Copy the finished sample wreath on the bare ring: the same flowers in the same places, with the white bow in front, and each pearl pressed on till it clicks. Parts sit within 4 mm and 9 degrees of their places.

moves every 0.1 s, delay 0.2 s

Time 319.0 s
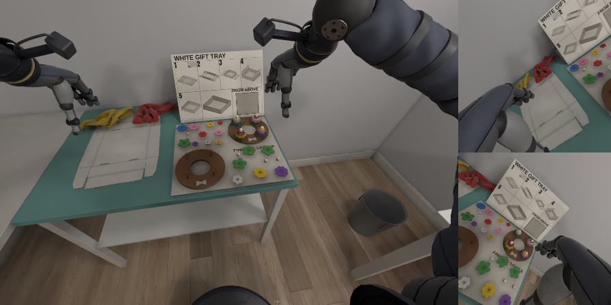C547 R530562352500600500483500599096t515488623i521606624m504606625r487607622l472604602e606543305 L413566341500600500517500401096t515512623i521394624m504394625r487393622l472396602e378572273

hold
B501500496
B503500485
B507500470
R502500501 L502500502 B510500456
R503501501 B513499445
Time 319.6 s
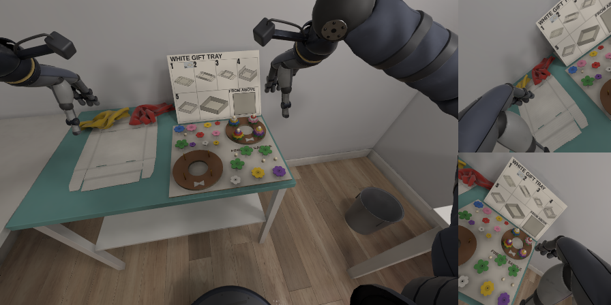C547 R530562352500600500483500599096t515488623i521606624m504606625r487607622l472604602e607543306 L413566341500600500517500401096t515512623i521394624m504394625r487393622l472396602e379572274

L502500501 B515499436
B517499431
R501500500 L501500500 B517499428
B517499427
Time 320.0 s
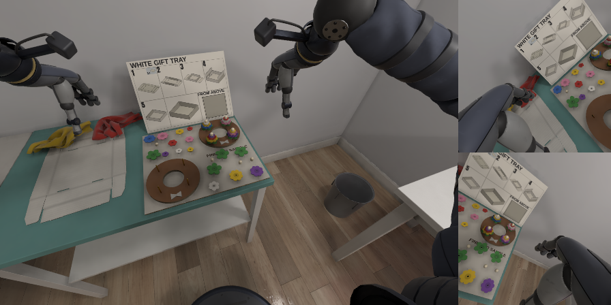C547 R530562352500600500483500599096t515488623i521606624m504606625r487607622l472604602e607543305 L413566341500600500517500401096t515512623i521394624m504394625r487393622l472396602e378572273

B516499430
B515499437
L500499499 B513499446
R499499499 B510500458
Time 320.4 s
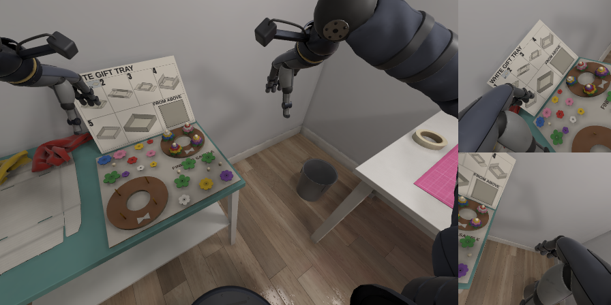C547 R530562352500600500483500599096t515488623i521606624m504606625r487607622l472604602e605543306 L413566341500600500517500401096t515512623i521394624m504394625r487393622l472396602e377572270

R498499499 B507500472
L498500498 B504500487
R498499499 L497500498
L498500498
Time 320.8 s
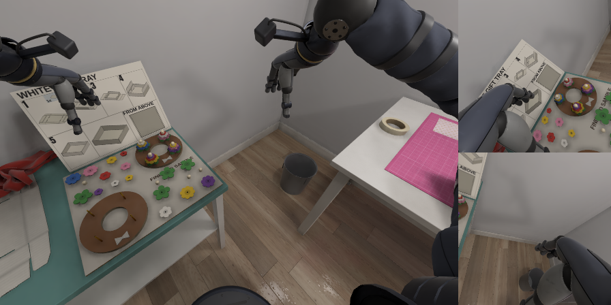C547 R530562352500600500483500599096t515488623i521606624m504606625r487607622l472604602e606543305 L413566341500600500517500401096t515512623i521394624m504394625r487393622l472396602e378572273

hold
hold
hold
hold
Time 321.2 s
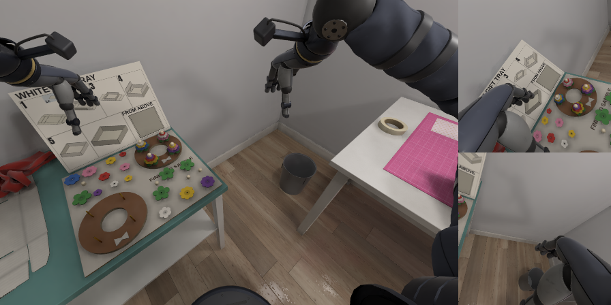C547 R530562352500600500483500599096t515488623i521606624m504606625r487607622l472604602e606543305 L413566341500600500517500401096t515512623i521394624m504394625r487393622l472396602e378572273

hold
hold
Li499500500m500510500r500504501
Li497500500m500534493r500524499l501512505
Li495500500m501555471r501558481l505543504
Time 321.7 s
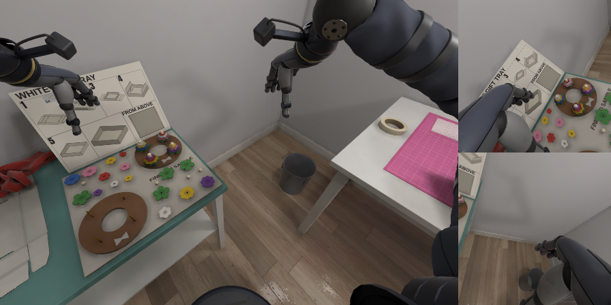C547 R530562352500600500483500599096t515488623i521606624m504606625r487607622l472604602e606543305 L413566341500600500517500401096t515512623i521394624m504394625r487393622l472396602e378572273

Li495500500m502549457r502560455l507563480
Lm502527461r502538451l505550456
Lm501508480r501511467l503522458
Lm501503492
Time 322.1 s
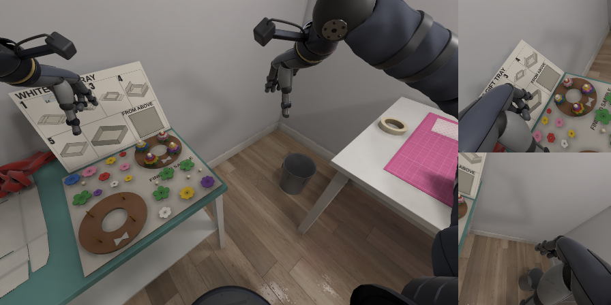C547 R530562352500600500483500599096t515488623i521606624m504606625r487607622l472604602e606543305 L413566341500600500517500401073t515512623i516395624m505453591r489457591l477452596e378572273

Lm500500495r501500497
Lt500498501i500506502r501499496l500499496
L504504498t500490501i500516500l500499496e497500496
L509510496500501498500t500488501i500516498e493498491
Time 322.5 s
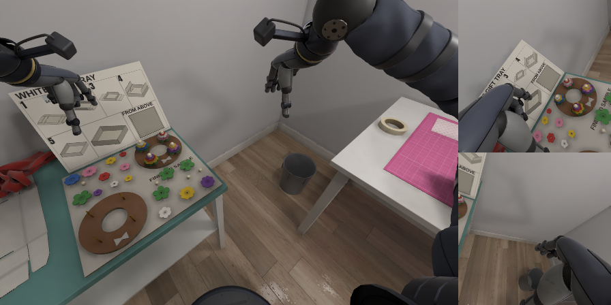C547 R530562352500600500483500599096t515488623i521606624m504606625r487607622l472604602e606543305 L413566341500600500517500401071t515512623i515395624m506457576r490461570l479462563e378572273

L515518494500502497500t500487501i500511495e490498487
L519526491501503496500i500506492e491503485
L524534489501503495500t500496499i500505493
L527541488500503495500t500499497i500504492
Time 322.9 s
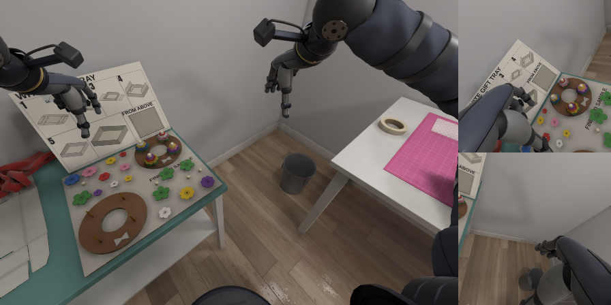C547 R530562352500600500483500599096t515488623i521606624m504606625r487607622l472604602e606543305 L419573339503600501514500401046t515497626i515414620m506456575r490460566l479461559e375572268

L528545489500504495500t500495493i500502495
L526547490501504495500t500494491i500501497
L523549490501503495500
L520550491500502496500t500496492
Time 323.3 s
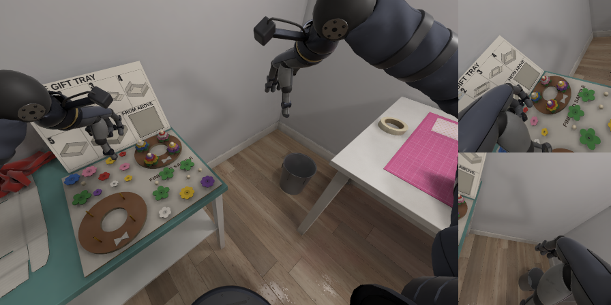C547 R530562352500600500483500599096t515488623i521606624m504606625r487607622l472604602e606543305 L430589334510600501510500400040t516493621i515418612m506456575r490460566l479461559e375582262

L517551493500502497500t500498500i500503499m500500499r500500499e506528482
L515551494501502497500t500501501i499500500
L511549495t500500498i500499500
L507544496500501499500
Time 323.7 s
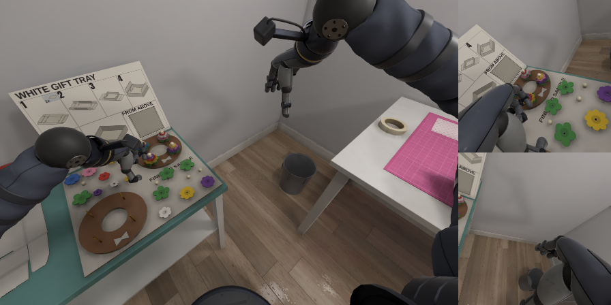C547 R530562352500600500483500599096t515488623i521606624m504606625r487607622l472604602e606543305 L438612331515599501506500400035t515488615i515420612m506456574r490460566l479461559e377594254

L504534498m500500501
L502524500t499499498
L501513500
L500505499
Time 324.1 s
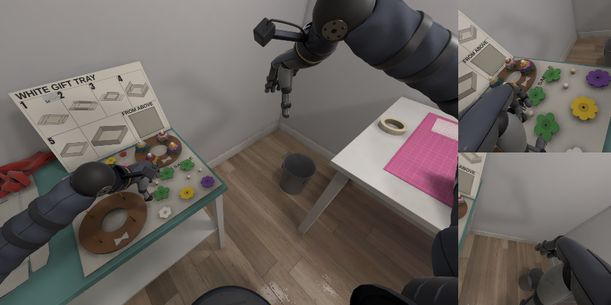C547 R530562352500600500483500599096t515488623i521606624m504606625r487607622l472604602e606543305 L441629330517599500505500400036t516488612i515418612m506456574r490460566l479461559e378600249

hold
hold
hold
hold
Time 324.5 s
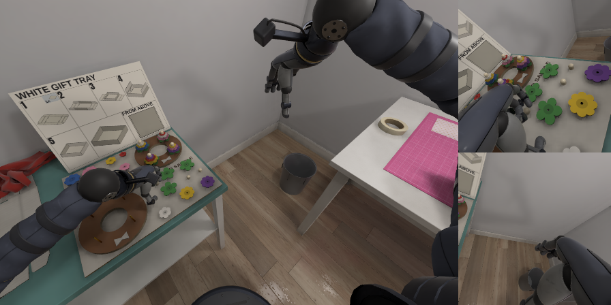C547 R530562352500600500483500599096t515488623i521606624m504606625r487607622l472604602e606543305 L441631329517599501505500400035t515487611i515418612m506456575r490460566l479461559e378601248

L500498502500502499500
L502497503500505499500
L504497504500509500500
L505498505500512500500
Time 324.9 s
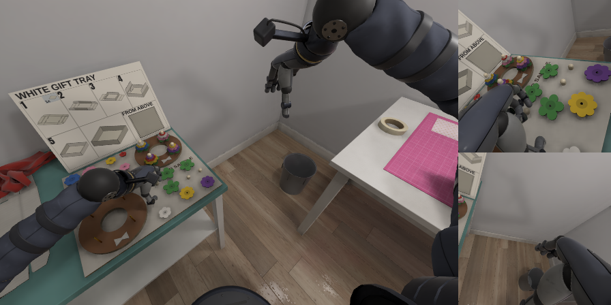C547 R530562352500600500483500599096t515488623i521606624m504606625r487607622l472604602e606543305 L442631330518598500503500400035t515487611i515418612m506456575r490460566l479461559e378600249

L506499507500515500500
L508499507501517500500
L508499508501518500500
L507500508500517500500
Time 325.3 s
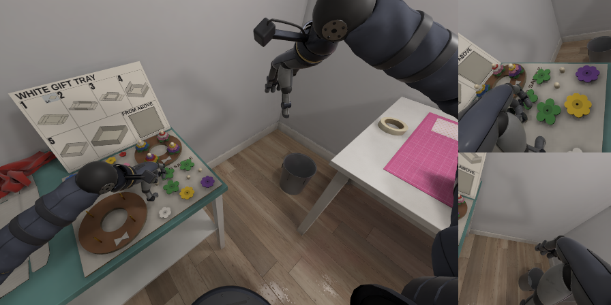C547 R530562352500600500483500599096t515488623i521606624m504606625r487607622l472604602e606543305 L444630332517598497483500401035t515487611i515418612m506456575r490460566l479461559e378598252

L507501507500516500500
L507501506500514500500
L505502504500510500500
L503503503500507500500
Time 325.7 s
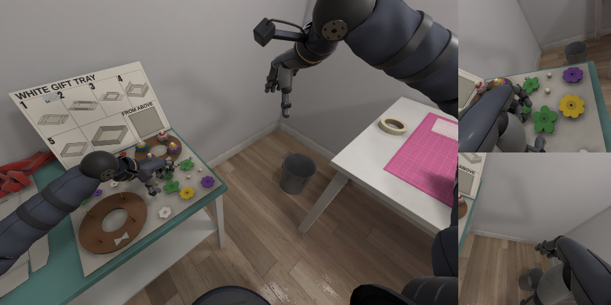C547 R530562352500600500483500599096t515488623i521606624m504606625r487607622l472604602e606543305 L447630335515599493459500409035t515487611i515418612m506456575r490460566l479461559e380597256

L501502501500504499500
L500500501
hold
hold
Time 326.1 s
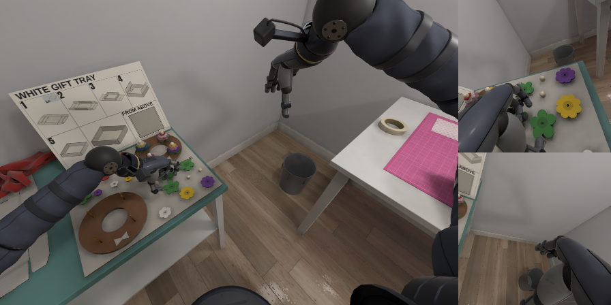C547 R530562352500600500483500599096t515488623i521606624m504606625r487607622l472604602e606543305 L448631336515598491451500413035t515487611i515418612m506456575r490460566l479461559e380597258

L502507498
L503514497
L503515497
L501512498
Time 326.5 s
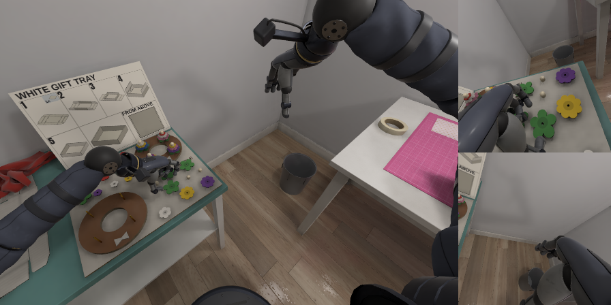C547 R530562352500600500483500599096t515488623i521606624m504606625r487607622l472604602e606543305 L449633336516598491451500413035t515487611i515418612m506456575r490460566l479461559e381598257

L500508500
L500506500t501496496i501505496
L500504500
L500503500t501496497i501505497
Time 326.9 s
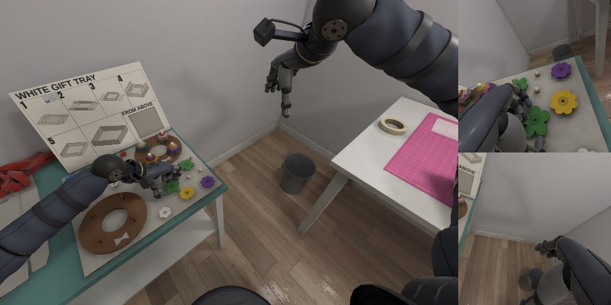C547 R530562352500600500483500599096t515488623i521606624m504606625r487607622l472604602e606543305 L449638336516598492451500413035t515487611i515418612m506456575r490460566l479461559e381600256

Lt501496499i500504499
Lt500499499i500501499
Lt500497499i500504499m500500499
Lt500495499i501505499m500500497r500500497l500500498
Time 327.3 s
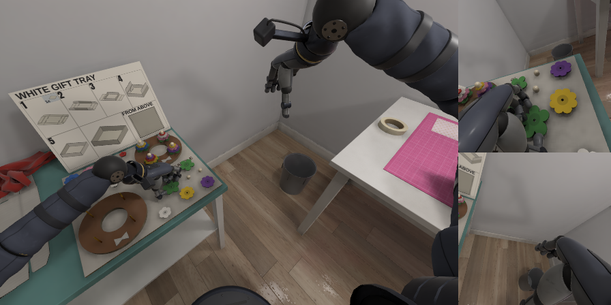C547 R530562352500600500483500599096t515488623i521606624m504606625r487607622l472604602e606543305 L450639336516598492451500413029t516484607i516423608m506456575r490460566l479461559e381600256

Li501505499
L500498500i501506499m500500497r500500497l501500497
L499496500t500494499i501507498m500500497r500500497
L498492499t500493498i501508498m500500497l501499498
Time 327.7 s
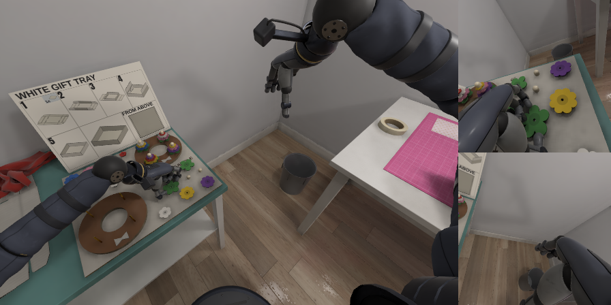C547 R530562352500600500483500599096t515488623i521606624m504606625r487607622l472604602e606543305 L450638336516598491451500413029t516483607i516423608m506456572r490460563l479461557e381600256

L495487498m500500497r500500497l500500498
L487483495500501500500
L477482491500502500500m500500497r500500497l500500498
L467482488500502500500
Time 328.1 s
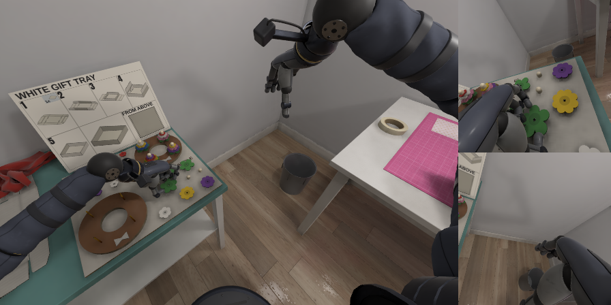C547 R530562352500600500483500599096t515488623i521606624m504606625r487607622l472604602e606543305 L447633335515598491450500413028t516483607i516422608m506456568r491460560l479460555e379597255

L461483486500502500500m500500497r499499498l500499498
L458484485500502500500
L458487484499502500500m500499497l500499498
L462492486499502500500r500499499
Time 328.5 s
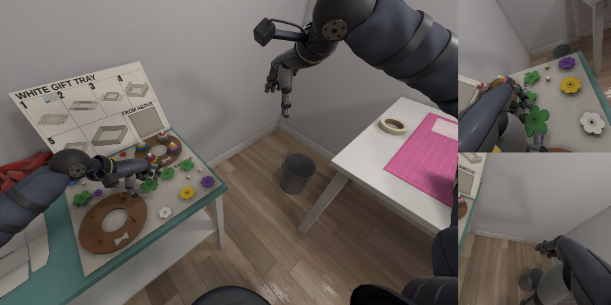C547 R530562352500600500483500599096t515488623i521606624m504606625r487607622l472604602e606543305 L431626329515599492448501415028t516483607i516422608m506456565r490459557l478460552e370589245

L467496488500502500500
L476502491500502500500e492486485
L485505495r500498499l500499500
L493504498
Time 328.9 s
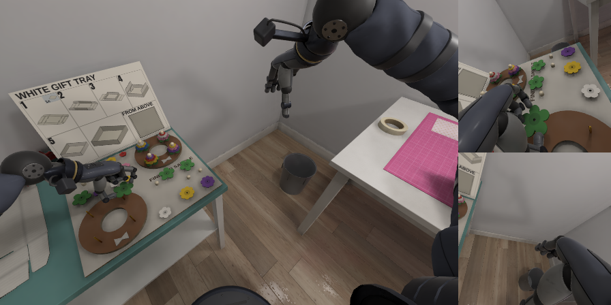C547 R530562352500600500483500599096t515488623i521606624m504606625r487607622l472604602e607543305 L416624324515599491445500416029t516483607i516422608m506455563r490458556l478459551e365581236

hold
hold
L499501501500502499500
L498502501500504498500
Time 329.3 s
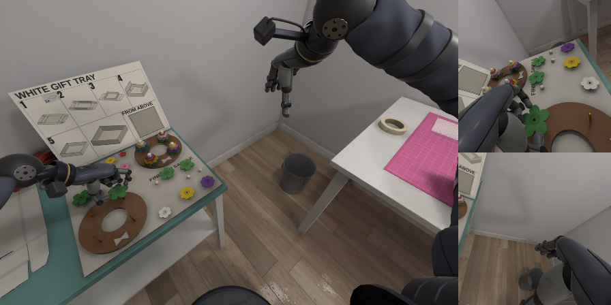C547 R530562352500600500483500599096t515488623i521606624m504606625r487607622l472604602e606543305 L415625323515598491445500416029t516483607i516422608m506455563r490457556l478458551e365580234

L499503501500503498500
L500503500
L500503500
L500502500
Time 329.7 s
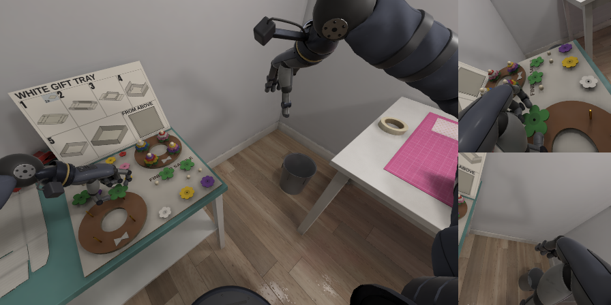C547 R530562352500600500483500599096t515488623i521606624m504606625r487607622l472604602e606543305 L414626323517598490442502419029t516483607i516422608m506455563r490457556l478458551e365581235

hold
L500501500
hold
hold
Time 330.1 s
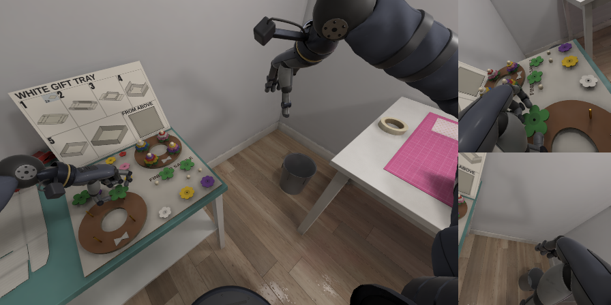C547 R530562352500600500483500599096t515488623i521606624m504606625r487607622l472604602e606543305 L414627323517598490442502419029t516483607i516422608m506455563r490457556l478458551e365581235

L500505500
L500510499
L500515499
L500517500
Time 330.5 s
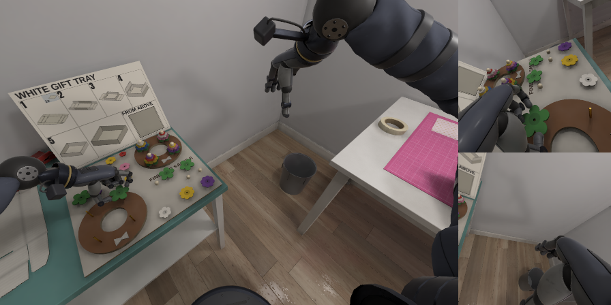C547 R530562352500600500483500599096t515488623i521606624m504606625r487607622l472604602e606543305 L414629323517598490442502419029t516483607i516422608m506455563r490457556l478458551e365582235

L500515500
L500510500500500500500t499495499i501507498
L500506500t499498500i500502500
Lt500501500i500499501
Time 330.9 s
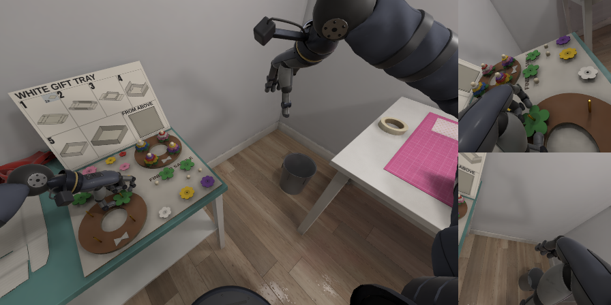C547 R530562352500600500483500599096t515488623i521606624m504606625r487607622l472604602e606543305 L414635323517598490442502419029t516483607i516422608m506455563r490457556l478458551e366584235

Lt500502501i499497504
Lt500504502i499496505
Li500497504
Lt499503503i500500501m500501502r500501502l500501501
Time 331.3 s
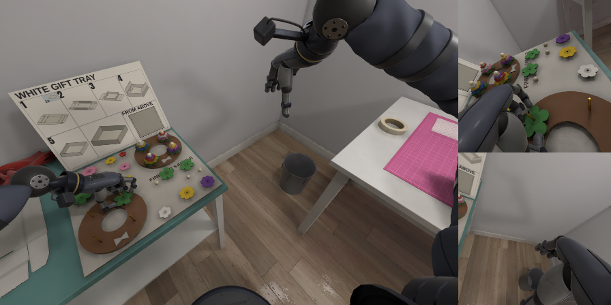C547 R530562352500600500483500599096t515488623i521606624m504606625r487607622l472604602e606543305 L414636323517598490442502419032t516485608i515419612m506455563r490457556l478458551e366584235

Li500501499m500501506r500502504l501502503
L499494500r500504505l501502506
L495488500500499500500i500500499m500500506r500501506l500500504
L485485501500495500500m500500506l500501502
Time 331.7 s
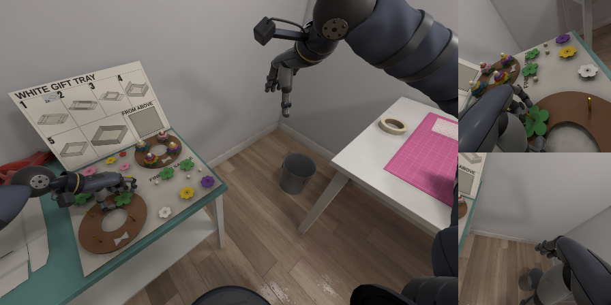C547 R530562352500600500483500599096t515488623i521606624m504606625r487607622l472604602e606543305 L414635323517598490442502419035t515488611i515420612m506456568r490459560l479460554e366584235

L473486501500492500500r500499503l500500502
L463489501500490501500m500500503r500500502
L456492501499488501500r500500502
L453495501499486501500m500500501l500500501
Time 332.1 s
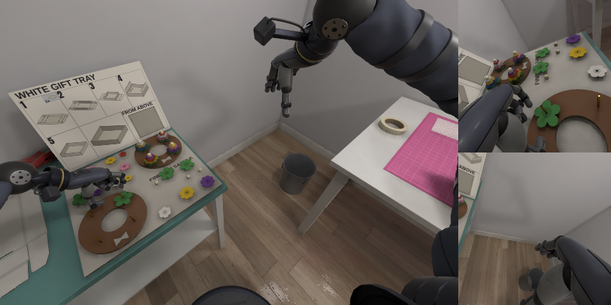C547 R530562352500600500483500599096t515488623i521606624m504606625r487607622l472604602e606543305 L403629324517598492451501413035t515488611i515419612m506456573r490459564l478460558e364579231

L454497502500486501500r500501501
L459500502500488501500l501500501
L465504501500490501500
L476507501500493501500l501501501
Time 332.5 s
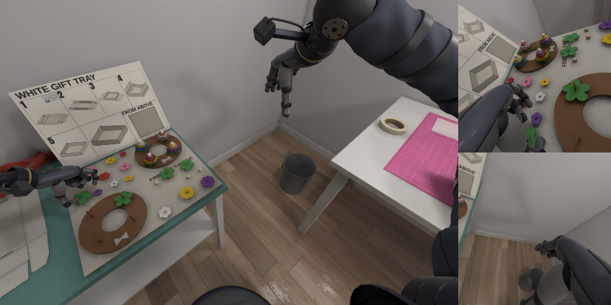C547 R530562352500600500483500599096t515488623i521606624m504606625r487607622l472604602e606543305 L384628325518598494469500405035t515488611i515419612m506456574r490460566l478460559e362574227

L486508501500496501500
L494505500
hold
hold
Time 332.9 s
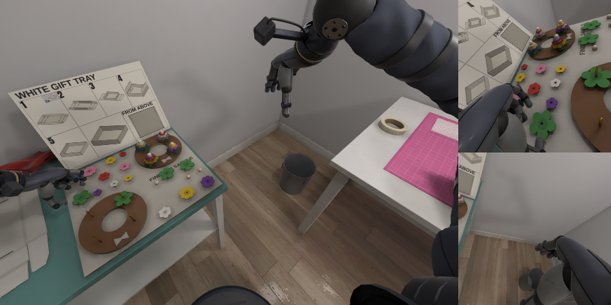C547 R530562352500600500483500599096t515488623i521606624m504606625r487607622l472604602e606543305 L377630325517598496476500403035t515488611i515419612m506456574r490460566l479461560e362574226

L500500500
L500502500
L502508500
L504514500
L503515500
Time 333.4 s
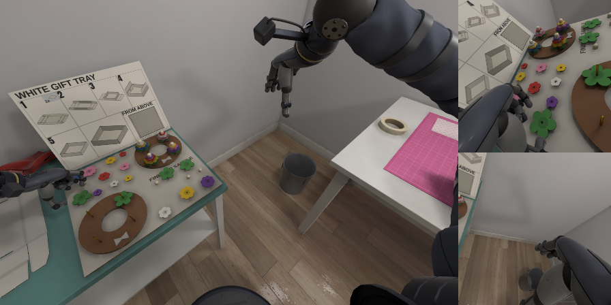C547 R530562352500600500483500599096t515488623i521606624m504606625r487607622l472604602e606543305 L377633325517598496476500403035t515488611i515419612m506456574r490460566l479461560e362574226

L501512500
L501508500
L501505500t501496496i500503496
L500503500t501495495i500504495
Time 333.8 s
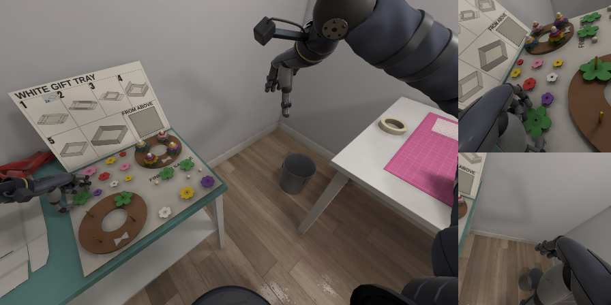C547 R530562352500600500483500599096t515488623i521606624m504606625r487607622l472604602e606543305 L378637325517598496476500403035t515488611i515419612m506456574r490460566l479461560e363577227

L500503499i501504496
Lt501496498i501504499
Lt500499500i500501500
L500500500t500497499i500504499m500500499r500499499l500500499
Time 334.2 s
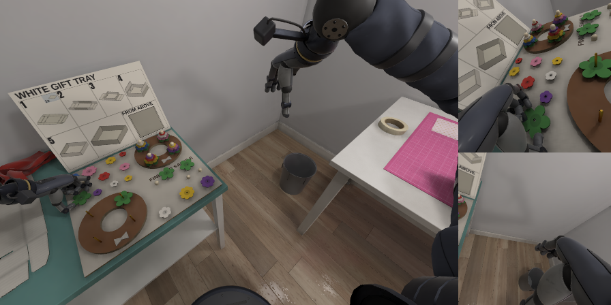C547 R530562352500600500483500599096t515488623i521606624m504606625r487607622l472604602e606543305 L377638325517598496476500403029t516483607i516422608m506456574r490460566l479461560e363577227

Lt500494499i501507498m500500497r500500497l500500497
Li501508498l501500497
L500499500m500500497r500500497
L500497500m500500497r500500497l501499497
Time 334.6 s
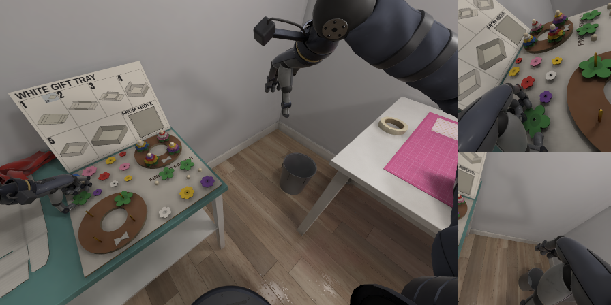C547 R530562352500600500483500599096t515488623i521606624m504606625r487607622l472604602e606543305 L377638325517598496476500403028t516483607i516422608m506456572r490460564l479461557e363577227

L501491499m500500497r500500497
L503486497500499500500
L509482492500496500500m500500497r500500497l500500498
L516480485500493500500
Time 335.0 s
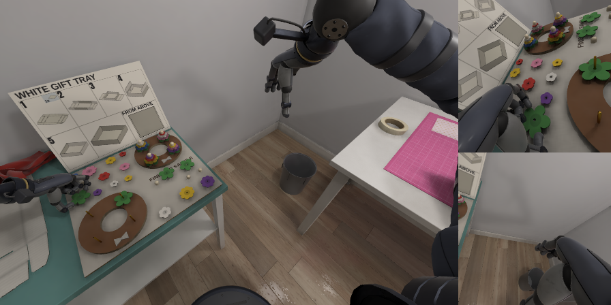C547 R530562352500600500483500599096t515488623i521606624m504606625r487607622l472604602e606543305 L378635325517598496476500403028t516483607i516422608m506456568r491460560l479460554e363575225

L523479478500489500500
L529481474500487500500m500500497r499499498l500499499
L529485475500488499500
L525490478500489499500
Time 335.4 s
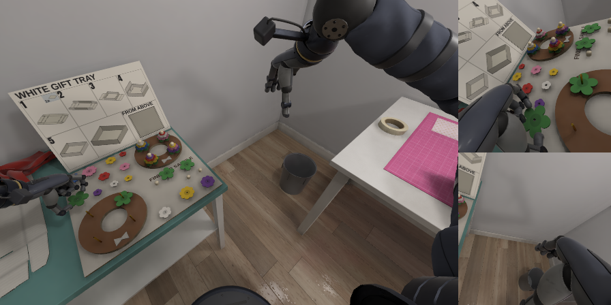C547 R530562352500600500483500599096t515488623i521606624m504606625r487607622l472604602e606543305 L387626316516599498491500400028t516483607i516422608m506456566r491460558l479460553e360561217

L518497483500492499500m500499498r500499499l500499499
L512501489500494499500
L506503495
L502501498r500498499
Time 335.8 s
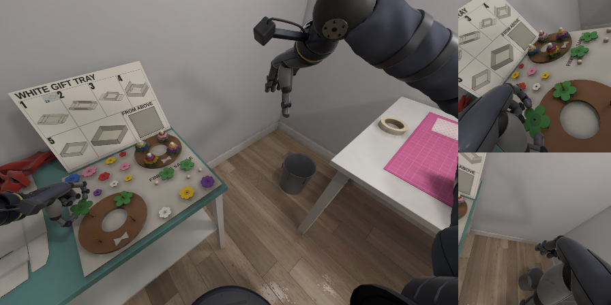C547 R530562352500600500483500599096t515488623i521606624m504606625r487607622l472604602e606543305 L395624309517598501504500400029t516483607i516422608m506455563r490459557l478459551e361551213

L500500500
hold
hold
L500500501500502500500
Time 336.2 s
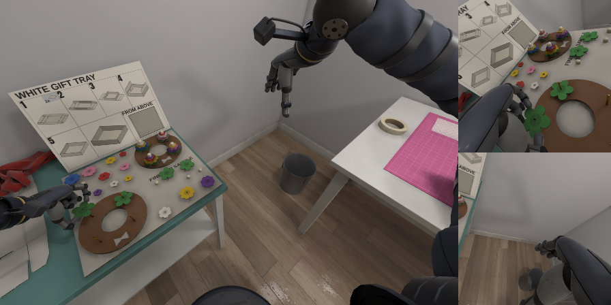C547 R530562352500600500483500599096t515488623i521606624m504606625r487607622l472604602e606543305 L396625308518598501505500400029t516483607i516422608m506455562r490457556l478458551e361551213

L500500503500504500500
L500502502
L500503501
L500503500
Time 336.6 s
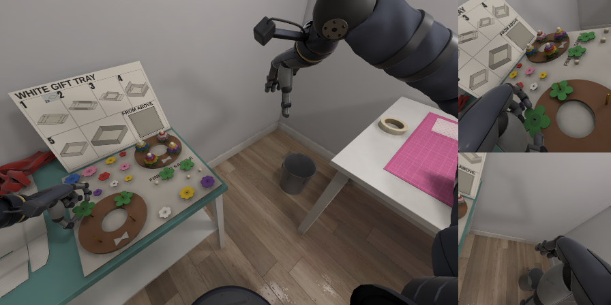C547 R530562352500600500483500599096t515488623i521606624m504606625r487607622l472604602e606543305 L396625309518598500501500400029t516483607i516422608m506455562r490457556l478458551e361552213

L500503500
L500503500
L500502500
hold
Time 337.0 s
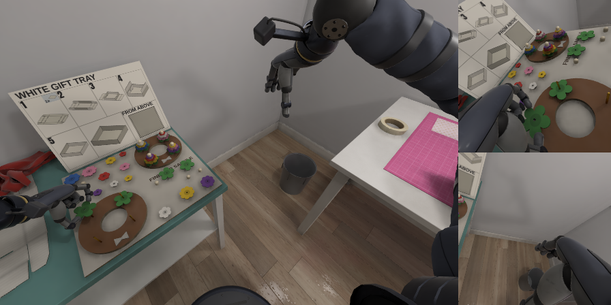C547 R530562352500600500483500599096t515488623i521606624m504606625r487607622l472604602e606543305 L396626309518598500501500400029t516483607i516422608m506455562r490457556l478458551e361553214

hold
hold
L500505499
L500511499
L500516500
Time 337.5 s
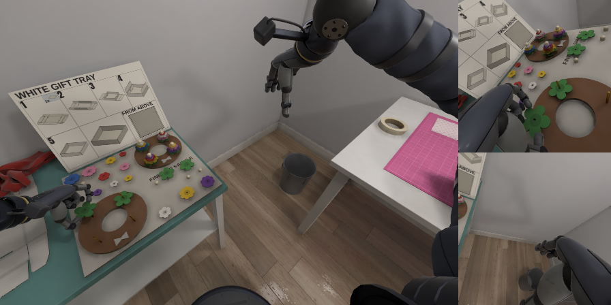C547 R530562352500600500483500599096t515488623i521606624m504606625r487607622l472604602e606543305 L396628309518598500501500400029t516483607i516422608m506455562r490457556l478458551e360553214

L500517500
L500515499
L500510500500499500500t499495499i501506499
L500506500t500498500i501502500
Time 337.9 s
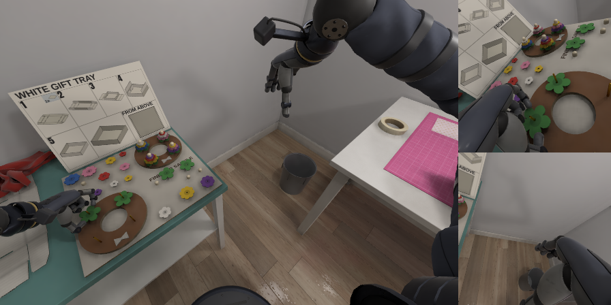C547 R530562352500600500483500599096t515488623i521606624m504606625r487607622l472604602e606543305 L396634309518598500501500400029t516483607i516422608m506455562r490457556l478458551e360557215

Lt500501500i500499500
Lt500502501i499497502
L500500500t500504502i499496504
Lt499504504m500501504r500501502l500501502
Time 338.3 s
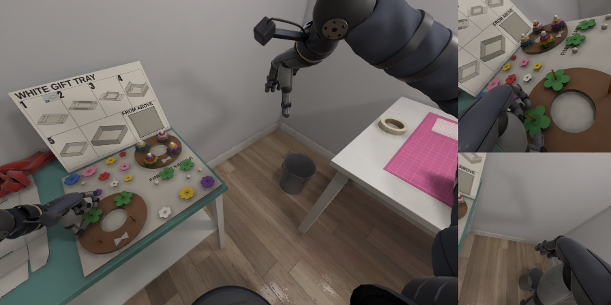C547 R530562352500600500483500599096t515488623i521606624m504606625r487607622l472604602e606543305 L396636309518598500502500400031t516484608i516421609m506455562r490457556l478458551e360558215

Lm500502507r500502506l500501503
L500499500m500502508r500501505l501503504
L501493500m500500506r500501503l501501505
L503486502m500499505r500500502l500500503
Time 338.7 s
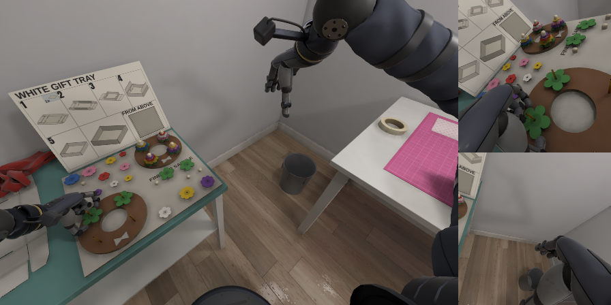C547 R530562352500600500483500599096t515488623i521606624m504606625r487607622l472604602e606543305 L396636309518598500502500400035t515488611i515418612m506457569r490459561l478460554e360558215

L511482509r500500502l500500503
L520481517r500500502
L529483524m500500501r500500502l500500502e502535521
L534486529r500500502
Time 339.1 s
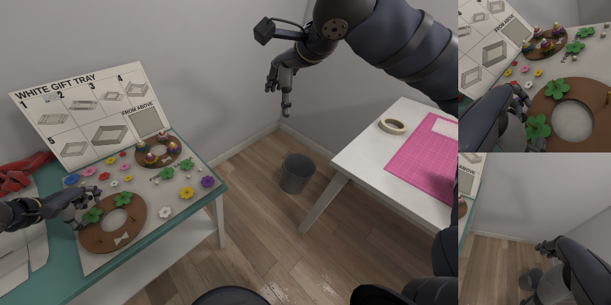C547 R530562352500600500483500599096t515488623i521606624m504606625r487607622l472604602e606543306 L401629313518598500502500400035t515488612i515419612m506456574r490459563l479461558e360562217

L537489532r500500502
L538492532
L538494532r500501501
L538495532
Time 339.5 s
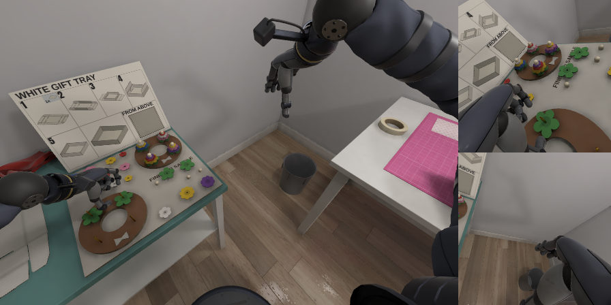C547 R530562352500600500483500599096t515488623i521606624m504606625r487607622l472604602e606543305 L416624326518598500502500400035t515488611i515418612m506456574r490459565l478460559e365581233

L539497532
L539499532
L538500532
L538502532
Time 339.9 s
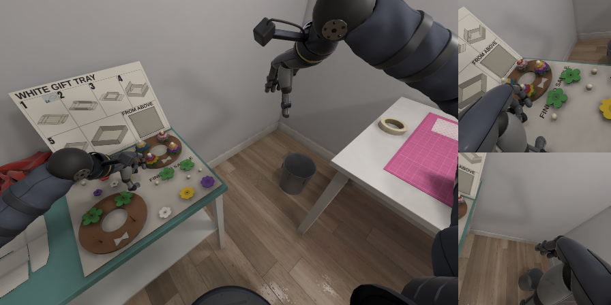C547 R530562352500600500483500599096t515488623i521606624m504606625r487607622l472604602e606543305 L433623340518598500502500400035t515488611i515418612m506456574r490460566l478460559e376594253

L538504531
L537506530e531506535
L532510527
L526512522501501501500
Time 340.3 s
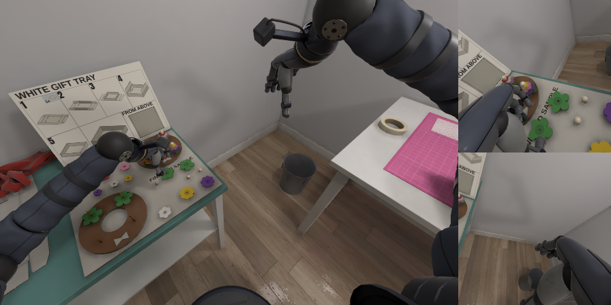C547 R530562352500600500483500599096t515488623i521606624m504606625r487607622l472604602e606543305 L450624353518598500502499400035t515488611i515418612m506456574r490460566l478460559e390598270

L517514514
L509512507
L504508503
hold
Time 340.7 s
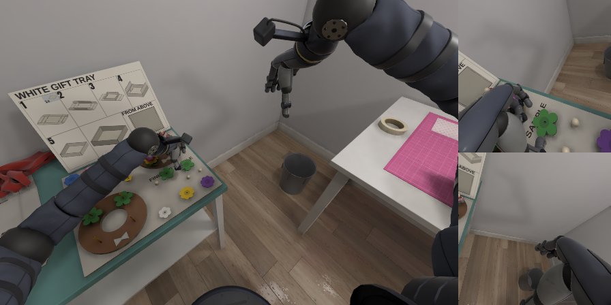C547 R530562352500600500483500599096t515488623i521606624m504606625r487607622l472604602e606543305 L458630360517599500501500400035t515488611i515418612m506456574r490460566l478460559e398601276

hold
hold
L501507499
L502515499
L502516499
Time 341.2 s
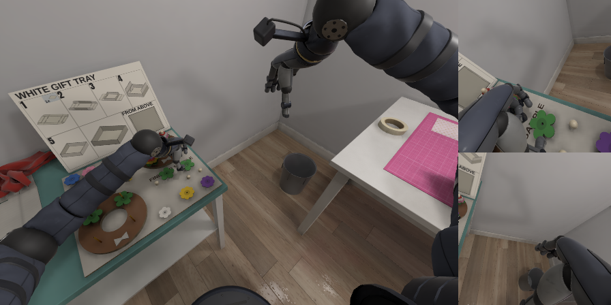C547 R530562352500600500483500599096t515488623i521606624m504606625r487607622l472604602e606543305 L458631361517599501501500400035t515488611i515418612m506456574r490460566l478460559e398601276

L502512499
L501508499
L500506500t501496495i501504495
L500504500t501495495i501505496
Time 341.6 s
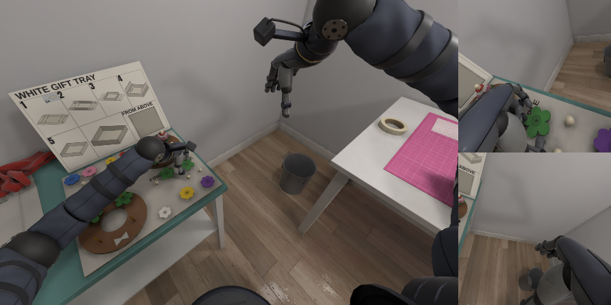C547 R530562352500600500483500599096t515488623i521606624m504606625r487607622l472604602e606543305 L459637360517599500501500400035t515488611i515418612m506456574r490460566l478460559e399604274

L500502500i501505497
Lt500496499i500504500
L500500500t500499500i500501500
Lt500496500i500503499m500500498r500500498l501500499
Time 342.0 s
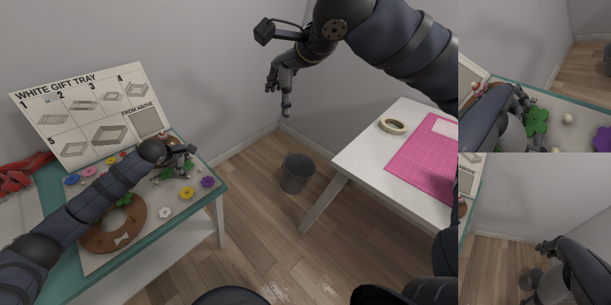C547 R530562352500600500483500599096t515488623i521606624m504606625r487607622l472604602e606543305 L459638360517599500501500400029t516483607i516422608m506456574r490460566l478460559e399604274

Lt500496499m500500497r500500497l501500498
Li500504498m500500497l501500497
L500499500t501494498i501506498m500500497r500500497
L500497500t500494499m500500497r500500497l500500498
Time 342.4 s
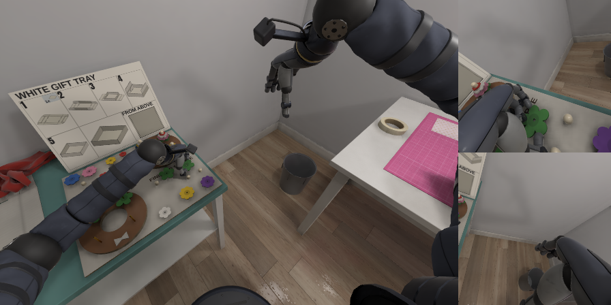C547 R530562352500600500483500599096t515488623i521606624m504606625r487607622l472604602e606543305 L459638360517599500501500400028t516483607i516422608m506456572r490460564l479460558e399604274

L499490498500501500500t500493499i501508498m500500497r500500497l500500498
L497485495500502500500
L492482486500505500500t500493498m500500497r500500497l500499498
L486481475500508499500
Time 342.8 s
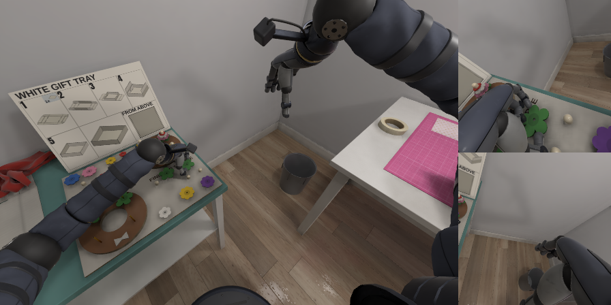C547 R530562352500600500483500599096t515488623i521606624m504606625r487607622l472604602e606543305 L459636360517599500500500400028t516483607i516422608m506456568r491460560l479460555e398603274

L481481465499512499500m500500497r500499498l500499498
L478482459499514500500e463483471
L476484457500515500500m500499498r499499499l500499498
L476487456500515500500
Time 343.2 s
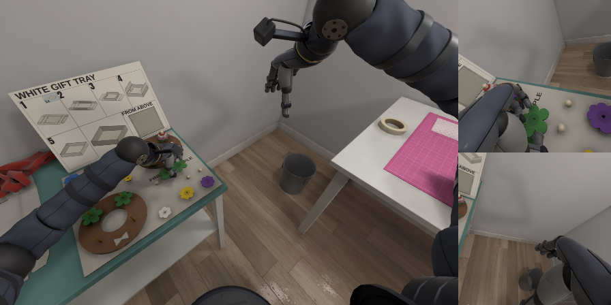C547 R530562352500600500483500599096t515488623i521606624m504606625r487607622l472604602e606543305 L452628348517598498486500401028t517482607i516422608m506456565r491460558l479459553e385598265

L476490455499516500500
L475492454499516500500t499493498m500499499r500499499
L475494454499516499500
L476496456499516499500
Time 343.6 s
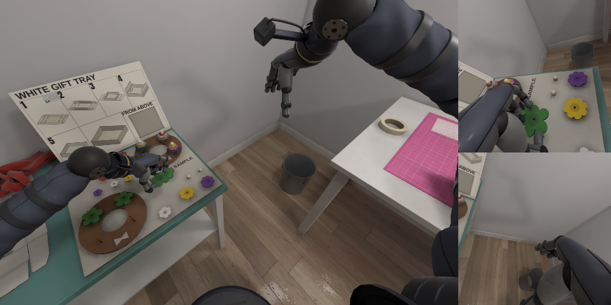C547 R530562352500600500483500599096t515488623i521606624m504606625r487607622l472604602e606543305 L442622328516599494464500407028t517482607i516422608m506455564r490459557l478458551e371589247

L478500460499514500500r500498499
L481504466499512500500
L487508476499508499500
L492510486500505499500
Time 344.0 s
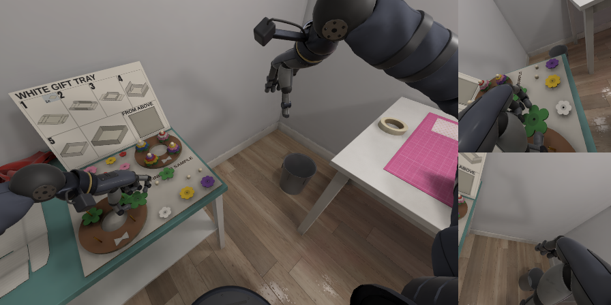C547 R530562352500600500483500599096t515488623i521606624m504606625r487607622l472604602e607543305 L432621310514599491445500417029t516482607i516422608m506454563r490457556l478458551e363576230

L497508494
hold
L500500500499500500500
hold
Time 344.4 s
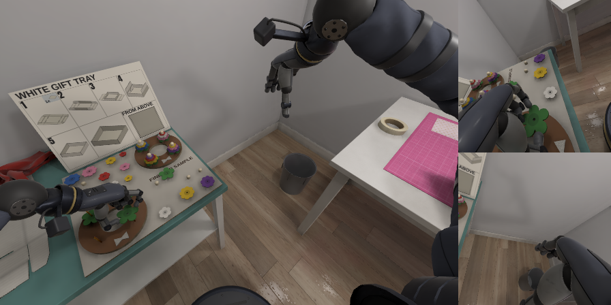C547 R530562352500600500483500599096t515488623i521606624m504606625r487607622l472604602e606543305 L429625305514598490440501420029t516482607i516422608m506454563r490457556l478458551e362573226

hold
L500502501501501499500
L499504501502501498500
L499504501
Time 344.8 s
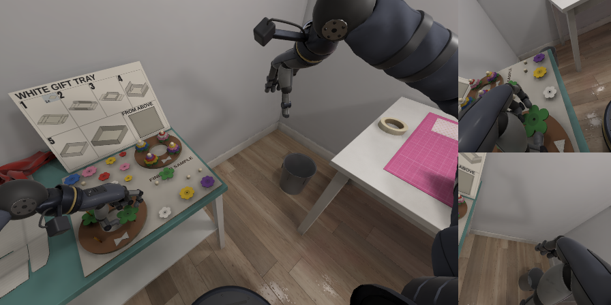C547 R530562352500600500483500599096t515488623i521606624m504606625r487607622l472604602e606543305 L429625305514598489439500420029t516482607i516422608m506454563r490457556l478458551e362573226

L499503500
L500502500
L500502500
hold
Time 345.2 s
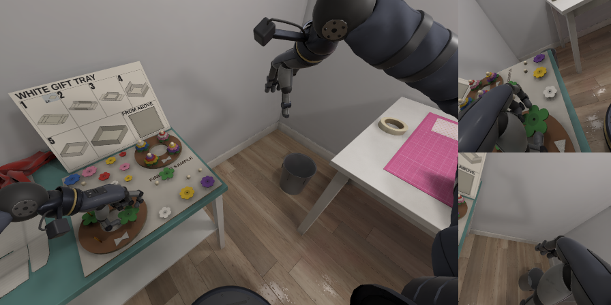C547 R530562352500600500483500599096t515488623i521606624m504606625r487607622l472604602e606543305 L429626305516598491439502421029t516482607i516422608m506454563r490457556l478458551e362573225

hold
hold
L500505500
L500511500t498494498
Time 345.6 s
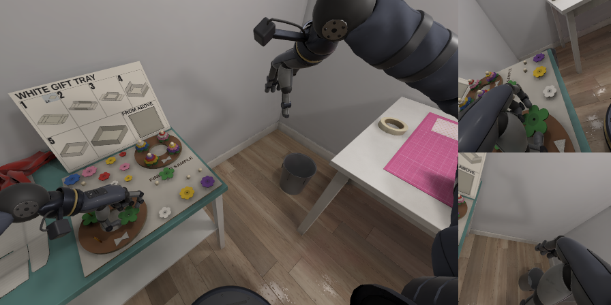C547 R530562352500600500483500599096t515488623i521606624m504606625r487607622l472604602e606543305 L428627305516598491439502421029t516482607i516422608m506454563r490457556l478458551e362573225

L500516499
L500518499
L500515500
L500510500t499495499i501507498
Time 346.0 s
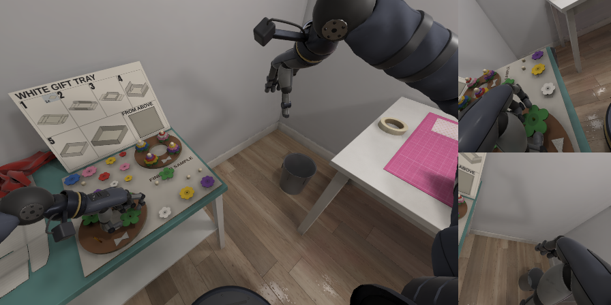C547 R530562352500600500483500599096t515488623i521606624m504606625r487607622l472604602e606543305 L429632305516598491439502421029t515482607i516422608m506454563r490457556l478458551e363575225

L500506500t500498500i501502500
Lt500501500i500499501
Lt500502501i499498504
Lt500504502i499497505
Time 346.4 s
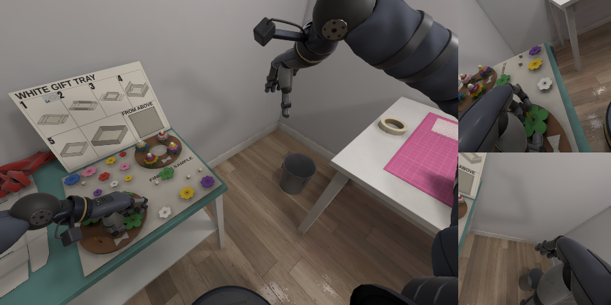C547 R530562352500600500483500599096t515488623i521606624m504606625r487607622l472604602e606543305 L429636305516598491439502421029t515482607i516422608m506454563r490457556l478458551e363577225

Li499497504
Lt499503503m500500501
L500499500
L501493501t500501502i500501499m500501504r500502504l501502502
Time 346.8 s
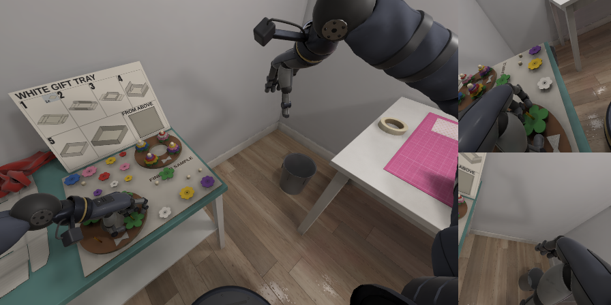C547 R530562352500600500483500599096t515488623i521606624m504606625r487607622l472604602e606543305 L428636305516598491439502421034t515486609i515418613m506454563r490457556l478458551e363577225

L501486503500501500500m500501505l501502503
L503480511500504500500m500502507r500503504l500502505
L507478522500507500500i500500499m500500505r500501505l500501504
L510482535500510501500m500501505
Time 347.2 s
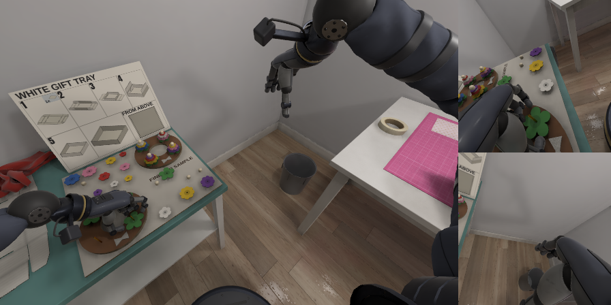C547 R530562352500600500483500599096t515488623i521606624m504606625r487607622l472604602e606543305 L429632306516598490438502422035t515487611i515419613m506456568r490459559l479460554e363577227

L512488543500512501500m500500503r500500504l500500502
L514493547499514501500
L515496548500514501500m500500501r500500502l500500502
L515500548500514501500
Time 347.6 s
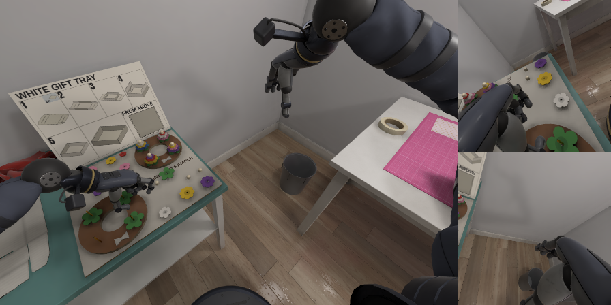C547 R530562352500600500483500599096t515488623i521606624m504606625r487607622l472604602e606543305 L433625322513598488426502433034t515487611i515419612m506457573r490460564l478461557e371588248

L514504546500514501500r500500501e531503552
L512507541500512501500l501500501
L509510534501509501500
L506512523501506500500
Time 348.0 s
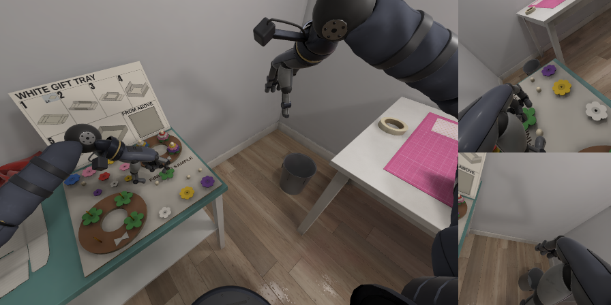C547 R530562352500600500483500599096t515488623i521606624m504606625r487607622l472604602e606543305 L440626342509598485413500450034t515487611i515419612m506457574r490460566l478461559e384591270

L504511513501504500500
L501507505
hold
hold
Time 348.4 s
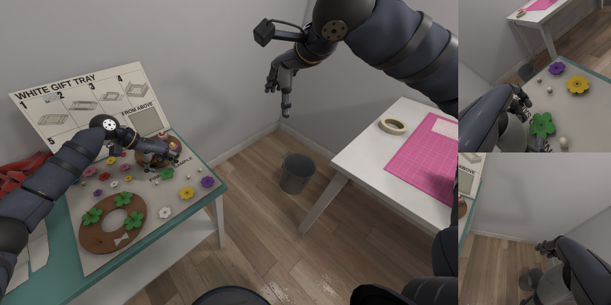C547 R530562352500600500483500599096t515488623i521606624m504606625r487607622l472604602e606543305 L442631351508598484409500458034t515487611i515419612m506457574r490460566l479461560e391591277

L500500500
L500501500
L500507499
L499514497
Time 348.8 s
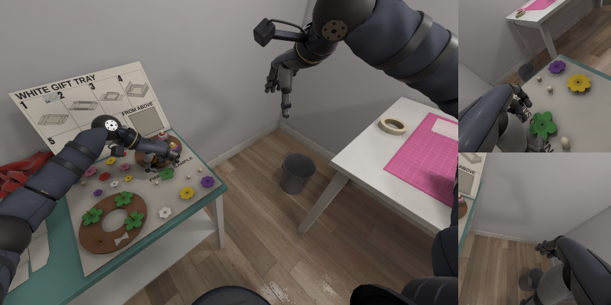C547 R530562352500600500483500599096t515488623i521606624m504606625r487607622l472604602e606543305 L442631351508599485409500458034t515487611i515419612m506457574r490460566l479461560e391591277

L499515497
L499512499
L500509499
L501506499t501496496i501504496
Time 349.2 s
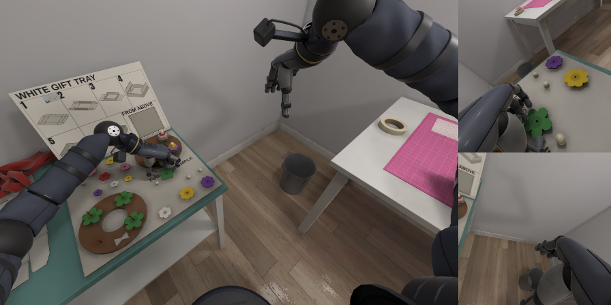C547 R530562352500600500483500599096t515488623i521606624m504606625r487607622l472604602e606543305 L442637350508599485409500458034t515487611i515419612m506457574r490460566l479461560e391594276

L500503500t501496495i501505496
L500502500t501496496
L500501500t501496498i501504499
Lt500499500i500500499
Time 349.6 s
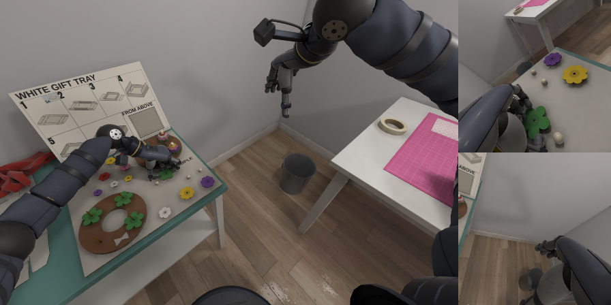C547 R530562352500600500483500599096t515488623i521606624m504606625r487607622l472604602e606543305 L442639350508599485409500458029t516483607i516423608m506457574r490460566l479461560e391594275

Lt500496499i500503499m500500499r500500499l500500499
Lt499495499i500505499m500500497r500500497l500500497
Lt500493498i501507498
L500499500m500500497r500500497l501500497
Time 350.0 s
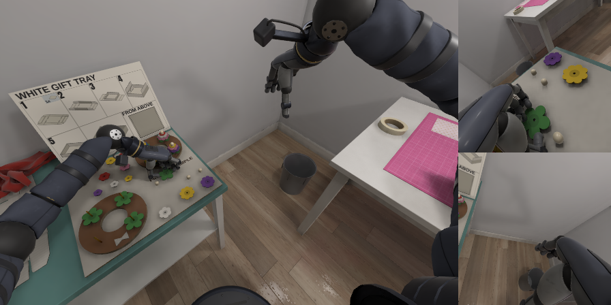C547 R530562352500600500483500599096t515488623i521606624m504606625r487607622l472604602e606543305 L442639350508599485409500458028t516483607i516422608m506457573r490460565l479461558e392594275

L500496500m500500497r500500497l501499497
L499490498m500500497r500500497
L497484494
L491480483m500500497r500500497l500500498
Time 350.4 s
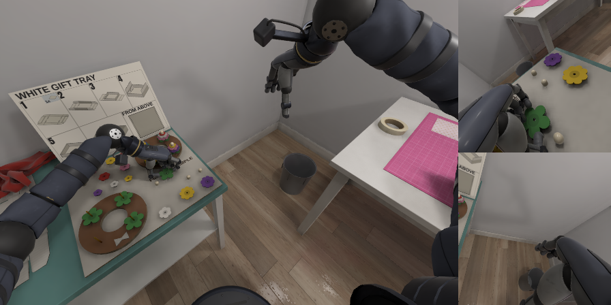C547 R530562352500600500483500599096t515488623i521606624m504606625r487607622l472604602e606543305 L442637350508599485409500458028t517482607i516422608m506457569r490460561l479460555e391594275

L485479472
L480481463499500500500
L477483456m500500497r499499498l500499498e469489463
L476485454e468485458
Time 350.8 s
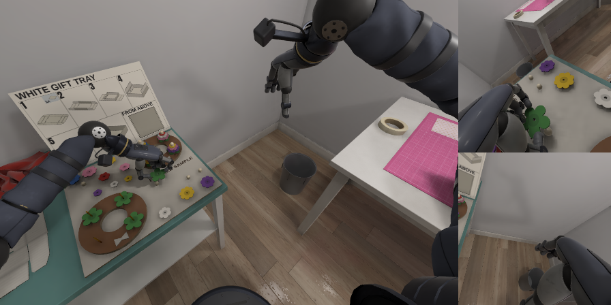C547 R530562352500600500483500599096t515488623i521606624m504606625r487607622l472604602e606543305 L436628339507599485409500458028t517482607i516422608m506456566r491460558l479460553e382591266

L476487453
L475489452m500499499r500498499l500499499
L475491452
L475495451
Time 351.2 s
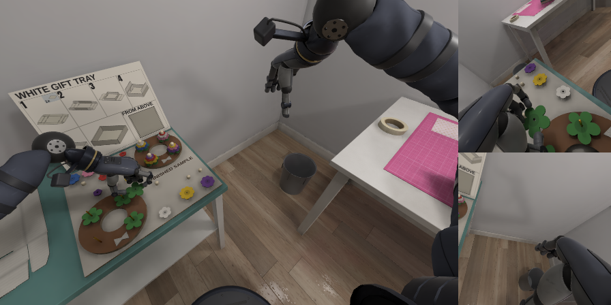C547 R530562352500600500483500599096t515488623i521606624m504606625r487607622l472604602e606543305 L425622319507599485409500458028t517482607i516422608m506456563r490459557l478459551e369584246

L475497452
L477501457
L481505463
L486509474
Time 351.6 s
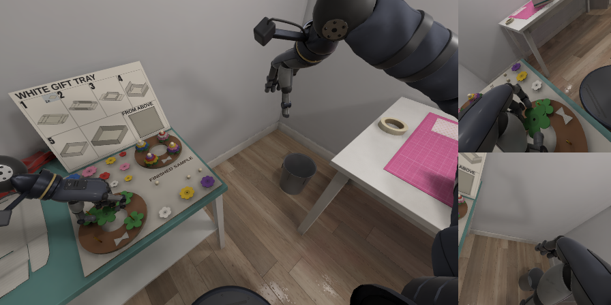C547 R530562352500600500483500599096t515488623i521606624m504606625r487607622l472604602e606543306 L414621298507599484409500458028t517482607i516422608m506456563r490458556l478458551e361570225

L491511485
L496508494
hold
hold
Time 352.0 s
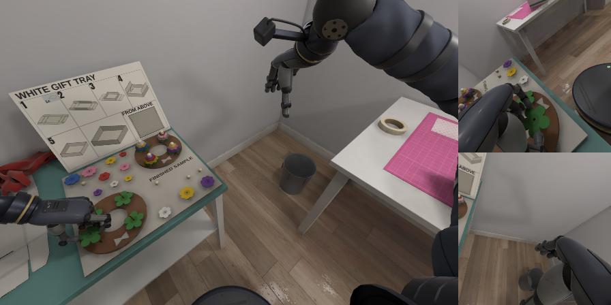C547 R530562352500600500483500599096t515488623i521606624m504606625r487607622l472604602e606543305 L410625290508598484409500458028t517482607i516422608m506456563r490458556l478458551e360561218

hold
L501502500500503500500
L501504500499505499500
L500504501
L500503501
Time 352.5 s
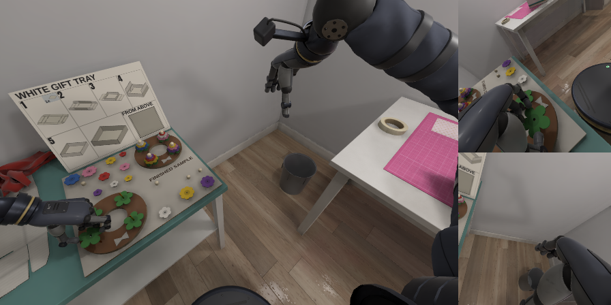C547 R530562352500600500483500599096t515488623i521606624m504606625r487607622l472604602e606543305 L410625290507598484408500460028t517482607i516422608m506456563r490458556l478458551e360563219

L500502500
L500502499
hold
L500501500t498494498
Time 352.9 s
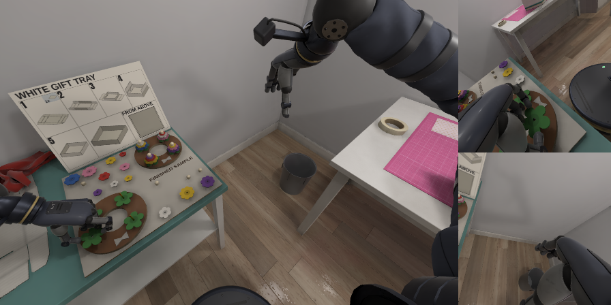C547 R530562352500600500483500599096t515488623i521606624m504606625r487607622l472604602e606543305 L410626291508598483408501462028t517482607i516422608m506456563r490458556l478458551e361564219

hold
hold
L500505500500499500500
L500510500499499500500
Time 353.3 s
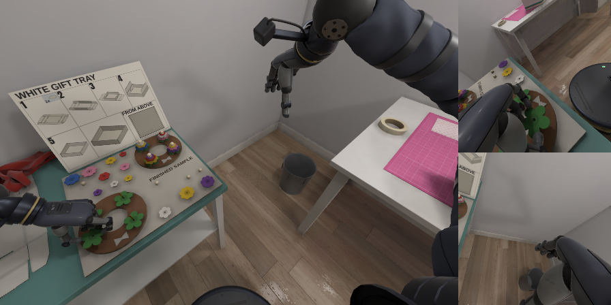C547 R530562352500600500483500599096t515488623i521606624m504606625r487607622l472604602e606543305 L410627291508598483408501462028t515482607i516421608m506456563r490458556l478458551e361564219

L500515500
L500517500
L500515500
L500510500t500495499i501506499
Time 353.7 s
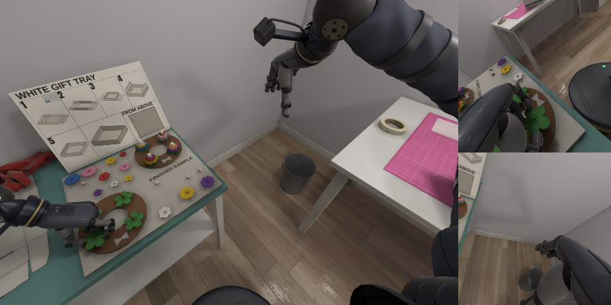C547 R530562352500600500483500599096t515488623i521606624m504606625r487607622l472604602e606543305 L410632291508598482408500461028t515482607i516421608m506456563r490458556l478458551e361567220

L500506499t500498500i500502500
Lt500501500i500499501
L500501500t500502501i499498504
Lt499504503i499496506
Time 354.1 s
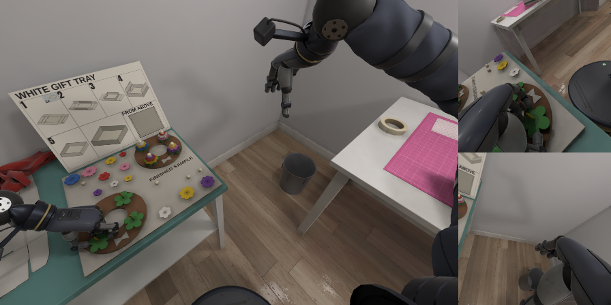C547 R530562352500600500483500599096t515488623i521606624m504606625r487607622l472604602e606543305 L410636290508598482408500461029t515482607i516421608m506456563r490458556l478458551e361568220

hold
Lt499503502m500500501
L500499500500499500500t500502502i500499500m500500502r500501501l500501501
L500494500
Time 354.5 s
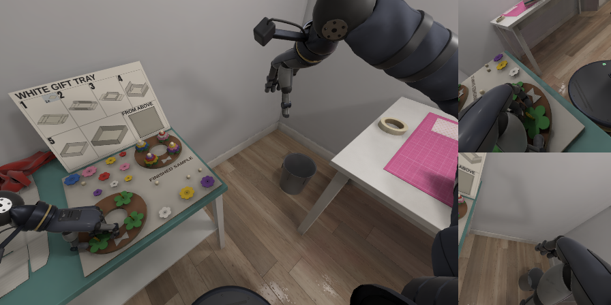C547 R530562352500600500483500599096t515488623i521606624m504606625r487607622l472604602e606543305 L410636291508598482408500461034t514486610i515419613m506456563r490458556l478458551e361568220

L502486501t501499498i500502496m500501510r500502510l501502509
L508478506t501497499i500503500m500501509r500501509l501502508
L515474511t501499498i500502497
L524476519500499500500t500498500i500502500
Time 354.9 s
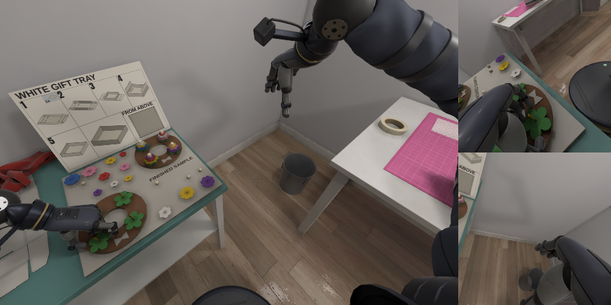C547 R530562352500600500483500599096t515488623i521606624m504606625r487607622l472604602e606543305 L412630292508598482408500460032t515486609i515420611m506457572r490460564l479461558e361567220

L532481525t500496500i501504499m500500498r500500498l500499498
L537487529501498500500t500499500i500501499m500500501r500500501l500500501e509528536
L539491530t500502499i500498498r500500501l500500501e512526540
L539495530501498500500i500497499
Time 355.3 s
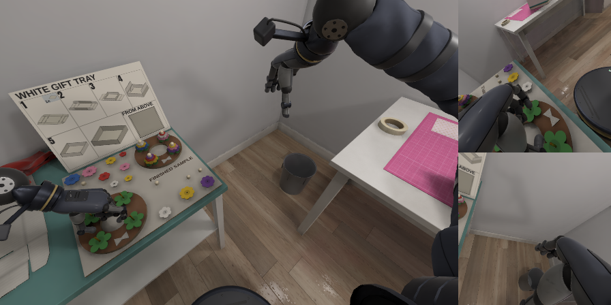C547 R530562352500600500483500599096t515488623i521606624m504606625r487607622l472604602e606543305 L422622300508598482409500459028t515483609i516423611m506457573r490460565l479461558e363577232

L539499530
L539502530500498501500
L539504530501498501500
L539507529501498500500
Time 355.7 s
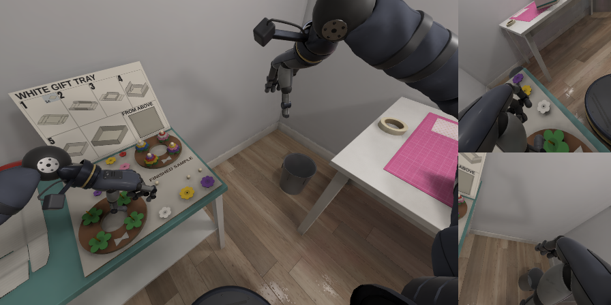C547 R530562352500600500483500599096t515488623i521606624m504606625r487607622l472604602e606543305 L440621313508598483410500457032t515486608i516420609m506457574r490460566l479461560e372588250

L537510528501498500500
L532513525
L526514520501499500500
L517515513501499500500
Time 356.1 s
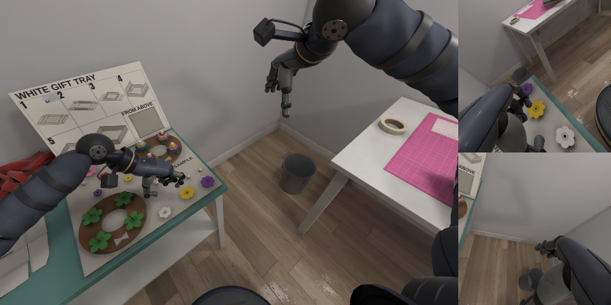C547 R530562352500600500483500599096t515488623i521606624m504606625r487607622l472604602e606543305 L456625326508598484411500454032t515486608i516420609m506457574r490460566l479461560e383594265

L509513507
L504508502
hold
hold
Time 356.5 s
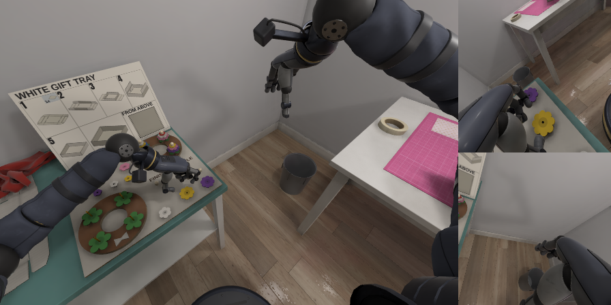C547 R530562352500600500483500599096t515488623i521606624m504606625r487607622l472604602e606543305 L463631331508598484411500454032t515486608i516420609m506457574r490460566l479461560e388597269

hold
L501508499
L502515497
L502516497
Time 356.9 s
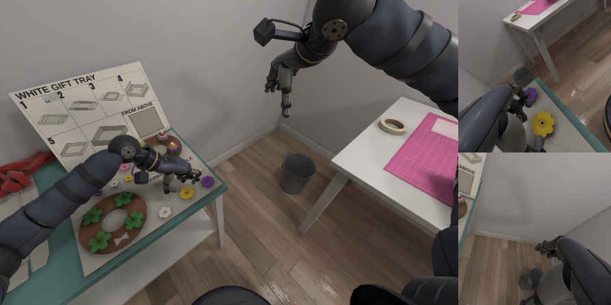C547 R530562352500600500483500599096t515488623i521606624m504606625r487607622l472604602e606543305 L463632331508598485412500453032t515486608i516420609m506457574r490460566l479461560e388598268

L500513499
L500509499
L500505500t501496498i501504498
L500503500t501495498i501505498
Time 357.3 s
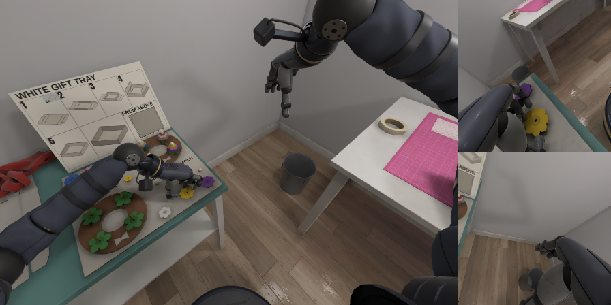C547 R530562352500600500483500599096t515488623i521606624m504606625r487607622l472604602e606543305 L463638330508598485412500453032t515486608i516420609m506457574r490460566l479461560e388600267

hold
L500501499t501495500i500505500
Li500505500
Lt500501500i500501500
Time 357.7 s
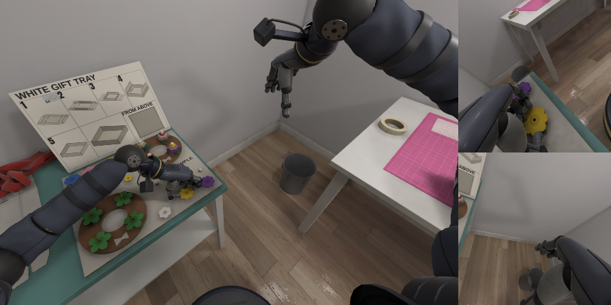C547 R530562352500600500483500599096t515488623i521606624m504606625r487607622l472604602e606543305 L463639330508598485412500453025t516481607i517425608m506457574r490460566l479461560e388600266

L500501500t500498499i501503499m500500499r500500499l500500499
Lt500495498i501505498m500500497r500500497l501500497
L500499500t500493498i501506498
L500496499m500500497r500500497l501499497
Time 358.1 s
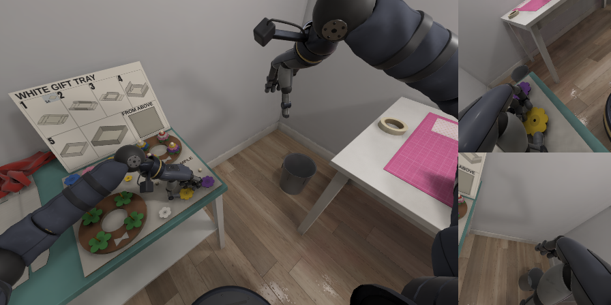C547 R530562352500600500483500599096t515488623i521606624m504606625r487607622l472604602e606543305 L463639330508598485412500453025t516482607i517426608m506457573r490460565l479461559e388600267

L498490498i501507498m500500497r500500497l501500497
L495485496500498500500m500500497r500500497l500500498
L486481490500496500500m500500497r500500497l500500498
L476479483500494500500
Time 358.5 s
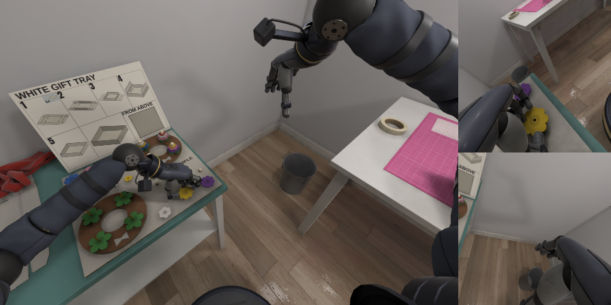C547 R530562352500600500483500599096t515488623i521606624m504606625r487607622l472604602e606543305 L462635329508598485412500452025t517481607i517425608m506456569r490460561l479461555e387599266

L466480475500491500500m500500497r500499497l500499498e468481467
L461482471500489500500
L458485469500489500500m500500497r500499498l500499498
L458488468499489499500
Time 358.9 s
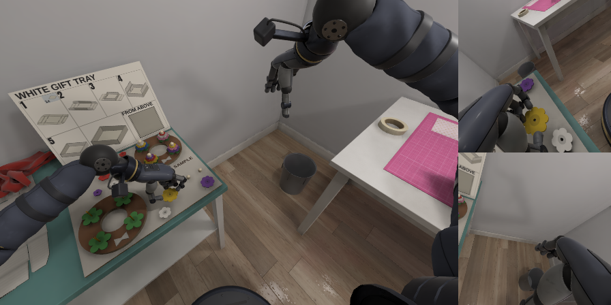C547 R530562352500600500483500599096t515488623i521606624m504606625r487607622l472604602e606543305 L449626319510599486419500442025t517481607i517425608m506456566r490459558l479460553e374591253

L458490468499488499500m500499498r499499498l500499499
L458492468499488500500
L457494468500489500500
L457497469500489500500
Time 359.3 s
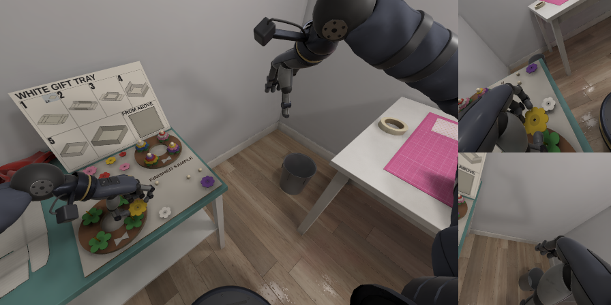C547 R530562352500600500483500599096t515488623i521606624m504606625r487607622l472604602e607543305 L431622305513598488431500428025t517481607i517425608m506456564r490458556l478459551e363575229

L461501471499490500500
L467505475499491500500
L477509483500493500500
L486511490500496500500
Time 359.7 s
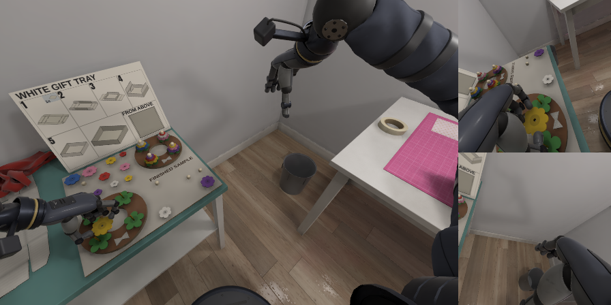C547 R530562352500600500483500599096t515488623i521606624m504606625r487607622l472604602e606543306 L414622293515598490442500418026t517481607i517425608m506455563r490458556l478458551e361548211

L493508496
L498503499499500501500
hold
hold
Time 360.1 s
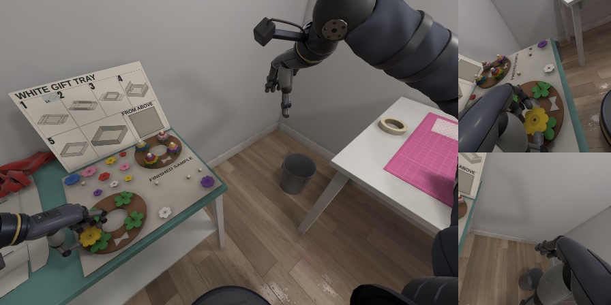C547 R530562352500600500483500599096t515488623i521606624m504606625r487607622l472604602e607543305 L410625291515598491445500416026t517481607i517425608m506455563r490458556l478458551e362544210

L501501500500501498500
L501503501500502497500
L501503501
L501503500
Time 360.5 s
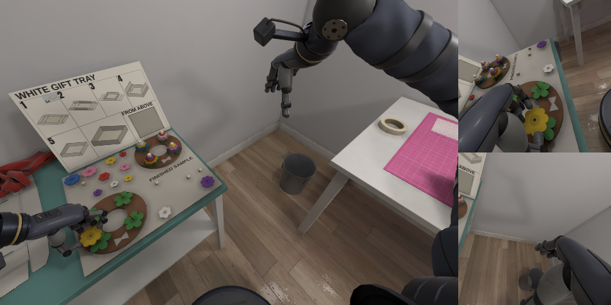C547 R530562352500600500483500599096t515488623i521606624m504606625r487607622l472604602e606543305 L410626291516598490444501417026t517481607i517425608m506455563r490458556l478458551e361545210

L500503500
L500502500
hold
hold
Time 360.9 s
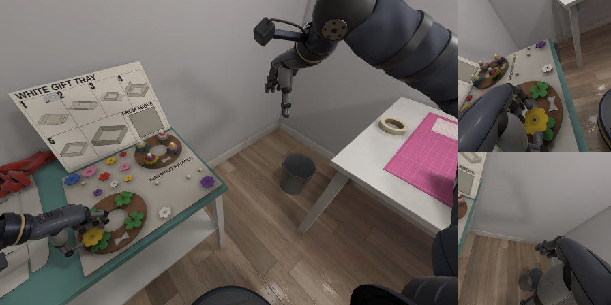C547 R530562352500600500483500599096t515488623i521606624m504606625r487607622l472604602e606543305 L411627291517598490444501417026t517481607i517425608m506455563r490458556l478458551e361546210

L500508499
L500515499
L500517500
L500514500500501500500t500495499i501506498r500499500
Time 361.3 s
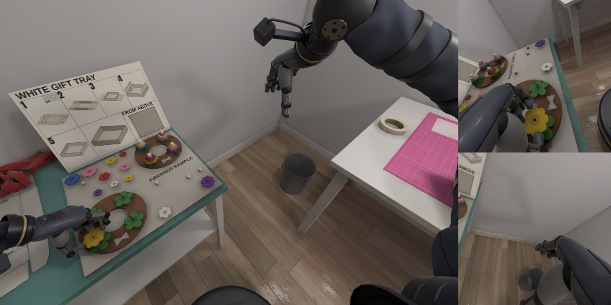C547 R530562352500600500483500599096t515488623i521606624m504606625r487607622l472604602e606543305 L411630291517598490444501417026t516481607i517425608m506455563r490458556l478458551e361548211

L500508500t500498500i500502500
Lt500501500i500499500r500501500
Lt500502500i500498500r500501500
Lt500504502i500496500
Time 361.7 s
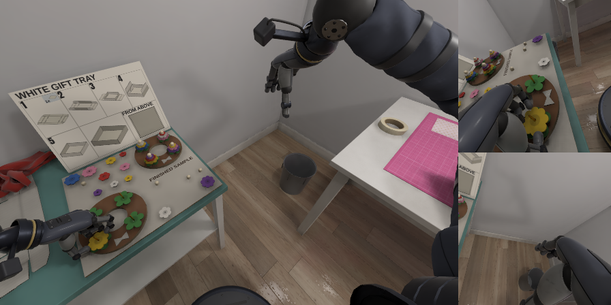C547 R530562352500600500483500599096t515488623i521606624m504606625r487607622l472604602e606543305 L411634291517598490443501418026t516481607i517425608m506455563r490458556l478458551e361551212

Lt499504502i499496502m500501504r500501502l500501502
Lm500500506r500501506l500501503
L500499500m500500506l501503504
L499493501m500500506l501501505
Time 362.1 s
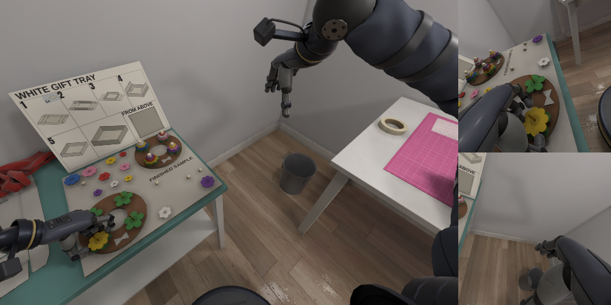C547 R530562352500600500483500599096t515488623i521606624m504606625r487607622l472604602e606543305 L411634291517598490443501418032t516485609i516421610m506456567r490459559l478459553e361551212

L496486504500499500500m500501505r500500502
L489482511500496500500r500500502l500500503
L480482520500494500500m500500502r500500502
L471485529500492500500r500500502l500500502
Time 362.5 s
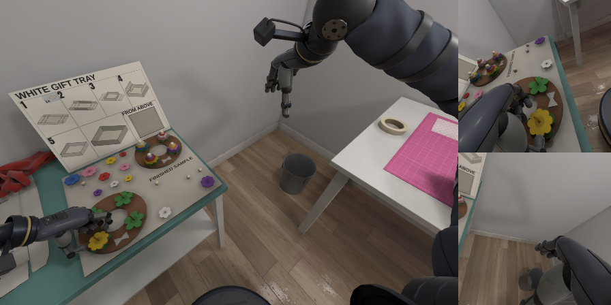C547 R530562352500600500483500599096t515488623i521606624m504606625r487607622l472604602e606543305 L408629293517598490445501416032t515486609i516421610m506457573r490460563l479461558e361549211

L466489534499491500500r500500502
L464492536500490500500
L463494536500490501500
L463496536500490501500
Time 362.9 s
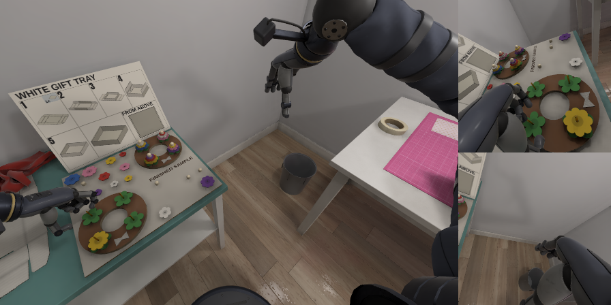C547 R530562352500600500483500599096t515488623i521606624m504606625r487607622l472604602e607543305 L395624307518598492457501410032t515486609i516421610m506456574r490460566l478461560e360556215

L464498536500490501500
L464501536500490501500e503526526
L463502537501490502500
L463504537501490502500
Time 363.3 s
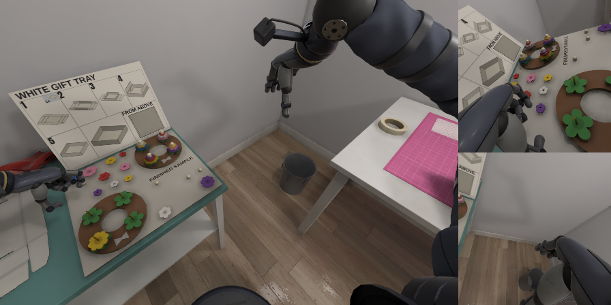C547 R530562352500600500483500599096t515488623i521606624m504606625r487607622l472604602e606543305 L379623323519598494471500404032t515486609i516421610m506456574r490460566l478461560e361569225

L465507535500490501500
L469510531500491501500
L474513526500492502500
L482514518500495502500
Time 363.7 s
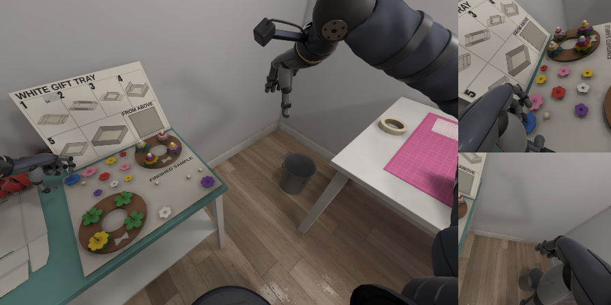C547 R530562352500600500483500599096t515488623i521606624m504606625r487607622l472604602e607543305 L364626338519598497485500401032t515486609i516421610m506456574r490460566l478461560e365578239

L490513510501497501500
L495508504
hold
L500500500
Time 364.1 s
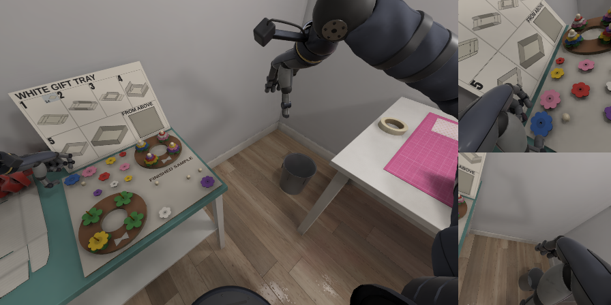C547 R530562352500600500483500599096t515488623i521606624m504606625r487607622l472604602e606543305 L358631343518598498490500400032t515486609i516421610m506456574r490460566l478461560e367581245

L501500500500500501500
hold
hold
L501507500500501500500
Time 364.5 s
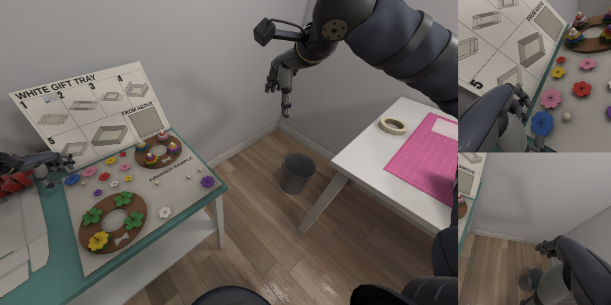C547 R530562352500600500483500599096t515488623i521606624m504606625r487607622l472604602e606543305 L358631344517598498490500400032t515486609i516421610m506456574r490460566l478461560e367581245

L502515501
L502517501
L500514500
L501509500
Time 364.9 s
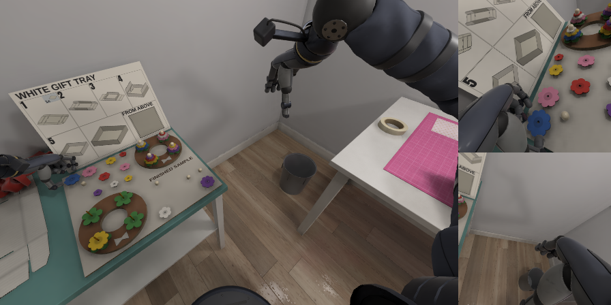C547 R530562352500600500483500599096t515488623i521606624m504606625r487607622l472604602e606543305 L359636344517598498489500401032t515486609i516421610m506456574r490460566l478461560e368583246

L501505500t501496498i501504498
Lt501495498
L500501500i500504498
Lt500497499i500505499
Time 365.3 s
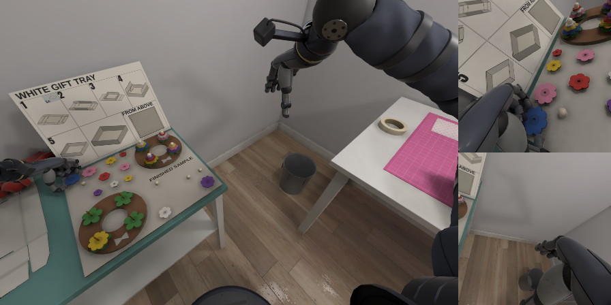C547 R530562352500600500483500599096t515488623i521606624m504606625r487607622l472604602e606543305 L359638344517598498489500401027t516482607i517424608m506456574r490460566l478461560e369584246

Lt500496500i500505500
Lt500499499i500502499
Lt501496499i501504499m500500498r500500498l501500498
Lt501495498i501505498m500500497r500500497
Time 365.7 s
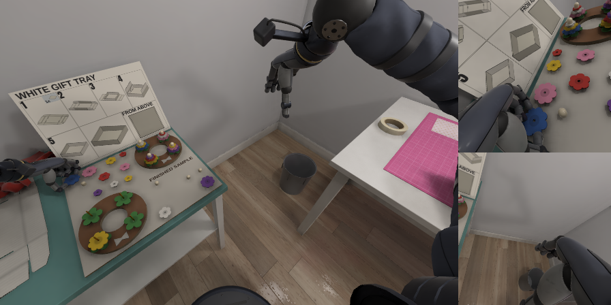C547 R530562352500600500483500599096t515488623i521606624m504606625r487607622l472604602e606543305 L359638344517598498489500401026t516482607i516426608m506456574r490460566l478461560e369584246

L500499499t501493498i501506498m500500497l501500497
L500497499t500493498i501507498m500500497r500500497
L501491499m500500497r500500497l501500497
L504485496m500500497
L512482489m500500497r500500497l500500498
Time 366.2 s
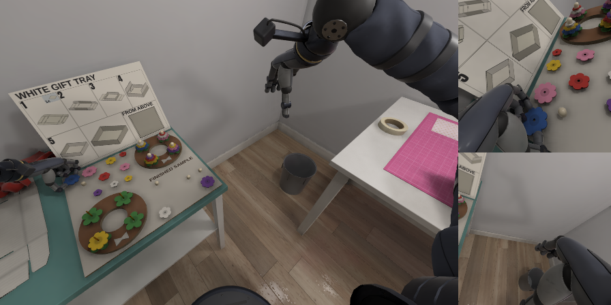C547 R530562352500600500483500599096t515488623i521606624m504606625r487607622l472604602e606543305 L359638344517598498489500401025t516481607i516425608m506456570r490460562l479461557e368584245

L520481481m500500497l500500498
L528481474e487477467
L533483468m500500497r500499498l500499498
L536485466
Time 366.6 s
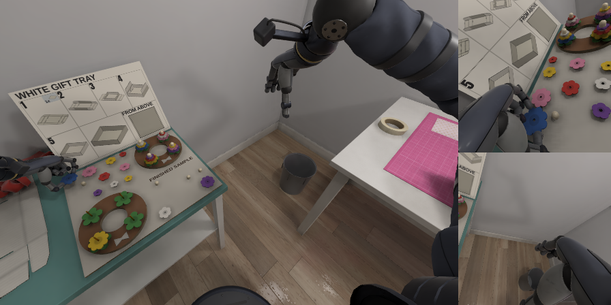C547 R530562352500600500483500599096t515488623i521606624m504606625r487607622l472604602e607543305 L367629336517599498489500401025t516481607i517425608m506456566r490460559l479461554e364577235

L536487466
L536490466m500499498r500499499l500499499
L536493466
L533497469
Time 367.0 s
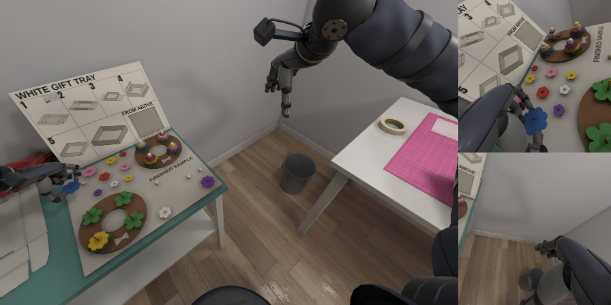C547 R530562352500600500483500599096t515488623i521606624m504606625r487607622l472604602e606543305 L380624323516599498489500401025t516481607i517425608m506456564r490459558l479460552e360564220

L528501474r499499499l500499499
L519505482
L512508489
L505506495
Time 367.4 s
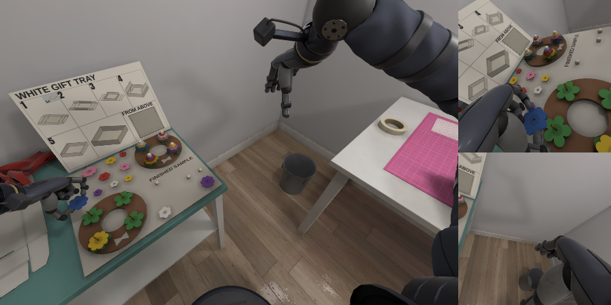C547 R530562352500600500483500599096t515488623i521606624m504606625r487607622l472604602e606543305 L394623311517599498489500401026t516481607i517425608m506455563r490458556l478458551e360553214

L502502498
L500500500
hold
hold
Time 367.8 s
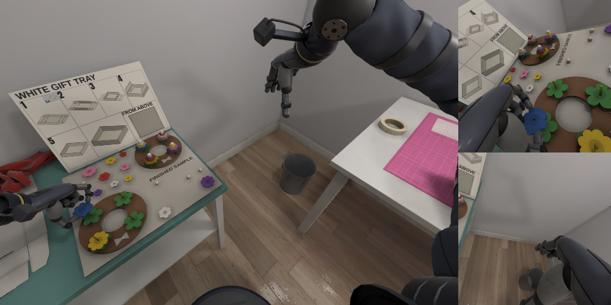C547 R530562352500600500483500599096t515488623i521606624m504606625r487607622l472604602e606543305 L396625308517598498489500401026t516481607i517425608m506455563r490458556l478458551e361553213

hold
L500501500500498500500
L501503500501495500500
L501504500
L501503500
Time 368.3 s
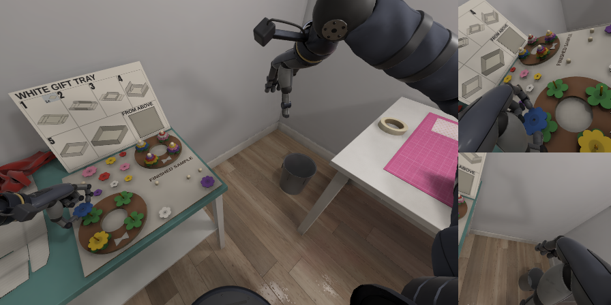C547 R530562352500600500483500599096t515488623i521606624m504606625r487607622l472604602e606543305 L396625309517598499491500400026t516481607i517425608m506455563r490458556l478458551e361553213

L500503500
L500502500
L500501500
hold
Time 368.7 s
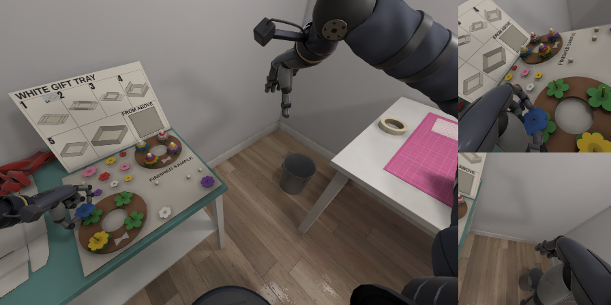C547 R530562352500600500483500599096t515488623i521606624m504606625r487607622l472604602e606543305 L396627309517598500494501400026t516481607i517425608m506455563r490458556l478458551e361554213

hold
L500508500
L500515500
L500517500
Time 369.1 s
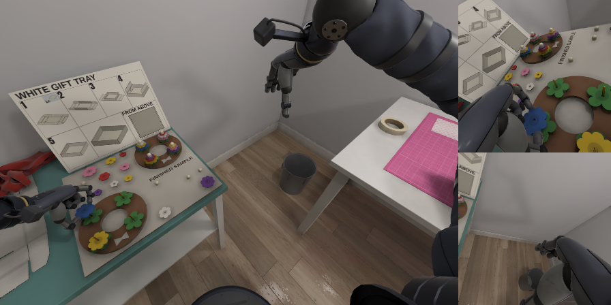C547 R530562352500600500483500599096t515488623i521606624m504606625r487607622l472604602e606543305 L396628309517599500494501400026t516481607i517425608m506455563r490458556l478458551e360554214

L500513500t500495499i501506498r500499500
L501508500t500498500i500502500r500499500
Lt500501500i500499500r500501500
Lt500502500i500498500r500501500
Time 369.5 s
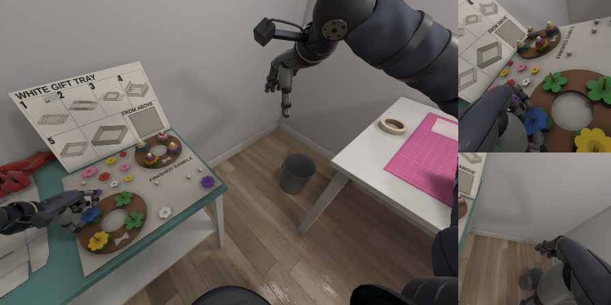C547 R530562352500600500483500599096t515488623i521606624m504606625r487607622l472604602e606543305 L396634309517598500494501400026t516481607i517425608m506455563r490457556l478458551e360557215

Lt500504502i500496501
Li499496502m500501503r500501502l500501501
Lm500501507r500503503l501503503
L499499500t499502500m500501509r500501506l500501504
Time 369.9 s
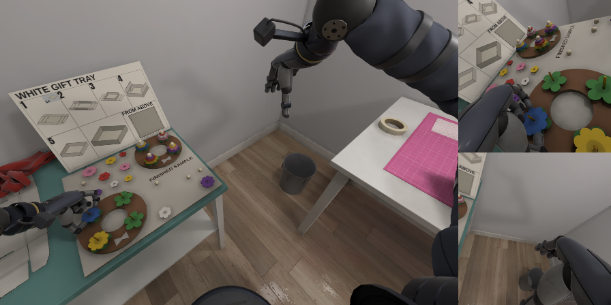C547 R530562352500600500483500599096t515488623i521606624m504606625r487607622l472604602e606543305 L396634309517599500494501400031t516484608i516421609m506456563r490458557l478458551e360557215

L499493501l501501503
L497487505m500500505r500500504l500499504
L491485514500502500500r500500502l501501504
L484485525500503500500r500500502l501501504
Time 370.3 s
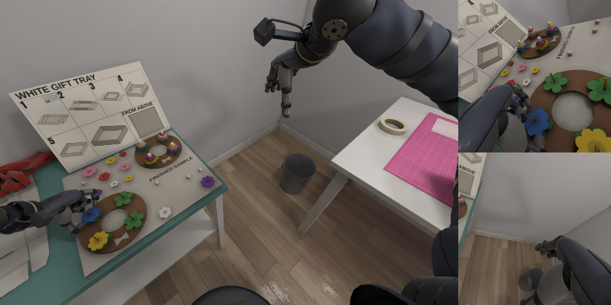C547 R530562352500600500483500599096t515488623i521606624m504606625r487607622l472604602e606543305 L395631310517599500494501400032t515486608i516420610m506457572r490460562l478460556e360557215

L478488535500504500500r500500502
L475491541500505500500r500500502
L473495543500506500500
L473497543500506500500
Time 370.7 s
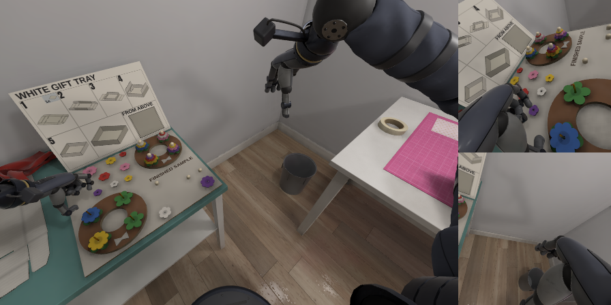C547 R530562352500600500483500599096t515488623i521606624m504606625r487607622l472604602e606543305 L387626324517598498488501401032t515486608i516420610m506457574r490460565l479461559e361568223

L473500543500506500500
L474503543500506501500
L476506539500505501500
L480508532500504501500
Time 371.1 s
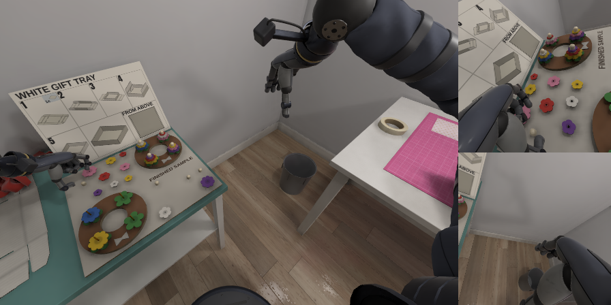C547 R530562352500600500483500599096t515488623i521606624m504606625r487607622l472604602e606543305 L375626342518598496478500402032t515486608i516420610m506457574r490460566l479461560e366581243

L486510521
L492511512500501501500
L496508505
L498503501501500501500
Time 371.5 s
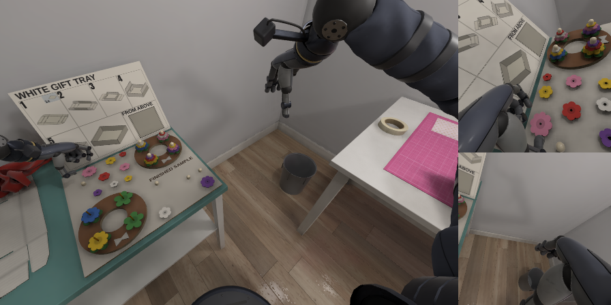C547 R530562352500600500483500599096t515488623i521606624m504606625r487607622l472604602e606543305 L369630353518598495474500404032t515486608i516420610m506457574r490460566l479461560e372584256

hold
hold
L502507499e499500498
L503515499e500502498
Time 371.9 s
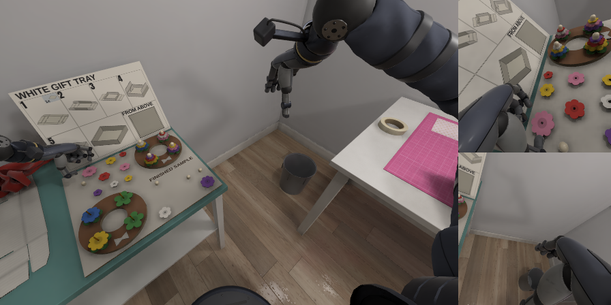C547 R530562352500600500483500599096t515488623i521606624m504606625r487607622l472604602e606543305 L369631353517598496473500404032t515486608i516420610m506457574r490460566l479461560e373584257

L502516499
L501513499
L501509500
L501505500t501496498i501504498
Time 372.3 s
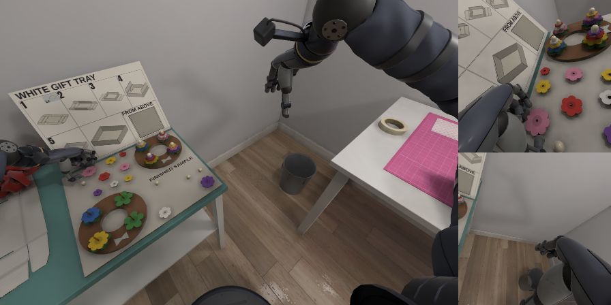C547 R530562352500600500483500599096t515488623i521606624m504606625r487607622l472604602e606543305 L370637353517598495474500404032t515486608i516420610m506457574r490460566l479461560e373586256

L500503500t501495498
Li500504498
Lt501495499i500504499
L500500500t500499500i500501500
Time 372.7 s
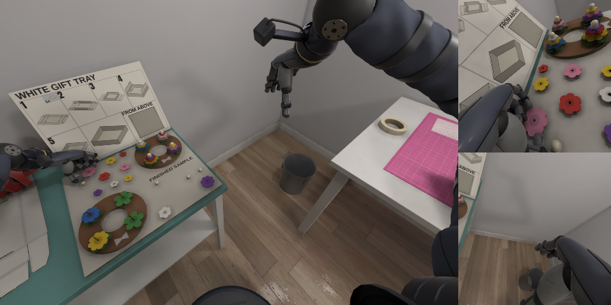C547 R530562352500600500483500599096t515488623i521606624m504606625r487607622l472604602e606543305 L370639353517598496474500404026t516482606i516424608m506457574r490460566l479461560e373586256

Lt500497499i501503499m500500499r500500499l500500499
Lt500496499i501505498m500500497r500500497l500500497
Lt500495499i501506498
L500499500t500494499i501507498m500500497r500500497
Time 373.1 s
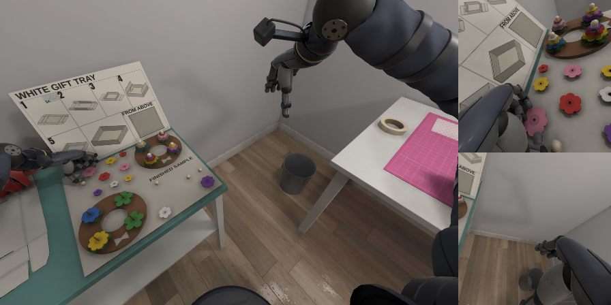C547 R530562352500600500483500599096t515488623i521606624m504606625r487607622l472604602e606543305 L370639353517598496474500404026t516481606i516424608m506457573r490460564l479461558e373586256

L500496500m500500497r500500497l501499497
L502490498m500500497
L506485496i501507498m500500497r500500497
L515482491m500500497r500499497l500500498
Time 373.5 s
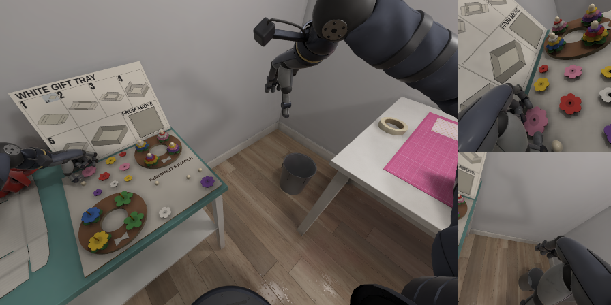C547 R530562352500600500483500599096t515488623i521606624m504606625r487607622l472604602e606543305 L370637352517598496474500404026t516482607i517424608m506456569r490460561l479460555e373586256

L524481484
L533481478m500500497r500499498l500500498
L540482474
L542485472
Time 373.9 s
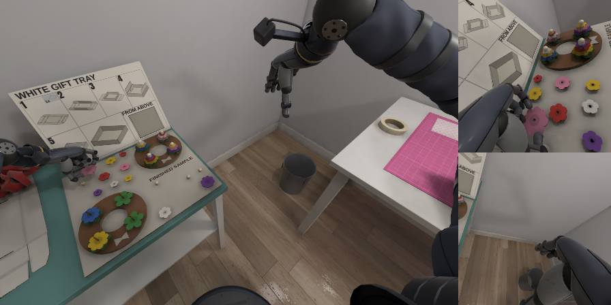C547 R530562352500600500483500599096t515488623i521606624m504606625r487607622l472604602e606543305 L380629346516599496474500404026t516482607i517424608m506456565r490459558l479460553e368583246

L543488471m500499498r500499499l500499499
L544490472
L543493472
L539497474m500499500r499499499l500499499
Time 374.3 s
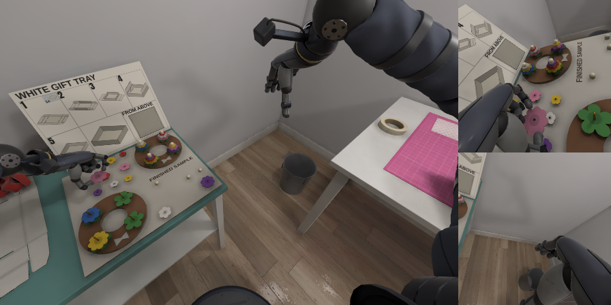C547 R530562352500600500483500599096t515488623i521606624m504606625r487607622l472604602e606543305 L398623334516599496474500403027t516482607i517424608m506456563r490459557l478459552e364578235

L534501478
L524505485
L514508491
L506507496
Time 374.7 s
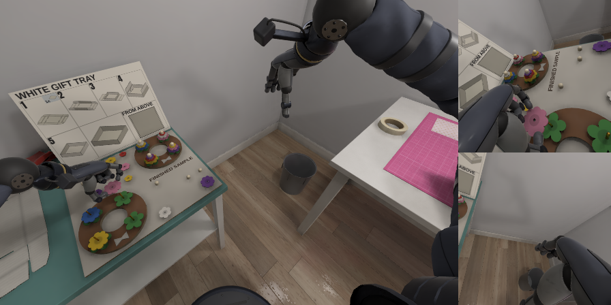C547 R530562352500600500483500599096t515488623i521606624m504606625r487607622l472604602e606543305 L413623324517599496474500403027t516482607i517424608m506455563r490458556l478458551e363576231

hold
hold
hold
L500501501500503500500
L500502502500506500500
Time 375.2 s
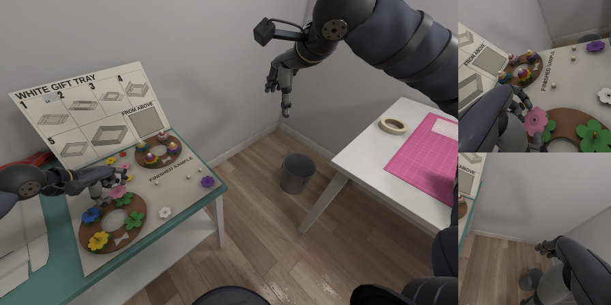C547 R530562352500600500483500599096t515488623i521606624m504606625r487607622l472604602e606543305 L414625323517598496474500404027t516482607i517424608m506455563r490458556l478458551e363576231

L500503501500505500500
L499503500
L500503500
L500502500
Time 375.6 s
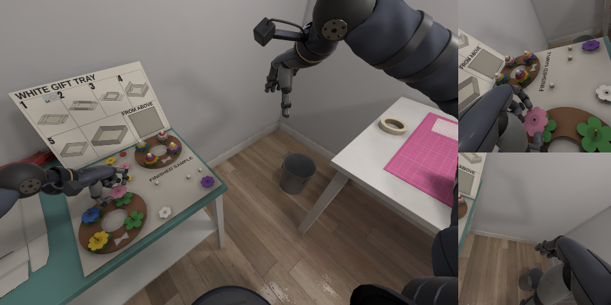C547 R530562352500600500483500599096t515488623i521606624m504606625r487607622l472604602e606543305 L414626324517598495468500405027t516482607i517424608m506455563r490458556l478458551e363577231

hold
L500501500
hold
hold
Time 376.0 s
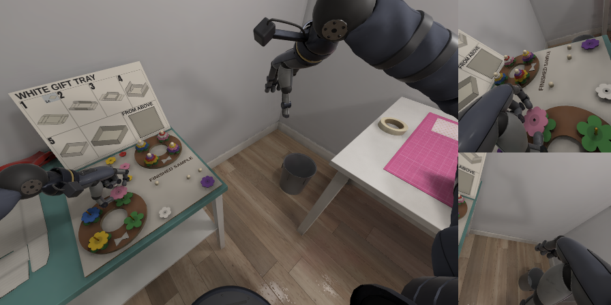C547 R530562352500600500483500599096t515488623i521606624m504606625r487607622l472604602e606543305 L414627324517598495468500405027t516482607i517424608m506455563r490458556l478458551e363577231

L500508500
L500515500
L501516499
L500513499t500495499i501505499r500499500
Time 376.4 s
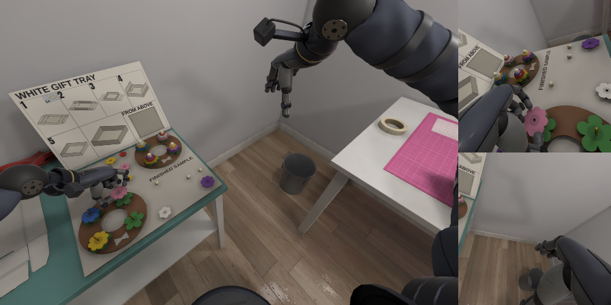C547 R530562352500600500483500599096t515488623i521606624m504606625r487607622l472604602e606543305 L414629324516598495468500405027t516482607i517424608m506455563r490458556l478458551e364579231

L500508500t500498500i500502500r500499500
L500503500t500501500i500499500r500501500
L500501500t499502501i500498500r500501500
Lt499504502i499496502
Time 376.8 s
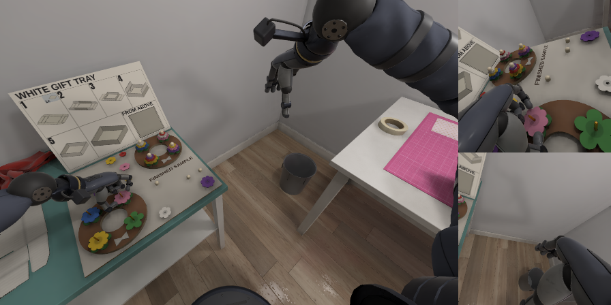C547 R530562352500600500483500599096t515488623i521606624m504606625r487607622l472604602e606543305 L414634324517598495468500405027t516482607i517424608m506455563r490457556l478458551e364580231

Lm500501504r500500503l500501501
Li499498501m500501506r500501504l501502505
L500498500t500501500m500500506r500501508l501501504
L502492500m500500506l501501506e498494501
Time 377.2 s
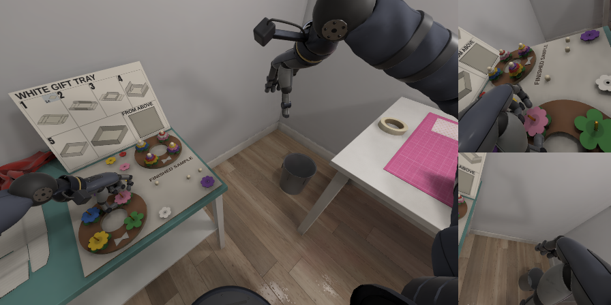C547 R530562352500600500483500599096t515488623i521606624m504606625r487607622l472604602e606543305 L414634324517598495468500405032t515485609i516421610m506455565r490458557l478459551e364580231

L506485501500501500500m500501505
L518482505500502500500m500501504r500500502l500501504
L531483509500503500500r500500502l500500502
L542486512500504500500m500500501l500500501
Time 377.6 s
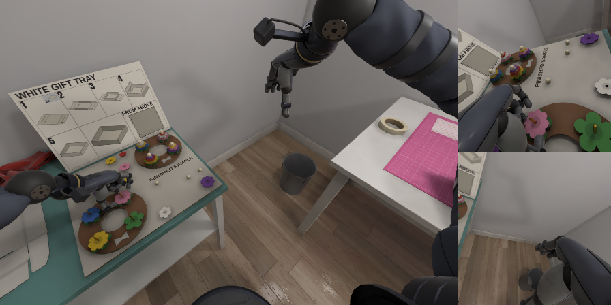C547 R530562352500600500483500599096t515488623i521606624m504606625r487607622l472604602e606543305 L416630324516598494467500406032t516486609i515420609m506456572r490459564l479460558e364579234

L548489514500504500500
L552492515500505500500
L553495515500505500500
L552498515500505500500
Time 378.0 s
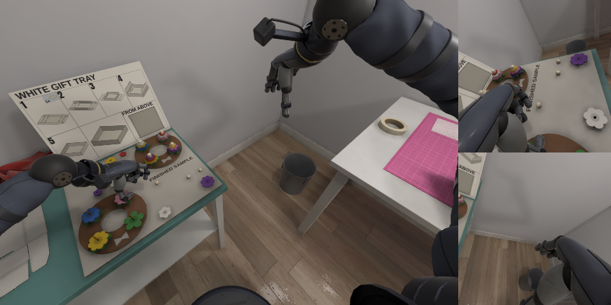C547 R530562352500600500483500599096t515488623i521606624m504606625r487607622l472604602e606543305 L435624329516598493462500408032t516486609i515420609m506457574r490459566l478461559e371588249

L552500515500505500500
L552502515500505500500
L551505514501505500500
L546508512501504500500
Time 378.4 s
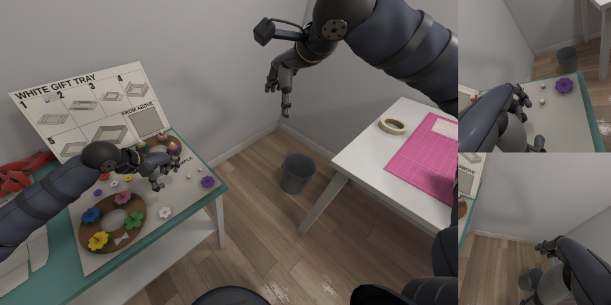C547 R530562352500600500483500599096t515488623i521606624m504606625r487607622l472604602e606543305 L458624336516598492454500411032t516486609i515420609m506457574r490459566l478461559e384595266

L539511510500503500500
L526513508500502500500
L514513504501502500500
L506508501
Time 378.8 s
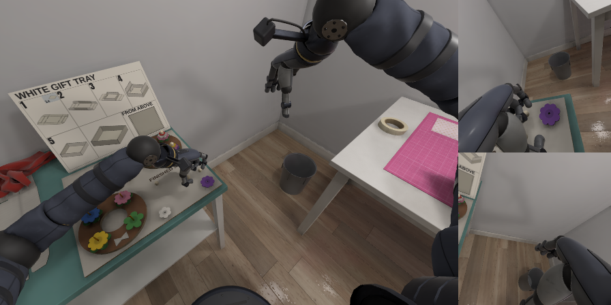C547 R530562352500600500483500599096t515488623i521606624m504606625r487607622l472604602e606543305 L477629341515598490449499414032t516486609i515420609m506457574r490459566l478461559e396600276

hold
hold
L499500500
Le498497501
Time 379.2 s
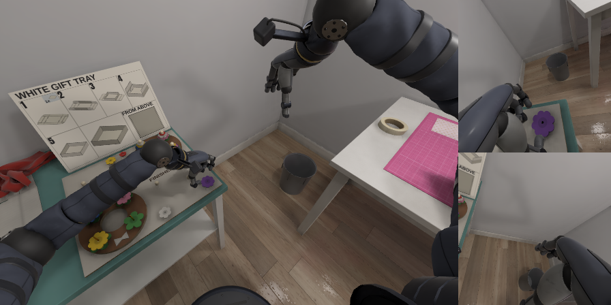C547 R530562352500600500483500599096t515488623i521606624m504606625r487607622l472604602e606543305 L479631341515599491448500415032t516486609i515420609m506457574r490459566l478461559e398601276

hold
L501504500
L504511499
L504515498
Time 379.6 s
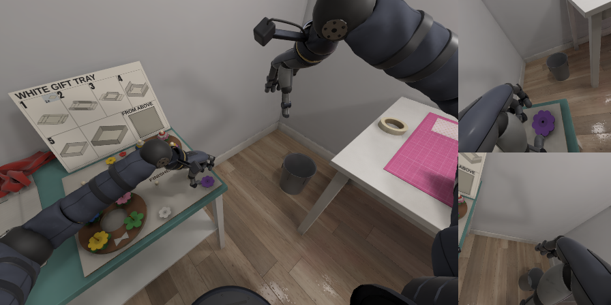C547 R530562352500600500483500599096t515488623i521606624m504606625r487607622l472604602e606543305 L479632341515599491448500414032t516486609i515420609m506457574r490459566l478461559e397600276

L502515499
L501512499
L501507500
L500504500t501495498i501505498
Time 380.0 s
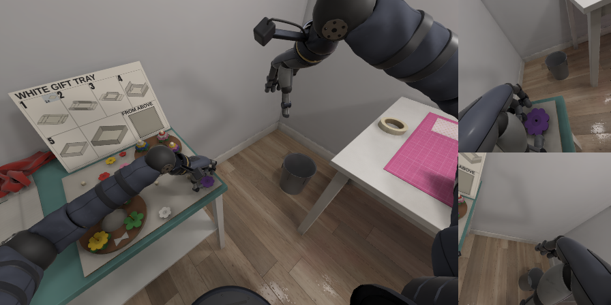C547 R530562352500600500483500599096t515488623i521606624m504606625r487607622l472604602e606543305 L480637341515599491448500414032t516486609i515420609m506457574r490459566l478461559e399603274

hold
L500501500
Lt501495499i501505500
Lt500501500
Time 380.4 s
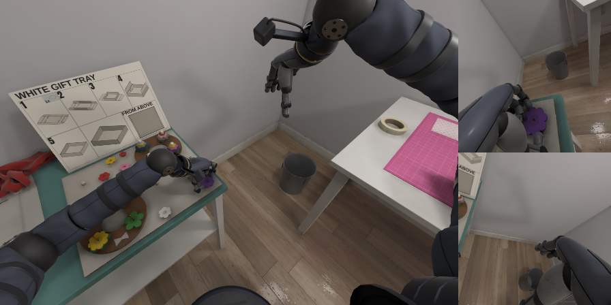C547 R530562352500600500483500599096t515488623i521606624m504606625r487607622l472604602e606543305 L480638341515599491448500414025t516481607i516425607m506457574r490459566l478461559e399603274

Lt500499500i500502500
Lt500496499i500504498m500500498r500500498l501500499
Lt500494498i500504498m500500497r500500497l501500497
L499498500t500494498i501506498m500500497
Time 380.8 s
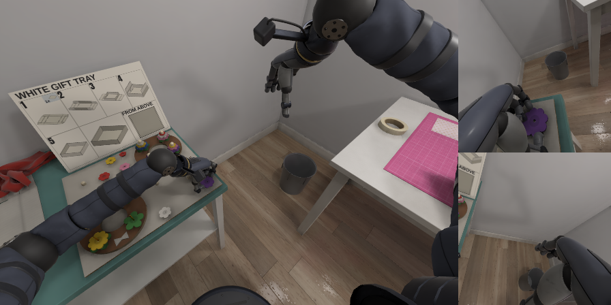C547 R530562352500600500483500599096t515488623i521606624m504606625r487607622l472604602e606543305 L480638341515599491448500414026t516482607i516426608m506456573r490459566l478461559e399603274

L498494499t500493498m500500497r500500497
L497488498i501508498m500500497r500500497l501500498
L492483494m500500497l501499498
L482480488500502500500m500500497r500500497l500499498
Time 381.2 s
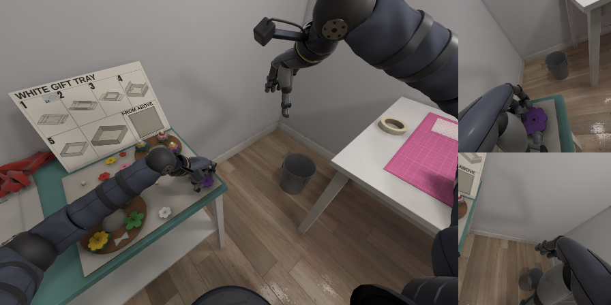C547 R530562352500600500483500599096t515488623i521606624m504606625r487607622l472604602e606543305 L480636340515599491448500414025t516481607i516425608m506456569r490459562l479461556e398602274

L473480481500504500500
L465482475500504500500m500500497r500499497l500500498
L461485472499504500500
L459486471499505500500m500500497r500499498l500499498
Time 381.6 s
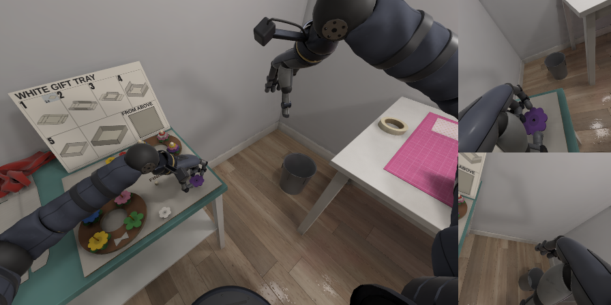C547 R530562352500600500483500599096t515488623i521606624m504606625r487607622l472604602e606543305 L469628333514599491445500417025t516481607i516425608m506456566r490459559l479460554e387598268

L459488471499505500500
L458491471499505500500
L458493471500505499500m500499499r500499499l500499499
L458495470500505499500
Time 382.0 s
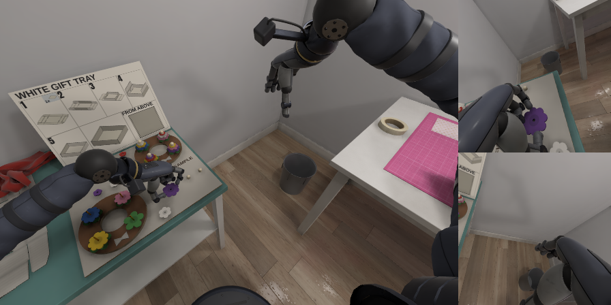C547 R530562352500600500483500599096t515488623i521606624m504606625r487607622l472604602e606543305 L448622319513599490438500421025t516481607i516425608m506456563r490458557l478459552e373589251

L460498472499504500500
L465502475499504500500
L474507481499503500500
L483510488499502500500
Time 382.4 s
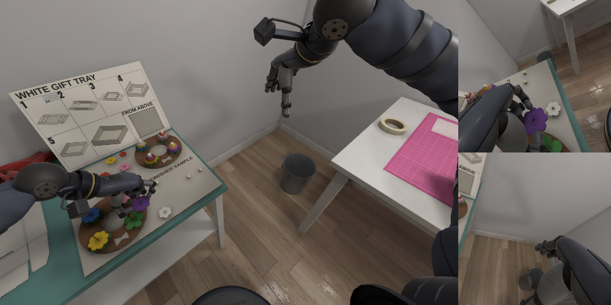C547 R530562352500600500483500599096t515488623i521606624m504606625r487607622l472604602e606543305 L432622307513599489434500425026t516481607i516425608m506455563r490458556l478458551e363577233

L491509495
L497505498
hold
L500500500
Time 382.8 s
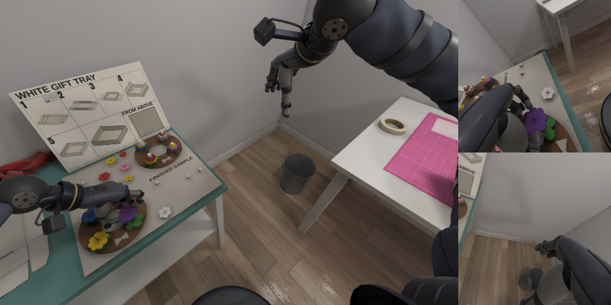C547 R530562352500600500483500599096t515488623i521606624m504606625r487607622l472604602e606543305 L429625305513598488433500426026t516481607i516425608m506455563r490458556l478458551e362573227

hold
L500501500501499500500
L500502500501497500500
L500503500501496499500
L501503500
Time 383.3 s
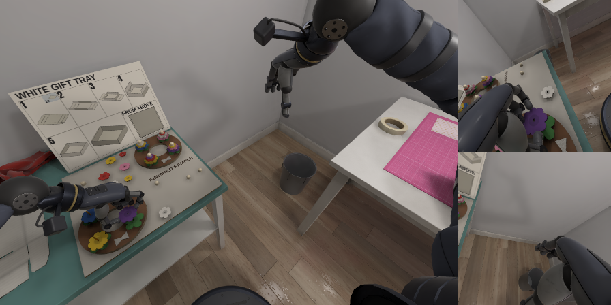C547 R530562352500600500483500599096t515488623i521606624m504606625r487607622l472604602e606543305 L429625305513598489434501425026t516481607i516425608m506455563r490458556l478458551e362573227

L501503500
L500503500
hold
hold
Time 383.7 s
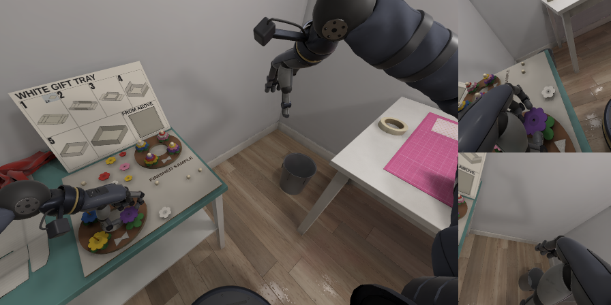C547 R530562352500600500483500599096t515488623i521606624m504606625r487607622l472604602e606543305 L429627305514598490436502423026t516481607i516425608m506455563r490458556l478458551e362573226

hold
L500508500
L501515500
L500516500
L499513500t500495499i501506498
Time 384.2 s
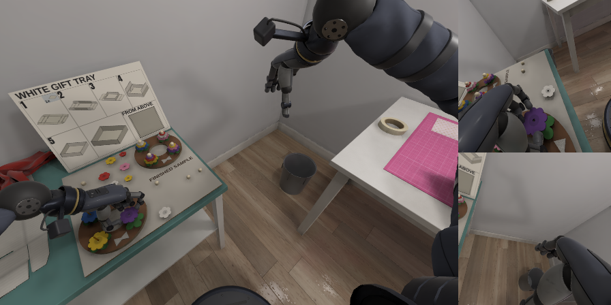C547 R530562352500600500483500599096t515488623i521606624m504606625r487607622l472604602e606543305 L429629305515598490436502423025t516481607i516425608m506455563r490458556l478458551e362574227

L500508500t500498500i500502500
L501503500t500501500i500499500
L500501500t500502500i500498500
Lt499504502i499496500
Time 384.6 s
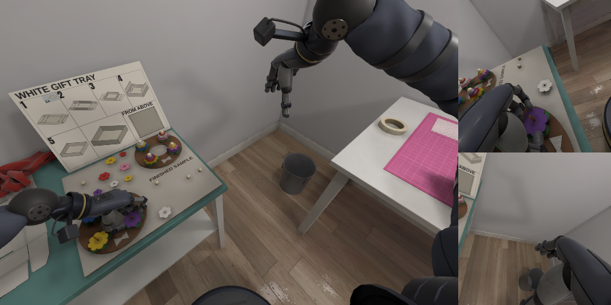C547 R530562352500600500483500599096t515488623i521606624m504606625r487607622l472604602e606543305 L429634305515598490436502423026t516481607i516425608m506455563r490458556l478458551e363576227

Li499495502m500501504r500502502l500501501
Lm500501506r500501504l501502505
L501498500t501498498i501504499m500501511r500502509l501503508
L501492500500499500500t501496498i501505498l501502507
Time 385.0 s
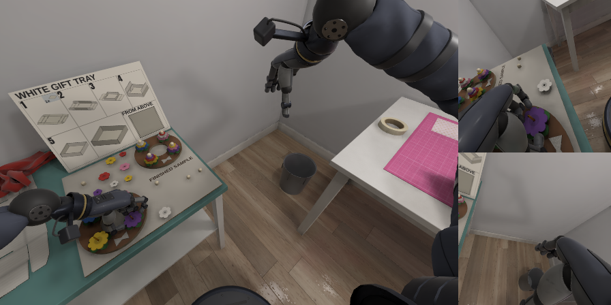C547 R530562352500600500483500599096t515488623i521606624m504606625r487607622l472604602e606543305 L429634305515598490436502423031t515485609i515421609m506456565r490459557l478459552e363576227

L504485501
L516482506500496501500t500497499i500502499l500500501e501502512
L528485512499492501500t500495499i500504499m500500498r500499498l500499498
L536494515499491500500t500499500i500501500m500499500r500500501l500500501
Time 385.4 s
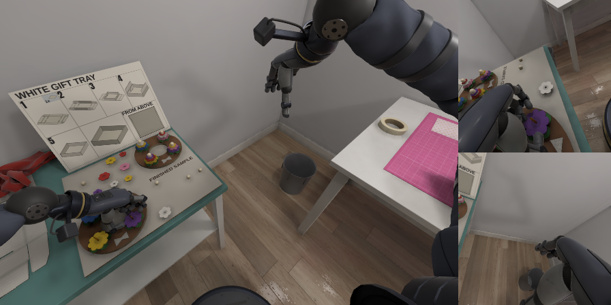C547 R530562352500600500483500599096t515488623i521606624m504606625r487607622l472604602e606543305 L430630306514598490437502422025t516481607i516425608m506457574r490460565l479461559e363575229

L536504514499491500500t500501500i500499500m500500501l500500501
L528509511500493500500m500500501
L518509507500495500500
L508506502
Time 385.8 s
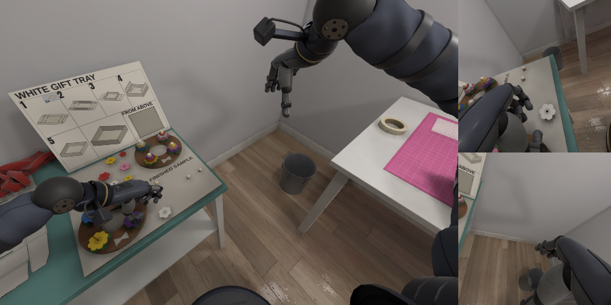C547 R530562352500600500483500599096t515488623i521606624m504606625r487607622l472604602e606543305 L445628312515598491448500415023t516480606i516426607m506456574r490460566l479461560e368587240

hold
L500500500
hold
L500501500
L502508499
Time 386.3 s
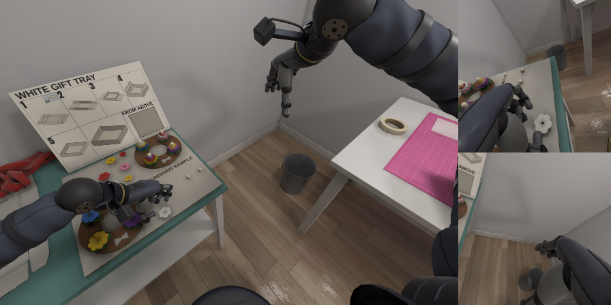C547 R530562352500600500483500599096t515488623i521606624m504606625r487607622l472604602e606543305 L448630313515598491450500413024t516481606i516425607m506457574r490460566l479461560e370589242

L503515499
L503517499
L501514499
L501509499
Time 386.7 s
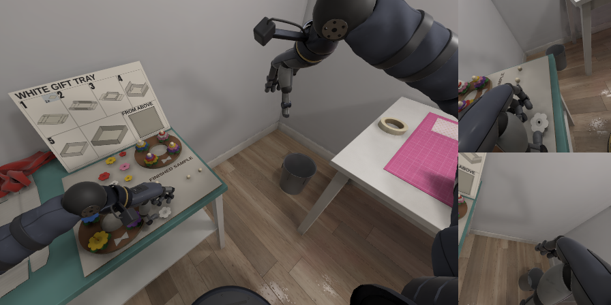C547 R530562352500600500483500599096t515488623i521606624m504606625r487607622l472604602e606543305 L449636313515598491450500413024t516481606i516425607m506457574r490460566l479461560e371591241

L500506500t500496500i500504500
L500503500t501496500
L500501500i501505500
Li500505500
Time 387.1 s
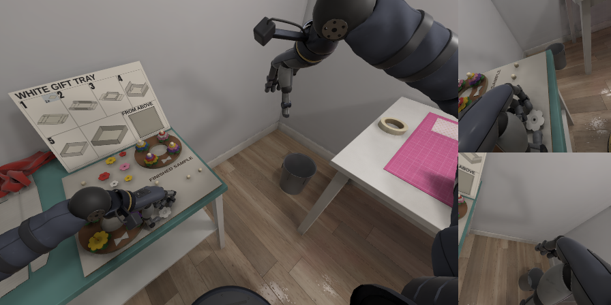C547 R530562352500600500483500599096t515488623i521606624m504606625r487607622l472604602e606543305 L449639312515598491450500413020t516478606i517428607m506457574r490460566l479461560e371592241

Lt500498500i500505500
Lt499500500i500501500
Lt500497499i501502499m500500498r500499498l500500498
Lt500495498i501504498m500500497r500500497l501500497
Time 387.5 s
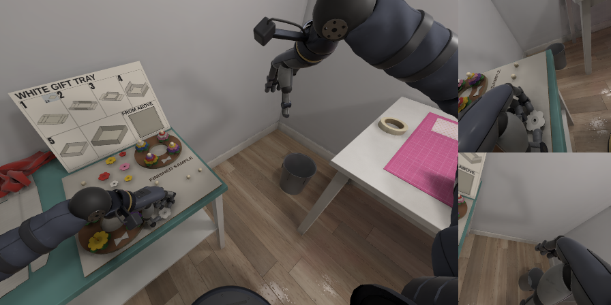C547 R530562352500600500483500599096t515488623i521606624m504606625r487607622l472604602e606543305 L449639313515598491450500413019t517478607i517431608m506457574r490460566l479461560e371592241

L500499500i501505498m500500497
L500497500t501493498i501507498m500500497r500500497l501499497
L498492501m500500497r500500497
L495487502500501500500m500500497l500500498
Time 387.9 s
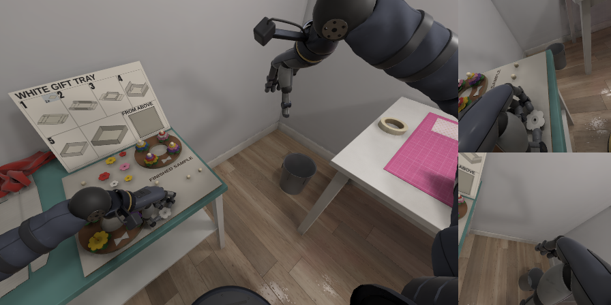C547 R530562352500600500483500599096t515488623i521606624m504606625r487607622l472604602e606543305 L449638312515598491450500413018t516477607i517431607m506456571r491460563l479461557e371592241

L486483504500503500500m500500497r500500497l500500498
L476482507500505500500
L467481511500507500500m500500497r499500497l500499498
L461482512500509500500
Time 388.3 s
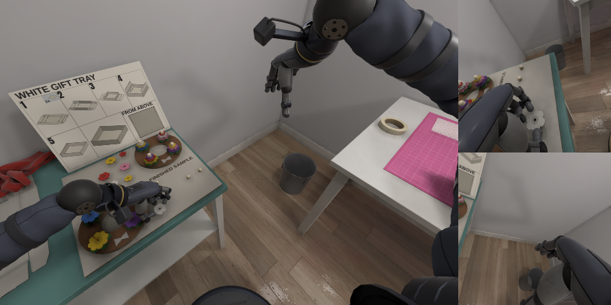C547 R530562352500600500483500599096t515488623i521606624m504606625r487607622l472604602e606543305 L443631314515598491447500415018t517477607i517431608m506456567r491460560l479460554e368587240

L457485513500510500500m500500497r500499498l500499498
L457487514500510500500
L461491512500509500500
L467496510500507500500m500499499r499499499l500499499
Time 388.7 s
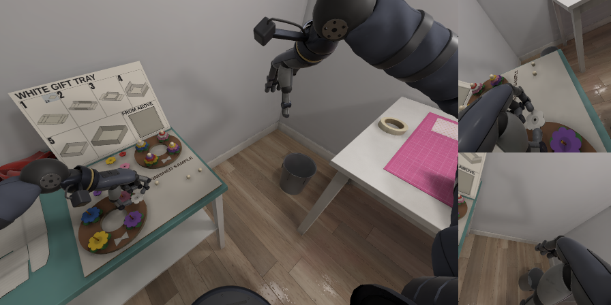C547 R530562352500600500483500599096t515488623i521606624m504606625r487607622l472604602e606543305 L426625320514598489435500424018t517477607i517431608m506456564r490459557l479459552e365580238

L476501508500505500500
L485505505500503500500
L493504502500502501500r500498499
hold
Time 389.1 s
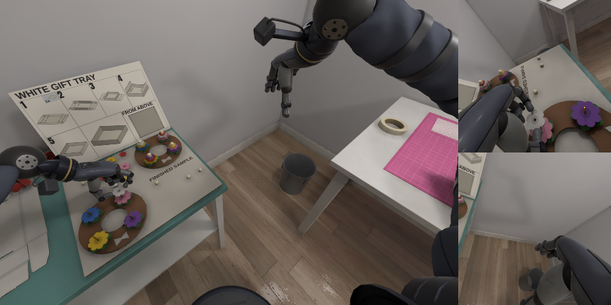C547 R530562352500600500483500599096t515488623i521606624m504606625r487607622l472604602e606543305 L414624324513598488430500429018t517477607i517431608m506455563r490458556l478458551e365579239

L500500500
hold
L500500500500499500500
L500500500501495500500
L500500500501491500500
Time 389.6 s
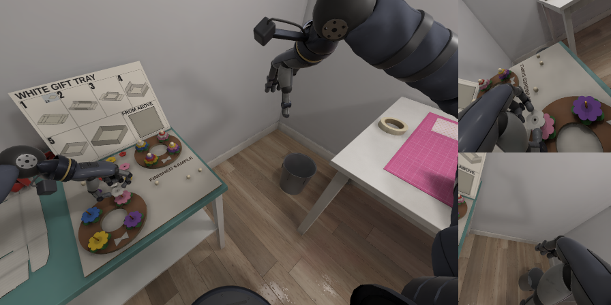C547 R530562352500600500483500599096t515488623i521606624m504606625r487607622l472604602e606543305 L414625324512598488429500429018t517477607i517431608m506455563r490457556l478458551e365580239

L500501500
L500503500500498500500
L500504500
L500503500
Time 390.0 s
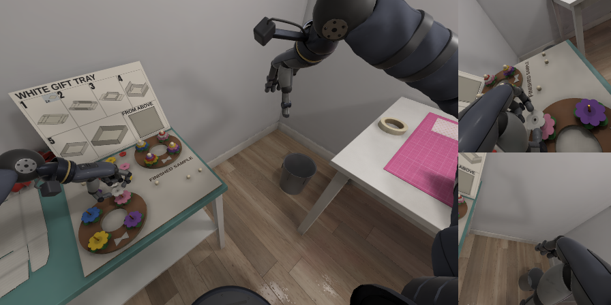C547 R530562352500600500483500599096t515488623i521606624m504606625r487607622l472604602e606543305 L414625324513599490435500424018t517477607i517431608m506455563r490457556l478458551e365579238

L500503500
hold
L500501500
hold
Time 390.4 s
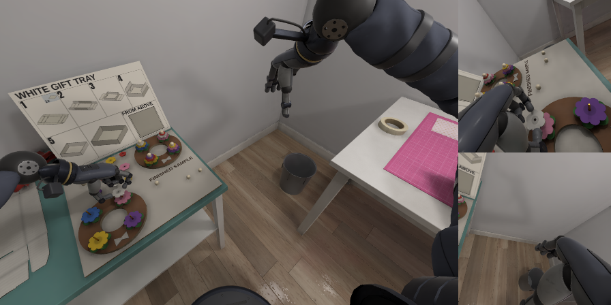C547 R530562352500600500483500599096t515488623i521606624m504606625r487607622l472604602e606543305 L414627324513599489435500424018t517477607i517431608m506455563r490457556l478458551e365579237

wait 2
L500505499
L500511499
L500512500
L500509500t501495498i500505498
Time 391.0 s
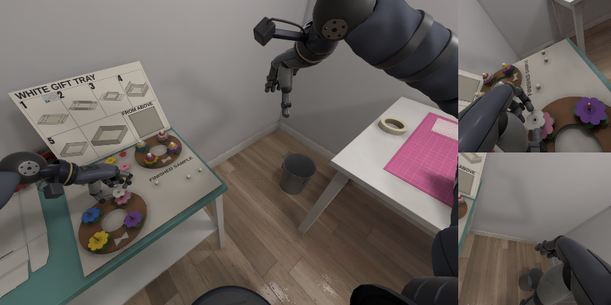C547 R530562352500600500483500599096t515488623i521606624m504606625r487607622l472604602e606543305 L414629324513599490435500424018t517476607i517431608m506455563r490457556l478458551e365580237

L500505500t500498499i500502499
L501502500t500501500i500499500
Lt499503500i500498500
L500500500t499504500i500496500
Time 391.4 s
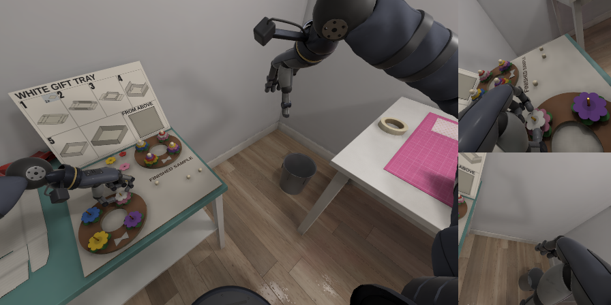C547 R530562352500600500483500599096t515488623i521606624m504606625r487607622l472604602e606543305 L414632324513599489435500424018t517476607i517431608m506455563r490457556l478458551e365581237

Lt500504500i500495500m500501503r500502502l500501502
Lt500502500m500501507r500501504l501502503
L500499500i499498500m500501508r500502507l501502506
L499494501i499500500m500500506l500501503
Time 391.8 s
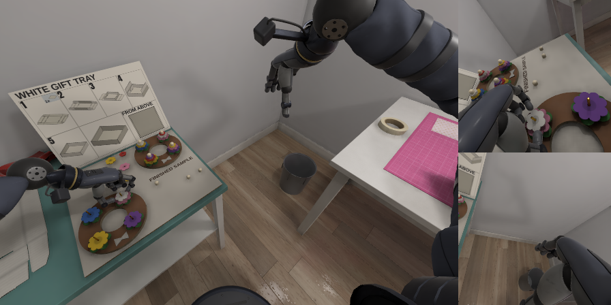C547 R530562352500600500483500599096t515488623i521606624m504606625r487607622l472604602e606543305 L414632324513599490435500424024t516481607i517426608m506456564r490458557l478459552e365581237

L498488504501499500500m500500505r500500504
L494487514500496500500r500500502l500500502
L490489525500493500500r500500502
L485493535500490500500
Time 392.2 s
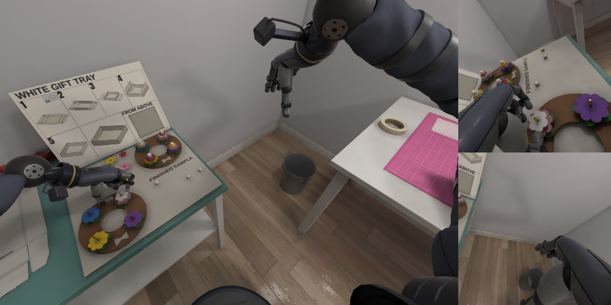C547 R530562352500600500483500599096t515488623i521606624m504606625r487607622l472604602e606543305 L413629325513599490436501423025t516481607i516426608m506457573r490459563l478460556e366581239

L482497541499488500500r500500502l500500502
L482500543499488500500r500501501e511504530
L482502542500488500500
L484504538500490500500l501501501
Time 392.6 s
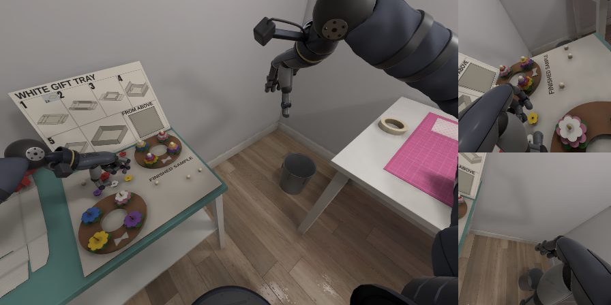C547 R530562352500600500483500599096t515488623i521606624m504606625r487607622l472604602e606543305 L407626341515598491449500414025t516481607i516426608m506457574r490459566l478460559e370583250

L487507531500491501500
L490509522501494501500
L494510513501496501500
L497506506
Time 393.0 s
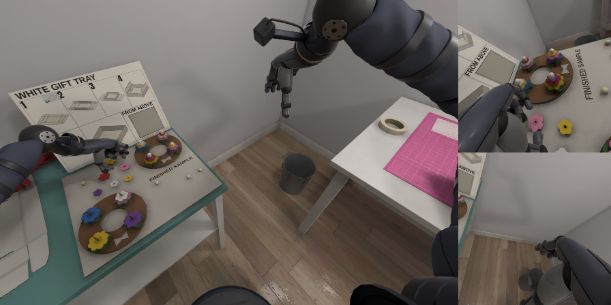C547 R530562352500600500483500599096t515488623i521606624m504606625r487607622l472604602e606543305 L400628356516598493462499408025t516481607i516426608m506457574r490460566l479461560e375585260

hold
hold
hold
L502508499
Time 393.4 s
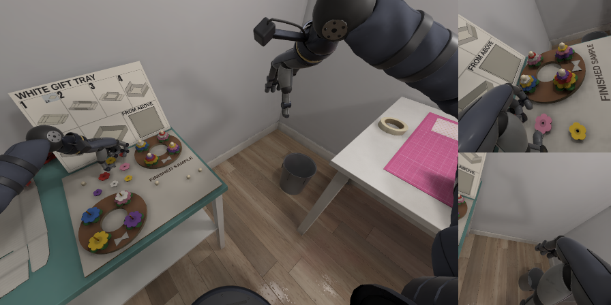C547 R530562352500600500483500599096t515488623i521606624m504606625r487607622l472604602e606543305 L399631359516599494464500407025t516481607i516426608m506457574r490460566l479461560e376586261

L504516499
L503517499
L501514499
L500510499
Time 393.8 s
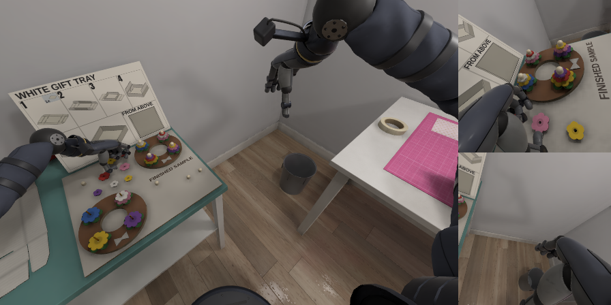C547 R530562352500600500483500599096t515488623i521606624m504606625r487607622l472604602e606543305 L400636359516599494464500407025t516481607i516426608m506457574r490460566l479461560e377588261

L500506500t501496500i501504500
L500503500i501505500
Li501505500
Lt500498500i500505500
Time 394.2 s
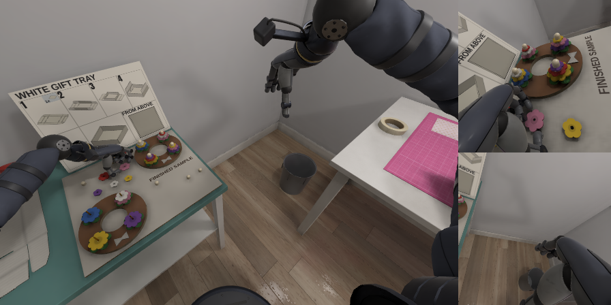C547 R530562352500600500483500599096t515488623i521606624m504606625r487607622l472604602e606543305 L400639359516599494464500407022t516479607i517428608m506457574r490460566l479461560e377589261

L500500500t499500500i500505500
Lt500500499i500502499l500500499
Lt500497499i500503498m500500498r500499498l500499498
Lm500500497r500500497l500500497
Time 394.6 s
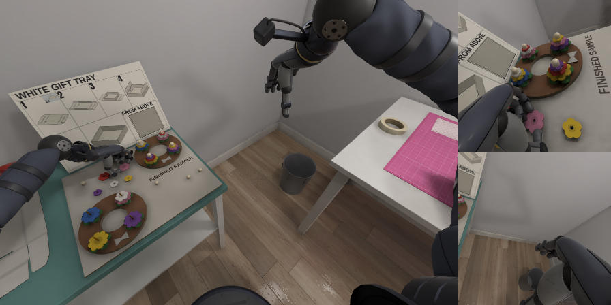C547 R530562352500600500483500599096t515488623i521606624m504606625r487607622l472604602e606543305 L400639359516599494464500407019t516478607i517432608m506457574r490460566l479461560e377589261

L500499500t500495499i500504499m500500497r500500497l501500497
L501497500i501505499m500500497r500500497l500500498
L501491498m500500497l500499498
L502485495r500499498
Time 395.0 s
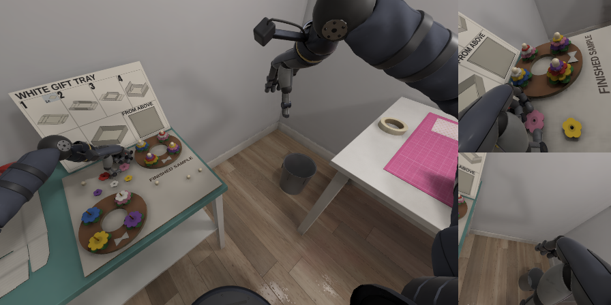C547 R530562352500600500483500599096t515488623i521606624m504606625r487607622l472604602e606543305 L400639358516599494464500407018t517477607i517431608m506457571r490460563l479461557e377589261

L507482486
L513481477
L517482468
L520482462e483487469
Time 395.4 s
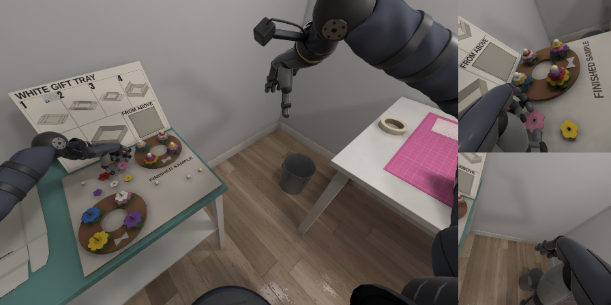C547 R530562352500600500483500599096t515488623i521606624m504606625r487607622l472604602e606543305 L403632354516599494464500407018t517477607i517431608m506457568r490459561l479460555e373586255

L523485458e483484468
L524487457
L523490456
L523491456
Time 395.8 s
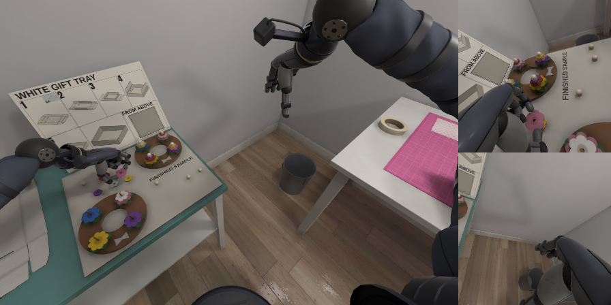C547 R530562352500600500483500599096t515488623i521606624m504606625r487607622l472604602e606543305 L412625338515599494464500407018t517477607i517431608m506457568r490459561l479460555e366580242

L524494456
L524496457
L521500462499501499500
L517503468
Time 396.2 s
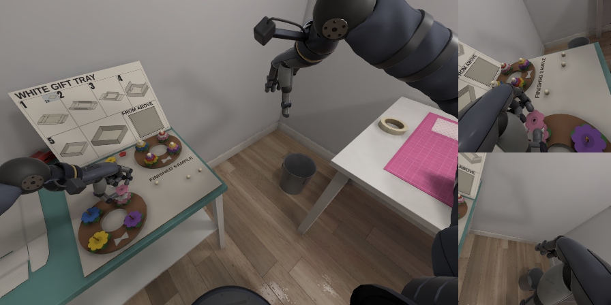C547 R530562352500600500483500599096t515488623i521606624m504606625r487607622l472604602e606543305 L422622318515599494464500407018t517477607i517431608m506457568r490459561l479460555e362572230

L512508478
L507510487
L503507495
hold
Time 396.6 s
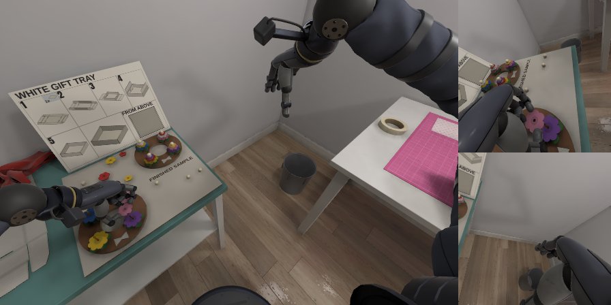C547 R530562352500600500483500599096t515488623i521606624m504606625r487607622l472604602e606543306 L428624306516599494463500407018t517477607i517431608m506457568r490459561l479460555e361569224

L500500500
hold
hold
L501501501500502500500
L501503501500504500500
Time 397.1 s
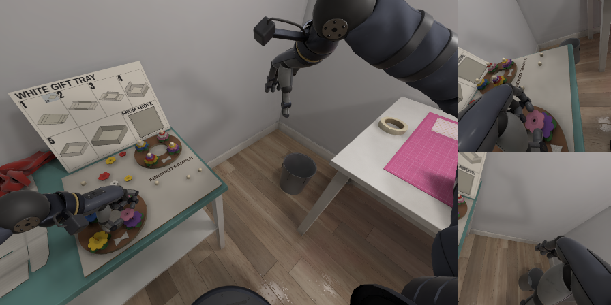C547 R530562352500600500483500599096t515488623i521606624m504606625r487607622l472604602e606543305 L428625305516598493463500407018t517477607i517431608m506457568r490459561l479460555e361569224

L501504501500504500500
L500503500
L500503500
hold
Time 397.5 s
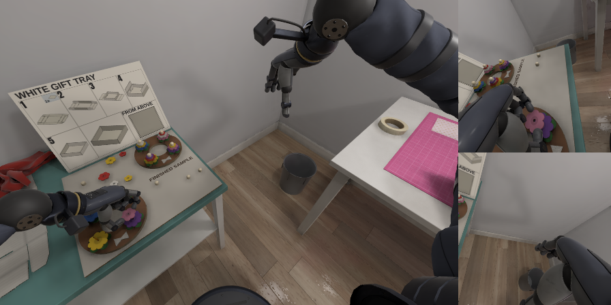C547 R530562352500600500483500599096t515488623i521606624m504606625r487607622l472604602e606543305 L429626306516598493459500409018t517477607i517431608m506457568r490459561l479460555e361570225

L500501500
hold
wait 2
L500506500
L500511500500499500500
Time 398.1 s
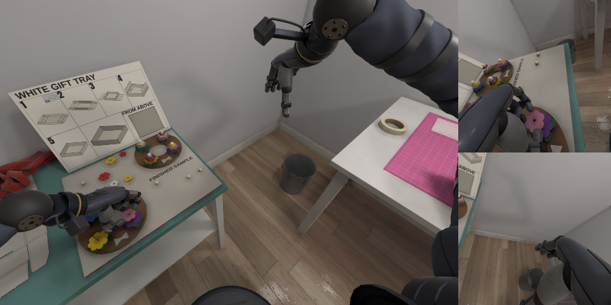C547 R530562352500600500483500599096t515488623i521606624m504606625r487607622l472604602e606543305 L429627306516598493459500409018t517477607i517431608m506457568r490459561l479460555e361570225

L501511500
L500509500t500497499i500504499m500500499r500499499l500500499
L500506500t500499500i500501500r500500499l500500499
Lt500501500i500499500m500500501r500501500l500500501
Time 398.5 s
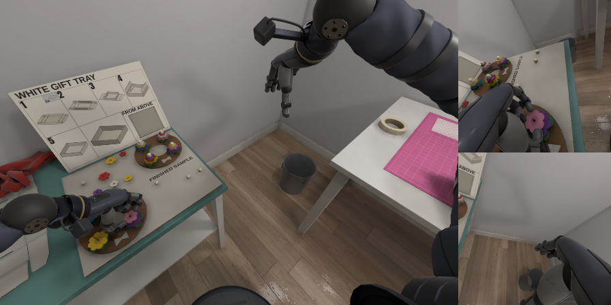C547 R530562352500600500483500599096t515488623i521606624m504606625r487607622l472604602e606543305 L429631306516598493460500408018t517477607i517431608m506457568r490459561l479460555e362572225

Lt500502500i500498500m500500501r500501501l500500501
Lt500504500i500496500
Lt499504500i499494500m500500501r500500501l500500501
Lt499502499i499496499m500500503r500500502l500500502
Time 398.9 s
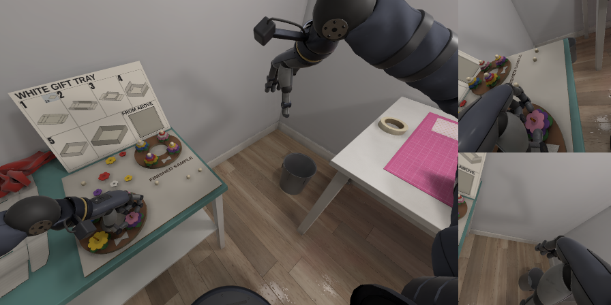C547 R530562352500600500483500599096t515488623i521606624m504606625r487607622l472604602e606543305 L429632306516598493460500408020t517478607i517430608m506457569r490460561l478460555e362572225

Lm500500504r500499503l501501503
L499494500m500500504r500499503
L496487503r500500502
L489484511r500500502l500500501
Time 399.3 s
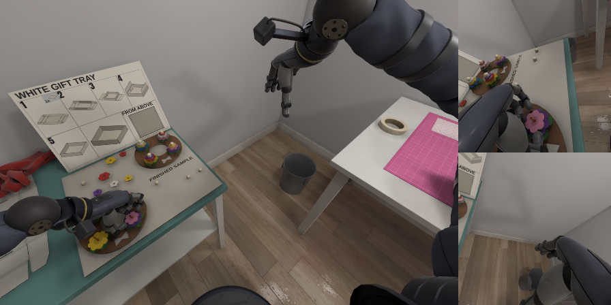C547 R530562352500600500483500599096t515488623i521606624m504606625r487607622l472604602e606543305 L429632306516598493460500408025t516481606i516425608m506457572r490459563l479461558e362572225

L480485519m500500501l500500501
L472488527r500500501
L466491532
L464494534500499500500
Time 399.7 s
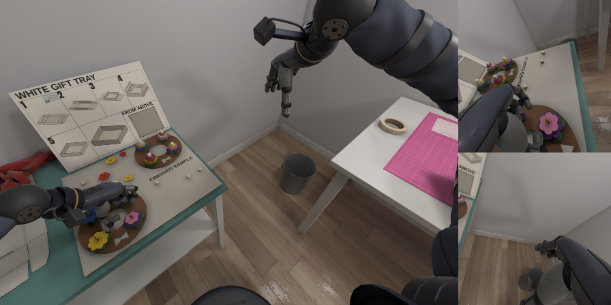C547 R530562352500600500483500599096t515488623i521606624m504606625r487607622l472604602e606543305 L422625312516598493460500408025t516481606i516425607m506457574r490459565l479461559e361571227

L464497534
L464499535
L463502535e506510523
L464504534e507509525
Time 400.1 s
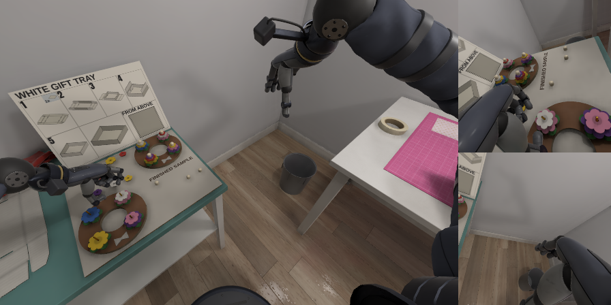C547 R530562352500600500483500599096t515488623i521606624m504606625r487607622l472604602e606543305 L407623327516598493461500408025t516481606i516425607m506457574r490459566l479461559e363576235

L465506533501499501500
L469509529
L475511524
L483512516
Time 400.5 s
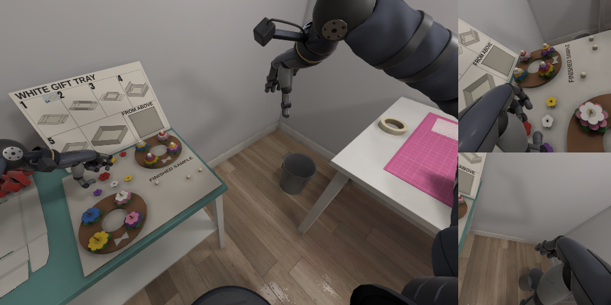C547 R530562352500600500483500599096t515488623i521606624m504606625r487607622l472604602e606543305 L392625341516598493461500408025t516481606i516425607m506457574r490459566l479461559e367580246

L490512509
L495508503
L499503501500499500500
L500500500
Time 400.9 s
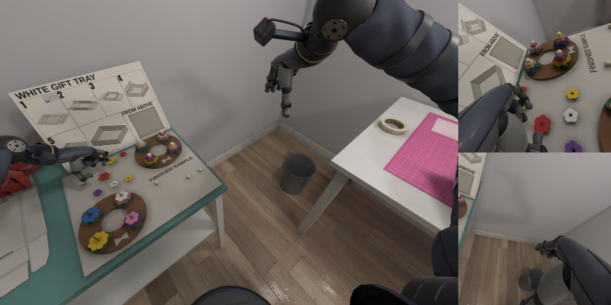C547 R530562352500600500483500599096t515488623i521606624m504606625r487607622l472604602e606543305 L385631348516598493461500408025t516481606i516425607m506457574r490459566l479461559e370583251

hold
L500501499
L502507499
L503514499
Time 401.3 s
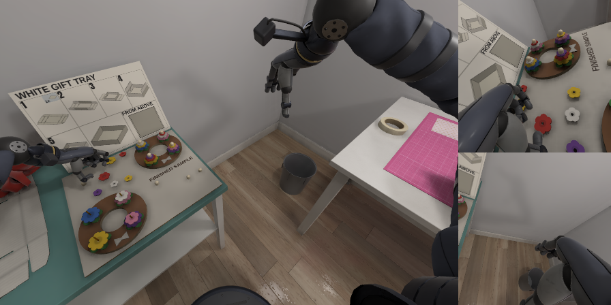C547 R530562352500600500483500599096t515488623i521606624m504606625r487607622l472604602e606543305 L385631348516598493462500408025t516481606i516425607m506457574r490459566l479461559e370583251

L503517499
L502514499
L501509500
L500506500t501496500i501504500
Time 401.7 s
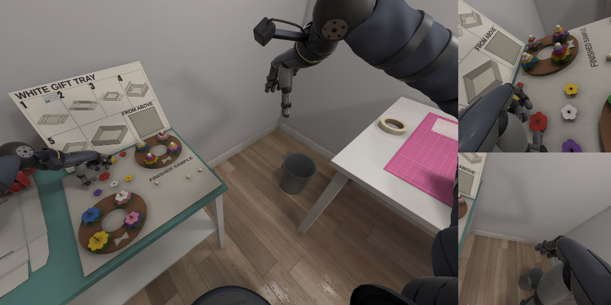C547 R530562352500600500483500599096t515488623i521606624m504606625r487607622l472604602e606543305 L386636347516598493462500408025t516481606i516425607m506457574r490459566l479461559e371585250

L500503500i501505500
Lt501496500
L500500500i500505500
Li500505500
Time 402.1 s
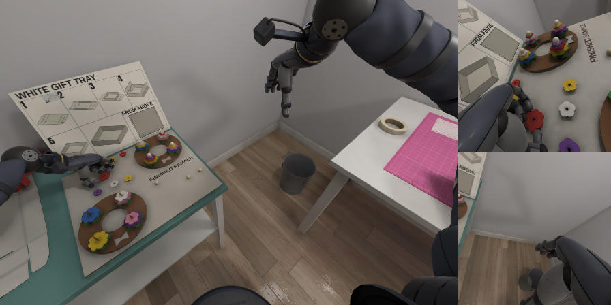C547 R530562352500600500483500599096t515488623i521606624m504606625r487607622l472604602e606543305 L386639347516598493462500407019t517477606i517430607m506457574r490459566l479461559e371586250

Lt500502500i499500500
Lt500499499i501502499m500500499
Lt500497499m500500497r500500498l500500498
L500499500i501503499r500500497
L501496500t500496499i500505499m500500497l501500497
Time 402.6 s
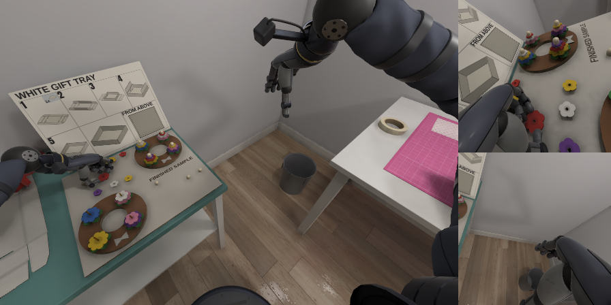C547 R530562352500600500483500599096t515488623i521606624m504606625r487607622l472604602e606543305 L386639347516598493462500408018t517478606i517432607m506457574r490459566l479461559e371586250

L501491498t500495499i500506498m500500497r499500497
L502486495i501507498m500500497r499500497l501499498
L506482485t500494498i501508497m500500497l500500498
L511480475m500500497r500500497l500500498
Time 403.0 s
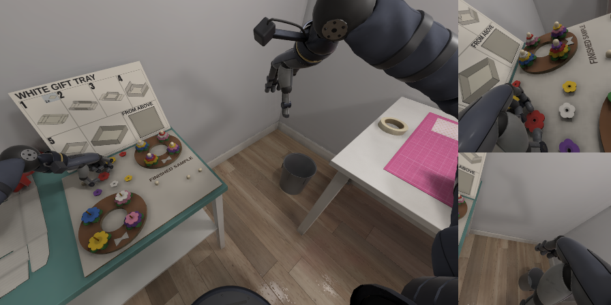C547 R530562352500600500483500599096t515488623i521606624m504606625r487607622l472604602e606543305 L386636347516598493462500407018t517477607i517431608m506457570r490459562l479461556e370585249

L515481465m500500497l500500498
L518483459e485475461
L519485455m500499497r500499498l500499498
L520487454
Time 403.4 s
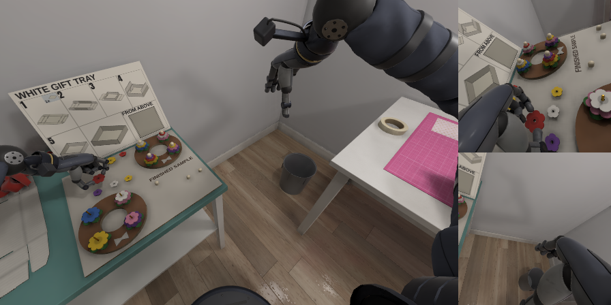C547 R530562352500600500483500599096t515488623i521606624m504606625r487607622l472604602e606543305 L391628335516599494462500407018t517477607i517432608m506457566r490460559l479460554e364577235

L521489454500499499500
L520491454m500499499r500499499l500499499
L520494454
L520497455
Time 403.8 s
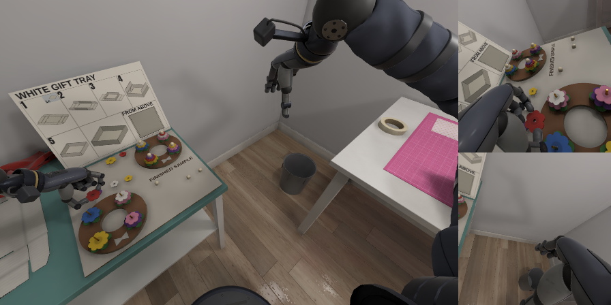C547 R530562352500600500483500599096t515488623i521606624m504606625r487607622l472604602e606543305 L400623315516599494463501407018t517477607i517432608m506456563r490459557l478460552e360561218

L518500459499500500500t500493497r500499499l500499499
L515503465
L511508476
L506510487
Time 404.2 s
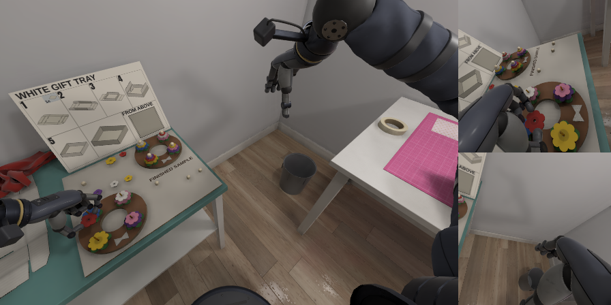C547 R530562352500600500483500599096t515488623i521606624m504606625r487607622l472604602e606543305 L409622295515599494463500407018t517477607i517431608m506455563r490457556l478458551e362544208

L502508494499500499500
hold
hold
hold
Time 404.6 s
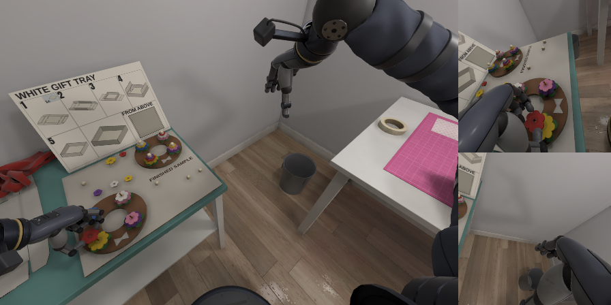C547 R530562352500600500483500599096t515488623i521606624m504606625r487607622l472604602e607543305 L410625291516598493463500407018t517477607i517431608m506455563r490457556l478458551e362542207

L501500501499500496500
L501501501497499492500
L500502501498499493500
L500503500
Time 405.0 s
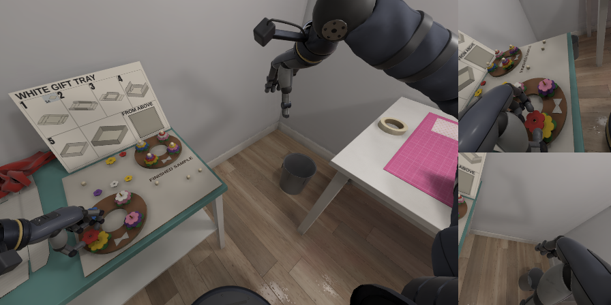C547 R530562352500600500483500599096t515488623i521606624m504606625r487607622l472604602e606543305 L411625291520598492464500407018t517477607i517431608m506455563r490457556l478458551e362543208

L500503500
L500503500
L500502500
L500502500
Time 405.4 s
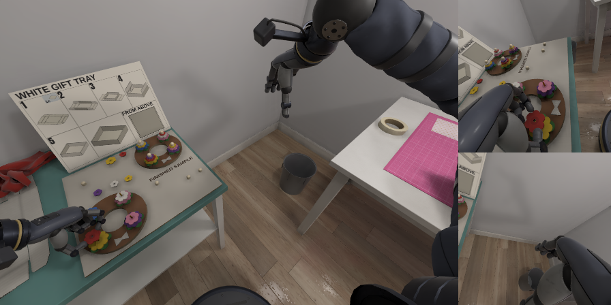C547 R530562352500600500483500599096t515488623i521606624m504606625r487607622l472604602e606543305 L411626291525596491464500407018t517477607i517431608m506455563r490457556l478458551e362544208

hold
hold
hold
L500505500500501500500
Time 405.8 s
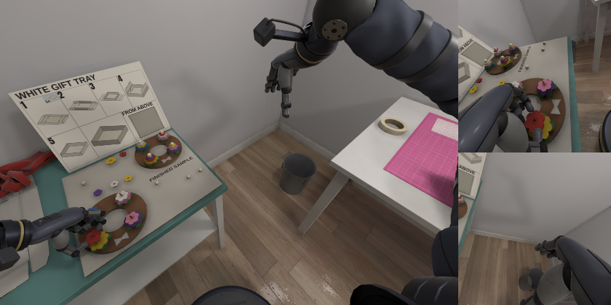C547 R530562352500600500483500599096t515488623i521606624m504606625r487607622l472604602e606543305 L411627291525596491464500407018t517477607i517431608m506455563r490457556l478458551e362544208

L500511500
L500512500
L500509500t500495498i501506498
L500505500t500498499i500502499
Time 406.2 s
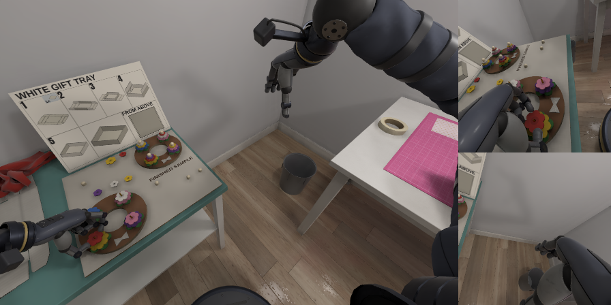C547 R530562352500600500483500599096t515488623i521606624m504606625r487607622l472604602e606543305 L411631291525596491463501407018t517477607i517431608m506455563r490457556l478458551e362547209

L500502500t500501500i500499500
Lt500503500i500498500
Lt500504501i500496500
Lt499504500i499495500m500501504r500502502l500501501
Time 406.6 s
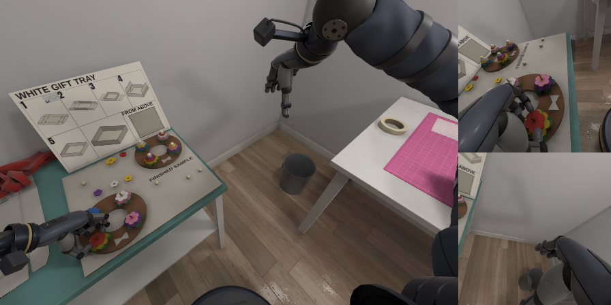C547 R530562352500600500483500599096t515488623i521606624m504606625r487607622l472604602e606543305 L411632291525596491463500407020t517478607i517431608m506455563r490457556l478458551e361548210

Lm500502507r500502506l501503503
L500499500t500501499m500502507r500500505l501502504
L500493501m500500506r500501503l501502504
L499486503m500500505r500500502l501500505
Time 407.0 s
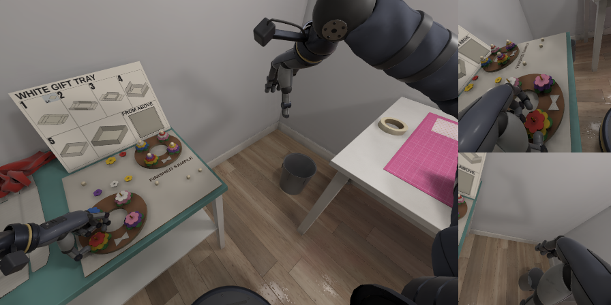C547 R530562352500600500483500599096t515488623i521606624m504606625r487607622l472604602e606543305 L411632291525596491463500407025t516481607i516426608m506457569r490459561l478460553e361548210

L495483513500499501500r500500502
L491483524500497501500m500500502r500500502
L487485535500496501500t499499500r500500502l500500502
L483489542500495501500r500500502
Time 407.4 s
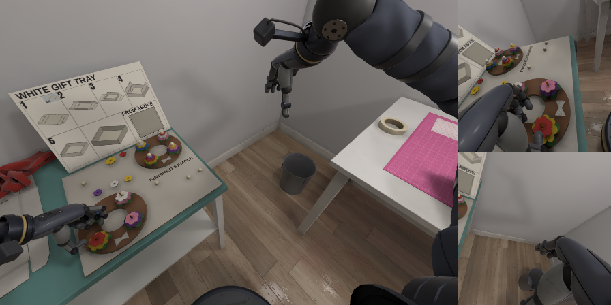C547 R530562352500600500483500599096t515488623i521606624m504606625r487607622l472604602e606543306 L409625297524597491465500406025t517481606i516426608m506457574r490459563l479461558e361549211

L482492545500495501500r500500502
L482494546500495502500
L483496546501494503500r500501501
L483498546501494502500e505529534
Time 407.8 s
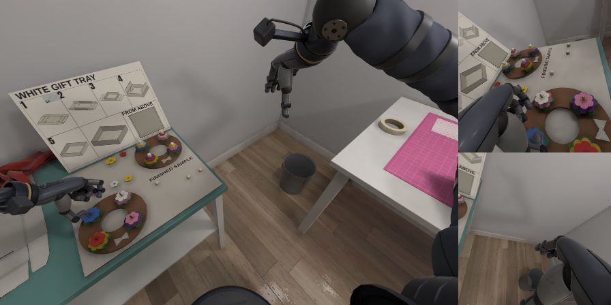C547 R530562352500600500483500599096t515488623i521606624m504606625r487607622l472604602e607543305 L401622316523597493472499404024t516481606i516426608m506457574r490459565l479461559e361564221

L483500546501494502500e507524537
L482501546501494502500e509521538
L482503546501495502500
L482505546501495503500
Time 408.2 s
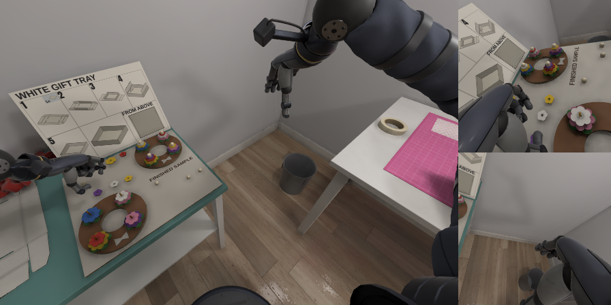C547 R530562352500600500483500599096t515488623i521606624m504606625r487607622l472604602e606543305 L394621336521598495481499402024t516480606i516426608m506457574r490460566l479461559e364576237

L483507546501494503500
L484509544501494502500
L485512538501495502500
L488515531501496502500
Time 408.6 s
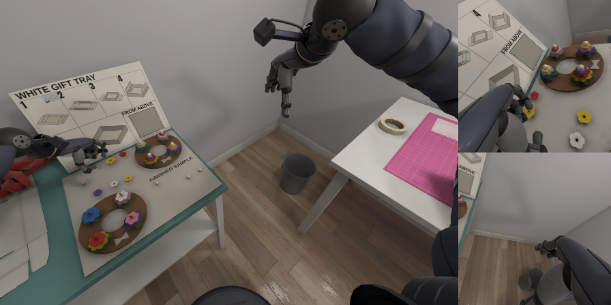C547 R530562352500600500483500599096t515488623i521606624m504606625r487607622l472604602e606543305 L387624356520598497489499401024t516480606i516426608m506457574r490460566l479461559e371582254

L491515520
L495514511501499502500
L497508504
hold
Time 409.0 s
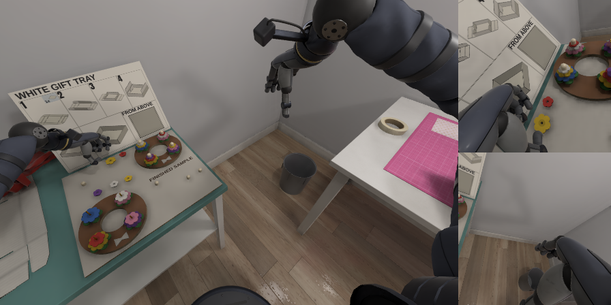C547 R530562352500600500483500599096t515488623i521606624m504606625r487607622l472604602e606543305 L383630366518598498492500400024t516480606i516426608m506457574r490460566l479461559e376584264

hold
hold
L502508500
L504516500
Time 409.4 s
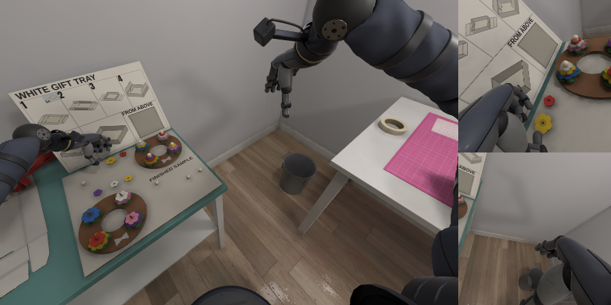C547 R530562352500600500483500599096t515488623i521606624m504606625r487607622l472604602e606543305 L382631366517598499493500400024t516480606i516426608m506457574r490460566l479461559e377585264

L504517500
L502514500
L501510500
L500505500t501497500i501505500
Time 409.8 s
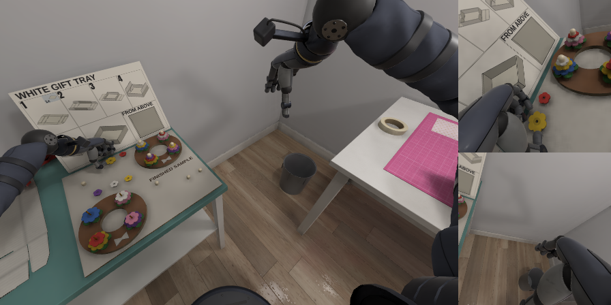C547 R530562352500600500483500599096t515488623i521606624m504606625r487607622l472604602e606543305 L384637366517598499492500400024t516480606i516426608m506457574r490460566l479461559e378587264

L500502500t501496500
L500501500i501505500
Lt500497500i500505500
Lt500502500i500501500
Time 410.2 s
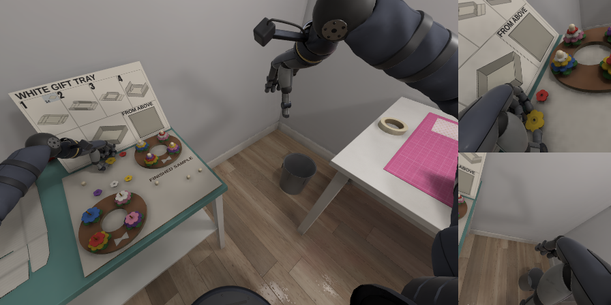C547 R530562352500600500483500599096t515488623i521606624m504606625r487607622l472604602e606543305 L384639366517598499492500400019t517477606i517430608m506457574r490460566l479461559e378588264

Lt500499499i500502498m500500499
Lt500497499i501504498m500500497r500500498l500500498
Lt500497499r500500497
L500499499t500496499i501505499m500500497l501500497
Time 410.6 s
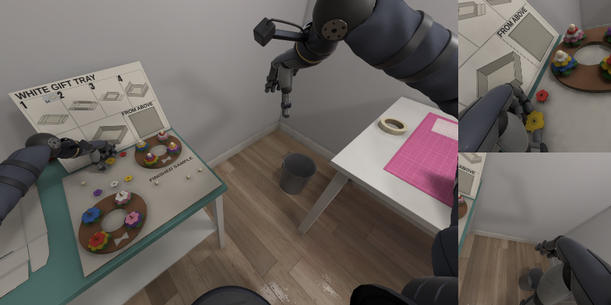C547 R530562352500600500483500599096t515488623i521606624m504606625r487607622l472604602e606543305 L384639366517598499493500400019t517478606i517431607m506457573r490460566l479461559e378588264

L500497499t500496498i501506498m500500497r500500497
L500491498500499500500t500494498i501508497m500500497r500500497l501500498
L501486496500498500500m500500497l500500498
L503483486500496500500m500500497r500500497l500500498e486491483
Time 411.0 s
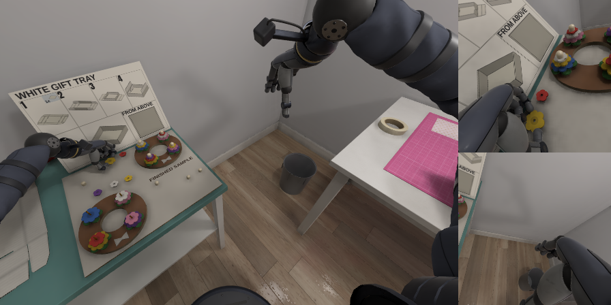C547 R530562352500600500483500599096t515488623i521606624m504606625r487607622l472604602e606543305 L384637366517598499493500400018t517477607i517431608m506457569r491460562l479461556e378587263

L506481475500494500500
L507482464500491500500m500500497r500499497l500499498
L509483457500489499500
L510485454500488499500
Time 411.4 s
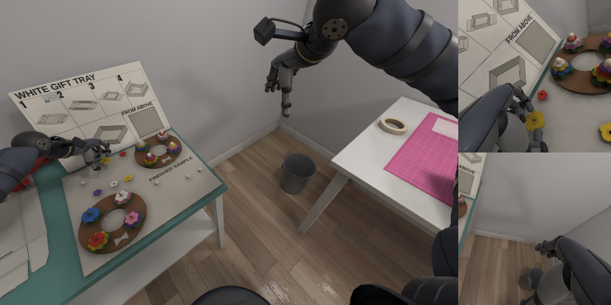C547 R530562352500600500483500599096t515488623i521606624m504606625r487607622l472604602e606543305 L386629353517599501505500400018t518477607i517431608m506456565r491460558l479460553e370583252

L510487453499488500500m500499498r499499499l500499498
L510489453499487500500
L510491453499487499500
L510494452500487499500t499494498r500499499l500499499
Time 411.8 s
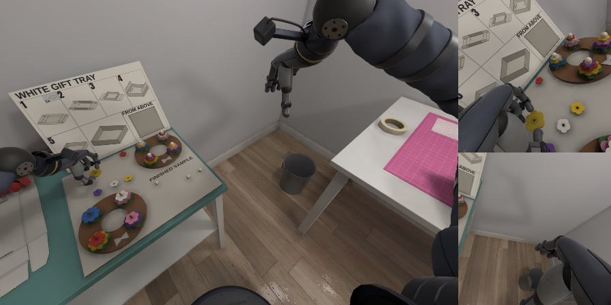C547 R530562352500600500483500599096t515488623i521606624m504606625r487607622l472604602e606543305 L390624336516599504521501402019t518477607i517431608m506456563r490459557l479459552e363574233

L510496453500488500500
L509499458499489500500
L508503465499491499500
L505508476499494499500
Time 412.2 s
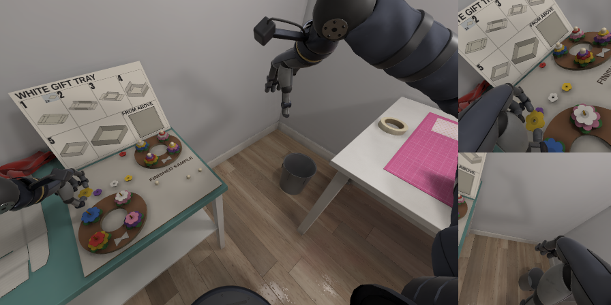C547 R530562352500600500483500599096t515488623i521606624m504606625r487607622l472604602e606543306 L394622316515599508539501408019t517477607i517431608m506456563r490458556l478458551e360561218

L503510486499496500500
L501507494
hold
hold
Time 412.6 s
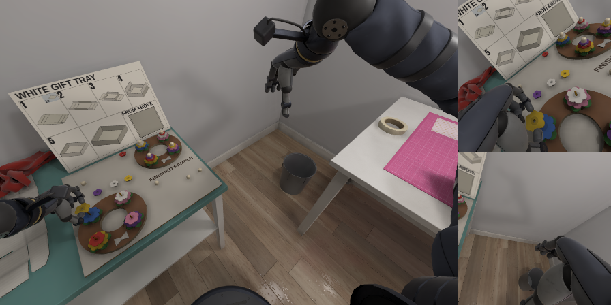C547 R530562352500600500483500599096t515488623i521606624m504606625r487607622l472604602e606543305 L396625309515599508545500411019t517477607i517431608m506456563r490458556l478458551e360556215

hold
L500500502500504500500
L500501503500507500500
L500502502500506500500
L501503500
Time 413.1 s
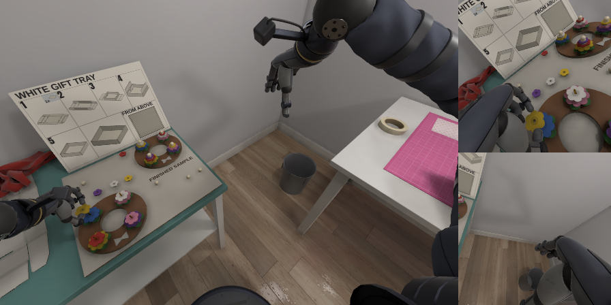C547 R530562352500600500483500599096t515488623i521606624m504606625r487607622l472604602e606543305 L396625309515599507541500409019t517477607i517431608m506455563r490458556l478458551e360556215

L500503500
L500503500
L500503500
L500502500
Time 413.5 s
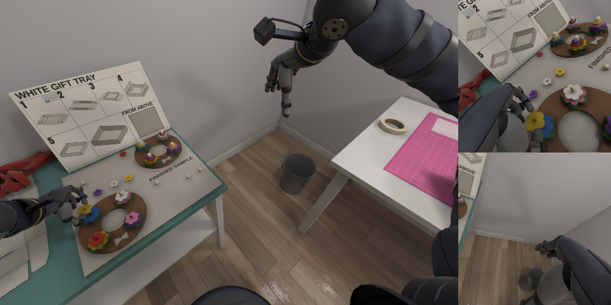C547 R530562352500600500483500599096t515488623i521606624m504606625r487607622l472604602e606543305 L396626310516599506538500407019t517477607i517431608m506456563r490458556l478458551e360557215

hold
hold
L500506500
L500511499
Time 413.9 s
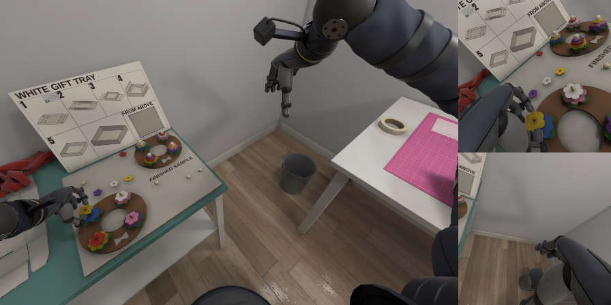C547 R530562352500600500483500599096t515488623i521606624m504606625r487607622l472604602e606543305 L396627309516599506538500408019t517477607i517431608m506455563r490458556l478458551e360557215

L500511499
L500509500t499495498i501506498r500499500
L500506500t500498499i501502499
L500503500t500501500i500499500r500501500
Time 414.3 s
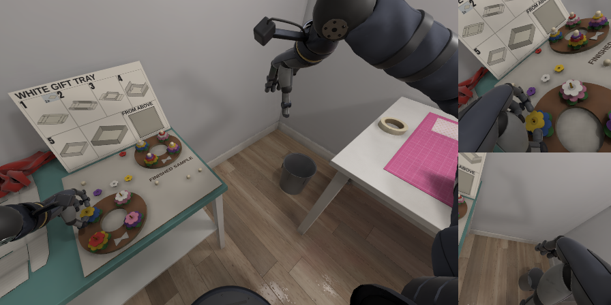C547 R530562352500600500483500599096t515488623i521606624m504606625r487607622l472604602e606543305 L396631309516599506538500407018t517477607i517431608m506455563r490458556l478458551e360559216

Lt500503500i500498500r500501500
Lt499504501i499496500
Lt499504500i499496500
Li499496500m500501505r500502502l500501501
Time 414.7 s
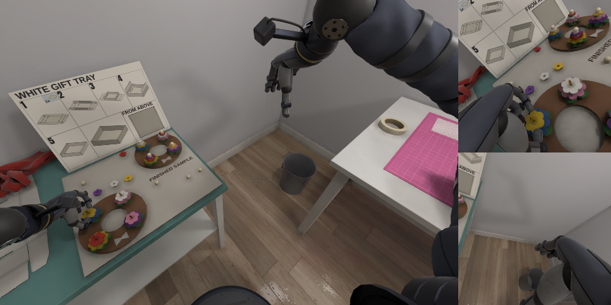C547 R530562352500600500483500599096t515488623i521606624m504606625r487607622l472604602e606543305 L396632309516599506538500408021t517479607i517430608m506455563r490458556l478458551e360559216

L500498500t500500499m500501506r500501506l501502505
L500492501m500499507r500501505l500502504
L501485504500501500500t501495500i501505500m500500508r500500508l501502507
L502483515500505500500
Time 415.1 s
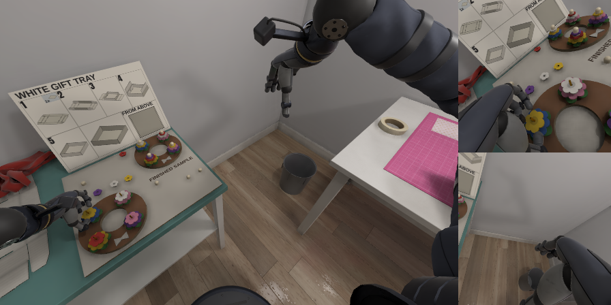C547 R530562352500600500483500599096t515488623i521606624m504606625r487607622l472604602e606543305 L396632309516599506538500408025t516481607i516425608m506457568r490460560l479460554e360559216

L502484528500509500500t500496500
L501491541500513500500
L502500548500516500500e505534537
L503507546500516500500t500501499i500502499m500500499r500500499
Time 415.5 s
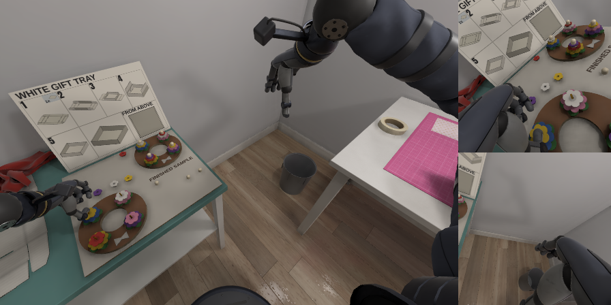C547 R530562352500600500483500599096t515488623i521606624m504606625r487607622l472604602e606543306 L396625318516599505529500404018t517477607i517430608m506457575r490460566l479461559e361566222

L502510539501513500500t500499499i500504498m500500497r500500497l500499499
L501512527501509500500t500502500i500501500m500500499r499500500l500500501
L500511516501505500500t500498500i500501500r500500499l500500499
L500508506t500500501i499497501m500500502r500500501l500500501
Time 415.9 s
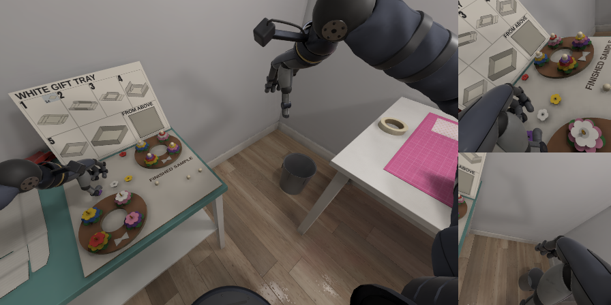C547 R530562352500600500483500599096t515488623i521606624m504606625r487607622l472604602e606543305 L398629337518598501507500400016t517476606i517433607m506457573r490460565l479461559e364578236

Lt500499500r500500501
L500500500500500501500i500498500
hold
L500500500500500500500
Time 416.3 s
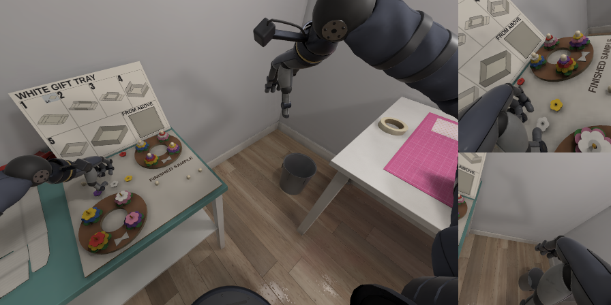C547 R530562352500600500483500599096t515488623i521606624m504606625r487607622l472604602e607543305 L398631339518598501505500400017t517476606i517431608m506457574r490460566l479461559e365579238

hold
L500501500
L502507500
L503515500
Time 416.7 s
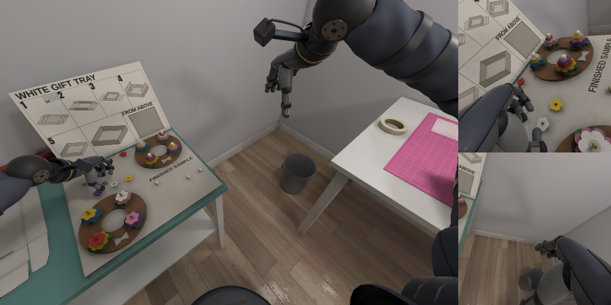C547 R530562352500600500483500599096t515488623i521606624m504606625r487607622l472604602e606543305 L398631339517598501505500400017t517476606i517430607m506457574r490460566l479461560e365580238

L503517499
L501514499
L500509500
L500505500t501496500i500504500
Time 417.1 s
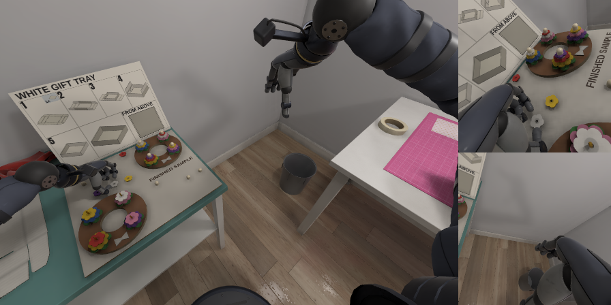C547 R530562352500600500483500599096t515488623i521606624m504606625r487607622l472604602e606543305 L399638339517598501505500400017t517476606i517430607m506457574r490460566l479461560e366582238

L501502500t501495500
L500501500i501505500
L500501500i500505500
Lt500499500i500505500
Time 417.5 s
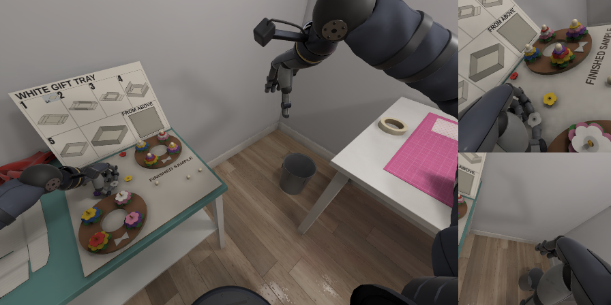C547 R530562352500600500483500599096t515488623i521606624m504606625r487607622l472604602e606543305 L399639339517598501505500400011t518471606i517434607m506457574r490460566l479461560e366583238

Lt500502500i500501500
Lt500499498i501502498m500500498r500500498l500500498
L500500500t500496498i501504498m500500497r500500497l501500497
L500498500m500500497
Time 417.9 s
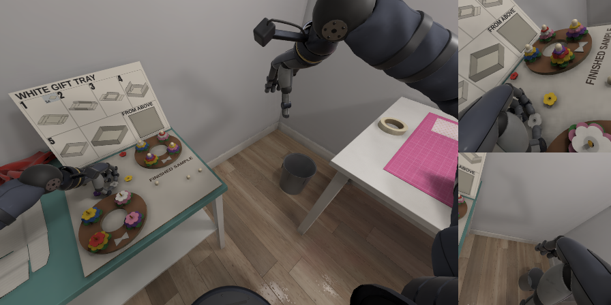C547 R530562352500600500483500599096t515488623i521606624m504606625r487607622l472604602e606543305 L399639339517598501505500400011t518473606i518436607m506457574r490460566l479461559e366583238

L500496500t500494498i500506498m500500497r500500497l501499497
L500491498i501507497m500500497r500500497
L500485494i501508497m500500497l500500498
L499481483m500500497r500500497l500500498
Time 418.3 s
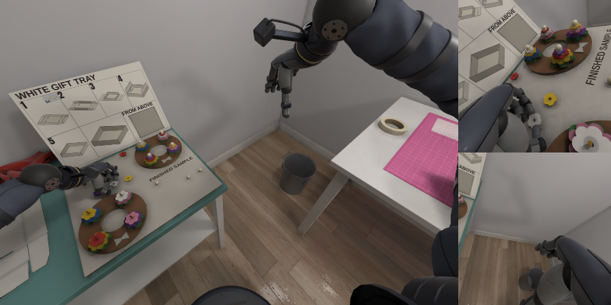C547 R530562352500600500483500599096t515488623i521606624m504606625r487607622l472604602e606543305 L399636338517598501505500400010t518471607i518436608m506456569r490460561l479460555e366582238

L497479472
L496479461m500500497r500499497l500499498
L497481455
L497485456m500500497r500499498l500499498
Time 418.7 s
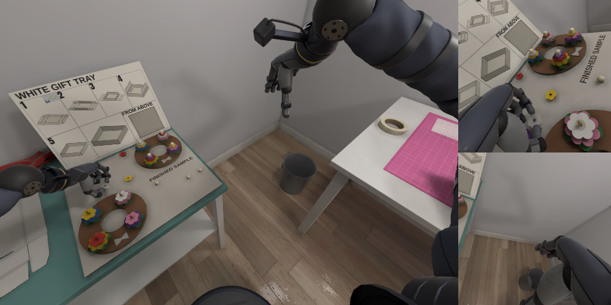C547 R530562352500600500483500599096t515488623i521606624m504606625r487607622l472604602e606543305 L397629328517599501505500400010t518472607i518436608m506456567r490460559l479460553e362572228

L497491462
L498498472
L499503481t500494497m500499499r500499499l500499499
L499503491
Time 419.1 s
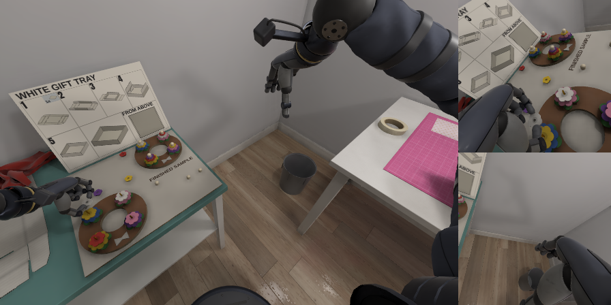C547 R530562352500600500483500599096t515488623i521606624m504606625r487607622l472604602e606543306 L396624311517599501505500400010t518472607i518436608m507456564r490459557l478459552e360555215

hold
L500501500m500499499r499498499
hold
hold
L500502501500500499500
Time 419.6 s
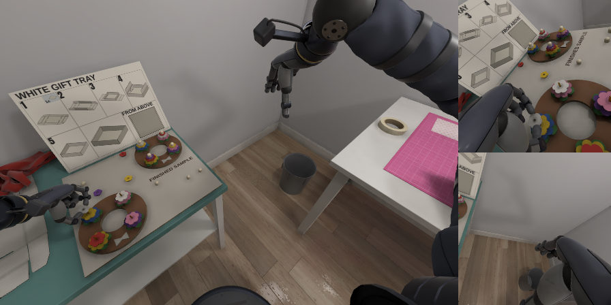C547 R530562352500600500483500599096t515488623i521606624m504606625r487607622l472604602e606543305 L396625309517598501505500400011t518472607i518436608m506455562r490457556l478458551e361553213

L499504502
L499504501
L500503500
L500503500
L500503500
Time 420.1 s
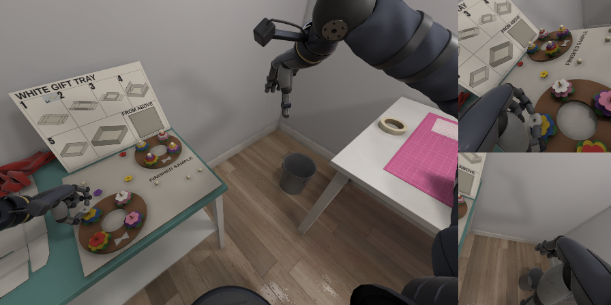C547 R530562352500600500483500599096t515488623i521606624m504606625r487607622l472604602e607543305 L396627309518598501505500400011t518472607i518436608m506455562r490457556l478458551e361554213

hold
L500500500
hold
hold
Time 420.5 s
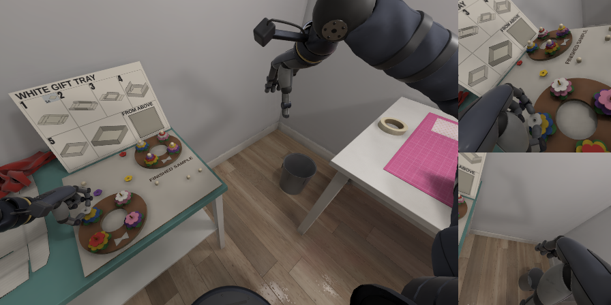C547 R530562352500600500483500599096t515488623i521606624m504606625r487607622l472604602e606543305 L396628309518598501505500400011t518472607i518436608m506455562r490457556l478458551e361554214

L500505500
L500509499t500496498i501506498
L500508499t500498499i500502499
L500504500t500501500i500499500
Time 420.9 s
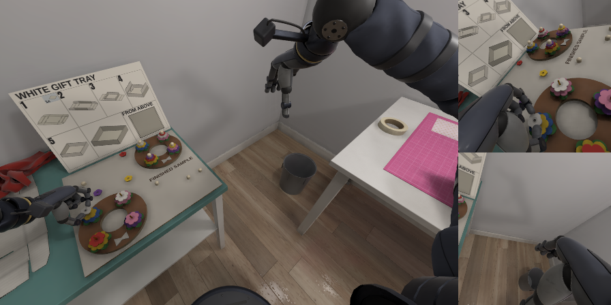C547 R530562352500600500483500599096t515488623i521606624m504606625r487607622l472604602e606543305 L396629309518598501505500400011t518472607i518436608m506455562r490457556l478458551e360555214

Lt500503500i500498500
Lt500504500i500496500
Li499495500m500501502r500501501l500501501
Lt499502500m500501505r500501502l501502504
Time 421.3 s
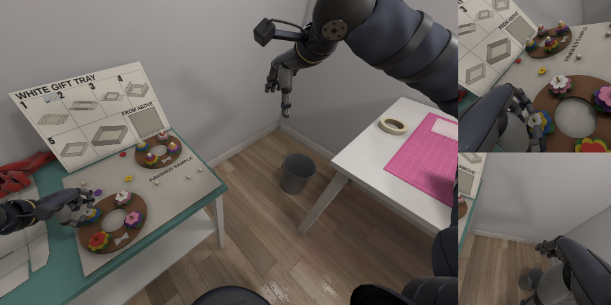C547 R530562352500600500483500599096t515488623i521606624m504606625r487607622l472604602e606543305 L396631309518598501505500400013t518473607i518435608m506455562r490457556l478458551e360556214

L500499500m500501506r500502506l500501503
L501493502500501500500m500500506r500501504l501502505
L502487506500503500500m500500506r500501507l500500503
L505487517500507500500m500501505r500501505l500500503
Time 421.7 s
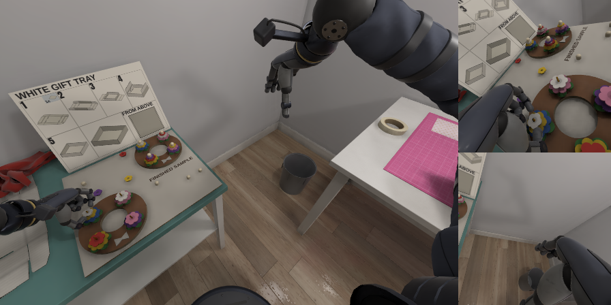C547 R530562352500600500483500599096t515488623i521606624m504606625r487607622l472604602e606543305 L396630309518598501505500400018t517476607i517430608m506456568r490459560l478459554e360556214

L509491528500511500500r500501504l500500502
L512495537500515500500m500500502
L513499542500517500500r500500501l501500501
L514501544501518500500l501500501e510537547
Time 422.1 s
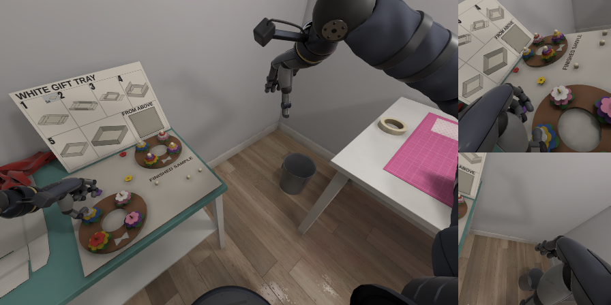C547 R530562352500600500483500599096t515488623i521606624m504606625r487607622l472604602e606543305 L399625320518598498489500401017t517476607i517430608m506457574r490460565l478460558e361567223

L515503543501518501500e514531549
L514506539501516501500e516525545
L511509532500513501500l500501501e516518539
L507511523500509501500
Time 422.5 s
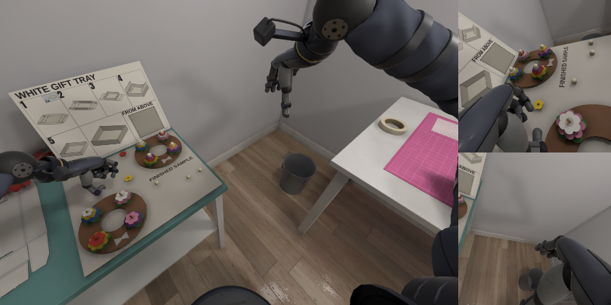C547 R530562352500600500483500599096t515488623i521606624m504606625r487607622l472604602e606543305 L405626337517598494466500406018t517476607i517430608m506456574r490460566l479460559e367581243

L505510515501506500500
L502506506501503500500
L500502501
hold
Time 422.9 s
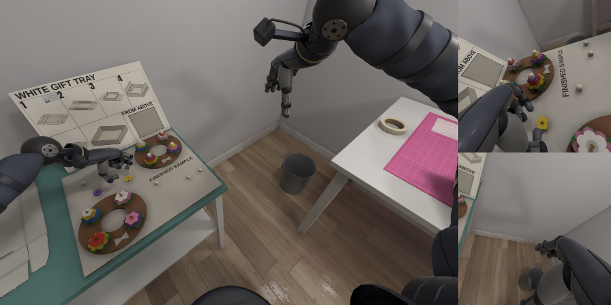C547 R530562352500600500483500599096t515488623i521606624m504606625r487607622l472604602e606543305 L408631346516598492454500411018t517476607i517430608m506456574r490460566l478461559e371585252

hold
L501508499
L502515498
L502517498
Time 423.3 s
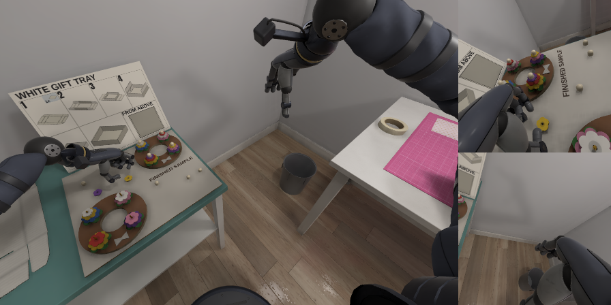C547 R530562352500600500483500599096t515488623i521606624m504606625r487607622l472604602e606543305 L408632346516598492454500411018t517476607i517430608m506456574r490460566l478461559e371585252

L501514499
L501509500
L500505500t501495500i501505500
L500503500
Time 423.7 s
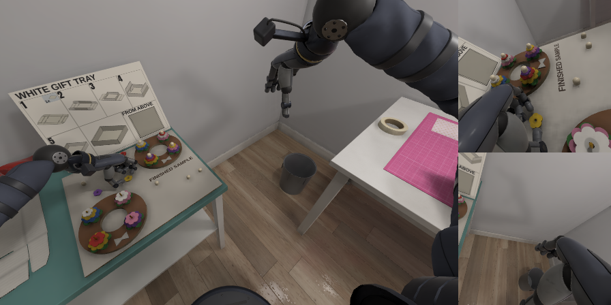C547 R530562352500600500483500599096t515488623i521606624m504606625r487607622l472604602e606543305 L409638345516598492454500411018t517476607i517430608m506456574r490460566l478461560e372588251

L500502500i501505500
Li500505500
Lt500501500i500503500
Lt499501499i500502499
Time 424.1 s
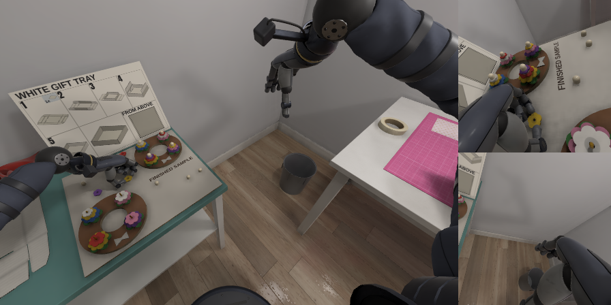C547 R530562352500600500483500599096t515488623i521606624m504606625r487607622l472604602e606543305 L409639345516598492454500411011t518472607i518436608m506456574r490460566l478461560e372588251

Lt500498498i501503498m500500497r500500497l501499498
hold
L500499500t501495498i501505498m500500497r500500497l501500497
L500496499t500496498m500500497r500500497l500500498
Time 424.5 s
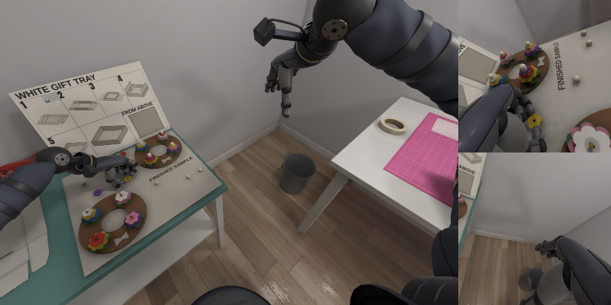C547 R530562352500600500483500599096t515488623i521606624m504606625r487607622l472604602e606543305 L409639345516598492454500411011t518472606i518436608m507456572r490460564l479460558e372588251

L501491498t500495498i501507497m500500497r500500497l500500498
L502487496m500500497r500500497l500500498
L506483488500501500500t500495498i501508497m500500497r500500497l501499498
L511481480500502500500
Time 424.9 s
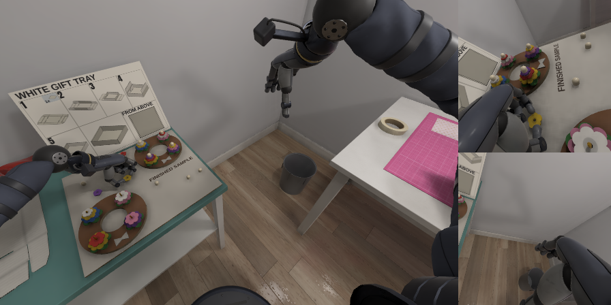C547 R530562352500600500483500599096t515488623i521606624m504606625r487607622l472604602e606543305 L409636344516598492454500411010t518472607i518436608m507456568r490460561l479460555e371587250

L515481471500502500500m500500497r500499497l500499498
L518481465500503500500
L520483461500503500500t499494497m500500497l500500498
L521485460499503499500
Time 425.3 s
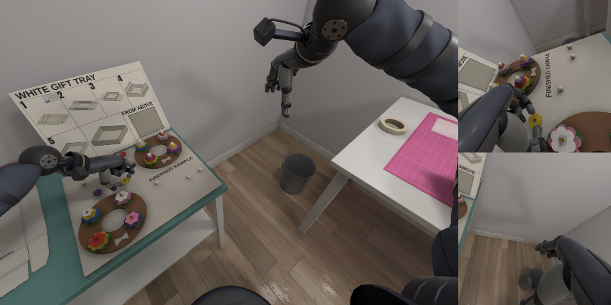C547 R530562352500600500483500599096t515488623i521606624m504606625r487607622l472604602e606543305 L415627333515599492451500413010t518472607i518436608m507456565r490459558l478459553e367582242

L521488460499503499500m500499498r500499499l500499499
L521491461499503500500
L519496465500503500500
L515501470500503499500r499499499
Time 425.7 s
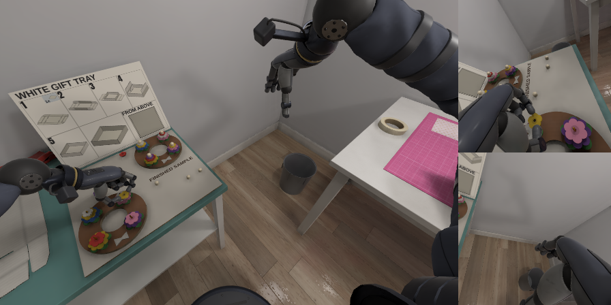C547 R530562352500600500483500599096t515488623i521606624m504606625r487607622l472604602e606543305 L424622315514599491448500415011t517472607i518436609m507455563r490459557l478458551e363574231

L510507480
L505510489
L502507496499501500500
L501503499
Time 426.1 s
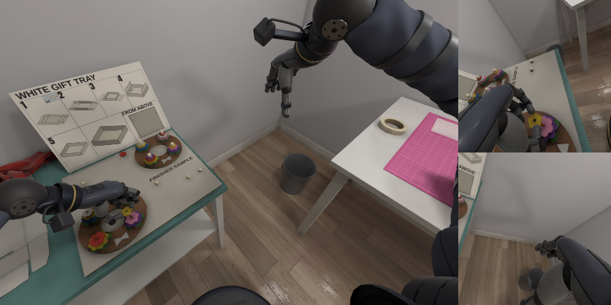C547 R530562352500600500483500599096t515488623i521606624m504606625r487607622l472604602e606543305 L429624306515599491445500416011t517472607i518436609m507455562r489458556l478458551e361571226

hold
hold
L500502501500499499500
L499503501499498498500
L499504501
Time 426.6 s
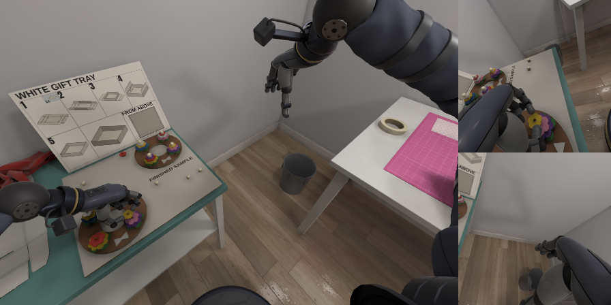C547 R530562352500600500483500599096t515488623i521606624m504606625r487607622l472604602e606543305 L429625305515598490445500417011t517472607i518436609m507455562r489458556l478458551e362571226

L500503500
L501502500
L501502500
hold
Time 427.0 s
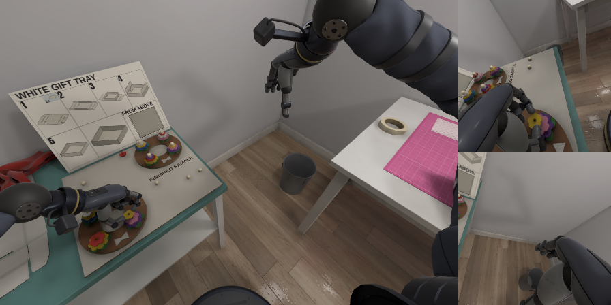C547 R530562352500600500483500599096t515488623i521606624m504606625r487607622l472604602e606543305 L429627306516598489446500416011t517472607i518436609m507455562r489458556l478458551e362572226

hold
hold
L500505500
L500510499t500496498i501506497r500499500
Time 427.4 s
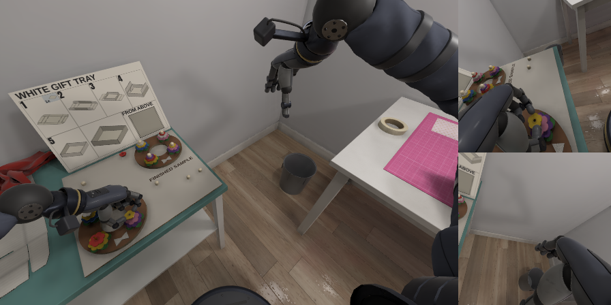C547 R530562352500600500483500599096t515488623i521606624m504606625r487607622l472604602e606543305 L429627306516598489446500416011t517472607i518436609m507455562r489458556l478458551e362572226

L500508500t500499499i500502499r500499500
L500503500t500501500i500499500r500501500
L500501500t500503500i500498500r500501500
Lt500504501i500496500
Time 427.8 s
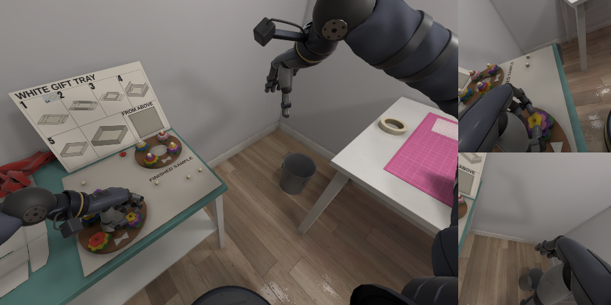C547 R530562352500600500483500599096t515488623i521606624m504606625r487607622l472604602e606543305 L429630306516598489446500416011t518472607i517436609m507455562r490457556l478458551e362573226

Lt499504500i499494500m500501503r500501502l500501501
Lm500501507r500502503l500500503
L500498500t500500499i500498499m500501509r500501506l500501504
L499493501i500500499m500501507r500500504
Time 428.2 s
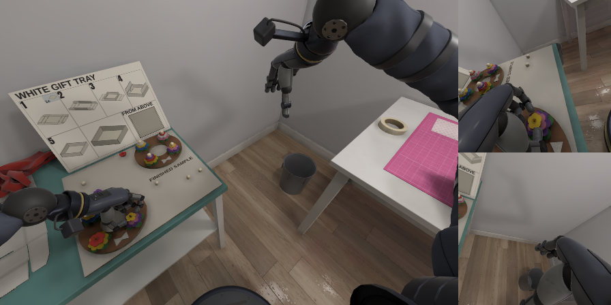C547 R530562352500600500483500599096t515488623i521606624m504606625r487607622l472604602e606543305 L429630306516598489446500416018t517476607i517430608m507456567r490460559l478459553e362573226

L495488502m500500505r500500503l501503504
L486487508r500500502l501502503
L476488515r500500502l501501503
L467491520500500501500r500500502
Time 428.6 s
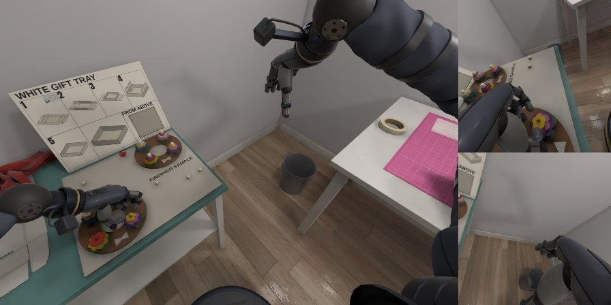C547 R530562352500600500483500599096t515488623i521606624m504606625r487607622l472604602e606543305 L425626308516598490446500416017t517476606i517430608m507457574r490460563l478461558e362572226

L462495524r500500502e500499507
L459499525r500500502l500500501
L459502525501501500500
L459504525
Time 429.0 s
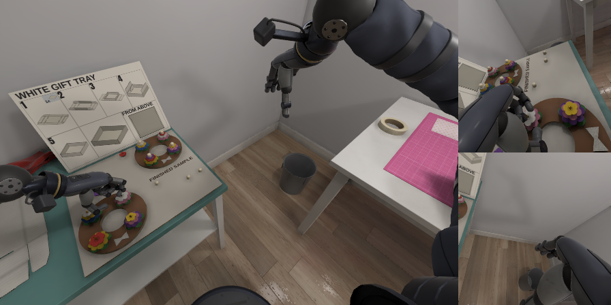C547 R530562352500600500483500599096t515488623i521606624m504606625r487607622l472604602e606543305 L408624319516598490446500416017t517475606i517430608m507456574r490460565l478461559e362571229

L460506525
L465509522500500501500
L472511518
L480512512
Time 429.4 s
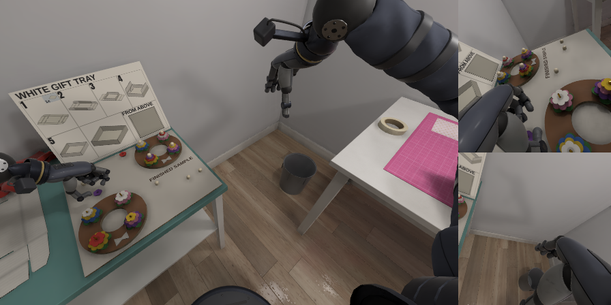C547 R530562352500600500483500599096t515488623i521606624m504606625r487607622l472604602e607543305 L394626328516598490445500416017t517475606i517430608m507456574r490460566l478461560e364576235

L488511507
L495506503
L499502500
hold
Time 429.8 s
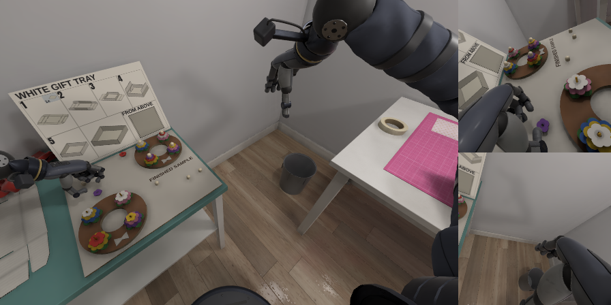C547 R530562352500600500483500599096t515488623i521606624m504606625r487607622l472604602e607543305 L388631332516598490445500416017t517475606i517430608m507456574r490460566l478461560e365579239

L500500499500500501500
L500500500
hold
hold
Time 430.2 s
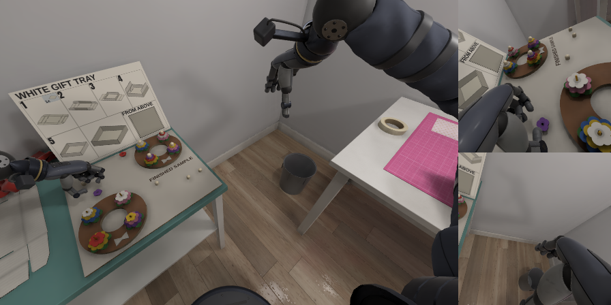C547 R530562352500600500483500599096t515488623i521606624m504606625r487607622l472604602e606543305 L387631332515598490445500416017t517475606i517430608m507456574r490460566l478461560e365579239

hold
L501507498
L502515497
L502517498
L501514499
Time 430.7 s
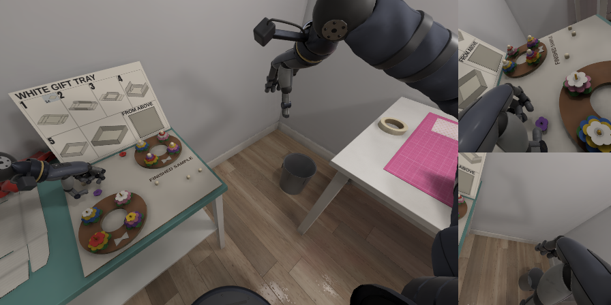C547 R530562352500600500483500599096t515488623i521606624m504606625r487607622l472604602e606543305 L388634331514598490445500416017t517475606i517430608m507456574r490460566l478461560e365580239

L500509499
L500506499t500496500i500504500
L500503500t500495500i500505500
hold
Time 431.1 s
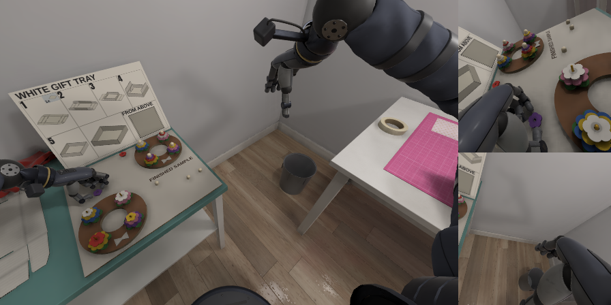C547 R530562352500600500483500599096t515488623i521606624m504606625r487607622l472604602e606543305 L388639331515598490445500416014t517474607i517432608m507456574r490460566l478461560e366582238

Li500505500
L500500500t500500499i501505500
Lt500501499i500502499
Lt500498498i500503498m500500498r500500498l501499498
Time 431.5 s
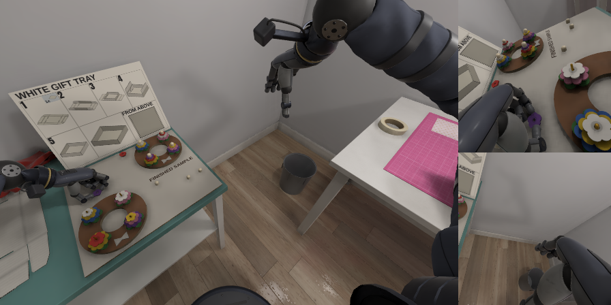C547 R530562352500600500483500599096t515488623i521606624m504606625r487607622l472604602e606543305 L388639331515598490445500416011t517472607i518436608m507456574r490460566l478461560e366582239

Lt501495498i501504497m500500497r500500497
L500498500m500500497l501499497
L501496500t500494498i501507498m500500497r500500497
L501492499m500500497r500500497l500500498
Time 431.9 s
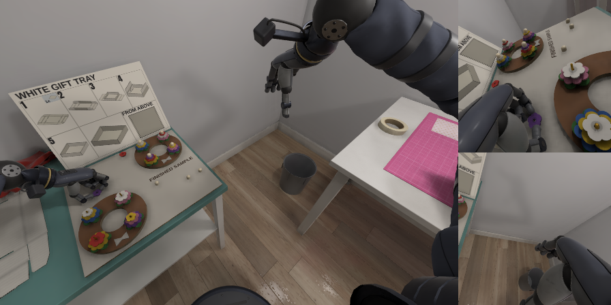C547 R530562352500600500483500599096t515488623i521606624m504606625r487607622l472604602e606543305 L388639331515598490445500416010t518472606i518436607m507456571r490460563l479460557e366582239

L503487495m500500497l500500498
L507483487i501507497m500500497r500500497l500500498
L512481479
L516480471m500500497r500499497l500499498
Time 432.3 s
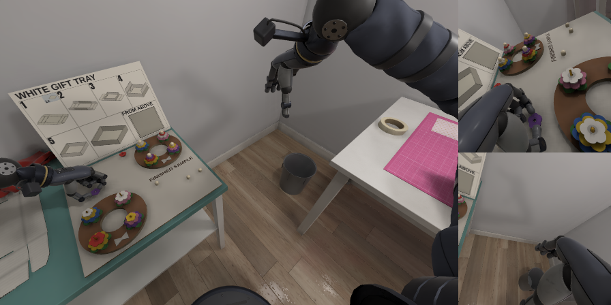C547 R530562352500600500483500599096t515488623i521606624m504606625r487607622l472604602e606543305 L390634328514598490445500416010t518472607i518436608m507456567r490460560l479460555e364579235

L520481464
L522483461
L523485460m500499498r500499498l500499498
L523488460
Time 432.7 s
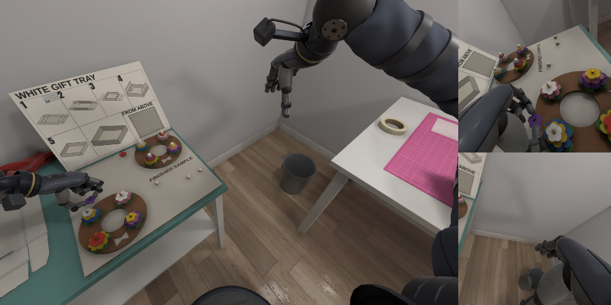C547 R530562352500600500483500599096t515488623i521606624m504606625r487607622l472604602e606543305 L398626313514599491445500416010t518472607i518436608m507456565r490459558l478459553e361567222

L522492460
L520497464r500498499
L517502470
L511507480
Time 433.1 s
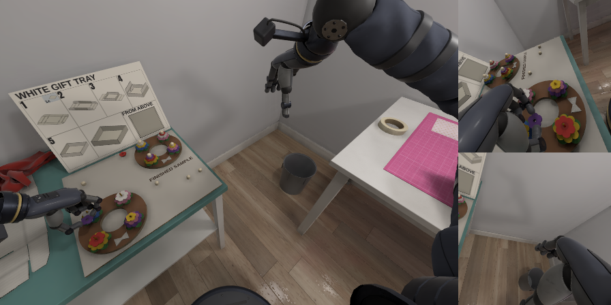C547 R530562352500600500483500599096t515488623i521606624m504606625r487607622l472604602e606543305 L407622297514599491445500416011t518472607i518436608m507455563r490458556l478458551e361549211

L506510490
L502507496
hold
L500500500
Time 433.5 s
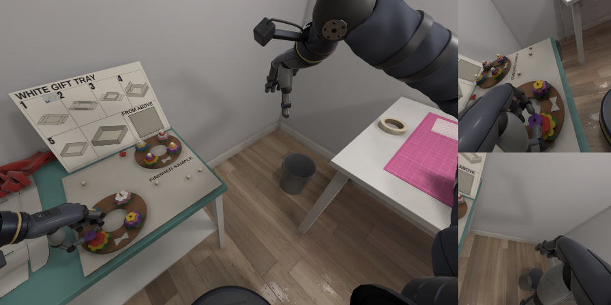C547 R530562352500600500483500599096t515488623i521606624m504606625r487607622l472604602e606543305 L410625291514598490445500416011t518472607i518436608m507455563r490457556l478458551e362545209

hold
L500500500500500499500
L500501501499500497500
L501501502498499495500
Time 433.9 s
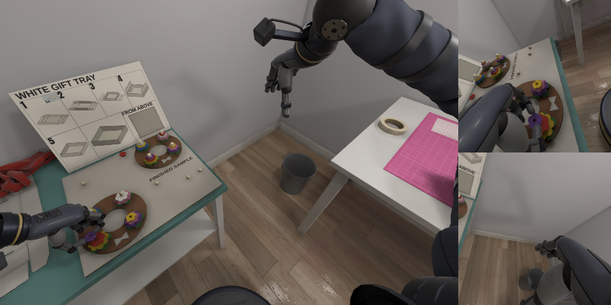C547 R530562352500600500483500599096t515488623i521606624m504606625r487607622l472604602e606543305 L410625291515598490445500416011t518472607i518436608m507455563r490457556l478458551e362545209

L501502501498499496500
L500503500
L501503500
L501503500
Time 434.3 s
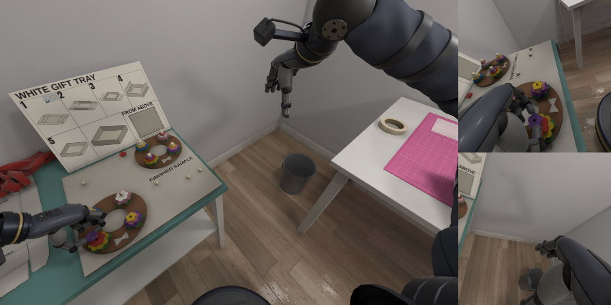C547 R530562352500600500483500599096t515488623i521606624m504606625r487607622l472604602e606543305 L411626291520597488446501416011t518472607i518436608m507455563r490457556l478458551e361547210

L500503500
hold
L500501500
hold
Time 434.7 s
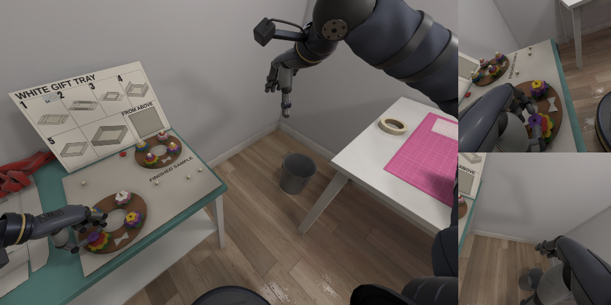C547 R530562352500600500483500599096t515488623i521606624m504606625r487607622l472604602e606543305 L411627291520597488446501416011t518472607i518436608m507455563r490457556l478458551e361548210

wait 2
L500505500
L500510500t500495498i501505497
L500508500500501500500t500498499i500502499
L500504500t500501500i500499500
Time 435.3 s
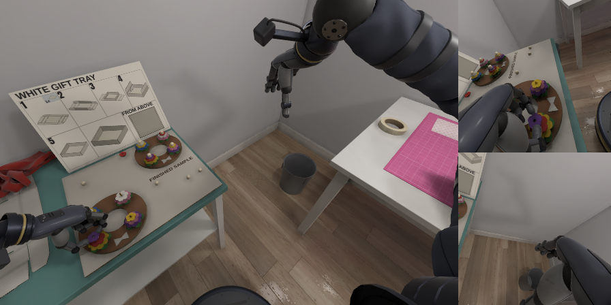C547 R530562352500600500483500599096t515488623i521606624m504606625r487607622l472604602e606543305 L411629291520597488446501416011t518472607i518436608m507455563r490457556l478458551e361549211

Lt500503500i500498500
Lt500504500i500496500
Lt499504500i499495500m500500501r500501501l500500501
Lm500501505r500502504l501502503
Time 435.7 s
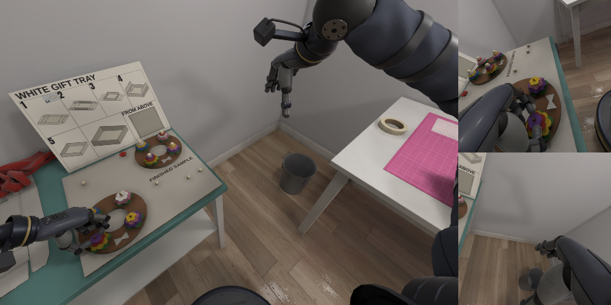C547 R530562352500600500483500599096t515488623i521606624m504606625r487607622l472604602e606543305 L411630291520597488445501416013t517473607i518435608m507455563r490457556l478458551e361550211

L500498500t500501500m500502507l501503504
L500492501500499500500m500501507r500502506l500501504
L499485505m500500506r500500504l500501503
L496482516500496500500t500499500r500500503
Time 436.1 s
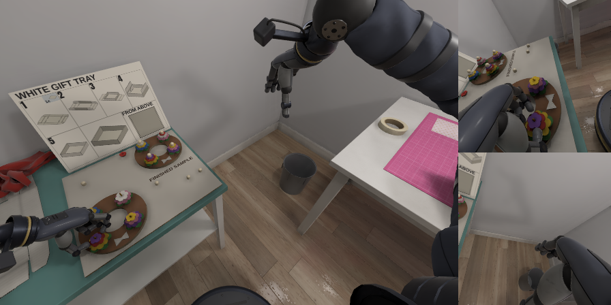C547 R530562352500600500483500599096t515488623i521606624m504606625r487607622l472604602e606543305 L411630291520597488446501416018t517476607i517430608m507457569r490459559l479461554e361549211

L493482528500493501500m500500503r500500502l501500502
L490485539500490501500r500500502
L488489546500488501500l500500502
L488493550500487501500r500500502l500500502e500538529
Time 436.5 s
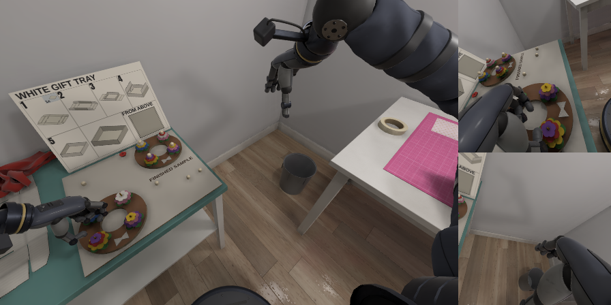C547 R530562352500600500483500599096t515488623i521606624m504606625r487607622l472604602e606543305 L409622300520597489452500412017t517476607i517430608m507457574r490459563l479461557e360555215

L488495551500487501500
L488497551501487502500
L488499551501487502500
L488501551501487502500
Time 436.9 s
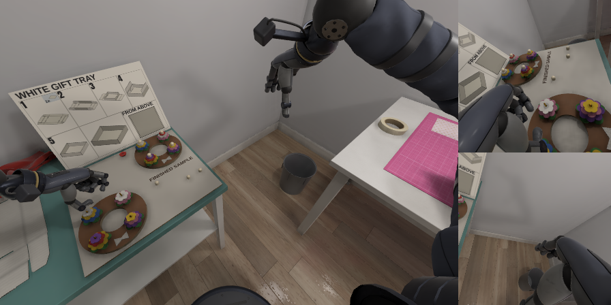C547 R530562352500600500483500599096t515488623i521606624m504606625r487607622l472604602e606543305 L403619322521598493470500405017t517475607i517430608m507457574r490459566l479461559e362571229

L488503551500487502500
L488505550500487502500
L488506550501487502500
L488508550501487502500
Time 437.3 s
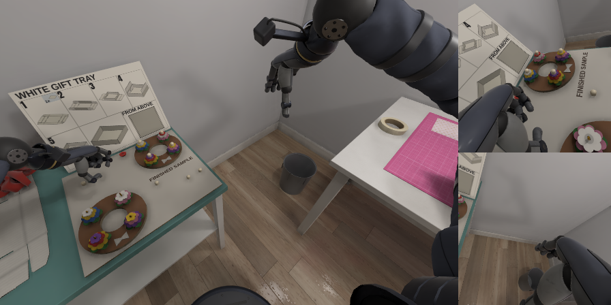C547 R530562352500600500483500599096t515488623i521606624m504606625r487607622l472604602e606543305 L398620344520598497489499401017t517475607i517430608m507457574r490459566l479461559e368581247

L488511549501487502500
L490515543501489502500
L492517535501491502500
L494517523501494502500
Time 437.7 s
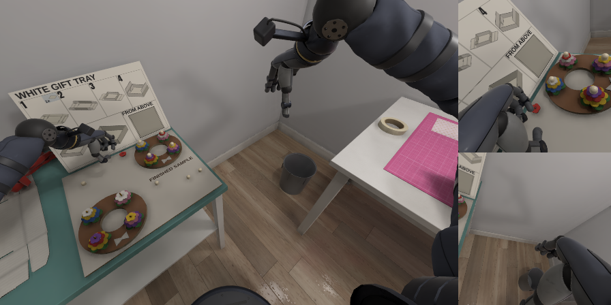C547 R530562352500600500483500599096t515488623i521606624m504606625r487607622l472604602e606543305 L393625368519598501510499400017t517475607i517430608m507457574r490459566l479461559e377585264

L496515512501496501500
L498509505
L499504501
hold
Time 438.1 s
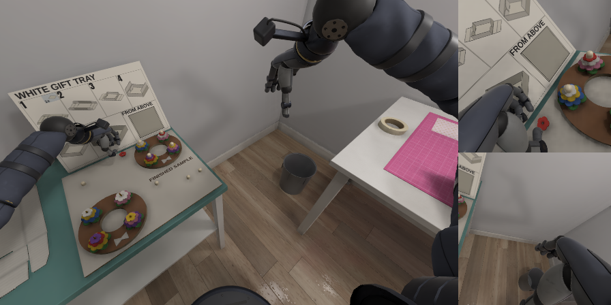C547 R530562352500600500483500599096t515488623i521606624m504606625r487607622l472604602e606543305 L391630375518598503516500401017t517475607i517430608m507457574r490459566l479461559e382587269

hold
L502508500
L503515500e501502499
L503517500
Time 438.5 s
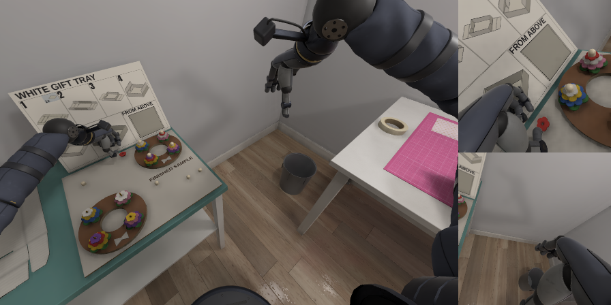C547 R530562352500600500483500599096t515488623i521606624m504606625r487607622l472604602e606543305 L391631375517598503516500401017t517475607i517430608m507457574r490459566l479461559e382588269

L501513500
L501509500
L500505500t500496500i500505500
Li501506500
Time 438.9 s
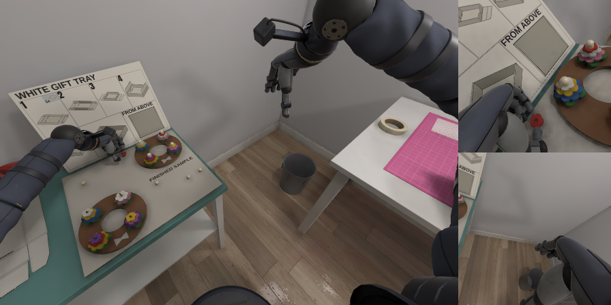C547 R530562352500600500483500599096t515488623i521606624m504606625r487607622l472604602e606543305 L392638375517598503516500401017t517475607i517430608m507457574r490459566l479461559e383589269

L500502500t501496500
Li501506500
Lt500502499i500501499
Lt499500498i500503498m500500499r500500499l500500499
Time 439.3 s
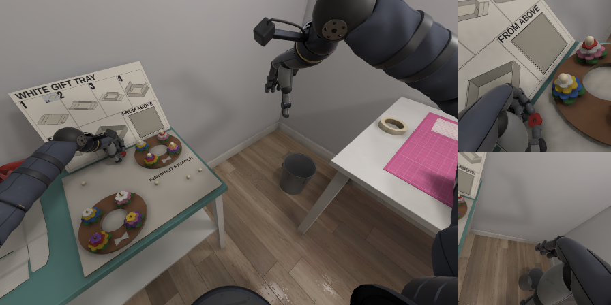C547 R530562352500600500483500599096t515488623i521606624m504606625r487607622l472604602e606543305 L392639375517598503516500401011t517472607i518436608m507457574r490459566l479461559e383589270

Lt500496497i501504497m500500497r500500497l500500497
Lt500494498i501505498l501500497
L500498500m500500497r500500497
L500496499t500495498i501507498m500500497r500500497l501499498
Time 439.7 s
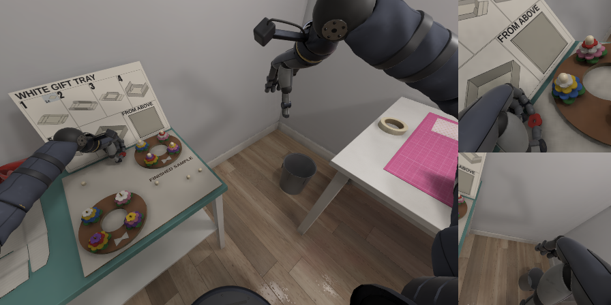C547 R530562352500600500483500599096t515488623i521606624m504606625r487607622l472604602e606543305 L392639375517598503516500401011t517472606i518436607m507457572r490459564l478461558e383589269

L501490497500501500500m500500497l500500498
L502484494m500500497r499500497l500500498
L507481483500502500500m500500497r499500497l500500498
L512480471500504500500
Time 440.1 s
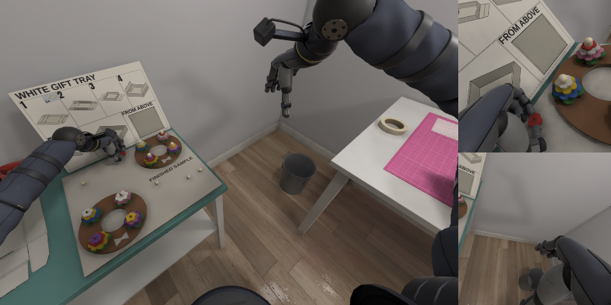C547 R530562352500600500483500599096t515488623i521606624m504606625r487607622l472604602e606543305 L392636374517598503516500401010t518472607i518436608m507457569r491459561l479460555e381588268

L517481461500505500500m500500497r500499497l500499498
L520482455500506500500
L521485452499507499500
L521487451499507499500m500499498r500499499l500499499
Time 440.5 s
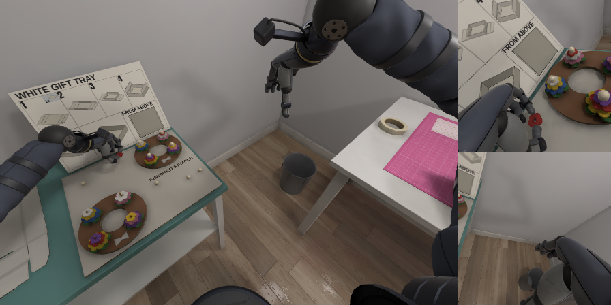C547 R530562352500600500483500599096t515488623i521606624m504606625r487607622l472604602e606543305 L398628361517599503510501401010t518472607i518436608m507457565r490459557l478459552e373586255

L522490450499507500500
L522493451499507499500
L520498455499506499500e488481469
L517502461499506499500
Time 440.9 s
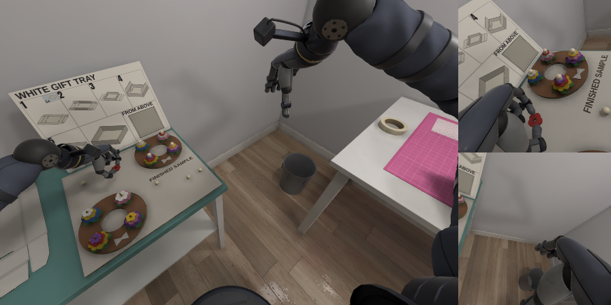C547 R530562352500600500483500599096t515488623i521606624m504606625r487607622l472604602e606543305 L407622339517599501500501400010t518471607i518436608m507456563r490458556l478458551e366580239

L512507472
L507509483499502499500
L503507492
L502503498500501500500
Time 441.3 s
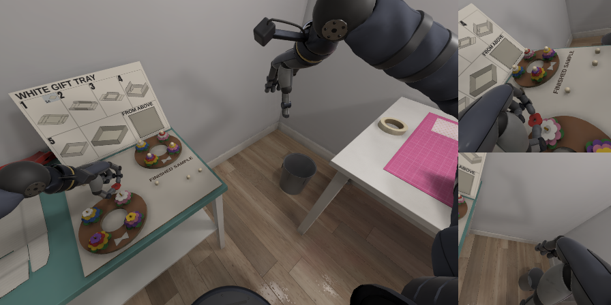C547 R530562352500600500483500599096t515488623i521606624m504606625r487607622l472604602e606543306 L413624325517599499494500400010t518471607i518436608m507456563r490458556l478458551e363575231

L501500500500501500500
hold
hold
L499502501501496498500
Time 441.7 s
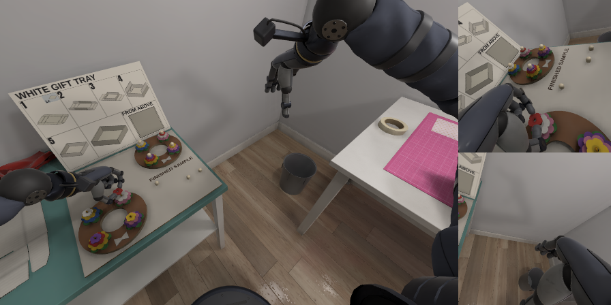C547 R530562352500600500483500599096t515488623i521606624m504606625r487607622l472604602e606543305 L414625323518598499492500400010t518471607i518436608m507456563r490458556l478458551e363575230

L499504501503494496500
L500504500502496497500
L500503500
L500503500
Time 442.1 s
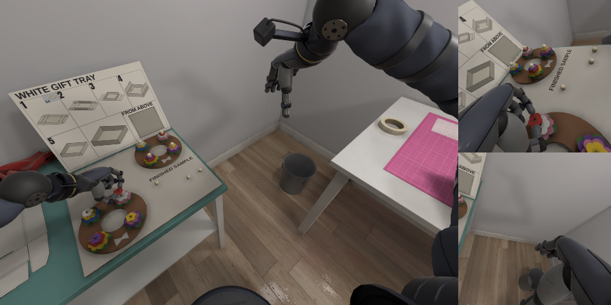C547 R530562352500600500483500599096t515488623i521606624m504606625r487607622l472604602e606543305 L414626324521598502498502400010t518471607i518436608m507456563r490458556l478458551e363575229

hold
L500501500
hold
hold
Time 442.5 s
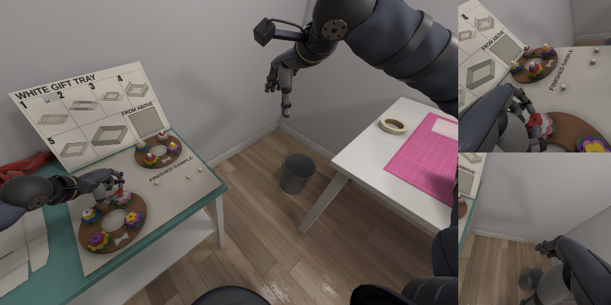C547 R530562352500600500483500599096t515488623i521606624m504606625r487607622l472604602e606543305 L414627324521598502498503400010t518471607i518436608m507456563r490458556l478458551e363575229

L500505500
L500510500t500497498i501506497m500499500r500499500
L500508500t500499499i500502499m500499500
L500503500501500500500t500501500i500499500m500501500r500501500
Lt500503500i500498500m500501500r500501500
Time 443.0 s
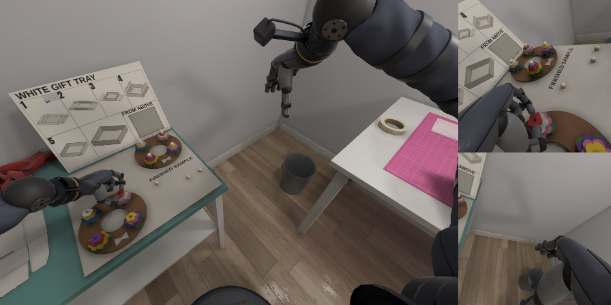C547 R530562352500600500483500599096t515488623i521606624m504606625r487607622l472604602e606543305 L414630324521598502498502400011t518471607i518436608m507455563r490458556l478458551e363576229

Lt500504500i500496500
Lt499504500i499494500m500500503r500501502l500501501
Lt499502500i499496500m500500506r500502503l500500503
Lm500501507r500501506l500501503
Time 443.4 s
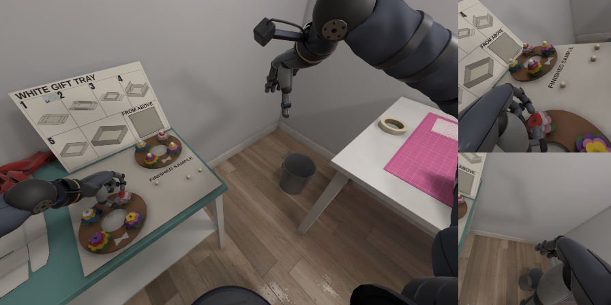C547 R530562352500600500483500599096t515488623i521606624m504606625r487607622l472604602e606543305 L414630324521598503498503400015t518475607i518433608m507456563r490458556l478458551e363576229

L501494500m500500506l501503504
L503488502t501495500i501505500m499500506r500500506l501502506
L511487509499499501500
L520490517
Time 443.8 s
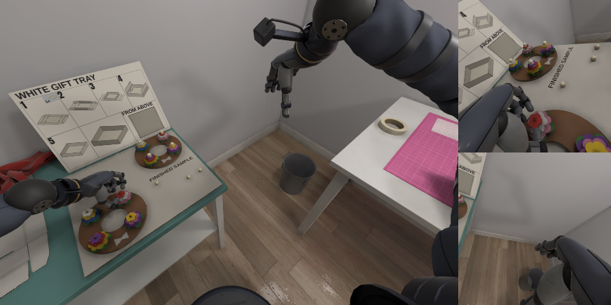C547 R530562352500600500483500599096t515488623i521606624m504606625r487607622l472604602e606543305 L414629324521598503498503400017t517476607i517430608m507457571r490460562l478461556e363576229

L528497524499499502500i500502499m500500501
L532503527498499502500t499501500
L530507524499499502500t499501499i500504498m500500499l500500499
L525509520499499502500t500499500i500501500m500499500l501500500
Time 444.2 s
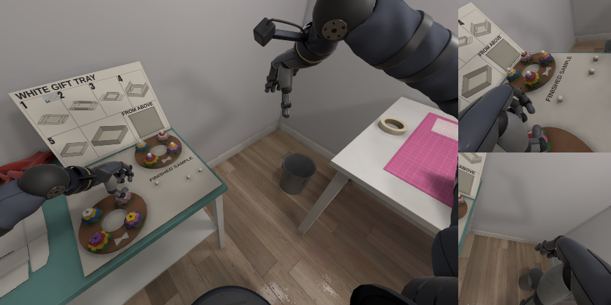C547 R530562352500600500483500599096t515488623i521606624m504606625r487607622l472604602e606543305 L424626332519598501500502400010t518471607i518435608m506457574r490460566l479461560e369586243

L517509514t500498499i500502499
L510509508500499500500t500499500i500499500m500500501l500500501
L505506504i500499500
hold
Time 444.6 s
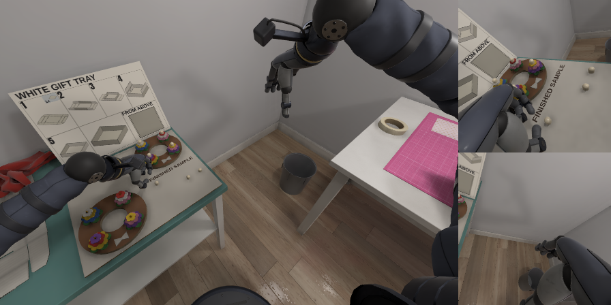C547 R530562352500600500483500599096t515488623i521606624m504606625r487607622l472604602e606543305 L433630340517598500501500400009t517470606i518437607m506456574r490460566l479461559e375593252

hold
hold
L502508499
L505515499
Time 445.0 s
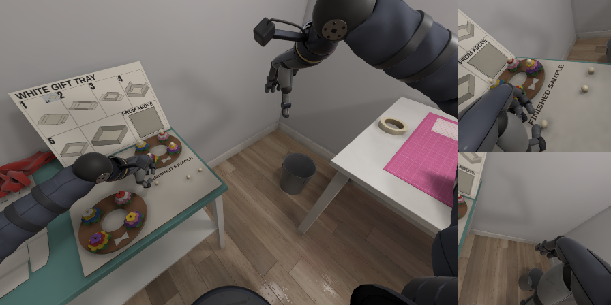C547 R530562352500600500483500599096t515488623i521606624m504606625r487607622l472604602e606543305 L434631340518598500501500400009t517471606i518436607m506457574r490460566l479461560e375593253

L505516500e502504500
L502513500
L500509500
L500506499t500496500i500504500
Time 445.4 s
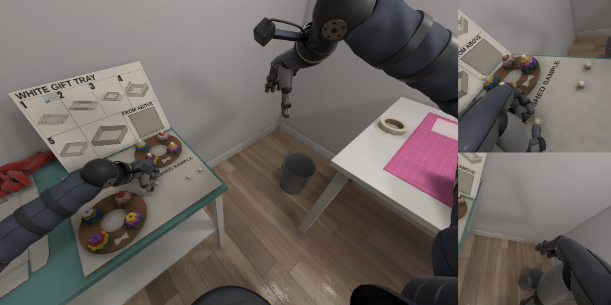C547 R530562352500600500483500599096t515488623i521606624m504606625r487607622l472604602e606543305 L435637340518598500501500400009t517471606i518436607m506457574r490460566l479461560e376595252

L500503500t500495500
Li500505500
L500501500i500505500
Li500505500
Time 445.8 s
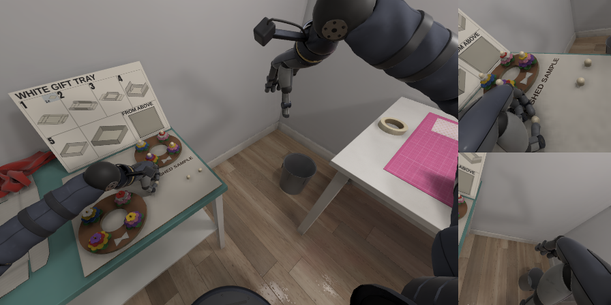C547 R530562352500600500483500599096t515488623i521606624m504606625r487607622l472604602e606543305 L436639340518598500501500400003t517467606i518439608m506457574r490460566l479461560e377596252

Li500501500
Lt500501499i500502499m500500499l500500499
Lt501498498i501503498m500500497r500499498l500500498
L500499500r500500497l501500497
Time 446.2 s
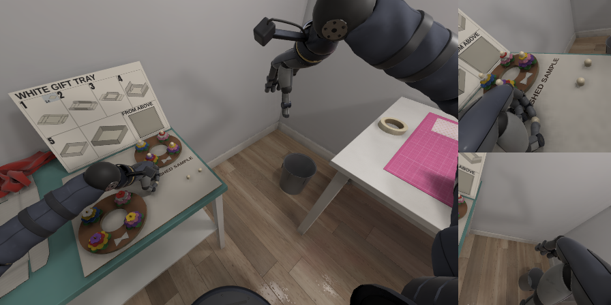C547 R530562352500600500483500599096t515488623i521606624m504606625r487607622l472604602e606543305 L435639340518598500501500400002t517466606i518441608m506457574r490460566l478461560e377596252

L500496500t501496499i501504499m500500497
L499490499t500496498i500505498m500500497r500500497l501499497
L496485497m500500497r500500497
L489479492t500497499i500503499m500500497l500500498
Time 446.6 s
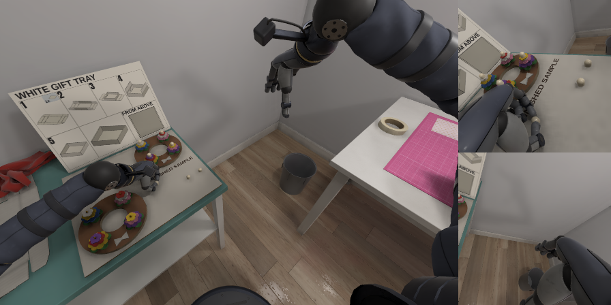C547 R530562352500600500483500599096t515488623i521606624m504606625r487607622l472604602e606543305 L435637340518598500501500400002t518466606i519442608m506457570r490460563l479461557e376595252

L482476486m500500497r500499498l500499498
L473475480m500499498
L468477475
L468482475i501503498
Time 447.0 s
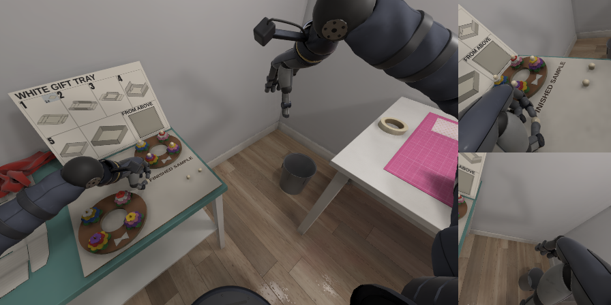C547 R530562352500600500483500599096t515488623i521606624m504606625r487607622l472604602e606543305 L428627334518598501501500400002t518466606i518442608m506456567r491459560l479459554e370588246

L472488478t501496498i501504498r499499499
L479496484t500497498m500500499l500500499
L486501490i500503498
L493502495m500500501
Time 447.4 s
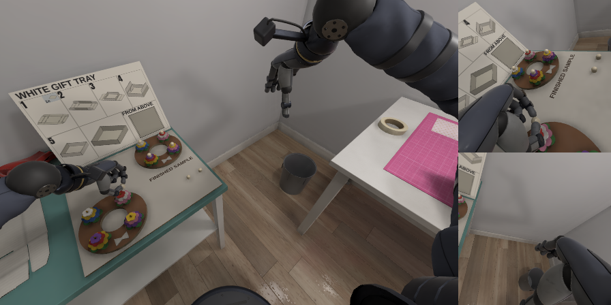C547 R530562352500600500483500599096t515488623i521606624m504606625r487607622l472604602e606543306 L416622325518598501501500400002t518466606i519442608m506456566r490458559l479459553e363577233

Lm500500501r500500501l500500501
hold
hold
L501505500
L501509500
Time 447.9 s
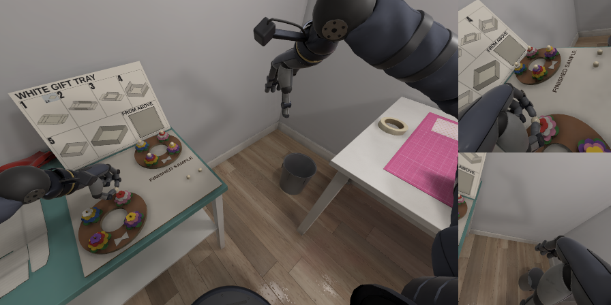C547 R530562352500600500483500599096t515488623i521606624m504606625r487607622l472604602e606543305 L414622324518598500501500400002t517466606i518442608m506456566r490458559l478459554e363575230

L501508500
L500505500
L500504499
L501503499
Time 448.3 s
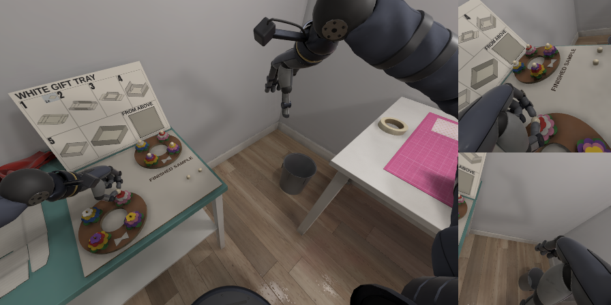C547 R530562352500600500483500599096t515488623i521606624m504606625r487607622l472604602e606543305 L414625324518598500501500400002t517466606i518442608m506456566r490458560l478459554e363576231

L501503500
L500503500
hold
L500501500
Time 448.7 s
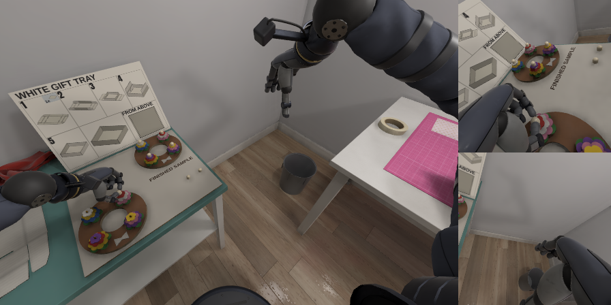C547 R530562352500600500483500599096t515488623i521606624m504606625r487607622l472604602e606543305 L414627324518598500501500400002t517466606i518442608m506456566r490458560l478459554e363577231

hold
hold
L500503500499500499500
L500505500498500498500
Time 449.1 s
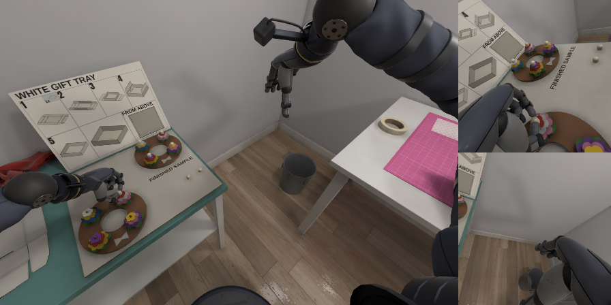C547 R530562352500600500483500599096t515488623i521606624m504606625r487607622l472604602e606543305 L414627324518598500501500400002t517466606i518442608m506456566r490458560l478459554e363577231

L500506500498500498500
L500506500t501498499
L500506500t501497499i501505498r500500499l501500499
L500507500m500500499r500500498
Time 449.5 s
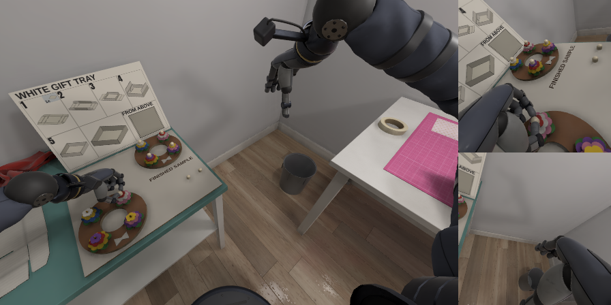C547 R530562352500600500483500599096t515488623i521606624m504606625r487607622l472604602e606543306 L414628324520598499501498400002t517466606i518442607m506456566r490458560l478459554e363577231

Lt501496499i501506498m500499498r500499498l500500498
L501505499t501495498m500500497r500499498
L501503499t501494498i501507498m500499498r500499498l500499498
L501500499t501496498i501505498m500500499l500499499
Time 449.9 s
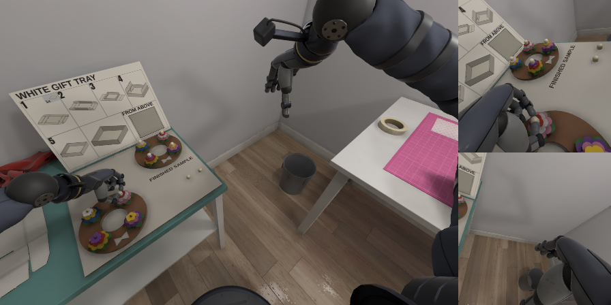C547 R530562352500600500483500599096t515488623i521606624m504606625r487607622l472604602e606543306 L414629324520598499501498400003t518466606i519442607m506455565r490458558l478459552e363577231

L501499499t500499499i500502499m500500501r500500501l500500501
L501498499t500501500i500499500
Lt500503500i500498500
L500498500t500504501i500496500
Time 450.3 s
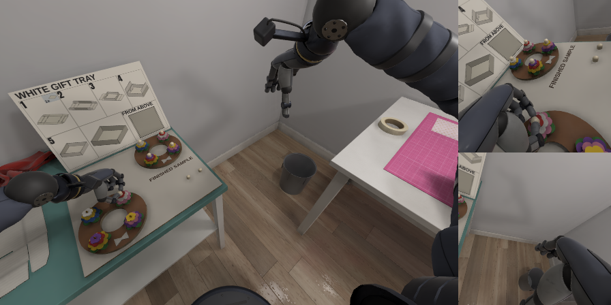C547 R530562352500600500483500599096t515488623i521606624m504606625r487607622l472604602e607543305 L414628324520598498501498400003t517466606i518442608m506455564r490457557l478458552e363577231

Lt500503500
Li499497500m500501504r500502503l501501502
L500499500i499498500m500500506r500502504l501501504
L499494500m500500506r500501502l500500503
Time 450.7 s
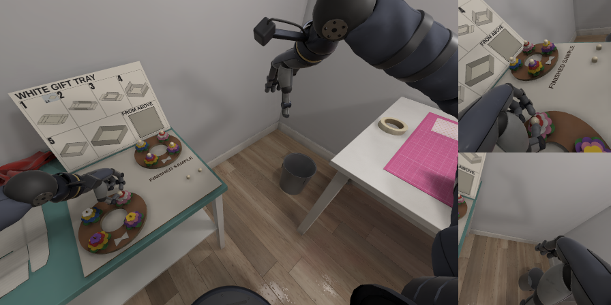C547 R530562352500600500483500599096t515488623i521606624m504606625r487607622l472604602e606543305 L414628324520598498501498400008t517470606i518437608m506456565r490458559l478459553e363577231

L495488501i500499500m500500505r500500502l501501504
L485487505m500500502r500500502
L474490509500500501500m500500502l501501503
L465494513m500500502r500500502
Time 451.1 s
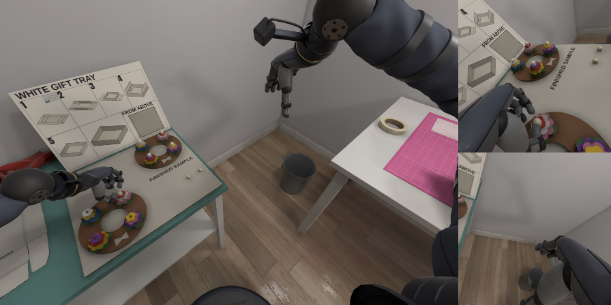C547 R530562352500600500483500599096t515488623i521606624m504606625r487607622l472604602e606543305 L413624324520598498501498400009t518470606i518436608m506456572r490459562l479460557e363575231

L458498515r500500502
L455502516501500500500r500500502
L455504516501500501500
L456506515501500501500
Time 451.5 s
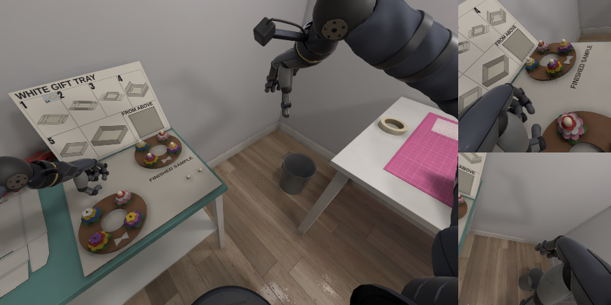C547 R530562352500600500483500599096t515488623i521606624m504606625r487607622l472604602e606543305 L397622330519598498501498400009t518470606i518436608m506456574r490459565l479461559e362573230

L458508515501500501500
L463511513e502504510
L470512510501500501500
L479512507
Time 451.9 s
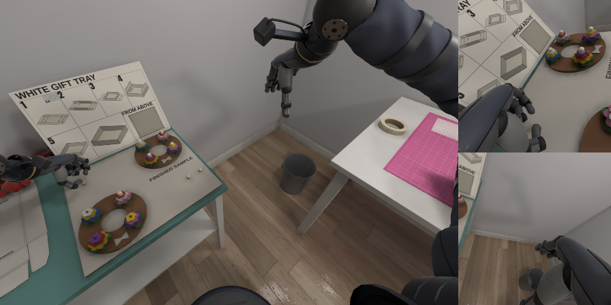C547 R530562352500600500483500599096t515488623i521606624m504606625r487607622l472604602e606543305 L378625337518598499501499400009t518470606i518436608m506456574r490459565l479461559e363575234

L488512504
L495507502
hold
hold
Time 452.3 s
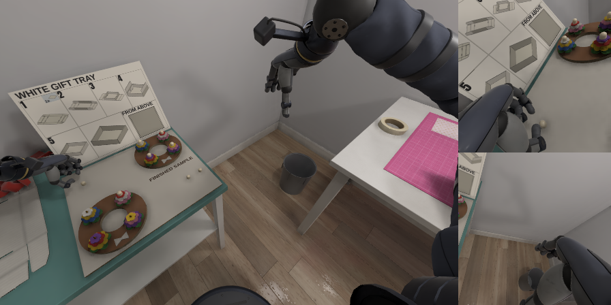C547 R530562352500600500483500599096t515488623i521606624m504606625r487607622l472604602e606543305 L370630340518598500501500400009t518470606i518436608m506456574r490459565l479461559e364578237

hold
L502508500
L504515500
L504517500
L501513501
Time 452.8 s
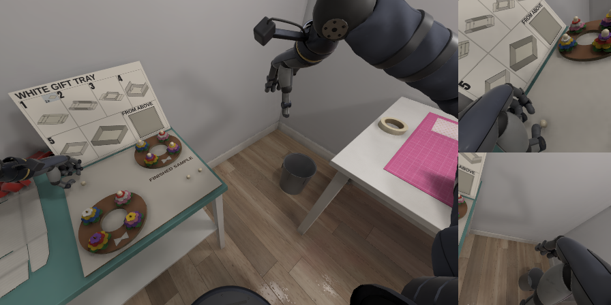C547 R530562352500600500483500599096t515488623i521606624m504606625r487607622l472604602e606543305 L370633340518598500501500400009t518470606i518436608m506456574r490459565l479461559e365579237

L501509500
L501505500t500496500i500504500
L500503500i500505500
Lt500496500
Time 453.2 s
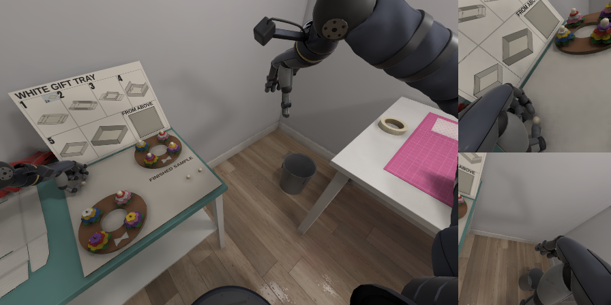C547 R530562352500600500483500599096t515488623i521606624m504606625r487607622l472604602e606543305 L371638340518598500501500400009t518470606i518436608m506456574r490459565l479461559e365580237

Li501505500
L500500500t500498500i501505500
Lt500500501i500501500
Lt500500499i500502498
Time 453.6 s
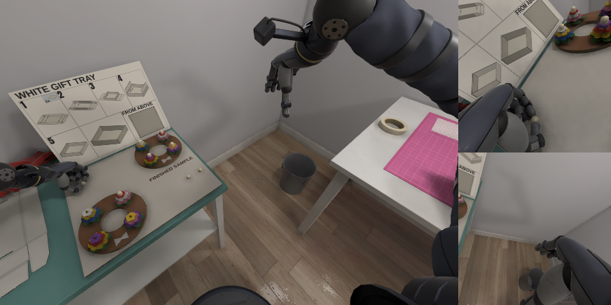C547 R530562352500600500483500599096t515488623i521606624m504606625r487607622l472604602e606543305 L371639340518598500501500400002t518466606i518441608m506456574r490459565l479461559e365581237

Lt500498498i500504497m500500497r500500498l500500498
L500499500i501503498r500500497
L500496500t501496498i501504498m500500497l500500497
L501490498t501495498i501505498m500500497r500500497
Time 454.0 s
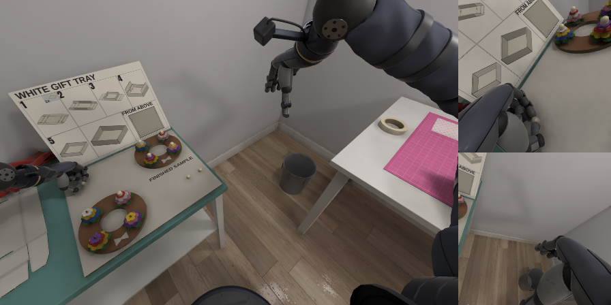C547 R530562352500600500483500599096t515488623i521606624m504606625r487607622l472604602e606543305 L371639340518598500501500400002t518467606i518442607m506456572r490459564l479461559e365581237

L504485496i501506498m500500497r500500497l501499498
L510481488t500494497m500500497l501499498
L516479479t500493497i501507497m500500497r500500497l501499498
L523478471
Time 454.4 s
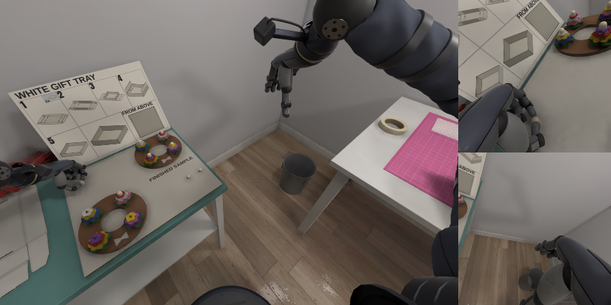C547 R530562352500600500483500599096t515488623i521606624m504606625r487607622l472604602e606543305 L372634339518598500501500400002t518466606i519442608m506456569r490459561l479460556e364577234

L528479466m500500497r500499497l500500498
L530481463
L530485463m500500497l500500498
L528490466
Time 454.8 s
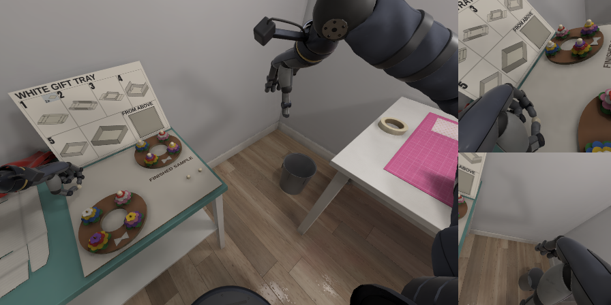C547 R530562352500600500483500599096t515488623i521606624m504606625r487607622l472604602e606543305 L384624324517599501501500400002t518466606i518442608m506456565r490459558l479460553e361565221

L524494470m500499498r499499499l500499499
L518500478
L511505487
L505505494
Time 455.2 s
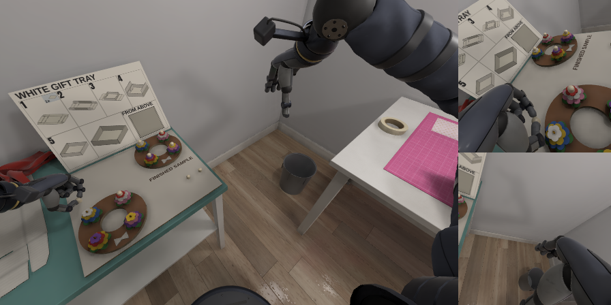C547 R530562352500600500483500599096t515488623i521606624m504606625r487607622l472604602e606543305 L393621312517599500501500400002t518466606i518442608m506455563r490458557l478459552e361553213

hold
hold
hold
L501504500
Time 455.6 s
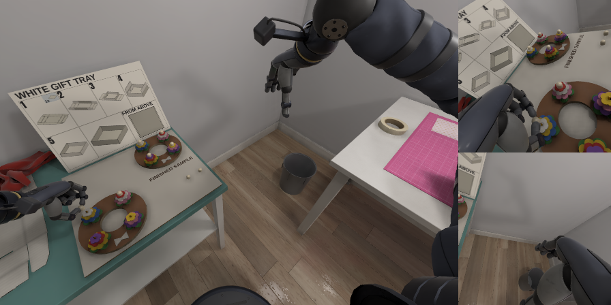C547 R530562352500600500483500599096t515488623i521606624m504606625r487607622l472604602e606543305 L396622309518598500501500400002t518466606i518442608m506455562r490458556l478459552e361552212

L501509501
L501508500
L500505500
L500503500
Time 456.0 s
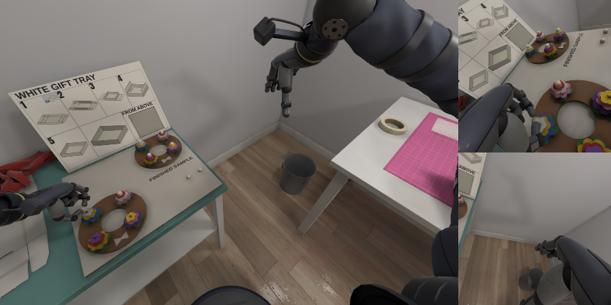C547 R530562352500600500483500599096t515488623i521606624m504606625r487607622l472604602e606543305 L396625309518598500501500400002t518466606i518442608m506455562r490458556l478459552e361553213

L500503500
L500503500
L500503500
L500502500
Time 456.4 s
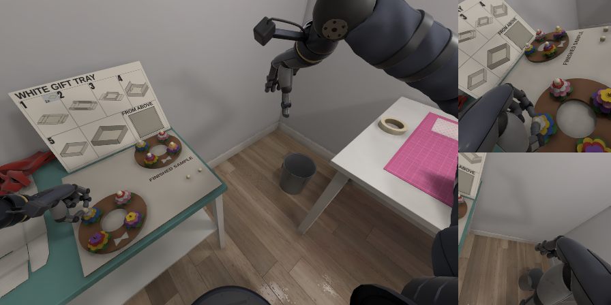C547 R530562352500600500483500599096t515488623i521606624m504606625r487607622l472604602e606543305 L396626309518598500501500400002t518466606i518442608m506455562r490458556l478459552e361554213

hold
hold
hold
L500503500
L500505500
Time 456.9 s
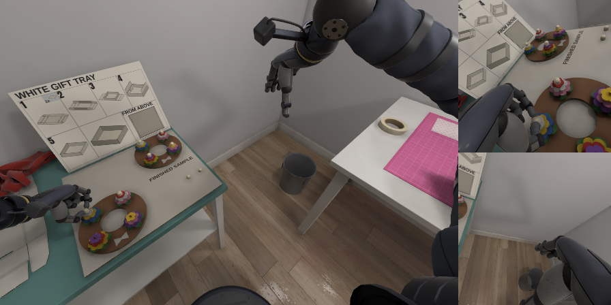C547 R530562352500600500483500599096t515488623i521606624m504606625r487607622l472604602e606543305 L396627309518598500501500400002t518466606i518442608m506455562r490458556l478459552e360554214

L500506500
L500506500
L500507500
L500507500
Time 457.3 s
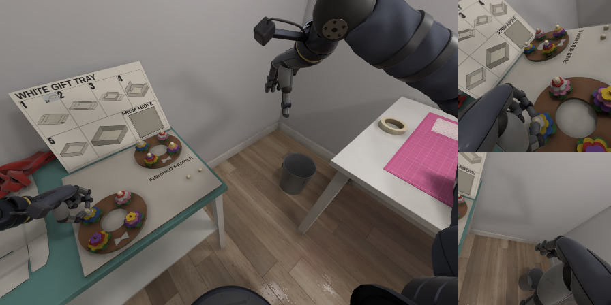C547 R530562352500600500483500599096t515488623i521606624m504606625r487607622l472604602e606543306 L396628310518598501501501400003t518466606i518442608m506455562r490458556l478459552e360555214

hold
hold
L500504500
L500501499t500495498i501505498r500499499
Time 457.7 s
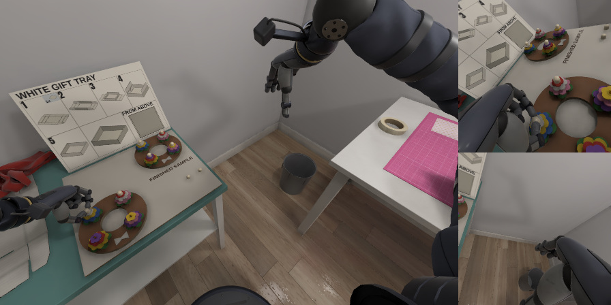C547 R530562352500600500483500599096t515488623i521606624m504606625r487607622l472604602e606543306 L396628310518598501501501400003t518466606i518442608m506455562r490458556l478459552e360555214

L500499500t500498499i500502499r500499500
L500498500t500501500i500499500r500501500
Lt500503501i500498500r500501500
Lt500504500i500496500
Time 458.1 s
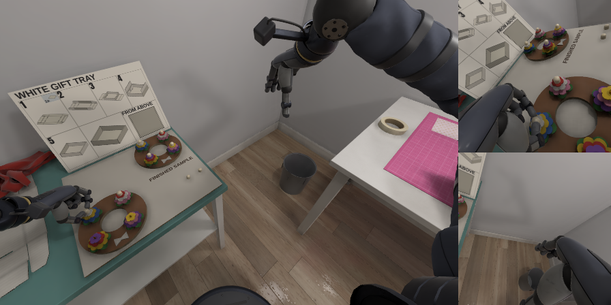C547 R530562352500600500483500599096t515488623i521606624m504606625r487607622l472604602e606543305 L396628309518598500501500400003t518467606i518442608m506455562r490458556l478459552e360555214

Li499494500m500501503r500501502l500501501
Lm500501506r500502503l500501504
L500499500r500501506l500501503
L502492500m500500506l501502503
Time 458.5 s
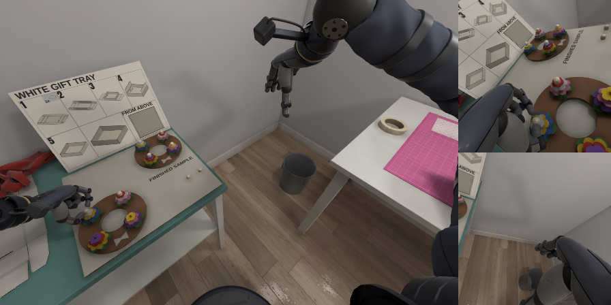C547 R530562352500600500483500599096t515488623i521606624m504606625r487607622l472604602e606543305 L396627310518598500501500400009t518471606i518437608m506456565r490459558l478460553e360555214

L505486502m500500506r500500503l501502503
L515483509500501500500m500500505r500500502
L527484516500503500500m500500502r500500502
L536489522500505500500m500500502r500500502l500500502
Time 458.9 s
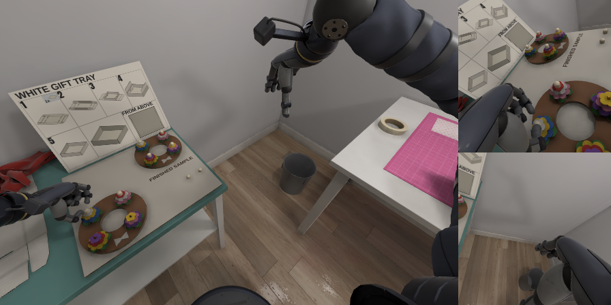C547 R530562352500600500483500599096t515488623i521606624m504606625r487607622l472604602e606543306 L399622311518598500500500400009t518471606i518436608m506456573r490460563l479462557e360556215

L542493526500506500500r500500502e504544537
L545496527500505500500r500500502e509544544
L546498527500505500500l500499501e513540547
L546501526500506500500
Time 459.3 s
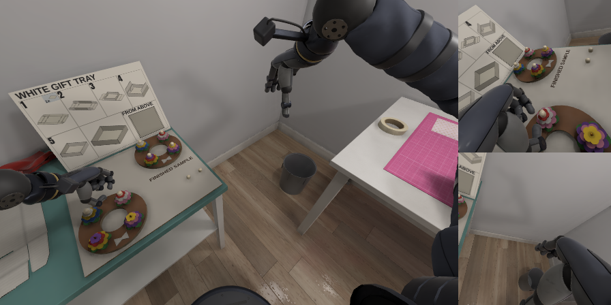C547 R530562352500600500483500599096t515488623i521606624m504606625r487607622l472604602e607543305 L416619321518598498493500400009t518471606i518436608m506457574r490460565l478462559e362573230

L546502526500506500500
L546505527501505500500
L545506527501505500500
L545509526500506500500
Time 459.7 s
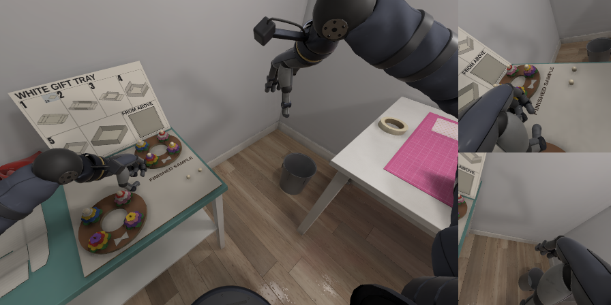C547 R530562352500600500483500599096t515488623i521606624m504606625r487607622l472604602e606543305 L436620333518598497484500401009t518471606i518436608m506456574r490460566l478461560e372588250

L544511525500506500500
L539514522501505500500
L531515518501503500500
L521516511501502500500
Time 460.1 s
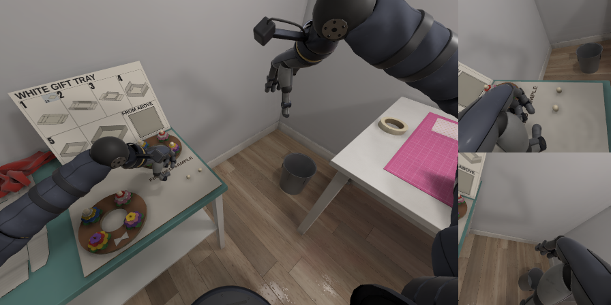C547 R530562352500600500483500599096t515488623i521606624m504606625r487607622l472604602e606543305 L455625344517598495476500403009t518471606i518436608m506456574r490460566l478461560e385595267

L511514506
L504509502
L501503501500500500500
hold
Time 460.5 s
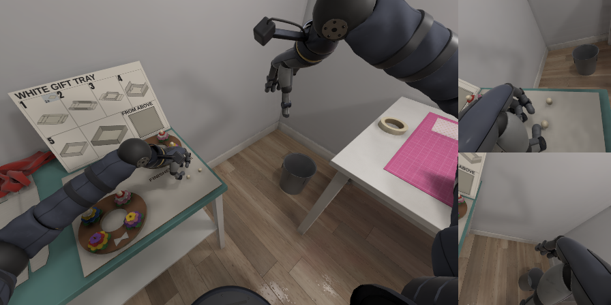C547 R530562352500600500483500599096t515488623i521606624m504606625r487607622l472604602e606543305 L461630347517598495474500403009t518471606i518436608m506456574r490460566l478461560e390599270

hold
L502507499
L503515498
L503516498
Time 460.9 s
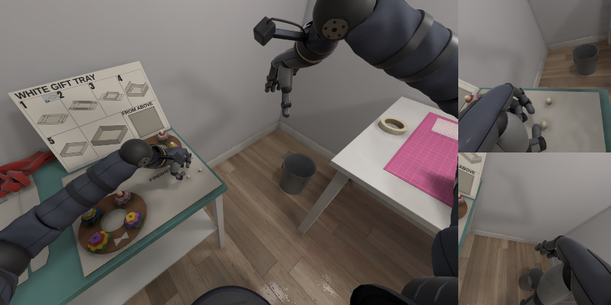C547 R530562352500600500483500599096t515488623i521606624m504606625r487607622l472604602e606543305 L462632347517598495474500403009t518471606i518436608m506456574r490460566l478461560e390599270

L502513499
L501510499
L500506500t500496500i501504500
Lt500495500i501505500
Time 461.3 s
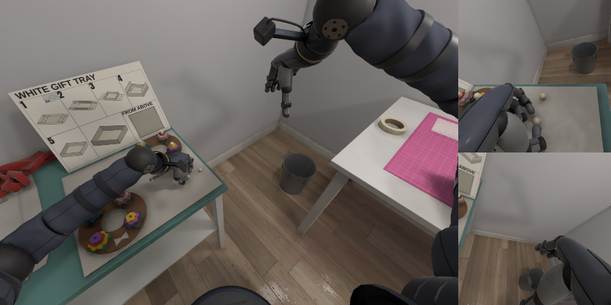C547 R530562352500600500483500599096t515488623i521606624m504606625r487607622l472604602e606543305 L463638347517598495474500403009t518471606i518436608m506456574r490460566l478461560e391602269

L500501500i501505500
Li500505500
Li500505500
Lt500502500i500501500
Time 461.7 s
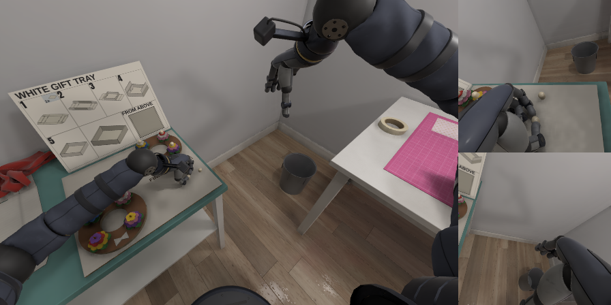C547 R530562352500600500483500599096t515488623i521606624m504606625r487607622l472604602e606543305 L462638347517598495474500403002t518466607i519441608m506456575r490460566l478461560e391602268

Lt500500498i501502498m500500499r500500499l501500499
Lt500497497i501504497m500500497r500500497l501500497
L500499500t500494497i501506497e498496501
L500496499t500494498i501507497m500500497r500500497l501500497
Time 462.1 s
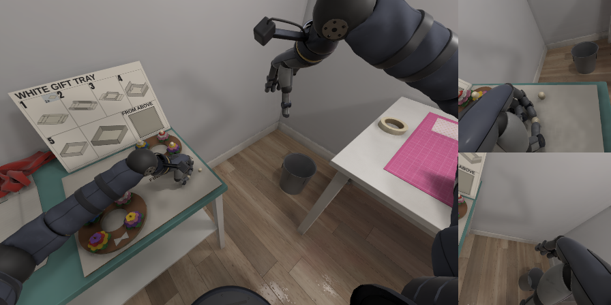C547 R530562352500600500483500599096t515488623i521606624m504606625r487607622l472604602e606543305 L462638347517598495474500403003t518467606i519442608m507456573r490460565l479461558e391602268

L498490498500501500500m500500497r500500497l501500498
L496485495m500500497l501499498
L489481487500503500500m500500497r500500497l500500498
L482480478500506500500
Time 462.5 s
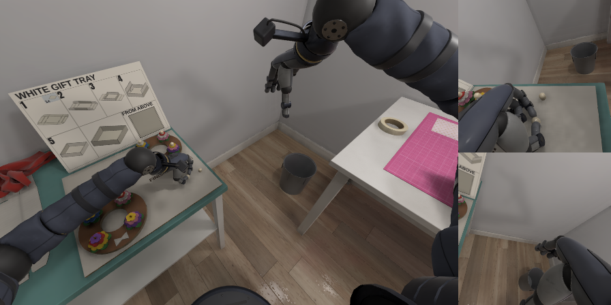C547 R530562352500600500483500599096t515488623i521606624m504606625r487607622l472604602e606543305 L462635346517598495473500404002t518467607i519443608m507456569r490460561l479461555e390600269

L475480470500508500500m500500497r500499497l500500498
L471481464500509500500
L469482461500509500500m500500497r500499498l500499498
L468484461499510500500
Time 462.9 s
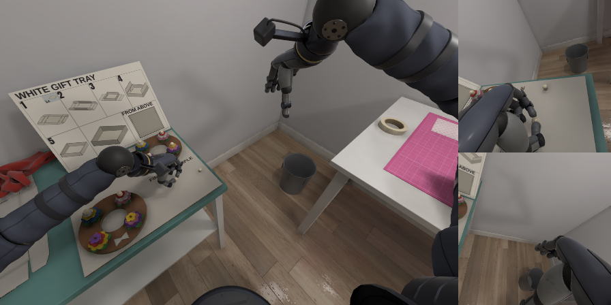C547 R530562352500600500483500599096t515488623i521606624m504606625r487607622l472604602e606543305 L452626333516599494463500407002t518467607i519443608m507456566r490460558l479460553e378593258

L468488460499510500500m500499498r500499498l500499499
L468490461499510499500
L470494464499509499500
L475498469499508500500m500499499r499498499l500499499
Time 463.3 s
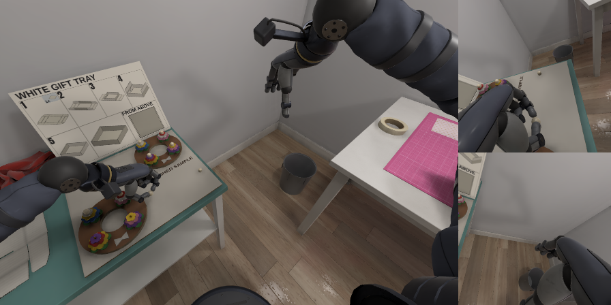C547 R530562352500600500483500599096t515488623i521606624m504606625r487607622l472604602e606543305 L438621316515599492450500413002t518467607i519443608m507455564r490459556l478459551e366581239

L482504478500506500500
L489508487
L495507494499501500500
L498503498499501500500
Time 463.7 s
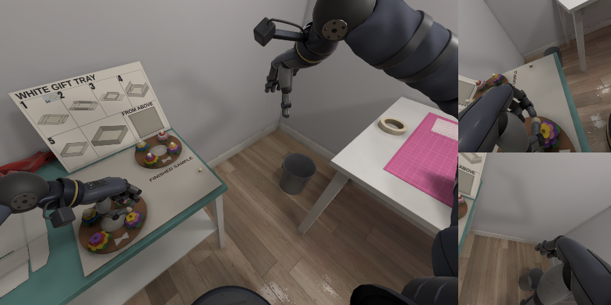C547 R530562352500600500483500599096t515488623i521606624m504606625r487607622l472604602e606543305 L429622306514599491443501418003t518467607i519443608m507454563r490457556l478458551e362571227

hold
hold
L500504501500500501500
L500508501501500502500
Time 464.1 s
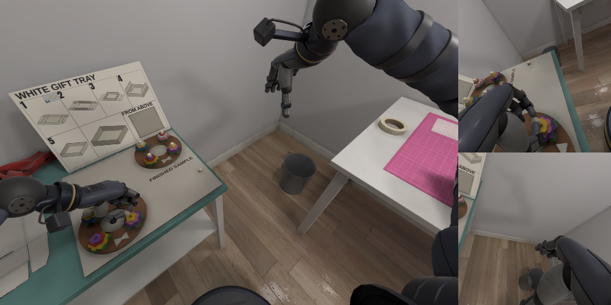C547 R530562352500600500483500599096t515488623i521606624m504606625r487607622l472604602e606543305 L429622306514598490442500418003t518467607i519443608m507454563r490457556l478458551e361571226

L500508500
L501506500500500501500
L500504500
L500503500
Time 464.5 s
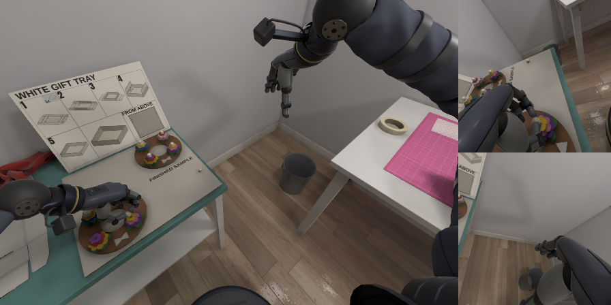C547 R530562352500600500483500599096t515488623i521606624m504606625r487607622l472604602e606543305 L429625306512599491442499418003t518467607i519443608m507454563r490457556l478458551e362572227

L500503500
L500503500
hold
hold
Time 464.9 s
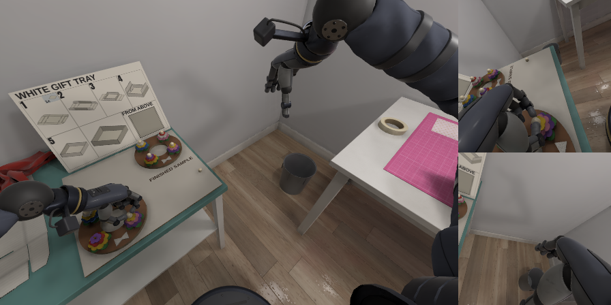C547 R530562352500600500483500599096t515488623i521606624m504606625r487607622l472604602e606543305 L429627306512599490442499418003t518467607i519443608m507454563r490457556l478458551e362573227

hold
L500503500
L500505500
L500506500
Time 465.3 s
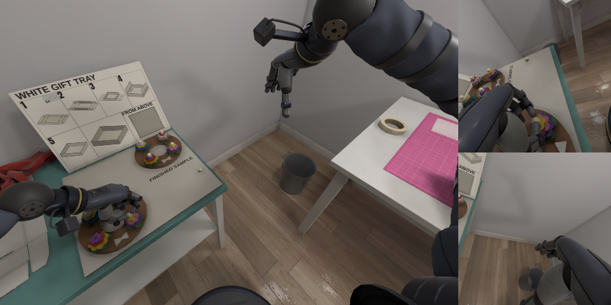C547 R530562352500600500483500599096t515488623i521606624m504606625r487607622l472604602e606543305 L429627306512599490442499419003t518467607i519443608m507454563r490457556l478458551e362573227

L500506499
L500506499
L500506499
hold
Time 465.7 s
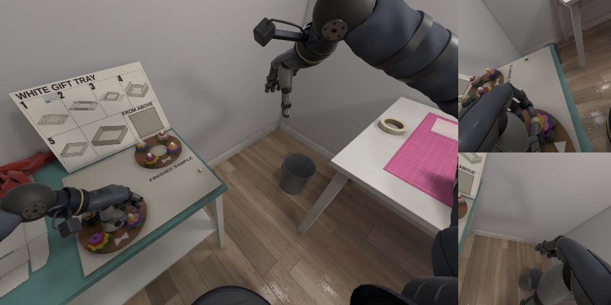C547 R530562352500600500483500599096t515488623i521606624m504606625r487607622l472604602e606543306 L429628306512599491442500418003t518467606i519443607m507454563r490457556l478458551e362573227

hold
L500503500
L500501500t500496498i501505498
L500499500t500498499i500502499
L500498500t500501500i500499500
Lt500503501i500498500
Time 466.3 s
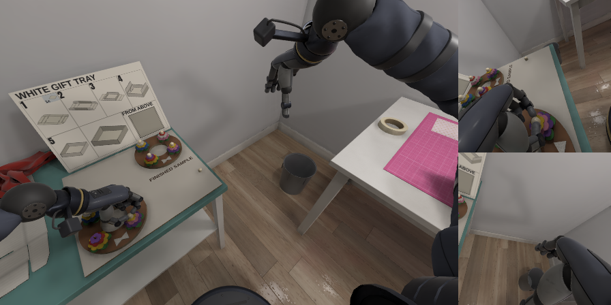C547 R530562352500600500483500599096t515488623i521606624m504606625r487607622l472604602e606543305 L429628306512599490442499419003t519467606i519443608m507454563r490457556l478458551e362573227

L500498500t500504500i500496499
Li499495500m500501503r500501502l500501501
Lt499501499i499496500m500501506r501503503l501503503
L500499500t499500500i499497501r500501505l500501504
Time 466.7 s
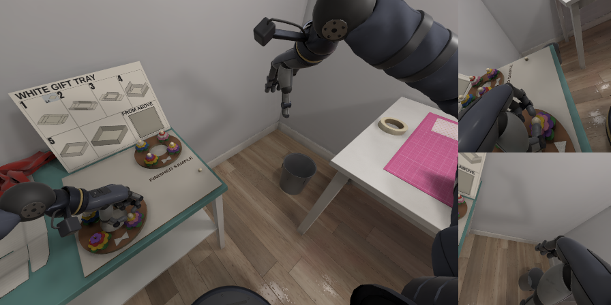C547 R530562352500600500483500599096t515488623i521606624m504606625r487607622l472604602e606543305 L429628306512599490442499418008t518470606i518439607m507455563r490457556l478458551e362573227

L501493501m500500506r500501504l500501503
L504486504m500501505r499499505l501500506
L512484514500499500500m500501505r500501505
L521486524m500500502r500501504
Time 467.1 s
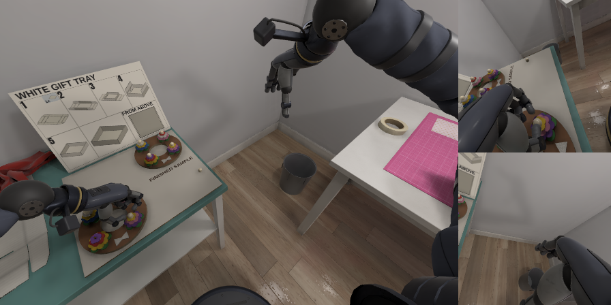C547 R530562352500600500483500599096t515488623i521606624m504606625r487607622l472604602e606543305 L430625307512599490442499418009t518470606i518436608m507456571r490459562l478460556e362573228

L528491533500499499500m500500502r500500502e515526544
L532495539500498499500r500500501e520526550
L534498541e525524552
L535501540500498500500
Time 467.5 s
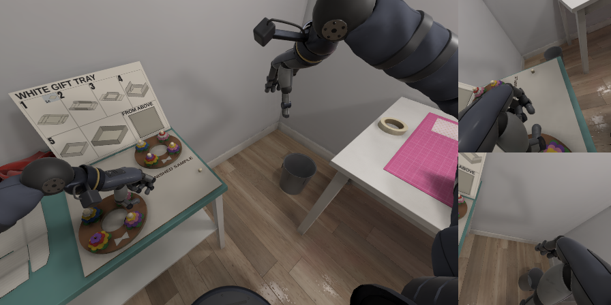C547 R530562352500600500483500599096t515488623i521606624m504606625r487607622l472604602e606543305 L441620320513599490444499417009t518470606i518436608m507457574r490459565l479460559e368583246

L535503540
L535505540501498499500
L534508539
L533510538501498500500
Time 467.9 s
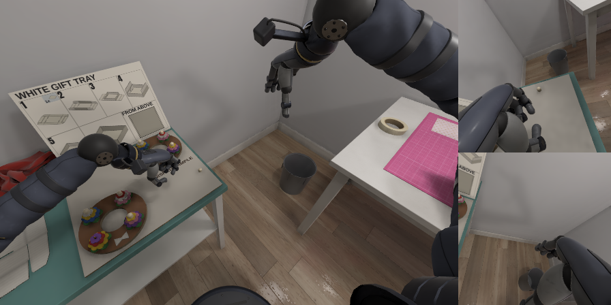C547 R530562352500600500483500599096t515488623i521606624m504606625r487607622l472604602e606543305 L456621338514599490446499416009t518470606i518436608m507457574r490460566l479460559e382591266

L529513534
L524514529501499499500
L516516519501499499500
L508514511
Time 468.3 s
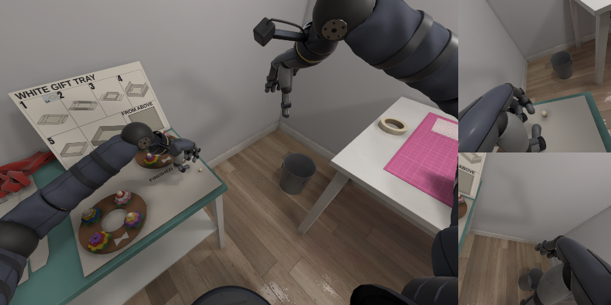C547 R530562352500600500483500599096t515488623i521606624m504606625r487607622l472604602e606543305 L470627354515598490447499415009t518470606i518436608m507457574r490460566l479460559e396595279

L502509504
hold
L500501500
hold
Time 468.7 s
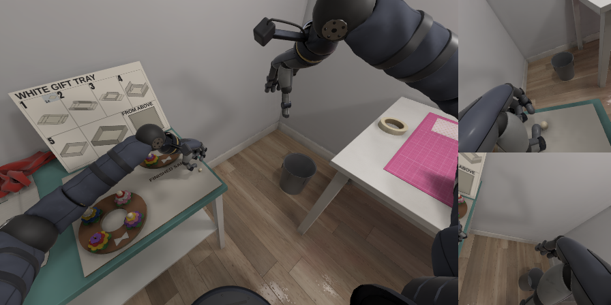C547 R530562352500600500483500599096t515488623i521606624m504606625r487607622l472604602e606543305 L471630355515598491448500415009t518470606i518436608m507457574r490460566l479460559e399596280

L500501500
L501508498
L502515497
L502516497
L501513498
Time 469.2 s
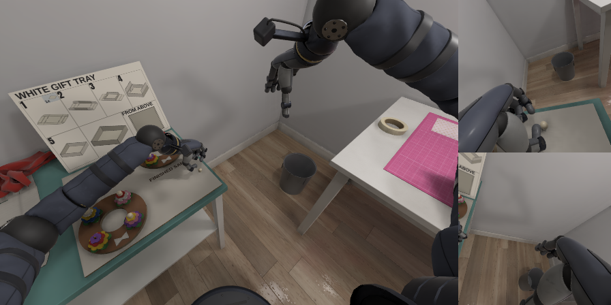C547 R530562352500600500483500599096t515488623i521606624m504606625r487607622l472604602e606543305 L472633355515598491448500415009t518470606i518436608m507457574r490460566l479460559e399598279

L501509499
L500505500t500496500i501504500
L500502500t500495500i501505500
L500502500i501505500
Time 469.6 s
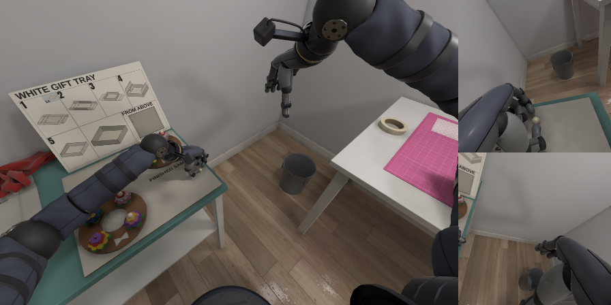C547 R530562352500600500483500599096t515488623i521606624m504606625r487607622l472604602e606543305 L472638354515598491448500415009t518470606i518436608m507457574r490460566l479460559e400600278

Li500505500
Lt500499500i500505500
Lt500502499i500501499
Lt501499498i501503498m500500498r500500499l500500499
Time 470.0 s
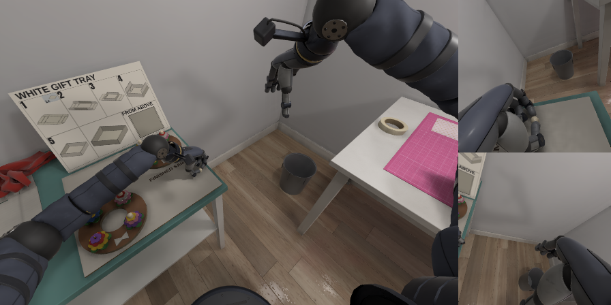C547 R530562352500600500483500599096t515488623i521606624m504606625r487607622l472604602e606543305 L472639355515598491448500415002t517466607i518442609m507457574r490460566l479460559e400600278

L499500500m500500497r500500497l500500497
L499498500t500496498i500504498m500500497
L500496500t500496498i501505498m500500497r500500497
L499490498t499498499i500504499m500500497r500500497l500500498
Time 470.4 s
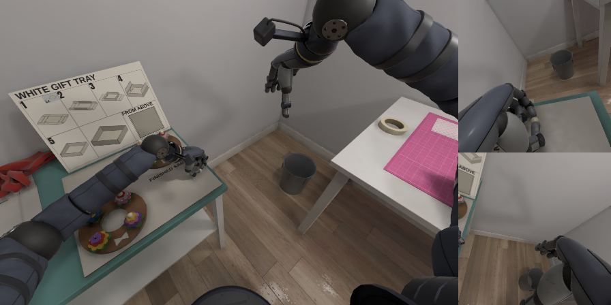C547 R530562352500600500483500599096t515488623i521606624m504606625r487607622l472604602e606543305 L472638355515598491448500415002t518466606i518443608m507457571r490460563l479460557e400600278

L496484496m500500497l500500498
L488479488m500500497r500499498l500499498
L480478479t500498499e475488487
L472478471
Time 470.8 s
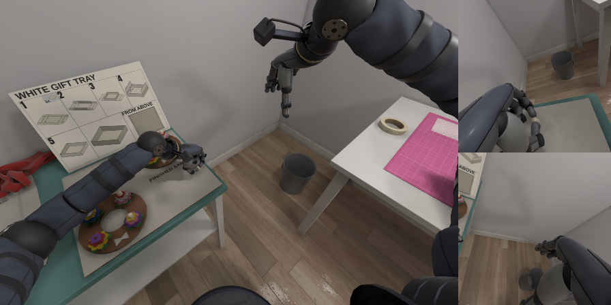C547 R530562352500600500483500599096t515488623i521606624m504606625r487607622l472604602e606543305 L470632352515598491448501415002t518466606i518443609m507456568r490460560l478460555e396598277

L467480466t500497498i501504497m500499499r500499499l500500499
L464483463499500500500t500496498i501505497m500499498r500499498
L464485462m500499497l500499498
L464487461t500495497i501506496r500499498
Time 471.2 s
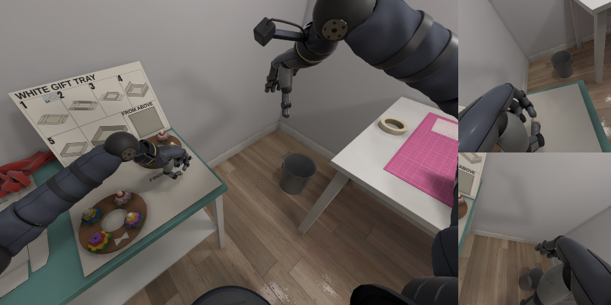C547 R530562352500600500483500599096t515488623i521606624m504606625r487607622l472604602e606543305 L456624338515599492448501415002t518466607i518443608m507456566r490458559l478459554e382592265

L463489461t500494497i501507496m500500498r500499498l500499498
L462491461
L462493462
L463494461
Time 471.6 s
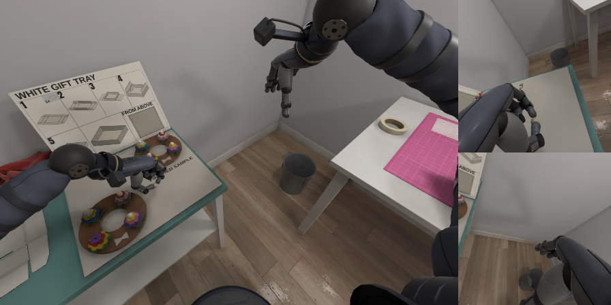C547 R530562352500600500483500599096t515488623i521606624m504606625r487607622l472604602e606543305 L440618322515599492448501414002t517466607i518443608m507455564r490457557l478458551e368583245

L463496461
L462498461
L463500462
L467505466
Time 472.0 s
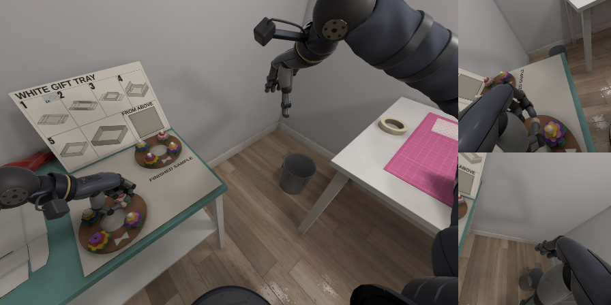C547 R530562352500600500483500599096t515488623i521606624m504606625r487607622l472604602e607543305 L424617305515599491448500415002t517466607i518443608m507455563r490457556l478458551e361564222

L472509471t501496498i501505498r499500499
L481512481t501498498i501503498r499500500
L489513490m500500502r500500501l501501501
L495509495t500498498r500501502l501501502
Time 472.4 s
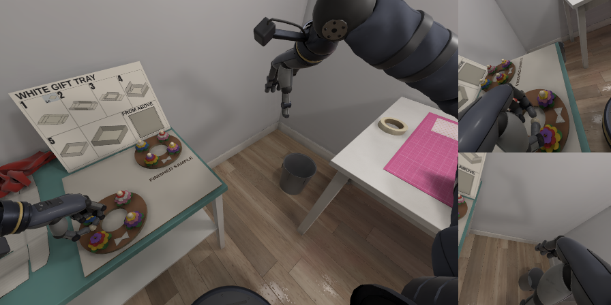C547 R530562352500600500483500599096t515488623i521606624m504606625r487607622l472604602e606543306 L412620293515599491448500415002t518467607i519443608m507455563r490457556l478458551e362545209

L498504498m500500503r500501502
hold
hold
L502505500
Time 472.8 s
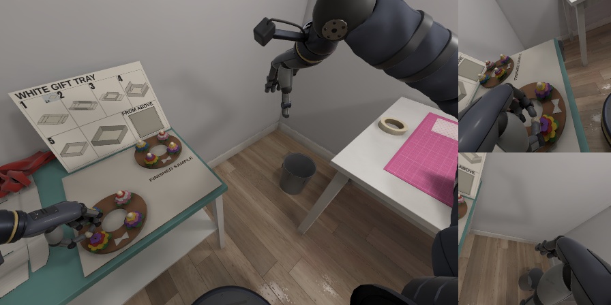C547 R530562352500600500483500599096t515488623i521606624m504606625r487607622l472604602e606543305 L410622291515598491448500415002t518466606i519443608m507455566r490458558l478459553e362544208

L503509499
L502508499
L500505500
L500504500
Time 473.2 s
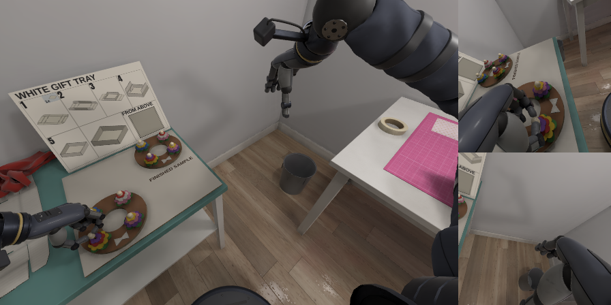C547 R530562352500600500483500599096t515488623i521606624m504606625r487607622l472604602e606543305 L411625291515598491448500415002t518466606i519443608m507455567r490458558l478459553e362546209

L500503500
L500503500
L500503500
hold
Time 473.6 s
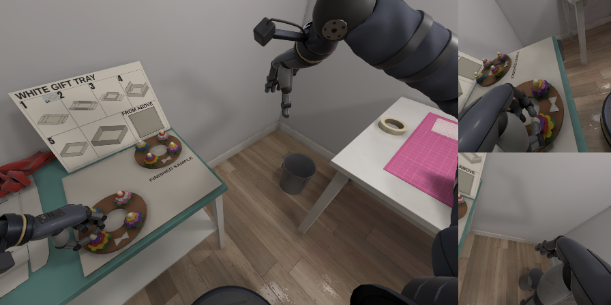C547 R530562352500600500483500599096t515488623i521606624m504606625r487607622l472604602e606543305 L411627291515598491448500415002t518466606i519443608m507455567r490458558l478459553e361547210

hold
L500500500
hold
hold
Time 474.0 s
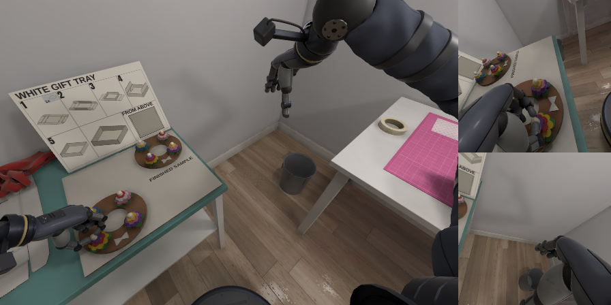C547 R530562352500600500483500599096t515488623i521606624m504606625r487607622l472604602e606543305 L411627291515598491448500415002t518466606i519443608m507455567r490458558l478459553e361547210

L500502500
L500504500
L500505500
L500505500r500500501l500500501
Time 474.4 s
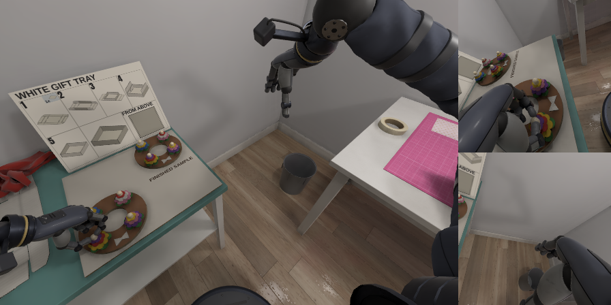C547 R530562352500600500483500599096t515488623i521606624m504606625r487607622l472604602e606543305 L411628291515598491448500415002t518466606i519443608m507455567r490458558l478459553e361547210

L500506500t499497499i500504499
L500506500i500505499m500500499r500499499l500500499
Lt500496498m500500498r500499498
Lt500495498i501506498m500500497l501499498
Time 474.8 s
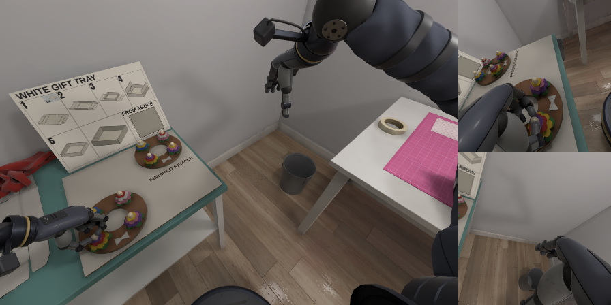C547 R530562352500600500483500599096t515488623i521606624m504606625r487607622l472604602e606543306 L411628292515599491448500415002t518466606i518442607m507455566r490458559l478459554e361548211

L499502499t500494498i501507498r500499498
L499500499t500496498i501505498l500499499
L500498500t500499499i500502499m500500501r500501500l500501500
L500497500t500501500i500499500r500501501l500501501
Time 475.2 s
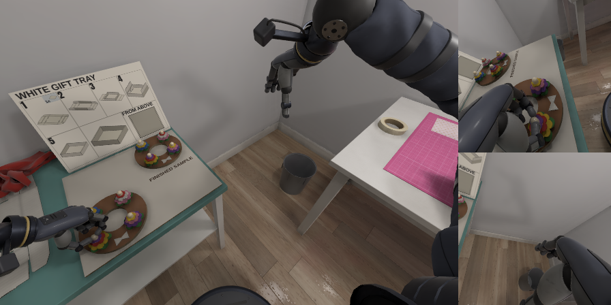C547 R530562352500600500483500599096t515488623i521606624m504606625r487607622l472604602e606543305 L411628291515598491448500415002t518466606i518443608m507455564r490457557l478458552e361547210

Lt500503501i500498500l500501501
Lt500504500i500496499
L500499500
Li499496500m500501504r500500502l501501502
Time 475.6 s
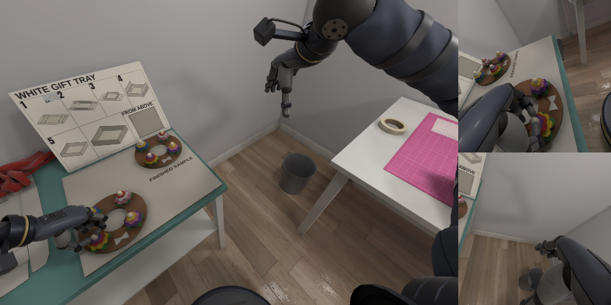C547 R530562352500600500483500599096t515488623i521606624m504606625r487607622l472604602e606543305 L411628291515598491448500415006t518469607i518441607m507455565r490458558l478459552e361547210

L500499500m500500506r500500504l501501504
L499494500m499501507r500501503l501501503
L497487499t499504500i499495500m499500505r500500502
L490481497t499511501i499487500m500500502r500500502l500500502
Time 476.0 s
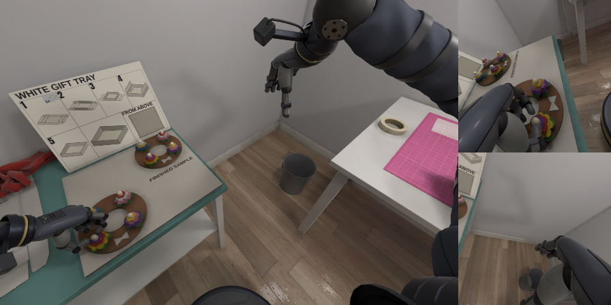C547 R530562352500600500483500599096t515488623i521606624m504606625r487607622l472604602e606543305 L411626291515598491448500415009t518470606i518437607m507456570r490458561l479460556e362547209

L481479495t497512501i498488500m500500502r500500502
L470479493t499508500r500500502e507483482
L461481491r500500502l500500502
L458483491i500499500
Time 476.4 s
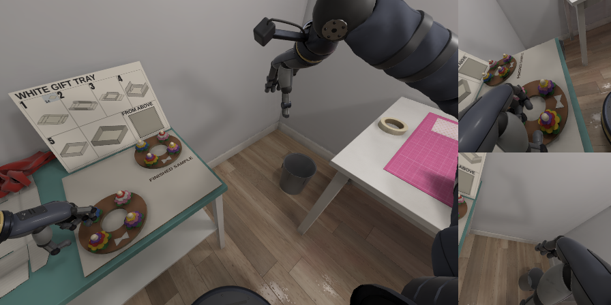C547 R530562352500600500483500599096t515488623i521606624m504606625r487607622l472604602e606543305 L403618289515599491448500415027t515482607i516424608m506457574r490458563l478461557e364539204

L458486491
L463488492r500501501l501500501
L469491493
L477494495r500501501
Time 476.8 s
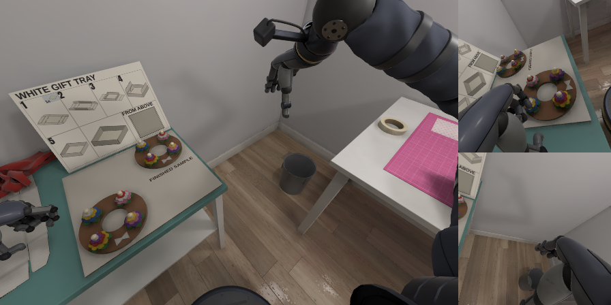C547 R530562352500600500483500599096t515488623i521606624m504606625r487607622l472604602e606543305 L385611286515598491448500415028t516483606i516423608m506457574r490459565l478461559e366536198

L485497496
L493499498
hold
L500500500
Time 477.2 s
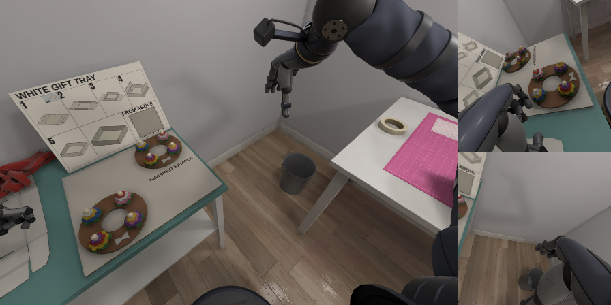C547 R530562352500600500483500599096t515488623i521606624m504606625r487607622l472604602e607543305 L378610284515598491448500415028t516483606i516423608m506457574r490460566l479461560e367535196

hold
hold
hold
hold
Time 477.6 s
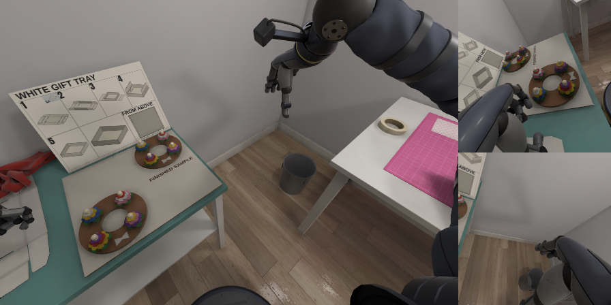C547 R530562352500600500483500599096t515488623i521606624m504606625r487607622l472604602e606543305 L378610284515598491448500415028t516483606i516423608m506457574r490460566l479461560e367535196

hold
hold
hold
hold
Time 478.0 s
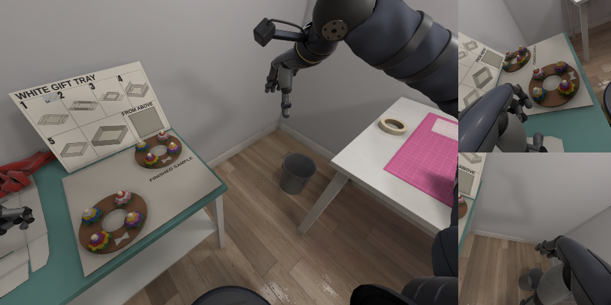C547 R530562352500600500483500599096t515488623i521606624m504606625r487607622l472604602e606543305 L378610284515598491448500415028t516483606i516423608m506457574r490460566l479461560e367535196

done
